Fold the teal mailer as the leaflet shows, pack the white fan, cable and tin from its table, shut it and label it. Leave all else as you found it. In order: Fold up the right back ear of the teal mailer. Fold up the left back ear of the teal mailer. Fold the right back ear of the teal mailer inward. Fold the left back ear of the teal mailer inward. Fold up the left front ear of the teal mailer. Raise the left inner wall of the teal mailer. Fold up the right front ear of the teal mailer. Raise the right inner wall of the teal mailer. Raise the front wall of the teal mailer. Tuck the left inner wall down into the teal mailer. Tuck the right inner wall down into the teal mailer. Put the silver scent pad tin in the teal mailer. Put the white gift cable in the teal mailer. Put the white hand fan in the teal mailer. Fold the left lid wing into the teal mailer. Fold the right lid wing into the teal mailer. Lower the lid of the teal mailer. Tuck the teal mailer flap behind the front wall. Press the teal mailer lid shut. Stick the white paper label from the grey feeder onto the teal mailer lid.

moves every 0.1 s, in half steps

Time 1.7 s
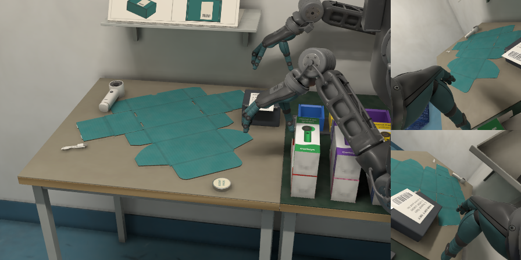C530 R559664637500600500402500518096t515488623i521606624m504606625r487607622e673632629 L545666542499600500598501483096t515512623i521394624m504394625r487393622e611668473

hold
Lm500502500
Li498500500m500519499r500511501
Li496500500m500544485r500542494
Li495500500m502554462r502563467
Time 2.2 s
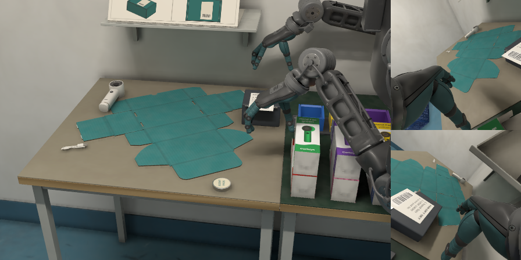C530 R559664637500600500402500518096t515488623i521606624m504606625r487607622e673632629 L545666542499600500598501482091t515512623i519395624m504418622r487412622e611668473

Lm502539457r503549448
Li498500500m502516470r502521457
Lr501502478
Lm500501494r500500492
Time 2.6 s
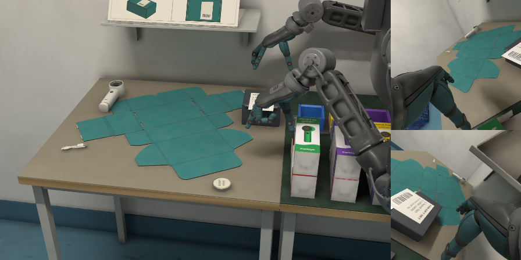C530 R559664637500600500402500518096t515488623i521606624m504606625r487607622e673632629 L545666542499600500598501482072t515512623i515395624m506456578r490460569e611668473

Lm500500496r500500497
Rm500498500
Ri498500500m500481499r500489501
Ri496500500m500456485r500458494
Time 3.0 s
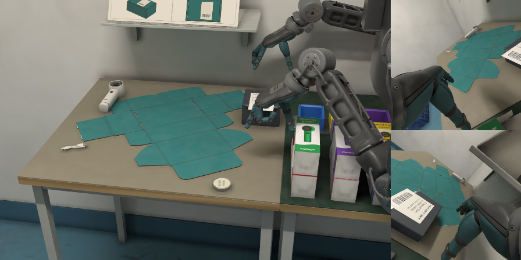C530 R559664637500600500402500518096t515488623i521606624m504600625r487604622e673632629 L545666542499600500598501482072t515512623i515394624m506456575r490460566e611668473

Ri495500500m502446462r502437467
Rm502461457r503451448
Ri498500500m502484470r502480459
Rr501497481
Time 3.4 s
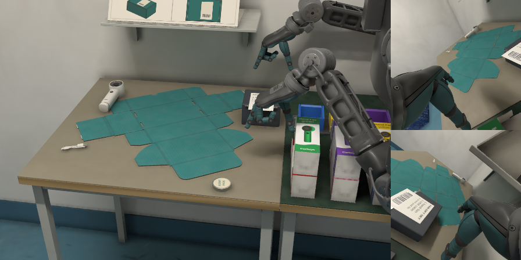C530 R559664637500600500402500518071t515488623i516604624m506544581r490540575e673632629 L545666542499600500598501482072t515512623i515394624m506456575r490460566e611668473

Rm500499494r500499493
Rm500500496r500500495
R498500499r500501496
R495502493
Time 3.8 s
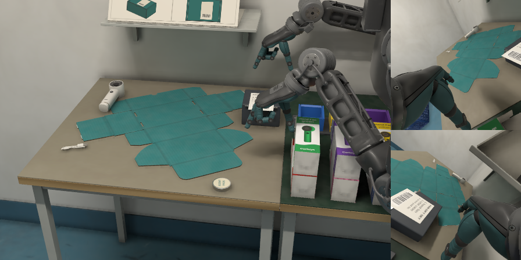C530 R559664637500600500402500518072t515488623i515606624m506544575r490540567e673632629 L545666542499600500598501482072t515512623i515394624m506456575r490460566e611668473

R488504485497498501500e488510501
R480506474495496502500e481520501
R472506463492494503500e472526501
R467508451490492502500e464530504
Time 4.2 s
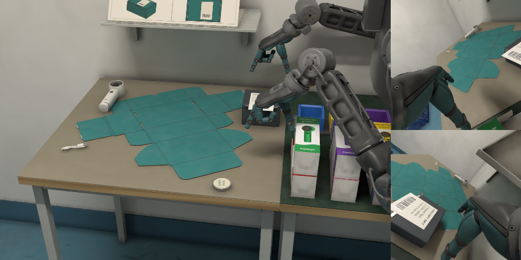C530 R556666632499600497401499516072t515488623i515606624m506544575r490540566e669636629 L545666542499600500598501482072t515512623i515394624m506456575r490460566e611668473

R459506440490492502500e455534504
R452504432490490502500e447538506
R448500423490488502500e438538506
R447498416490486502500e433536508
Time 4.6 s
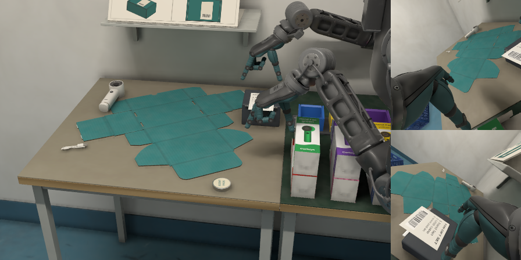C530 R547666619499600490400500509072t515488623i515606624m506544575r490540566e659643630 L545666542499600500598501482072t515512623i515394624m506456575r490460566e611668473

R447494411492484503500e427534507
R449490408495482502500e423530509
R454486408497480501500e418524509
R458484408499480502500e417518508
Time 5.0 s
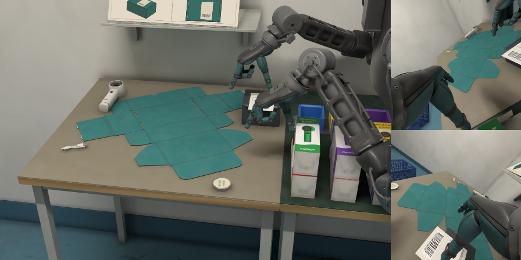C530 R537665600499599487400499497072t515488623i515606624m506544575r490540566e643649632 L545666542499600500598501482072t515512623i515394624m506456575r490460566e611668473

R463484411502480501500e418514509
R470482416504482502500e418508509
R475482423506482501500e423502509
R482484432506484501500e428498507
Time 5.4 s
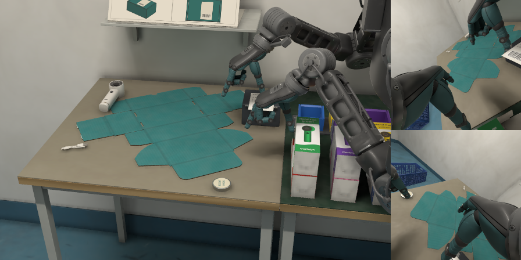C530 R530662583500599489401499484072t515488623i515606624m506544575r490540566e626651634 L545666542499600500598501482072t515512623i515394624m506456575r490460566e611668473

R486486441508486502500e435494507
R490490450508486502500e443490506
R492490460509488500500e450488505
R493492469509492500500e457488504
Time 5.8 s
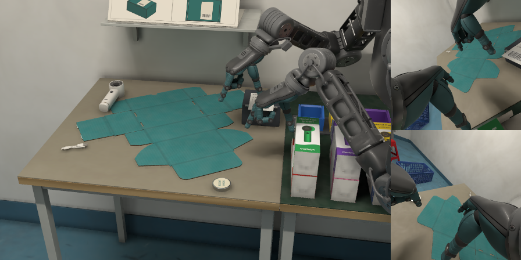C530 R528659573501600496403499475072t515488623i515606624m506544575r490540566e614649635 L545666542499600500598501482072t515512623i515394624m506456575r490460566e611668473

R495494475506494501500e466490505
R498498483504496502500e478494504
R500498491504496502500e487496502
Re496498500
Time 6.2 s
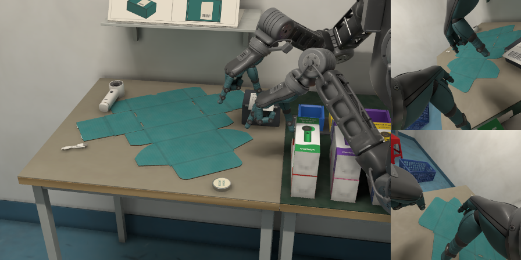C530 R527659570500600500404500472072t515488623i515606624m506544575r490540566e609648636 L545666542499600500598501482072t515512623i515394624m506456575r490460566e611668473

hold
hold
hold
R500496500 L500496500
R500486500e498486499 L500486500e500486500
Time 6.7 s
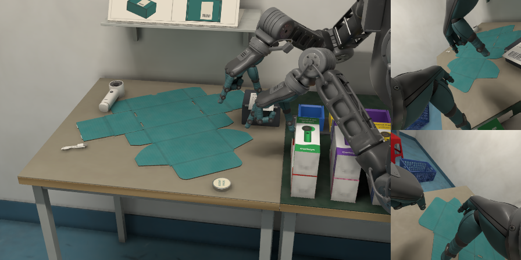C530 R527658570500600500404500471072t515488623i515606624m506544575r490540566e609647636 L545666541499600500598501482072t515512623i515394624m506456575r490460566e611668473

R498474499e500472500 L500474500e501472498
R498464499e500460500 L500464500e502460496
R500458500e498458499 L500458500e500458500
R502446501e494456499 L500446500e496456507
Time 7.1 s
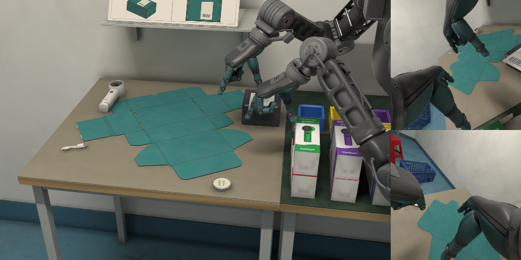C530 R527650570500600500404500471072t515488623i515606624m506544575r490540566e609641636 L545658541499600500598501482072t515512623i515394624m506456575r490460566e611661473

R500446500e494456499 L500446500e496456507
R499452502e496456500 L499452502e498456504
R500458500e498456499 L500456500e500456500
R500460500e500456500 L500458500e501456498
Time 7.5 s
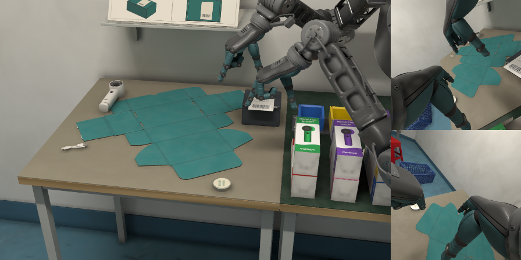C530 R527640570500600500404500471072t515488623i515606624m506544575r490540566e608632636 L545648541499600500598501482072t515512623i515394624m506456575r490460566e611653474

R500458500e500456500 L500458500e501456498
R500458500e500456500 L500460500e501456498
R500456500e498456499 L500456500e500456500
R500458500e500456500 L500458500e500456500
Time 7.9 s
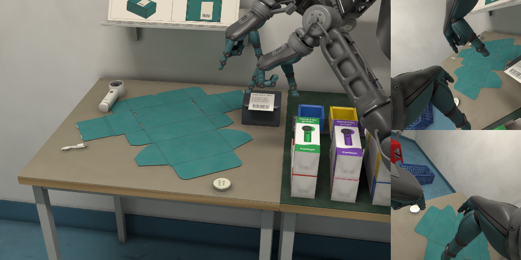C530 R527632570500600500404500471072t515488623i515606624m506544575r490540566e608623636 L545639541499600500598501482072t515512623i515394624m506456575r490460566e611644474

R500456500e498456499 L500454500e500456500
R500458500e500456500 L500458500e501456498
R500456500e498456499 L500456500e500456500
R500458500e500458500 L500460500e501456498
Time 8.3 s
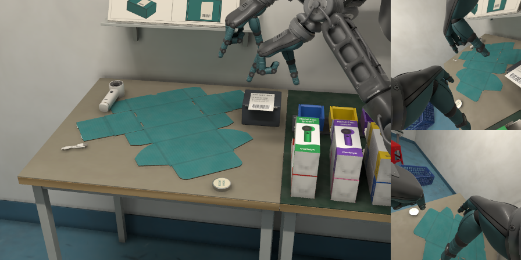C530 R527623570500600500404500471072t515488623i515606624m506544575r490540566e608614636 L545631541499600500598501482072t515512623i515394624m506456575r490460566e611635474

R500458500e501458498 L500458500e500456500
R500456500e498456499 L500456500e500456500
R500456500e498456499 L500456500e500456500
R500456500e500456500 L500456500e500456500
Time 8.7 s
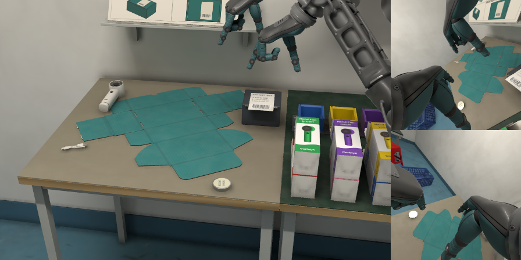C530 R527614570500600500404500471072t515488623i515606624m506544575r490540566e608606636 L545622542499600500598501482072t515512623i515394624m506456575r490460566e611626474

R500458500e500456500 L500458500e500456500
R500458500e500456500 L500458500e500456500
R500460500e500456500 L500460500e501456498
R500466500e504458500 L500466500e503456495
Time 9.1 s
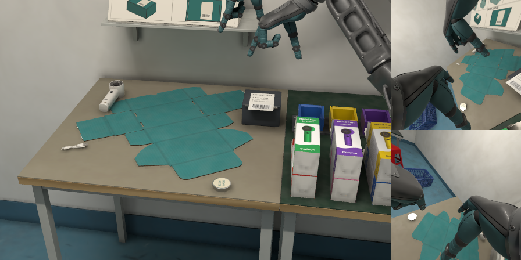C530 R527606570500600500404500471072t515488623i515606624m506544575r490540566e608597636 L545613542499600500598501482072t515512623i515394624m506456575r490460566e611617474

R500476500e507466499 L500476500e504464493
R502488501e504482500 L500488500e503480495
hold
hold
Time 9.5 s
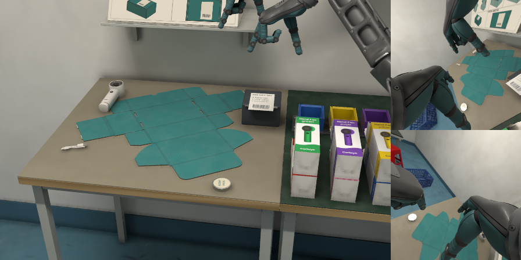C530 R527604570500600500404500471072t515488623i515606624m506544575r490540566e609592636 L545612541499600500598501482072t515512623i515394624m506456575r490460566e611613473

hold
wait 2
B500500502
B501500509
B503500522
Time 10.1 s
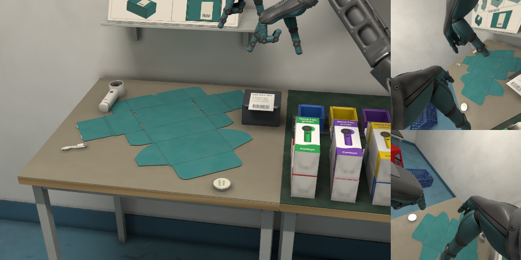C530 R527604569500600500404500471072t515488623i515606624m506544575r490540566e608592636 L545611541499600500599501483072t515512623i515394624m506456575r490460566e612613473

B506500537
B508500550
B510499562
B511499571
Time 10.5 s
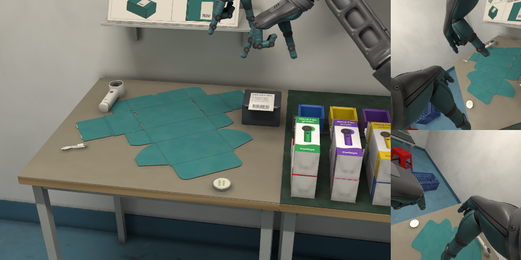C530 R518604557500600500409500459072t515488623i515606624m506544575r490540566e591592634 L539611531499600500600501496072t515512623i515394624m506456575r490460566e615613472

B512498577
B513498580
R500500500 B513497581
B512496579
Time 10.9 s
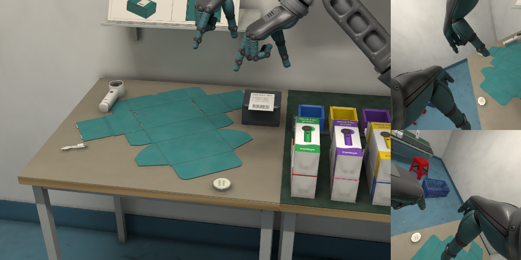C530 R507604535500600500420500440072t515488623i515606624m506544575r490540566e561592625 L534611515499600500598501518072t515512623i515394624m506456575r490460566e620613473

B510496574
B509496565
B508496555
B506497543
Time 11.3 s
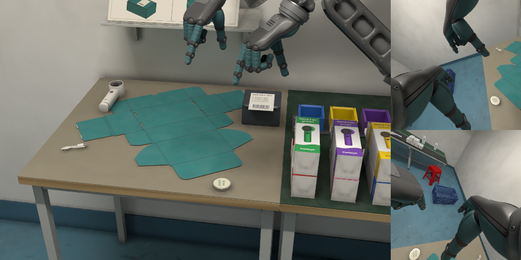C530 R502604515500600500433500426072t515488623i515606624m506544575r490540566e538592614 L532611501499600500593501536072t515512623i515394624m506456575r490460566e624613476

B504498529
B502499514
B501499506
B502498507
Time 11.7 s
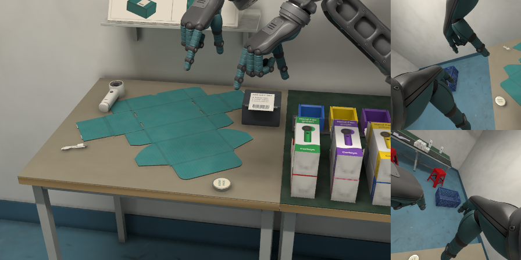C530 R501604510500600500437500422072t515488623i515606624m506544575r490540566e532592610 L532611496499600500591501541072t515512623i515394624m506456575r490460566e626613477

B505496515
B509494523
B512492531
B514490538
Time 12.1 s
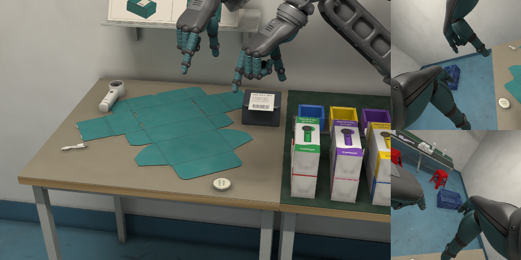C530 R499604504500600500442500419072t515488623i515606624m506544575r490540566e523592607 L530611493499600500589501546072t515512623i515394624m506456575r490460566e624613479

B516487545
B518484551
B521482557
B523479563
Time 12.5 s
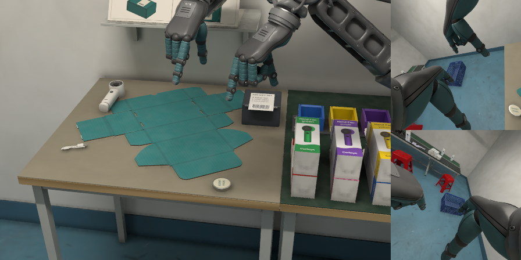C530 R493604492500600500453500411072t515488623i515606624m506544575r490540566e503592596 L525611485499600500581501558072t515512623i515394624m506456575r490460566e621613484

B524475569
B525471574
B527468578
B527464581
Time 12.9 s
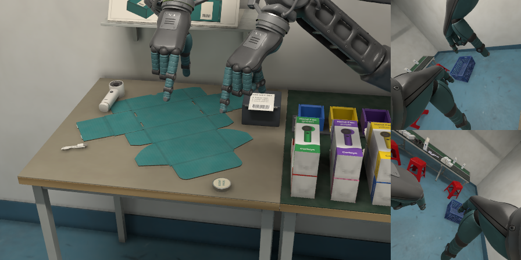C530 R487604474500600500472500404072t515488623i515606624m506544575r490540566e476592579 L520611474499600500568501573072t515512623i515394624m506456575r490460566e614613493

B525460584
B524456587
B523453589
B520451591
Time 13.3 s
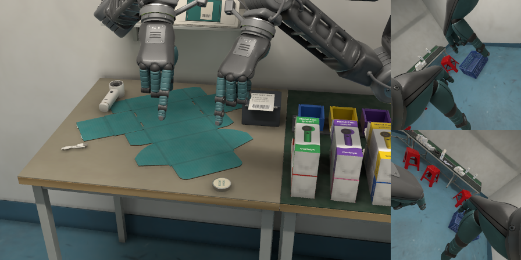C530 R482604457500600500496500400072t515488623i515606624m506544575r490540566e446592556 L515611464499600500549501587072t515512623i515394624m506456575r490460566e601613505

B517450592
B514449592
B511448591
B507448590
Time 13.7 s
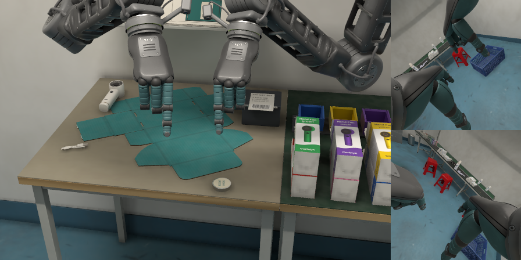C530 R482604443500600500522500402072t515488623i515606624m506544575r490540566e423592530 L512611459499600499525501597072t515512623i515394624m506456575r490460566e585613520

B503449588
B500451586
B498454583
B495457580
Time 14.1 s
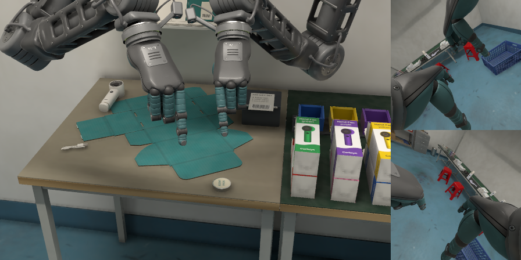C530 R486604436500600500544500410072t515488623i515606624m506544575r490540566e407592505 L511611458499600499501501600072t515512623i515394624m506456575r490460566e568613535

B493460576
B492464572
B491468566
B490472561
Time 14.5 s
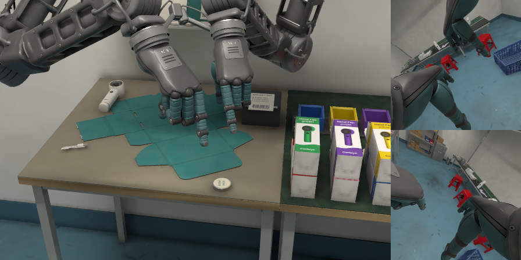C530 R493604433500600499562500421072t515488623i515606624m506544575r490540566e401592486 L512611460500600499480501598072t515512623i515394624m506456575r490460566e552613547

B490476555
B491480549
B492483541
B493486535
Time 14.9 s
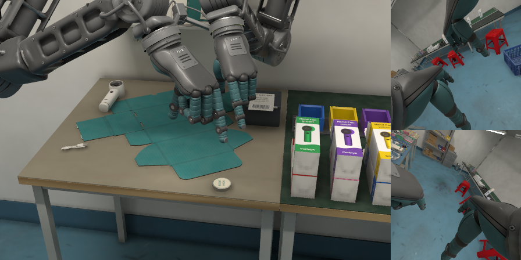C530 R499604435500600500572500431072t515488623i515606624m506544575r490540566e401592473 L514611464500600499467501594072t515512623i515394624m506456575r490460566e542613555

B494489528
B496493521
B497496512
B499498505
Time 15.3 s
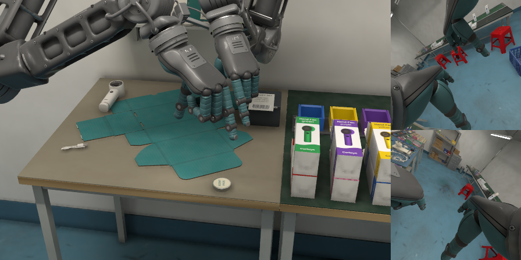C530 R502604435500600500576500435072t515488623i515606624m506544575r490540566e402592468 L516611466500600499461501592072t515512623i515394624m506456575r490460566e537613559

hold
hold
hold
hold
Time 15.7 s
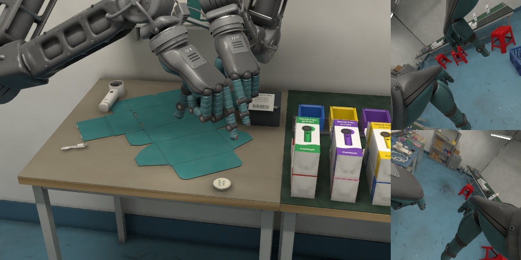C530 R502604436500600500576500436072t515488623i515606624m506544575r490540566e401592468 L516611466500600499461501592072t515512623i515394624m506456575r490460566e537613559

hold
R485544512500490500500t500505501i500495501 L501536516500512500500t500495501i500505501e556508518
R469588529499482497500t500512502i500489502 L502572535500524500500t500488502i500511502e589510549
R456612549501476498500t500514501i500487501 L503592554501530498500t500486501i500513501e596504575
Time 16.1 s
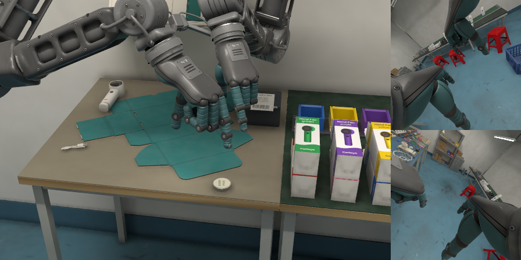C530 R499612438501600499580499440063t515494624i515599625m506544575r490540566e395591473 L516618468501600499468501595063t515506624i515401625m506456575r490460566e546614563

R455604560500476496500t500511498i500487494 L498586560502530501500t500489498i500513494e567490592
R454594566500476496500t500510492i500489489 L496578563501530503500t500490492i500511489e562482593
R457588577500476496500t500512484i500488483 L495576570500530500500t500488484i500512483
R457580586499476497500t501510485i501490488 L494572576500530500500t501490485i501510488
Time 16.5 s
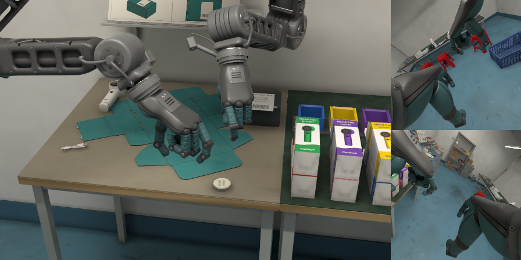C530 R490631451503600500589497455036t516511617i515581614m506544575r490540566e379582485 L515634481500600500489500599037t516489617i515419614m506456575r490460566e559611580

R457574590499476497500t501511490i501490494 L493566578500530500500t501489490i501510494
R457568595501476498500t501511496i501491499 L493560582502530501500t501489496i501509499
R459564598501476498500t501507499i501495500 L492558584500530500500t501492499i501505500
R460560601501476498500t500502499i500496500 L489554585500530500500t500498499i500504500
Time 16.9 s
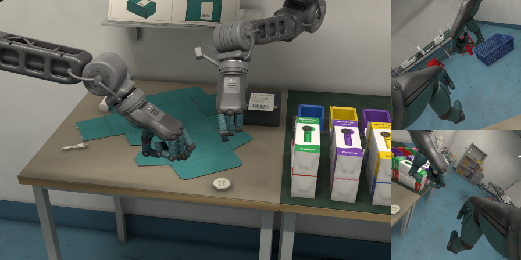C530 R481645470505600500595496470018t517523607i517569608m506544575r490540566e370573491 L514647497501600500510500600018t517476607i517431608m506456574r490460566e573604593

R458556605500476496500i500498500 L490554587500530500500i500502500
R458552605500476496500 L489550589502530501500t500501500
R460550606499476497500t500501500 L488548591502530501500t500501500e555458524
R463548609501476498500t500502500i500496499m500500499r500500499 L486544590500530500500t500497499i501504498m500500499r500500499e549462519
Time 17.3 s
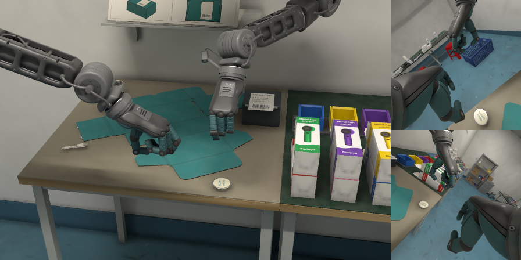C530 R473656491507600501599493487017t517523606i517568608m506544574r490540566e366568497 L511657515500600500530500595018t517477606i517432608m506456574r490460566e585595600

R462546611501476498500t501503500i500499500m501500500r500500501 L486544590500530500500t500497500i500501500m501500500
R461544608501476498500t500503499i500497499m500500499r500500499 L486542592502530501500t500497499i500503499m500500499
R462542611499476497500t501501500i500502500m500500501r500500501 L485540594502530501500t500499501i499498501m500500501
R464540612499476497500 L485538594500530500500
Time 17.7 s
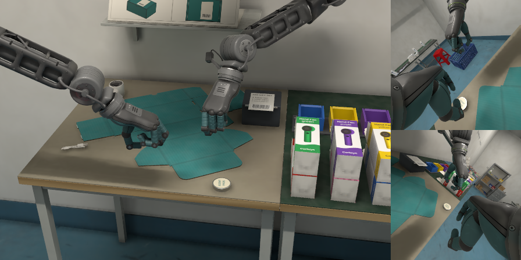C530 R465665513508600502600492504013t517527606i517566607m506544574r490540566e365567504 L508666534501600500550499587013t517474606i517434607m506456574r490460566e592588604

R463538614501478498500t500500501 L484538595500530500500
R464538612501476498500 L482538594500530500500
R464538612501476498500 L483538593502530501500
R464538612499476497500 L483538593502530501500
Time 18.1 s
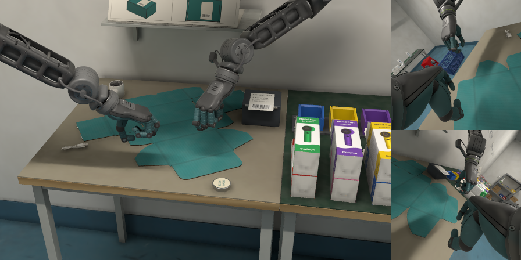C530 R458673536510599503597490520014t517527607i517568608m506544575r490540567e366568511 L505673553501600500567499574014t517474607i517432608m506456575r490460566e594584607

R463538614499476497500 L483538593501530498500
R464540615501476498500 L480538594501530498500e496500503
R465540613501476498500 L477538592502530501500
R466542608501476498500 L478542588502530501500
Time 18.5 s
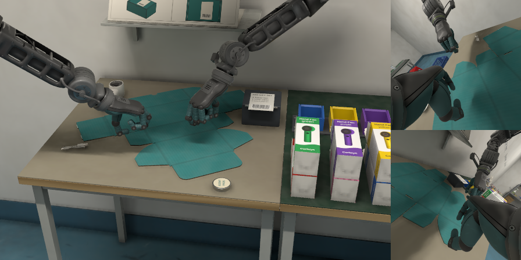C530 R451681559511599505593488536014t517527607i517568608m506544575r490540567e368571520 L501681571502600501581498559014t517474607i517432608m506456575r490460566e593584607

R465546610499476497500 L476546589502530501500
R465554606499476497500 L474550588500530500500
R467556598502478496500 L475552577500528500500
R477554560501484498500 L485552551500518500500
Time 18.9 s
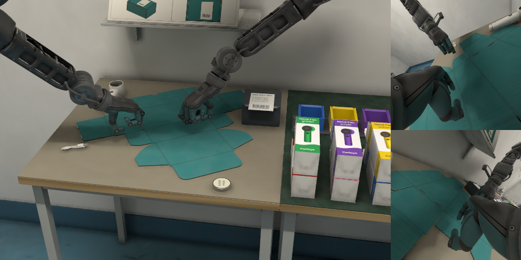C530 R444691581512599507585486551014t517527607i517568608m506544575r490540567e374578529 L496691589502600500591498541014t517474607i517432608m506456575r490460566e588586608

R490546524 L493548517
R500540500 L500538500
R503534499 L501530498
R502520501 L501520498
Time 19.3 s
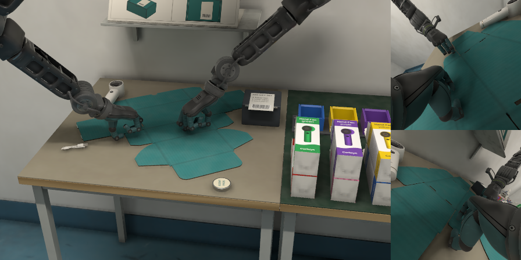C530 R443700584512599507583486553014t517527607i517568608m506544575r490540567e378583531 L495699591502600500592498538014t517474607i517432608m506456575r490460566e583589608

R500508500 L500512500
Rt500499500 L502510501i500499501
hold
Rt500499501
R499502497 Lt501500500
Li500499502
R499504497
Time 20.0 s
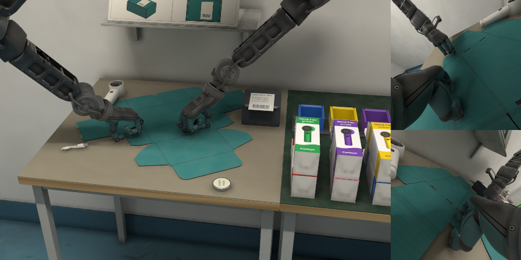C530 R443700584512599507583486553014t517527606i517568608m506544575r490540567e379584531 L495700591501600500592499538013t517473606i518434606m506456575r490460566e583590608

R499508497 Li500498503
R499510497t501498502 Li499497503
Rt501498502
Lt500501501i499496504
Rt501497503 L504508502
hold
R501508498 Li499495504
R506506497 L504516502
R511506497t502497504 L504520502i499494504
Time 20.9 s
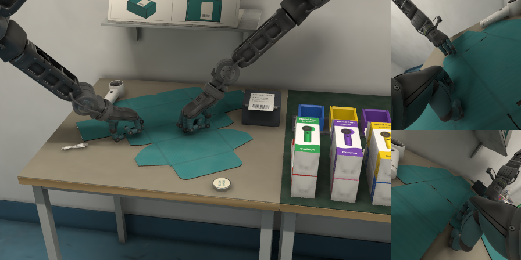C530 R443700584511599507584487553014t517526606i517568608m506544575r490540567e379584531 L495700591500600500592500538013t517474606i518435606m506456575r490460566e583590608

R516506499 L505522503
R521506502 Li498493505
Rt500499503 Lt500500502
R513508500t499500502 Li498492506
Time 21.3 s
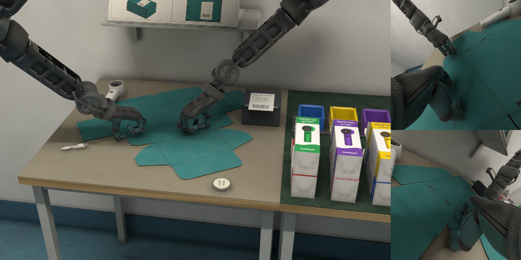C530 R445700584511599507584487554017t519524607i517568608m506544575r490540567e380584531 L495700591500600500592500539013t517474606i518434606m506456575r490460566e582590609

Lt501500502
Rt498502501 Lt501501502i498492506
Rt498503501 Li498491506
R508504497t498504501
R508494497 L504522502t501501503
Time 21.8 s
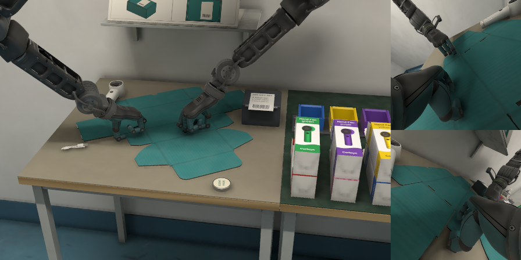C530 R445700585511599507584487553018t518523608i517568608m506544575r490540567e380584531 L495700591500600500592500539013t517473606i518434606m506456575r490460566e583590609

R508480497502500496500t498505500 Li498490507
R512466499503500495500t497506499
R519452508507500488500t497508498 Li498489507
R529444513510500476500t498509497
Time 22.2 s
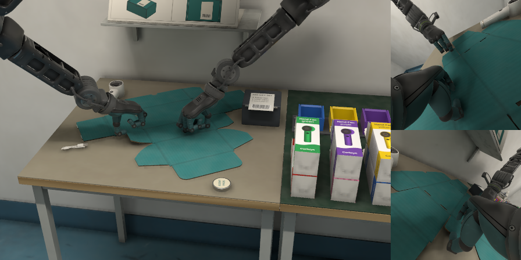C530 R446693585515598509583482553020t517520610i517568608m506544575r490540567e377582529 L495700591500600501592500539013t517473606i517434607m506456575r490460566e583590609

R543444516513500466500t498511496
R557450521516502461500 Lt501502503i497488507
R568472525514502465500t499512496
R568500525509500478500 Li498487507
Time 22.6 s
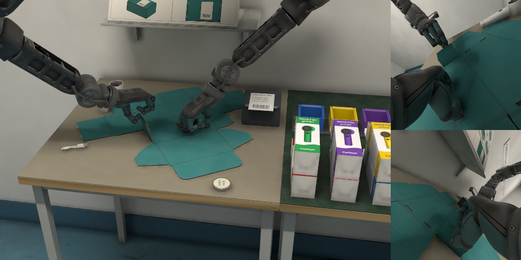C530 R457685589537591517576459550007t515534602i517568608m506544575r490540567e377583527 L495700591500600501592500538013t517473607i517434607m506456575r490460566e583590609

R562522524506500489500t501501502
R558534524t501497503 Lt502502502
R550542522501500498500t501496502 Li497487507
R541552517t501495501 Li497486507
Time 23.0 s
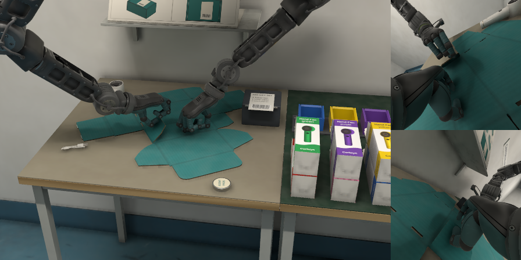C530 R469692594540590519575456550009t516532605i517568608m506544575r490540567e387591531 L495700591500600501592500538013t517473606i517434607m506456575r490460566e583590608

R527544512t501495502
R512524507t501495502
Rt501496501
hold
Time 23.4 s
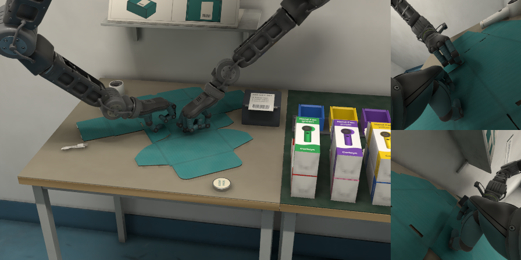C530 R472696595539590518575457550014t516527606i517568608m506544575r490540567e392595534 L495700591500600500592500538013t517473606i517433607m506456575r490460566e583590608

R491494495 L504512500t503503502
R480470492t502498501 L504494500i498485507
R466452487 L509482505501508498500i498486506
R455448483 L519476512502520501500t499499499i498489504
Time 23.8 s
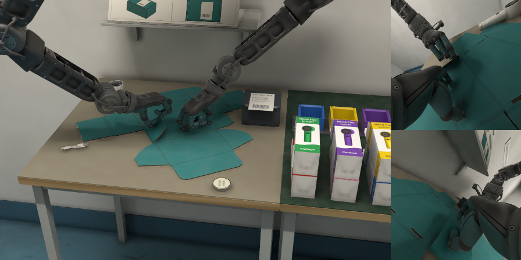C530 R467689593539590519575457550016t518525607i517568608m506544575r490540567e387592531 L496697592500600501594500535023t520476608i515420614m506456575r490460566e585589608

R453452478 L531478523501532503500i500502499
R458452480t499501500 L538482536503536504500t498498498i502511495
R488452485498504508500 L534488543503536504500t499499499i502512495
R537458486490510524500 L530492543502536505500
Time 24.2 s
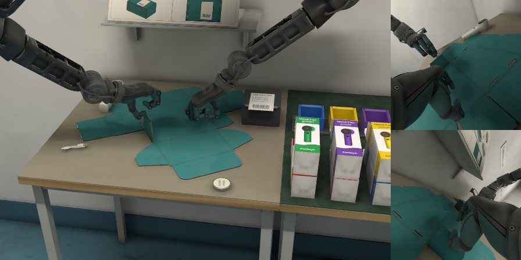C530 R461680589536592517577460549015t517526607i517568608m506544575r490540567e378584527 L502694599498600502599502511015t517474606i517431609m506456575r490460566e597589598

R579484487486514535500 L530496545503536506500
R591524489485516542500 L530496545503534506500i500501499
R577566486484518543500 L531498544503534504500
R564586491484518543500 L529498544503536504500
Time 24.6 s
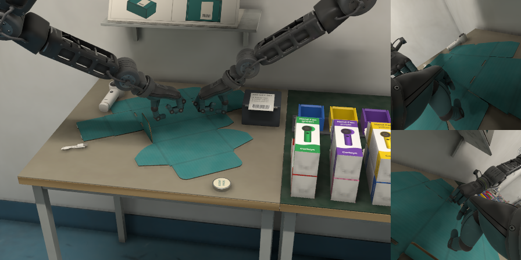C530 R477687587510599504590489542015t517526607i517568608m506544575r490540567e385586540 L508693608496600504599505487014t517474606i517432608m506456575r490460566e603590588

R541584495487514534500 L528500546503536506500
R521568495 L528502542503536506500
R503550499497502505500 L528504542503536506500
R498536499 L529508540503536504500
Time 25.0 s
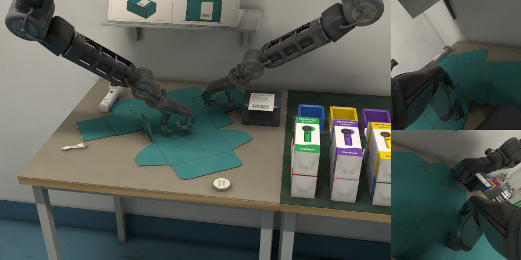C530 R480699586498600499592502538015t517526607i517568608m506544575r490540567e398590550 L514693617493599507592509463014t517474606i517432608m506456575r490460566e605594575

R500524500 L528516533503528504500
R500518500 L522528518
R498516499t500501500 L511536508
L505532503
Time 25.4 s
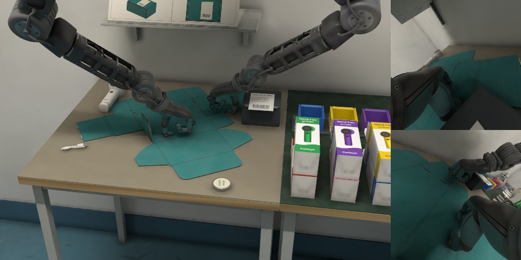C530 R481701586499600499593501538014t517526605i518567606m506544575r490540567e399591550 L518699620492599508588511454014t517474606i517432608m506456575r490460566e603597569

Rt500503500i500498501m500500498r500500498 L500520500
Rt500505499i500496500m500500497r500500497 L495508497
Rt501505499m500500497r500500497 L488504496
Rt501504500m500500497r500500497 L483504493
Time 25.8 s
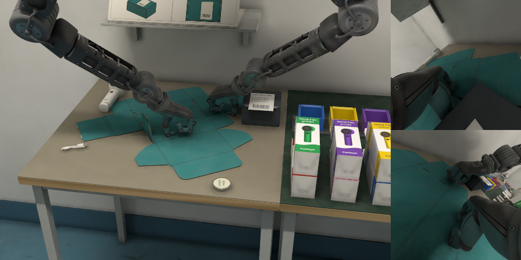C530 R482701587499600500593501538009t517530604i518564605m506544571r490540563e400592550 L517700620493599509588510455015t518474606i517432608m506456575r490460566e602598569

Rt501501501m500500497r500500497 L484502492t499500501
Ri499501502m500500497r500500497
Rt500499502m500500497r500501497 Lt497499501
Rt500498502i499502503r500501499
Rt500497502m500500501r500501501 Lt496498500
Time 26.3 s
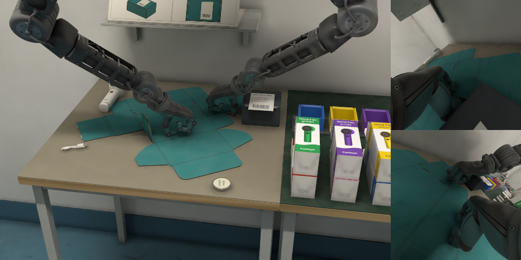C530 R482701587499600500593501538008t517530604i518564605m506544567r490541559e399592550 L516700620493599509589510455016t520475607i517432608m506456575r490460566e601599569

Ri499503503r500500502 Lt495498500
R490518497m500500503r500499502 L491496495t495497500
R490522497t500497502r500499502 L493484496t495497500
Rm500500502r500500502 L489470494
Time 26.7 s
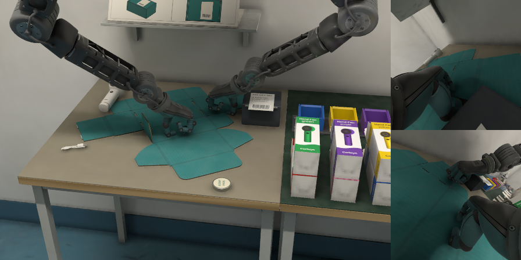C530 R482701587500600500593500538009t517530604i518563604m506544570r490541562e400592550 L516699620493599509589510455016t519476608i517432608m506456575r490460566e602598569

R488522496m500500502r500500502 L482458491497500505500t494496499e515490490
L472450485492500519500t495496498e519484503
L461448479488500532500t495495498
Rm500500501r500500501 L448454475484500539500t494494498
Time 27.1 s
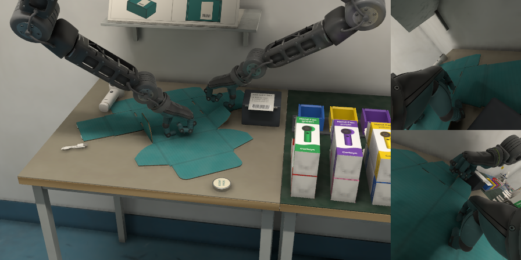C530 R482701587500600500593500538009t517529603i518563604m506543572r490541564e400592550 L513690619483598505587517454016t519476607i517432608m506456575r490460566e606594571

L438466472483500536500
L431490468488500527500t495495500
L433514469494502515500t498499502
L436530471t500501502
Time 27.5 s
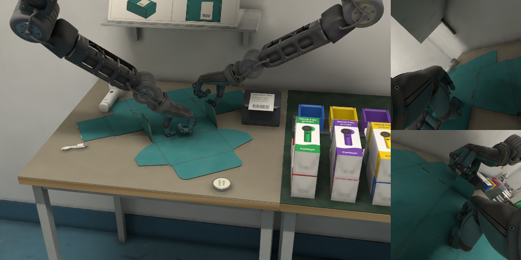C530 R482701587500600500593500537009t517529603i518563604m506543572r490541565e400592550 L501686613465594497583529452010t513470605i517432608m506456575r490460566e604595573

L444538477499500502500t501502501
L453548482t502503501
L463550485t503503501
L479536489
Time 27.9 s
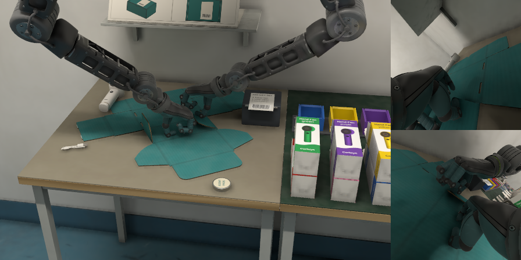C530 R482701587500600500593500538009t517530603i518563604m506543572r490541565e400592550 L491695609464593497583530452013t515472606i517432608m506456575r490460566e594603571

Lt502502501
hold
L502498501t502502501
L512478504
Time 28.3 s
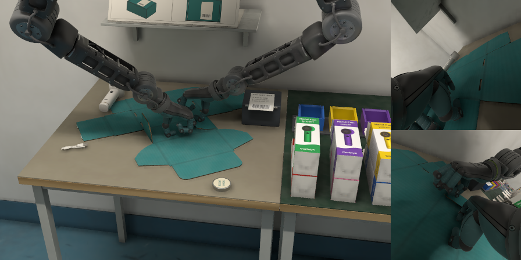C530 R482701587500600500593500538009t517530603i518563604m506543572r490541565e400592550 L490696609465593497583530452014t516473606i517432608m506456575r490460566e592604570

R490520497 L522454509
R495506497 L539446516
R498490499499498502500 L547450518
R501472498i499503503 L546452520
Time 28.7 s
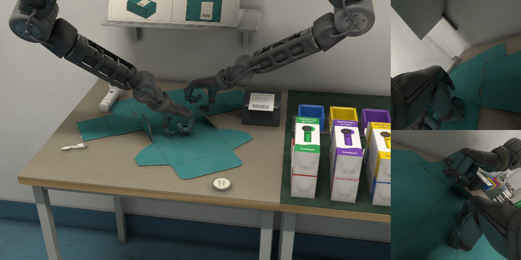C530 R481701586499600500592501538011t517528605i518565607m506543573r490541565e399592550 L496687612465593497583530452015t518474607i517432608m506456575r490460566e601598572

R500452500503500499500t500498501i500502501m500500502r500500501 L540452514502498501500t499499499
R479430505516502499500i500501500 L526470507514482496500
R452418509530502502500 L513490498527466492500
R425422510541502504500 L504502493537456490500
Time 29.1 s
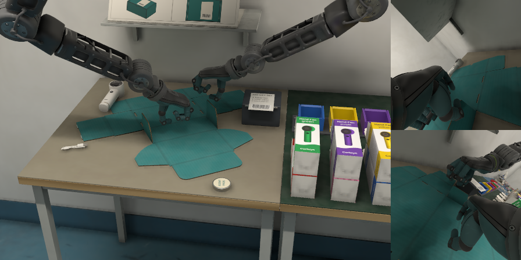C530 R478688588499600510593498537014t517526606i517567608m506543574r490541566e390589543 L502681613467594502588531464014t517474606i517432608m506456575r490460566e608591578

R409440513546502504500 L505502491538454488500
R401476511548502503500 L506502492538454488500
R401510509548502503500 L506502492536456487500
R428538498532502503500 L507504490536456487500
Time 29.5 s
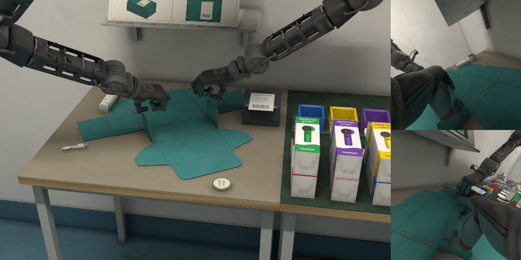C530 R459681591497592540593488534014t517526606i517567608m506543574r490541566e380589518 L504681612472594517596528502014t517474606i517432608m506456575r490460566e608586587

R466548496 L507504490538454488500
R495540502 L509508496537454490500
R502532501 L509514496535456489500
R499522497r500500502 L504524493524470492500
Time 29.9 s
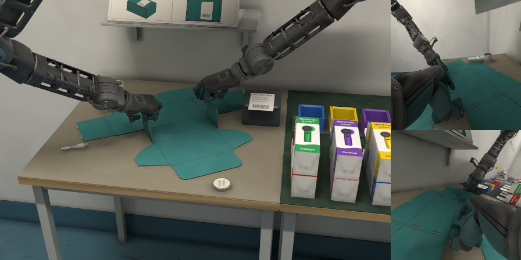C530 R455688591497589545594487532014t517526606i517567608m506543574r490541563e384593511 L505682611471590532591516537014t517474606i517432608m506456575r490460566e607582595

Rr500500503 L502532496
Rr500499505 L502534496
L501530498
Rr499499506 L504524497r500500503
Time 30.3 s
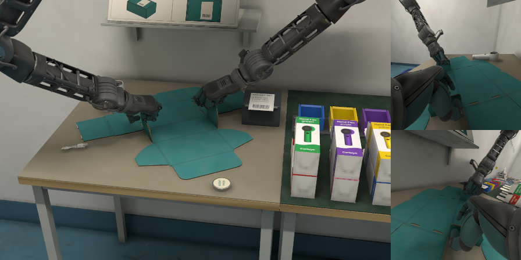C530 R455688591497590544594487532014t517526606i517567608m506543574r491540560e384593513 L505687611470589535589513544014t517474606i517432608m506456575r490460561e604585595

Rr499499507 Lr500501504
Rr499500508 Lr500500506
Rr500500509 Lr500500507
Lr499499508
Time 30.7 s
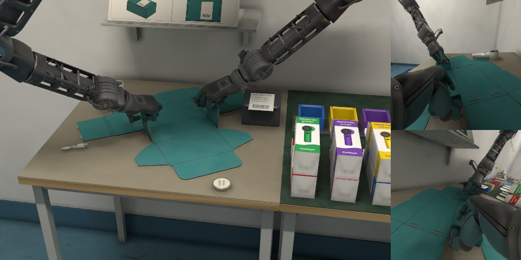C530 R455688591497590544594487532014t517526606i517567608m506543574r490539561e384593513 L505688611471590534589513543014t517473606i517432608m506456575r491461559e604584596

R499510497498498504500t500505500i500495500r500501507 L502510496503502495500t501495500i501505500
R501502498486494509500r499501506 L499500497502508483500
R503498499475492514500i500495500r499501505 L493490501501512476500t499500500i501505500r500500503
R503500499471490516500t500502500i500495500e488462600 L496490500501514471500t499502500i500505500
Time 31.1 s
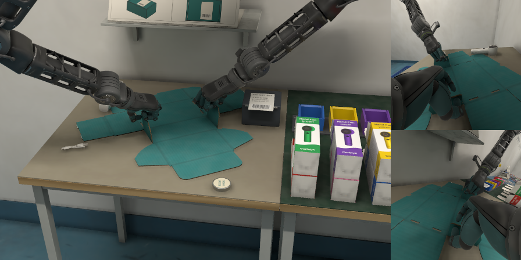C530 R455688591492593535593494536007t517531607i518563608m506543574r490540565e381589522 L505688611482592535592503540010t517471607i518437608m506456575r490460567e603583599

R499504497473492517500i500495500 L502500501503512472500t500502500i500505500
R496510495476492515500t500502500i500495500 L501508498503510477500i500505500
R497510494484496509500t500503500i500495500 L501508498501506485500i500505500
Rt500504500i500495500 Li501505500
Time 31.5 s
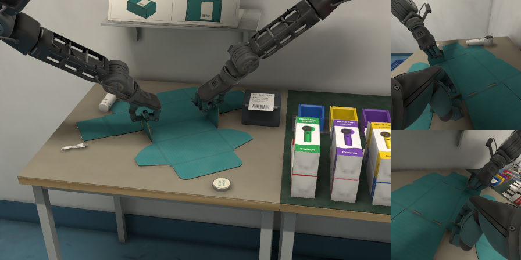C530 R455689590482596519591509540002t517533607i518557608m507543574r490540566e381584536 L506689611499593537593488534009t517473607i518443608m506456575r490460566e600584601

R500502500t501501500i501495500 Li501505500
Rt500501499i500498499 Lt500498499i500502499m500500499
Rt501508495i501494495m500500498r500500498 Lt501490497i501507496m500500498r500500498
Rt502516490i503488490m500500497r500500497 Lt500495500i500502500m499500500r500499500
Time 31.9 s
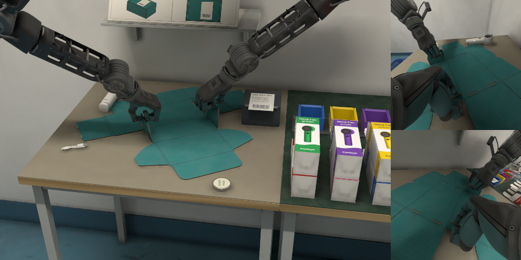C530 R455689590481597518591510540000t517535606i519552606m507543574r490541566e381584537 L506689611499593537593487534003t518470606i519448607m506457574r490460565e600584601

R504500502500500500500t503521486i504484487m500500497 L504500502t500496501m500500501r500500501
R510498503t503519487m500500497r500500497 L509500505t501495498i501503498m500499500r500501500
R517498507t503521487i504483488m500500497r500500497 L519498508t502487493i503512491m500500497r500500497
R527496510m500500497 L526498511t502481487i504518484
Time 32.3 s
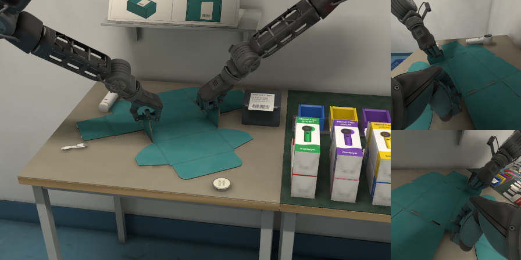C530 R456689590481597518591510540000t518536605i520551606m507544571r490541562e382584538 L508688612499593537593488534000t518466606i520449607m506456573r490460565e601583601

R530492511m500500497r500501497 L530494511i504518485m500500497r500500497
R525484509499500502500i504482486m500500497 L529488509t502479487i505521484m500500497r500500497
R515472506497500505500 L520478506499500502500m500500497
R505456503496498507500m500500497r500501497 L511468508497500505500m500500497r500500497
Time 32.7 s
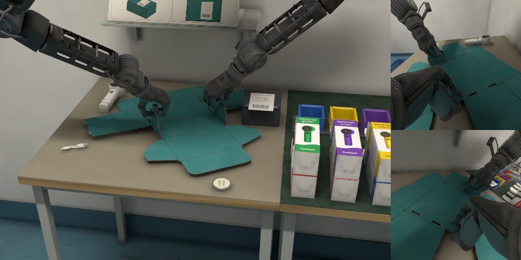C530 R462686592481597518591510540000t518537606i520551607m507544567r490542559e384584541 L512686613498593536594489534000t518464606i519450608m506456569r490459561e604579602

R491450500497498510500 L498466508496498507500
R476452494496498512500m500500497 L482472504496498507500i505520482m500500497r500499497
R471466491494498511500 L478482500497498505500
R478482495 L487490500m500500497r500499498
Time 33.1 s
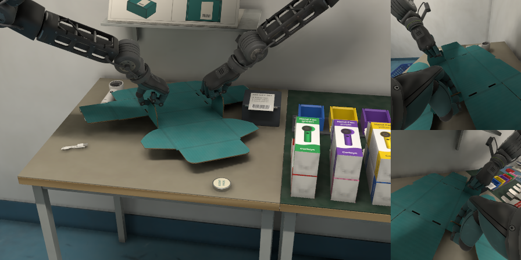C530 R459677592475596516590516541000t518537606i520551607m507544564r490543556e381579543 L509680613493594533594495535000t518464606i519450608m506456565r490458557e605576604

hold
hold
L504502502m500499499r500499499
L501502503
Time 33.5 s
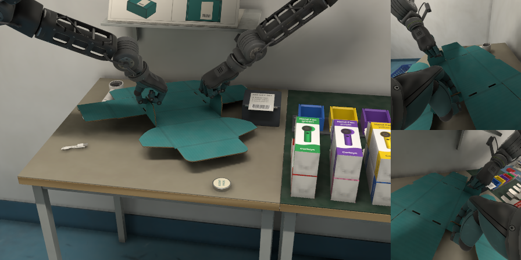C530 R459676592475596515589517541000t518537606i520551607m507544563r490542556e380578543 L509679613492594533593496535000t518464606i519450608m506456563r490458556e605576604

R482496495e491502479 L489500499500500500500
R466492491500498504500e480498465 L474498493499500502500
R448488479498498508500e471488460 L454498485498498504500
R440486473495498509500e466482453 L442500476498498504500
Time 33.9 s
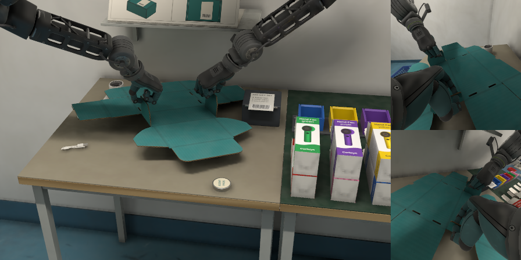C530 R454674590473595515589519542000t518537606i520551607m507544563r490543556e377577538 L504679612490594532593498536000t518464606i519450608m506455563r490457556e603578605

R436488455496496507500e462484430 L437500465498496504500
R435494434498492504500e463484415 L438500447495494502500
R447500411499488502500 L447500434491488500500
R462502401500484500500 L456500429488482498500
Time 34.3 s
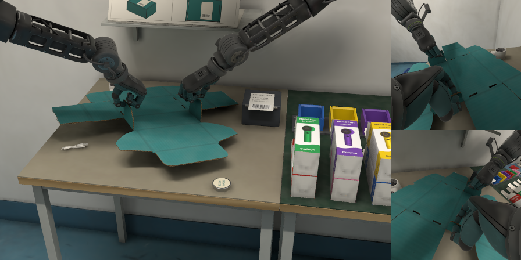C530 R442672578470595512586521546000t518537606i520551607m507544563r490542556e370574523 L491678602486595528592501540000t518464606i519450608m506455563r490457556e596584605

R478504391500480500500 L468500427484476496500
R490506386502478501500e495498416 L476500426480472494500
R501508387503476499500 L481500429479470493500
R509510389502474496500 L485500433478468491500
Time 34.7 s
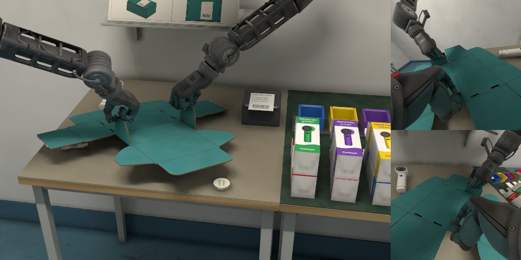C530 R440673557470595509579520558000t518537606i520551606m507544563r490542556e369574506 L485678587484598513583506555000t518464606i519450608m506455563r490457556e585582615

R513512389502472496500 L488500433479468489500
R517512391505472496500 L491500436480470487500t503481488i505521481
R520514402505474496500 L494500443482472486500
R518516414505478496500 L496500452485476485500e377450544
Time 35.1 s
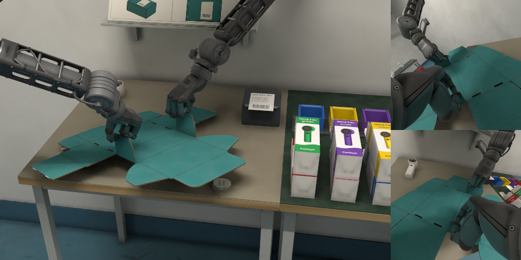C530 R444676536472596506568515572000t518537606i520551606m507544563r490543556e372576493 L483678573490599497571509570000t517464606i520450608m506455563r490457556e564574627

R517514430506480497500 L496502460488480485500e401466525
R517512437506482497500 L497502462490482485500e432484509
R516510448504486497500 L499500468492486489500e456494502
R509506471501492498500 Le478496500
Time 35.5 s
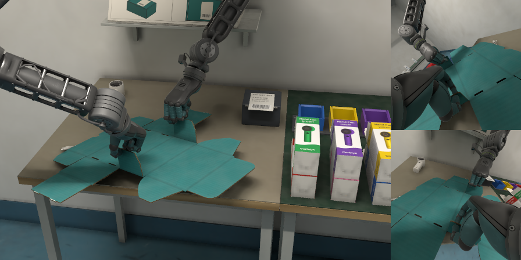C530 R448678523475596507559510580000t518537606i520551606m507544563r490542556e376580487 L482678565499599489562509578000t517464606i520451607m506455563r490457556e549570630

R501502489 L501500494499496497500
hold
hold
hold
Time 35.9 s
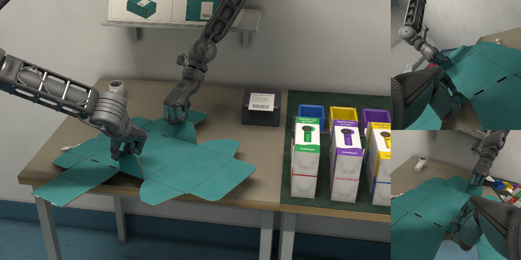C530 R448678522475597507558510581000t518537606i520551606m507544563r490543556e376580487 L482678564500599489561509578000t518465606i520451607m506455563r490457556e548569630

L501500503
hold
hold
Lt503480486i505519483
hold
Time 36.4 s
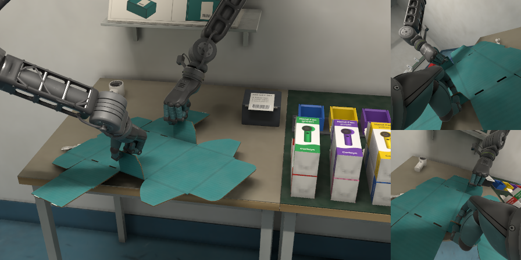C530 R448678522475597507558510581000t518537606i520551606m507544563r490542556e376580487 L482678564500599489561509578000t518465606i520451607m506455563r490457556e548569630

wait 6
L502498501
R498492499e498492504 L502492501e502492501
R498478499e498478504 L502478501e502478501
R498462499e499462502 L500462500e500462500
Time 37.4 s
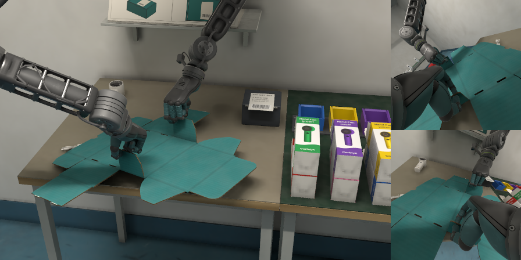C530 R448677522475597507558510581000t518537606i520551606m507544563r490543556e376578487 L483676564500599489561509578000t518465606i520451607m506455563r490457556e549568630

R498450499e498450499 L500450500e499450502
R498440499e496444498 L502442501e500444504
R498444499e496448498 L501446503e501446503
R498450499e498452499 L501450503e501450503
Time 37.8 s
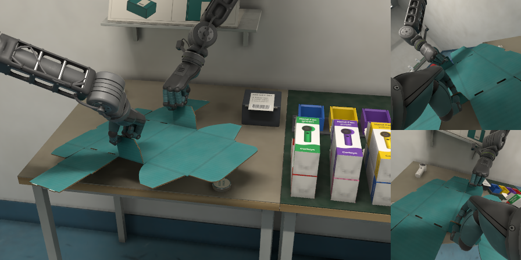C530 R448665522475597506558510581000t518537606i520551606m507544563r490543556e376568487 L482665564500599489561509579000t518465606i520451607m506455563r490457556e549557631

R498456499e500454500 L502456501e499454502
R498456499e500454500 L502456501e498454499
R498456499e499454502 L502458501e498454499
R498456499e499454502 L502456501e500454500
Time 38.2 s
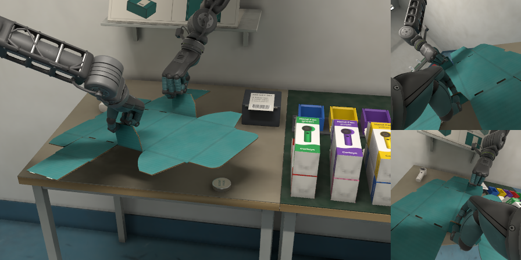C530 R448656522475597506558510581000t518537606i520551606m507544563r490543556e376559487 L482656564500599489561509578000t518465606i520451607m506455563r490457556e549548631

R497454501e500454500 L502454501e499454502
R497458501e500456500 L501456503e500454500
R498466499e504460502 L501466503e496460498
R498482499e505474503 L502482501e496476495
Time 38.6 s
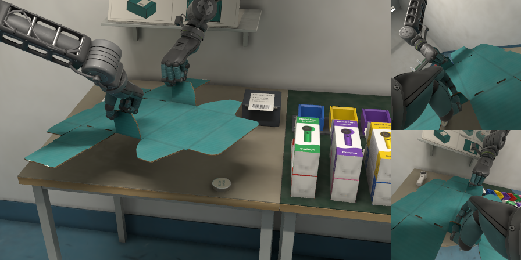C530 R448648522475597507558510581000t518537606i520551606m507544563r490542556e376550487 L482647565500599489561509578000t518465606i520451607m506455563r490457556e549539630

R498494499
hold
hold
hold
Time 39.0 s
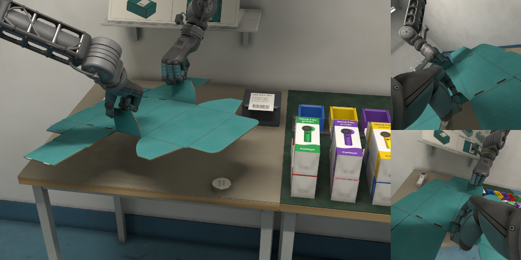C530 R448647522475597507558510581000t518537606i520551606m507544563r490542556e376549487 L482647564500599489561509578000t518465606i520451607m506455563r490457556e549538630

hold
hold
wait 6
Rt501520487i504481485m500501499r500501499
hold
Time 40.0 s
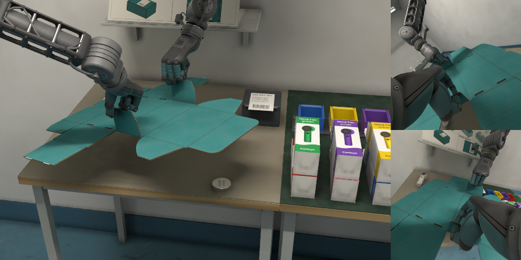C530 R448647522475597506558510581000t518537606i520551606m507545563r490543556e376549487 L482647564500599489561509578000t518465606i520451607m506455563r490457556e549538630

Li505519484 B500500503
B499500508
B499500513
B499499518
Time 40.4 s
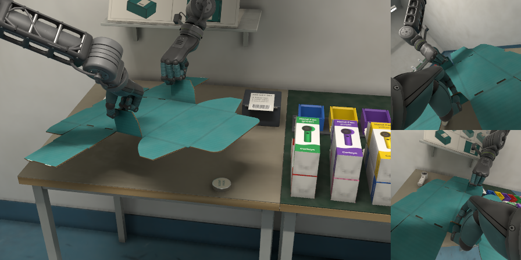C530 R449647521475597506556510582000t517537607i520551606m507545562r490543555e377549485 L482647565500599489559509580000t518465606i520451607m506455563r490457556e547538631

B500498523
B499498529
B498498534
B498498539
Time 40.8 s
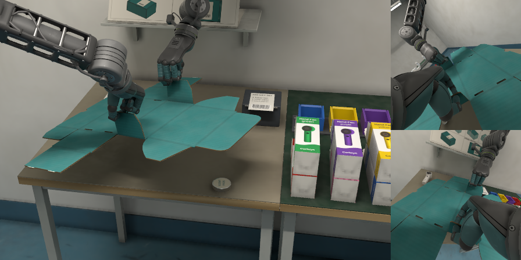C530 R450647518474597504549510587000t517537607i520551606m507545562r490543555e381549477 L479647564501599489553509585000t518465606i520451607m506455563r490457556e539538635

B498497543
B498497548
B497497552
B496497557
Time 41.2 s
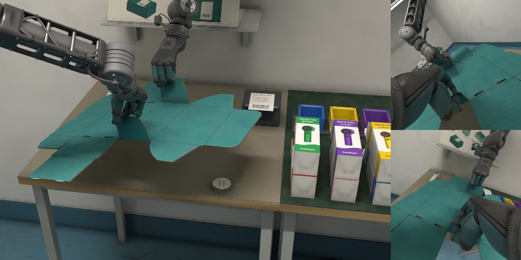C530 R452647512474597500537510592000t517537607i520551606m507545562r490543555e389549463 L475647562502599489541509591000t518465606i520451607m506455563r490457556e525538641

B495496561
B495495565
B494495568
B493495572
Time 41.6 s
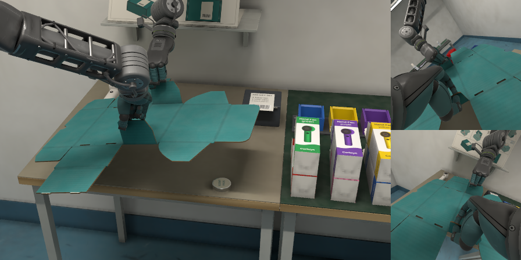C530 R455647506475597495519510598000t517537607i520551606m507545562r490543555e402549447 L469647559504599490523509597000t518465606i520451607m506455563r490457556e505538646

Rt503520485i504482485 B493495576
B492495579
Lt502479485 B491495581
B489495583
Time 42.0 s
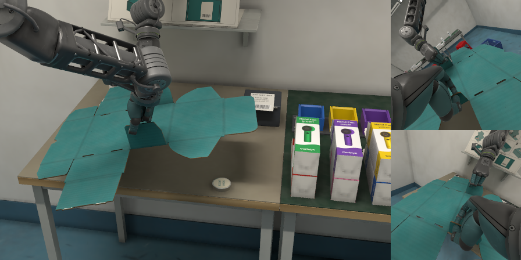C530 R460647501476597490497510600000t517537607i520551606m507545562r490543555e421549432 L462647556507599491501509600000t518464606i520451607m506455563r490457556e478538648

B488496586
B488496588
B487496590
B486497591
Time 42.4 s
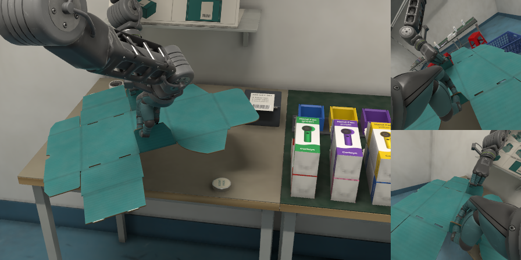C530 R467647497479597484473510596000t517537607i520551606m507545562r490543555e446549421 L455647551509599493477509597000t518464606i520451607m506455563r490457556e448538644

B486499593
B486499594
B485500594
B485501594
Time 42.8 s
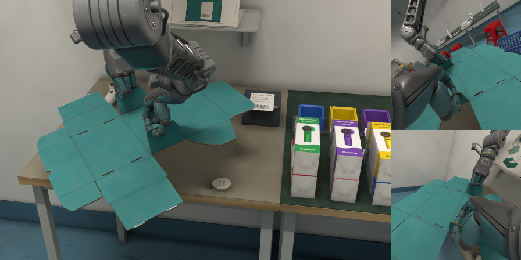C530 R473647497484597479449510586000t517537607i520551606m507545562r490543555e473549417 L448647546510599495452509587000t518464606i520451607m506455563r490457556e418538634

B485502594
B486503594
B486504593
B486505592
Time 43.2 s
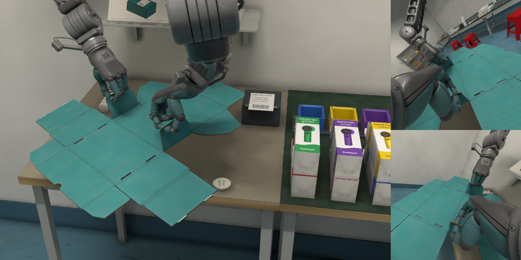C530 R480647501490597476429510569000t517537607i520551606m507545562r490543555e501549423 L444647541511599498431509572000t518464606i520451607m506455563r490457556e391538618

B487506591
B488506590
R502500501 B489506589
B490507586
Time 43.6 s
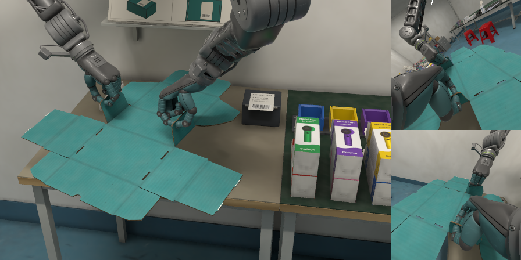C530 R486647506496597474414510549000t517537607i520551606m507545562r490543555e526549436 L441647536511599501415509553000t518464606i520451607m506455563r490457556e370538598

Rt504521485i504482486 B491507584
B492507581
B493507579
B494507575
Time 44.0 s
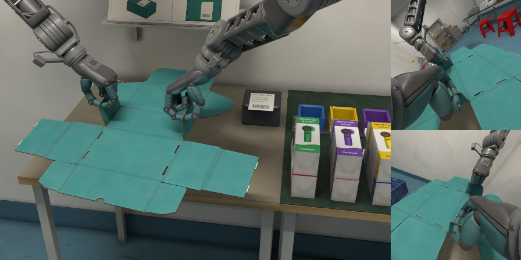C530 R491647514502597474405510529000t517537607i520551606m507545562r490543555e545549455 L440647533511599504406509532000t518464606i520451607m506455563r490457556e357538576

B495506572
B495506568
B496506565
B497506561
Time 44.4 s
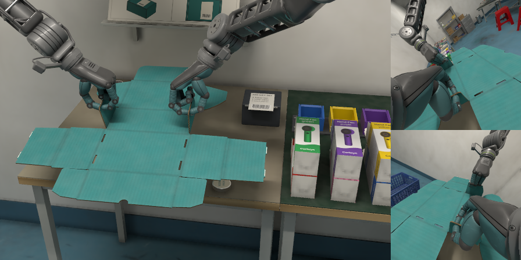C530 R494647521507597475401510510000t517537607i520551606m507545562r490543555e559549474 L440647530510599505401509514000t518464606i520451607m506455563r490457556e351538557

B498505557
B498504552
B498503548
B499503543
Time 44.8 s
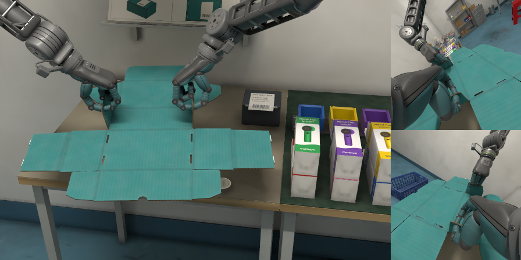C530 R496647528510597476401510496000t517537607i520551606m507545562r490543555e567549491 L441647529509599507400509500000t518464606i520451607m506455563r490457556e349538542

B499503539
B499502534
B499502529
B500502523
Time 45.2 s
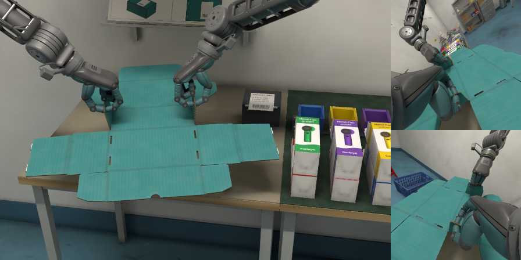C530 R497647532513597477401510487000t517537607i520551606m507545562r490543555e571549503 L443647528508599508401509491000t518464606i520451607m506455563r490457556e349538532

B500501518
B500501513
B500500508
hold
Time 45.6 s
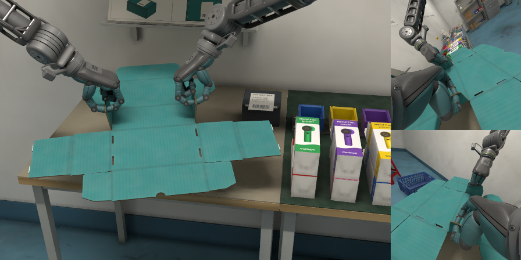C530 R497647534513597478402510484000t517537607i520551606m507545562r490543555e573549508 L443647528508599508401509487000t518464606i520451607m506455563r490457556e350538528

hold
hold
hold
hold
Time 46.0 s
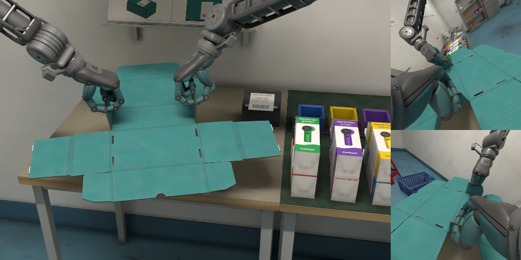C530 R497647534513597478402510484000t517537607i520551606m507545562r490543555e573549508 L443647528508599508401509487000t518464606i520451607m506455563r490457556e350538528

R500498500500500500500 L500500500500500500500
hold
Ri504483487
hold
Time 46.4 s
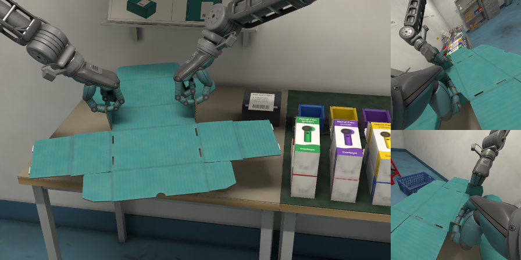C530 R497647534513597478402509484000t517537607i519551606m507545562r490543555e573549508 L443647528508599508401509488000t518464606i520451607m506455563r490457556e350538528

hold
hold
hold
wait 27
R503500508500502500500 L501498512500502500500e488512519
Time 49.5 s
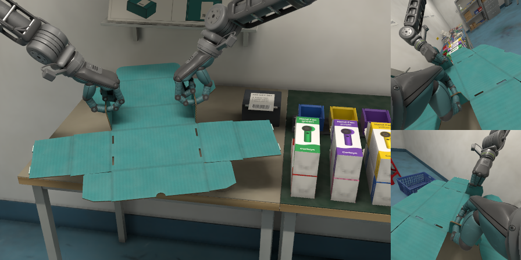C530 R497647534513597478402509484000t518537606i519551606m507545562r490543555e573549508 L443647528508599508401509488000t518464606i520451607m506455563r490457556e350538528

R503500520500504500500 L501498528500504500500e473530547
R504498536501508498500 L500498552500508500500e458550584
R504496548501512498500 L500498568499512502500
R507496560500516500500 L501496589499516502500
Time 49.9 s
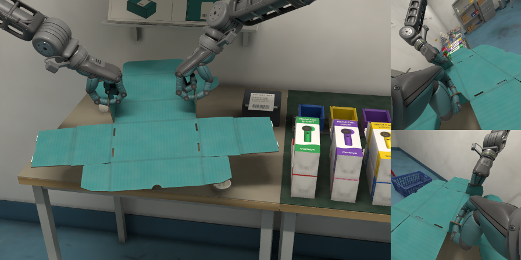C530 R498647541512597477401509490000t518537606i519551606m507545562r490543555e573550509 L444646539509599507401509494000t518464606i519451607m506455563r490457556e343547542

R508496570500518500500 L504496604499518502500
R509496577498520499500 L504496613500520500500
R508496579498522499500 L506494618500522500500
R506496582500522500500 L505494623500522500500
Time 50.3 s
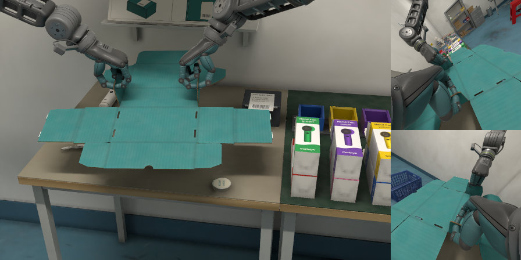C530 R499646556508597475401509504000t518537606i519551606m507545562r490543555e572553513 L445645561510599506401509508000t518464606i519451607m506455563r490457556e338557572

R507496581501522498500 L506494625499522502500
R505496580501522498500 L508496622499522502500
R506496575500522500500 L510496618500522500500
R503496572500520500500 L510496609500520500500
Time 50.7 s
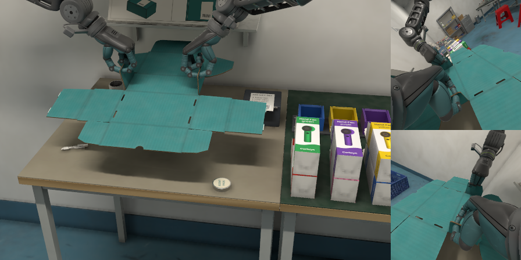C530 R500645572504597475402509519000t518537606i519551606m507545562r490543555e570557518 L447644585511599505403509523000t518464606i519451607m506455563r490457556e340557602

R502496564498518499500 L509496599500518500500
R500496556498516499500 L507496585499514502500
R502498544500512500500 L507498569499512502500
R502498530501510498500 L505498550500508500500
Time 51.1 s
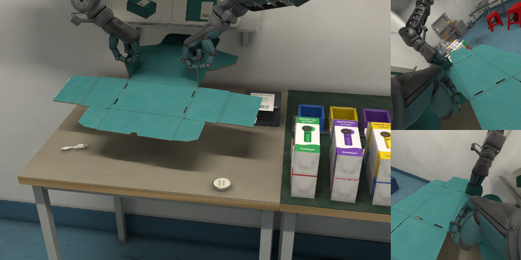C530 R500644583501597474404509528000t518537606i519551606m507545562r490543555e568560523 L448644600510599504406509532000t518464606i519451607m506455563r490457556e345552620

R502500522 L505498537500506500500
R501500512501504498500 L502500522
hold
L500500500500500500500
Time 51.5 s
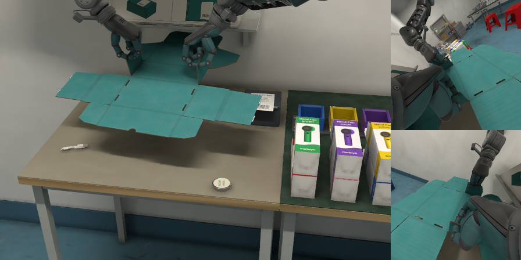C530 R500644585501597475405509531000t518537606i519551606m507545562r490543555e567561524 L449643604511599503406509534000t518464606i519451607m506455563r490457556e347549625

hold
hold
hold
hold
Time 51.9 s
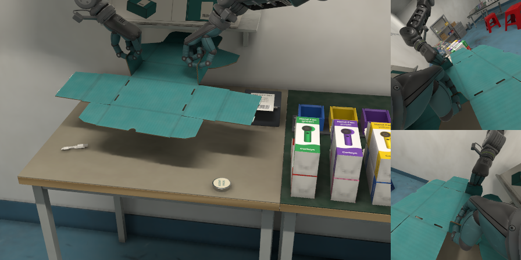C530 R500644585501597475405509531000t518537606i519551606m507545562r490543555e567561524 L449643604511599503407509534000t518464606i519451607m506455563r490457556e346549626

hold
hold
hold
hold
R501500498498500499500
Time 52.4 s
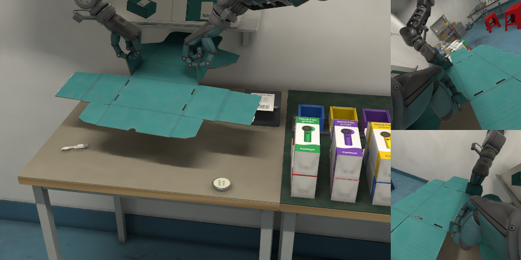C530 R500644585501597475405509531000t518537606i519551606m507545562r490543555e567561524 L449643604511599503407509534000t518464606i519451607m506455563r490457556e346549626

hold
R501502498 L500504500
R502512496e499510497 L500512500e503510504
R502528496e499526497 L500528500e501526503
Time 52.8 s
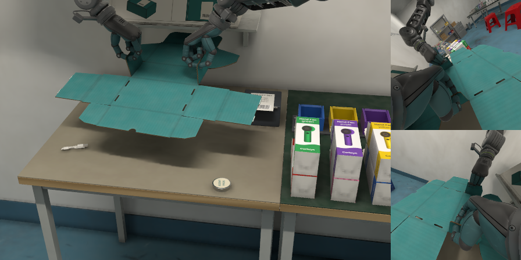C530 R500645585501597474405509531000t518537606i519551606m507545562r490543555e567562524 L449644604511599503407509534000t518464606i519451607m506455563r490457556e347550626

R501544498e498542499 L502542501e502542501
R501554498e497548501 L502554501e504550497
R501554498e497546501 L502554501e503550499
R500548496e500544500 L500548500e501546498
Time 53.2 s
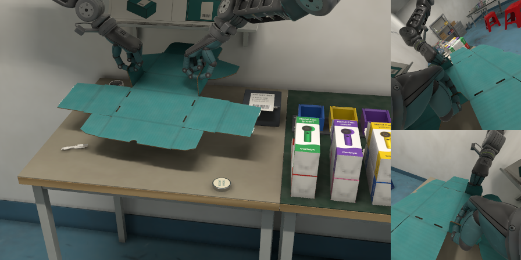C530 R500655585501597474405509531000t518537606i519551606m507545562r490543555e567571524 L449654604511599503407509534000t518464606i519451607m506455563r490457556e347559626

R499546497e500544500 L500546500e500546500
R501544498e501544498 L499544502e498544499
R501544498e500544500 L500544500e498546499
R501544498e501544498 L500542500e498544499
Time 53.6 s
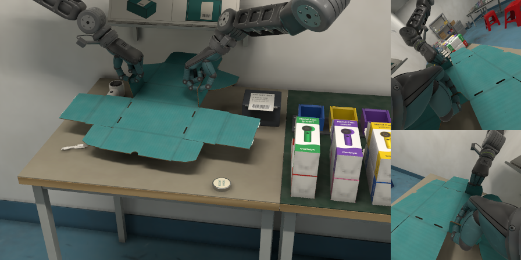C530 R500663585501597474405509531000t518537606i519551606m507545562r490543555e567580524 L449663604511599503407509534000t518464606i519451607m506455563r490457556e347568626

R501546498e500544500 L500546500e499546497
R501540498e503542499 L501540503e498544499
R501528498e505536498 L499528502e496536500
Le496518500
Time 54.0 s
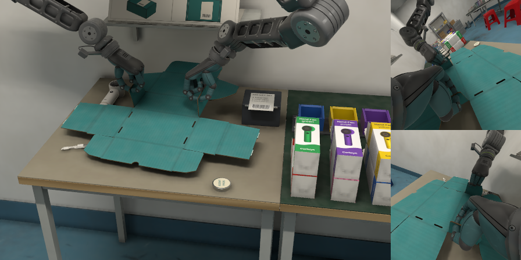C530 R500671585501597474405509531000t518537606i519551606m507545562r490543555e567588524 L449671604511599503407509534000t518464606i519451607m506455563r490457556e347576626

hold
hold
L502502501
hold
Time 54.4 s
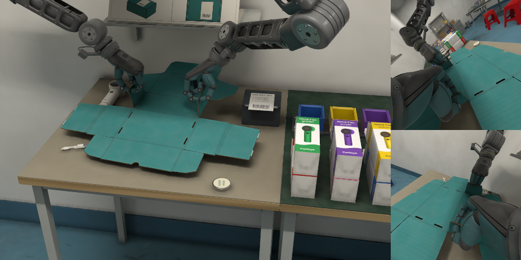C530 R500671585501597474405509531000t518537606i519551606m507545562r490543555e567589524 L449671604511599503407509534000t518464606i519451607m506455563r490457556e347576626

hold
hold
hold
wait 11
R501510498 L503510504
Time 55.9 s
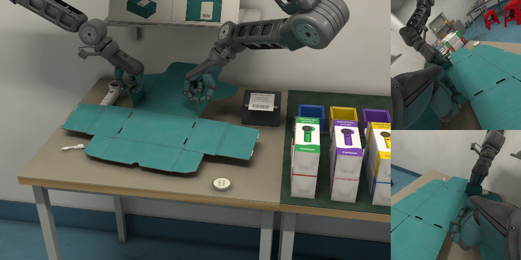C530 R500671585501597474405509531000t518537606i519551607m507545562r490543555e567589524 L449671604511599503407509534000t518464606i519451607m506455563r490457556e347577626

R503522499 L504520505
R504536502 L505532507
R505542503 L503540506500502500500
R504546505500502500500 L504544509
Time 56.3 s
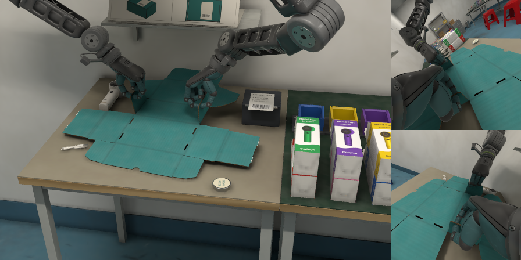C530 R500678586501597474405509531000t518537606i519551607m507545562r490543555e565591525 L449677605511599503407509535000t518464606i519451607m506455563r490457556e350579627

R504546505 L506542510
R504542502 L504540509
R504536502 L503534506
R504528502 L502528505
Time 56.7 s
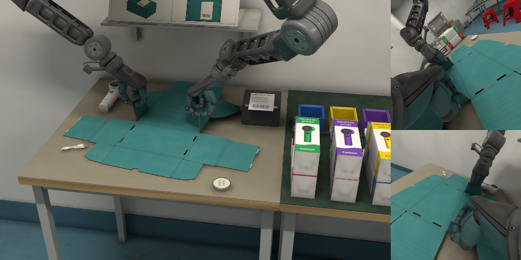C530 R501686587500597474406509532000t518537606i519551607m507545562r490543555e562593527 L450685606511599503407509535000t518464606i519451607m506455563r490457556e354582629

R502522501 L503520504
R500514500 L501514503
R501508498 L501508503
hold
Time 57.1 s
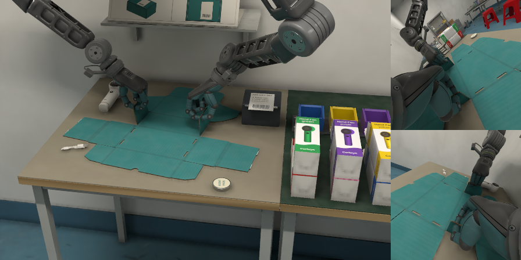C530 R501688587500597474406509532000t518537606i519551607m507545562r490543555e561595528 L450687607511599503407509535000t518464606i519451607m506455563r490457556e356583629

hold
R501502498 Lt502479485i505519485
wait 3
R501502498t501511493i502490494 L502502501t501489493i503511493
Rt500500501i500499500 Lt501500500i500501500
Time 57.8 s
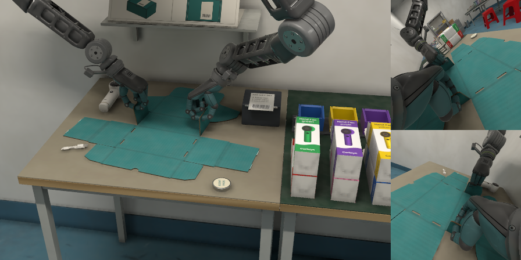C530 R501688587501597474406509532000t517537606i519551607m507545562r490543555e561595528 L450687607511599503407509535000t517464606i519451608m506455563r490457556e356583629

Rt500498500i500502500 Lt500502500i500498501
Rt500496500i499504500 Lt500504500i499496501
Rt500491499i498513500m500499503r500499503 L500502500500502500500t500509500i498486500m500500502r500501502
Rt500488501i498515501m500499506r500497506 Lt499512499i498482499m500500504r500502506
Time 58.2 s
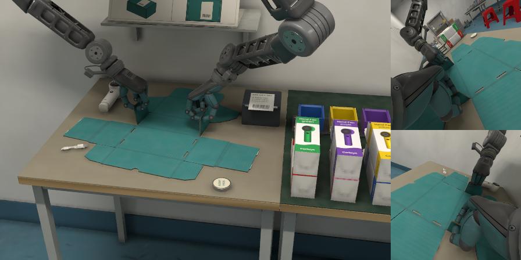C530 R501689587501597474406510532004t517532607i519557607m507545563r490543556e561595528 L450688607511599503407509536005t518470607i519445608m506455563r490457556e357583629

Rt500494501r500497506 L502500501t500505500i499487499m500501504r500503507
Rt500499500i499504501m500500506r500499506 Li500495500m500501508r500502506
R500498500m499500506r500500505 L499498497t500497500m500501507r500500504
R500494500 L500494500m500500505r500500503
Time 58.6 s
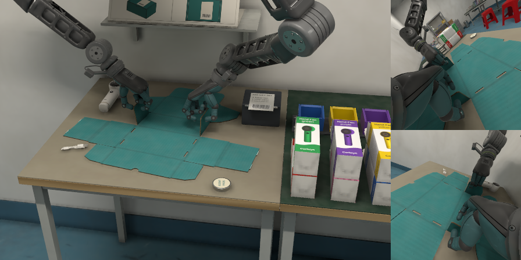C530 R501689587501597474406509532014t517526607i517567608m506544571r490541564e561595528 L450687607511599503407509536015t517475606i518432608m506457572r490460564e357583630

R500482500m500500503 L500482500t500499500m500500502
R500466500 L500466500r500500501
R489464492503502499500 L491466486500494500500
R468478479504502500500 L476484465500482500500
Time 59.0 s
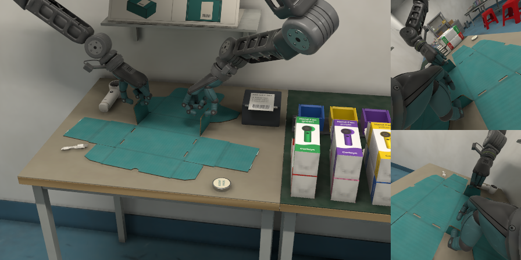C530 R501683587501597475406510532014t517526607i517567608m506544574r490541566e563593526 L450682607511599503407509535014t517474606i518432608m506457574r490460566e353581628

R450494462504500500500 L458502442498474499500
R441506462507500499500 L451510438498472499500
R439512475509500500500 L454512446500472500500
R439518479512502499500 L453514444500470500500
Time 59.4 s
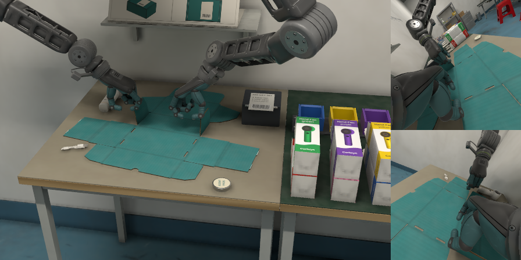C530 R490684580501598479406508533014t517526607i517567608m506544574r490541566e560594522 L442683596511599504402510517014t517474606i518432608m506457574r490460566e341584607

R439522479513502500500 L451516438500470500500
R437524478516500499500 L451518438500470500500
R437528478516500499500 L453520439500470500500
R435536477519502499500 L449522435498468499500
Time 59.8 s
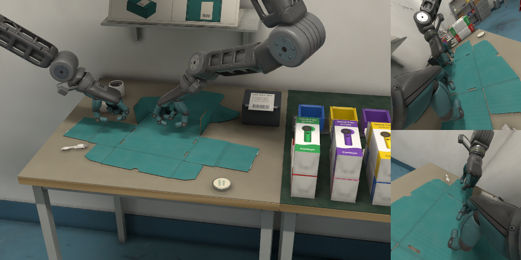C530 R478689577502599489406505534014t517526607i517567608m506544574r490541566e553598518 L432687584510599505401510496014t517474606i518432608m506457574r490460566e335582580

R438544476521502500500 L443526427498464499500
R458546485516500499500 L438534424500462500500
R484546496 L441540428499462502500
R501538503 L463542454499474502500
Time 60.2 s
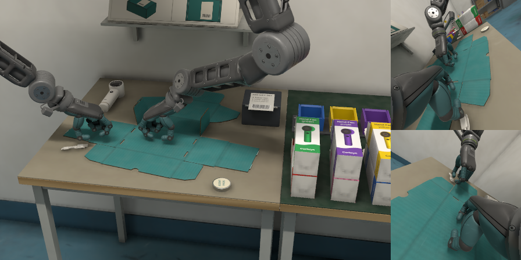C530 R469698574502600499406502535014t517526607i517567608m506544574r490541566e545601515 L420693569509599506405510472014t517474606i518432608m506457574r490460566e340576547

R502530501 L487542482
R501518503 L501536503
R504516502 L504526502
Ri500502501 L506514497
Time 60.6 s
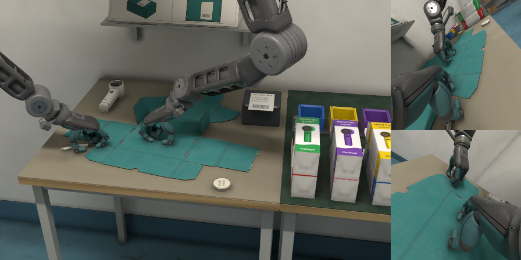C530 R469701574501600499406502535014t517526606i518566606m506544574r490541566e544602517 L419700567508599506406510467014t517474606i518433607m506457574r490460566e346578543

Ri500502502 L511506497i499500500
Ri499503502 L517506493
Ri499503503 L520504492i499499501
L514504494i499498502
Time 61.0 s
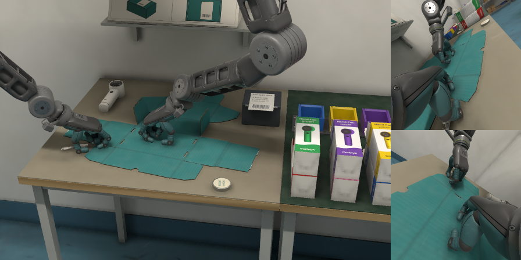C530 R468701574502600499406502535013t517527605i518566606m506544574r490541566e544602517 L420700566507600506406509467013t515474606i518434606m506457574r490460566e347579542

Rt499499502i498504504
Ri498505504 L513504498t503500501
Ri498506505 Lt504500501i499497502
Rt499499503i498507505 Lt505500501
R507518499 L510500498i499497503
R507524499i498508505 L508490497t506500501i499496503
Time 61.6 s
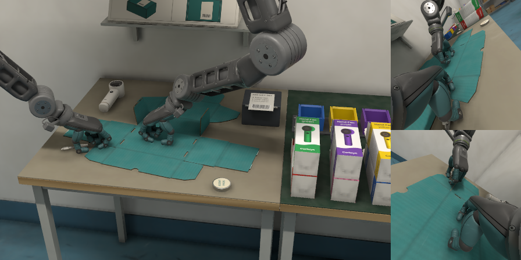C530 R468701574501600499406501535012t517527606i518565606m506544574r490541566e544602517 L421700566507600506406509467014t515474607i517433607m506457574r490460566e347579542

R507526499i498509505 L511478497
Rt500498503 L515464492500498496500t506499499
Ri498510505 L522452489496498486500t506498499i500501499
L533446484489500474500t506497498i500502498
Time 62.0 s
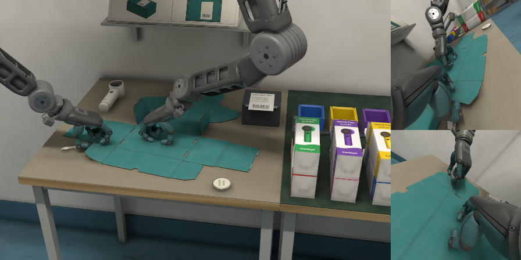C530 R468701574501600500406501535012t517527606i518565606m506544574r490541566e544602517 L422694566510599506406512467019t515477608i517430609m506457574r490460566e344576542

Rt499497503i497511506 L545448479485500465500t507495497
Ri497512506 L556456475485498460500t508494497i500501499
L567476472488498467500t509493498
Rt499497504i497513507 L566502474492498480500
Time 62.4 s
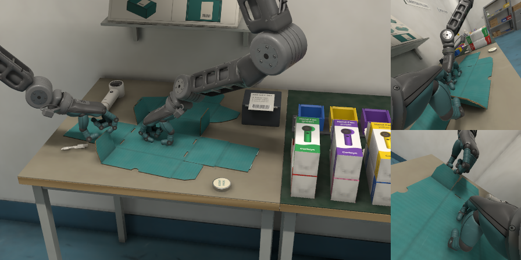C530 R468701574501600500406501535012t517527605i518565606m506544574r490541566e544602517 L432685562533594497411530466011t520470602i517432608m506457574r490460566e340576549

Ri497514507 L560524475496498491500
L559532479t500501502
Ri497514507 L550542481501500498500t499502503
Rt500496504i497515507 L541550486t499503503
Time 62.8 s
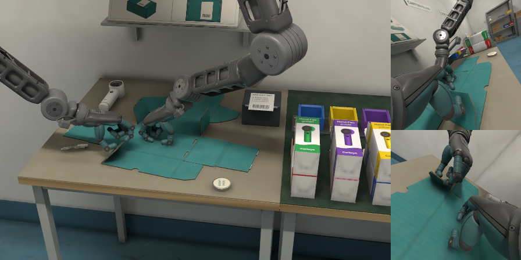C530 R468701574501600500406501535012t517528606i518565607m506544574r490541566e544602517 L444691557537593496413533464011t522470605i517432608m506457574r490460566e349584547

Rt500495504 L527544492t498504502
Ri497516507 L513524498t497503502
Ri496516507 Lt497502501
Rt499494504i496517507 Lt497502501
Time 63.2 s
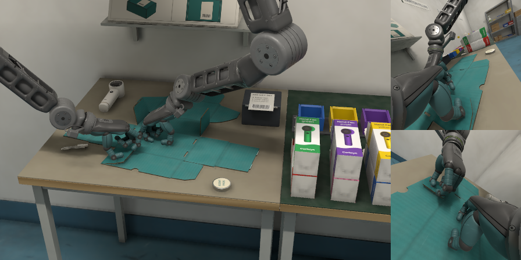C530 R468701574501600500406501535012t517527606i518566607m506544574r490541566e544602517 L448696556536593496412533465014t520473606i517432608m506457574r490460566e355588546

L493492505t497502501
L481468510t497502501
Ri496517507 L466450514t497502501
Rt500493505i496517507 L452448518
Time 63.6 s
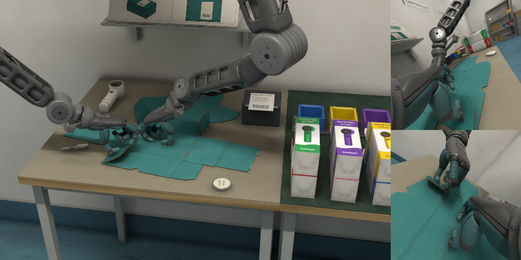C530 R468701574501600500406501534012t517528606i517566607m506544574r490541566e544602517 L445691557536593496412533465016t516475607i517432608m506457574r490460566e350585546

L450452519t499500500
Rt500492505i496518507 L453452520t501499499
L449460532502508501500
L440482559505522507500t501499499
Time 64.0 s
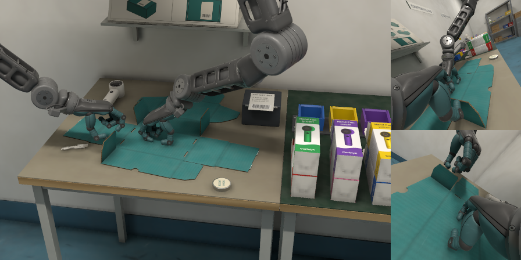C530 R468701574501600500406501535013t517527606i517567607m506544574r490541566e544602517 L436682561536593495412533466016t516475607i517432608m506457574r490460566e339576550

L431504584511536510500
R505528498t499492504 L430516590511540510500
Rt499494502i498509504 L428520586510540512500
Rt499500500i500500501m500500499 L428522586510540512500
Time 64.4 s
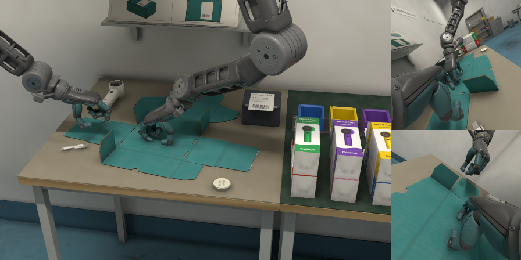C530 R468701574501600500406501535014t518526606i517567607m506544574r490541566e544602517 L422684577528596494404528492015t517474606i517432608m506457574r490460566e329574580

Rt500504499i501496499m500500497r500500497 L428526586510540512500
Rt500507499i501493499 L428528586510540512500
Rt500507499m500500497r500500497 L429532583510538512500
Rt500505500m500500497r500500497 L432538582510538512500
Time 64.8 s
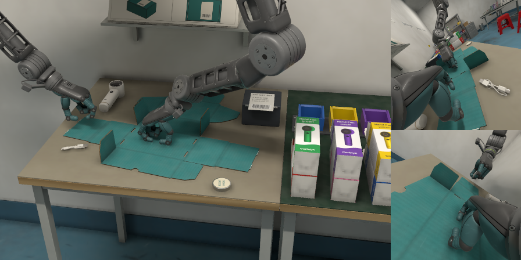C530 R467701575501600500406501535008t517530603i518564604m506544571r490541563e543602517 L407689594518598494404519520015t517474606i517432608m506457574r490460566e330570605

Rt501502502i500498502m500500497 L450544562506532510500
Rt501500503i500500503m500500497r500501497 L476544533503518506500
Rt500498503i499501503m500500497r500501497 L497540505
Ri499502503m500500497 L505532496
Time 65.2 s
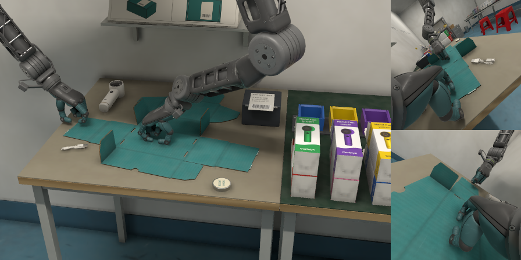C530 R467701575501600500406501535006t517533603i518563604m507544567r490542559e543602517 L400698602513599495407514535015t517474606i517432608m506457574r490460566e334573611

R513522493t500496502i499502503m500500499r500501500 L507522499
Rt500495503m500500502r500500502 L512510495
Ri499503504m500500503r500499503 L519504494t501500501
Rm500500504r500499503 L525504491
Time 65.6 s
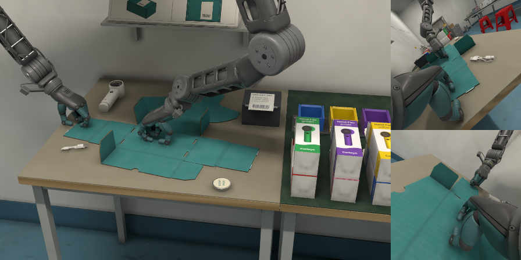C530 R467701575501600500406501535007t517532603i518563603m507544567r490541560e543602517 L401700602512599495407513535015t517474605i517432608m506457574r490460566e336575611

Rr500499503 L523504492t501500502
Ri499504504m500500503
Rr500500502
hold
Rm500500501 Lt500499502
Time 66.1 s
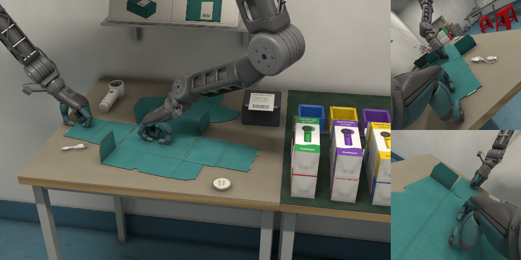C530 R467701575501600500406501535007t517532603i518563603m507544571r490541564e543602517 L402700602512599496407513535015t517475606i517432608m506457574r490460566e336575611

L512504495
R513524493m500500501r500500501 L510496494t501498502
R513526493 L508486493
L510474494
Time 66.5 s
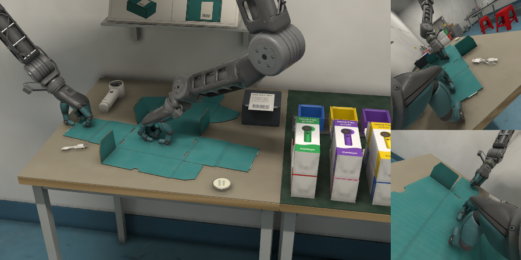C530 R467701575501600500406500535007t517532602i518563603m507544572r490541564e543603517 L403698601512599495407513535018t517477609i517432608m506457574r490460566e336574612

L511462492t501495498
Rt500495504 L520452492t501494498
L529446488t501493497
L542444484
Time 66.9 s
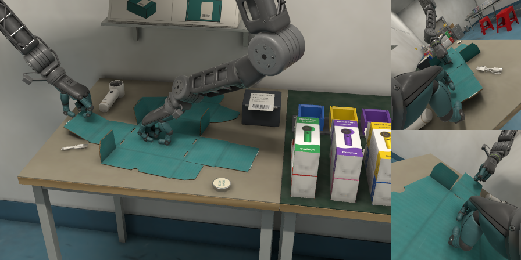C530 R467701575501600500406501535007t517531602i519563603m507544572r490541565e543602517 L405689600512599496407513535018t517478608i517432608m506457574r490460566e333568614

L554446479t500491497
L566452474t500491497
L572464470t500490497
L570494474t501491498
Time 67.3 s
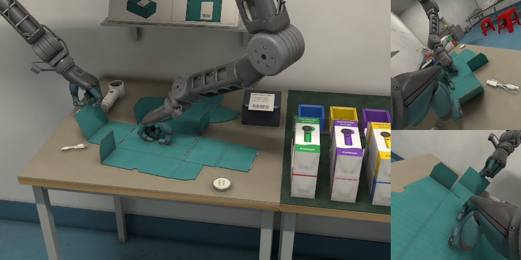C530 R467702575501600500406501535007t517531602i519562603m507544572r490541565e543602517 L416680596512599496407513535012t516471603i517432608m506457574r490460566e334564621

L559518479t501493500
L537524486t501499504
L517520493t501506508
Lt501505504m500500502
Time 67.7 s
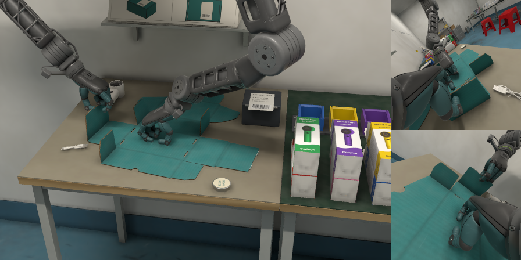C530 R467702575501600500406501535007t517531602i519563603m507544572r490541565e543603517 L422683594513599496407513535009t518468605i517432608m507457571r490460566e339569624

Rt500496504 Lt500505502
Lt499505501
Rm500500499r500500499 L505504496501498503500t500495500i501505500
L505506496502498510500t500495500
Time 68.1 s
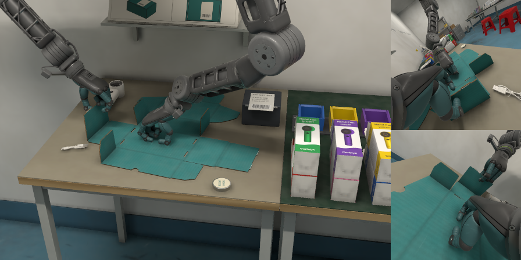C530 R467702575501600500406501535007t517532602i518563603m507544572r490541564e543603517 L422683594511599496407512534010t517470607i518435608m506457573r490460566e340569625

L505508496505500516500t500497500i500505500
L504508497508500520500t500502499i500505500
Rm500500501 L503510499508500523500i500505500
Rt500495504r500500501 L501510498509500525500i500505500
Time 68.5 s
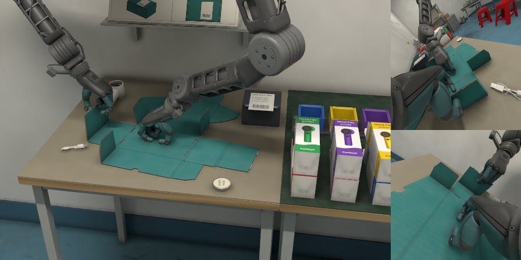C530 R467701575501600500406501535007t517532602i518563603m507544572r490541564e543603517 L422684594498600501406498535009t517473606i518441608m506457574r490460566e351568638

L501508498508500527500i501505500e568502547
L499504497506500519500i500505500e542502527
Li500505500
Rt500496504 L501502498i500501499
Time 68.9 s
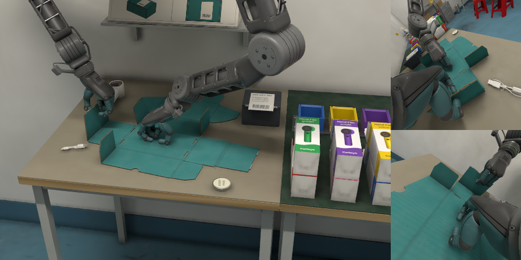C530 R467701575501600500406501535007t517532602i518563603m507544572r490541565e543603518 L421685594487599505407486534006t517473606i519446608m507457574r490460566e360568644

L503500499t501494498i501504497m500500499r500500499
Rr500500499 L505488498501500503500t502488496i502509494m500500497r500500497e504496505
Rm500500499 L509472496501500507500t502484493i503513491e504490509
L517458493503500508500i502509494m500500497r500500497e505486512
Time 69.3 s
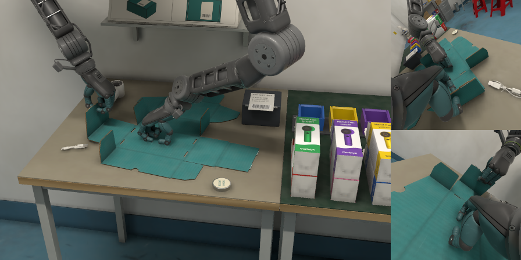C530 R467701575501600500406501535007t517532602i518563603m507544572r490541564e543602517 L422682594484599506408483534000t518467606i520452604m507457571r490459565e361567645

L523450490503500508500t502483492i502510495m500500497r500500497e503486511
Rt500495504m500500501 L532444487502498505500i502511494m500500497r500500497e498492504
Rr500500501 L541444483501498503500m500500497r500500497e493500496
L549448480t502483489i503511491m500500497r500500497e492512489
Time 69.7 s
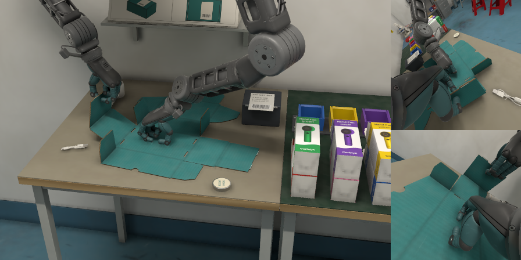C530 R467702575501600500406501535007t517531602i519563603m507544572r490541564e543603517 L428671592480598507408479534000t518467608i520453606m507456568r490457564e361565647

L555454477500500500500m500500497r500500497e497522485
L560462475m500500497r500500497e507532483
L566468474
L569480473m500500497r500499498
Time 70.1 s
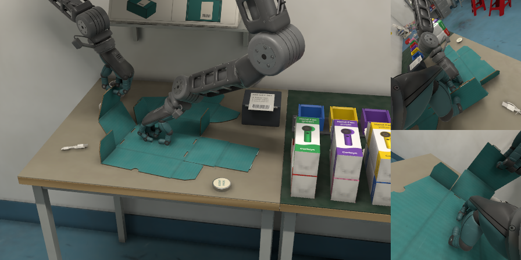C530 R467702575501600500406501535007t517531602i519563603m507544572r490541565e543602517 L439664588479597508409477535000t518468608i520454606m506454568r490456560e364570645

L570488474m500500497r500500498
L551496480
Lm500501498r500501498
hold
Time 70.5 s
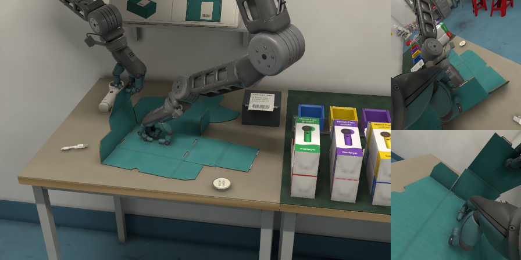C530 R467702575501600500406501535007t517531602i519563603m507544572r490541565e543603517 L447662585479597508409477534000t518467608i520453606m506451567r490456558e372575646

Rt500496504 L501508498
Li503511491r500501498
Rm500500499r500500499
L498508499t501489494i502507495m500501499r500500499
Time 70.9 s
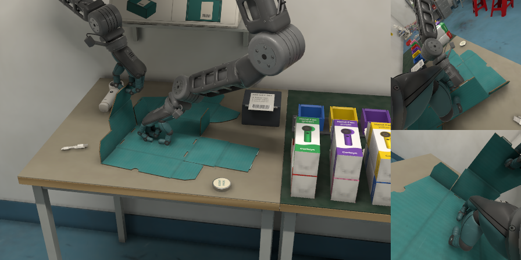C530 R467702575501600500406501535007t517531602i519563603m507544572r490541564e543603517 L447662585479597508409478534000t518467608i520453606m506451567r490457556e372575646

L495506502t500498499i500501499m500501500r500499501
L486500506t500502500i500499501m500501500
Rm500500501 L472486510t500504500i499497501m500501500
Rr500500501 L458472516496498491500t500508499i499489501m500501501r500501502
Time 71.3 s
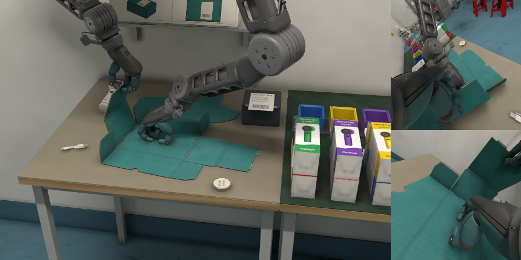C530 R467701575501600500406501535007t517532602i518563603m507544572r490541564e543603517 L443660586480598507408479534005t518471608i520451607m506451568r490456558e368573645

L440460523491498475500t499512498i498480501m500502503r500503505
L438460524488500467500t499509499m500504505r500503506
R513526493 L459474513492500477500t499503499i498491500r500502505
Lt500496500i499498500m500502503r500501503
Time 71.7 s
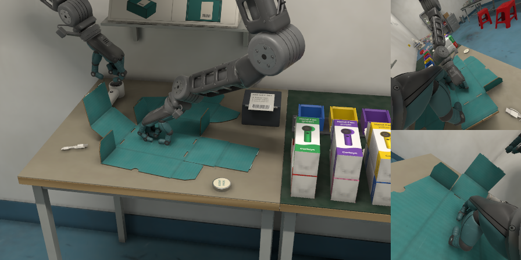C530 R467701575501600500406501535007t517532602i518563603m507544572r490541565e543602518 L434654589496600501406496535021t517480607i517432608m506455573r490459564e347559640

Lt501493499r500501502
hold
Lt500497500
Lt500501503i500498504m500501503r500500501
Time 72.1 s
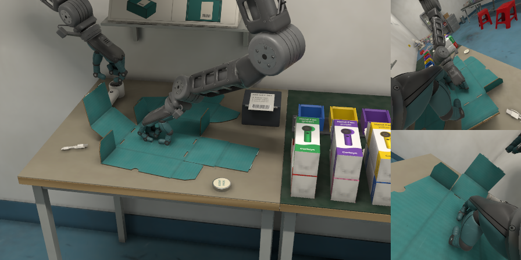C530 R467702575501600500406500535007t517532602i518563603m507544573r490541565e543603518 L434654589496600501406496535015t517474607i517432608m506456574r490460566e347559640

Lt500509512i499488513m499499517r500501510
Lt501523517i501473517m498480540r499496532
Lt500532513i502471511m498455546r498465552
Lt500528504i505478502m499446531r499438543
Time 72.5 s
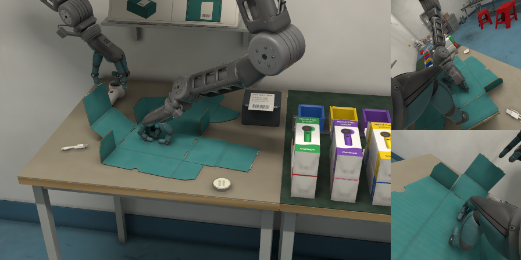C530 R467702575501600500406500535007t517532602i518563603m507544573r490541565e543603518 L434654589496600501406496535074t518502625i518401626m504426622r490442614e347559640

Lt497515499i504490498m500459510r499441519
Lm500478500r498471503
Lt498502499r499488498
hold
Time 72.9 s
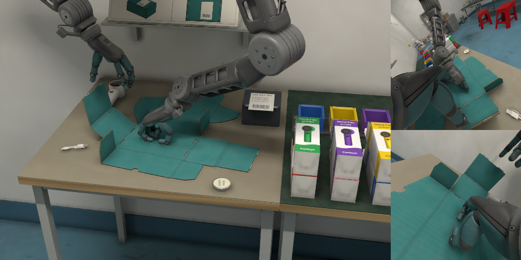C530 R467702575501600500406500535007t517532602i518563603m507544573r490541565e543603518 L434654589496600501406496535096t515512623i521399626m504394626r488396622e347559640

R513524493 L502502501t500494501i500501500m500503499r500500499
R513510493 L516514495501500498500t500483502i500509500m500512500r500511500
R514490494 L535532485t500484501r500511500e529548497
R532462503 L549544476499500497500t500488500i500507499m500512500r500511500
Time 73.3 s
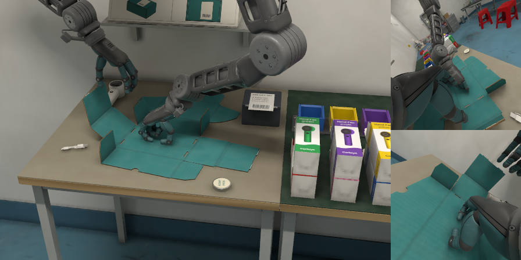C530 R469700574502600499406502534012t517528606i518567607m507544573r490541565e544602517 L438658587497600501406497535074t515496625i521408626m504405626r487405622e350564640

R548434521500500500500t500497501m499500502r500499501 L551548477t500496500i500508499m500511500r500511500
R563424540501500503500 L550548481t500497500i500499500m500502500r500506500
R571432546502500505500i500501500m500500501 L549550480t500486499i500504500m500501500r500504500
R577444552502500505500e563464517 L548550478499500497500t500496500m500505500r500504500
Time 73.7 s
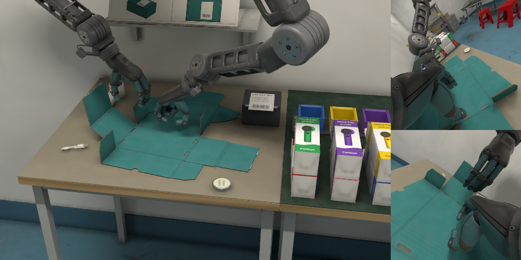C530 R481686582500600500406500535014t517526606i517568607m506544574r490540566e556596517 L448668583498600501406498535059t515486624i521413626m504411626r488414622e360576639

R579452555503500508500e559464522 L547550480i500503500m500505500
R582462559502500510500e553464528 L546550481i500503500m500504500
R585476561503500511500e547466531 L549550480499500497500t500491499i500504499
R584504560505500512500e529482531 L547552480t500501500i500501500
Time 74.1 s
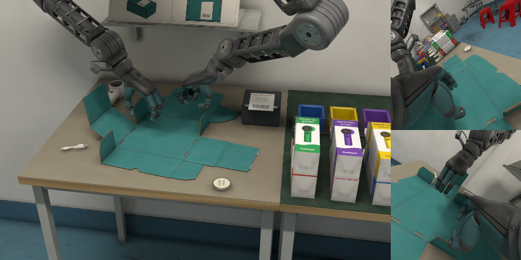C530 R498679594493600503406493535014t517526606i517568607m506544574r490540566e566589522 L458678579500600500406500535052t515484624i521417625m504416626r488417622e370585636

R572532552506498514500e506502528 L544552480i500501500
R548554534503498511500 L542554481
R519560515502500505500 L539554482499500497500
R501554503 L525554486
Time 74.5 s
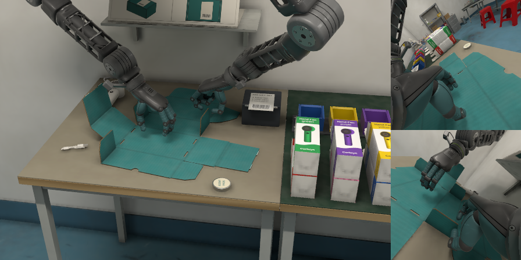C530 R506689600487599505407486534014t517526606i517568607m506544574r490540566e565591527 L467688575501600500406501535057t515489625i521417625m504417626r488417622e379593631

R497542496 L509550496
R498524499 L500542500
L499532502
L500522500
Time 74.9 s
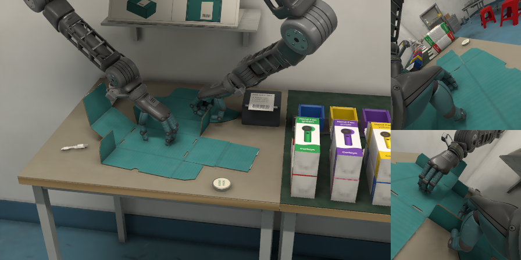C530 R506693600488599505407487534014t517526606i517568607m506544574r490540566e562593528 L467695575501600499406501535058t515491624i521418625m504418625r488417622e382596627

L499520502i500499500
Lt500497500
hold
Li500497500m500496501
Lt500495500
Lt500494500i500496500
Lm500495501
L496520503t500494500
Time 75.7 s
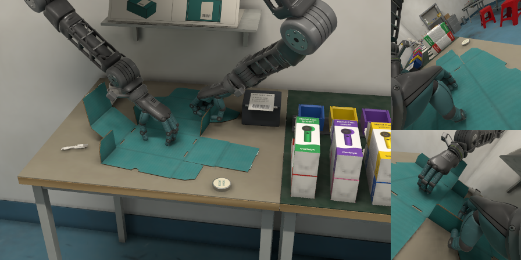C530 R506693600488599505407487534014t517526606i517568607m506544574r490540566e562593528 L467695575501600499406501535058t515492624i521418625m504419625r488417622e383597627

R504500497 L496520503t500493501i501496501
R505500498 Lm500495502
Lt500493501i501496501
Lt500493500i501495500m499495501
Lt499492500
Lm499495501
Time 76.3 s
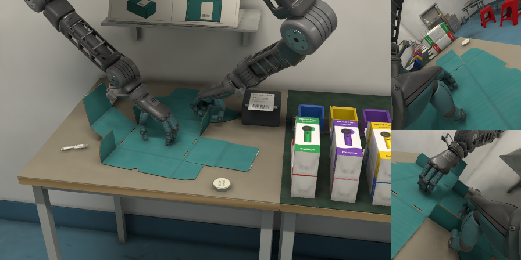C530 R506693600488599505407487534014t517526606i517568607m506544574r490540566e562593528 L467695575500600499406501535059t515490625i521417625m504417625r488417622e383597627

Rt500505500i500495500 Li500496500
L499524502
Ri500495500 L499526502
Ri500495500 Lt500492499i500497500m500495501
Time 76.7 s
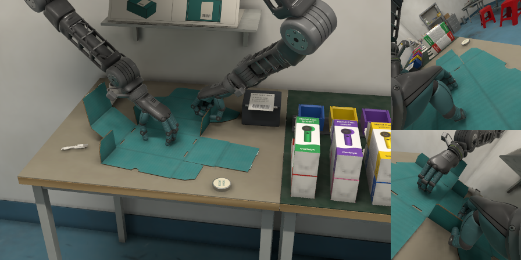C530 R506693600488599505407487534007t517531606i518563608m506544574r490540566e562593528 L467695575500600499406501535059t515491625i521417625m504418625r488417622e383597627

Rt500501500i500495500 Lt500491500m500494502
Rt500502500i500495500 Lt500491500
Rt500503500i500495500 Lt500490500
Rt500504500i500495500
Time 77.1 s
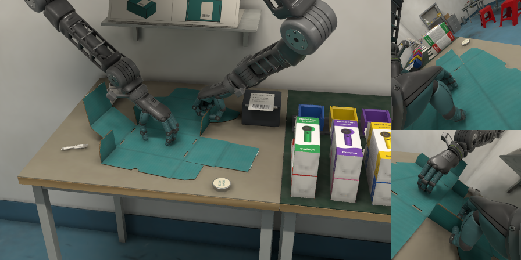C530 R506693600488599505407487534002t517533606i518556608m506544574r490540566e562593528 L467695575501600499406501535059t515491624i521417625m504418625r488417622e383597627

Rt500499500i500495500 Lt500489500
Rt500499500i500497500 Lm501493502
Rt501504498i501497498m500500499
Rt501514494i502490493m500500497r500501498 Lt501488499
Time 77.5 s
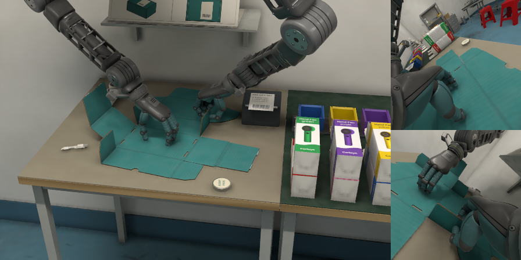C530 R506693600488599505407487534000t518535606i519552607m506544574r490540565e562593528 L467695575501600499406501535059t515491624i521417625m504418625r488417622e383597627

R502496496t503520488i504484488r501500497
R499490493503500499500t503522486i503485488m500500497
R498484487505500498500t503523485i503483487m500500497r500500497 Lm500492503
R498480483508500497500i504483487m500500497r500500497 Lt500487500i499498501
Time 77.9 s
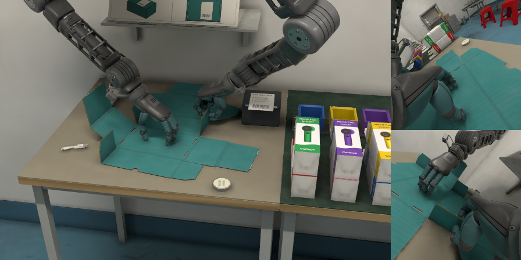C530 R506691599489599507407487534000t517536607i520550607m506545571r490540562e563592526 L467695575501600499406501535059t515491624i521416625m504417625r488417622e382597626

R493476478508500497500m500500497r500500497
R492474473511500497500m500500497r500501497
R491476470511500497500 L499526502t500487500
R491478466511500497500t504524483i505480483m500500497r500501498
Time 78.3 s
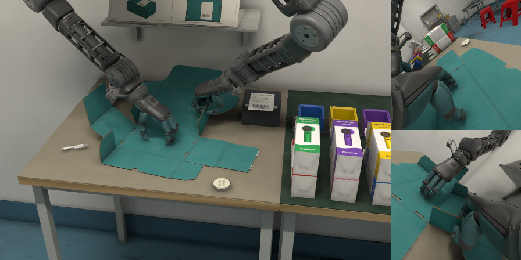C530 R505687595491599515407487533000t517537607i519550608m507545567r490541558e566589521 L467695575501600499406502535059t515490624i521416626m504417625r488417622e382597626

R488480462511500497500 Lt500486500i499499500
R487482461511500497500m500500497r500501498 Lt500489499i499496499m500494501
R485486456511498497500 Lt500492499i500499499m499500500
R483490450512498495500 Lt501489499i500503500m500502500
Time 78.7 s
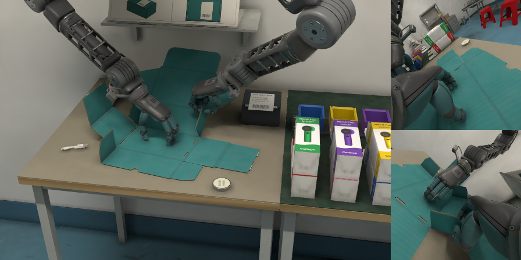C530 R503683590494597523406487532000t516537607i519551608m507545564r490542556e568585515 L468695574501600499406501535060t515491624i521415625m505418625r488417622e382597626

R480494444512498495500i505479481m500500498r500501499 Lt501487499i500505500m499503500
R476500442514500496500 Lt500488500i500503500
R477508440514500494500 Lt500489500i500502500m499501500
R477516440516500495500 Lt500490500i500501500
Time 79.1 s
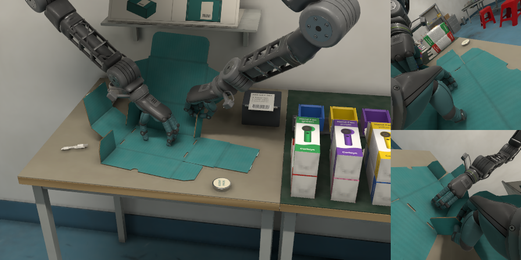C530 R499682580498594533406487531000t516537606i519551608m507545562r490543555e568582508 L468695574501600499406501535060t515493624i521416625m504420624r488417622e383597627

R480520449514498496500 Lt500491500m500499500
R487516468
Lt500492501i500500501m500499501
Rt505523485i505479480
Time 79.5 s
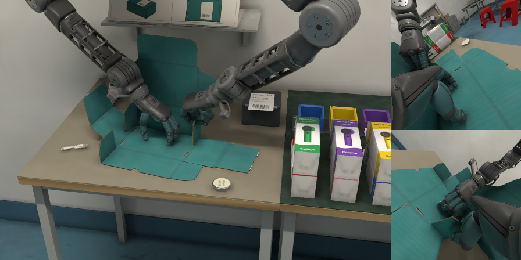C530 R498684575499593538405487530000t516537606i519551609m507545562r490543555e567581505 L468695574501600499406501535060t515493624i521417625m504420625r488417622e383597627

Lt500492500
Rt505520488i505481484 Lt500489499i500501500
R501502498498502499500t502509496i502491494 Lt500486499i500502500m500500501
R504498502496502500500t500499500i500501500 Lt500487500
R504488502495502502500t500497500i500503501 Lt500489500i500501500m500499500
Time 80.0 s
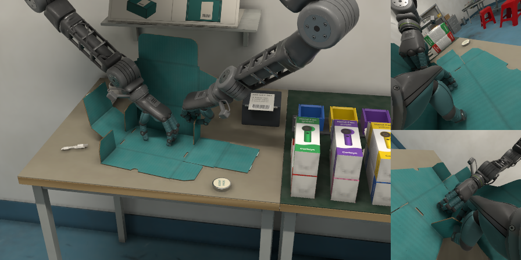C530 R498684576500593537406487531000t516537606i519551609m507545562r490543555e566581503 L468695574501600499406501535060t515493624i521417625m504420625r488417622e383597627

R504474505t500495501i499505501 Lt500491500
R503456499t500486499i498517499m500499504r500498504 L493526505t500492500i501500500
R503442495t501489500i499515499m500498507r500499505
R503466465493500501500t501496500i499509499m500498508r500499505 Li500500501m500499501
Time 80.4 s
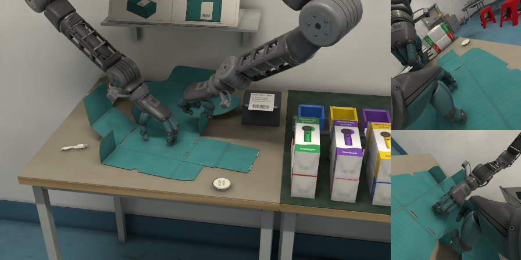C530 R498676576499593536406487531015t516525606i518566608m507544566r490542559e567578499 L468695574501600499406501535060t515492624i521416625m504419624r488417622e383597627

R503506429484500505500m500500506r500499506
R503536409480500508500m500501505r500499505
R506544408479498509500r500499504
R506542420480498508500e533490545
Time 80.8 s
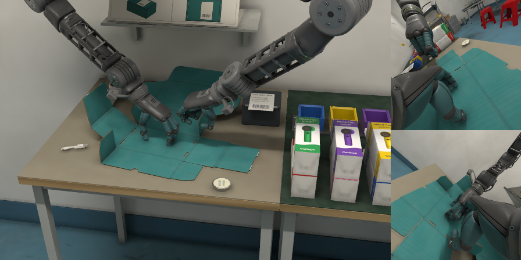C530 R498680560494597524406486532014t517526607i517568608m507544573r490540565e572573502 L468695574501600499406502535060t515492624i521416626m504419625r488417622e383597627

R510538438484500505500e509498516
R502530445486500506500e485506481
R501532446487500507500e476510469
R505546439483500507500e468518467
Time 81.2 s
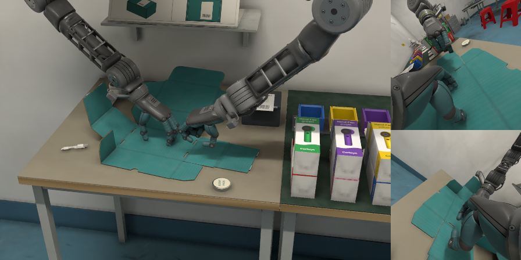C530 R499687548491599514407486534014t517526607i517568608m507544574r490540566e571573501 L468695574501600499406502535060t515492624i521416626m504419625r488417622e383597627

R505560435481500506500e460526472
R503558452486500504500e462530482
R502548479
R504536497
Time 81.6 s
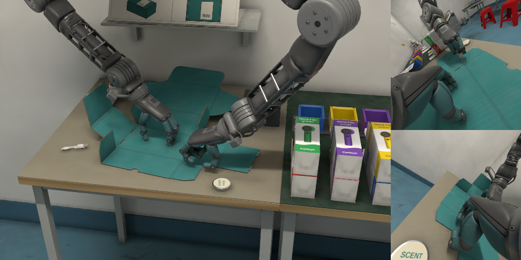C530 R500698538487599505407486535014t517526607i517568608m507544574r490540566e564578497 L468695574501600499406502535060t515492624i521416626m504419625r488417622e383597626

R499526502
R494514503
R488506505 Lt500491500i500501500
R482504509t501500501 Lt500491500
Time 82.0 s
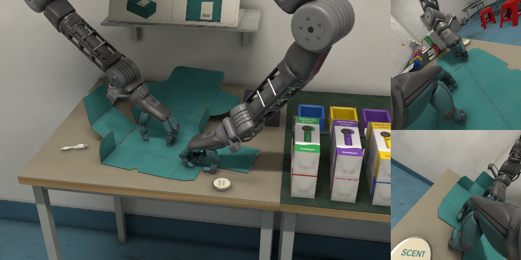C530 R499700539488599505407487535014t517526605i517568608m507544574r490540566e562581497 L468695574501600498406502535060t515493624i521417626m504420625r488417622e383597626

R480504508 Lt500492500i500499500
R486504506
hold
Rt500500502 Lt500493500
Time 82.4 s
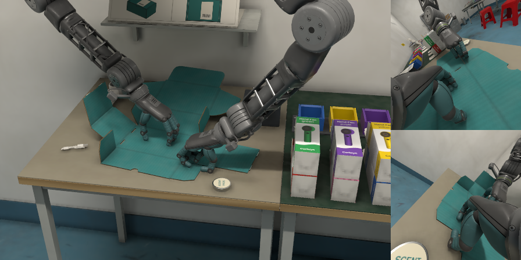C530 R497700540489599505407488535015t517526606i517568608m507544574r490540566e562582498 L468695574501600499406502535060t515494624i521417625m504421625r488417622e383597626

Li500498500
hold
R492500503 Lt500494501m500497501
R496492500
R494480499500500504500
R491466500t500502500
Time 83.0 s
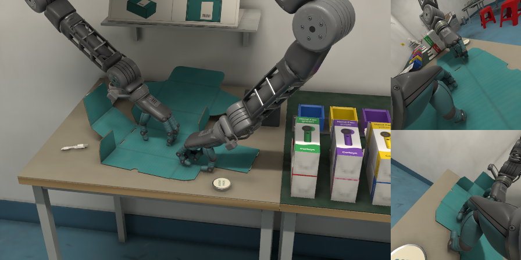C530 R497699540488599505407487535016t517524608i517568608m507544574r490540566e563580498 L468695574501600499406501535060t515493624i521417625m504420624r488417622e383597627

R484454505503500511500t501503499 Lt500494501
R473448508508500523500 Lt500492500i500499500
R462448512512500533500t500505498 Lt500491500m500498500
R448452518515502540500t500506497 Lt500489500i500500501m500499501
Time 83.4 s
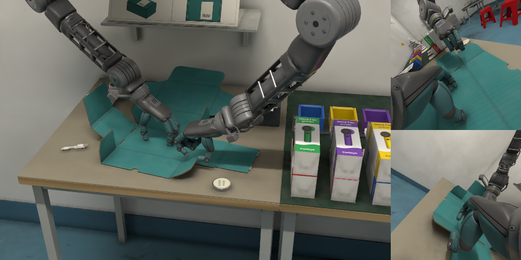C530 R493689541476597509410474534018t517523608i517568608m507544574r490540566e563577493 L468695574501600499406501535060t515494624i521417625m504421624r488417622e383597627

R438470524514502534500t501507498e462524482 Lt500489500m500498501
R432496525508500523500e462538500
R435520525505500512500e459546514 Lt500490500
R439538522503500504500t501497503e452550518 Lt500491500
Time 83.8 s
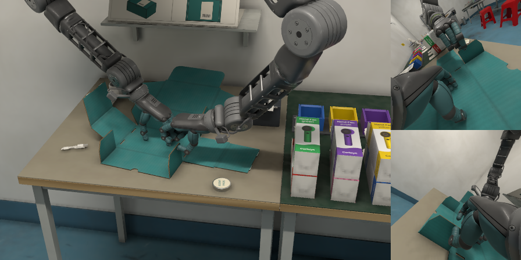C530 R481687546460590516416457532010t518531605i517568608m507544574r490540566e555583492 L468695574501600499406501535060t515493624i521417625m504419625r488417622e383597627

R444544520t500498501 Lt500492500
R455552517t500497501
R470544509t499497501
R486526504t499497501
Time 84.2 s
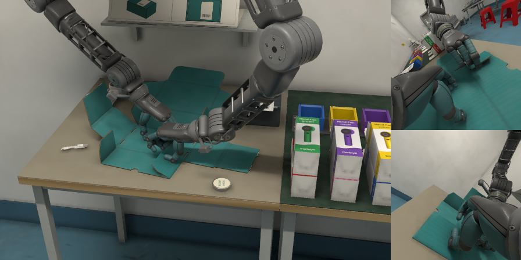C530 R471696549459590516416456532013t518528606i517568608m507544574r490540566e546592496 L468695574501600499406502535060t515492624i521416626m504419625r488417622e383597627

Rt500498501
hold
R505492494t500498501 Li500499500
R516464482500500500500t500498501 Lt500492500
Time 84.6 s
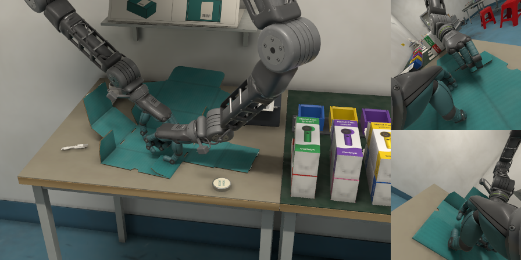C530 R471696549461591516415457532014t517527607i517568608m507544574r490540566e546592496 L468695574501600499406502535060t515493624i521416625m504419625r488417622e383597626

R529446463497500494500
R535446446491500482500e571436481
R530462448490500477500e569444498
R520482463492500480500t500501499e551466511
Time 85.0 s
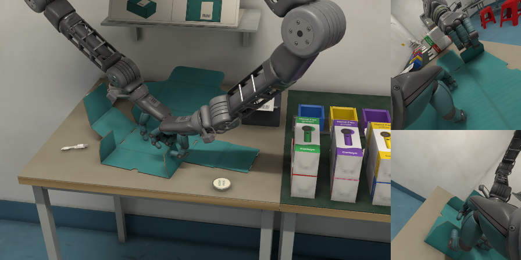C530 R477686540470595511412468534015t517525607i517568608m507544574r490540566e558581492 L468695574501600499406501535060t515493624i521416625m504419625r488417622e383597627

R511496479494500486500 Lt500493500
R507502483495500488500
R511502483495500488500 Lt500494501m500499501
R503498486497500489500e515494515
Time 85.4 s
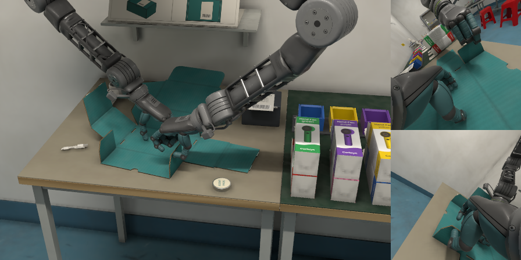C530 R479686536479597508409478535014t517526606i517568608m507544574r490540566e564578497 L468695574501600499406502535060t515493624i521416625m504419625r488417622e383597627

R501496489497500492500e484492474
R507504483495500488500e457490439 Lt500493500
R516522483495500488500e462498455 Lt500491500i500500501
R515538490e481514492 Li500501500
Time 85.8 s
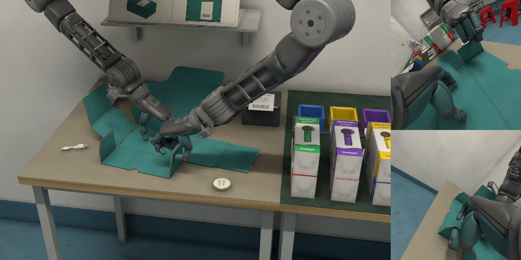C530 R481687533486599505408485535014t517526606i517568608m507544574r490540566e560577490 L468695574501600499406501535060t515493624i521417625m504420625r488417622e383597627

R507538499499500497500e493522514
R501530498e495518513
Lt500492500
R500506500 Li500500501
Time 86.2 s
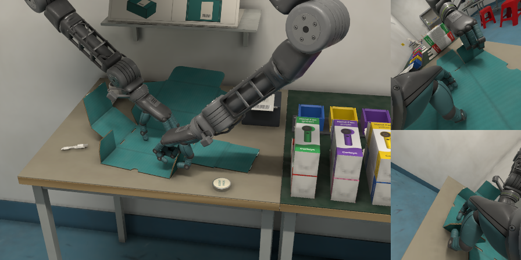C530 R482693534487599505408486536014t517526606i517568608m507544574r490540566e558580492 L468695574501600499406501535060t515493624i521416625m504419625r488417622e383597627

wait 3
Li500501500
Lt500491500
hold
R499500497 Lm500499500
Lt500492500
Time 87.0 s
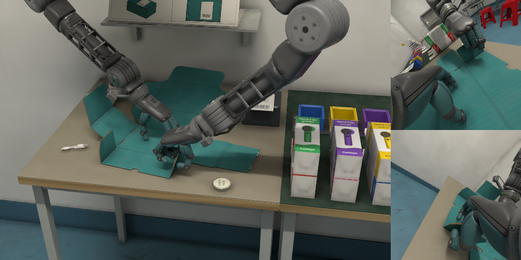C530 R481693533487599505407486535014t517526606i517568608m507544574r490540566e558580492 L468695574501600499406501535060t515492624i521416625m504419625r488417622e383597627

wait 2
Rt500505500i501494500
R501500498
Ri500494499
Rt500499500i500494500
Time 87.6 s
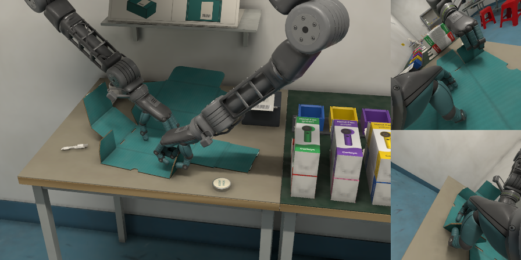C530 R481693533487599505407486535008t517530606i518562608m507544574r490540566e558580492 L468695574501600499406501535060t515493624i521416625m504419625r488417622e383597627

Rt500497500i501495500
Ri501495500
Ri501495500
Ri500495500
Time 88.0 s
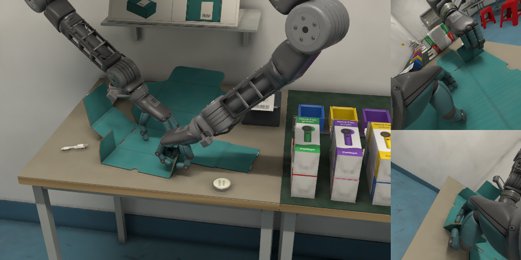C530 R481693533487599505407486535007t517527606i519555608m507544574r490540566e558580492 L468695574501600499406501535060t515493624i521416625m504419625r488417622e383597627

Rt500502499i500498499
Rt501510497i501493495m500500498r500500498
Rt500505500i500498500m499500500r500500501
Rt500501500i500499500r500500501
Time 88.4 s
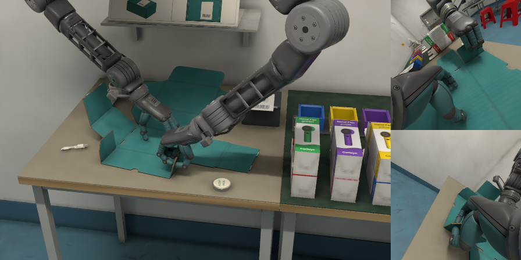C530 R482693533487599505407487535000t517532606i520549606m506544573r490541565e558580492 L468695574501600499406501535060t515493624i521416625m504419625r488417622e383597627

Rt501508496i501494496m500500499r500500499
Rt502517491i503486489m500500497r500500497
R499500497t502520488i503485488m500500497r500500497
Rm500500497r500500497
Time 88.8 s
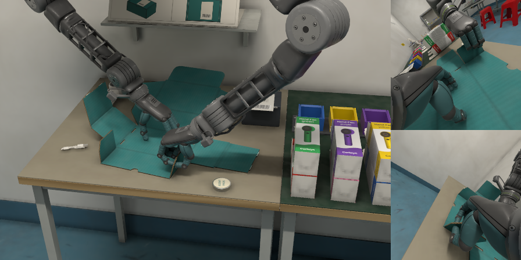C530 R482693533488599505407487535000t518534606i520548605m506544571r490542565e558580492 L468695574501600499406501535060t515493624i521416625m504419625r488417622e383597627

Rt503522486i504482487m500500497r500500497 Li500499500
Ri504482486m500500497r500500497 Lt500492500
Rm500500497r500500497
R498502499t503522485m500500497r500500497
hold
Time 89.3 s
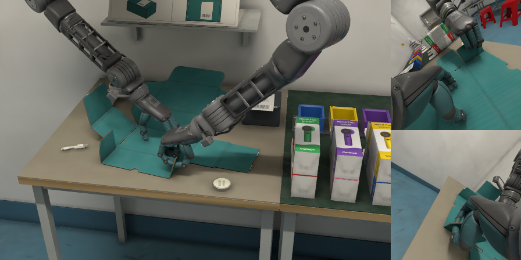C530 R482693533487599505407487535000t518534607i520548606m506544567r490543563e559580492 L468695574501600499406501535060t515493624i521416625m504419624r488417622e383597627

Rm500500497r500500497 Lt500493501
hold
hold
Rm500500497r500501497 Lt500492500i500500501
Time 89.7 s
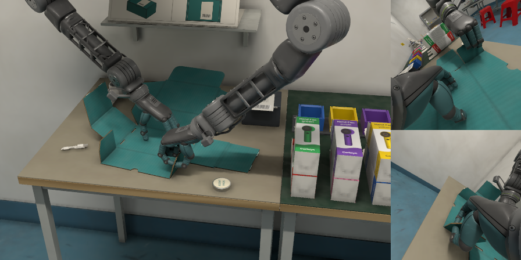C530 R482693533487599505407487535000t518534607i520548606m506545565r490544561e559580492 L468695574500600499406501535060t515493624i521416625m504419624r488417622e383597627

Lt500490500i500501501
R497498501 Lm500500501
R500492504 Li500501500
R502486510r500499499
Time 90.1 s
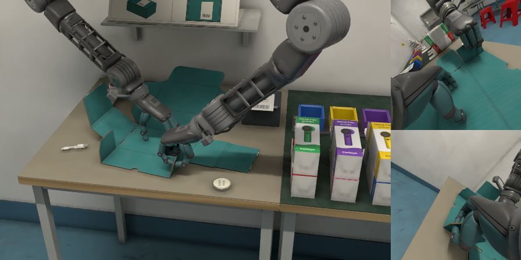C530 R482692533487599504407487535000t518534607i520547606m506546565r490545558e559580492 L468695574501600499406501535060t515493624i521417625m504419625r488417622e383597627

R505478516
R507476522
R509474525t502523484i504482484r500499498
R512474529 Lt500491500m500499500
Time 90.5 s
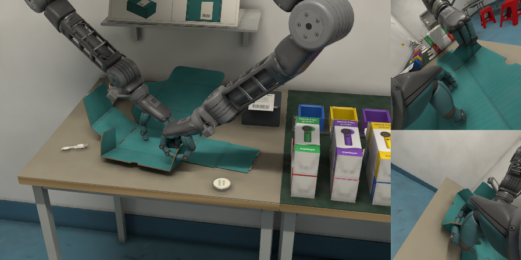C530 R483688537487599504407487535000t519534608i520547607m506546563r490544556e560578491 L468695574501600499406501535060t515493624i521417625m504419625r488417622e383597627

R515476533
R515480535
R516482538
R518486543 Lt500490500
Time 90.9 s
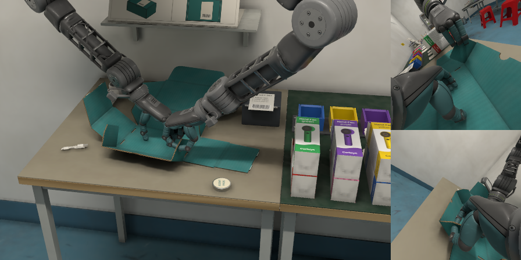C530 R485684542487599504408486536000t520534608i520547607m506545562r490543556e561577492 L468695574501600499406501535060t515492624i521416625m504419624r488417622e383597627

R521490550
R524496553
R527502557
R527510557
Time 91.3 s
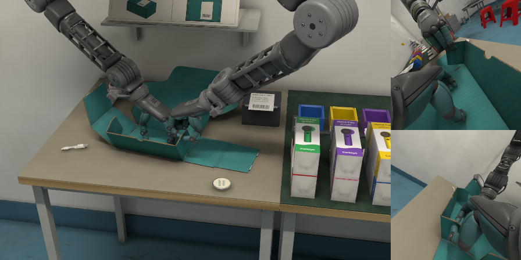C530 R488682551487599504408486536000t521534608i520548607m506545563r490543556e563578494 L468695574501600499406501535060t515492624i521416625m504419624r488417622e383597627

R526518554
R521520542
R515516524
hold
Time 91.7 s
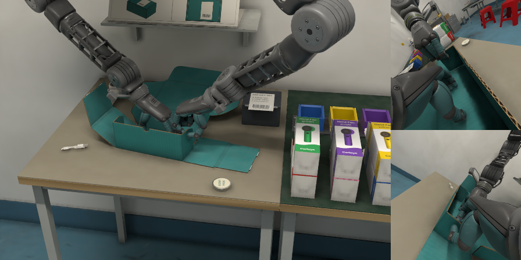C530 R491684558487599504408486536000t521535607i520548607m506545563r490543556e562581498 L468695574501600499406501535060t515492624i521416625m504418624r488417622e383597627

Rt498522484i505481482
R504504500
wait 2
R501500494t499518489i504484486
R498496487t498507496i501493495
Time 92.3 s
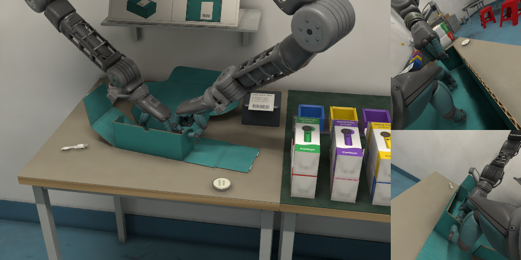C530 R491684558487599504408486536000t521535607i520548607m506545562r490543556e563581498 L468695574501600499406501535060t515492624i521416625m504418624r488417622e383597627

R496484486t500499500i500501500
R500472491t500497500i499502501
R503452499t500495500i499504501
R511444501501504498500t497486499i497520500m500499505r500498504
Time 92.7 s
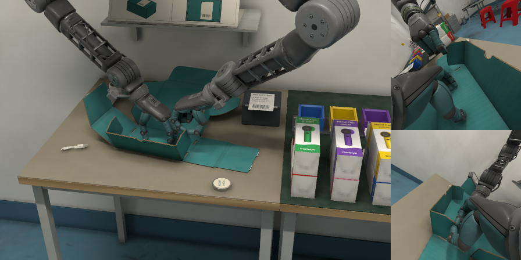C530 R490679557487599505408486536001t521531607i519550608m506545562r490543556e565578496 L468695574501600499406501535060t515492624i521416625m504418624r488417622e383597627

R542468497499524497500t497490499i498518500m500499504r500497506
R582504491500544496500t497498499m500499507r500497507
R604530487500556496500t499504500i500503500m500500506r500499506
R606536488501560494500t499504500m500500506
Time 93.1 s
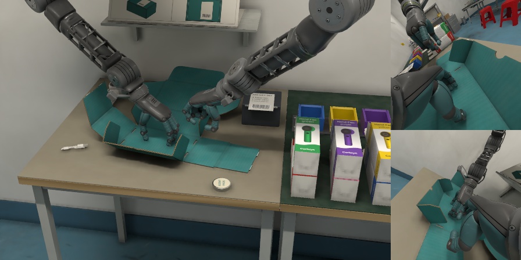C530 R503677556491599508419488557016t518524607i517568608m506543570r490540563e570568493 L468695574501600499406501535060t515492624i521416625m504418624r488417622e383597627

R606540488501562494500m500500504
R604542487501560494500r500500501e499486488 Lt500491500
R606546488500560491500e493496487
R600548487499560493500e481508481
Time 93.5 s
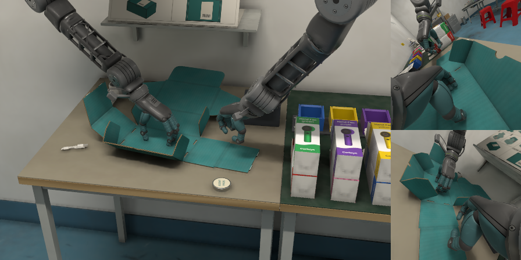C530 R525684554500599511449491585014t517526606i517568608m506543574r490540566e571564491 L468695574501600499406501535060t515492624i521416625m504419624r488417622e383597627

R595554487499560493500
R587558489501556494500
R554556492500538496500
R522548496
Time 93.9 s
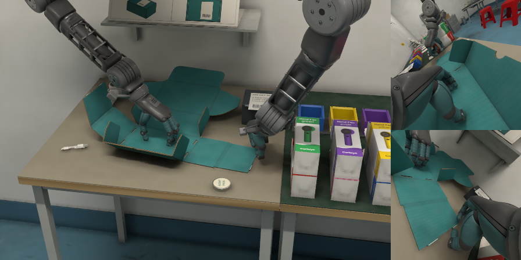C530 R541695552507599510483492598014t517526606i517568608m506543574r490540566e565570488 L468695574501600499406501535060t515492624i521416625m504419624r488417622e383597627

R502536501
R497528501
R493516501
R486506501
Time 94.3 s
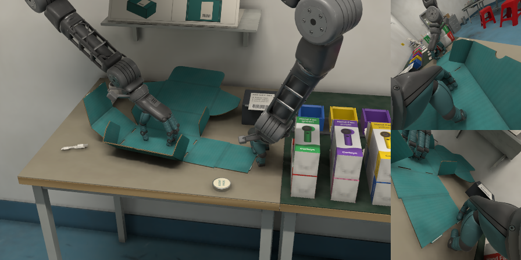C530 R542700552508599510484492598014t517526606i518567607m506543574r490540566e562574489 L468695574501600499406501535060t515493624i521416625m504419624r488417622e383597627

R480506503
R477506506
Ri499501502
R486506501i499502502 Lt500491501i500500501m500499501
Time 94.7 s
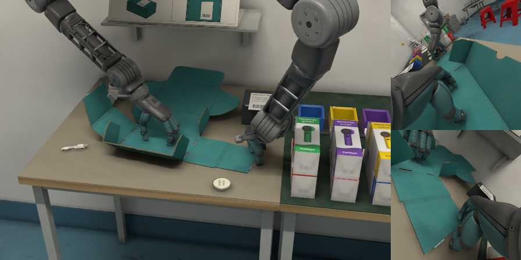C530 R540700553508599509484492598014t515526606i517566606m506543574r490540566e560575488 L468695574501600499406501535060t515493624i521417625m504419624r488417622e383597627

R488506501t503500501
Ri499502503 Lt500491500
Rt504500501 Lt500488500i501500500m500499500
R490502502i499503503 Lt501485499i500502500m500501500
R493494501t505501501
R495480502 Lm500500501
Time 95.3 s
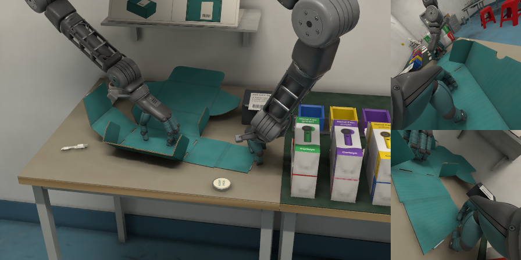C530 R540700553508599509483492598015t515525608i517567608m506543574r490540566e560574488 L468695574501600499406501535060t515493624i521417625m504419625r488417622e383597627

R493468501500500500500t505501499i499503501 Lt500487500i500502500
R486458501500494500500i500501500 Lt500489500i500501500
R476456503499482502500i500499499 Lt500490500
R468458506499470506500t505503499 Lt500491500i500500501m500499500
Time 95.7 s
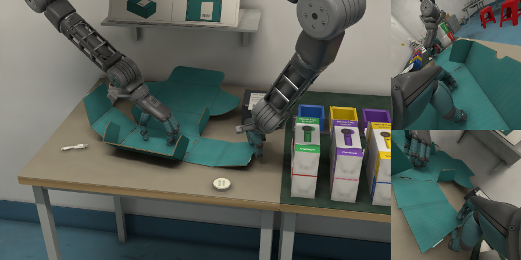C530 R538692554508599510479492597017t516525607i517569609m506543574r490540566e563569486 L468695574501600499406501535060t515493624i521417625m504419625r488417622e383597627

R463464505498460508500t505503499i500498499 Lt500492500i500499500
R461470505498454508500
R460476504498450508500t506504499i500499499
R458480503498450508500t506505499 Lm500499501
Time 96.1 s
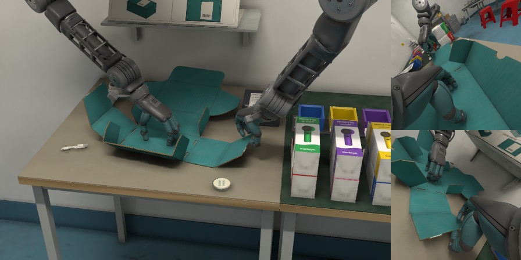C530 R533686555501600510451492587016t516524606i517568608m506543574r490540566e574563495 L468695574501600499406501535061t515494624i521417625m504420624r488417622e383597627

R456482502499454506500t507505499
R457484500499456506500t507505499
R466488500500460504500t501501500e530492559
R480484503500462504500t496498501e527490557
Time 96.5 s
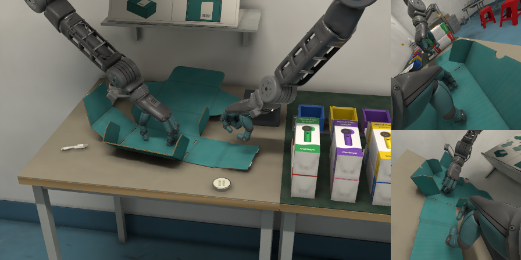C530 R526683556494599509427490568011t522529605i517568608m506543574r490540566e582560507 L468695574501600499406501535061t515493624i521416625m504418624r488417622e383597627

R476486499500464504500e523492555 Lt500492501
R476488503500462504500t497498501e520496560
R474492502500462504500
R469508504500466504500 Lt500491500i500501501
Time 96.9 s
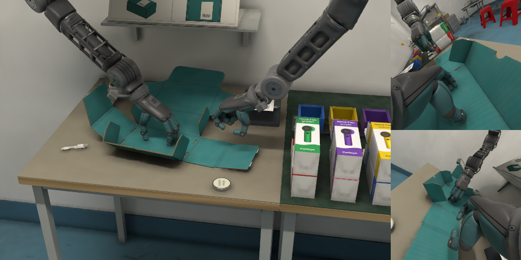C530 R520680557489599507413487547014t517526606i517568608m506543574r490540566e586559519 L468695574500600499406501535060t515493624i521416625m504418624r488417622e383597627

R468522506499472502500 Lt500488500i500502501m500501501
R476522503500482500500 Lt500487499i500503500
R493508501500492500500 Li500503500m500501500
R502502496
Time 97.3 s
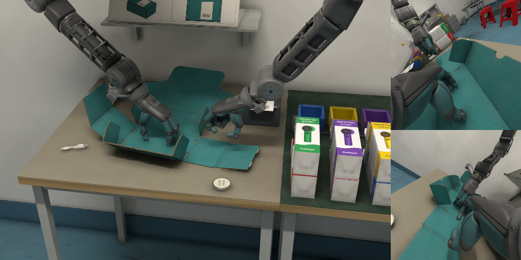C530 R516683557488599505407487535014t517526606i517568608m506543574r490540566e586563527 L468695574501600499406501535060t515492624i521416625m504418625r488417622e383597626

Lt500488500i500502500
Lt500489500
Lt500491500i500501500
R501498498 Lm500500501
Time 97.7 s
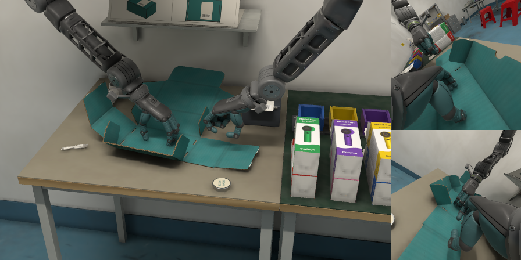C530 R516683558487599505407487535014t517526606i517568608m506543574r490540566e586563528 L468695574501600499406501535060t515493624i521416625m504418624r488417622e383597627

R499486497 Lt500492501i500500501
R502476496500502500500
R514482496501514498500 Lt500493500
R529494493501528498500 Lt500490500i500501500m500501500
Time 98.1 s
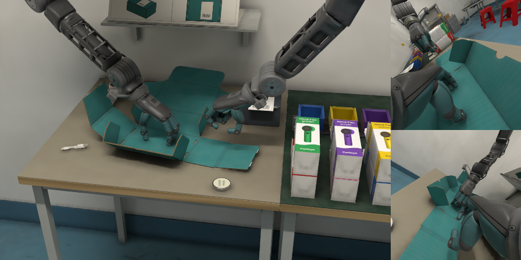C530 R517680558488599506410487541014t517526606i517568608m506543574r490540566e587560525 L468695574501600499406501535060t515493624i521417626m504419625r488417622e383597627

R537502486500536496500e487492425 Lt500486499i500503500
R541506487500536496500e485492433 Lt500487500
R537510490500536496500e482498441
R537512490502536496500e480500444 Lt500488500i500502500
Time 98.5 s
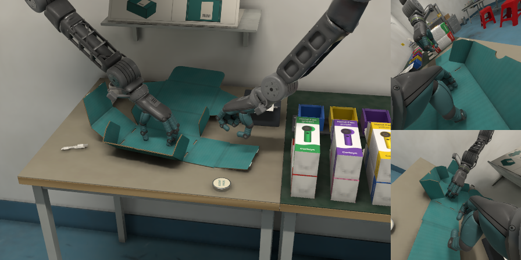C530 R525681555493599508422489562014t517526606i517568608m506543574r490540566e584559512 L468695574501600499406501535060t515492624i521416625m504418625r488417622e383597627

R540516489502540496500e479502446 Lt500489500
R547520488501544494500e475506448
R549526488501550494500
R552530487502556492500 Lt500490500
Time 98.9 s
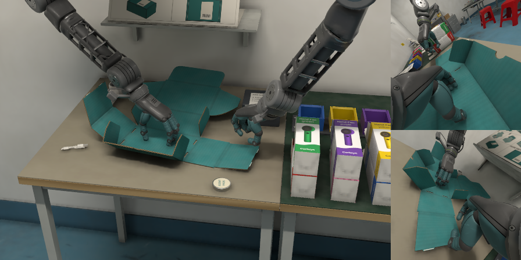C530 R534685553499599511445491583014t517526606i517568608m506543574r490540566e579560501 L468695574501600499406501535060t515492624i521416625m504418625r488417622e383597627

R552534487502558492500
R550538486500558491500 Li500501500
R543544491502558492500
R528550494502558492500
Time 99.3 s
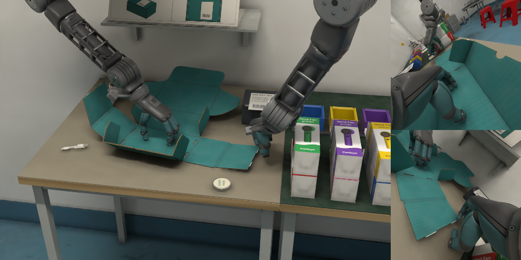C530 R544693551509599510481492598014t517526606i517568608m506543574r490540566e571566492 L468695574501600499406501535060t515493624i521416625m504419624r488417622e383597627

R507546499501548494500 Lm500500501
R483528507
R471512512501508498500 Lt500491500
R466504514500500500500
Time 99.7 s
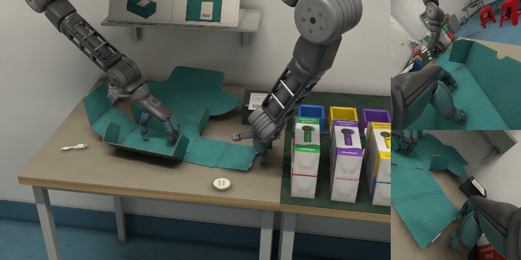C530 R544698552514599508498492600013t517526606i518565607m506543574r490540566e561573488 L469695574501600499406501535060t515495624i521418625m504420624r488417622e383597627

R460504511
Ri500504501
Ri499505501
Ri499506502 Lt500489500i500497501
hold
R461500509i499507502
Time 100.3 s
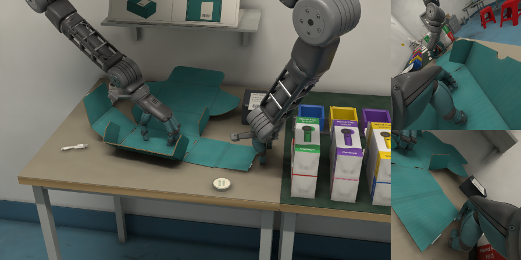C530 R544699552515599508499492600013t517526606i518564607m506543574r490540566e560574488 L469695574501600499406501535060t515496624i521420625m504422624r488417622e383597627

R461492509i499507501 Lt500490501
R460480511i499508501 Lm500496501
R456468511500492504500 Li500496501
R451462512499486506500i499509502 Lt500489500i500496500
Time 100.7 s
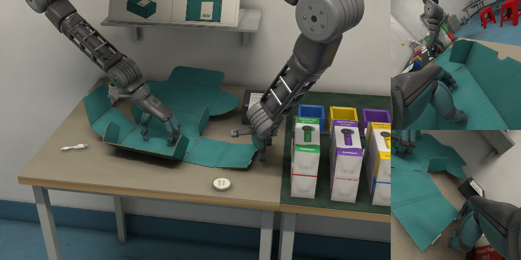C530 R544695552515599508499492600013t517526606i518565606m506543574r490540566e562571487 L469695574501600499406501535061t515496624i521420625m504421625r488417622e383597627

R445464514498472508500 Lt500484499i500498500m500499500
R439470513497456510500i499510503 Lt501481499i500500501
R433476512496446512500 Lt501482500i500500501
R429484506494444511500i498512506 Lt501485500i500498501
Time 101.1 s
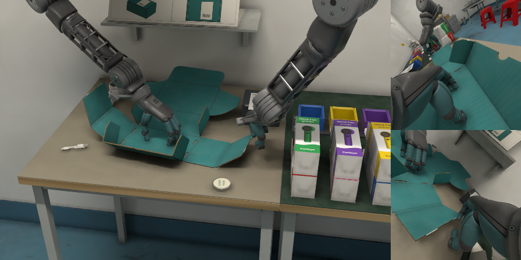C530 R540686555509599511477492597012t517526606i518564603m506543574r490540566e570564490 L470695574501600499406502535058t515494624i521422625m504420624r488417622e383597627

R428492500494444511500i498513508 Lt500489500m500499500
R429502492493444510500i497514509 Lt500491500i500496500m500498500
R436510484492446507500i497515510 Lt500494500
R445516480491448504500i497514510 Li500496501m500498501
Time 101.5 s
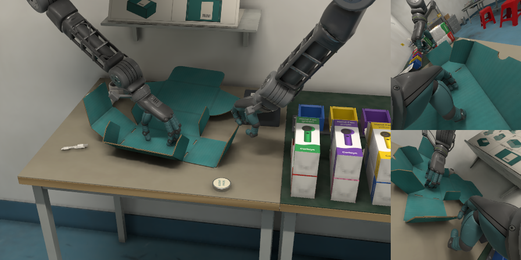C530 R531680559498599513446488584015t517526606i518570603m506543574r490540566e578560498 L469695574501600499406501535056t515490624i522420625m504418624r488417622e383597627

R458520480490454502500i498510511 Lt500497501
R473520488492458498500i498506510 Li499497501
R478516491494462499500i499505510e517508550
R478496502497464501500i501492497
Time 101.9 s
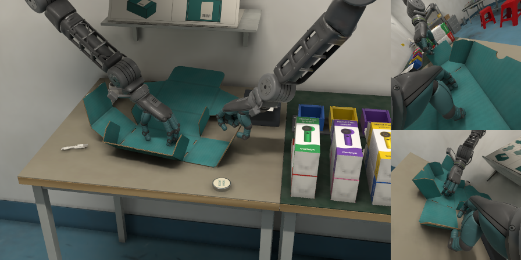C530 R524682557493599509425489565021t517525607i515579614m506543574r490540566e583560509 L468695574501600499406501535055t515487624i521418626m504416625r488417622e383597627

R480490499497466501500t500501500i502489495 Lt500501500
R477490501498466504500i501492495
R472500501500466504500e513506566
R469518504500466504500t500502499
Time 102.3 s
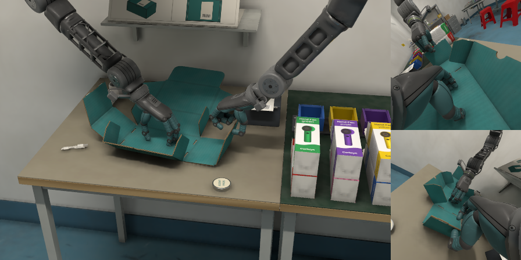C530 R519680557489599506412488546015t517526607i517568608m506543574r490540566e587560521 L469695574502600499406502535056t515488624i521419626m504417625r488417622e383597626

R470524502501474503500
Rt501501499 Li500497500
hold
R498502499
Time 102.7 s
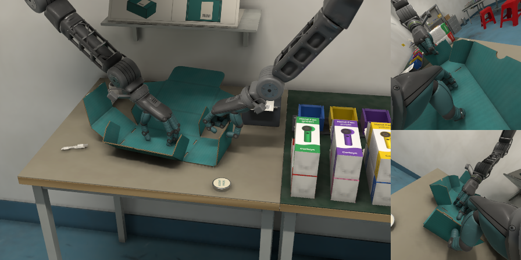C530 R516683557488599506408487536014t517526606i517568608m506543574r490540566e586563528 L469695574502600499406502535056t515488623i521419625m504417625r488417622e383597626

hold
R498502499498500499500t500500501i501495500
R501504498497500496500
R503506499496500491500i501495500
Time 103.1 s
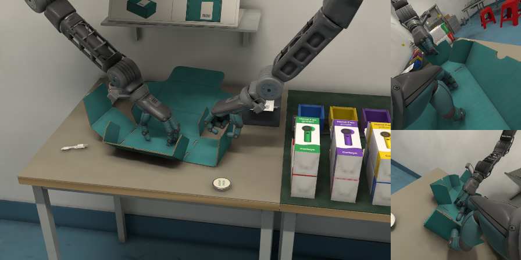C530 R516684557489599504407489536012t517526606i518564608m506543574r490540566e586563529 L469695574501600499406502535056t515488623i521418625m504416625r488417622e383597626

R504506497495500488500i501495500
R504506497496500486500i501495500
R504506497496500486500i500495500
R503506499495500488500i500495500
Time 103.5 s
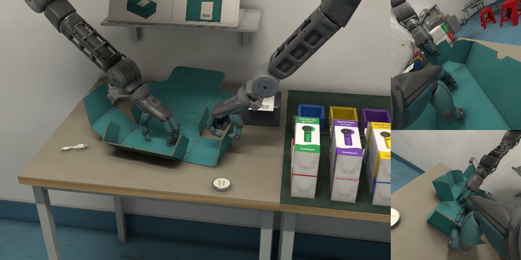C530 R517685557498600501407498536009t518526607i519558608m506543574r490540566e587563531 L469695574501600499406502535056t515488623i521418625m504416625r488417622e383597626

R501504498497500492500i500495500
Ri501495500
Rt500503499i500498499
R497498501498500499500t500508497i501495496m500500498r500501498
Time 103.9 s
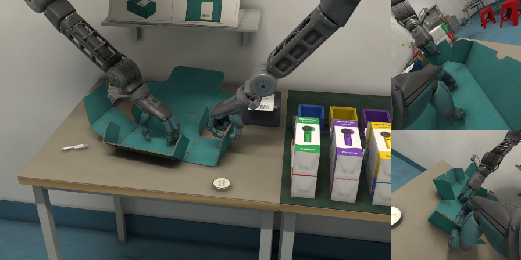C530 R518685557501600500407501536005t518528606i519553608m506543574r490540566e587563531 L469695574501600499406502535056t515488623i521418625m504416625r488417622e383597626

R492486503496500495500t501514495i502491493m500500497r500500497
R486472506496500491500t502515493i503488491m500500497
R477460508496500486500i502492495m500500497r500500497
R471452512495500484500t501516492i502489494m500500497
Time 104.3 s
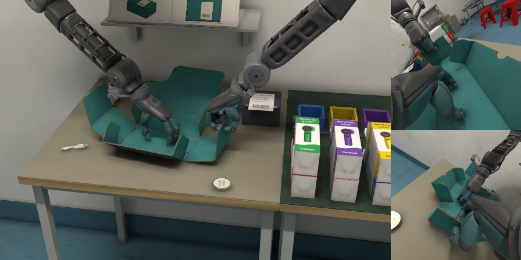C530 R515679557509600497407509536000t518534606i520548604m506543570r490542564e588560534 L469695574501600499406502535056t515488623i521419625m504417625r488417622e383597626

R460448515493500483500m500500497r500500497e501496514
R454448519493500483500m500500497r500500497e495510509
R446454521496502486500t502516490m500500497
R442460524497502492500i503489492m500500497r500500497
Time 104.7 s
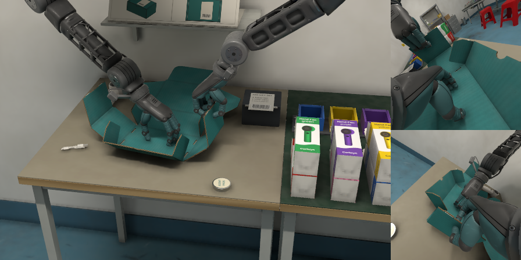C530 R507670561520598492409522535000t518533607i520547606m506544567r489543564e588561537 L469695574501600499406502535056t515489623i521419625m504417625r488417622e383597626

R437468526m500500497r500500497
R434476526
R430486526m500500497r500500497
R432494525
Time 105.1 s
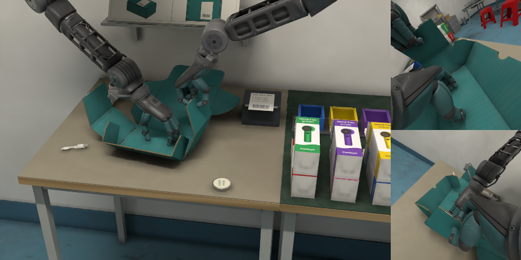C530 R495664565522597491409524534000t519531609i520545605m506546565r489545562e584567544 L469695574501600499406502535057t515490623i521418625m504418625r488417622e383597626

R452502518i502491493m500500498r500500498
R477508508
hold
hold
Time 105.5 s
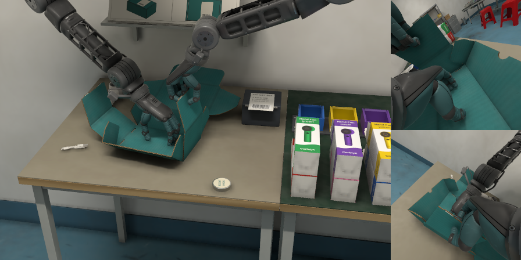C530 R491663567521597492409523534000t519531608i520545604m506547564r489546561e582571548 L469695574501600499406502535057t515489623i521417625m504417625r488417622e383597626

hold
hold
R506510497t500510495i501495497r500500499
R514508494t500499500i500499500m500500501r500500501
R526496489t500498500i500502501m500500501r500500501
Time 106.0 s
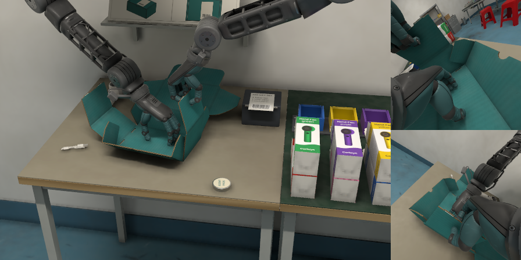C530 R493663566521597492409523535001t519531609i520545605m506547565r489546562e583570547 L469695574501600499406502535057t515489623i521417625m504417625r488417622e383597626

R537482486503502506500t500495501i499504501m500500499r500499500
R552460478508500520500t499491499i498517502m500499501r500498500
R561448474512500533500t498489499i497519502m500498504r501497502
R546460481510500528500t498494498m500496505e524420411
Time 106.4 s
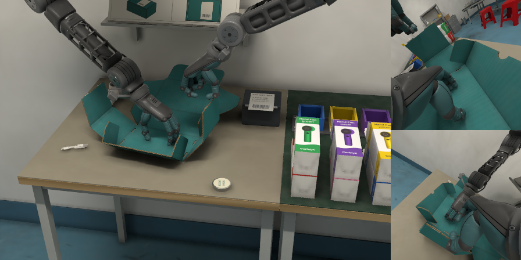C530 R503655562506600497407507536019t518520608i518563607m506545568r490543563e590556533 L469695574501600499406502535057t515489623i521416625m504417625r488417622e383597626

Rt498499499i499507501m500498506r501497502e508466459
R497498501501500503500t500505499m500500505r500497502
Rt500507499r500498502
Rm500500502
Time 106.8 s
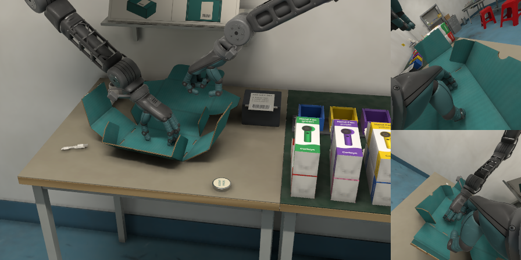C530 R503654562504600499407504536016t517525607i517567608m506544573r490540566e590552528 L469695574501600499406502535057t515489623i521416625m504417625r488417622e383597626

Rt500502501i500503501
Rt500490510i499517507m499504513r500500506
Rt500469515i500539507m498524533r498509529
Rt499450505i503550499m497564537r497547547
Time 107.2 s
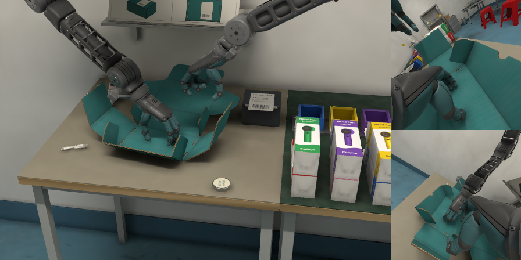C530 R503654562504600499407504536057t517505621i516597616m505557600r490544587e590552528 L469695574501600499406502535057t515489623i521416625m504417625r488417622e383597626

Rt497452490i505541492m499577519r496581533
Rt497469486i504523491r498574508
Rt499487490r502542491
Rt501496496m500510496r502516492
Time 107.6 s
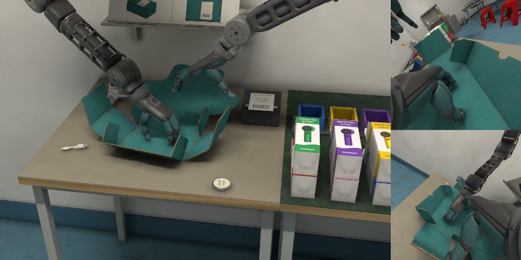C530 R503654562504600499407504536096t515464607i521629607m504626610r487626608e590552528 L469695574501600499406502535057t515489623i521416625m504417625r488417622e383597626

Rt501499498i500501500r501507495
R498504508500512500500t500507507i500488510m500490509r500490509
R497512523500534500500t500512510m500488510r500489509 L488524505
R497518535500550500500t500512508i500488509m500487509r500488509 L488522505
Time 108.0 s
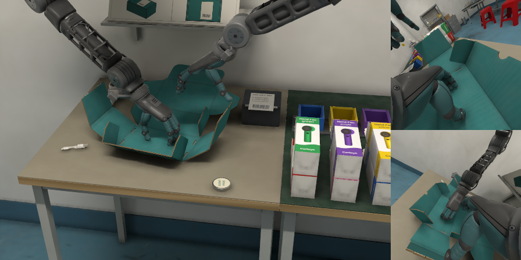C530 R503656565504600498413504549096t515473615i521619616m504619618r487619614e590553526 L469695574501600499406502535057t515489623i521416625m504417625r488417622e383597626

R497522539500558500500t500509505i500490507m500494504r500494504
R496522541498558499500i500496503m500495503r500495503
R495522540497558501500t500503502i500496503m500496503r500496503
R496522538500558500500t500503502i500498501m500497502r500497502
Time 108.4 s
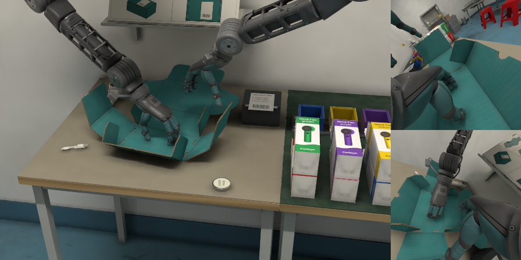C530 R503660573503600495438505579096t515480619i521613621m504612622r488613618e586562523 L469695574501600499406502535057t515489623i521416625m504417625r488417622e383597626

R497524537500558500500i500496502
R494526537500558500500t500505501i500492503m500496501e474552507
R496526538498558499500t500499500i501500500m499500500
R497526537498558499500t500499500i500502499m500501500
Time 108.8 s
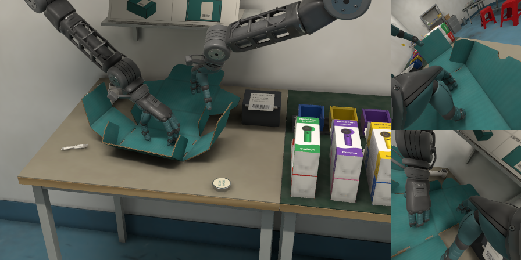C530 R502665581501600494474506596096t515483620i521608622m504610623r488612619e581572523 L469695574501600499406502535057t515488623i521416625m504417625r488417622e383597626

R496528534498556499500t500499500
R496530534500556500500
R495532531500556500500i500501500
R496534525498556499500
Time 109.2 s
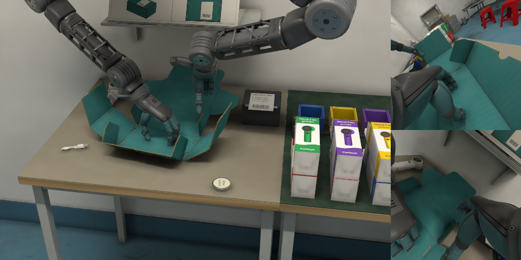C530 R501672587499600493513507599096t515483620i521611622m504611623r488612619e572583524 L469695574501600499406502535057t515488623i521416625m504417625r488417622e383597626

R496538516498556499500e449552507
R495542504498546499500e456542506
R493542492
R493534487500506500500
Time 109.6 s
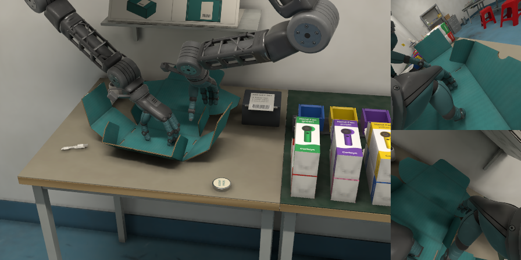C530 R500680588497600493538507592096t515483620i521611622m504611623r488612619e564592525 L469695574501600499406502535057t515488623i521416625m504417625r488417622e383597626

R495518488
hold
hold
R500500500
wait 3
R499500502
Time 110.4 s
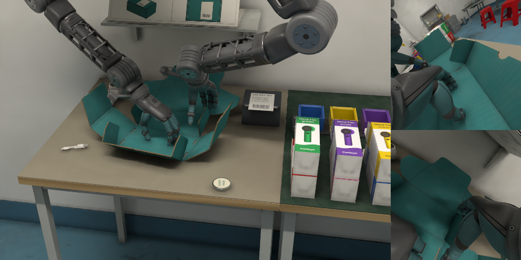C530 R500681587497600493538507592096t515483620i521611622m504611623r488612619e563592524 L469695574501600499406502535057t515488623i521416625m504417625r488417622e383597626

hold
hold
hold
R495502488
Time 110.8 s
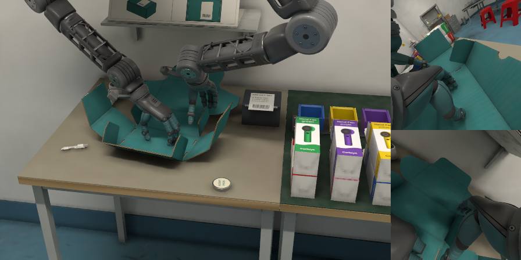C530 R500681587497600493538507592096t515483620i521611622m504611623r488612619e563592525 L469695574501600499406502535057t515488623i521416625m504417625r488417622e383597626

R492504477
R489498469497500501500
R489488469
R485480465
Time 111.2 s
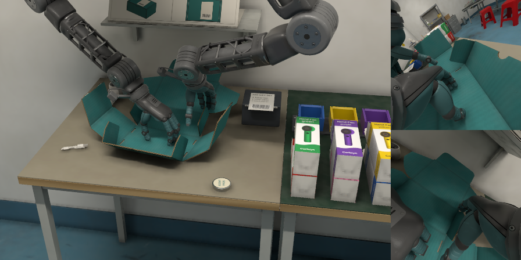C530 R498679582497600493538508592096t515483620i521611622m504615622r488612619e563592522 L469695574501600499406502535057t515488623i521416625m504417625r488417622e383597626

R482480457
R479480450497500501500m500495501
R479484446e502494483
R477490445496500503500m500492502
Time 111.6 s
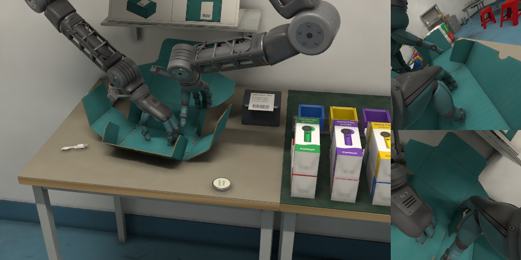C530 R494675573497600493538508592096t515482620i521611622m504617621r488612619e563591518 L469695574501600499406502535057t515488624i521416625m504417625r488417622e383597626

R477498445m500490503
R476508442495502502500m500489503
R478514443m500487504
R484516458492500503500m500485504
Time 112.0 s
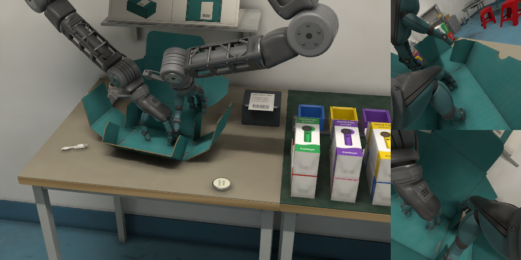C530 R490674564498600494538506592096t515482620i521611622m503619620r488612619e561591514 L469695574501600499406502535057t515489624i521416625m504417625r488417622e383597626

Rm501483505
Rm501483505
hold
hold
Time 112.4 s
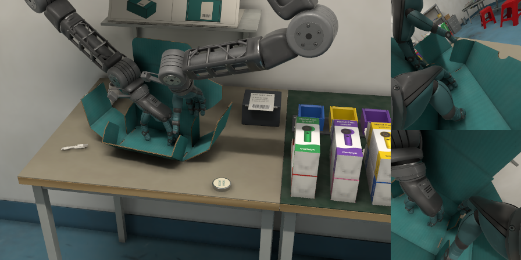C530 R490674563497600493538507592096t515483620i521611622m504603623r488612619e561591513 L469695574501600499406502535057t515489624i521416625m504417625r488417622e383597626

Rm500498503
Rm500500503
Rm501502503
Rm501504502
R500516496m501506502
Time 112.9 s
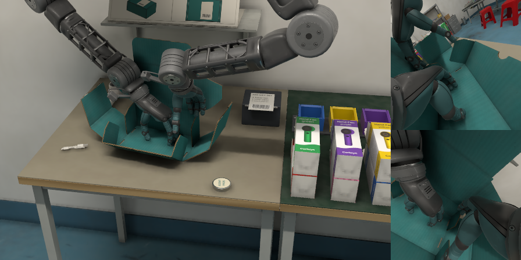C530 R490674563497600493538507592096t515483620i521611622m504603624r488612619e561591513 L469695574501600499406502535057t515489624i521416625m504417625r488417622e383597626

Rm501507501
Rm501508501
Rm500509500
Rm500510500
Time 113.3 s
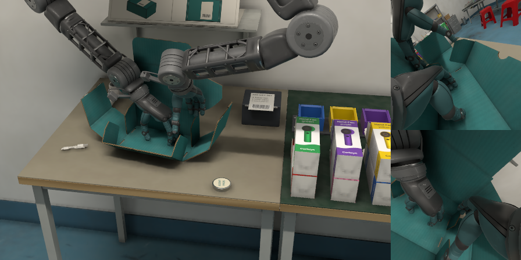C530 R490674562497600493538507592096t515483620i521611622m504606624r488612619e561591513 L469695574501600499406502535057t515489623i521416625m504417625r488417622e383597626

Rm500510499
Rm500507500
hold
Rm500492504
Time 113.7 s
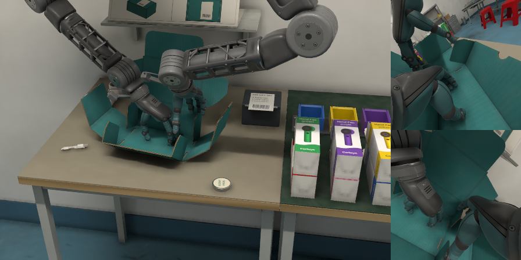C530 R490674563498600494538507592096t515483620i521611622m504627618r488612619e561591513 L469695574501600499406502535057t515489623i521416625m504417625r488417622e383597626

Rm500485506
Rm500482506
R499516493m500479507 L488510505
R499518493m500478507 L487494502
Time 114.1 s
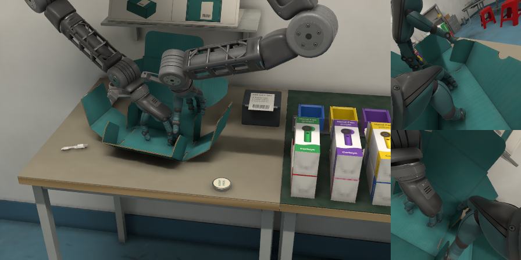C530 R490674563498600494538506592096t515482620i521611622m504624619r488612619e561591513 L468695574501600499406501535057t515488624i521415626m504416625r488417622e383597626

Rm500477507 L482466484503500499500e478492504
Rm501475507 L478436457502500496500t500501501i500502500
R499520488m501476506 L473428431503502495500
Rm501480505 L467440417504502493500i500501500
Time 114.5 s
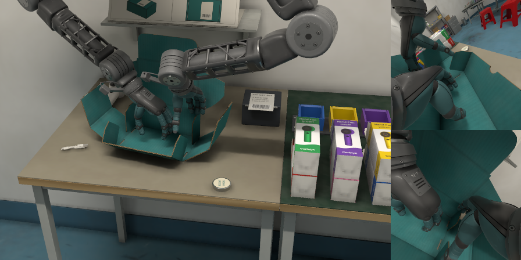C530 R490674563498600495538506592096t515483620i521611622m504604623r488612619e561591513 L464685568503600501406503535057t515489625i521417626m504417625r488417622e376596625

L463454411506502489500
Rm500495503 L460464404507502488500e450514435
Rm500497503 L458478399507502486500e454514428
Rm500499503 L460494400507502483500e456512420
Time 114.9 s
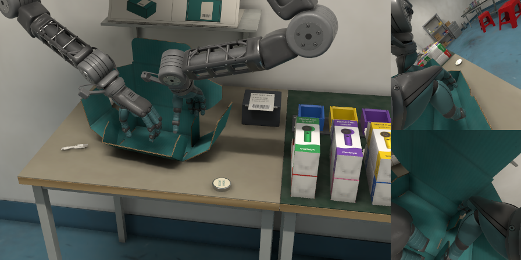C530 R490674563498600494538506592096t515483620i521611622m504601623r488612619e561591513 L457677549511599505407509537057t515489625i521417626m504417625r488417622e366599613

Rm500501503 L463522408508502480500e461512412
Rm500503503 L467548421509504478500e472512411
Rm501505502 L480574453512504477500e491514423
Rm501506502 L491586482513504475500e511516445
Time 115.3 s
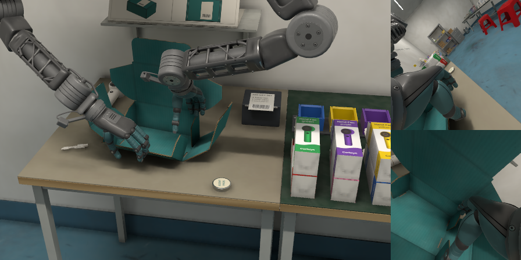C530 R490674563498600494538507592096t515483620i521611622m504604624r488612619e561591513 L451685534525596511410519539057t515489625i521417626m504417625r488417622e361601596

Rm501507501 L503560511509504482500e516512479
Rm500507501 L509518525e504502505
Rm500508501 L513480539
Rm500509500 L513466543
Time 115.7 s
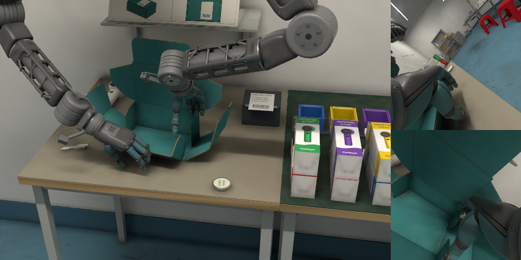C530 R490674562498600494538507592096t515483620i521611622m504606624r488612619e561591513 L453691537533594514412524542057t515489625i521417626m504417625r488417622e362602595

Rm500510500 L519464550
Rm500510500 L520470556
Rm500509500 L523478560
L521486559r499500499e505492539
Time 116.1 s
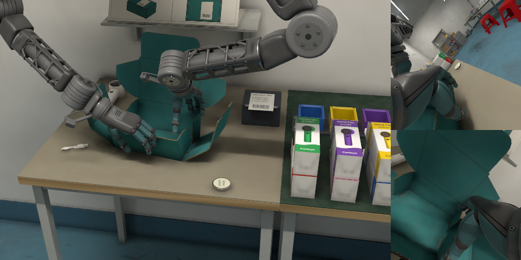C530 R490674563498600495538506592096t515483620i521611622m504625619r488612619e561591513 L457685547533593514413524542057t515489625i521417626m504417625r488417622e359599601

R500522496496500503500m500493504 L517494541e507494529
R499524493505500498500m500484507 Le504498514
R497526489511500497500m500481508 L501500503
R498526490512500495500m500477508 L500500500
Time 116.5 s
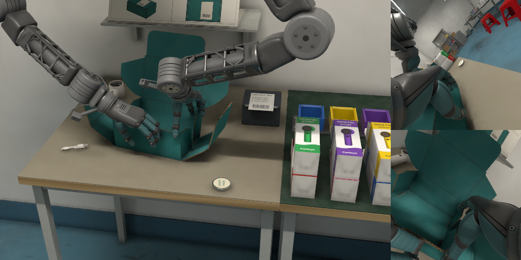C530 R490676563501600502538498592096t515482620i521611622m504628618r488612619e559592512 L459684552533593514413524542057t515489625i521417626m504417625r488418621e360599605

R499526493514500496500m501475508 Lr499498501
R499528493514500496500m501475507
R501524494506500497500m501475507
Rm500475506 Lr498497501
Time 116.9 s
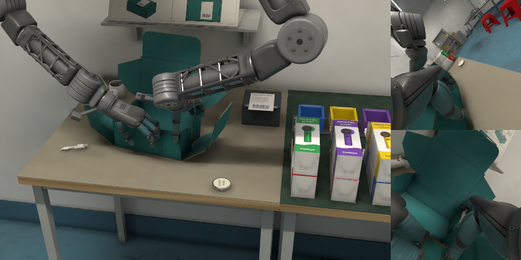C530 R490678563507598516538483591096t515482620i521611622m504619621r488612619e555594510 L459684553533593514413524542057t515489625i521417626m504417625r488418621e360599605

Rm500476505
Rm500477504
Rm500478504
Lr499497500
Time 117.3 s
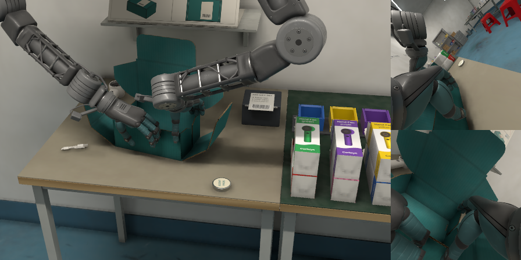C530 R490678562507598517538482591096t515483620i521611622m504606622r488612619e555594510 L459684552533593514413524542057t515489625i521417626m504417625r487417622e360599605

hold
Rm500491504
Rm501493504
Rm501494504
Rm501496504
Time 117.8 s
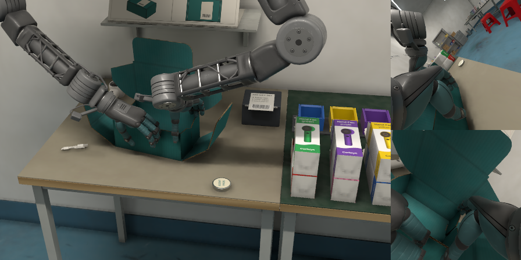C530 R490678562507598517538482591096t515483620i521611622m504603623r488612619e555594510 L459684552533594514412524542057t515489625i521417626m504417625r487417622e360599605

Rm500498504 Lr499497499
Rm500499503
Rm500499503
Rm500498502
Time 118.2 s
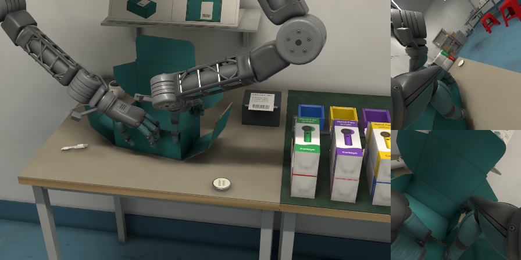C530 R489678562507598517538482591096t515483620i521611622m504612623r488612619e555594510 L459684552533593514412524542057t515489625i521417626m504417625r487416621e360599605

Lr499498501
hold
Rm500485504
Rm500483505
Rm500481505
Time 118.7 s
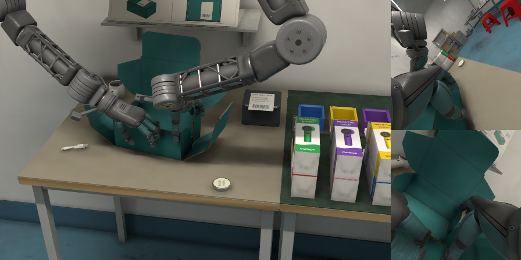C530 R490678563507598517538482591096t515482620i521611622m504619621r488612619e555594510 L459684553533593514413524542057t515489625i521417626m504417625r487416622e360599605

R502516496m500480505 Lr500499500e484498474
Rm500478504 Le472496454
Rm500478504 Le469496443
Rm500478504 Le474496446
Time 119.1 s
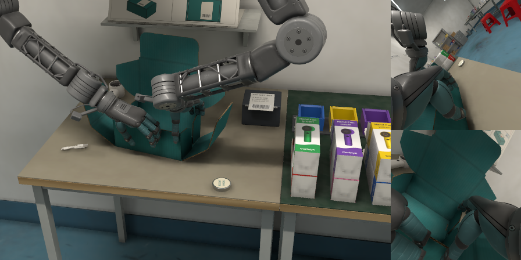C530 R490678563507598517538482591096t515482620i521611622m504614621r488612619e555594510 L459684553533594514412524542057t515489625i521417626m504417625r488416622e356598598

Rm500480504 Le478496448
Le480494451
Rm501487504 Lr499499500e485494456
Rm501491504 Le487494459
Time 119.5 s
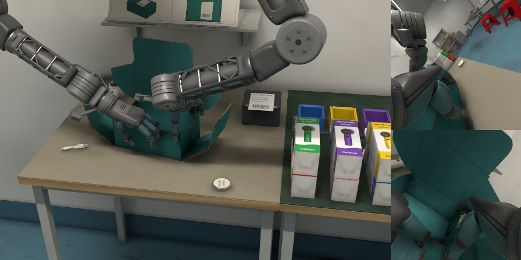C530 R490678562507598516538482591096t515483620i521611622m504604622r488612619e555594510 L459684552533594514412524542057t515489625i521417626m504417625r488416621e352597589

R502520496t500504502i500496502m501486505r500496502 L500500500
R501520494m500487505 L499498497
R502522492t500505502m500488506 L495496493
R501522494m500489506 L488492485
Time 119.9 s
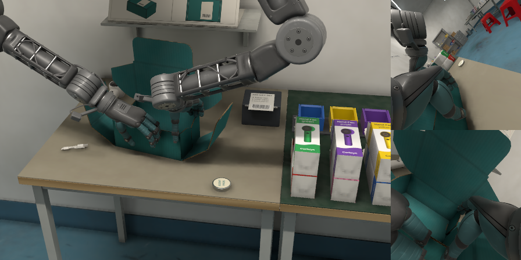C530 R489678562507598517538482591096t515485622i521607624m504605624r488608621e555594510 L459684552533593514412524542057t515489625i521417626m504417625r487416621e351596585

Rm500489505 L466482491493502492500
Rt500503501 L440468516482506479500r500501500
L412458539476508476500
Rt500503501 L405452552476508481500e426426499
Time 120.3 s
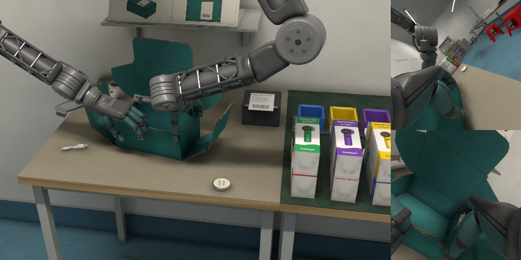C530 R489678561507598517538481591096t515486622i521607624m504608626r488608621e554594510 L448678553542591503417537541057t515489625i521417626m504417625r487416622e340587579

Rm500486503 L410450559480504487500
L412452564483502493500
Rm500486502 L410456563487502500500
L411458566488500505500
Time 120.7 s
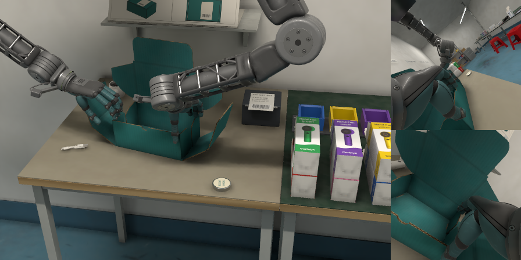C530 R489678561507598517538481591096t515487622i521607624m504608626r488608621e554594510 L431669564547588491420547538057t515489625i521417626m504417625r487416622e328572586

Rt501503501 L414462570491500509500
Rm501486502 L415466571494500511500
R505522498t501504501 L416474573497500514500
L419482577499500515500
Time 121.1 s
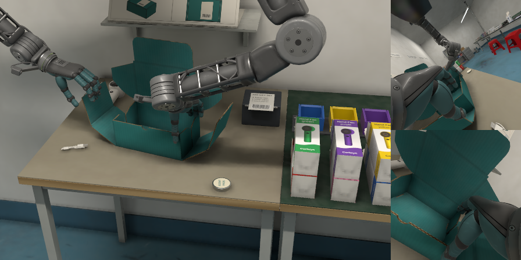C530 R489678562507598517538482591096t515487622i521607624m504608624r488608621e555594510 L413662578540591487417542536057t515489625i521417626m504417625r487416622e322556598

L427500583501500519500
L438524587503500520500
Rt500504501 L467546580504500518500
L507562565506498519500
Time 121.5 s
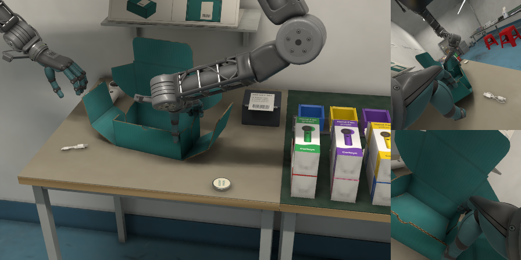C530 R489678562507598517538482591096t515488622i521607624m504608624r488608621e555594510 L400665595529595488412531537057t515489625i521417626m504417625r487416622e322550606

Rm500486504 L528554542506498514500
Rm500485504 L523530521
hold
hold
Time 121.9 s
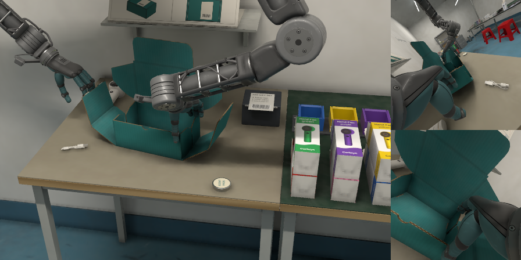C530 R489678562507598517538482591096t515489623i521607624m504609624r488608621e555594510 L404673601523597491410524537057t515489625i521417626m504417625r487416622e324558605

Rt501502501
hold
Rm500483504
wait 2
Rm499482503
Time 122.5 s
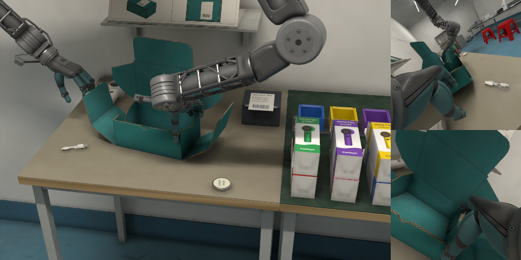C530 R489678562507598517538482591096t515489623i521607624m504609625r488608621e555594510 L404673601523597491410524537057t515489625i521417626m504417625r487416622e324558605

hold
Rt500502500m500481503
Rm500481503
hold
Rt500505501i500498501m500477503r500496501
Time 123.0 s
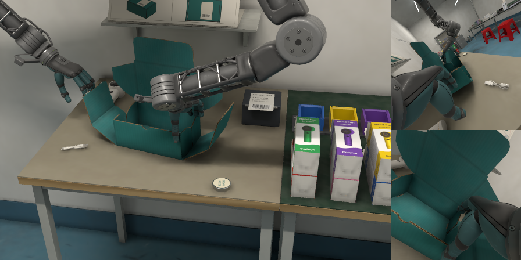C530 R489678562507598517537481591096t516489623i521607624m504609625r488608621e555594510 L404673601523597491410524537057t515489625i521417626m504417625r487416622e324558605

R502518496t500500501i500502499m500483502r500502499 L509496496
R504516497e510498512 L526490493497502496500
R504516497 L545486488497502492500
L556484480495500488500
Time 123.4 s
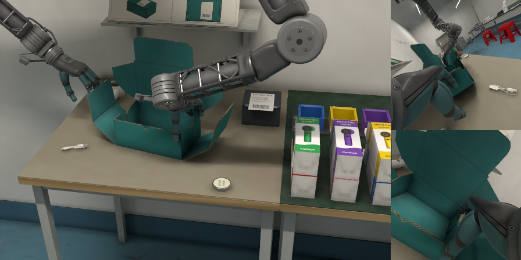C530 R490678562507598516537482591096t516486623i521606624m504608624r488610620e555594511 L410671599526596490411528537057t515489625i521417626m504417625r487416622e325559605

R502516496 L564484473494500486500
Rt500502500m500485502 L570488469492500485500
L581494466491500482500m500494501
Rt501501500m503486503 L593502456490500481500m499489501r500497500
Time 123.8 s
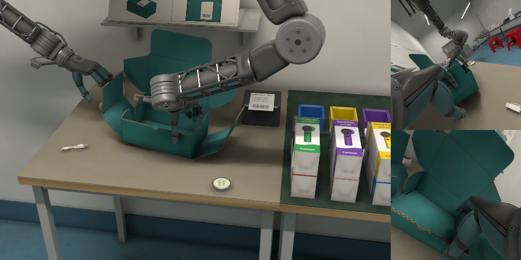C530 R489680561506599514538485591096t515488622i521606624m503595626r487610620e555594511 L425668593538591484416541535056t515489625i521417626m504419626r487417621e327566602

Rt501500500m502505500 L585508463491500482500
Rt501498499m501514498 L570512474493500483500m500499500
Rt500498499m501513497 L568522470494500486500
Rt500498499m500507498 L573530468496500491500
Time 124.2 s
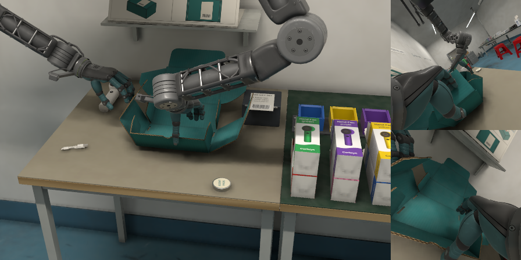C530 R490680561506599512538486592096t515486622i521606624m504608624r488610620e556594511 L440671586548585480421552533057t515489625i521417626m504416626r487416621e334579597

R502500501 L555538477501500503500m500501500
Rt500499500 L532546487509500518500e531530510
L509538496509500521500
L499526497m500505500
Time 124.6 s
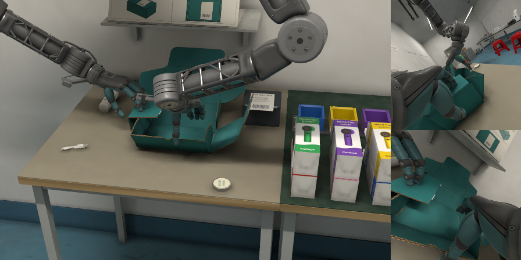C530 R490680562505599512538486592096t515484621i521606624m504609624r488610620e556594511 L447676584542589483418545534065t515489625i521411625m503407625r487416621e341586597

Li500505500m501511500
Rt500501500 L489520499i500508500m501514500
Li501509500m501516500
Li501510500m501518499r501501500
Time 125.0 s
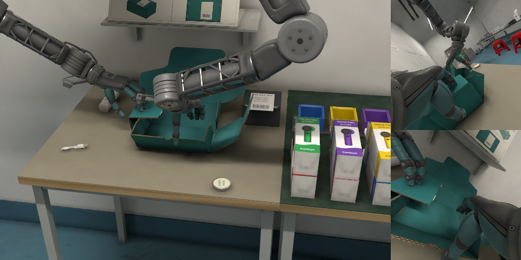C530 R490680562505599512538487592096t515485621i521606624m504609624r488610620e556594511 L448676584543589483418546534064t515489625i521412625m504408625r487416621e341586597

Li500511500m501519499
Li500511500m501520499
Li500511500m501521499
Li500511500m501522498r499500500
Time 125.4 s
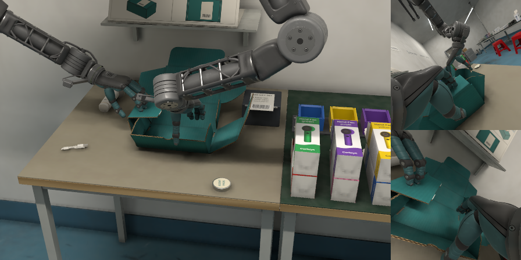C530 R490680562505599512538486592096t515485621i521606624m504609624r488610620e556594511 L448676584544588483419547534061t515489625i521415625m504411625r488416621e341586597

Lm501522498
Li500510499m501522497
Lm501522497
Lm501522497
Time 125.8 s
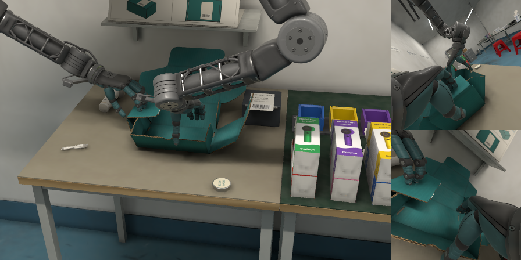C530 R490680562505599512538486592096t515485621i521606624m504609624r488610620e556594511 L448675584544588482419547534057t515489625i521419625m504415625r487416621e341586596

Rt500501501 Li500507500m500521497
Lm500521497
Lm500521497
R502504492505496498500t500501500i500494501m500496501r500495502 L487524500i499505500m501522497
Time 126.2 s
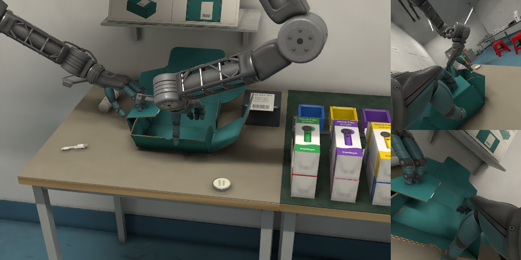C530 R490680562505599513538486592096t515484622i521606624m504609624r488610620e556594511 L448675584544588482419548534056t515489625i521420625m504416625r487416621e341586596

R507514479519490494500m500496502 L488520501504496514500
R509522466530484491500i500496501 L489514499504494514500i500504501
R508524459535482489500m500495501r500495500 L489512499i500502501
R509524462537482490500m500495500 L490512502i499499501m500518497
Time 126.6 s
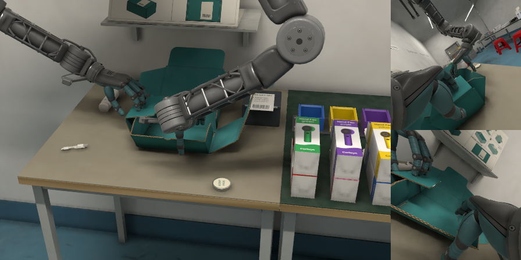C530 R492684556509594533526466590096t515485622i521596627m504603626r488602622e554594510 L447674584542589484417545533050t515489625i521424626m505424624r487416621e340585597

R510526460537482490500m500496500r500496500 Li499497501
R510520469529486493500m500496500r500495500 Li500495500m500510499
R504510484515492497500m500495500r500495500 L492516503i500495500m500507500
Ri500508498m500495500r500495500 Li500495500m500504501
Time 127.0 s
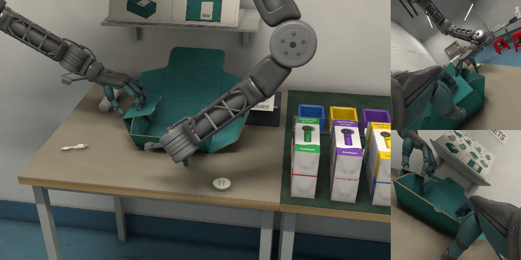C530 R493687552509587549517450585096t515485622i521596627m504597625r488597622e551596509 L447674583541590485417544533050t515489625i521419626m505429623r487416621e339584598

Rm500495500r500495500 Li500497500m499501502
R502500501m500495500r500495500 Lm499498503
R500500500500500500500m500495500r500495500 L500500500500500500500m499496503
Rm500495500r500495500 Lm499496503
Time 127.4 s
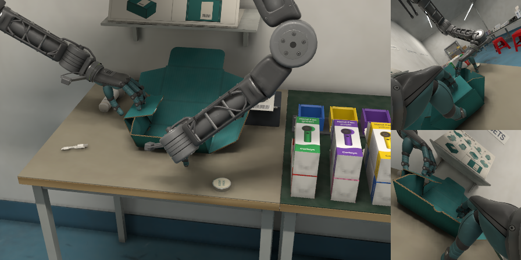C530 R493687552509587549517450585096t515485622i521603625m504590625r488590622e551596509 L447673583542590485417544533053t515489625i521417626m504424625r487416621e339584598

Rm500495500r500495500 Lm499496502
Rm500495500r500495500 L500502500m500495501
Rm500495500r500495500 Lm500496501
Rm499495500r500495500 Lm500496500
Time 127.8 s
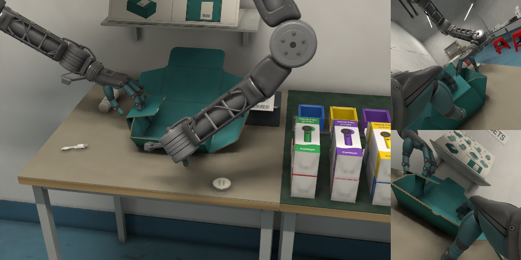C530 R493686552509587549517450585093t515485622i521603625m504584625r488584622e551596509 L447674583541590485417544533056t515489625i521417626m503419626r487416621e339584598

Rm499495500r500495500
Rm500495500r500495500 Lm501497500
Rm500495500r500495500 Lm501498500
Rm500495500r500495500 Lm501498499
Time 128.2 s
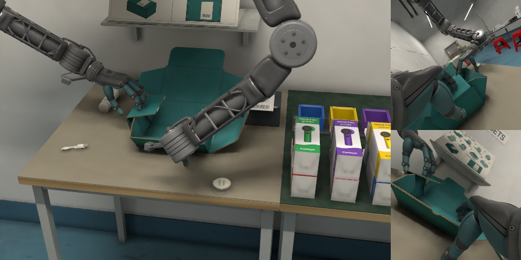C530 R493686552509587549517450585090t515485622i521603625m504578626r488577622e551596509 L447673583541590485417544533057t515489625i521417626m504416626r487416621e339584598

Rm500495500r500495500
Rm500495500r500495500
Rm500495500r500495500 Lm501500500
Rm500495500r500495500 Lm500501500
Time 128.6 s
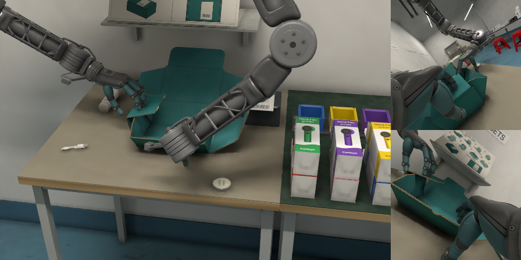C530 R493686552509587549517450585087t515485622i521603625m504571626r488571622e550596509 L447673583541590485417544533058t515489625i521417626m505416625r487416621e339584598

Rm500495500r500495500
Rm500494500r500495500
Rm500494500r500495500
Rm500494500r500495500 Lm500501501
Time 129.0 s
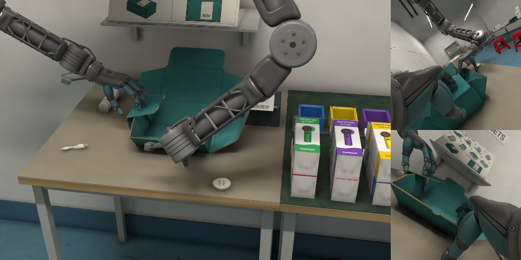C530 R493687552509587549517450585083t515485622i521603625m504564626r488565622e550596509 L447673583541590485417544533058t515489625i521417626m504416625r487416621e339584598

Rm500494500r500495500
Rm500494500r500495500
Rm500494500r500495500 Lm500501500
Rm500494500r500495500
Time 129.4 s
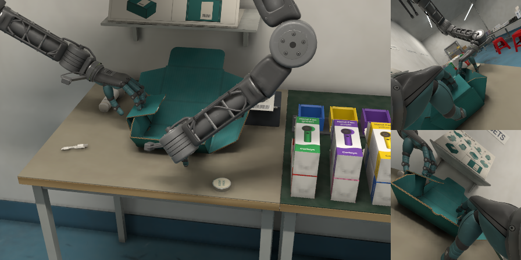C530 R493687552509587549517450585079t515485622i521603625m504556626r488558622e550596509 L447673583541590485417544533057t515489625i521417626m504417625r487416621e339584598

Rm500494500r500495500 Lm500502500
Rt500502501i500499500m500499499r499506501
Rt500514504i500492502m500497498r500518500
Rt500504502i500495500m500498500r499501500
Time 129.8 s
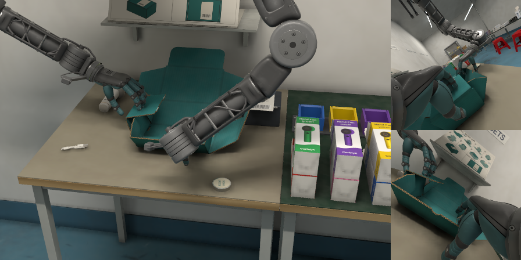C530 R493687552509587549517450585068t515492624i521598626m504552624r487567622e550596509 L447673583541590485417544533057t515489625i521417626m504418625r487416621e339584598

Rt500501501i500496500r500493499
Rt500505500i500499499r500493499 Lm499500500
Rt500506501i500497500r501493499
Rt500505500i500496500
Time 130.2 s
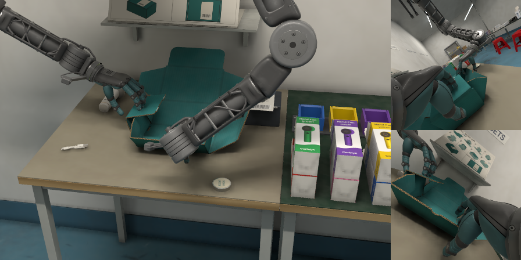C530 R493687552509587549517450585061t515497625i521595626m504551625r487556621e550596509 L447674583541590485417544533057t515489625i521417626m504418625r487416621e339584598

Rt500504500i500496500r500495500
Ri500496500r500496500
Rt500504500i501496500
Rt500503500i501496500
Rt500503500i500496500 Lm501500500
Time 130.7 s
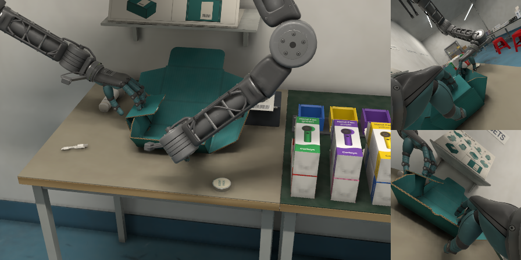C530 R493687552509587549517450585052t515502625i521588626m504551625r488551621e550596509 L447674583541590485417544533057t515489625i521417626m503418625r487416621e339584598

Rt500504500i500496500
Rt500504500i500496500 Lm501499500
Rt500505500i500496500
Rt500506500i500496500
Rt500507500i500495500
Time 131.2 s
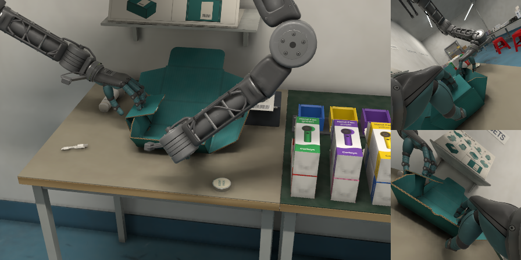C530 R493687552509587549517450585041t515510625i521582626m504551625r488551621e550596509 L447674583541590485417544533057t515489625i521417626m504417625r487416621e339584598

Rt500509500i500495500
Rt500510500i500495500
Rt500510500i500495500
Rt500509500i500494500 Lm499500500
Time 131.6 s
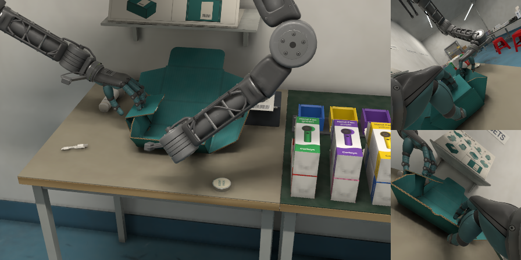C530 R493687552509587549517450585026t515521625i521575626m504551625r488551621e550596509 L447674583541590485417544533057t515489625i521417626m504417625r487416621e339584598

Rt500508500i500494500
Rt500508500i500494500
Rt500508500i500494500
Rt500507500i500494500 Lm500501501
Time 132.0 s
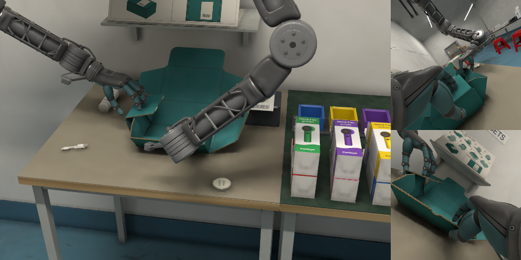C530 R493687552509587549517450585013t515531625i521567626m504551625r488551621e550596509 L447674583541590485417544533057t515489625i521417626m504416625r487416621e339584598

Rt500507500i500494500
Rt500507500i500494500
Rt500502500i500494500
Rt500500499i500494500
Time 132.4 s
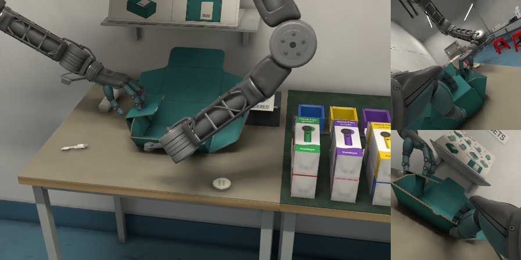C530 R493687552509587549517450585006t515535625i521560626m504551626r488551621e550596509 L447673583541590485417544533057t515489625i521417626m504417626r487416621e339584598

R502500501i500494500
Ri500493499 L497500501
Rt500504499i500494499m500499499r500499500 L491496500499500502500m501501500
R500498500t502520493i499491496m501494497r500496500 L486484501499498506500m501501499
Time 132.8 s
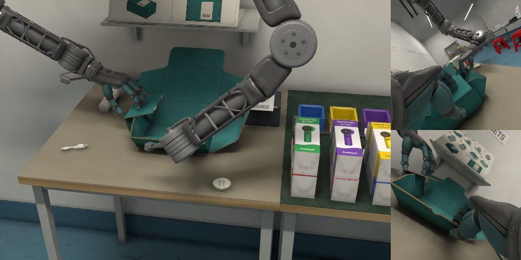C530 R493687552509587549517450585001t515535624i521552625m504551625r488551622e551596509 L446673583541590485416544533057t515489625i521417626m504417626r487416621e339584598

Rt504533485i499485492m501490495 L483474502502496510500
R498498499t505540478i498481489m501487492r501494497 L482470504504496514500
R495498497500502500500t505538479i497483491m501487493r502492496 L480470503505498516500m500499500
R490498497t505539478 L479470505505500516500e494458563
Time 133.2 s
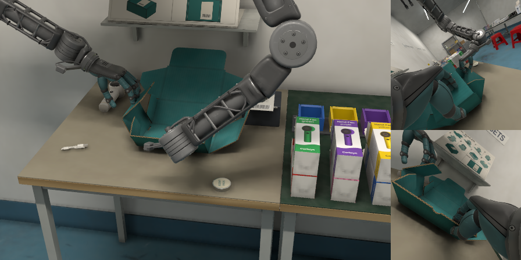C530 R493686551510587549517450585000t515538624i521550624m503550625r488549622e550596509 L442667584532594488412534532057t515489625i521417626m505418625r487416621e336576607

R488500496500504500500r501494497 L479470505504500514500i501500499e489462542
R485500494t506538479i499482490 L478470500503500511500e484468509
R481500490499506502500 L477472501504500514500e477472488
R480500492499506502500 L474474502504500514500
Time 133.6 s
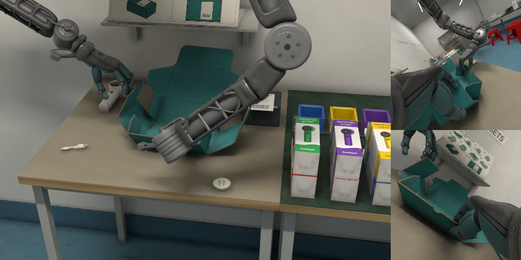C530 R489686550511587549519450585000t515538624i520550624m502550625r487548621e548597508 L437661585523597491409525533057t515489625i522417625m505418625r487416621e332569611

R472502490499508502500 L472472506505500516500
R457500487500512500500 L467464507508502520500
R442500481500514500500 L474460507509506521500
R438500481500516500500 L493464501509512518500
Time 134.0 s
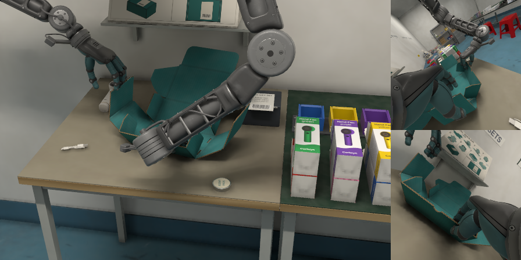C530 R480686547515587548526450583000t515538624i520551624m502549625r488547620e539600506 L430654587510599496408511537057t515489625i522417625m505418625r487416621e328563607

R446500483499514502500 L522478493506512514500
R454500485499512502500 L546498486503506511500
R465500486499510502500 L561524478503500508500
R477500492 L574548471502498505500
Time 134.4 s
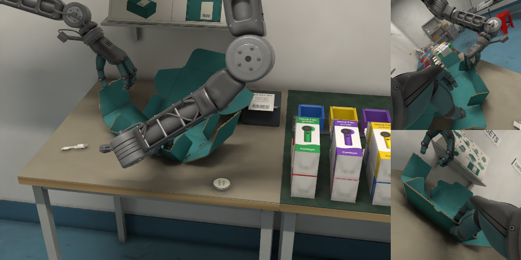C530 R472686545518587546533450580000t516538624i520551624m502549625r488547620e527602504 L440656584503600498408503540057t515489625i522417625m505418625r487416621e332573603

R488500496500504500500t504537479i499480489m503488493r501498499 L578568469501498503500e567602438
R496500498 L577580470502498501500e571592442
L569586473502498501500e573576455
L564588477
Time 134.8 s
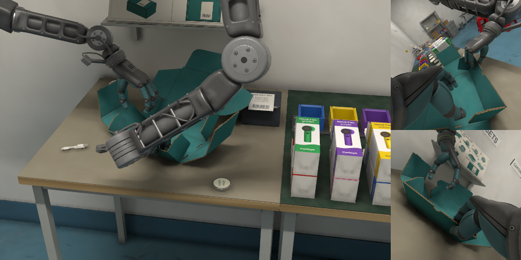C530 R471686544519587546533450580000t516538624i520551624m505549625r488547620e525603504 L454672578501600499408502539057t515489625i522417625m505418625r487416621e346592593

L560590480501500503500
Rm500489494r500498499 L554596479501498503500
L541590486e564538486
L520572492
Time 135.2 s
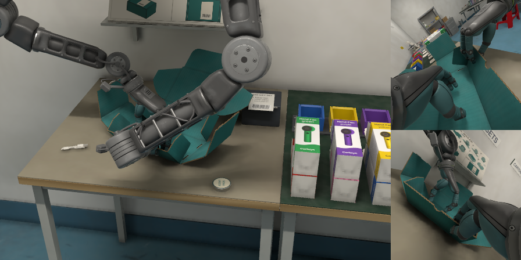C530 R471686544519587546533450580000t516538624i520551624m504549625r488547620e525603504 L464690574500600500408500538057t515489625i522417625m505417625r487416621e361602587

L504550502
L497534501
L500524500
L498518499
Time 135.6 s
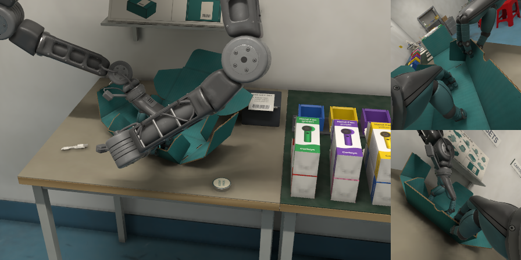C530 R471686544519587546533450580000t516539624i520551624m504549625r488547620e525603504 L465695574500600500407500538060t516492625i522417625m505417625r487416621e365604587

L496520500
Lt499496500
Lt499495500i499500501m499499501
Lt499494500
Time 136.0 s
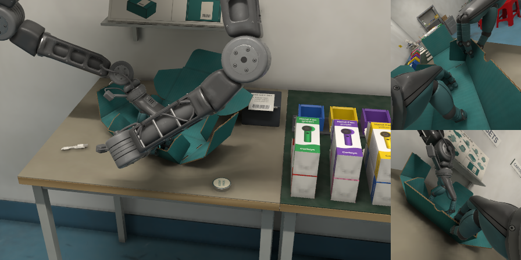C530 R471686544519587546533450580000t516539624i520551624m504549625r488547620e525603504 L465695574500600500407500538060t516493624i521418625m504418625r487416621e365604587

Lt499493500
Lm499498501
L493510501t499492500i500499500
Rt503537479m502488493 L493498501
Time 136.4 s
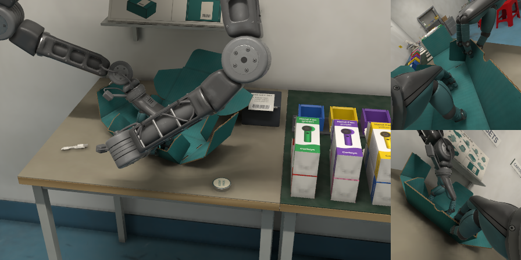C530 R471686544519587546533450580000t516539624i520551624m503549625r488547620e525603504 L465695574500600500408500538059t515491624i521417626m504417625r487416621e365604587

R501498498500496500500 L495494502t499492500
R503498499500490500500 L497492501t500496500
R505500498500484500500 Lt500502500m501501500
R505500498501482503500 L500496500t500504500
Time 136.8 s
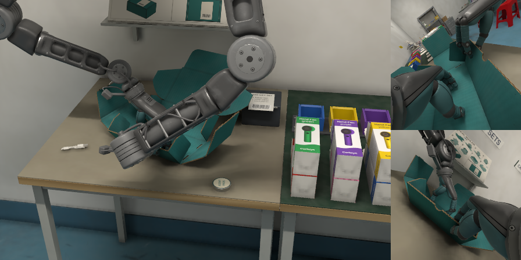C530 R471686544516587547527450583000t515539624i520551624m502548624r488546620e528603504 L464694574500600500408500538055t514486624i521417626m504416626r487416621e364603587

R503500499501480503500t503537479r500499500
R504500502500480500500
R502502501500484500500 L500502500
R502500501500488500500t502536480i499478488r500498499 L500504500
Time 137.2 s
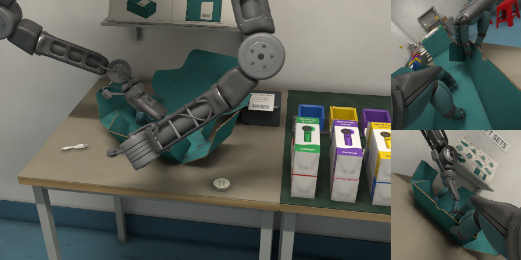C530 R472686544510587549517450585000t516539624i520552624m502548624r488545620e533602505 L464694574500600500408500538057t514488624i521417626m504417626r487416621e363603587

L500512500e505502507
L500518500e509502509
L499518502
L496520500
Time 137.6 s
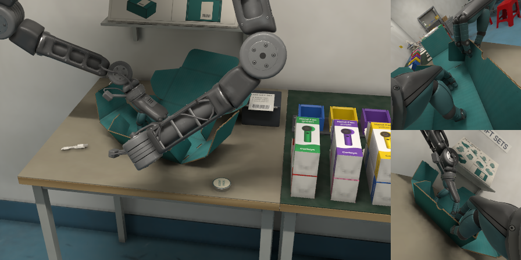C530 R472686544509587549516450585000t516539624i520552624m502547624r488544619e534601506 L465695574500600500407500538058t515491624i521417625m504418625r487416621e365604588

hold
Lm499498500
Rt501537480m503491495r501498500 L493520501
Lt499497500m499497500
Lt499496501
L493514501m500498501
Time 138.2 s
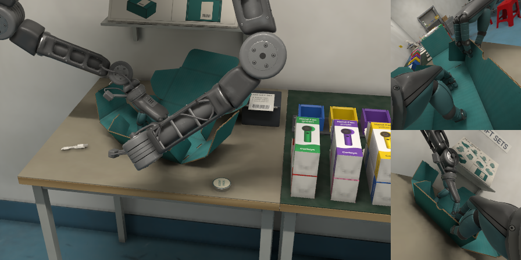C530 R472686544509587549516450585000t516539624i520552624m502547624r489544620e534601506 L465695574500600499407500538060t516491624i521417625m504417625r487416621e365604588

L493502501t499495501m500498501
L488494496
Rr500497498 L482490484499498497500t499496500
L474492473499494497500t500500499m500501500
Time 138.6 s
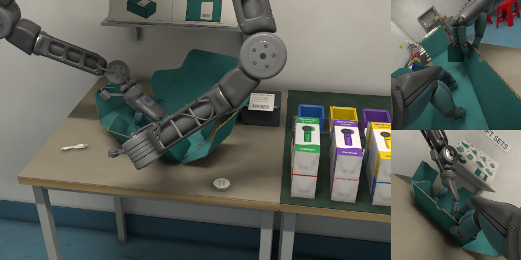C530 R472686544509587549516450585000t516539624i520552624m502547624r488543620e534601506 L463694573500600499407501537056t515487625i521417625m504415626r487416621e363603586

L465498463500492500500t500502500m500502500e470484450
L464502465500488500500t500503500e470482432
L469502468500480500500e475480414
L476502476500476500500e484478410
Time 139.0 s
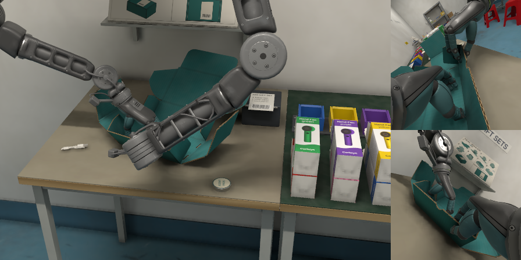C530 R472686544509587549516450585000t516539624i520552624m502548624r488544620e535601506 L456694566501600499404501527057t514489625i521417625m504417626r487416621e357600574

Rt500536479 L479500480500476500500e491476414
L484500487502482501500e496478430
Rt500536480r502495497 Lt502500500e501486455
L501502503502500501500t503501500e508498481
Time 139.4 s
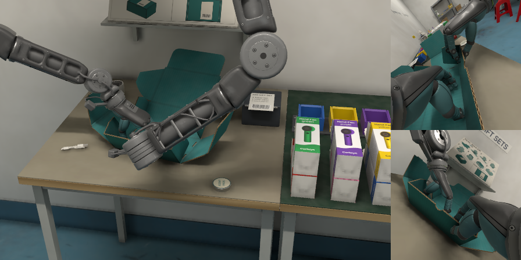C530 R472686544509587549515450585000t515539624i521551624m502548624r488545620e535601506 L453694564500600500402500517056t513488625i521417625m504417626r487416621e356596561

L516500513500510500500t504502500e514512507
L530500525500518500500
L539502534500520500500
L532508530500518500500t499500500
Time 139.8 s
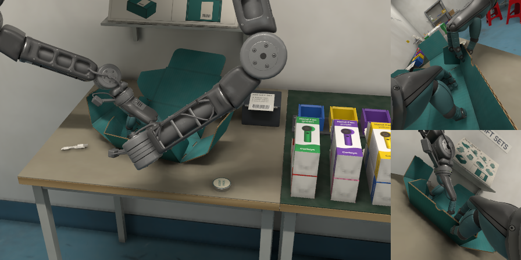C530 R472686544509587549515450585000t515539624i521552624m502548624r488545620e535601506 L459694569500600500404500528058t516490625i521417625m504417626r487416621e360599565

L521514520498512499500
L511518510
L503518506500502500500
L498520504t496496500m500499500
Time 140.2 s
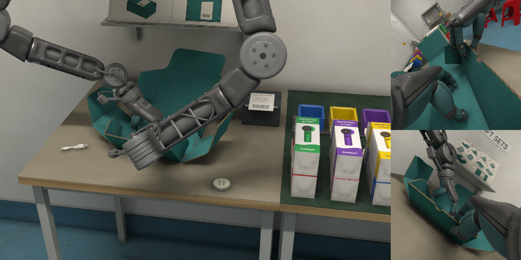C530 R472686544509587549515450585000t515539624i521552624m502548624r488545620e535601506 L461695570500600499405500532060t518493624i521417625m504419625r487416621e363602570

R500500500
Rt500536480m503490495r501493496 Lt495494500m500497501
Lt494493500
Lt494492500i500501500m500496501
Rt499529486i499483491m503491495r502494497 Lt493492500
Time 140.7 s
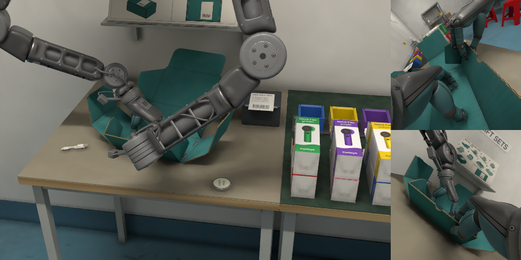C530 R472686544509587549515450585000t515539624i521552624m502548625r487545620e534601506 L461695570500600499405500532060t518493624i521417625m504419625r487416621e363602569

Rt499512496i500493497m501497499r501498499 Lt493491500
Rt500499500i500501500m499501500r500501500 L498518504t492490499m500496501
R498496499t500498500i500503500m499503500r499503500
R497490496t500496499i500505500m499505499r500504499 Lt492490499m500495501
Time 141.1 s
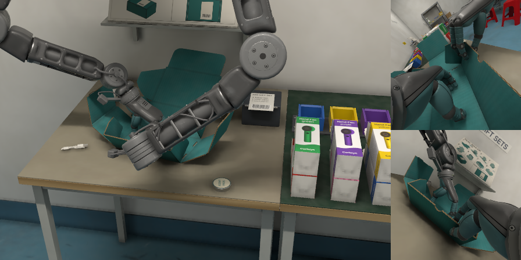C530 R471686544509587549516450585002t515535624i521554624m502551625r487547620e535601506 L461695570500600499405500532057t514490624i521416625m504418625r487416621e363602569

R498480490t500486499i500517500m499520499r499521501 Lt494491499
R497472485t500472499i500526501m499525501r498533502 Lt496492500
R496462482t500467500i500534501m500533501r499536502e514492494 Lt497494500
R497454485499500502500t500470501i500532501m502532502r501537500 Lt499495501m500495502
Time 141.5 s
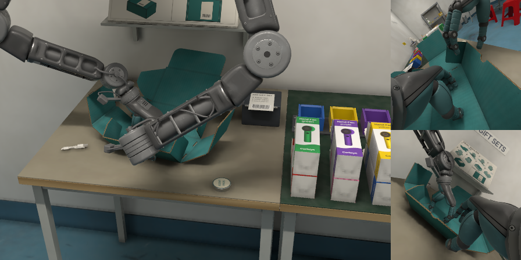C530 R470680541509587549516451586066t515504624i521587626m501583626r486585623e536600504 L461695570500600499405500532054t511485624i521417625m504416625r487416621e363602569

R513448514486506504500t500475497i500530496m502529499r502531497 Lt500497501i499502501
R534446547473514508500t500483496i500517495m502522497r501520496 Lt500498501
R554456578465516511500t500491496r500510497 Lt501499501i499500500m500498501
R562472589465516511500t500497498i500505497m501506498 Li500499500
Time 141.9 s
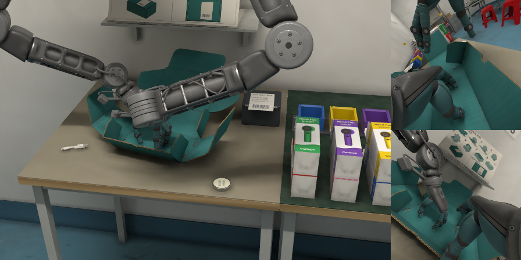C530 R477671550507595531526469591096t515483621i521607624m504610623r487611619e547595504 L462695571500600500405500532055t512486625i520418626m505415626r487416621e363602569

R562482592465514511500e561478530 Lt501500500i500499499
R562486593468514510500t502499500e554482535 Lt501500500m499500501
R563490594470514509500e547484539 Lt502500500
R562496592470514509500t501499500e539486538 Lt502500500m499501501
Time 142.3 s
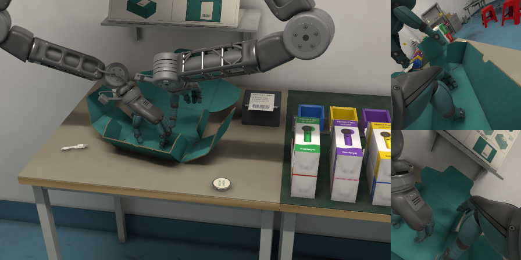C530 R489668568502600509537491593096t517482621i521607624m504611623r487612619e559591510 L462695571500600500405500532056t513487624i521417625m504415626r487416621e363602569

R562506589472512510500t498500500e531490544 Lt502500500
R556518582475510509500e524496544 Lt503501500
R536534548484508505500 Lt503501501
R510542512 Lm499501501
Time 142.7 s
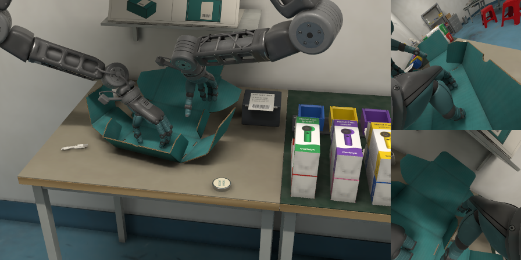C530 R499673581497600494543507590096t515482621i521607624m504611623r487612619e564590518 L462695571501600500405501533057t514488624i521417625m504416626r487416621e363602570

R495532488 Lm499501500
R495514493500500500500 Lm499501500
Lt503502500
hold
Lm499501500
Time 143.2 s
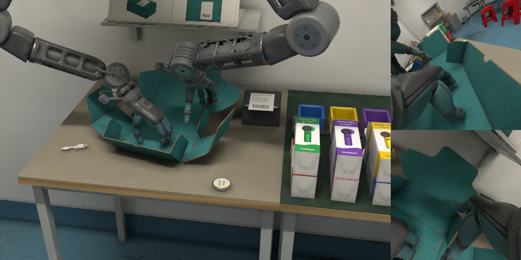C530 R498675580497600494543507590096t515482621i521607624m504611623r487612619e562591518 L462695571500600500405500533056t514488624i521417625m503417625r487416621e363602570

Lt503502501
Lm499501501
Lt504502501
Lm500501501
hold
Lt504503500m500501500
R497502494
R491508486497500501500 Lm500501500
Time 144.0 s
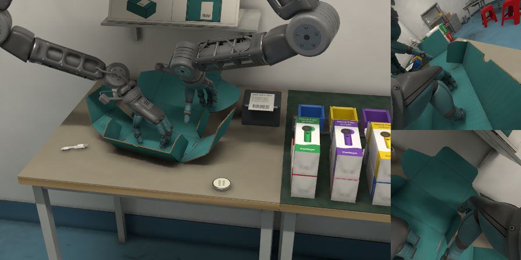C530 R498676579497600494543507590096t515482621i521607623m504611623r487612619e562591518 L463695571500600500405500533057t515489624i521417625m504417625r487416621e363602570

R487508477
R486502475497500501500
R485494469
R482492461 Lt503503501
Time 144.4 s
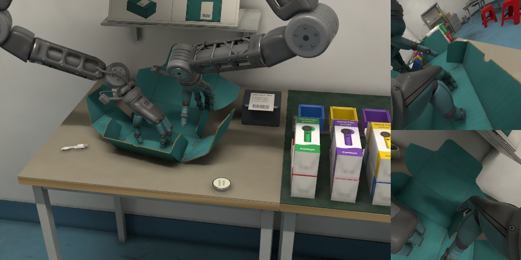C530 R496675574497600492543508590096t515482621i521607623m504615622r487612619e561591516 L463695571500600500405500533057t515489624i521417625m504417625r487416621e363602570

R477492454496500503500m500496501 Lt503503501m500501501
R476496451e498496487
R477500454m500493502
R480506460m500491503
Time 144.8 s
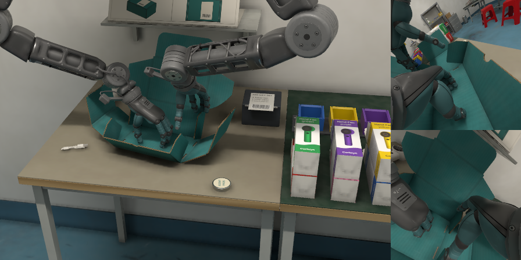C530 R492674566497600493543508590096t515482621i521607623m504618620r487612619e560591512 L463695571500600500405500532057t515489624i521417625m504418625r487416621e364602570

R484510467m500489504
R486512470m501488504
R490514477494500503500m501487504 Lm500500501
Rm501486504
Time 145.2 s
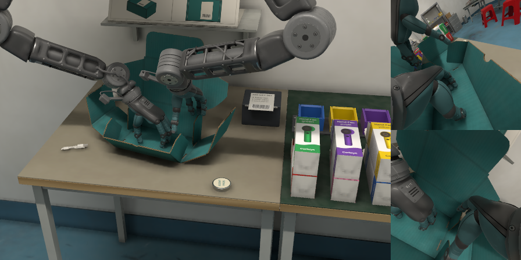C530 R490674562497600494543507590096t515482621i521608623m504613621r487612619e559591510 L463695571500600500405500532057t515489624i521417625m504418625r487416621e364602570

Rm501488504 Lm500499500
Rm501491504
Rm501496503
Rm501501502
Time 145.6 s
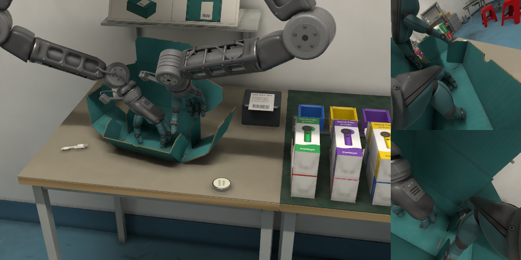C530 R489674561497600493543508590096t515483621i521608623m504600624r487612619e559591510 L463695571500600500405500532057t515489625i521417625m504417625r487416621e364602569

R499512497m500506501 Lt502504500
Rm500509501 Lm499499501
Rm500511500
Rm501512500 Lt502504501
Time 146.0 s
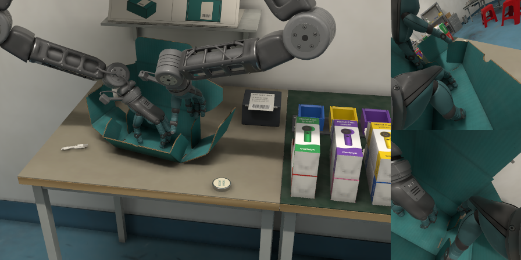C530 R489674561497600493543508590096t515482621i521608623m504603624r487612619e559591510 L463695571500600500405500532057t515489624i521417625m504418625r487416621e364602569

Rm501513499
Rm501512499
Rm501508499
Rm500500501
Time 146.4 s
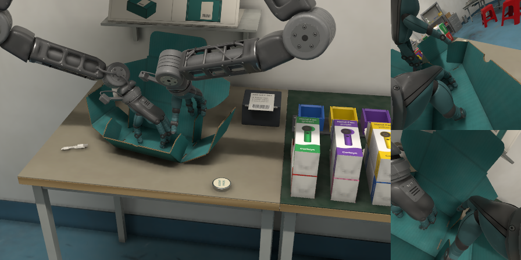C530 R490674561497600494543507590096t515482621i521608623m505624619r487612619e559591510 L463695571500600500405500532057t515489625i521417625m504418625r487416621e364602569

Rm500492504 Lm500498500
Rm500488505
Rm500484506
Rm500488506
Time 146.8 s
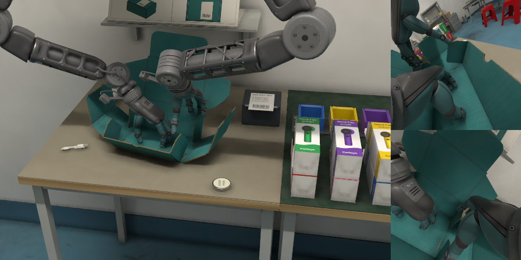C530 R490674562497600494543507590096t515482621i521608623m504624619r487612619e559591510 L463695571500600500405500532057t515489625i521417625m504417625r487416621e364602569

Rm500485506 Lt502505500
Rm500483505 Lm500499501
hold
hold
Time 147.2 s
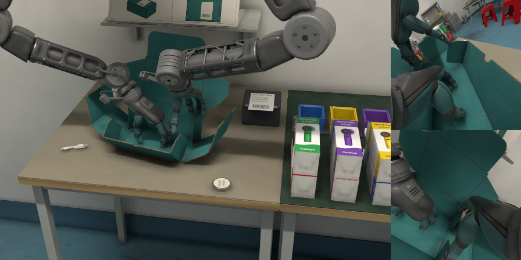C530 R490674562497600494543506590096t515482621i521608623m504618620r487612619e559591510 L463695571500600500405500532057t515489625i521417625m504417625r487416621e364602569

hold
Lt501505500
Rm500491504
hold
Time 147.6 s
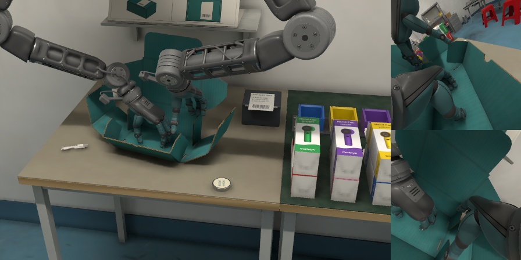C530 R490674562497600494543506590096t515482621i521608623m504613622r487612619e559591510 L463695571500600500405500532057t515489624i521417625m504417625r487416621e364602569

hold
hold
Lt501504500
L486516497
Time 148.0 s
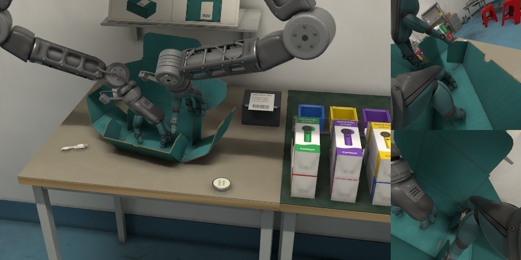C530 R489673562498600494543506590096t515482621i521608623m503612622r487612619e559591510 L463695571500600500405500532057t515489624i521417625m504417625r487416621e364602569

R497516492 L486506497
R495520488 L486488493
R495520488 L483450477501502498500m501499500e465480484
L482416457503502495500t499498500m501501499e449466469
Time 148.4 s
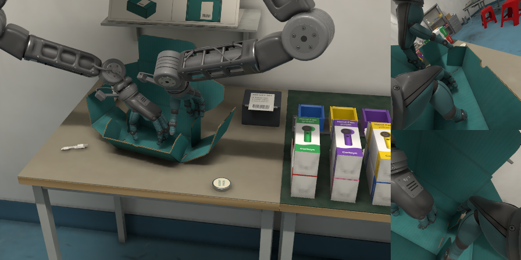C530 R489674560497600494543506590096t515482621i521608623m503607623r487612619e558591509 L460689568501600500406501533062t516493624i521417625m504415626r487416621e360600568

R502516496 L474412434503502490500t499497500e440452450
L468426415505504487500t499497500m500501500e448438423
L462448401506506485500e458428403
L459470393509508482500e466428410
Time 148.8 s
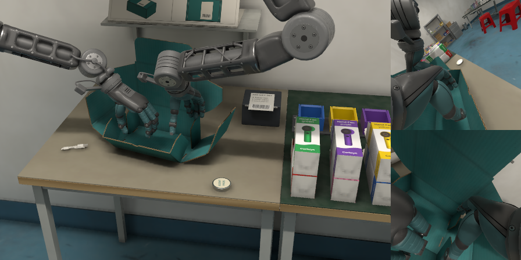C530 R489674560497600493543507590096t515482621i521608623m504605623r487612619e558591509 L454675551510599503407508536058t515490624i521417625m504416625r487416621e350589554

L460510395511508479500t500499500e475448444
L465542407512510477500e486480488
L481568442510508476500e501524541
L497580480510508476500e513560591
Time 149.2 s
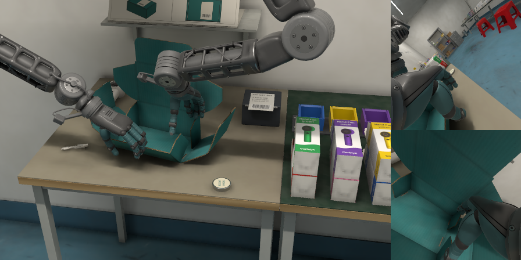C530 R488674560497600493543507590096t515482621i521608623m504605623r487612619e558591509 L450684535527596510412520543058t515489624i521417625m504417625r487416621e347584550

L503574508510508481500
L504540522
L508502527
L515478533
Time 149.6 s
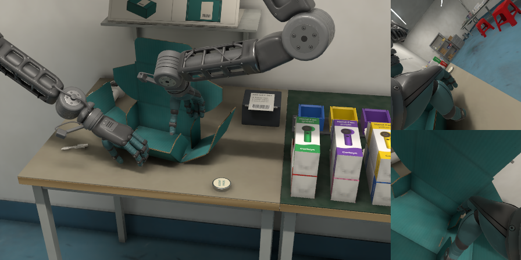C530 R489674560497600493543507590096t515482621i521608623m504605623r487612619e558591509 L451690539533594512415524546058t515489624i521417625m504417625r487416621e349592564

L518474539
L520474544
L520480547
L522486548
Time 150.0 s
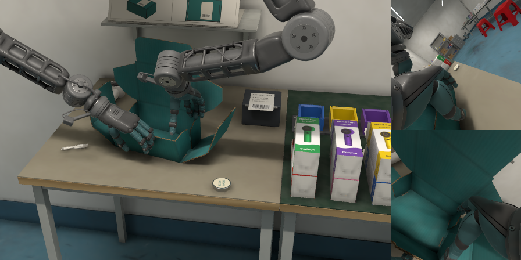C530 R488674560497600494543507590096t515482621i521608623m503606623r487612619e558591509 L455685548533594512415524547058t515489624i521417625m504417625r488417621e348591564

R501516498496500503500 L521492542
R500520496503500499500 L513496527
R499526493510500494500
R499528493514500494500
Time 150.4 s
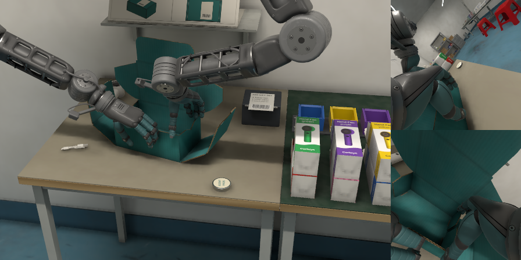C530 R488675560501600501543498590096t515482621i521608623m504607623r487612619e557592509 L457684552533594512415524546058t515489624i521417625m504417625r488418621e349592565

R500528496514500494500
R502528496514500494500 Lr500498501
R501526498512500495500
R503522499505500498500
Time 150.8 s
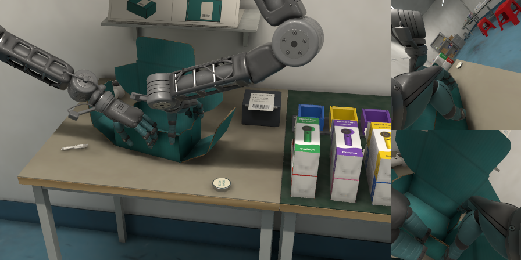C530 R488678559507599515543484589096t515482621i521608623m503610623r487612619e553594507 L457684552533594512415524546057t515489624i521417625m504417625r488417622e349592565

Lr499498500
hold
hold
hold
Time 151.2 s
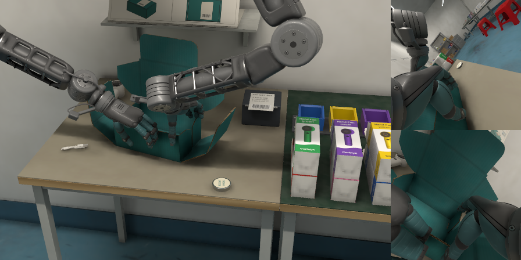C530 R488678559508598516543482589096t515482621i521608623m503614622r487612619e552594507 L457684552533594512415524546057t515489624i521417625m504417625r488417622e349592565

Rt501504502
Rt500505502 Lr498498500
hold
Rt500505502
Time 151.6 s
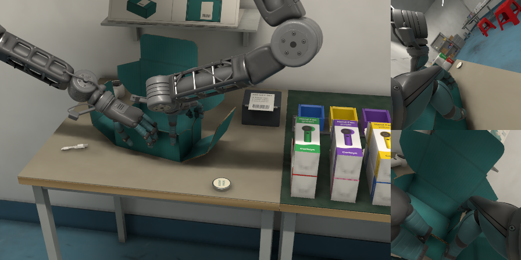C530 R488678559508598516543482589096t515487622i521608623m503615622r487612619e552594507 L457684552533594512415524546057t515489624i521417625m504417625r487417622e349592565

Rt500506502 Lr499498500
Rt501508503
hold
Rt500505501 Lr500499500
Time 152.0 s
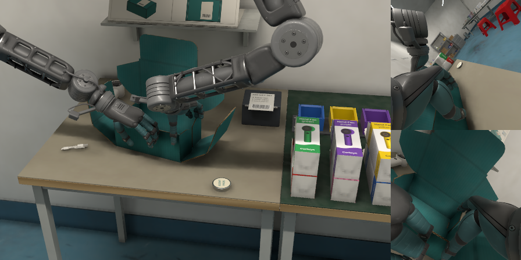C530 R488678559508599515542483589096t515491624i521608623m504615622r487612619e552594507 L457684552533594512415524546057t515489624i521417625m504417625r486415622e349592565

Rt500503500 Lr501500500
Rt499501500 Lr501501500
R503512504
hold
Lr500501500
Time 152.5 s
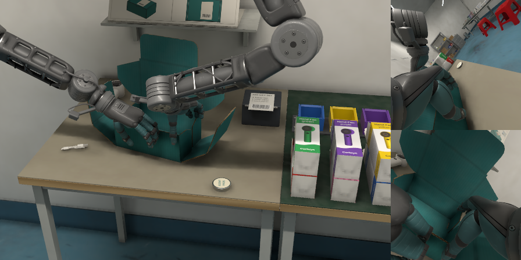C530 R488678559508598516543483589096t515491624i521608623m503615622r487612619e552594507 L457684552533594512415524546057t515489624i521417625m504417625r487416622e349592565

L500500500
R504514502 L499498497
L493496492
L487492486
L466480496498500504500e472476497
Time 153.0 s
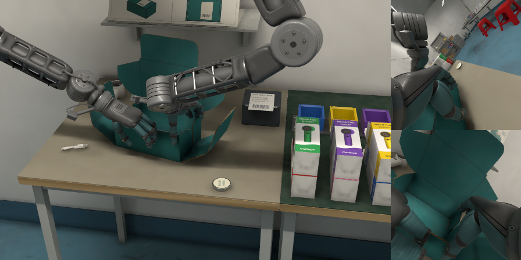C530 R488678559508598516543482589096t515490624i521609623m503615622r487612619e552594507 L456684550533594512415524546057t515489624i521417625m504417625r487417622e348591564

R503514504 L439462513493500512500e451454494
R503514504 L419448534490498519500e437438499
L415444546489498521500e437434512
L419446555489498517500e437438537
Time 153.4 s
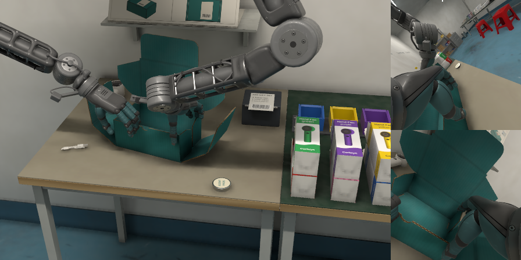C530 R488678559508598516543482589096t515490624i521609623m504616622r487612619e552594507 L442675555523597506412518544057t515489624i521417625m504417625r487417622e337580565

L421448560488500514500
L421452565485500510500
L421454569485500508500
L428462568487500502500
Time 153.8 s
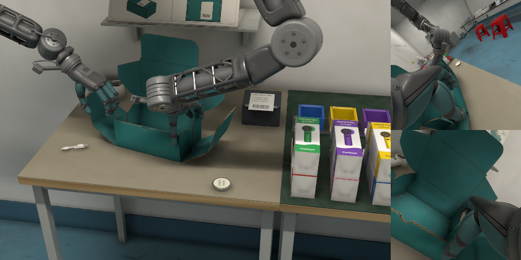C530 R488678559508598516543482589096t515490624i521609623m503616622r487612619e552594507 L425665567515599497411515543057t515489624i521417625m504417625r487417622e325567581

L441470561491500500500e478430619
L451478555495500497500
L451486558495500497500
L452492561496500495500e495452545
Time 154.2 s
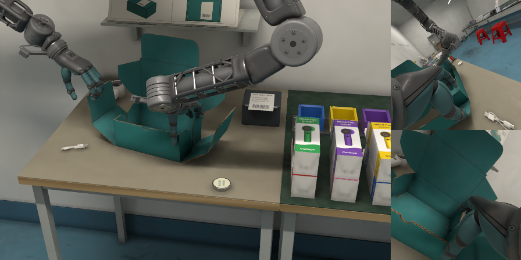C530 R488678559508598516543482589096t515490624i521609623m503616621r487612619e552594507 L414659579516598492411518542057t515489624i521417625m504417625r487417622e322554602

L455496564496500495500e492460519
L459506569497500494500e495480502
L463526582498500495500
L480550580500500496500
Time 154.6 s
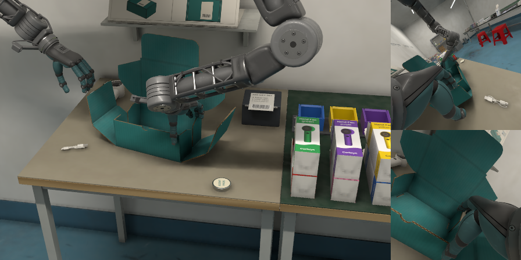C530 R488678559508598516543482589096t514490624i521609623m503617621r487612619e552594507 L406661593520597490412522542057t515489624i521417625m504417625r487417622e321550603

L508568563499500497500
L524562535
L518534516
hold
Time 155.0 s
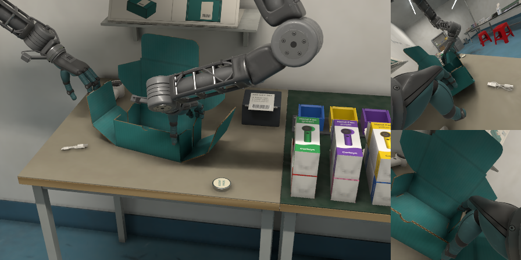C530 R489678559508598516543482589096t515490624i521609623m504617621r487612619e552594507 L408672602522597489412524542057t515489624i521417625m504417625r487417622e325563598

hold
hold
R503514499 L514496491499500497500
R501514498 L529490484498500495500
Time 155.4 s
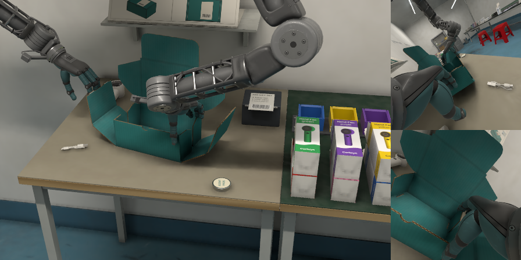C530 R488678559508598516543482589096t514490624i521609623m503617621r487612619e552594507 L409671601522597489412524542057t515489624i521417625m504417625r487417622e325563598

L546488477496498491500
L554488474495498488500
L561490471494500486500
L564492468493500483500
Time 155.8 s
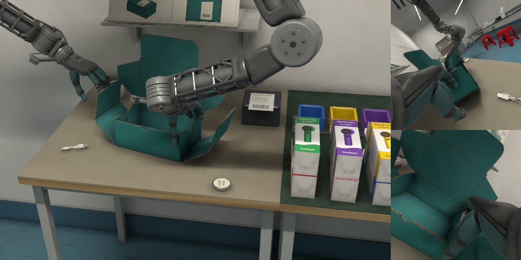C530 R488678559508598516543482589096t514491624i521610623m503617621r487612619e552594507 L419669596529595486414532540057t515489624i521417625m504417625r487417622e327568595

L566496469491500482500
L569502468490500481500
L568510470491500479500m499500500
L568518470491500482500
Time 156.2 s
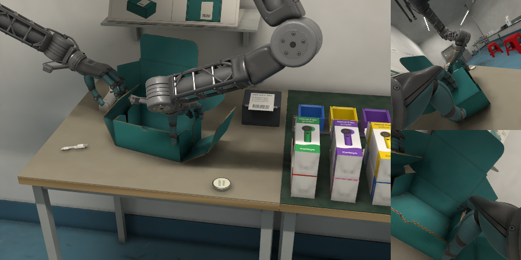C530 R488678559508598516543483589096t514491624i521610623m503617621r487612619e552594507 L433669589541589480420546538057t515489624i521418625m504417625r487417622e332578590

L565526471494500486500i501499501
L562530472e546552472
L542538479503500508500m501500500
L522540489509500521500
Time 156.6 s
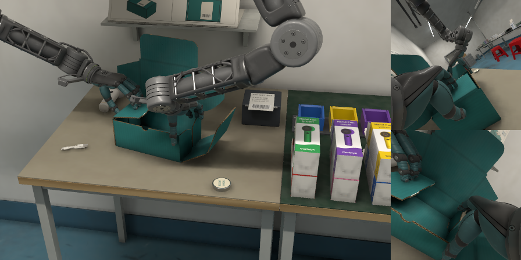C530 R488678559508598516543483589096t515491624i521610623m504617621r487612619e552594507 L445675583545586478422550537058t515489624i521417626m504417625r487417622e341588585

L507528499509500518500
hold
Li499501499
hold
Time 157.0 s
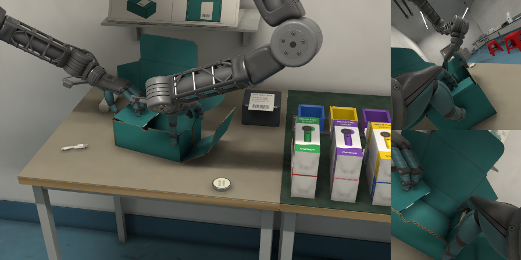C530 R488678559508598516543483589096t514491624i521610623m503616621r487612619e552594507 L446678583538590481418543539057t515489624i521417625m505417625r487417622e342589587

hold
Lm499500500
L499502502
hold
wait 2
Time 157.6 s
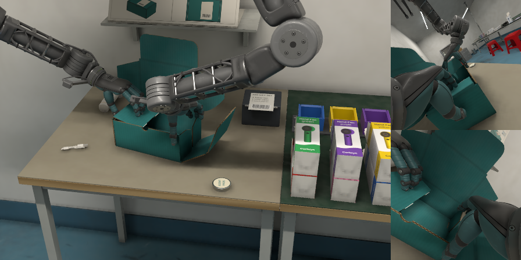C530 R488678559508598516543483589096t514491624i521610623m503616621r487612619e552594507 L446679583538590481418543539057t515489624i521417625m504417625r487417622e342589587

R502514501 L505514503506500510500t500495500r500505500
L509526505510500519500
L511534506512500524500t500495500r500505500
R504514502 L504536502511500526500t500496500r500501500
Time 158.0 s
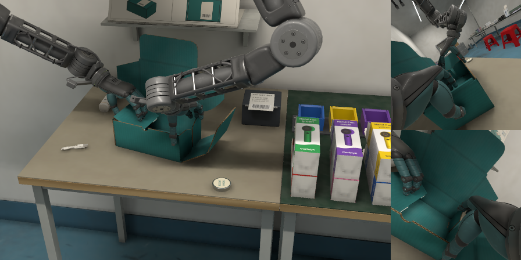C530 R488678559508598516543482589096t514491624i521610623m503616621r487612619e552594507 L447683584529595486414532541053t515485624i521417625m504417625r487421622e344590591

L500536500511500526500t500496500r500499500
L500532500510500523500t500496500
L499526502509500521500t500495499i500504500m500502500r500501500
L499520502508500515500t501480495i500513499m501507499r500503500
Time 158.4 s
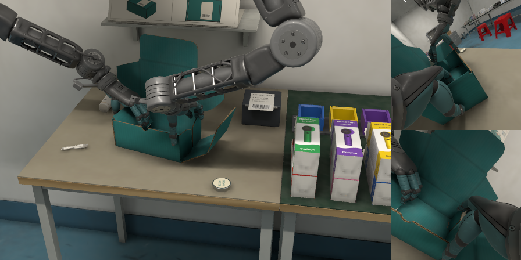C530 R488678559508598516543482589096t514491624i521610623m503617621r487612619e552594507 L446689584513599493411515542048t515481624i521418625m504417625r487420622e347593591

L496514503506500510500t503466489i500521497m501511498r500505499
L496508503503498506500t503465487i500521496m500510498r500506499
L500504500t503466487i500522495m500511498r500506499
L506502497500500500500i499522494m500511498r500505500
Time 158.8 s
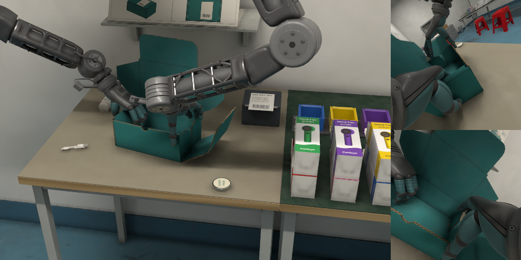C530 R488679559508598516543482589096t514491624i521610623m503617621r487612619e552594507 L444692585507600496410508542021t516465621i521430624m504429623r487427621e348594589

L508500497t503472488i499521493m500510498r500504500
Lt503472487i499520493m500508498r500504500
L508498497497500496500i500518494r500504500
L508498497497500494500t503473488r500504500
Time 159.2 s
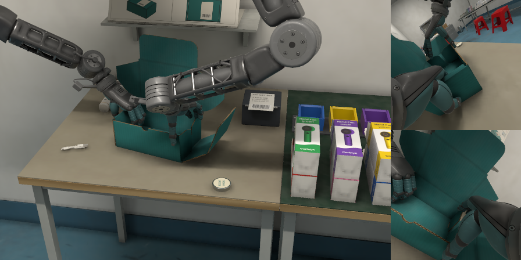C530 R488679559508598516543482589096t514491624i521610623m503617621r487612619e552594507 L443692586506600496410507542012t516462621i521436624m504435623r487432621e348594590

L507498499497500492500t503474488r500504499
L507500499497500492500r500504499
Lt502476488i498517493
L507500499t502477489
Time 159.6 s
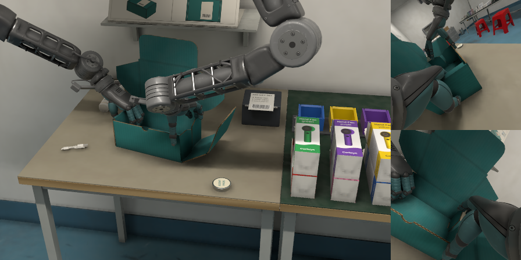C530 R488679559508598516543482589096t514491624i521610623m503617621r487612619e552594507 L443692586510599495410511542009t516459620i521436624m504435623r487435620e347593591

L507498499500500500500i499517493r501503500
L509500500t503478490r501504499
L509500500500500500500t503476489i500521492m501509497
L507502499r500504499
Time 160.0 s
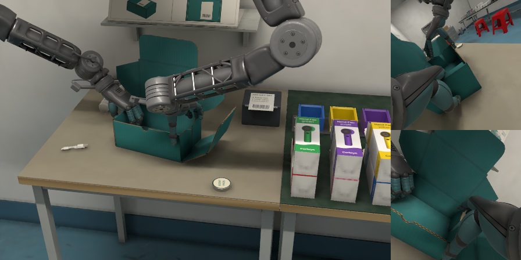C530 R488679559508598516543482589096t514491624i521610623m503617621r487612619e552594507 L442692586508600495410510542006t516458620i521437624m504436623r488436620e347593591

L507506499498500495500
L504512500497500492500t502477489r500503499
L504518500497498492500m500506498r500503499
L507522499497498494500t503475487i499517493m500505498r500503500
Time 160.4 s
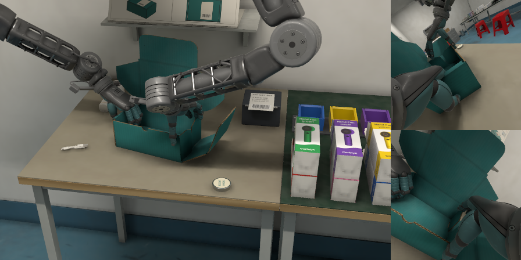C530 R488679559508598516543482589096t514491624i521610623m503617621r487612619e552594507 L442693586512599494410513542003t516456619i521439624m505438623r488438620e347593592

L507526499
L507528499
L508530497
L508532497
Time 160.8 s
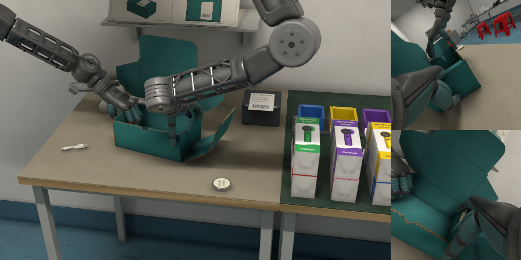C530 R487679559508598516543482589096t514491624i521610623m503617621r487612619e552594507 L442693586514599493410516542003t516456619i520439624m505438622r487437621e347593592

L508532497
L508532497502500501500
hold
hold
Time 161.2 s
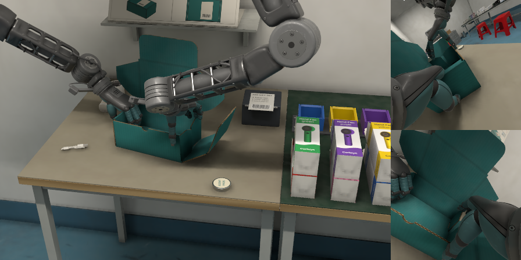C530 R487679559508598516543482589096t514491624i521610623m503617621r487612619e552594507 L442694586514599493411516542003t516456619i520439624m505438622r487437621e347593592

R509514500 L503520499501498498500t503479489i500515494m500505499r500504499
L496510500499498497500t502480491i500514495m500504499
L495504502497498496500t502482492i500513495
L493502501t502483493i499512496m500503499r501504499
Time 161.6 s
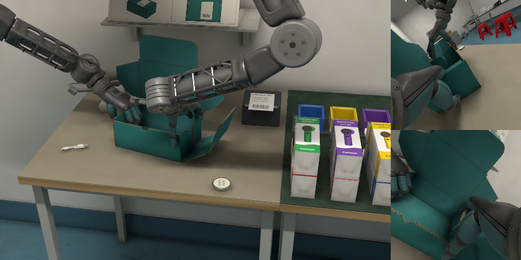C530 R488679559508598516543482589096t515491624i521610623m504617621r487612619e552595507 L442693586515599492411517541003t516456620i521438624m505437623r487437621e346592593

L493508501499500497500t502485493i499511496
L493514501t502487495i499510497m500503500
L492520503t501489496i499509497m500502500r500504499
L492526503t501490496r500503499
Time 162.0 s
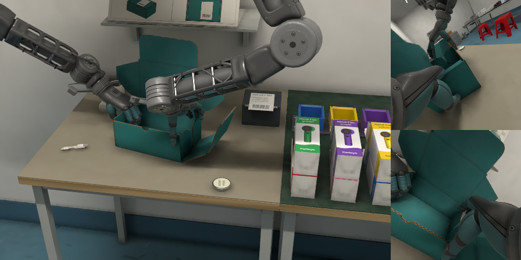C530 R488679558508598516543482589096t515491624i521610623m504617621r487612619e552594507 L442693586516598492411518541004t516456620i521438624m505437624r488437622e346592593

L492532503
L489536503
L490538502t501488495i500510497
L492536503t502486495m500503499r500503499
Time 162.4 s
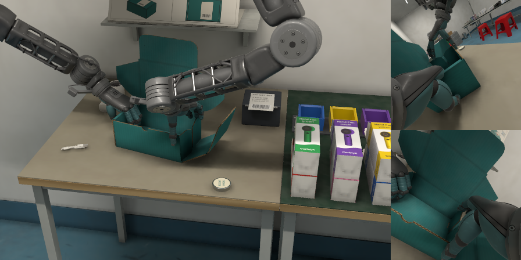C530 R488679559508598516543482589096t515491624i521610623m503617621r487612619e551594507 L442694586516598492411518541004t516457620i520438624m505437624r487437621e347593593

L495536502t502485494i500511497
L498536499
L499534497t502486494
L502534496i499510496
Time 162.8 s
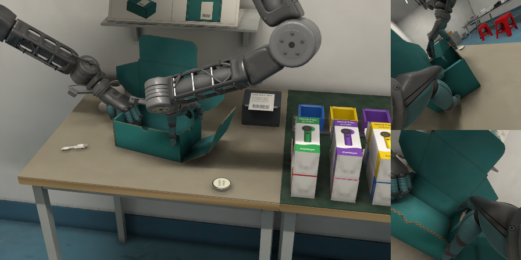C530 R488679559508598516543482589096t514491624i521610623m503617621r487612619e551594507 L442694586516598492411518541004t516457620i521439624m505437624r487437621e347593593

hold
hold
hold
R508510502 L501524498t501492498i500505499m500501500r500501500
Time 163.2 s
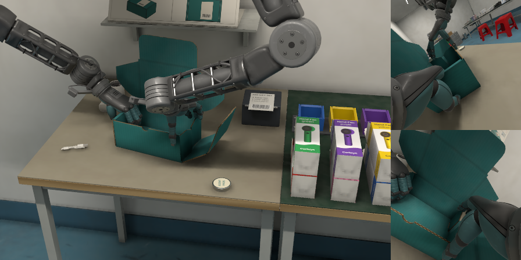C530 R488679559508598516543482589096t514491624i521610623m503617621r487612619e551594507 L442695586517598492411519541004t516457620i520439623m505438623r487438621e347593592

R508506502 L501516498t500499500i500500501m500499500r500499500
R506498501 L502516496t500502500i500498500m500498500r500498500
R504490500e514492507 Lt500504500i500496500m500496500r500496500
R505472496t499496499m500492502 Lt500513502i500489500m500491501r500490500
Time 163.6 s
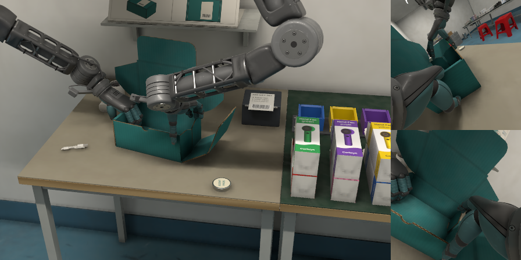C530 R488677559507599514543484589096t515492624i521610623m504610624r487612619e553594507 L443694586517598492411519541010t516461620i520437624m505435624r487435621e347593592

R507452490m500492501 Lt499519503i500487501m500492501r500488500
R510436485t499495498m500495501 Lt499516503i501487501m499494501r500489500
R513434484t500498499 Li501491501r501493500
R510456489t501500500 Li501494500r500500501
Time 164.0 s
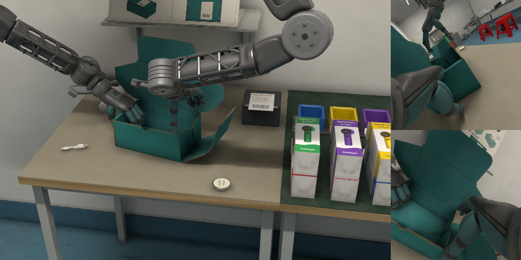C530 R489666556506599513543486589096t514487622i521610622m504602625r487612619e558589504 L443694586518598492411519541040t515479624i521421625m504427625r487422621e348593592

Rt500501501 L498514499m500499500r500503500
R503500499 Lt500501500i500499500
Lt500502501i500501501r500502500
Li500503500
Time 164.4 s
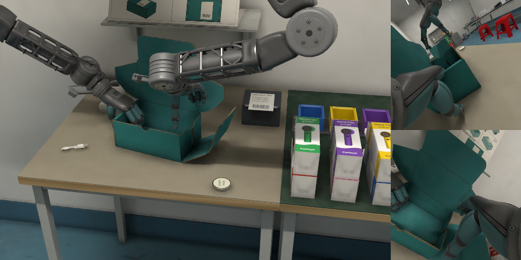C530 R490664556506599513543486589096t514488623i521610622m504602626r487612619e559588504 L443694586517598492411519541042t515480624i521418625m504426625r487425621e348593592

Lt500502501i500504500
Lt500503501i500504500
R501502498
Li500502500
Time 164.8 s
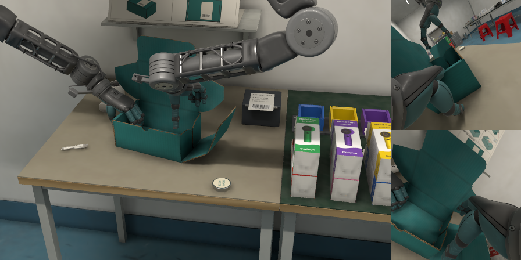C530 R490664556506599513543486589096t514488623i521610622m504602626r487612619e559588504 L443694586517598492411519541039t515479624i521423626m504426625r487425622e348593592

Lt500504500
Li499501500
Lt500505500
hold
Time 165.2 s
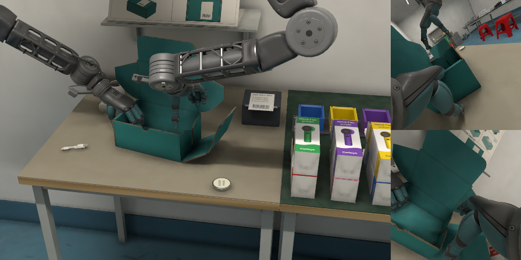C530 R490664556506599513543486589096t514488623i521610622m504602626r487612619e559588504 L443694586517598492411519541039t515479624i521424626m504426625r487425622e348593592

Lt500505501
Ri501500500m500501500 Lt500505501
Rt501500500i500498501m500502500r500498501
Ri500497501m500503500r500497502 Lt500506501i501500500
Ri500497501m500503500r500496502
Rr500497502
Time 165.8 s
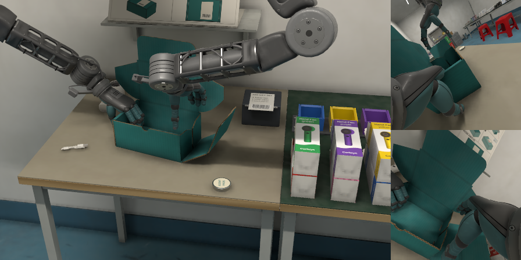C530 R490664556506599513543486589096t515488623i521606624m504605626r487608621e559588504 L443694586517598492411519541039t515479624i521424626m504426625r487425622e348593592

Rr500498501
Lt500507500
hold
Lt500508500
hold
Li500499500
Lt500507501
Li499499499
Lt500506501
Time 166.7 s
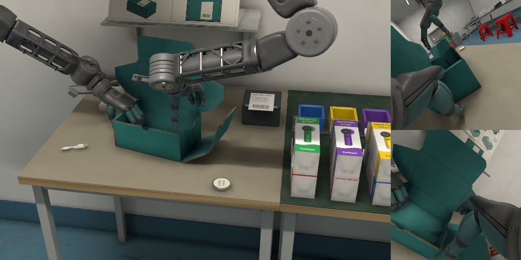C530 R490664556506599513543486589096t515488623i521606624m504606626r487607622e559588504 L443694586517598492411519541041t515481624i521423625m504426625r487425622e348593592

hold
Li500500501
hold
hold
hold
hold
Li501501499
Lt500506501
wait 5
Lt500507501
hold
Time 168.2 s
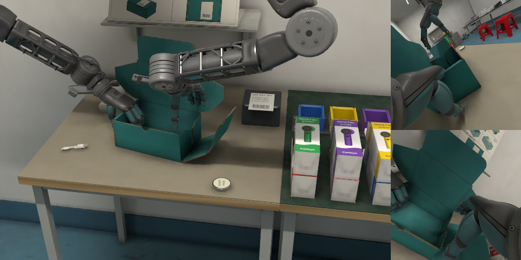C530 R490664556506599513543486589096t515488623i521606624m504606626r487607622e559588504 L443694586517598492411519541040t515480625i522424625m504426625r487425622e347593592

hold
Li499500501
L498516499500500500500
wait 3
Li501500500
hold
hold
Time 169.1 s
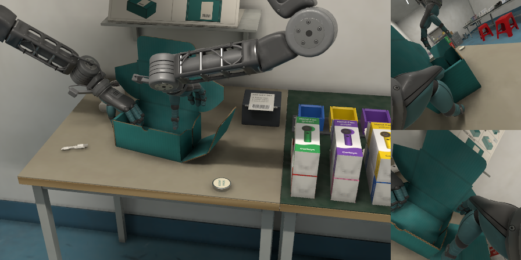C530 R490664556506599513543486589096t515488623i521606624m504606626r487607622e559588504 L443694586517598492411519541041t515480625i521424625m504426625r487425622e347593592

Li500499499
hold
Lt499508501
hold
hold
Lt499508500
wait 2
Li500501501
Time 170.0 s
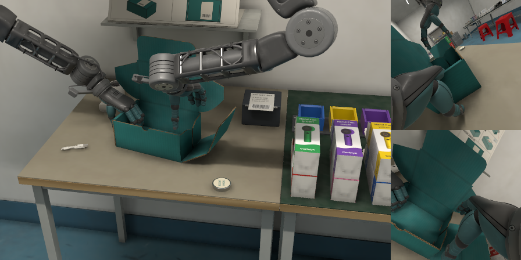C530 R490664556506599513543486589096t515488623i521606624m504606626r487607622e559588504 L443694586517598492411519541041t515481624i521423625m504426625r487425622e347593592

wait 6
Li499500499
hold
Lt499507501
hold
Li501500501
Lt500506501
R505498498500498500500t500508501i500494501m500496499r500495500
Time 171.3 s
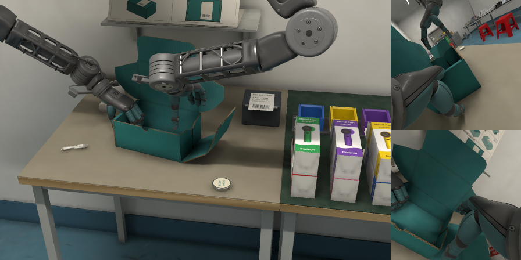C530 R490664556506599513543486589096t515488623i521606624m504606626r487607622e559588504 L443694586517598492411519541041t515481624i521424626m504426625r487425622e347593592

R535488485500480500500t500517501i500484501m500489499r500488500
R572474470503458499500i500485501m500488500r500489500 L498518499
R598468459504446500500t500513500i500488500m500487500r500489500
R597472461505444503500i500495500m500487500r500489500 Li499500499
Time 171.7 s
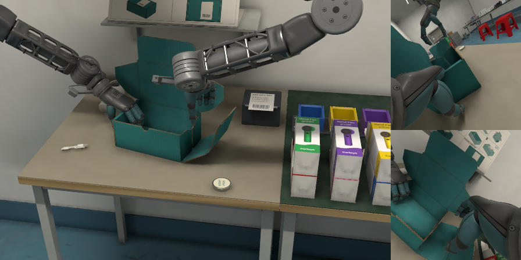C530 R502660551503599515521485597070t515506624i521588625m504592625r487594622e573572503 L443694586517598492411519541040t515480624i521424626m504426625r487425622e347593592

R588480465505442503500t500505500i500495500m500495500r500490500
R585486468506442501500m500496500r500495500
R582494469504442500500t500506500m501500500r500497500 Li500499500
R579502469504444502500t500501500i500499500m500498500 Lt499507500
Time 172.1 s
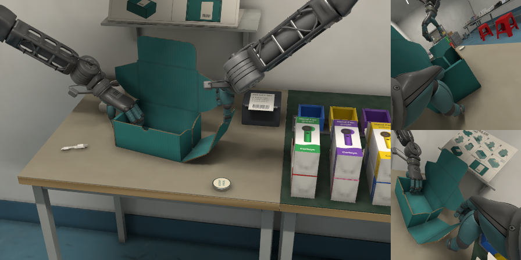C530 R518657544495598518482482597058t515511624i521584625m504585625r487584622e585546505 L443694586517598492411519541040t515480624i520424625m504426625r487425622e347593592

R575512474504444502500m500498500
R569522476505444503500
R562534481505442503500
R551544484504444502500 Li501500501
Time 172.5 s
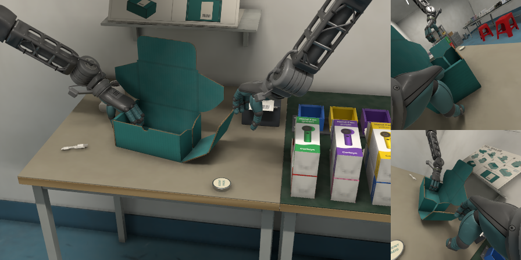C530 R533660540487598517447479582057t515511624i521583625m504583625r487583622e587537505 L443694586517598492411519541041t515481624i521423625m504426625r487425622e348593592

R531538492502458501500 Lt499506501
R513524498500476500500
R502512501500486500500 Li500501500
R499510502502490501500 Lt499505501
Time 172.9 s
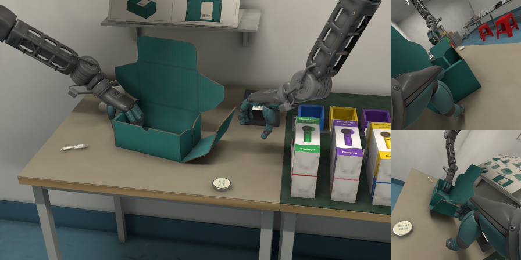C530 R537666539483598514431478569057t515511624i521583625m504583625r487583622e587540506 L443694586517598492411519541041t515481624i521423626m504426625r487425622e348593592

R502512501502490501500
R502512501500490500500
R502512501500490500500e503508511
R499512502500490500500e506510519 Li499500499
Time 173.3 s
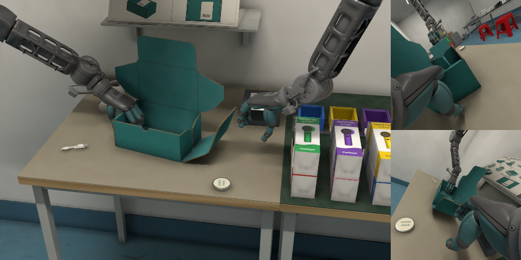C530 R537669539482597514426478564057t515511624i521583625m504583625r487583622e587542507 L443694586517598492411519541041t515481624i521424626m504426625r487425622e347593592

R498512504502490501500e507516526
R501512503502488501500e507512529
R504512502500484500500e510510537
R490520511503468499500e514518564
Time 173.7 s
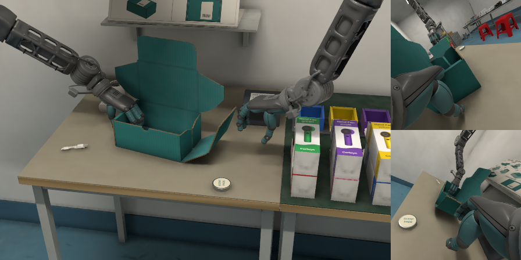C530 R536671540481597513422476557057t515511624i521583625m504583625r487583622e589545513 L443694586517598492411519541041t515481624i520424625m504426625r487425622e348593592

R479526518503458499500e513526582
R484518514502468501500e508522563
R495506502500486500500 Li501500501
R500500496
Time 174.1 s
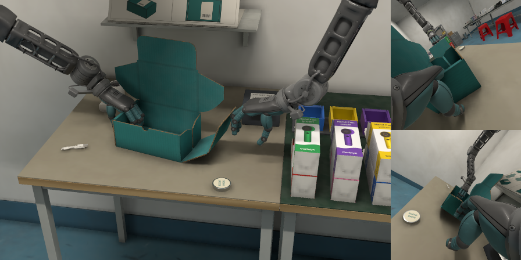C530 R533675542478597510412476540057t515511624i521583625m504583625r487583622e591549525 L443694586517598492411519541041t515480624i521424625m504426625r487425622e347593592

hold
hold
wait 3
R501498498
Li500500499
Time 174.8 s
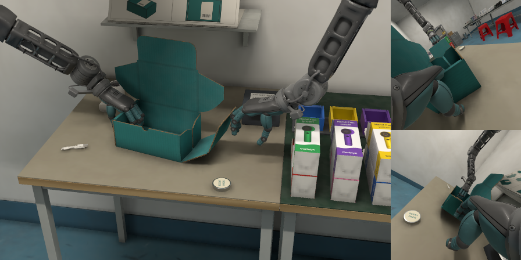C530 R533674542478597510412476540057t515511624i521583625m504583625r487583622e591549524 L443694586517598492411519541040t515480624i521424626m504426625r487425622e347593592

hold
hold
R500498500 Li499500500
R487492507499502502500
R473484513500502504500
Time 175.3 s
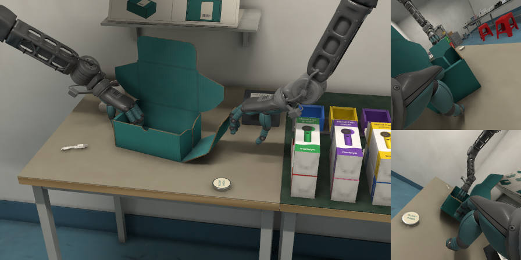C530 R531673543477597510412475541057t515511624i521583625m504583625r487583622e591548524 L443694586517598492411519541040t515480624i521424625m504426625r487425622e347593592

R462480516502500505500
R459480517503500506500
R448480522506500510500
R439480526506500514500 Li500500501
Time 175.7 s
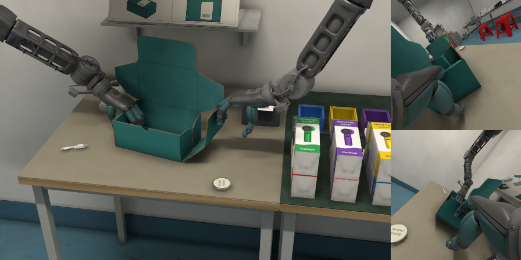C530 R522669547472595513414469540057t515511624i521583625m504583625r487583622e591549525 L443694586517598492411519541040t515480624i520424625m504426625r487425622e347593592

R434486531508500515500
R431492532507500517500 Li501500500
R431498532509500518500 Li501500500
R433502533509500518500
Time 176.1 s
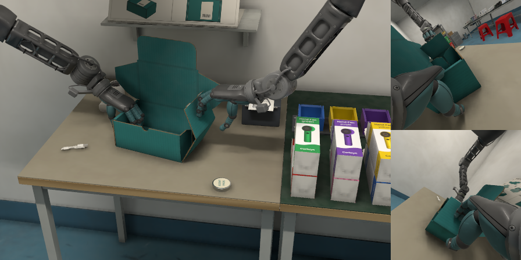C530 R507668554461590518418457538056t515511624i521583625m504583625r487583622e589556531 L443694586517598492411519541041t515480624i521424626m504426625r487425622e347593592

R434508531509500518500m500501500
R432514530508500515500
R432522530505500512500
R438528528
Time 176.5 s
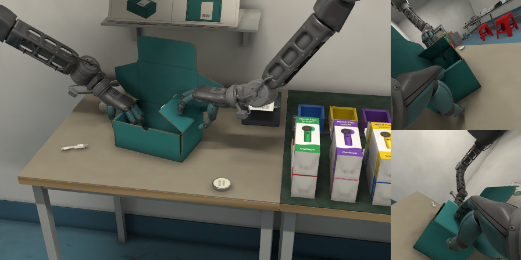C530 R493671561452585522423447535057t515511624i521583625m504583625r487583622e585567538 L443694586517598492411519541041t515480624i521424626m504426625r487425622e347593592

R458540521496502491500
R479548509491502479500
R496536500491500482500
Rm500500501 Li499500499
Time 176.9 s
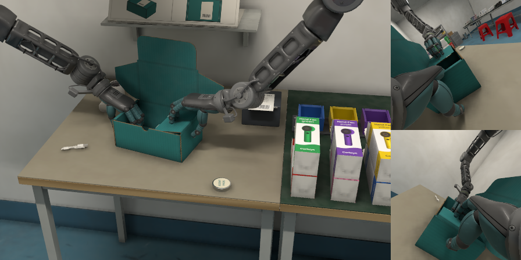C530 R489679563460590518418456538057t515511624i521583625m504584625r487583622e581574540 L443694586517598492411519541041t515480624i521424626m504426625r487425622e347593592

Rm500499501
hold
hold
R500514504495500488500t500505500i500495500r500495500e496506486
R499528511491500479500m500500499
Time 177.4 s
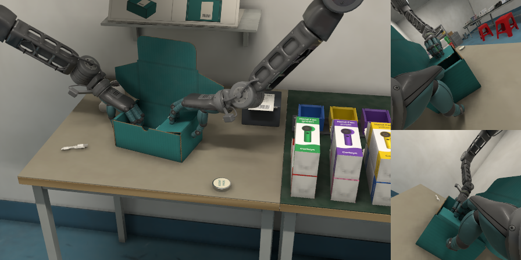C530 R490680563463591517417459538056t515512624i521582625m504583626r487582622e580574539 L443694586517598492411519541041t515480624i520424625m504426625r487425622e347593592

R499536511489500474500t500505500i500501500r500495500 Lt499505500
R501536507490500472500t500504500r500495500 Li501500500
R500534500489500474500t500506500i500494500m500497500r500497500 Li501500500
R499532497490500477500i500493499r500499500 Li501500501
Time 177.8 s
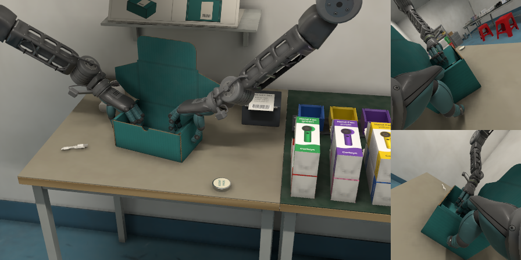C530 R490687564480597510411478541049t515517624i521581626m504583625r487577622e577578532 L443694586517598492411519541041t515481624i521424625m504426625r487425622e348593592

R500526500492500480500t501505499i500494499m500497500r500499500
R504520497493502483500t501508499i500496500m500497500r500498500
R507514499495502488500t501508499i500496500m500496500
R507510499t500508499i500495500m500496500
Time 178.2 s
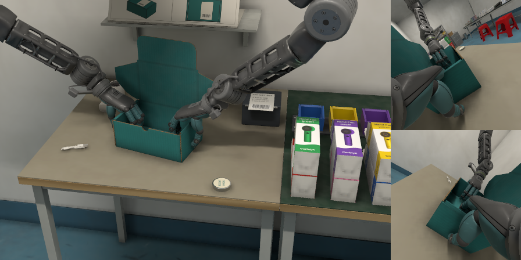C530 R491691563491600504410490542038t515523624i521575625m504578625r487575622e571583518 L443694586517598492411519541041t515481624i522424626m504426625r487425622e348593592

R506506501499500497500t500508499i500493500m500496500r500498499 Lt500504501i499501500
R504506500t500508499i500492499m500496500
R504504500t500509498i500491498m500496499r500498500
R505504498t500510498i499490498m500496499
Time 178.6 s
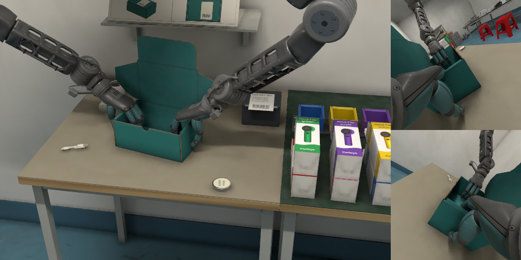C530 R491692562492600503410491542030t515527623i521572625m504573625r488573621e571583518 L443694586517598492411519541041t515481624i521424626m504426625r487425622e348593592

R505502498502500501500t500511497i499490498m500496499r500499500 Lt499504501
R505502498503500504500t501511497i499489498r500498500
R504502500503500506500t501512497i500488497m500496499 Li500499500
R507502499t501512497i500487497m500496499r500498500 Lt500504501
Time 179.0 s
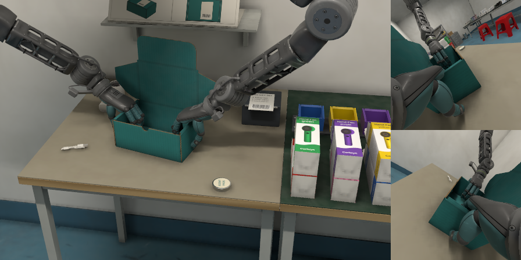C530 R492692562490599505410489542026t515530622i521570625m504571624r488571621e572582521 L443694586517598492411519541040t515480624i521424626m504426625r487425622e348593592

Rt501513497m500496499r500497500
R505500498t501513497i499486497m500495499 Li500500499
Rt501514496i499485496m500494499r500497499
R503500499499500497500t501515496i499484496m500494499r500496499
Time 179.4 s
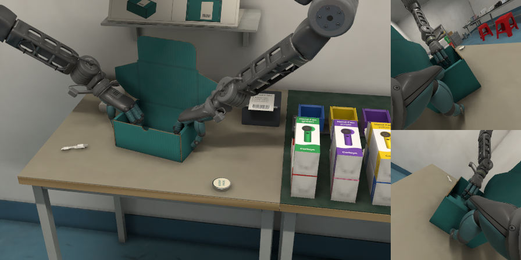C530 R493692562489599505410488542020t515534622i521568625m504569624r487569621e573581522 L443694586517598492411519541040t515480624i521424625m504426625r487425622e348593592

R503502499t501516495i500484495m500494498 Li501500500
Rt501517494i500484495m500494498
R498506499502500505500t502518494i500483495m500494498r500497500
R501512498503500508500t502518494 Lt499505500
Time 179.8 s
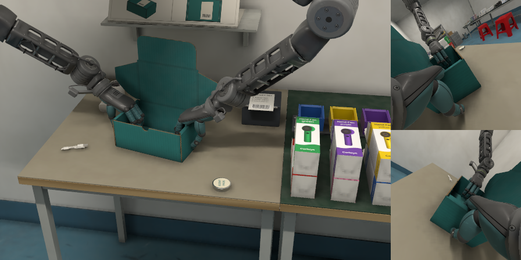C530 R493693562490599505410489542014t515536622i521564625m504565624r487566621e573582522 L443694586517598492411519541040t515480625i522424625m504426625r487425622e347593592

R503518499503500508500t502519493i499484495m501495499
R501520498503500506500t502518493i499485494r500497499 Li499500500
R497520501i499486495m500496499
R495522502t503518492i499489496m500498499r500498500
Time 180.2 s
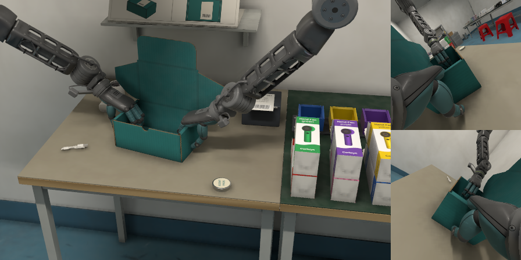C530 R494694561486599507411484542004t515541620i521559623m504561623r487562620e576580532 L443694586517598492411519541041t515481624i521424625m504426625r487425622e347593592

R495524502t503519492i499488496r500498500 Lt499503501
R495526502t503519491i499488495
Rt503520491i500487495m500498499r500498500
Rt504521490r501497500
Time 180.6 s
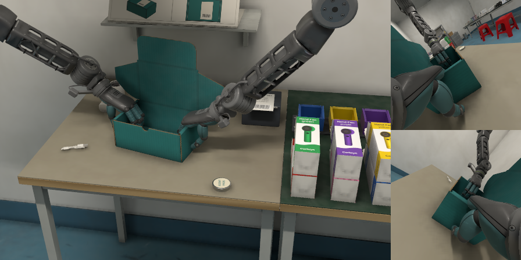C530 R494694561486599507410484542003t515542619i520559623m504561622r487561621e576580533 L443694586517598492411519541041t515481624i521424625m504426625r487425622e347593592

Ri500486494m500497499 Lt499502501
Rt504522489i499485494r500496499
Rt504523489r500496499
R497520501t503521490i499486494r500497499
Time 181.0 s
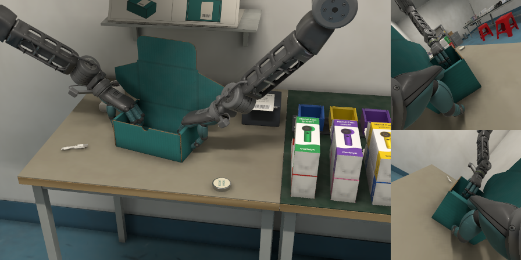C530 R494694561486599507410484542003t516542619i521559623m504561622r488560621e576580533 L443694586517598492411519541041t515481625i521424625m504426625r487425622e347593592

R504508497501500503500t503519492i499488496m500498500r500498499 Lt499503500
R507502495502500505500t503517493i499489496m500499500
R509498496t502515494i499489496
R509500496503500504500t502512495i500490496m500499499 Li500500501
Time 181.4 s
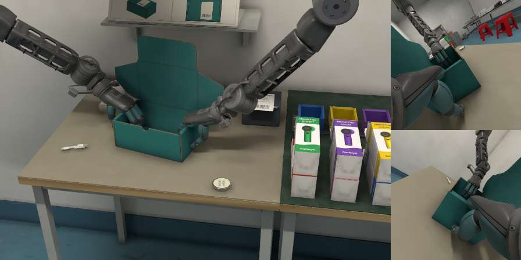C530 R495694561484598507411482541004t515542620i521561624m504562623r487562621e577579535 L442694586517598492411519541040t515480624i521424625m504426625r487425622e347593592

R509506496t502510497i500491497
R507512495501500503500t502508497i500492497m500499499
R508518493r501497499
R510524494 Li501500500
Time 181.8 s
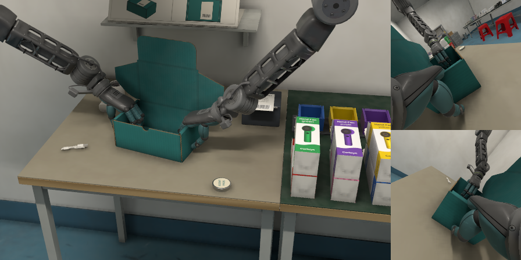C530 R495694562483598508411481541004t516542620i521561624m504562623r488562621e577579537 L443694586517598492411519541041t515480624i521424626m504426625r487425622e348593592

R511530492t502510496i499491497
R511532492t502513495i499490497
R510534494t502516494i499488496m500498500
R507534495t503517492i500487495r500497499
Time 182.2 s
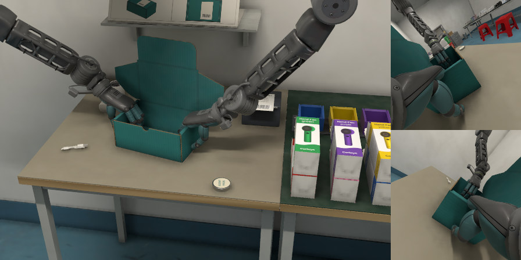C530 R495695562483598508411481541004t515542619i521560624m504562623r488562621e576580538 L443694586517598492411519541041t515481624i522424626m504426625r487425622e348593592

R505534496t503517493 Li500501499
R502532496t503516493m500498499 Li499501499
R499532497i499488496
R498532499t502515494
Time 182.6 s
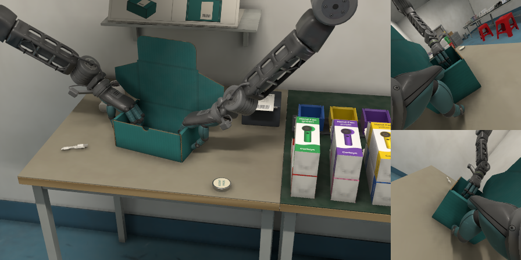C530 R495695562484598508411482541003t516542619i521560624m504562623r488561621e576580537 L443694586517598492411519541041t515481624i521425625m504426625r487425622e347593592

Lt499502501i500499500
hold
hold
R496532500
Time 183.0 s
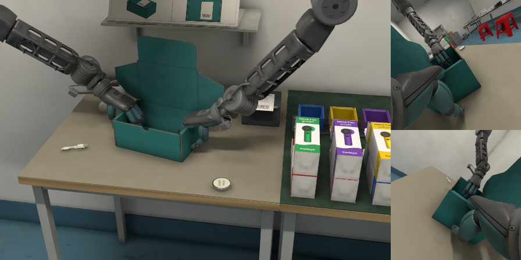C530 R495695562483598508411481541004t516542619i521560624m504561623r488561621e576580537 L443694586517598492411519541041t515481624i521424625m504426625r487425622e347593592

R493532501
hold
R490532502
R489532503
R486532504
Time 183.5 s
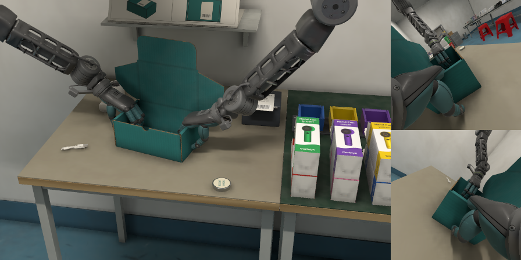C530 R494695562483598508411481541004t516541619i521559624m504561623r488561621e576580538 L443694586517598492411519541041t515481624i521424625m504426625r487425622e347593592

Lt499501500i500502500
hold
hold
R489532503t501508497i499495498r500499500
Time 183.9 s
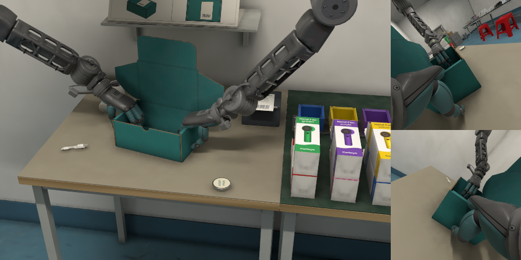C530 R494695562483598508411481541004t515541620i521559624m504561622r488560621e576581538 L443694586517598492411519541041t515481624i521426625m504426625r487425622e347593592

Rt500501500i500500501m500501500r500501500
R492532503t500498500i500502500m500502500r500502500
R495530502t500498500i501504500m500504500r500505500
Rt500499500r500504500 Lt499500501
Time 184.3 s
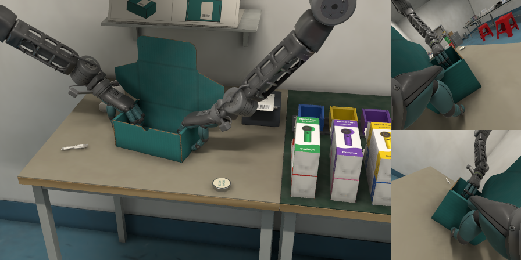C530 R494695562481598509411479541010t515536620i521560624m504563622r488563621e575581539 L443694586517598492411519541040t515481624i521426625m504426625r487425622e347593592

R498530499i500503500m500501500
R501530498
hold
Lt498501500
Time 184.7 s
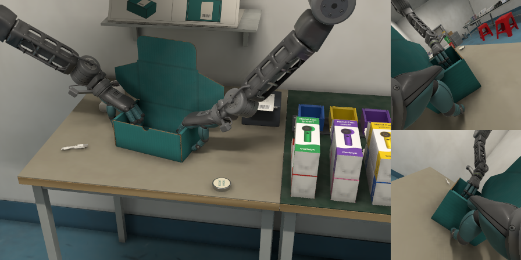C530 R494695562480598510412478541013t515535620i521563624m504564622r488565621e575581540 L443694586517598492411518541039t515480625i521426625m504426625r487425622e347593592

hold
Rt501502499
Li500500501
hold
R501522498t500484503i500516502m500514502r500512501 L496516498t498509501i501492501m500493501r500493500
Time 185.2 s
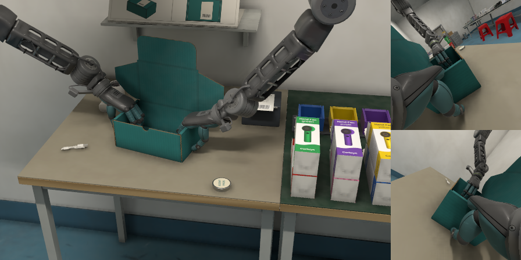C530 R494695562480598510412478541013t515535620i521563624m504564622r488565621e575581540 L443694586517598492411519541040t515481624i521425626m504426625r487425622e347593592

R501512498t500477504i500521502m500516503r500515501 L496512498t498510500i501491500
R501506498t500478503i500521500m500513502r500517500 L498510499t498511500i500492499m500494500
R501504498t500490501i500513499m500506501r500508500 L496508498t499512500i500499499
R501504498t499493501i500501500r500502500 L496506498t499512500
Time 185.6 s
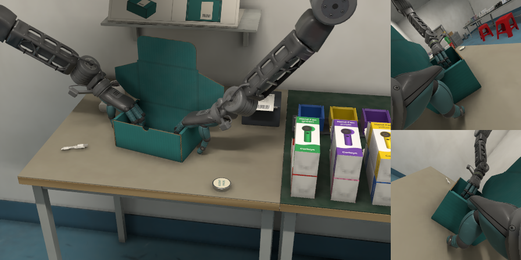C530 R494695562482598509411480541053t516516624i521587625m504580625r488583621e576580538 L443694586517598492411519541051t514484624i521417625m504419625r487418622e347593592

Rt499494501i500495501 Lt499512500i500502500
R498504499498500495500t499494501i500493501 L498506499501500503500t500510500
R497504501497500492500t499494500i500496500 L499506497503500506500
R496502500496500491500t499494500 L502504496504500509500e503502506
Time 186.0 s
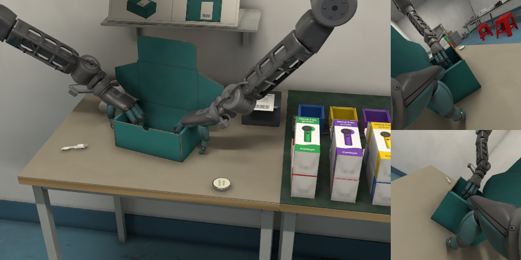C530 R494695562485599508411483541054t515512625i521582626m504581625r488582622e576581535 L443694586515599492410517541058t514491624i521419625m504418625r487418622e347593592

R487498502496498491500 L504502493506500510500
R490496502496500491500t500501500 L505502496506500510500t501498500
R503492495495500488500t500503500 L504494493504500509500t501494500
R514478494497500489500 L504478497504500509500t501493500
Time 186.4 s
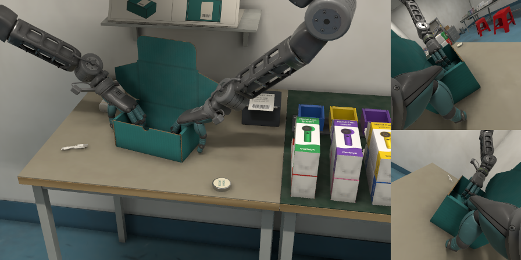C530 R493694562491599504409490541056t515510624i521581625m504581625r488582622e571583519 L443694585509600496409510541059t515493624i521419625m504418625r487418622e348593592

R511454501497500492500t500502500 L502454501503500506500e482486495
R504428505 L499428502502500505500
R501408503497502496500 L499408502502500505500
R500396500498502495500 L501396498
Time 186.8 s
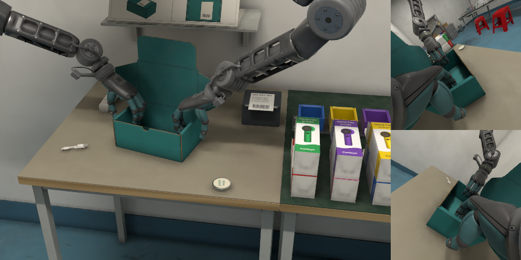C530 R494680562495600502409494541054t515512625i521581625m504581625r488582622e572577507 L443680586504600498409505541055t515488624i521419625m504418625r487418622e342589590

R501400498e522450471 L498400499503502504500
R503414499 L496414503
R504440500 L496440503e480478512
R501470498 L497470501
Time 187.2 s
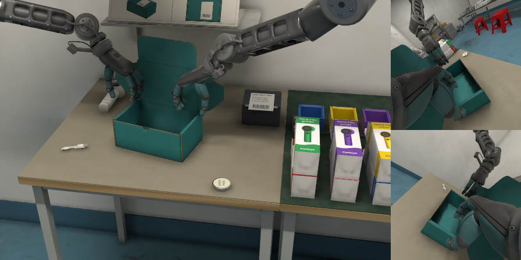C530 R495663561497600502409496542054t515512625i521581625m504581625r488582622e576568503 L442663586503600499409503542055t515488624i521419625m504418625r487418622e337583590

hold
hold
hold
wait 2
R499502502 L501502498
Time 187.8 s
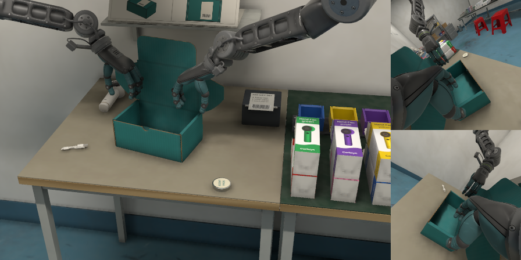C530 R494662561497600502409496542054t515512625i521581625m504581625r488582622e576567503 L442662586503600499409503542055t515488624i521419625m504418625r487418622e336583591

hold
hold
R500502500
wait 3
Lt500502501i499497501m500504499
Lt500509501i498489501m500520490r500512496
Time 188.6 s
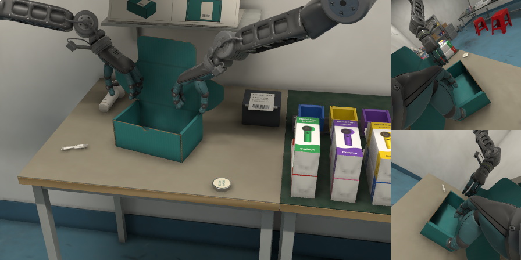C530 R494662561497600502409496542054t515512625i521581625m504581625r488582622e576568503 L442662586503600499409503542055t515489625i521418626m504419625r487418622e336583591

Lt500517500i496482500m501534471r501531481
Lt500520498i495482498m502529461r502539457
Li496488497m502516464r502525454
Lr502509471
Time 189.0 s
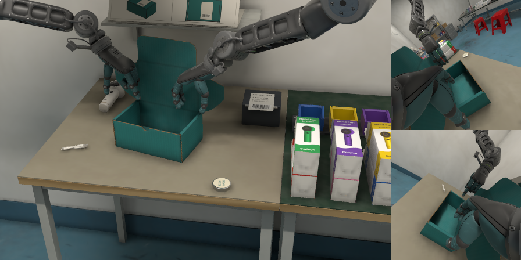C530 R494662561497600502409496542054t515512625i521581625m504581625r488582622e576568503 L442662586503600499409503542069t515510624i516397624m506455584r489459580e336583591

Lt500503499m500501491
Lr500500494
Lm500500498
hold
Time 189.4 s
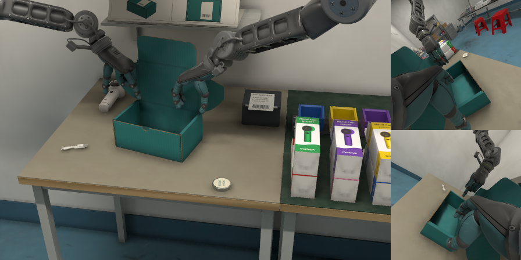C530 R494662561497600502409496542054t515512625i521581625m504581625r488582622e576568503 L442662586503600499409503542072t515512623i515395623m506456575r490460566e336583591

Rt500499500i500503500m500501500
Rt500492501i501510501m500507501r500490498
Rt500484500i502518500m501515501r501469483
Rt500480499i502518499m502521500r502460458
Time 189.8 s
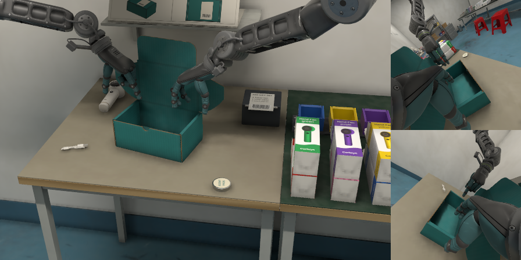C530 R494662561497600502409496542079t515500625i523596626m505592627r488558610e576568503 L442662586503600499409503542072t515513623i515395623m506457574r490460566e336583591

Rt500484498i501511499m502518499r502473453
Ri501507498r501490469
hold
Rr500500494
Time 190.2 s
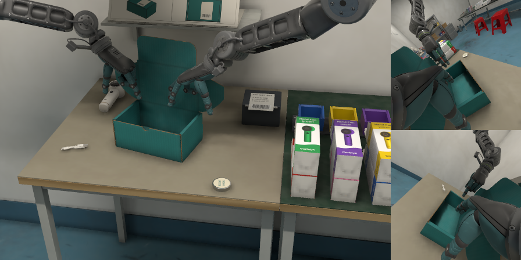C530 R494662561497600502409496542096t515488623i524606624m506606626r490539570e576568503 L442662586503600499409503542072t515513623i515395623m506457574r490460566e336583591

Ri500501500
Rr500501497
hold
hold
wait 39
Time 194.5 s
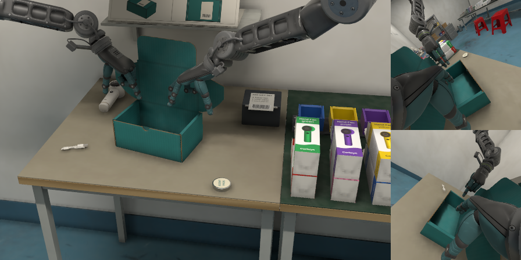C530 R494662561497600502409496542096t515488623i524606624m506606626r490540566e576568503 L442662586503600499409503542072t515513623i515395623m506457574r490460566e336583591

R514498469498500499500t500516502i500489502m500489500e506474485 L486490493500512500500t500485502i500516501
R529502436t500517502i500488502m500488500e510450472 L467484485500526500500t500483499i500518497
R540518410499500497500t500514500i500488500m500489499e510442464 L453496478500534500500t500485497i500516493
R541536409499500497500t500502499i500491499m500490499e504456471 L450516476500534500500t500490491i501513484
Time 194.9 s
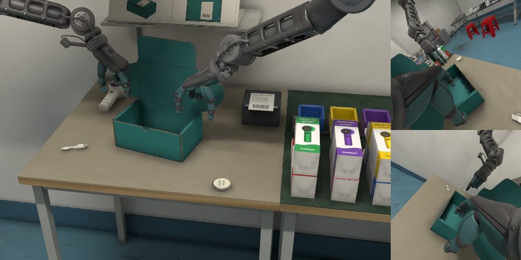C530 R499663551497600501409497542075t515504625i524593626m506595625r490540566e578560499 L437660583502600499416503554045t515496622i515414621m506457574r490460566e334579595

R543548410t500503499i500498499m500495500e503468481 L447530477502532501500t501489485i501511487
R542552411499500497500t500502500i500501500m500499501 L449536477502532501500t501489487i501510492
R541558413i500498500m500498500 L449540477500534500500t501489491i500502498
R538560414499498497500m500497500 L451540477499534502500t500497497i500503500
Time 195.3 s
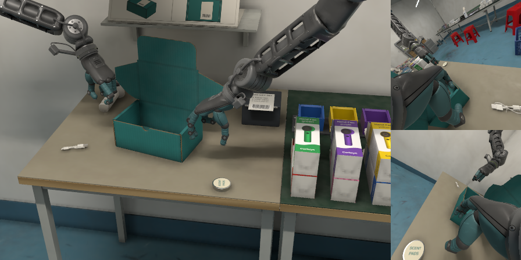C530 R507673533499600501409499542068t515506624i524590625m506590625r490540566e578555496 L426667578502600499431502572025t516482607i516426608m506457574r490460566e333576599

R537568420 L452542479501534503500t500497499i500501500
R533568429496500498500 L455544478502532501500t500497499i501505498m500500499
R522546455498500499500 L455546478500532500500t500497500i500501500m500499500
L454546480500534500500t500497499i500505499m500500499r500500499
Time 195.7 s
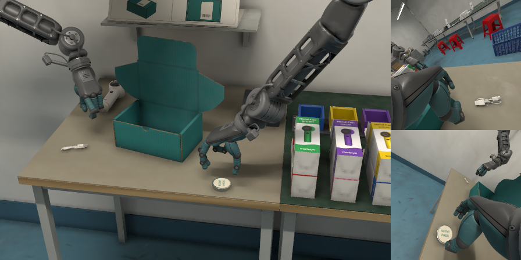C530 R514685519500600500409500542065t515507624i524587625m506587625r490540566e580559501 L417676574501600499449501586020t516478606i517430607m506456574r490460566e334577600

L457548482502534501500t500501500i500500501m500500501r500500501
L460550481502534501500t501500500i500499500r500500501
R500500500 L464552483502534501500
L467550485500530500500
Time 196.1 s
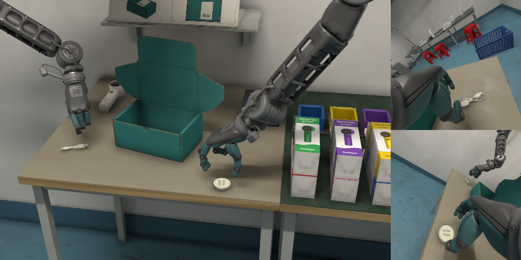C530 R514685519500600500409500541065t515507624i524587625m506587625r490540566e580559502 L409686570501600500471500596019t517477606i517429607m506456575r490460566e336581600

L481534490499520502500
hold
hold
hold
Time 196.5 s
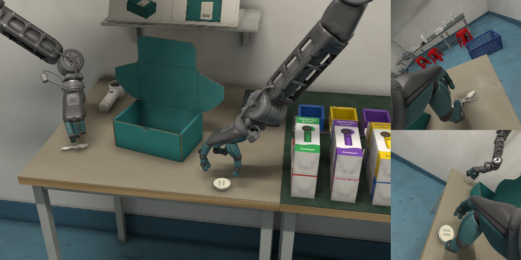C530 R514685519500600500409500541065t515507624i524587625m506587625r490540566e580559502 L406690569500600499480501598019t517477606i517429607m506456575r490460566e338583599

hold
hold
hold
L500498500
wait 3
R503516499 L497516501
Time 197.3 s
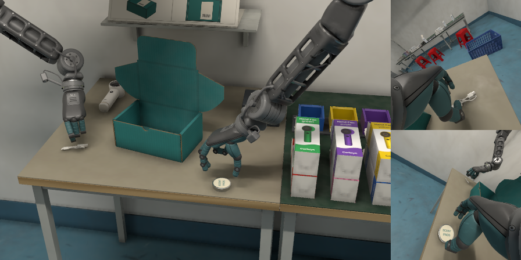C530 R514685519500600500409500541065t515507624i524587625m506587625r490540566e580559502 L406690569500600499480501598019t517477606i517429607m506456575r490460566e338583599

R504532497 L493532501
R504542500 L493542501
R503540499 L496540500
R503534499 L500534500
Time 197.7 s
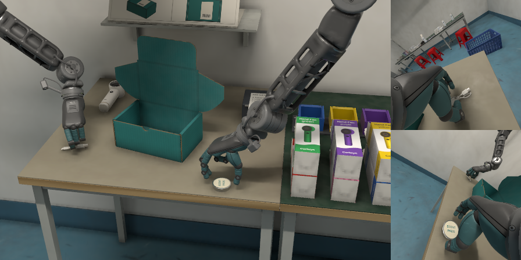C530 R515693519500600500409500541065t515507624i524587625m506587625r490540566e578565505 L405697569500600499480501598019t517477606i517429607m506456575r490460566e341586598

R501524498 L502526501
R498514499 L500514500
hold
L500500500
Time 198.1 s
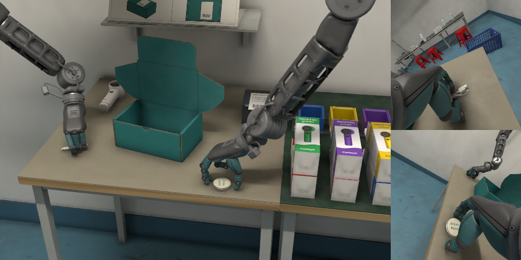C530 R515696519500600500409500541065t515507624i524587625m506587625r490540566e577568506 L405701569500600499480501598019t517477606i517429607m506456575r490460566e343588597

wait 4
R500498500
hold
hold
hold
Rt500505500i500495500m500495500 Lt500495500i500504500
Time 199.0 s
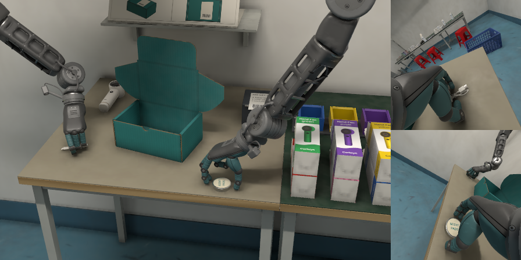C530 R515696519500600500409500541065t515507624i524587625m506587625r490540566e577568506 L405701569500600499480501598019t517477606i517429607m506456575r490460566e343588597

hold
Rt500505500i500495500m500495500 Li500504500
Rt500505500i500495500m500495500 Li500505500
Ri500495500m500495500 Lt500499500
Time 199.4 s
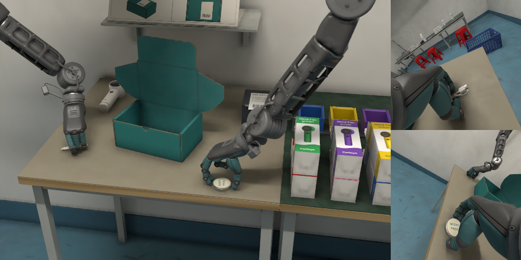C530 R515696519500600500409500541053t515513624i524581625m506581625r490540566e577568506 L405701569500600499480501598012t517472606i517434607m506456575r490460566e343588597

Rt500504500i500495500m500495500 Lt500498500i500505500
Rt500504500i500495500m500495500 Lt500497500i500505500
Rt500504500i500495500m500495500 Lt500497500i500505500
Rt500499500i501500500m500499500 Lt500497500i500505500
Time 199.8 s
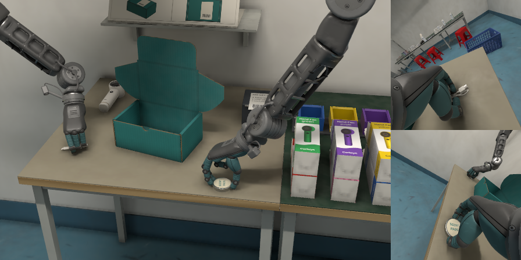C530 R515696519500600500409500541045t515515624i524575625m506575626r490540566e577568506 L405701569500600499480501598006t517469606i518440608m506456575r490460566e343588597

Rt501506499i500498499m500498499r500500499 Lt500497500i500505500
Rt501513498i499495499m500495498r500500497 Lt500497500i500505500
Rt501517497i499493499m500493498 Lt501497500i501505500
Rt501515498r500500497 Lt501502500i501505500
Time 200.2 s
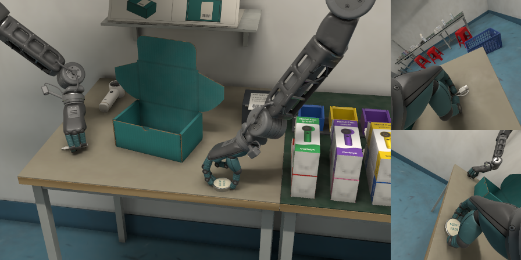C530 R515696519500600500409500541043t515517624i524575625m506575625r490540564e577568506 L405700569500600499479501598000t517466606i519446608m506457574r490460566e343588597

Rt501516498i499491499m500492498r500500497 Lt500498499i500502499m500500499r500500499
Lt500496498i500502498m500500497r500500497
Rr500501497 Lt500494498i500502498
R500498500i499492499 L500498500i501504498m500500497r500500497
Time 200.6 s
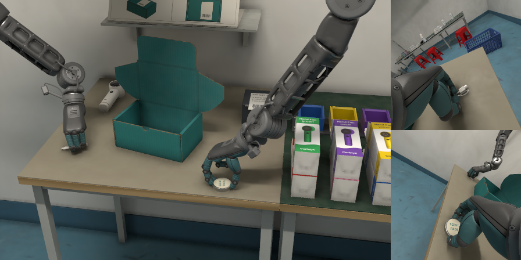C530 R515696519500600500409500541042t515517624i524575625m506575625r490541560e577568506 L405701569500600499480501598000t518465606i519447607m506456572r490460564e343588597

R500496500r500501497 L500496500t501495498m500500497r500500497
R500490500 L500490500t501494498i501505498m500500497
R500484500 L500484500t501493497i501506497m500500497r500499497
R503474499r500501498 L500472500m500500497
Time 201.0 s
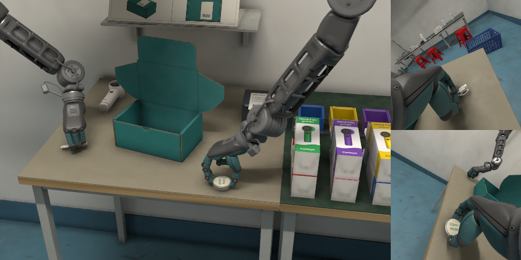C530 R515694519500600500409500541042t515517624i524575625m506575625r490541557e578566505 L405699569500600499480501598000t518464606i519447608m506456568r490460561e342587598

R500462500 L500462500t500492496i501508496m500500497r500499498
R500464500 L500464500
R500478500 L501480498t501491495i502508495m500499498r500499498
hold
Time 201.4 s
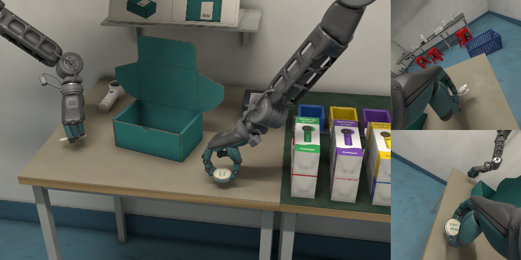C530 R515688519500600500409500541042t515517624i524575625m506575625r490542556e580561503 L405693569500600499479501598000t518464607i519448608m507456565r490458558e339584599

Lm500499498r500499498
L500500500
R497498501 L500498500
R491484509 L503488504500492500500
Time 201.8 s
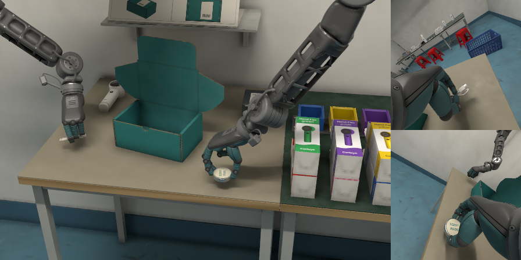C530 R515687519500600500409500541042t515517624i524575625m506575625r490542556e580561503 L405692569500600499479501598000t518464607i519448608m507455563r490457556e339584599

R482466518 L504478505500484500500
R474456523 L506472505500478500500
R470458527 L511474506500476500500
R467462532 L514476507500476500500
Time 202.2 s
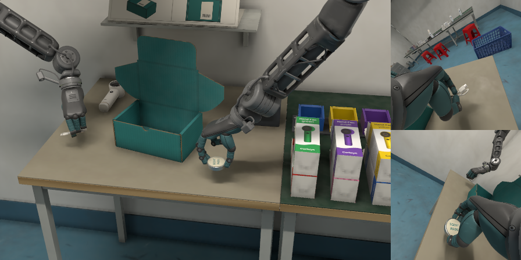C530 R510680523500600500409500541042t515517624i524575625m506575625r490542556e578557497 L406688570500600499467501594000t518464607i519448608m507455563r490457556e336580599

R466466539 L517478511500476500500
R466468543 L519478515501476498500
R459468557 L526474516500470500500
R449466571 L532472521500464500500
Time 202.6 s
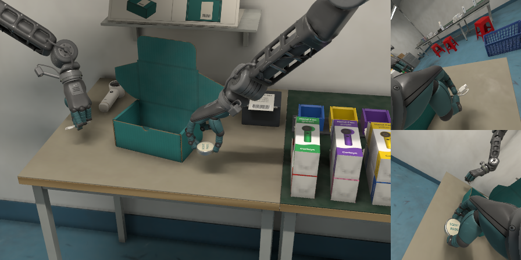C530 R503673531500600500409500541042t515517624i524575625m506575625r490542556e572558488 L410683573500600499450501587000t518464607i519448608m507455563r490457556e333577599

R443470583 L537470524500460500500
R444476586501500498500e440562480 L539470525500460500500
R443486587e437576494 L540472523500460500500e493492496
R439494585e434582506 L540474523500462500500
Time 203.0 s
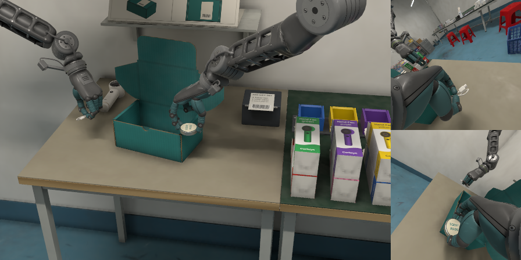C530 R491669548500600500409501541042t515517624i524575625m506575625r490542556e560569483 L418677577500600499428500570000t518464607i519448608m507455563r490457556e332575597

R434504583e425588515 L540472523501462498500
R430516572e421584522 L541472521501460498500
R430540547e423572523 L542474522500460500500
R436560523e430556522 L545476522500460500500
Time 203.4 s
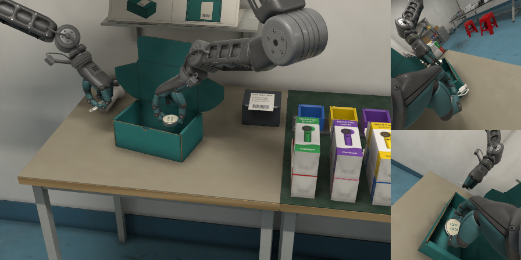C530 R477672562500600500409500541042t515517624i524575625m506575625r490542556e544586487 L426672582500600499412501548000t518464607i519448608m507455563r490457556e331575593

R459574505e452542522 L547480518500460500500
R484578501e475530525 L545484513500462500500
R500574500e490524527 L529492509500476500500
R502564501 L512496504
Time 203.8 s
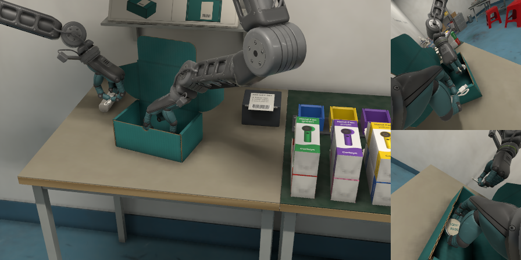C530 R472687563500600500409500541042t515517624i524575625m506575625r490542556e537593492 L435668585500600499403501525000t518464607i519448608m507455563r490457556e333579584

R500548500 L499500502
R498532499
R501516498
R500508500
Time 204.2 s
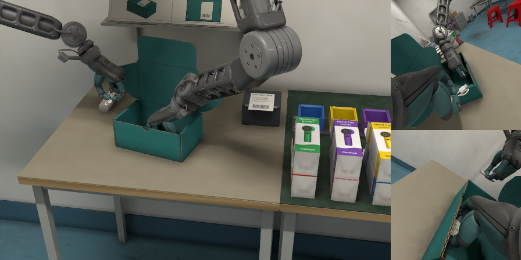C530 R472695563500600500409500541042t515517624i524575625m506575625r490542556e536595495 L435668585500600499403500525000t518464607i519448608m507455563r490457556e333579583

hold
hold
hold
Rt500508499i499496499m500496499
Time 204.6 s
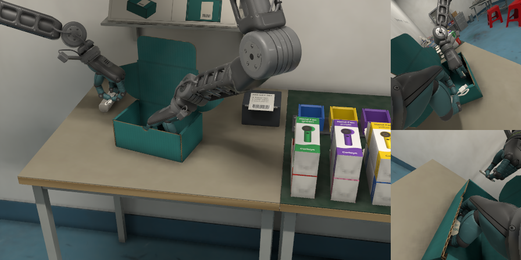C530 R472695563500600500409500541042t515517624i524575625m506575625r490542556e536596495 L435668585500600499403501525000t518464607i519448608m507455563r490457556e333579584

Rt499500500i500499500m500499500 Li501507496m500500499
Rt500498500i500502500m500502500
Rt500496500i500504500m500504500
Rt501494500i500508500m500508500r500499502
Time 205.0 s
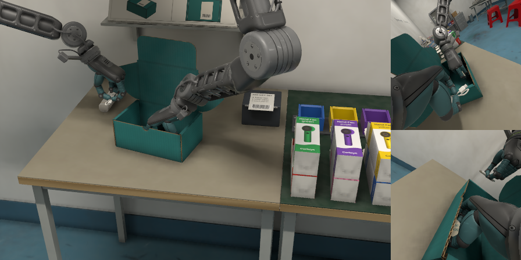C530 R472695563500600500409500541048t515514624i524577625m506577625r490542556e536596495 L435668585500600499403501525000t518464607i519448608m507455562r490457556e333579584

Rt500495500m500506500r500499505
Rt500498500r500498506
Ri500501500r500498506
R502498501r500499505
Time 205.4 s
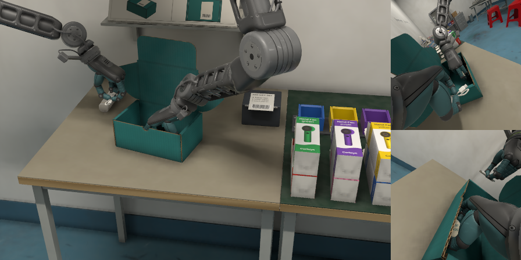C530 R472695563500600500409500541058t515510624i524583625m506583625r490540562e536596495 L435668585500600499403500525000t518464607i519448608m507455562r490457556e333579584

R502494501
R500484500
R500468500r500500501
R500446500 L515496497
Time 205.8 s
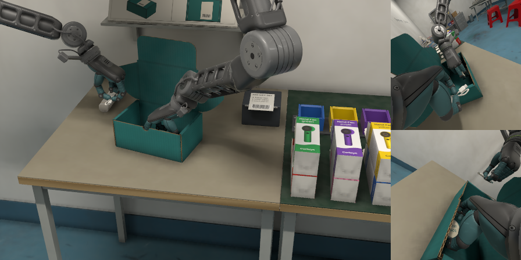C530 R472692563500600500409500541058t515510624i524583625m506583625r490540565e536594494 L435668585500600499403501525000t518464607i519448608m507455562r490457556e333579584

R500424500e514474473 L542488488
R512416495500492500500e534470479 L569492480
R531420489503478499500e563466497 L583514476t500490494
R548432487507468499500e585462511 L589536477
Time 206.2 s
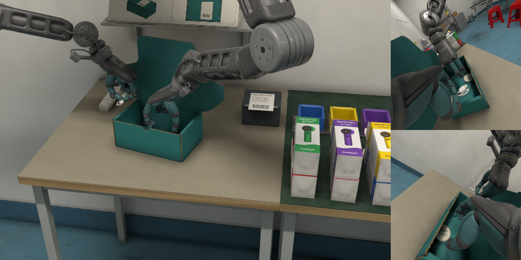C530 R475676562500600501406500535058t515510624i524583625m506583625r490540566e543589490 L446668582500600499403500525000t518464607i519448608m507455562r490457556e340587577

R557440487510462498500e594456520 L589544477
R560450484507462499500e591454525 L583552476
R562454485507462499500e587448528 L574560480
R564458486507464499500 L555570486
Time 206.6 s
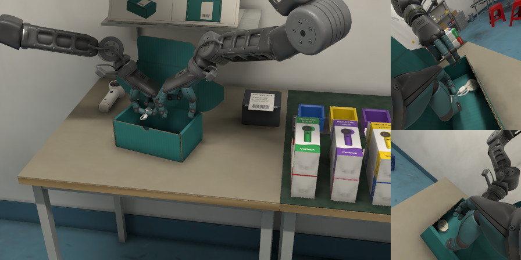C530 R486665560500600507400499510058t515510624i524583625m506583625r490540566e561579494 L463679577500600499403500525000t517464607i519448608m507455562r490457556e357599571

R565460484507462499500 L529576493
R562464485507462499500 L505578498500498500500e531516510
R561466487507462499500 L497570501e524512515
R560468489507464499500 L499554502e519510515
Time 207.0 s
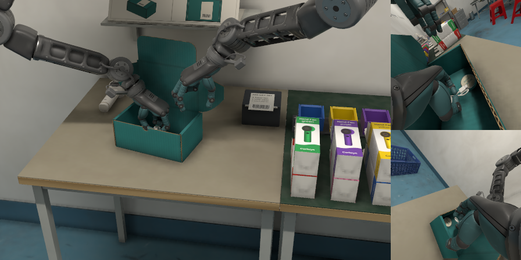C530 R499657557498599512401500484058t515510624i524583625m506583625r490540566e575567500 L466694576500600499403500524000t517464607i519448608m507455562r490457556e365603573

R562470490508464497500 L500538500e515508510
R562472490508462497500 L498524499e509506505
R562474490509462500500 L498514499e505502503
R562476490507462499500 Le504502502
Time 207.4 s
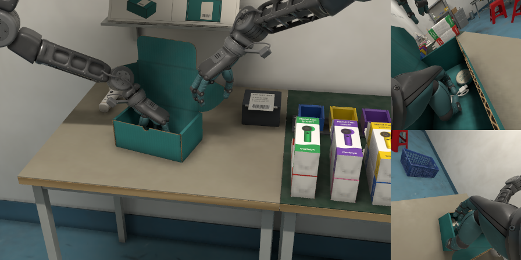C530 R511651555495598517409503459058t515510624i524583625m506583625r490540566e583554504 L466699576500600499403500524000t517464607i519448608m507455562r490457556e367605574

R561480491507464499500
R559482495508464497500 Lt501491495i501506497r500499499
R561486496508462497500 Lt501494496i501504498
R561490500507462499500 Lt501495497i501503499m500500501
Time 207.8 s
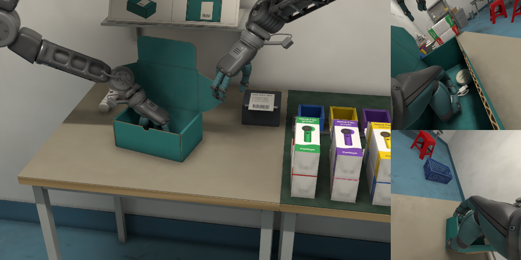C530 R524647554491598520422506437058t515510624i524583625m506583625r490540566e587544508 L466699576500600499403501524000t517464607i519447608m507455562r490457556e367605574

R561496505507462499500 Lr500501501
R548498507507470499500
R525500504 Lm500500501
hold
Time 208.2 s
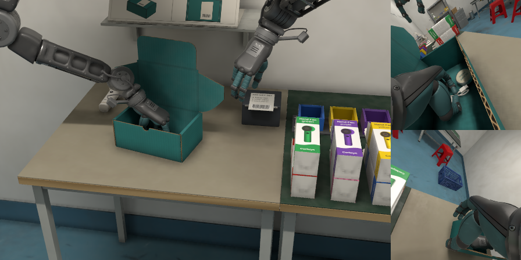C530 R533646555487597522436509423058t515510624i524583625m506583625r490540566e588540509 L466699576500600499403501524000t517464606i520447609m507455563r490457556e367605574

hold
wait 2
Lt500497498i500502499
Lt500499500i500501500
Lt500502500i500498500
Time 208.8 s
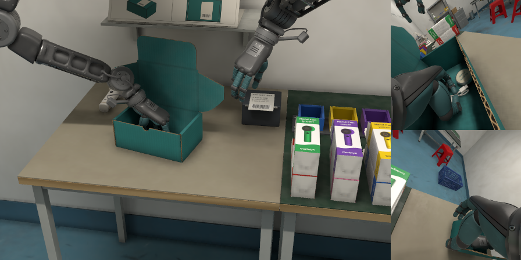C530 R533646555487597522436509424058t515510624i524583625m506583625r490540566e588540509 L466699576500600499403500524000t517464606i519447609m507455564r490457556e367605574

Lt500505500i500496500
Lt500510500i499486499m500501503r500501502
Lt499511501i498486499m500501505r500501505
Lt500505500m500501507r500501505
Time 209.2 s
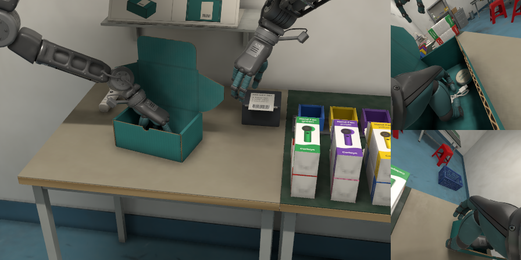C530 R533646555487597522436509424058t515510624i524583625m506583625r490540566e588540509 L466700576500600499403500524013t517474607i518435608m507456567r490458559e367605574

Li499497500m500500506r500501506
Lm500500504r500501505
Lm500500503
hold
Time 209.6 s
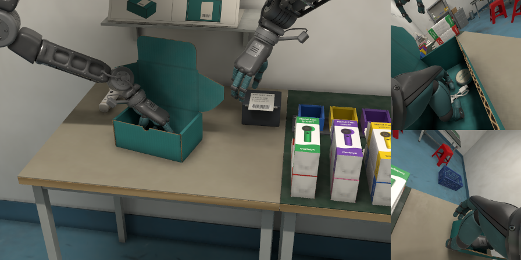C530 R533646555487597522436509424058t515510624i524583625m506583625r490540566e588540509 L466700576500600499403500524015t517474606i518432608m507456574r490460566e367605574

hold
L500496500
L500494500
L500484500
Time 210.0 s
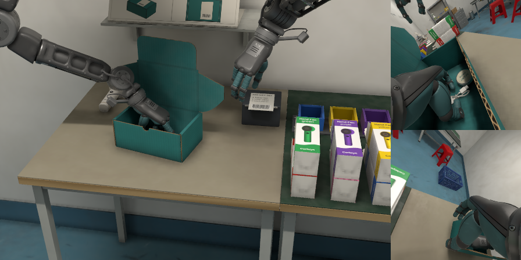C530 R533646555487597522436509424058t515510624i524583625m506583625r490540566e588540509 L466699576500600499403500524015t517474606i518432608m507456574r490460566e367604574

L500468500
L500446500
L500426500e471484487
L493412501e463480489
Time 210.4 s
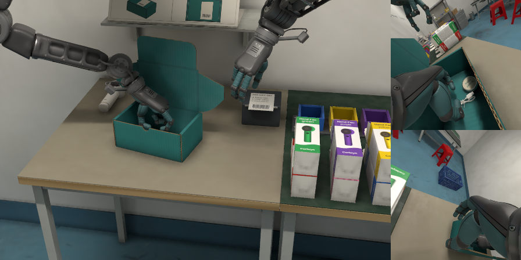C530 R533646555487597522436509424058t515510624i524583625m506583625r490540566e588540509 L466687576500600499403501524015t517474606i518432608m507456574r490460566e363602571

L482406504e455476495
R500500500 L472406506e450472496
L469408508e451470499
L477428506e463476501
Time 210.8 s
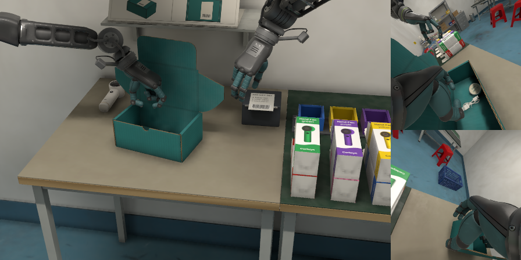C530 R533646555487597522436509424058t515510624i524583625m506583625r490540566e588540509 L461668578500600500403501524015t517474606i518432608m507456574r490460566e354597570

L486462504
hold
hold
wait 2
Lt500502504i499496506m499500504r500500501
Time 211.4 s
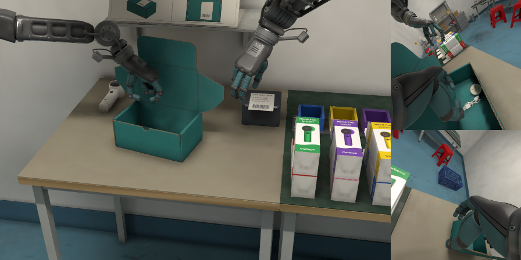C530 R533646555487597522436509424058t515510624i524583625m506583625r490540566e588540509 L460665578500600499403500524015t517474606i518432608m507456574r490460566e351595571

Lt500512513i499485515m499499520r500502514
Lt500525517i501472516m498478541r499488541
Lt499531512i503470508m498445544r498456552
Lt499524504i505481501m499447527r498439538
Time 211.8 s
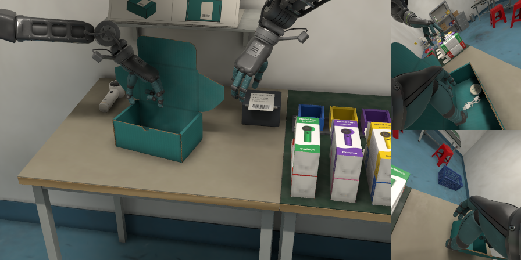C530 R533646555487597522436509424058t515510624i524583625m506583625r490540566e588540509 L460665578500600499403500524066t517499624i518402626m504433618r489447609e351595571

Lt498512499i503492499m500463508r499453513
Lt498505499m500483500r500475500
Lm500492499r500488498
hold
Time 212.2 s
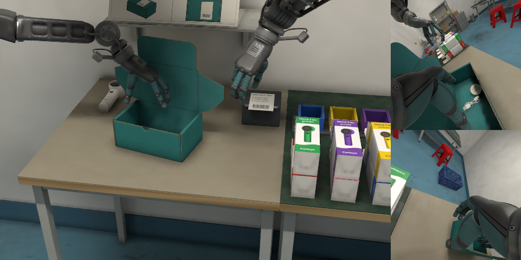C530 R533646555487597522436509424058t515510624i524583625m506583625r490540566e588540509 L460665578500600499403500524096t515512623i521396625m504394626r488396622e351595571

R499500502
R494498503503500504500
R486496509504500509500
R479494514507502513500
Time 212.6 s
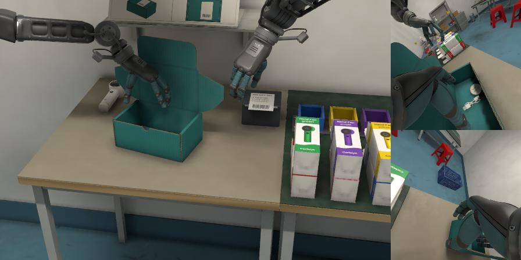C530 R531646556485596523436508424058t515510624i524583625m506583625r490540566e588540509 L460665578500600499403500524096t515512623i521396625m504393625r488393622e351595571

R473492522509502516500
R466488525515504519500
R463486532517504523500
R462482539521506525500
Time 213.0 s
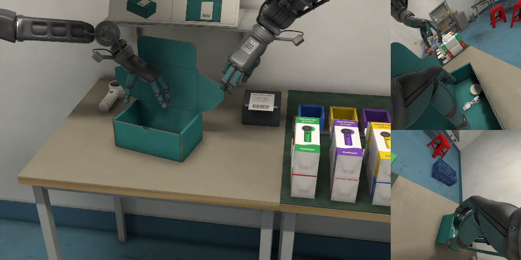C530 R525644561473591532433507426058t515510624i524583625m506583625r490540566e588541509 L460665578500600499403500524096t515512623i521396625m504393625r488393622e351595571

R460478547524508526500e502500505
R462474555526512527500e503500508
R467472562530514525500e503500508
R471470568533518524500e502502505
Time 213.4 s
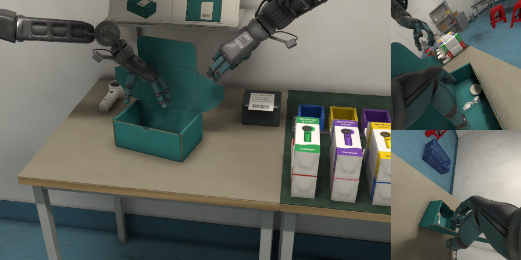C530 R517639572461577550427507432058t515510624i524583625m506583625r490540566e588541510 L460666578500600499403500524096t515512623i521396625m504393625r488393622e351595571

R480468573536520521500e501502503
R490470579536524517500e500506504
R503474581536528510500e503500506
R516476581535530503500
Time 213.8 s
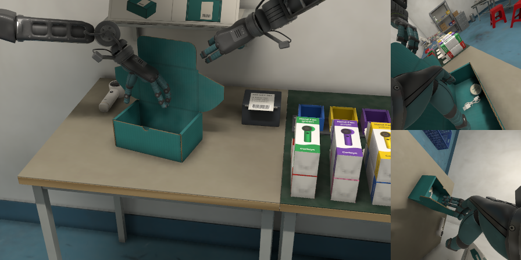C530 R514632589463558573416513448058t515510624i524583625m506583625r490540566e589542511 L460665578500600499403500524096t515512623i521396625m504393625r488393622e351595571

R529482578531532496500
R538492570525534491500e501504503
R548500564522534484500e503502508
R557508555517532477500e503500511
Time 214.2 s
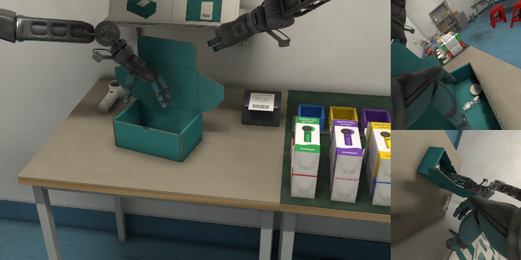C530 R522629604485544589408526472058t515510624i524583625m506583625r490540566e589543512 L460665578500600499403500524096t515512623i521396625m504393625r488393622e351595571

R562518542508530472500e502504510
R565526527499526468500
R563534513491522466500
R561538500485516465500e503500511
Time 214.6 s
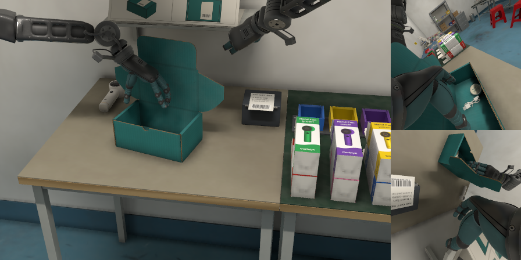C530 R536634610511543590412546489058t515510624i524583625m506583625r490540566e590543514 L460665578500600499403500524096t515512623i521396625m504393625r488393622e351595571

R554544483477510466500e503502508
R546546468469502468500
R539542460466496471500
R531540451461490475500
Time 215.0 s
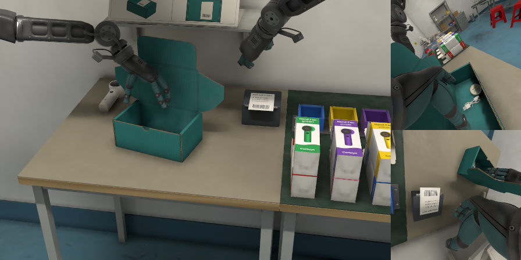C530 R547643605524555580424562481058t515510624i524583625m506583625r490540566e590543516 L460665578500600499403500524096t515512623i521396625m504393625r488393622e351596571

R518538440458486480500
R509532435457482487500
R501526433457478491500e504496514
R495518432458474498500e505492516
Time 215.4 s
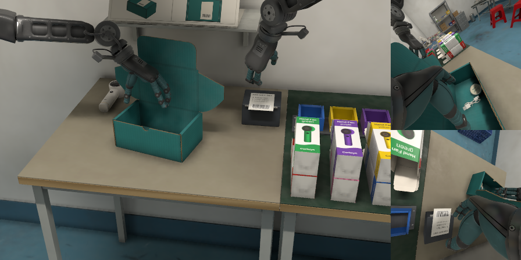C530 R549650591523573564434560455058t515510624i524583625m506583625r490540566e591542518 L460665578500600499403500524096t515512623i521396625m504393625r488393622e351595571

R490510434460472504500e503494515
R484506435462472507500e503496511
R480500440467474512500e502498510
R479494446470476514500e503496508
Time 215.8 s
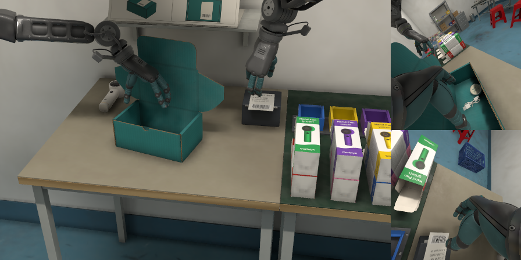C530 R546652578508588546443542430058t515510624i524583625m506583625r490540566e591541520 L460665578500600499403500524096t515512623i521396625m504393625r488393622e351595571

R479490450474478516500e502496505
R480488456475480516500e503496508
R481486463480482517500
R483486468484484514500
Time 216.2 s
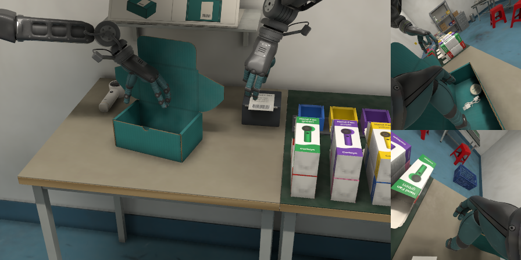C530 R541650568492595531450523416058t515510624i524583625m506583625r490540566e592540521 L460666578500600499403500524096t515512623i521396625m504393625r488393622e351595571

R484488474487488511500
R490490481490492511500
R492492489494494508500
R497496494
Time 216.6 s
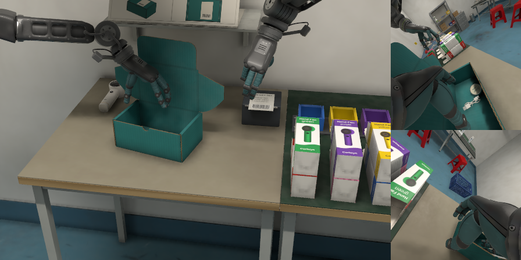C530 R538648564483596524455514412058t515510624i524583625m506583625r490540566e592540521 L460665578500600499403500524096t515512623i521396625m504393625r488393622e351595571

hold
hold
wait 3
Rt500497501i500504501m500502501r500500502
Rt500490501i499511501m499508501r500499516
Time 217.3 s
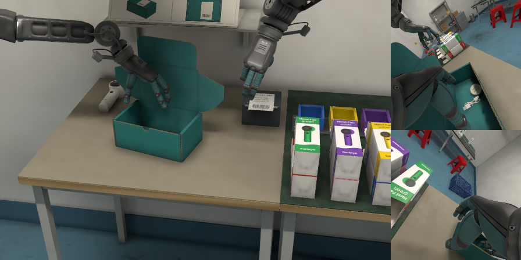C530 R538648563483596523455513412062t515508625i524586626m506584626r490539568e592540521 L460665578500600499403500524096t515512623i521396625m504393625r488393622e351595571

Rt500483499i498515500m499516500r499514542
Rt500482498i497513499m498519500r498544552
Ri498511498m498515499r498559536
Ri499507498r499550511
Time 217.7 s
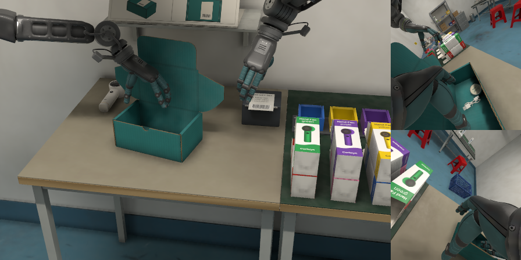C530 R538648563483596523455513412096t515489623i521604625m504605626r488589624e592540521 L460665578500600499403500524096t515512623i521396625m504393625r488393622e351595571

Rr500524500
Rr500512498
Rr500505499
hold
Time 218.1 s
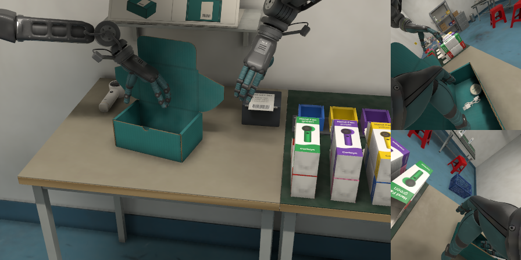C530 R538648563483596523455513412096t515488623i521604625m504606625r488607622e592540521 L460665578500600499403500524096t515512623i521396625m504393625r488393622e351595571

hold
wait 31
Rt500511501i500493501m500493500r500493500 L460502520501500498500t500488502i500507501m500507500r500507500
Rt500516501i500488500m500488500r500488500 L419506539500498496500t500483502i500512501m500512500r500512500
Rt500514501i500491500m500488500r500488500 L391512553t500485501m500512500r500512500e413432563
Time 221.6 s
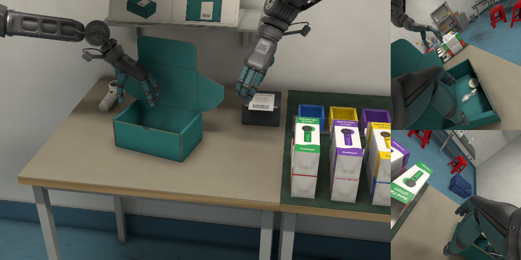C530 R538648563483596523455513412079t515501624i521593627m504597625r488597622e592540521 L450666583502600500403502524079t515499625i520407627m504403625r488403622e345591574

Rt500512500i500494498m500488500r500488500 L394518551499496497500t500490499i501506498m500512500r500512500e422428570
Rt500513500i500491499m500488500r500488500 L401522552499496497500t500491499i500507499m500512500r500512500
Rt500512500i500489500m500488500r500488500 L397524550497498496500t500494500i500510500m500512500r500511500
Rt500504500i500487500m500488500r500488500 L397524550499498497500i500501500m500499500r500504500
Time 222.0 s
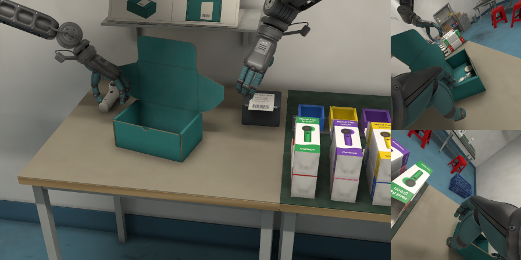C530 R538648563483596523455513412052t515515625i521582625m504582625r488582622e592540521 L429670593504600499403505522057t515489624i521416626m504417625r488417622e331576588

Rt500502500i500495500m500495500r500495500 L401526554499498497500t500491500i500502500m500499500r500503500
Rt500502500i500495500m500495500r500496500 L420528566499498497500t500499500m500501500e485444585
L440528588t500495500i500505500m500506500e498466569
Rt500501500i500499500m500499500 L477522603501498498500t500503500m500504500
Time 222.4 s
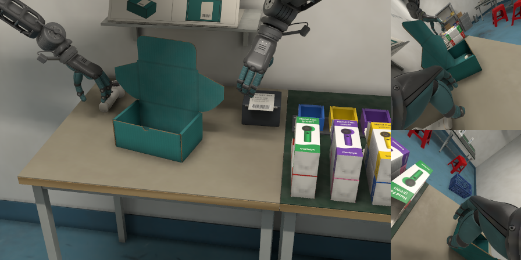C530 R538648563483596523455513412044t515517625i521576625m504576625r488576622e592540521 L414676608506600499402506521051t515484624i521418626m504418625r488419622e327565604

Rt501507499i500496499m500498499 L508516606t500497500i500502500m500501500
Rt500503500i500498500m500499500 L528514610t500503500i500501500m500501500
Rt500507499i500495500m500497500 L529514612498498499500t500502500
Rt500498500i500502500m500500501 L524522610
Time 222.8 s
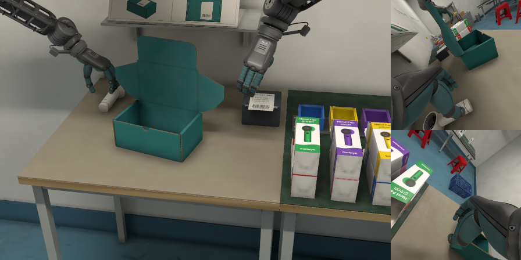C530 R538648563483596523455513412035t515523624i521572625m504574625r488576622e592540521 L419679630507600498402507520051t515486624i521420626m504420625r488419622e332572608

Rm500501500 L518528600
L511522565
hold
R498500499 L497502501
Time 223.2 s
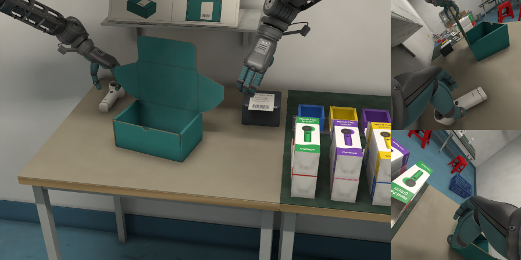C530 R538648563483596523455513412041t515519624i521575625m504575625r488576622e592540521 L421682641507600498402507520052t515486624i521420626m504420625r488419622e338579610

L498500499
hold
L501508498
L499524497
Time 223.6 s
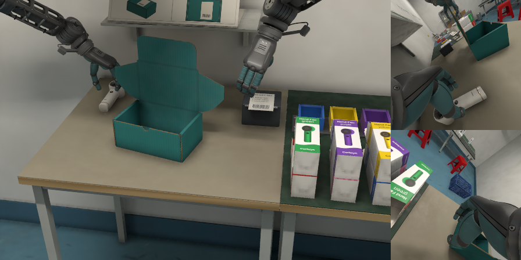C530 R538648563483596523455513412041t515519624i521575625m504575625r488576622e592540521 L421683641507600498402507520052t515486624i521420626m504420625r488419622e339579610

L500538500
L502542501
L500538500
L500532500
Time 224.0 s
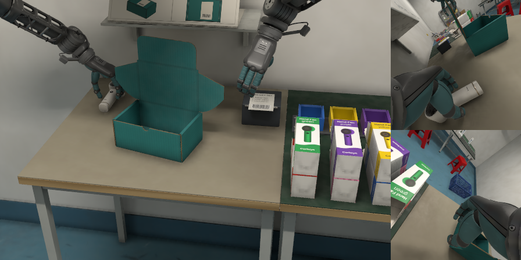C530 R538648563483596523455513412041t515519624i521575625m504575625r488576622e592540521 L421691641507600498402507520052t515486624i521420626m504420625r488419622e343584609

L500520500
hold
L500502500
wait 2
Lt500495500i500505500m500505500r500505500
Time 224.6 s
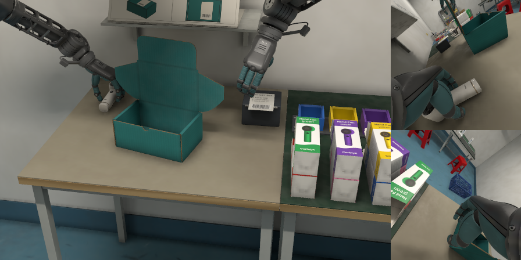C530 R538648563483596523455513412041t515519624i521575625m504575625r488576622e592540521 L421693641507600498402507520052t515486624i521420626m504420625r488419622e344586608

hold
Lt500495500i500505500m500505500r500505500
Lt500496500i500506500m500505500r500505500
Lt500496500i500506500m500505500r500505500
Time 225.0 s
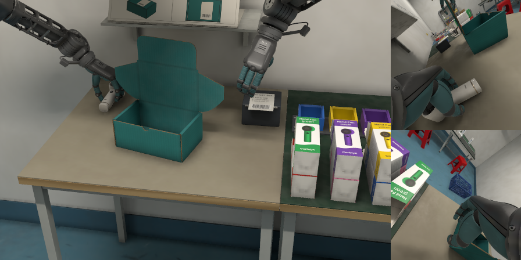C530 R538648563483596523455513412041t515519624i521575625m504575625r488576622e592540521 L421693641507600498402507520039t515481624i521426626m504426625r488425622e344586608

Lt500496500i500506500m500505500r500505500
Lt500496500i500506500m500505500r500505500
Lt500496500i500506500m500505500r500505500
Lt500500499i500501500m500505500r500505500
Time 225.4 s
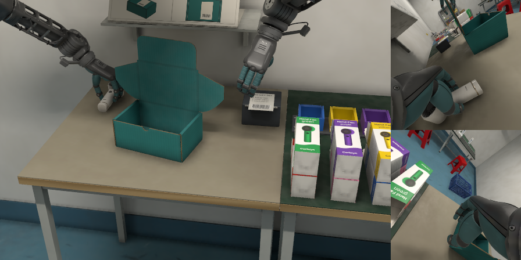C530 R538648563483596523455513412041t515519624i521575625m504575625r488576622e592540521 L421693641507600498402507520031t515478625i521433626m504432626r488431622e344586608

Lt501484496i500508497m500503498r500502499
Lt503468489i500517494m500506497r500504499
Lt505457482i499523491m500510495r500506498
Lt504460483r500506498
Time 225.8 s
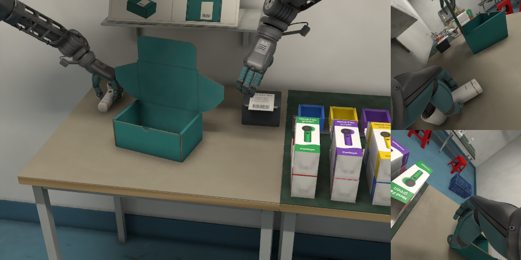C530 R538648563483596523455513412041t515519624i521575625m504575625r488576622e592540521 L421693641507600498402507520027t516475624i521434625m504433625r487433622e344586608

L500496500t504460483i499524491m501511496
L500492500r501505499
L499486502t503460483
L500480500
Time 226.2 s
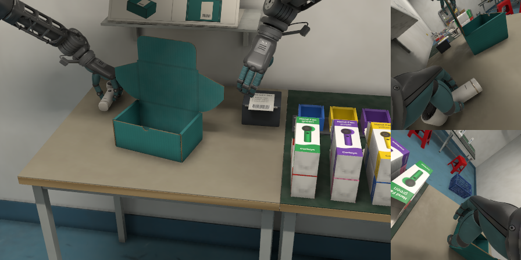C530 R538648563483596523455513412041t515519624i521575625m504575625r488576622e592540521 L421692641507600498402507520027t517475624i521434625m504433625r488434621e343585608

L500466500
L500458500
L499468502
hold
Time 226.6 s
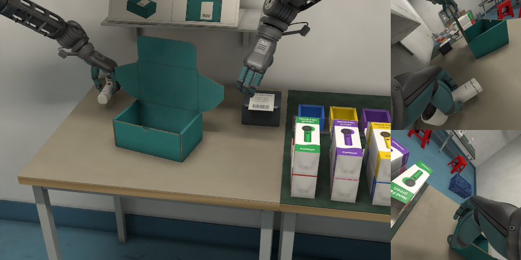C530 R538648563483596523455513412041t515519624i521575625m504575625r488576622e592540521 L421685641507600498402507520027t517475624i521434625m504433625r488434622e340580610

Lt502460483
hold
hold
hold
L491476479500488491500
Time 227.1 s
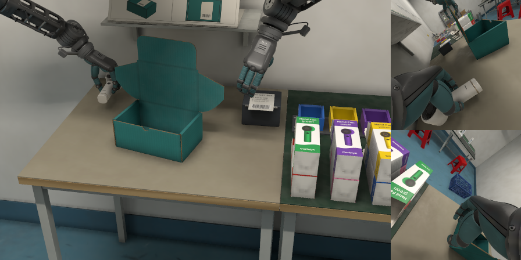C530 R538648563483596523455513412041t515519624i521575625m504575625r488576622e592540521 L421685641507600498402507520027t517475624i521434625m504433625r488433622e340580610

L481454454499474484500
L471446426498464483500t501460483r500506498
L477452415499462486500
L489458409499462488500
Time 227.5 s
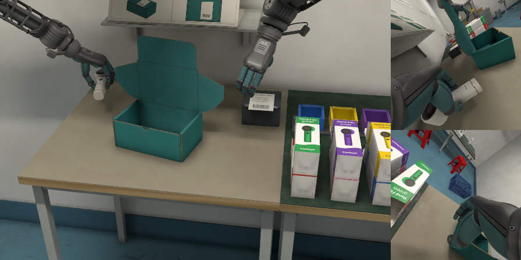C530 R538648563483596523455513412041t515519624i521575625m504575625r488576622e592540521 L417676629518598500402518498027t516475624i521434625m504433625r487434621e329569601

L496460405500464491500
L505462401501462494500
L514462397502460496500
L527464392501460498500
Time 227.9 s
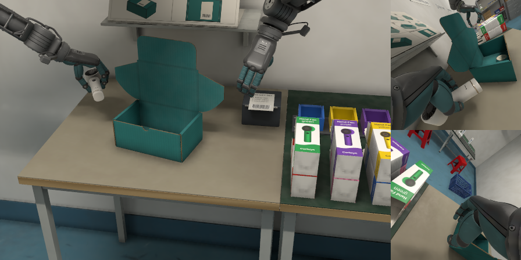C530 R538648563483596523455513412041t515519624i521575625m504575625r488576622e592540521 L418668609522597506407523473027t516475624i521434625m504433625r487434621e323563582

L540464394500460500500
L557468401499460502500
L570472406498458504500e544518387
Re501496507 L585480416497460505500t500460483r501506498e554538415
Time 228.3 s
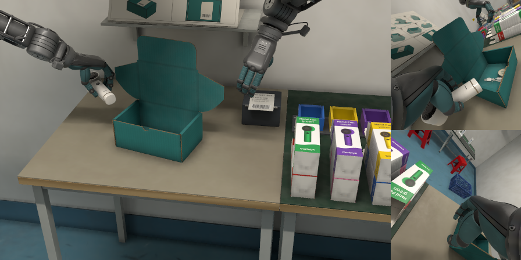C530 R538648563483596523455513412041t515519624i521575625m504575625r488576622e592540521 L428661590518598511418521447027t516475624i521434625m504433625r487434621e329564556

L595486426495460506500e562556438
L606496440495462506500e577574452
L610504450493462505500e599574441
L613518462493464505500e621568428
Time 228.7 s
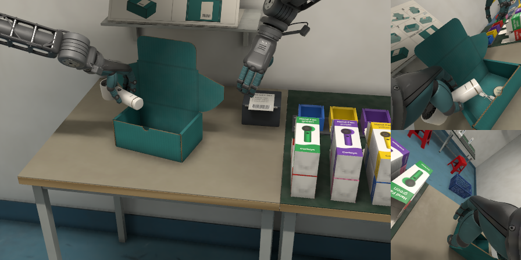C530 R538648563483596523455513412041t515519624i521575625m504575625r488576622e592540521 L448660577511599512435516426027t515475624i521434625m504433625r488433622e344577544

L615530475492464507500e639558429
L607550491490464506500e635566467
L593566499491466504500e619574515
L556580505494476503500e582566537
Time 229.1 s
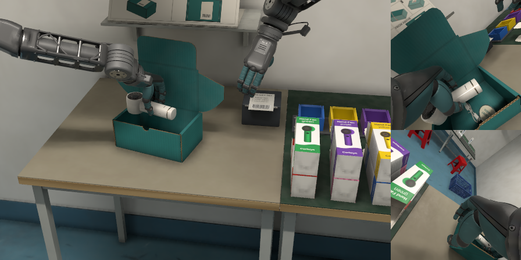C530 R538648563483596523455513412041t515519624i521575625m504575625r488576622e592540522 L469669574505600508455509411027t515475624i521434625m504433625r488433622e370591537

L523582503e549542535
L500578500
L497566501
L500552500
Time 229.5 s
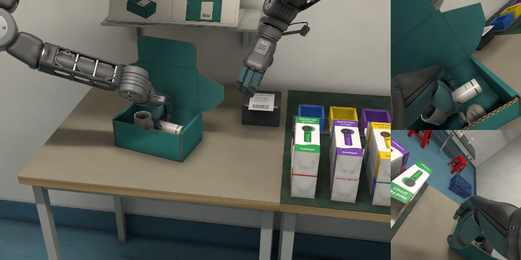C530 R537648563483596523455513412041t515519624i521575625m504575625r488576622e592539522 L472685574504600506459507409027t515475624i521434625m504433625r488433622e378597543

L500538500
L498528499
L500518500
L500510500
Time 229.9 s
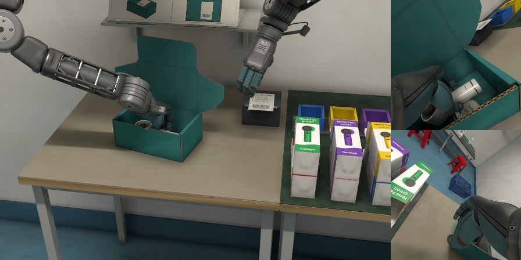C530 R538648563483596523455513412041t515519624i521575625m504575625r488576622e592539522 L472691574504600506459507409027t515475624i521434625m504433625r488433622e381599545

hold
hold
hold
Lt500475492i500515496m500507498r500504499
Lt500496499i500503499m500501499r500501500
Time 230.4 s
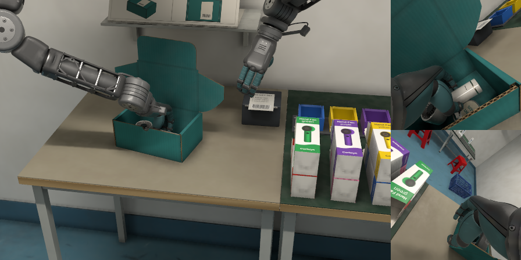C530 R538648563483596523455513412041t515519624i521575625m504575625r488576622e592539522 L473691574504600506459507409027t515475624i521434625m504433625r488433622e381599545

Lt500502500i500498500m500498500r500498500
Lt500503500i500496500m500497500r500496500
Lt500508500i500493500m500493500r500493500
Lt500508500i500492500m500492500r500493500
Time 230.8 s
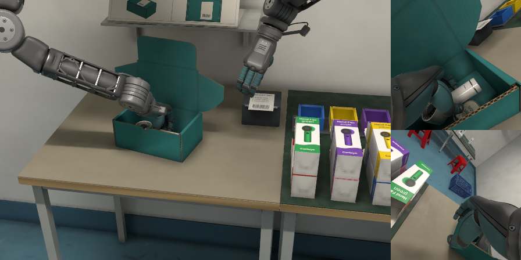C530 R538648563483596523455513412041t515519624i521575625m504575625r488576622e592539522 L473691574504600506459507409034t515478624i521429625m504429625r487428622e381599545

Li500496500m500496500r500496500
hold
hold
L498498499t500503501
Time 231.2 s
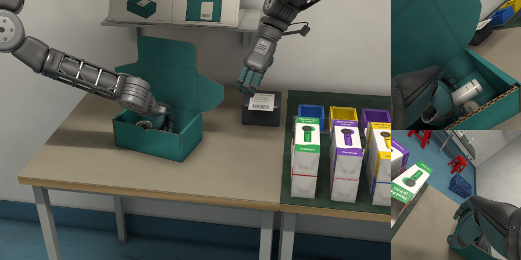C530 R538648563483596523455513412041t515519624i521575625m504575625r488576622e592539522 L473691574504600506459507409044t515483624i521425625m504424625r487424622e381599545

L498486499t500502501
L498468499t500500501
L500448500t500497500
L500430500
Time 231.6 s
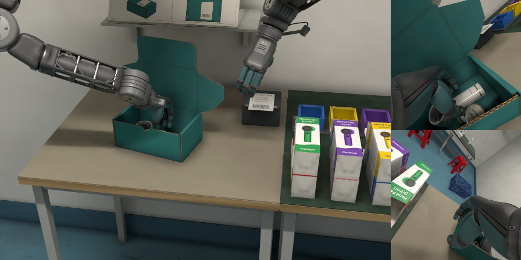C530 R538648563483596523455513412041t515519624i521575625m504575625r488576622e592539522 L472684574504600506459507409044t515483625i521425625m504424625r487424622e379597543

L493422496498506504500
L473426490491520509500t500499500e443482501
L452438484486536513500t500499500e421484522
L437448483488546514500e408480537
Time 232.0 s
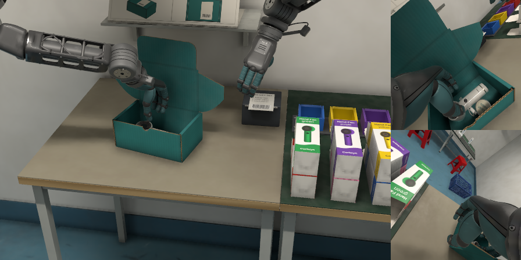C530 R538648563483596523455513412041t515519624i521575625m504575625r488576622e592540521 L466670572498600500444499417043t515482625i521425625m504425625r487424622e368594542

L432454480493548512500
L428460482499550511500
L428464487503550508500
L429468494503550506500
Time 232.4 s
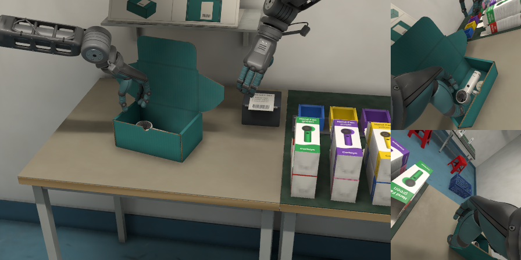C530 R538648563483596523455513412041t515519624i521575625m504575625r488576622e592539521 L451662569491600502420494441042t515482625i521425625m504425625r487424622e350587552

L434468497504550505500
L436470502506550505500
L436472505507548504500
L438474510508548502500
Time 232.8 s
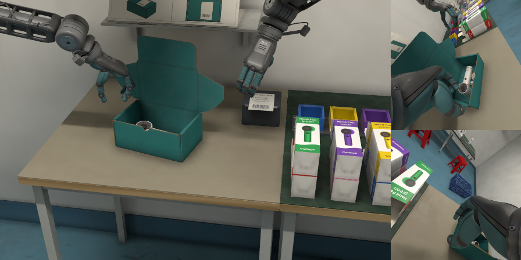C530 R538648563483596523455513412041t515519624i521575625m504575625r488576622e592539521 L438656569490599509405493471042t515482625i521425625m504425625r487424622e335579568

L442474515509550500500
L446476521509550500500
L448478525507550499500
L451480528507548499500
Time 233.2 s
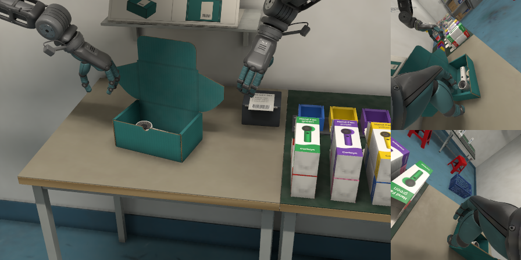C530 R538648563483596523455513412041t515519624i521575625m504575625r488576622e592539521 L427651574495598518400494505042t515482625i521425625m504425625r487424622e326568586

L454480532507548499500
L459482535507550499500
L463482539505550498500
L467486541505550498500
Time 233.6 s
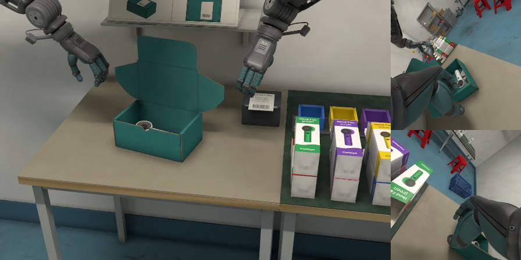C530 R538648563483596523455513412041t515519624i521575625m504575625r488576622e592540521 L420647581503597523408494538042t515482625i521425625m504425625r487424622e323554603

L471488541505550498500
L477490544504550497500
L483490545504548497500
L486492547504546497500
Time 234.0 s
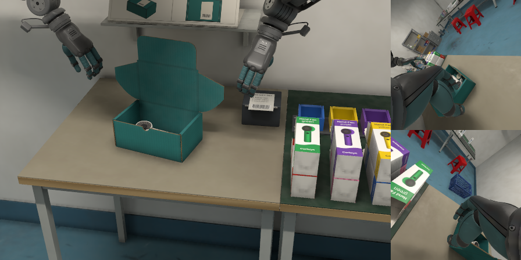C530 R538648563483596523455513412041t515519624i521575625m504575625r488576622e592540521 L416645590513596524426493567042t515482625i521425625m504425625r487424622e323543613

L491494543503546499500
L495496545503548499500
L499496545503550499500
L503498547501552498500
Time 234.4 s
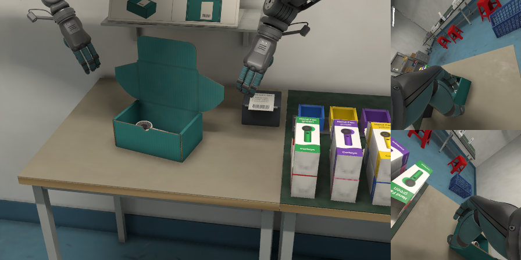C530 R538648563483596523455513412041t515519624i521575625m504575625r488576622e592540522 L415644600521596521451491587042t515482625i521425625m504425625r487424622e324542616

L505498546501552498500
L510500546503550499500
L513502543503550499500
L519506542502550501500
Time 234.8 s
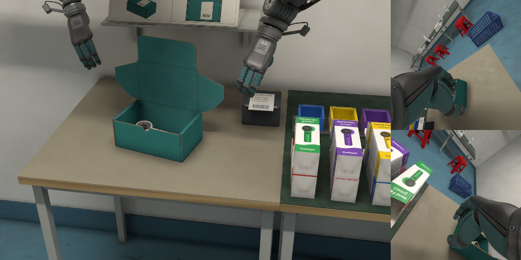C530 R538648563483596523455513412041t515519624i521575625m504575625r488576622e592540522 L417644608528595514485490598042t515482625i521425625m504425625r487424622e327549618

L522508539502550501500
L528510533504550502500
L532512526504550502500
L535514514504550505500
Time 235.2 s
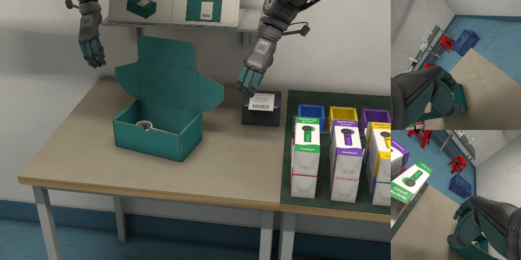C530 R538648563483596523455513412041t515519624i521575625m504575625r488576622e592540522 L423646614530595505520488597042t515482625i521425625m504425625r487424622e334563622

L536514505504548505500e558562528
L523510499503530504500
L509504500502512501500
L498500499
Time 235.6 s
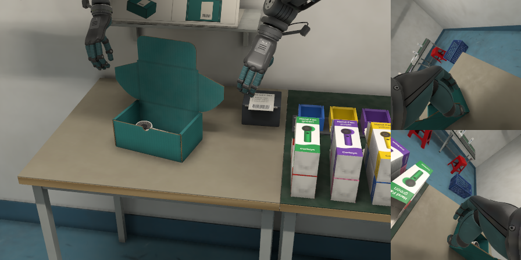C530 R537648563483596523455513412041t515519624i521575625m504575625r488576622e592540522 L427648614529596502537487592042t515482625i521425625m504425625r487424622e342571626

L498500499500500500500
L500500500
R482504509t500504500i500496500m500495500r500495500 L510504494t500495500i500505500m500505500r500506500
R448510522500502500500 L528510485500498500500
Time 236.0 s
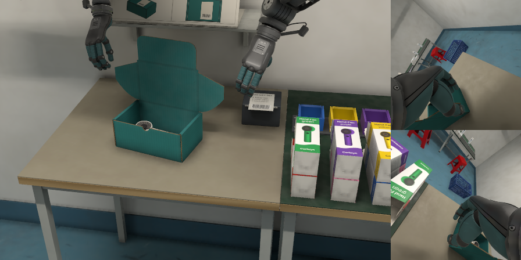C530 R535648564483596523455513412037t515521624i521573625m504572625r488573622e592540522 L428648613529596502537487592037t515479625i521427626m504427625r487427622e342571626

R421516533t500504500m500495500r500495500 L542514479t500495500i500505500m500505500r500506500
R412518538499504502500t500503500i500497500m500495500r500495500 L548516478500498500500t500495500i500505500m500505500r500506500
R412518538499504502500t500503500i500497500m500495500r500495500 L548516478500498500500t500496500i500505500m500505500r500506500
R412518538500504500500t500503500i500497500m500495500r500495500 L548518478t500495500i500506500m500505500r500506500
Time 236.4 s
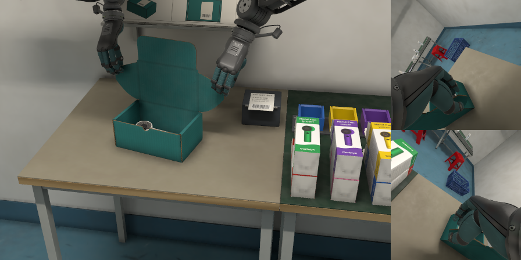C530 R518652572483596523453513413028t515525624i521569625m504566625r488567622e592548539 L438652609528596502536487593025t515474625i521434626m504434625r487435622e350579626

R430514531t500503500i500497500m500495500r500495500 L536514483500498500500t500495500i500506500m500505500r500506500
R462506516500502500500t500503500i500497500m500495500r500495500 L519506490t500495500i500506500m500505500r500506500
Rt500504500i500497500m500495500r500495500 Lt500495500i500506500m500505500r500506500
R501500498t499498500i500497500m500495500r500495500 Lt499495500i500506500m500505500r500506500
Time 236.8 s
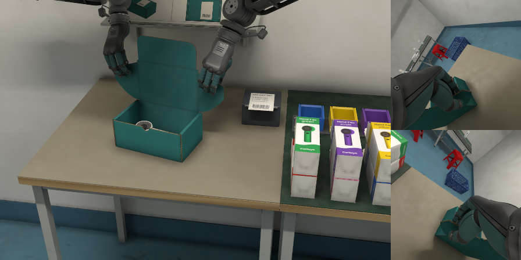C530 R511653575484596523452513413019t516529624i521566625m504560625r488561622e589553548 L441653607528596502535488593012t516468625i521441626m504440625r487443622e354583626

Ri500497500m500495500r500495500 L500500500t499495500i500506500m500505500r500506500
Ri500497500m500495500r500495500 Lt500495500i500506500m500505500r500506499
R498500495502508501500t500499500i500502500m500495500r500494500 L498500495500490500500t500494500i500506500m500505500
R493500487503524499500m500495500r500494500 L495500484503474499500t500494500m500505500r500501500
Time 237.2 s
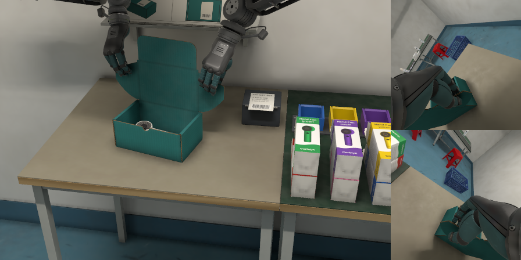C530 R511653575484596525449513415019t515525624i521564625m504553625r488554622e590553548 L441653607528596504531487594001t515463625i521448626m504446625r487447622e353583626

R486500479500536500500t501505499i500499500m500500499r500499500 L492500476503460499500t500494498i500504498m500501499r500502499
R484500478497542501500t501513497i500493498m500499498 L494500472498456499500t502484494i499508496m500502498r501503499
R484498483495544504500t500505500i500496500m500498500r500499500e504494466 L499500477493454501500t503475489i499513494m500504497r501505498
R485498485495546506500t500497501i500498501 L500500478491454500500t503474488i498513494m500505497
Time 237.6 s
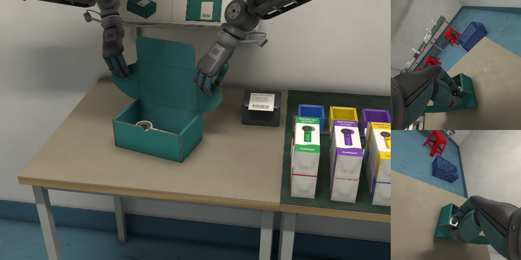C530 R508653571491596526426511433010t516531624i521561624m504551625r488553622e590553540 L440653602526596510501489599000t515461625i522449625m504447625r487447622e346580621

R482500486494544508500 L500500478491456500500t503474488i498514494m500506497r501506497
R480500487495544509500i500496500 L502500479491456500500
R479500489496544507500i500495500 L505500478492456498500t504475489
R479500489496546507500i500495500 L507498479492454498500
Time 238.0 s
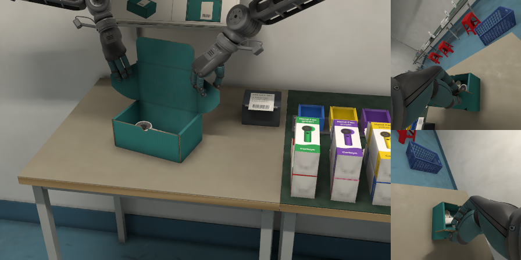C530 R505653568494596526409505459015t515524625i521557625m504550625r488551622e591553534 L441653598523596512471495596000t515461624i523450625m504448624r487447622e341578616

R478500491498544508500i500495500 L507498479492454498500
R477500492498544508500i500495500 L510500481493454496500
R475500496499546506500t500512499i500497499m500499500r500498499 L511500479496454495500
R474500498500546504500t501521495i500494497m501496498r500497499 L513498480499454497500
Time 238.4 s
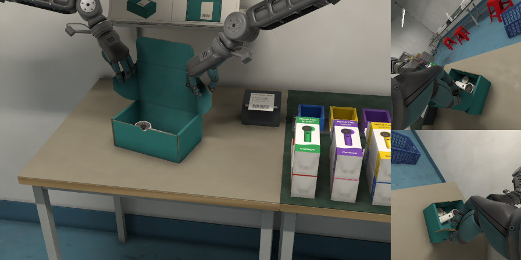C530 R501654567498597526401501489009t515527625i521551625m504550625r488551622e590554527 L442653594521597515442500582000t516461624i523450625m504448624r488447622e337576611

R475500500501546503500t502529491i499490495m501494497r500496498 L515500481498456499500
R477500501500546500500t502526490i499491495m501494497 L516500482498456499500
R478500502500548500500t501522492i500492497m500491496r501495498 L516500483501454498500
R478502502504548500500i500491496 L516502482504454497500
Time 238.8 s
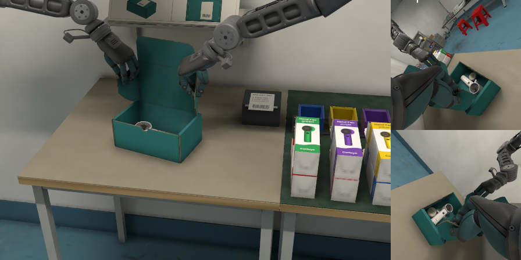C530 R496654567505597525402500520000t516535623i521547623m503549625r487551622e586559518 L445653591516596521420501560000t515461624i523450625m504448624r488447622e335578601

R478504502507546499500 L516504482506456497500
R478506500511544497500i499492496m502491495r501495498 L516506482509458496500
R480510494516538495500 L511510479515462492500e501508378
R482518484525528491500e458536451 L503518472525472486500e498492366
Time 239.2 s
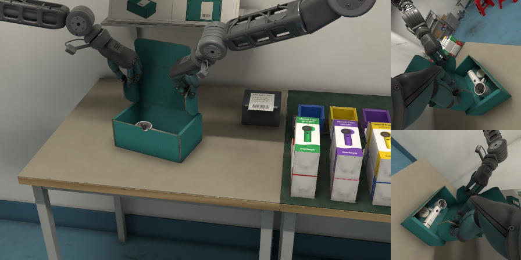C530 R492655566515594531411499546000t516534623i521547623m502548625r487550622e579566508 L448654587513594532407501536000t516461624i523450625m504448624r488448622e334581582

R483524477534518486500e455534449 L494526468533482484500e502476359
R484530474541510483500e451532452 L490530468539492482500i496515493m501504498e511464354
R488536471543504482500e452532459 L489536469542498481500
R491540470542500479500 L488540471544502480500
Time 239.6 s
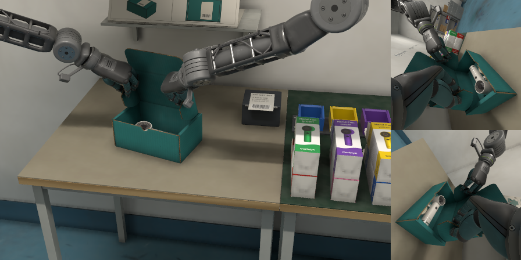C530 R488660561527580553413496550000t516534623i521547623m502548625r487550622e570573499 L446659582523580555405505532000t516462625i525450625m504448624r488448621e336575554

R493542474542498479500 L487544473543504482500
R496544478542498479500 L488546476544504485500
R497546480541496478500 L489546478543504487500e613486388
R498546483539496478500t501521492m503490495 L490546481543504487500t502473488i494516493m500503499e591510439
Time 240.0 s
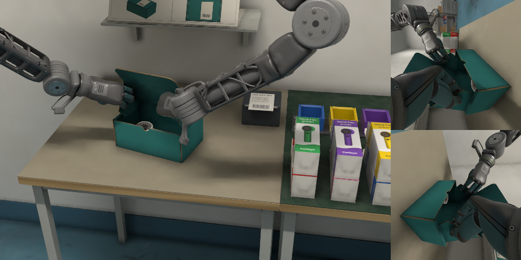C530 R487668557536558573412495546000t516534623i521547623m502548625r487550622e561581496 L444667578533558575407505536000t516462625i525450625m504448624r488448621e355568525

R499540488535496480500 L489540490538504488500e558526481
R498524495 L495524497523502494500e530522498
L499508502508500497500i498515493m500504498r501506497
R502502501500500500500
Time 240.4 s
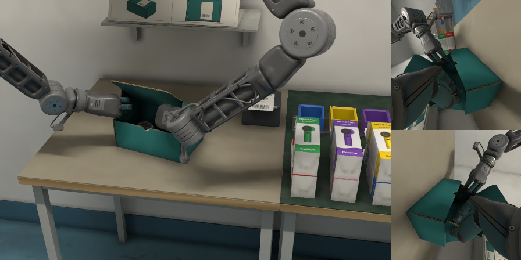C530 R487671556538545581411496545000t516534623i521547623m502548625r487549621e555586496 L443671577536545581408504538000t514461624i518450625m504447625r487447622e363571522

hold
Lt506474489i502513495
R502502501t500521492m503490494r501497499
Rt500513496i499495498m502493496r500498499
Rt500502500i500499500m500499500r500499500
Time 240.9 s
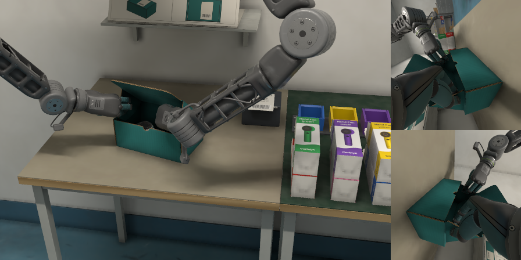C530 R487671556538545581411496545000t515534624i520547623m502548625r487549622e555586496 L443671577536546581408504538000t514461624i518449626m504447625r487447622e363572522

R501500498t500498500i500502500m500502500r500502500
R499500497t500497500i501504500m500504500r500504500
R497496489t500493499i501510500m499513501r500512501 Li502514494r501506497
R490488477t500481500i500521501m499528499r500521500
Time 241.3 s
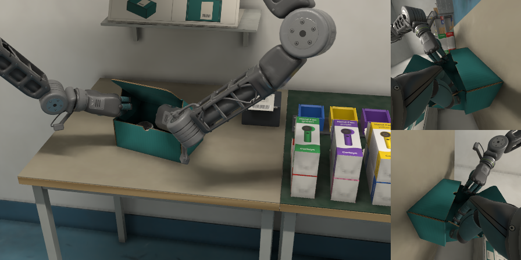C530 R487671555538545581411496545008t515530624i521552623m502554625r487555622e555586496 L443671577536546581408504538000t514461624i519449626m504447625r488447622e363571522

R481478463t500474500i500532502m499533500r500531500
R476472451t500483501i500526502m501517500r499521499
R494472447495506502500t500493500m503510500r501512499
R540480451482518504500i500505500r501504499
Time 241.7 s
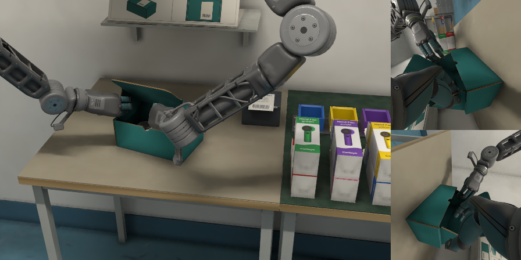C530 R484666546539547580411496546061t515507624i521584626m502582626r487584622e555583493 L443671577536546581408504538000t515461624i521449626m504447625r488447622e363571522

R585488463471530507500
R609490483466538509500r500501500
R604486509465540511500
R583476548463542510500
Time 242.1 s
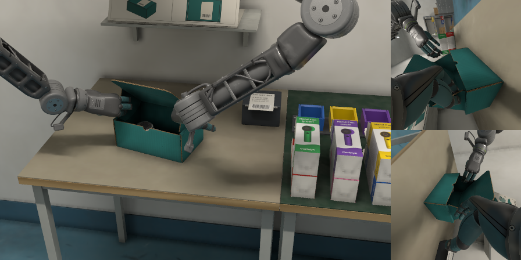C530 R503664542552564557424503565063t515508624i521585625m504586625r488586622e565572491 L443671577536546581408504538000t515461624i521449626m504447625r488447621e363572523

R553468580463542510500
R518466600464540513500
R489472603464540513500e481548524
R470480600462540512500
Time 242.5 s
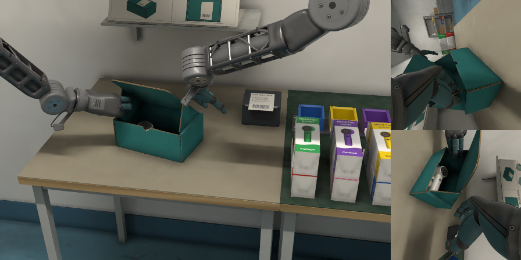C530 R509659558558579523445517582063t515508624i521585625m504586625r488586622e567572494 L443671577536546581408504538000t515461624i521449626m504447625r488447621e363571522

R456488592462540512500
R449496584462540512500
R443502578462540512500
R439508572462540512500 Li498515493r501505498
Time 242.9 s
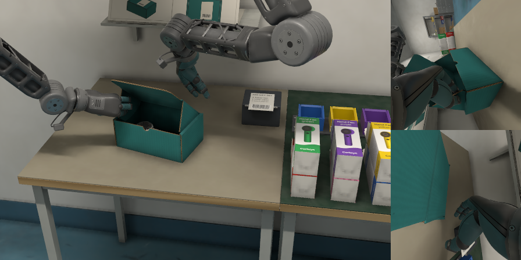C530 R499658575552584486467536588063t515508624i521585625m504586625r487586622e550593502 L443671577536546581408504538000t515461624i521449626m504447625r488447621e363571522

R436512566462540512500
R435520559462540512500e385566582
R435524551464540513500e392550581
R437532542465540511500
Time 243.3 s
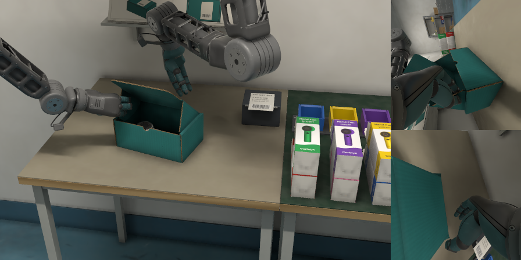C530 R486661586537579451488556582063t515508624i521585625m504586625r487586622e527607518 L443671577536546581408504538000t515461624i523450625m504447625r488447622e363571522

R446538530468534510500
R469544515475520509500
R490544502486508506500
R499540493494500503500
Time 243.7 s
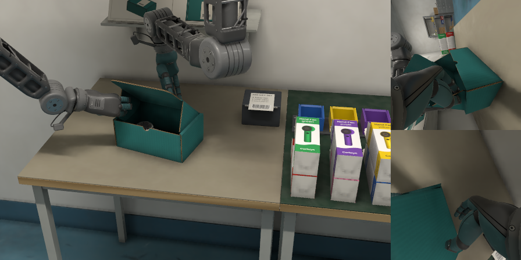C530 R478669589523570432497570571063t515508624i521585625m504586625r487586622e515610527 L443671577536546581408504538000t515461624i523450625m504448625r488447622e363572522

R496530491496500503500
R497516494
R498506495500500500500
Rt500501500
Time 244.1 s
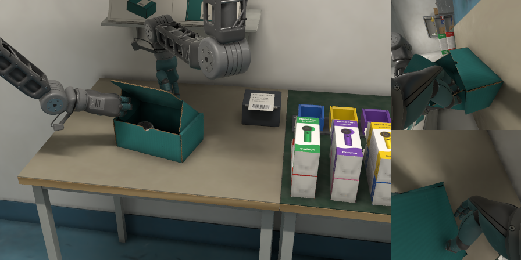C530 R478673588522569431496571570063t515507624i521585625m504586625r487586622e514610527 L443671577536546581408504538000t515461624i523450625m504448625r488447622e363572522

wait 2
Lt503484494i498509496m500502499r500503498
Rt501502501 L499500497t500497499i499502499m500501500r500501500e493502505
L498498495t500502500i500498500m500498500r500498500e487500507
Rt502502501 L496496491t500503500i501496500m500496500r500496500e486496506
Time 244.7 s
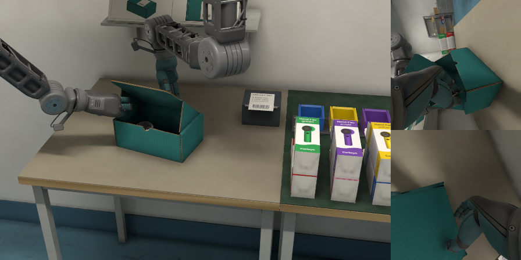C530 R478673588522569431496571570063t514507625i521585625m504586625r487586622e514610527 L443671577536546581408504538001t515464625i522449625m504447625r488446622e362572523

L493488478t500506500i501489500m500492500r500496499e484486501
L486480466t500506499i499490500r500493500e475476500
Rt502502500 L480474453t500503500i498494500e454474514
L475470448e431478536
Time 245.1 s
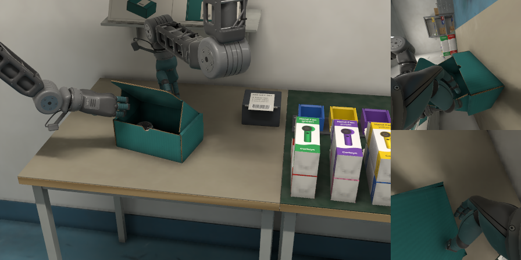C530 R478672588522569431496571570063t515508625i521585625m504586625r487586622e514610527 L441667571536546581408504538015t515469624i522438625m504439625r488439621e356568524

L467470455492492498500t500499500e418482556
L459470467484482496500e422484563
Rt502503499 L455470478480476496500e431484563
L459462474477472497500e442484558
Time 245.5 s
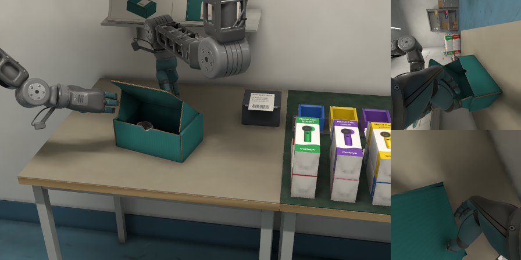C530 R478673588522569431496571570063t515507624i521585625m504586625r487586622e514610527 L433661564529552580405509528015t515468624i521438625m504439625r488438622e341564536

L471448465471464496500e451480551
L488442458466458496500e468484535
L504444459463458497500e484490517
Rt502504501 L519450465463458497500e499494497
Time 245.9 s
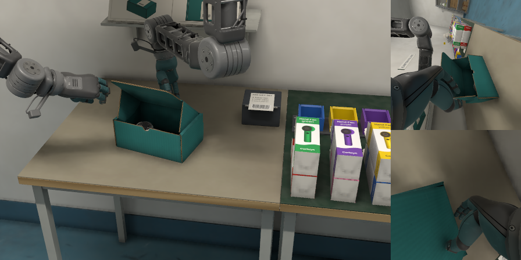C530 R478673587522569431496571570063t515507624i521585625m504586625r487586622e514610527 L429651556510568572401515500015t515468624i521438625m504439625r488438622e334561543

L529454470464458495500e512500481
Rt503504501 L538460475464458495500e522504471
L541466478464458495500e527506467
L542470484464458495500e531512467
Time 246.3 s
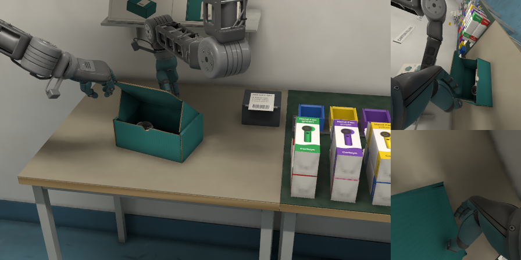C530 R478672588522569431496571570063t515508625i521585625m504586625r487586622e514610527 L435644550494584553406514468015t515468624i521438625m504439625r488438622e337561539

L544474489464458495500e535522473
L544478494464458495500e535530480
Rt503504500 L542482493464458495500e537534486
L541486495466458496500e538540488
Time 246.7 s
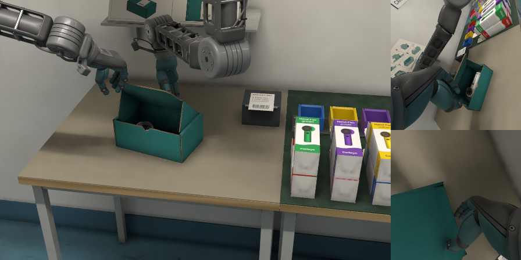C530 R478672588522569431496571570063t515508625i521585625m504586625r487586622e514610527 L443639547486595528421506440015t515468624i521438625m504439625r488438622e344566534

L540486496466458496500e540542492
Rt503504500 L539490498464460495500e541544495
L538492500464460495500e543544500
L538498504464458495500e545548505
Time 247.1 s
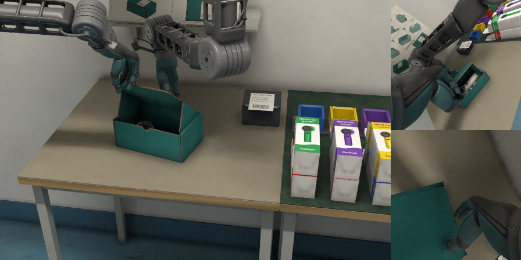C530 R478673587522569431496571570063t515508624i521585625m504586625r487586622e514610527 L451638546485599500441491420015t515468624i521438625m504439625r488438622e352575533

Rt503505500 L537502508464458495500e544548512
L526506507473468495500e533538511
Le515518506
R499502497 L501500498497496501500
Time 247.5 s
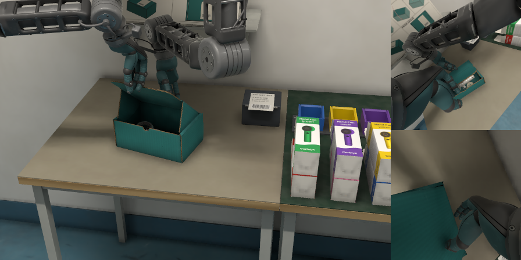C530 R478673588522569431496571570062t515508624i521585625m504586625r487586622e514610527 L457638546491597479459477412015t515468624i521438625m504439625r488438622e359582535

L498500499
hold
Rt502504500
hold
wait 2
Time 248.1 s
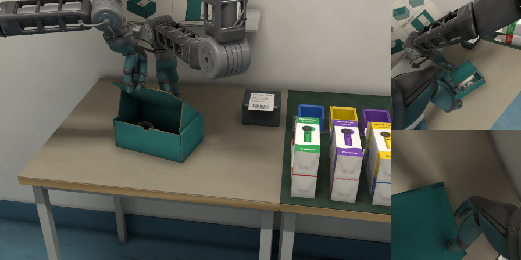C530 R478672587522569431496571570062t515508624i521585625m504586625r487586622e514610527 L457638546490597479459477412015t515468624i521438625m504439625r488438622e359582534

R497502496 L502514505t500495500i500505500m500504500r500505500
L503524511
R497502496 L505520512t500495500i500505500m500504501r500505500
L503508508501500498500t500496500i500505500m500501502r500505500
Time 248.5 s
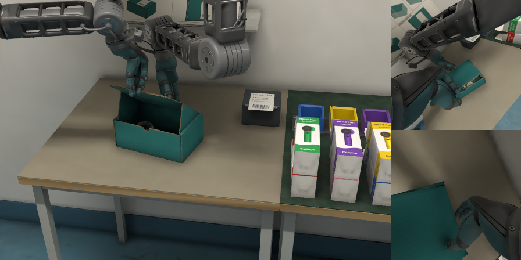C530 R477673587522569431496571570061t515510624i521585625m504586625r487586622e514610527 L457641547490597479459477412002t515463624i521444626m504448624r488443622e360584535

Rt502502500 L502502501t500496500i500505500m500502502r500505500
Lt500496500i500505500m500502501r500505500
Rt502501501 Lt500497500i500503500m500499501
R500500500500498500500 L498502499t500493498i499505498m500502499
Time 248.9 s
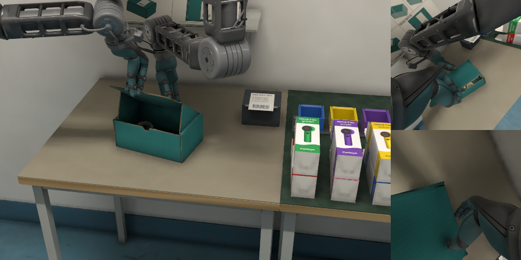C530 R477673587522569431496571570060t515510625i521585625m504586625r487586622e514610527 L457641547491597479459477412000t515460625i521448626m504449625r488449622e359584535

Rt502500500 L496514491504500497500t502484494i499511496m500504498
L492528485509500496500t502483493i499511496m500505498
Rt501499500 L491536479512500495500t501493498i499506498m500502500
Rt499498500 L491538484514500494500t501498499i499503498m500500501
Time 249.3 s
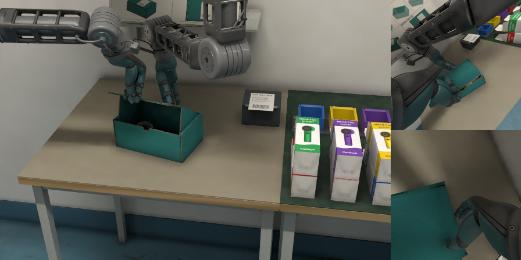C530 R477673587523569431495571570061t517510625i521585625m504586625r487586622e514610527 L456646545493599485458484410000t514458624i521449626m504451625r488449622e358584537

R500500500t498498500 L493540487517500493500t500499499i499502499m500499500
L497542494518500491500t500497499i500502499m500499500
L500546500518500491500
L503552508516500491500
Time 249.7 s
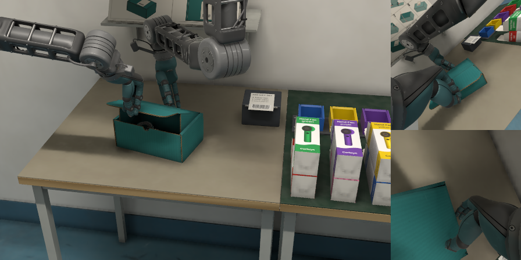C530 R477673587523569432495571570063t515508625i520587625m504586625r487586622e514610527 L455655543499600498458497409000t514460624i521450625m504455623r488450621e357585539

L507556517515500492500
R499502497500500500500 L510556523515500492500t501495498
L514552530517498493500
Ri502492501 L517548536515498492500
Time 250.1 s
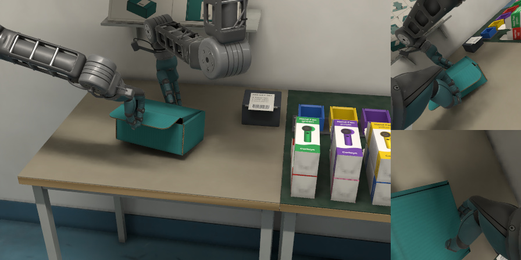C530 R478672588523570433496570572067t515508625i518594624m504587625r487586622e514610527 L457665546503600508458508410000t515462624i521453624m504456622r488452621e360589542

Ri503489501 L521542545513498493500
R493504487i503486501 L524534553513500493500
Ri503487501m500499500 L523520551514500494500i500499500e517524527
Ri503492500 L520508547515500492500
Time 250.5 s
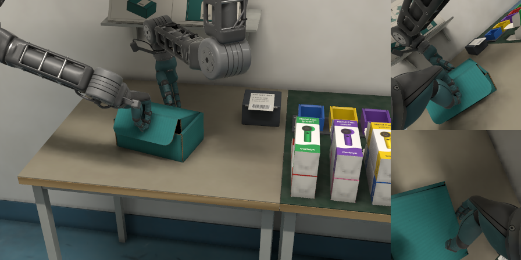C530 R477673587523570432496570571063t515508625i520586625m504586625r487586622e514610527 L461671555508598517458518411000t515460624i521450625m504455623r488450622e364594546

Ri503492500 L515502535512500495500
L509502521
Ri502490500
L505502512
Ri502489501 Lt500496499
L503502506
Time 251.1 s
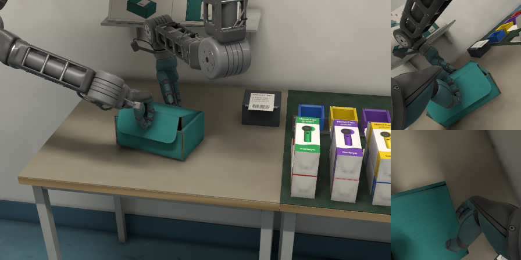C530 R478673588523570433496570571064t515508625i521588625m504586625r487586622e514610527 L462671557509597521459523412000t515460624i521449625m504456622r488451621e365595548

Ri502488500 L497502496i500502500m499494503
L491498482
L483492468t500496498
Ri501490500 L479488458t500496498
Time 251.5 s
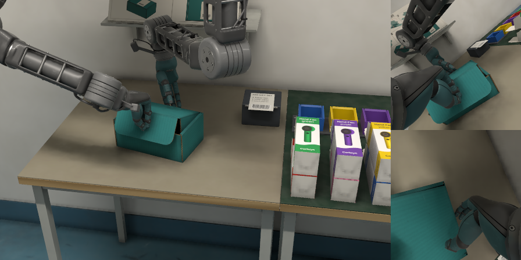C530 R478673587523570432496570571061t515508625i522583626m504586625r487586622e514610527 L460670554510597521459523412000t515460624i522450625m504453624r488450622e364594546

L476484451m500497501
Ri500496500 L478474452497500501500
Ri500499500 L481462458495500502500
Ri500502500 L485452467492500503500
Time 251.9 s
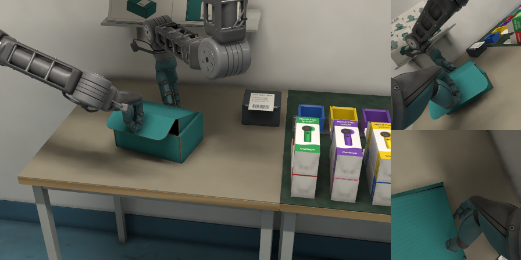C530 R477673587523569432495571570058t515508625i522578626m504586625r487586622e514610527 L456665544509598519459521411000t515459623i522450626m504450625r488449622e361590543

Ri500503500 L486448470491500504500
Ri499504500 L490458477494500503500e485484490
Ri499503500 L494478486496498503500
Ri499502500 L499496497i499502499
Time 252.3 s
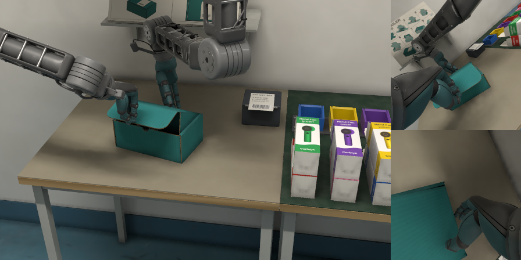C530 R477673587523569432495571570061t515508625i521583626m504586625r487586622e514610527 L454657540507599515459516410000t515459623i522450626m504450625r488449622e357586541

Ri500501499
Ri500502500
Lm500501500
hold
hold
L502500501t501496499
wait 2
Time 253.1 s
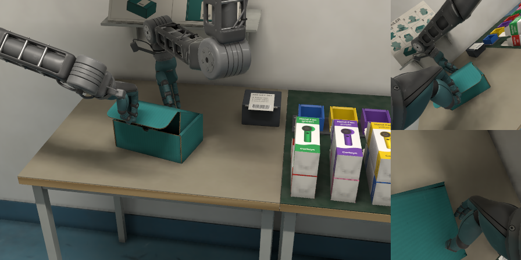C530 R477673587523569432495571570062t515508625i521586626m504586625r487586622e514610527 L454658540507599515459516410000t515459623i521449625m504451625r488449622e358587540

hold
R502500501497500501500 L496518491514500494500
R502498501495502502500 L492536485527502487500
R502498501496502503500 L491548484536502483500
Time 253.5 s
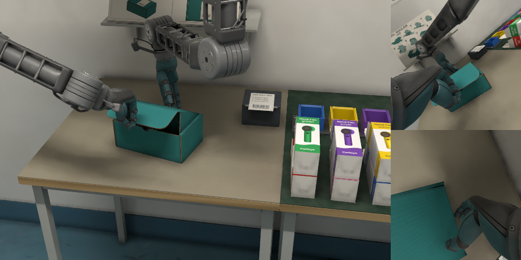C530 R478673587522568430495572569062t515508625i521586626m504586625r487586622e514610527 L453662538512596526460529413000t515459623i521449625m504451625r488449622e360588541

L494548490536502483500
L497548496536500483500
L503544504533500484500
L505530512522500489500
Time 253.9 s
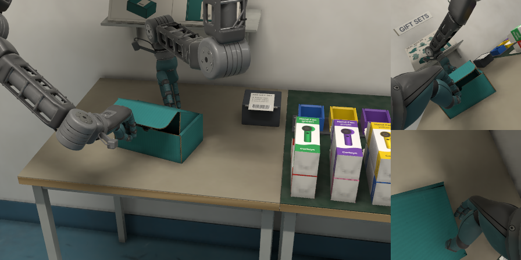C530 R478673587521568430495572569062t515508625i521586626m504586625r487586622e514610527 L454670539523584548464554423000t515459623i521449625m504451625r488449622e370594542

L509514518
L508506523
L511506526
L515504531496500503500e495508518
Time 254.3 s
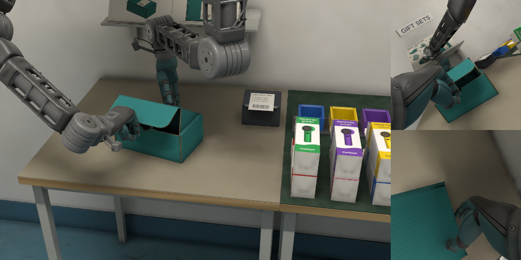C530 R477673587521568430495572569063t515508625i521586626m504586625r487586622e514610527 L456672543524584549465555424000t515459623i521449625m504452625r488449622e372596543

L516504533494502503500
L514510530m500499500
L511518526495500502500
L512522524494498503500
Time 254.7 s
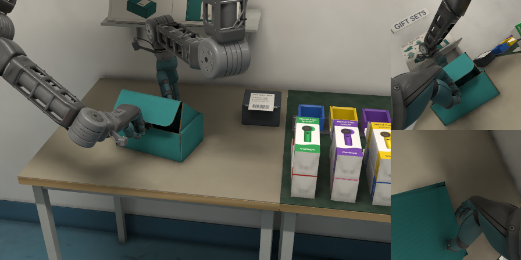C530 R478672587521568430495572569063t515508625i521587626m504586625r487586622e514610527 L458674548522586546463551422000t515459623i521449625m504452624r488449622e371597546

L514520525494500503500
Ri500498500 L509514518
Ri500498499
hold
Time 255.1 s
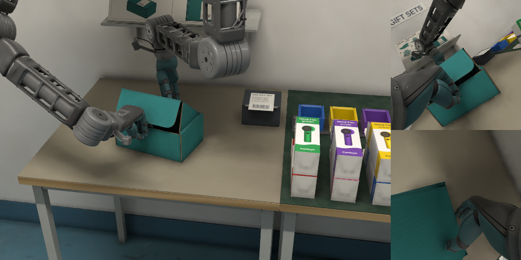C530 R478672587521568430495572569063t515508625i521586625m504586625r487586622e514610527 L459677551521587544463549421000t515459623i521449625m504452624r488449622e372598547

hold
Rt501501500
L504494509491500504500
Ri501498501 L509488518478500511500
L511480526467500516500
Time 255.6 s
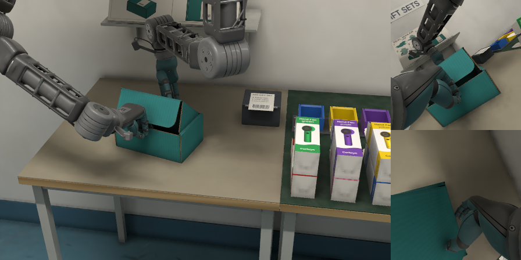C530 R477672587521568430495573569063t514507624i521586625m504586625r487586622e514610527 L460676552518590539461543418000t515459623i521449625m504452624r488449622e369597547

L511474526464502517500e463482501
Rt501502500 L513474527470502514500
L515480531i500503499
L514488525
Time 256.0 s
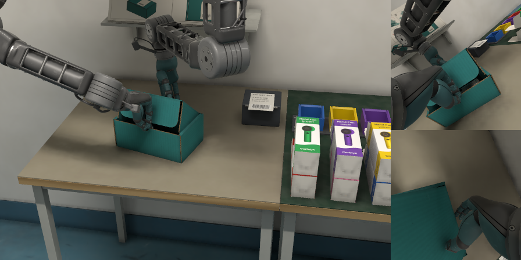C530 R478672587521568430495572569063t514507624i521585626m504586625r487586622e514610527 L462672557510597520458522412000t515459623i521449625m504452624r488449622e364594547

Rt502503500
Ri500499500
hold
hold
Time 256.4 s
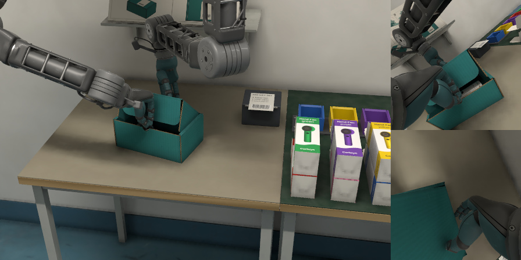C530 R478672587521568430495573568063t514507624i521585626m504586625r487586622e514610528 L462671558510597520458523412000t515459623i521450625m504452624r488449622e364595547

R500504496505502498500 L500502504513500493500
R498504495512502495500t503504500i499499500 L500506504527500487500
R499506493512502495500 L499506502533500484500
R499506493512502495500i500501500 L501502498533500484500
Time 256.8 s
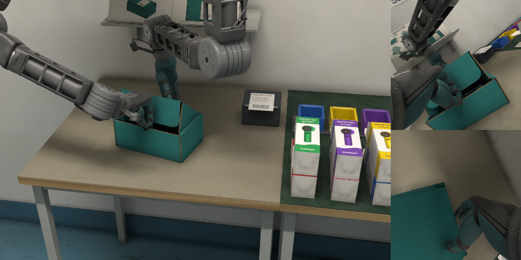C530 R477672587522571433497569572063t513507624i520584626m504586625r487586622e514610526 L462672559518591536460540418000t515459623i521450625m504452624r488449622e366596549

R497508492517500493500t505505500 L499500497531502485500
R497510489523500490500 L498500495524502488500
R496510486527500487500t505506501 L495496488510500494500
R497510489528502485500 L493488483497500501500
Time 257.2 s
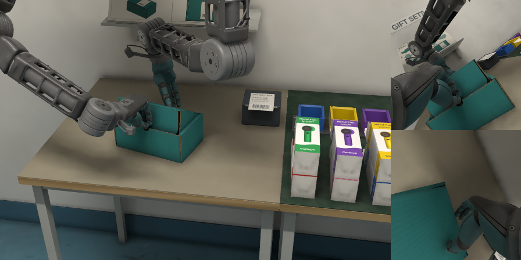C530 R477674586528578444502558581064t513506624i521585626m504586625r487586622e516609522 L462671558524585548463553424000t515459624i521450625m504453624r488449622e369598549

R497512489527500487500t506507501 L490478477482500509500
R497512492523500490500 L486472475473500513500e465478486
R498508495521500491500 L485468472467500516500
R497506496521502491500 L487470473469500515500
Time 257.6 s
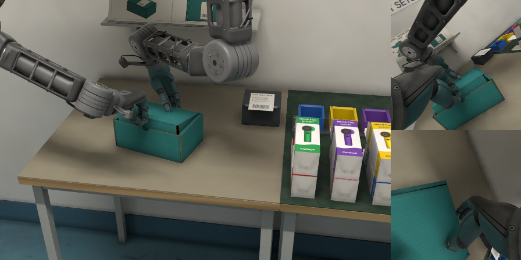C530 R477675585534583455506546589062t515508625i521585626m504586625r487586622e517608517 L459666552515594531459534416000t515459623i521450625m504451625r488449622e363594547

R497506496520502492500 L491480482479500509500
R498508495520500492500 L496492491491500504500
R497508496521500491500
R497508496519500490500
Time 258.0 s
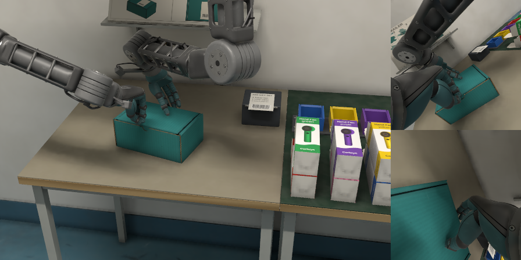C530 R476677585539586466508534594061t515509625i521585626m504586625r487586622e518608515 L458664550512596525458527414000t515459623i521450625m504451625r488449622e361591544

R497508496517500493500
R497510496514500494500
Rt506505500
hold
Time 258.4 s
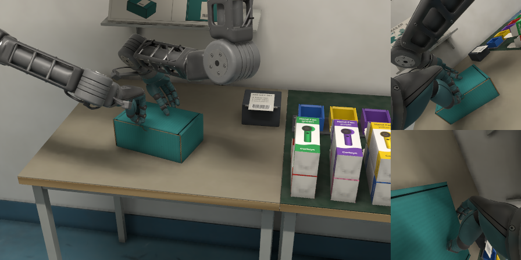C530 R476677585542586471509528596063t512507624i521585626m504586625r487586622e518607514 L458664551512596525458528414000t515459623i521450625m504451625r488449622e361591544

Rt509506500
hold
Rt510506500
hold
Rt511506501
Rt511507501
Rt512507501
Rt512507501 Li500502499
Rt513507501
hold
Rt513508500
R503504495t505513500i500489500m500488500r500488500
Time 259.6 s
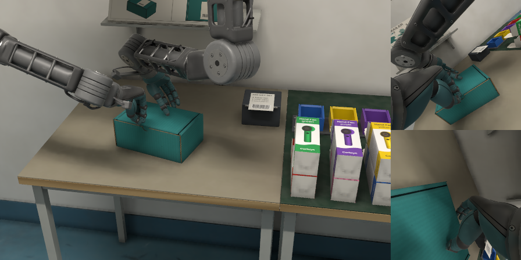C530 R476676585542586471509528596063t513507624i521585626m504586625r487586622e518607514 L458664551512596525458528414000t515459623i522449625m504451625r488449622e361591544

R505494496t503512500
R504478500t502512500i500489500m500488500r500488500
R503460504t501511500i500500499m500490500r500493500
R518450491501492494500t500510500m500495500r500495500
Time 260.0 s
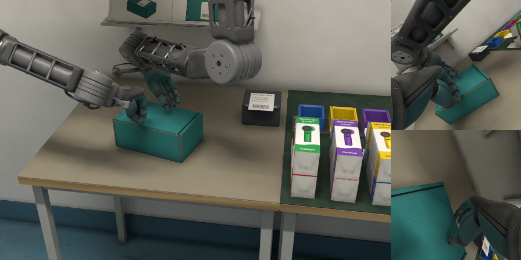C530 R476672585542586472509527596039t515519625i521577626m504571626r487571622e519607513 L458664550512596525458528414000t515459623i522449625m504451625r488449622e361591544

R551454472494476481500t500502500i500498500m500500499r500496500e555488486
R577466461491462470500t500507498i500489499m500498499r500497500 L501500498i499503499
R582478464488456467500t500504500i500496500m500497500
R572490466488456467500i500495500
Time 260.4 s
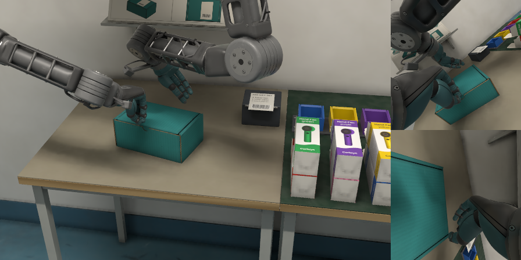C530 R490664579561577479493532595027t515527624i521571625m504567625r488567622e531604509 L458664550513596525458528414000t515459623i521449625m504451625r488449622e361591544

R568496470488456467500i500497501
R566500474488456467500
R562502476488458467500t500503499i500499500m500499500
R557506478488458467500t499500500i500497500m501500500
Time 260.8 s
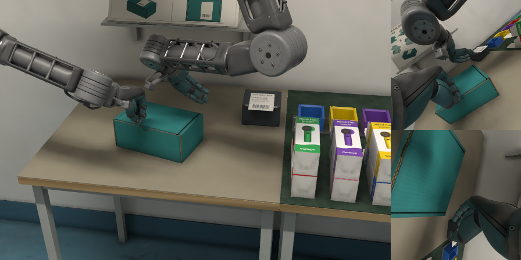C530 R504663574580559495473543586024t515528624i521569626m504566625r488567622e544599508 L458664550512596525458528414000t515459623i521449625m504451625r488449622e361591544

R555508481487456468500t500499500m500501500
R554510483487456468500m500501500
R554512483488458467500e548474507
R550516486488458467500
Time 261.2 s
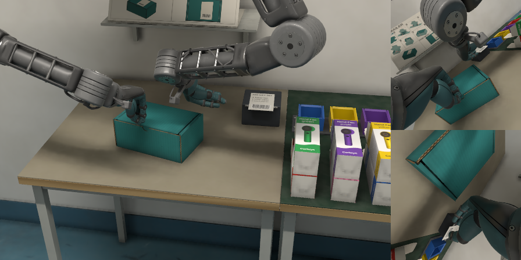C530 R515664571590540517461558572024t515527624i521566626m504566625r488567622e554594508 L458664550512596525458528414000t515459623i521449625m504451625r488449622e361591544

R549518489488456467500
R548518491487456468500 Lt501497499
R545520492487456468500
R545522496488458467500
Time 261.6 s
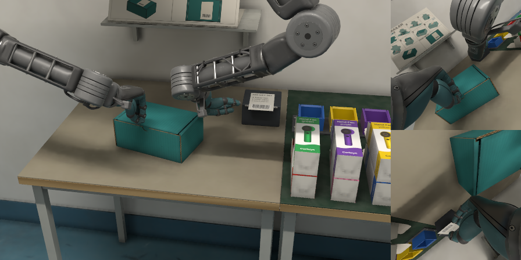C530 R525667570588522542456573553024t515527624i521566626m504566625r488567622e561589509 L458664550512596525458528414000t515459623i521449625m504451625r488449622e361591544

R542526497488458467500
R540526501488456467500
R538526504487456468500
R537528506487456468500
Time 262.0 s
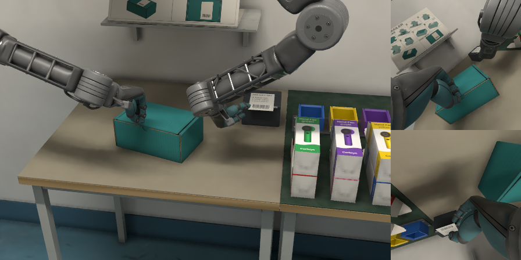C530 R533671571575508566462586534024t515527624i521566626m504566625r488567622e566585511 L458664550512596525458528414000t515459623i521449625m504451625r488449622e361591544

R537528508487458468500
R534526509488456467500
R532524512488456467500 Li500502499
R531522514487456468500
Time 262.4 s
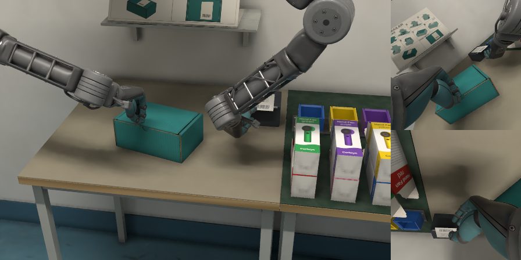C530 R539676574552499585475596516024t515527624i521566626m504566625r488567622e569583513 L458664550512596525458528414000t515459623i521449625m504451625r488449622e361591544

R532520517487458468500
R531518519487456468500
R527516521487456468500e520484522
R522512518491466475500
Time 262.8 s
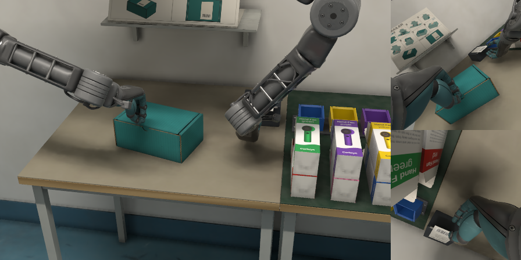C530 R544680578524499597494600502024t515527624i521566626m504566625r488567622e573579516 L458664550512596525458528414000t515459623i521449625m504451625r488449622e361591544

R512506511496482486500
R501502503
hold
hold
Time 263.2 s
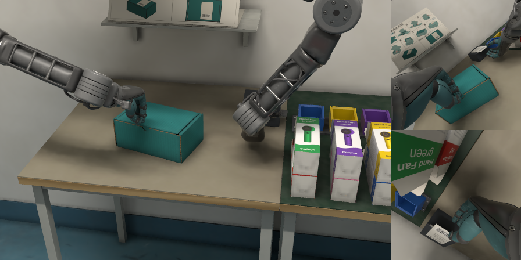C530 R545681579516500599500600500024t515527624i521566626m504566625r488567622e574579517 L458664550512596525458528414000t515459623i521449625m504451625r488449622e361591544

hold
hold
R505500521t500505500i500494500m500495500r500495500 L490488527484500509500i500503499
R509500543 L481478553467500516500
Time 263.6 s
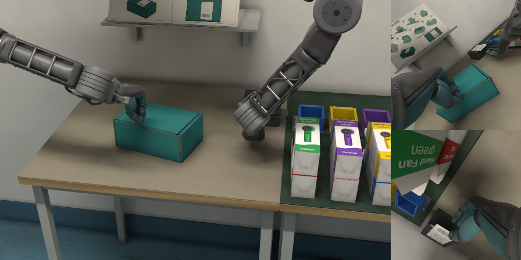C530 R546681581517500599500600500019t515530624i521563626m504564625r487564622e574579518 L457663553508598518457520412000t515459623i522449625m504451625r488449622e360590545

R510500557t500505500i500493500m500495500r500495500 L481474576458500521500e463486514
R508500549t500505500i500493500m500495500r500495500 L484480577458500521500
R508500531t500504500i500493500m500495500r500495500 L494484576458500521500
R505498521t500505500i500493499m500495500r500495500 L496488577458500521500
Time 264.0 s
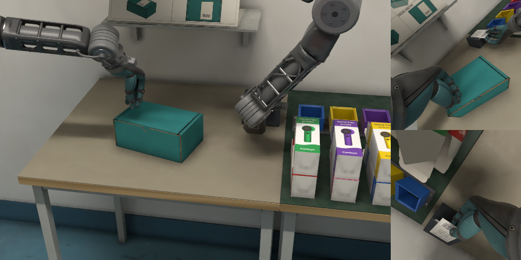C530 R547681590517500599500600500005t515535625i521554626m504557625r487558622e575579521 L454659567494599488457487411000t515459623i522449625m504451625r488449622e355589548

R502500510t500505500i500495499m500495500r500495500 L497492578458500521500
Rt500505500m500495500r500494500 L500496577457500522500
Rt500501500m500497500r500494500 L505498577457500522500
Rt500505498i499496499m500500499r500494500 L514500577457500522500e600546499
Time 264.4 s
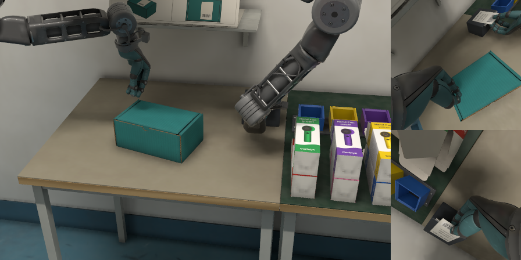C530 R547681591517500599500600500000t515538625i521552626m504553625r487551622e575580521 L453658582480589460462455419000t515459623i522449625m504451625r488449622e363597554

Rt501510496i499493497m500499498 L525508565458500521500e640530456
Rt501514494i499492496m500498498 L533516545458500519500e662520450
Rt501512495i499491496 L525514525473500513500e616510477
Rt501512496i499490496 L512508511e550504495
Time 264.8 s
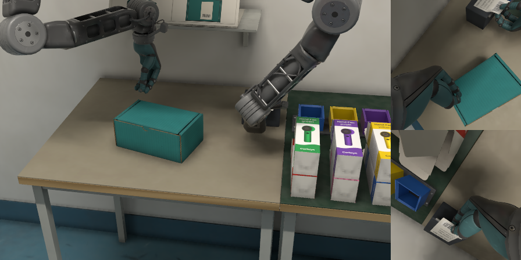C530 R547681591517500599500600500000t515541623i520552625m504553624r487548622e575580521 L458660589472574440468433433000t515459623i522449625m504451625r488449622e390602547

R499496497 L500502500
R500492496m500497499
R499480493 L500500500500500500500
R498470487
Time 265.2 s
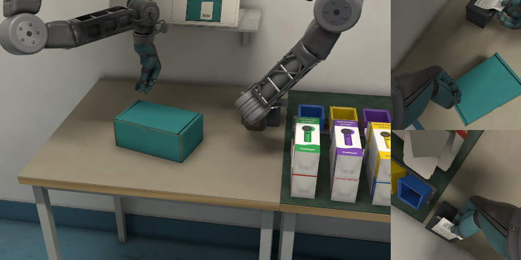C530 R547678591517500599500600500000t515541624i520551625m504553624r487548622e576578520 L458660589471574440468433433000t515459623i522449625m504451625r488449622e391602547

R496452478
R496438473
R498450478 Li499503499
R498476490
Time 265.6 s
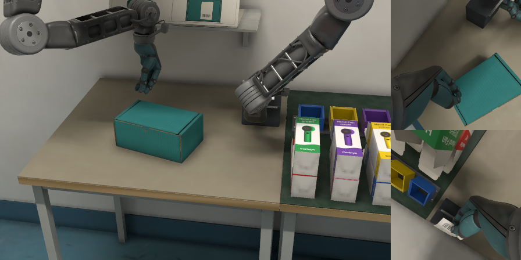C530 R547668586517500599500600500000t515541624i520551625m504553624r487548622e580571516 L458660589471574440468433433000t515459623i521449625m504451625r488449622e391602547

R498496499
hold
hold
hold
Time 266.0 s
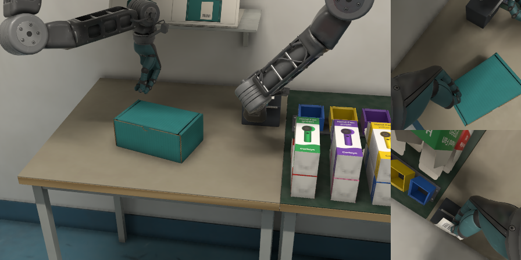C530 R546668586517500599500600500000t515541624i520551625m504553624r487548622e580570516 L458660589471574440468433433000t515459623i521449625m504451625r488449622e391602547

R457486487486508504500
R417472472475516509500
R387466465468520513500e487520502
R390474469470520509500
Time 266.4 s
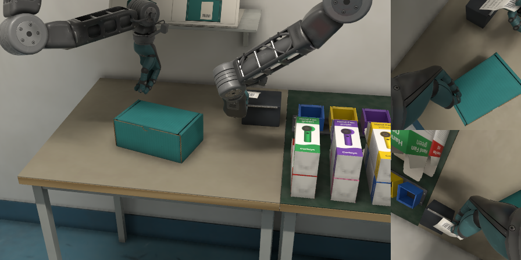C530 R531664581526517595493598484000t515541624i520551625m504553624r487548622e579572515 L458660589471574440468433433000t515459623i521449625m504451625r488449622e391602547

R389478471473518508500
R389482471475516509500
R389484471477514508500
R391486472480512508500
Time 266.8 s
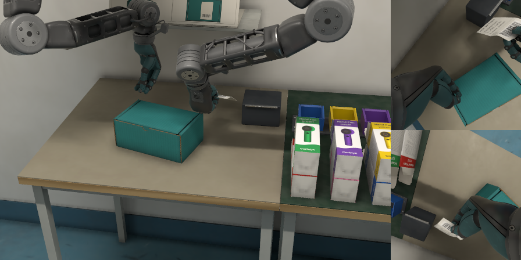C530 R509661575535534587485594469000t515541624i520551625m504553624r487548622e570583517 L458660589471574440468433433000t515459623i521449625m504451625r488449622e391602547

R389488471484510505500
R390488469484510505500
R389488471486508504500t500511496
R390492469491508504500
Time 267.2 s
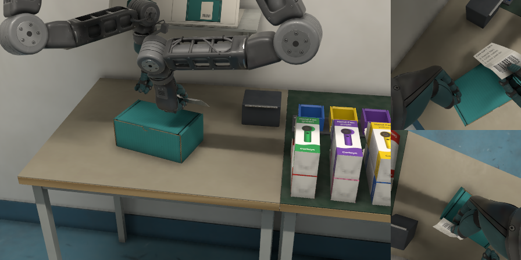C530 R486660568538544581480590461000t515541624i520551625m504553624r487548622e555596517 L458660589471574440468433433000t515459623i521449625m504451625r488449622e391602547

R390498469494504503500e405550504
R398506471495504502500
R434522483
R474536493
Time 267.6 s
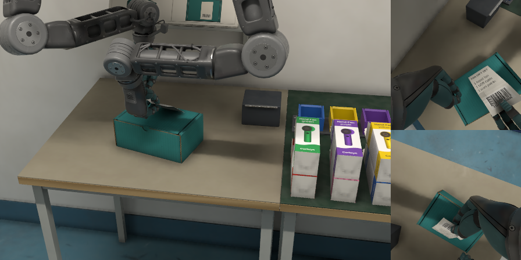C530 R469662564540547579478588459000t515541624i520551625m504553624r487548622e537605518 L458660589471574440468433433000t515459623i521449625m504451625r488449622e391602547

R501538498
R502528501 L504500500
R500516500 L520506497500502500500e508506511
R500508500 L535512494e517510520
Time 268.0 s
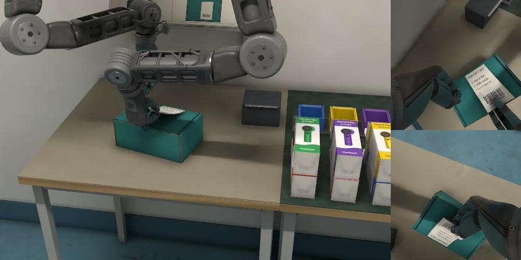C530 R469667564540547579478588459000t515541624i520551625m504553624r487548622e536605518 L460661589471574440468433433000t515459623i521449625m504451625r488449622e392603548

L532512494e514508516
Li500502499
hold
hold
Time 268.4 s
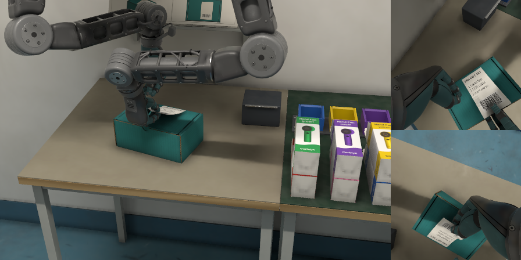C530 R469668564540547579478588459000t515541624i520551625m504553624r487548622e536605518 L463662588471575440467433433000t515459623i522449625m504451625r488449622e394604550

R502500501
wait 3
L499502502
hold
hold
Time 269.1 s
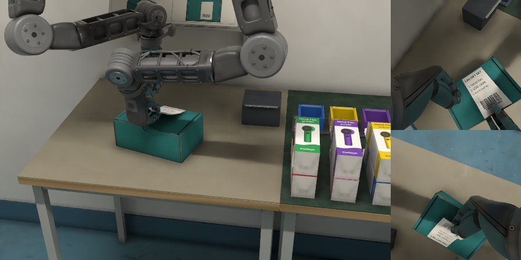C530 R470668564540547579478588459000t515541624i520551625m504553624r487548622e536605518 L463662588471575440467433433000t515459623i522449625m504451625r488449622e394604550

hold
R500500500500498500500 L537504486e516506513
L570510469e533512527
R503500499500498500500 L585516463i499503499e541512530
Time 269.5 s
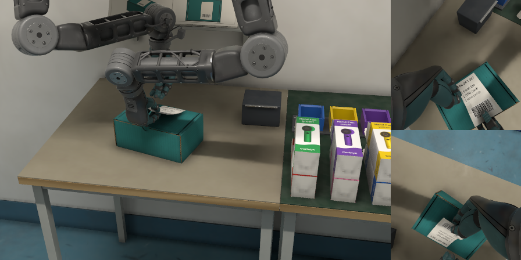C530 R470668564539547579479588458000t515541624i520551625m504553624r487548622e537605518 L472663585471575440467433433000t515459623i521449625m504451625r488449622e397605552

L568522466e535508523
L543530475e526504516
L525536484
L510534494
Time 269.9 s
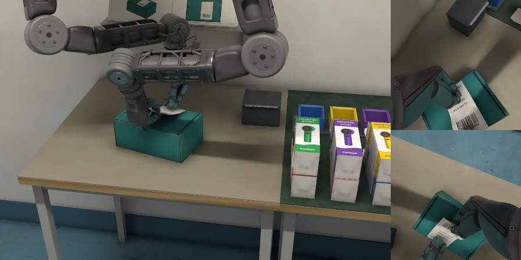C530 R470668564539547579479588458000t515541624i520551625m504553624r487548622e537605518 L480670580470574440468433433000t515459623i521449625m504451625r488449622e403606556

L504530497
L500522500
L500518500
R500500500 Li500501500
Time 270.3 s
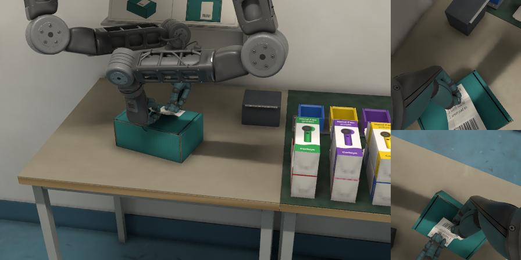C530 R470668564539547579479588458000t515541624i520551625m504552624r487548622e537605518 L481673581471575441467434433000t515461624i521452624m504456622r488450621e403606557

hold
hold
Rt500505498i500495498m500498499 L496514495t500495499i501498501
R500498500t500499500i500499500m500499500 L496518495t500495498
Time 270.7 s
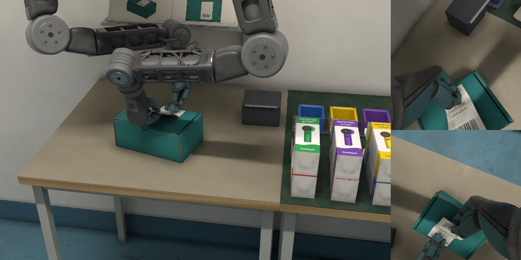C530 R470668564539547579479588458000t515540624i520551625m504552624r487548622e537605518 L481673581471575441467434432000t515463624i521454624m505458622r488452621e403606557

Rt500498500i500502500m500502500r500502500
R499496497t500496500i500505500m500505500r500505500
Rt500493500i500513501m500509500r500512500 Lt500494498
R498498495t500494500i500511499r500509499 Li501495502m499492504
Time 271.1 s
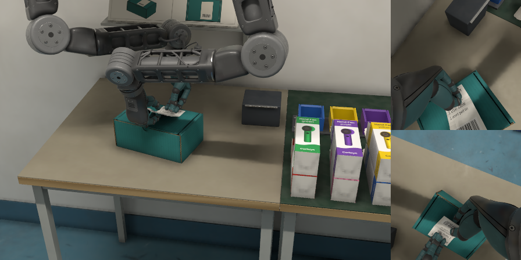C530 R470667564539547579479588458011t515534624i520560626m504560625r487556622e537605518 L481673581471575441467434432000t514464624i521455623m505459621r488453620e403606557

R497500492i500508499r500509500 Lt500494498
R497500489i501504499m501501500
R495500488i501501500m501500500 Lm499491504
R495500488i500498501 Lt500495498i501494502
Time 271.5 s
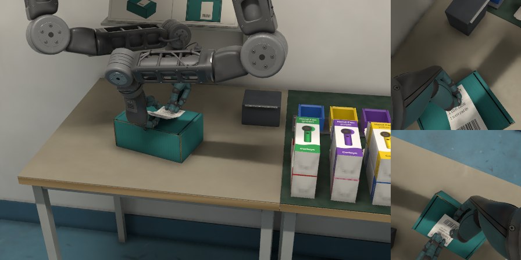C530 R469667563539546579479589459017t515532624i521565625m504564626r487562622e537605518 L481673581471575441467434432000t514464624i521455623m505459621r488453620e403606557

R495500488i500497500m500498499
R496498486i500497500m500497499
R496498486i500497500
R494498486
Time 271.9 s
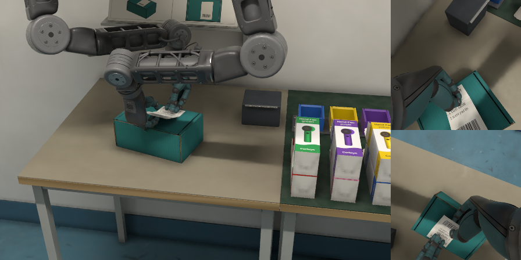C530 R469667562539546580479589459016t515532624i521562626m504563626r487562622e536605517 L481673581471575441467434432000t515464623i521455623m505459621r488453620e403606557

R494500486m500498499 Li501494502
R497500489
R499500493
R497500492 Li501494502m498490504
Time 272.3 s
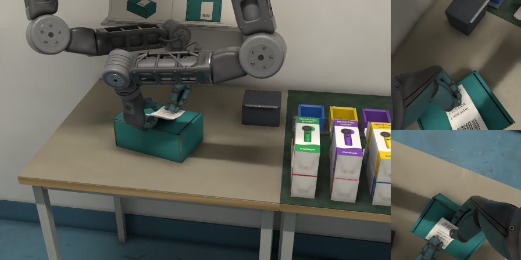C530 R468667560539547579479588458014t515532624i521561626m504561625r487562622e536605517 L481673581471575441467434432000t515464623i521454623m505459621r488453620e403606557

R496502491i500501500m500500501
R496502491
R496502491 Lt500496499
R497502489 Lm498490505
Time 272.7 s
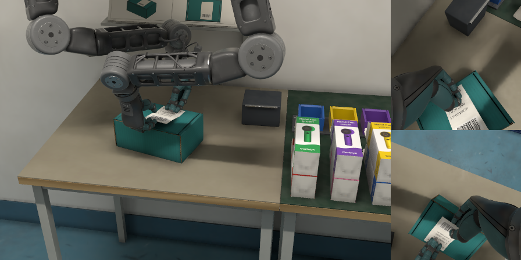C530 R467668558539547579479588458015t515532624i521562626m504561626r487562622e535605516 L481673581471575441467434432000t515464623i521454623m505459620r488453620e404606557

R497502492
hold
Li501494502
hold
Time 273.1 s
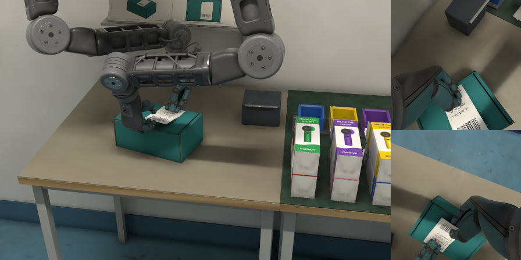C530 R467668558539547579479588458015t515532624i521562626m504561626r487562622e535605516 L481673581471575441467434432000t515463623i521453623m504459620r488453620e404606557

hold
R496500491 L493514496t500497499
R494502477 L493512496
R509498444 L492508494
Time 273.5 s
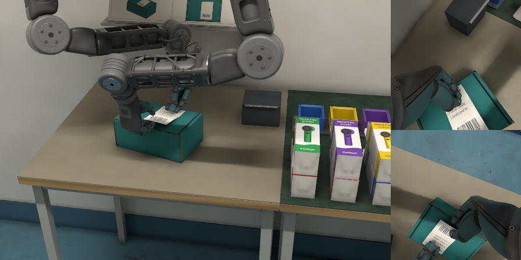C530 R466668555539547579479588458015t515532624i521562626m504561626r487562622e534605515 L481673581471575441467434432000t515463623i521453623m504458620r488452620e403606557

R532494417 L490506488
R561488410 L481506467i501495502
R579484422 L468510445e461496479
R593482436 L459512427t499498499e447494481
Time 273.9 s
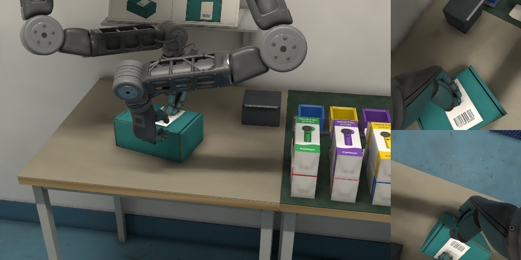C530 R479665539539547579479588458015t515532624i521562626m504561626r487562622e545598507 L478672575471576441467435432000t515462623i522452623m504455622r488450622e400606555

R600482444 L457514423e448492479
R602482452 L456516420i501496502
R598482459 L462518426
R563488474 L488516451m499493504
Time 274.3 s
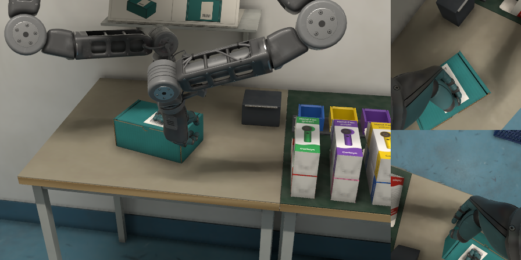C530 R499661530539547579479588458015t515532624i521562626m504561626r487562622e562585504 L473673563471576441467435432000t515462622i522452624m504456621r488451621e392604550

R525496491 L516516483e516506513
L530514516e532516533
L538510545i501495502e540514532
L539508563e547510522
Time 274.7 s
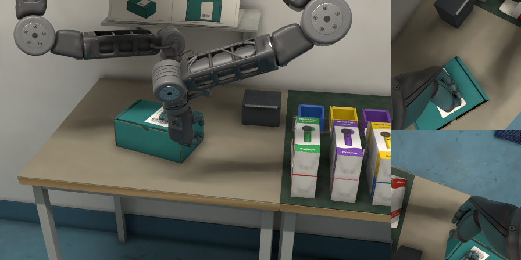C530 R500661529539547579479588458015t515532624i521562626m504561626r487562622e565582503 L479673567471575441468434432000t515464623i521453623m504458620r488453620e396605554

L531508570e548506521
L520506569e538504518
R500498500 L506506562e527502514
R500500500 L478506545t500497499r499497501e499500502
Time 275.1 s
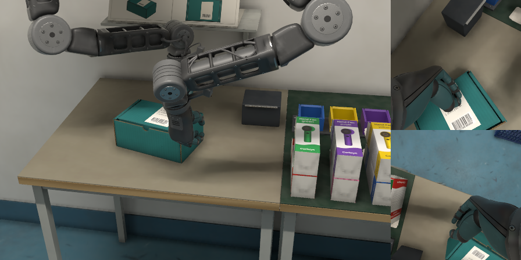C530 R500661529539547579479588458015t515532624i521562626m504561626r487562622e565582503 L483673579471575440467434433000t515463623i522452624m504457621r488451621e405606557

L452508522e473498488
L444510486i500497501e452496479
L449510455i500498501e448494479
L456512434e447490477
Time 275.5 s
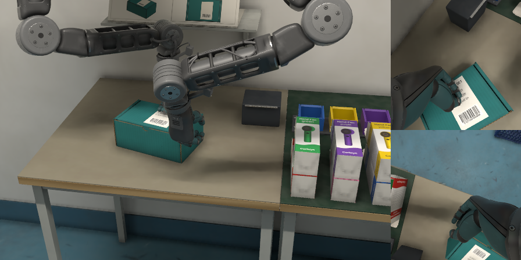C530 R500661530539547579479588458015t515532624i521562626m504561626r487562622e565582503 L475673577471575441467434432000t515462622i522452624m504456622r487450621e398605554

L457514423
L458516421
L459516424
L468516445
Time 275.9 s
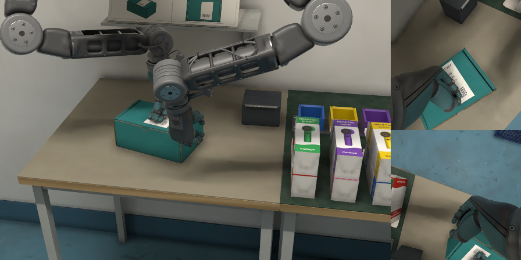C530 R500661530539547579479588458015t515532624i521562626m504561626r487562622e565582503 L469673565471576442467435432000t515463622i521453624m504457621r488451621e390602548

L478516468t499497500
hold
Li500497501
hold
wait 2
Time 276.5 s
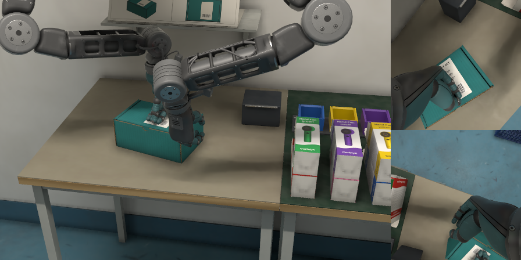C530 R500661530539547579479588458015t515532624i521562626m504561626r487562622e565582503 L468673564471576442467435432000t515463623i521452623m504457621r488451621e388602547

R497500494
hold
hold
hold
L482512475i500498501
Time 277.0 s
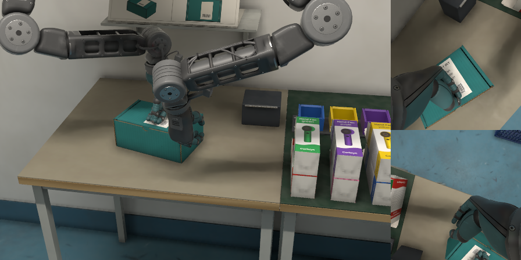C530 R500661529539547579479588458015t515532624i521562626m504561626r487562622e565582503 L468673564471576442467435432000t515463623i521452623m504457621r488451621e388602547

L479508466
L490508463
L508508472
L522510475
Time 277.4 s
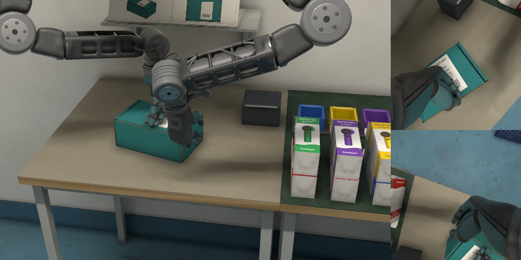C530 R500661529539547579479588458015t515532624i521562626m504561626r487562622e565582503 L468672560471575441468434432000t515462623i521452624m504456621r487450621e388601545

L529508479
L529508488e523506508
L526508498e517512520
L519508510i500499501e510516532
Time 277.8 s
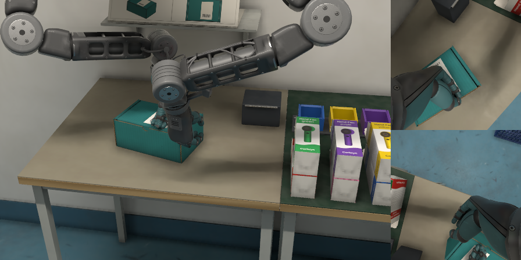C530 R500661529539547579479588458015t515532624i521562626m504561626r487562622e565582503 L473673557470575441468434432000t515463623i521452624m504457621r488451621e392602546

L517506520e509514530
L510506519498500499500e508510520
hold
hold
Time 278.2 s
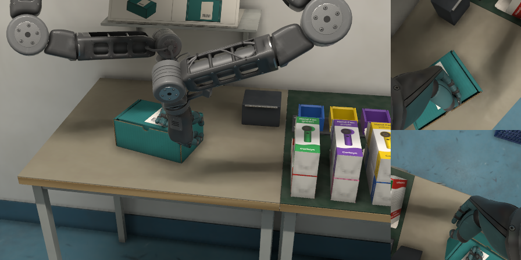C530 R500661529539547579479588458015t515532624i521562626m504561626r487562622e565582503 L475673560471575440468433433000t514463623i521453624m504457621r488451621e393604550

hold
Rt500494501i500506500m500507500r500506500 L498492504r500497501
Rt500482501i500518500m500518500r500518500 L495476506501500498500t499508501i501487503m498484505r499493502
Rt500471500i500528500m500524500r500525500 L476452512511504492500t499528502i502474504m498465506r499476503
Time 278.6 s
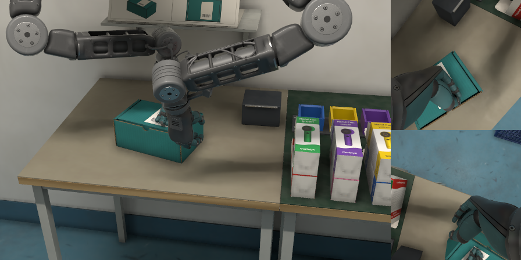C530 R500661529539547579479588458029t515525625i521569626m504569626r487570622e565582503 L475671561471575440468434432000t514463623i521448626m503449625r487448622e393604550

Rt500475499i500524499m500519500r500520500 L451434520521510486500t500539501i500461501m499460502r499465501
Rt500485499i500513499m500515499r500514499 L426434529527512483500t501531499i499472499m501472499r501466498
L412448538528512481500t501515498i499481497m502483497
L405462543531512480500
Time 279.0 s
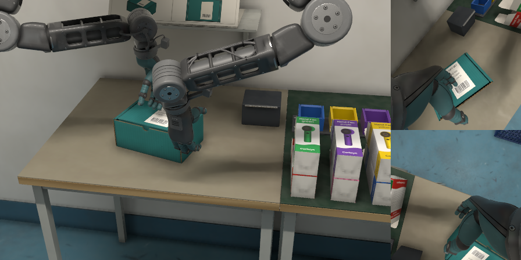C530 R500661529539547579479588458076t515501624i521593625m504592625r487592621e565582503 L463659567477587456456450425076t515501624i521411626m503410626r487409622e373600551

L403470542531512480500m501497499r500497500
L403476542530512482500t500499500r500499500
L402480544528512481500
L402484545528512481500e375408561
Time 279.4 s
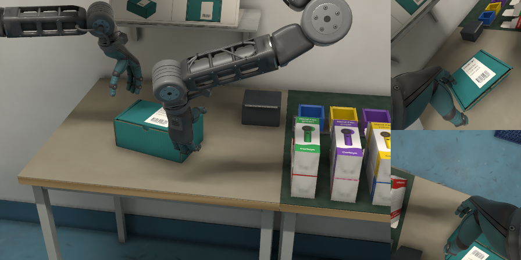C530 R500661529539547579479588458078t515500624i521593625m504593625r487593621e565582503 L444654576486596477444473421080t514501624i521406625m504406625r487406622e346588560

L402486545528512481500
L403490542530512482500
L409490540527512483500t501499501
L441494526517508489500e456430563
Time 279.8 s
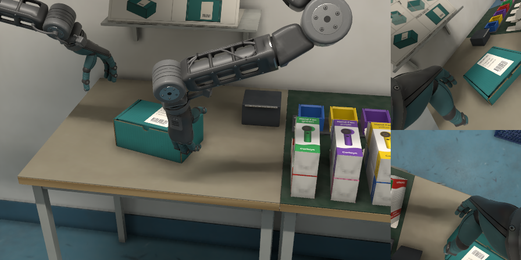C530 R500661529539547579479588458078t515500624i521593625m504593625r487593621e565582503 L425652585498600497436496424079t515501624i521406625m504406625r487406622e325567575

L477498510e485474533
Lt500499500
hold
hold
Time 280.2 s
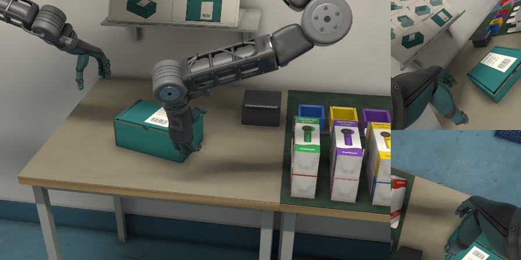C530 R500661529539547579479588458078t515500624i521593625m504593625r487593621e565582503 L422651587500600500435500424078t515500625i521406625m504406625r487406622e323563579

hold
hold
R501500503
hold
hold
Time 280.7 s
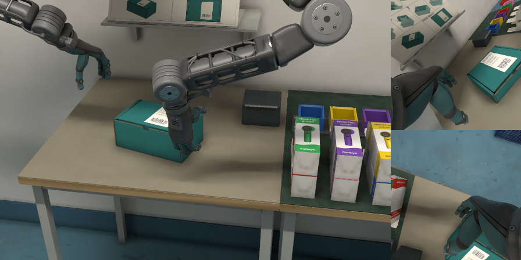C530 R500661529539547579479588458078t515500624i521593625m504593625r487593621e565582503 L422651587500600500435500424078t515499625i521406625m504406625r487406622e323563579

hold
hold
hold
hold
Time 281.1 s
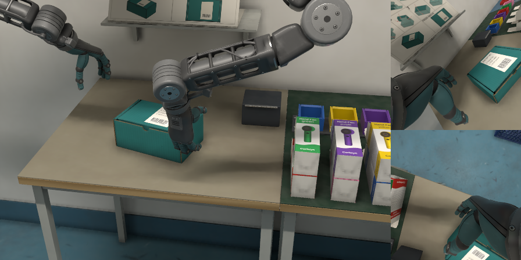C530 R500661529539547579479588458078t515500624i521593625m504593625r487593621e565582503 L422651587500600500435500424078t515499625i521406625m504406625r487406622e323563579

hold
hold
hold
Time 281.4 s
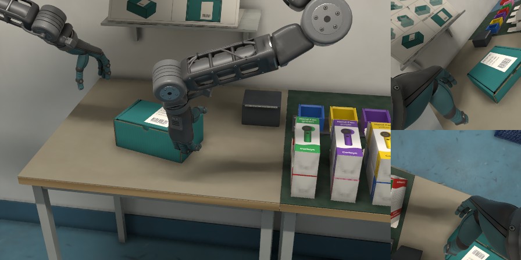C530 R500661529539547579479588458078t515500624i521593625m504593625r487593621e565582503 L422651587500600500435500424078t515499625i521406625m504406625r487406622e323563579

hold
hold
hold
hold
hold
hold
hold
R502500501
done
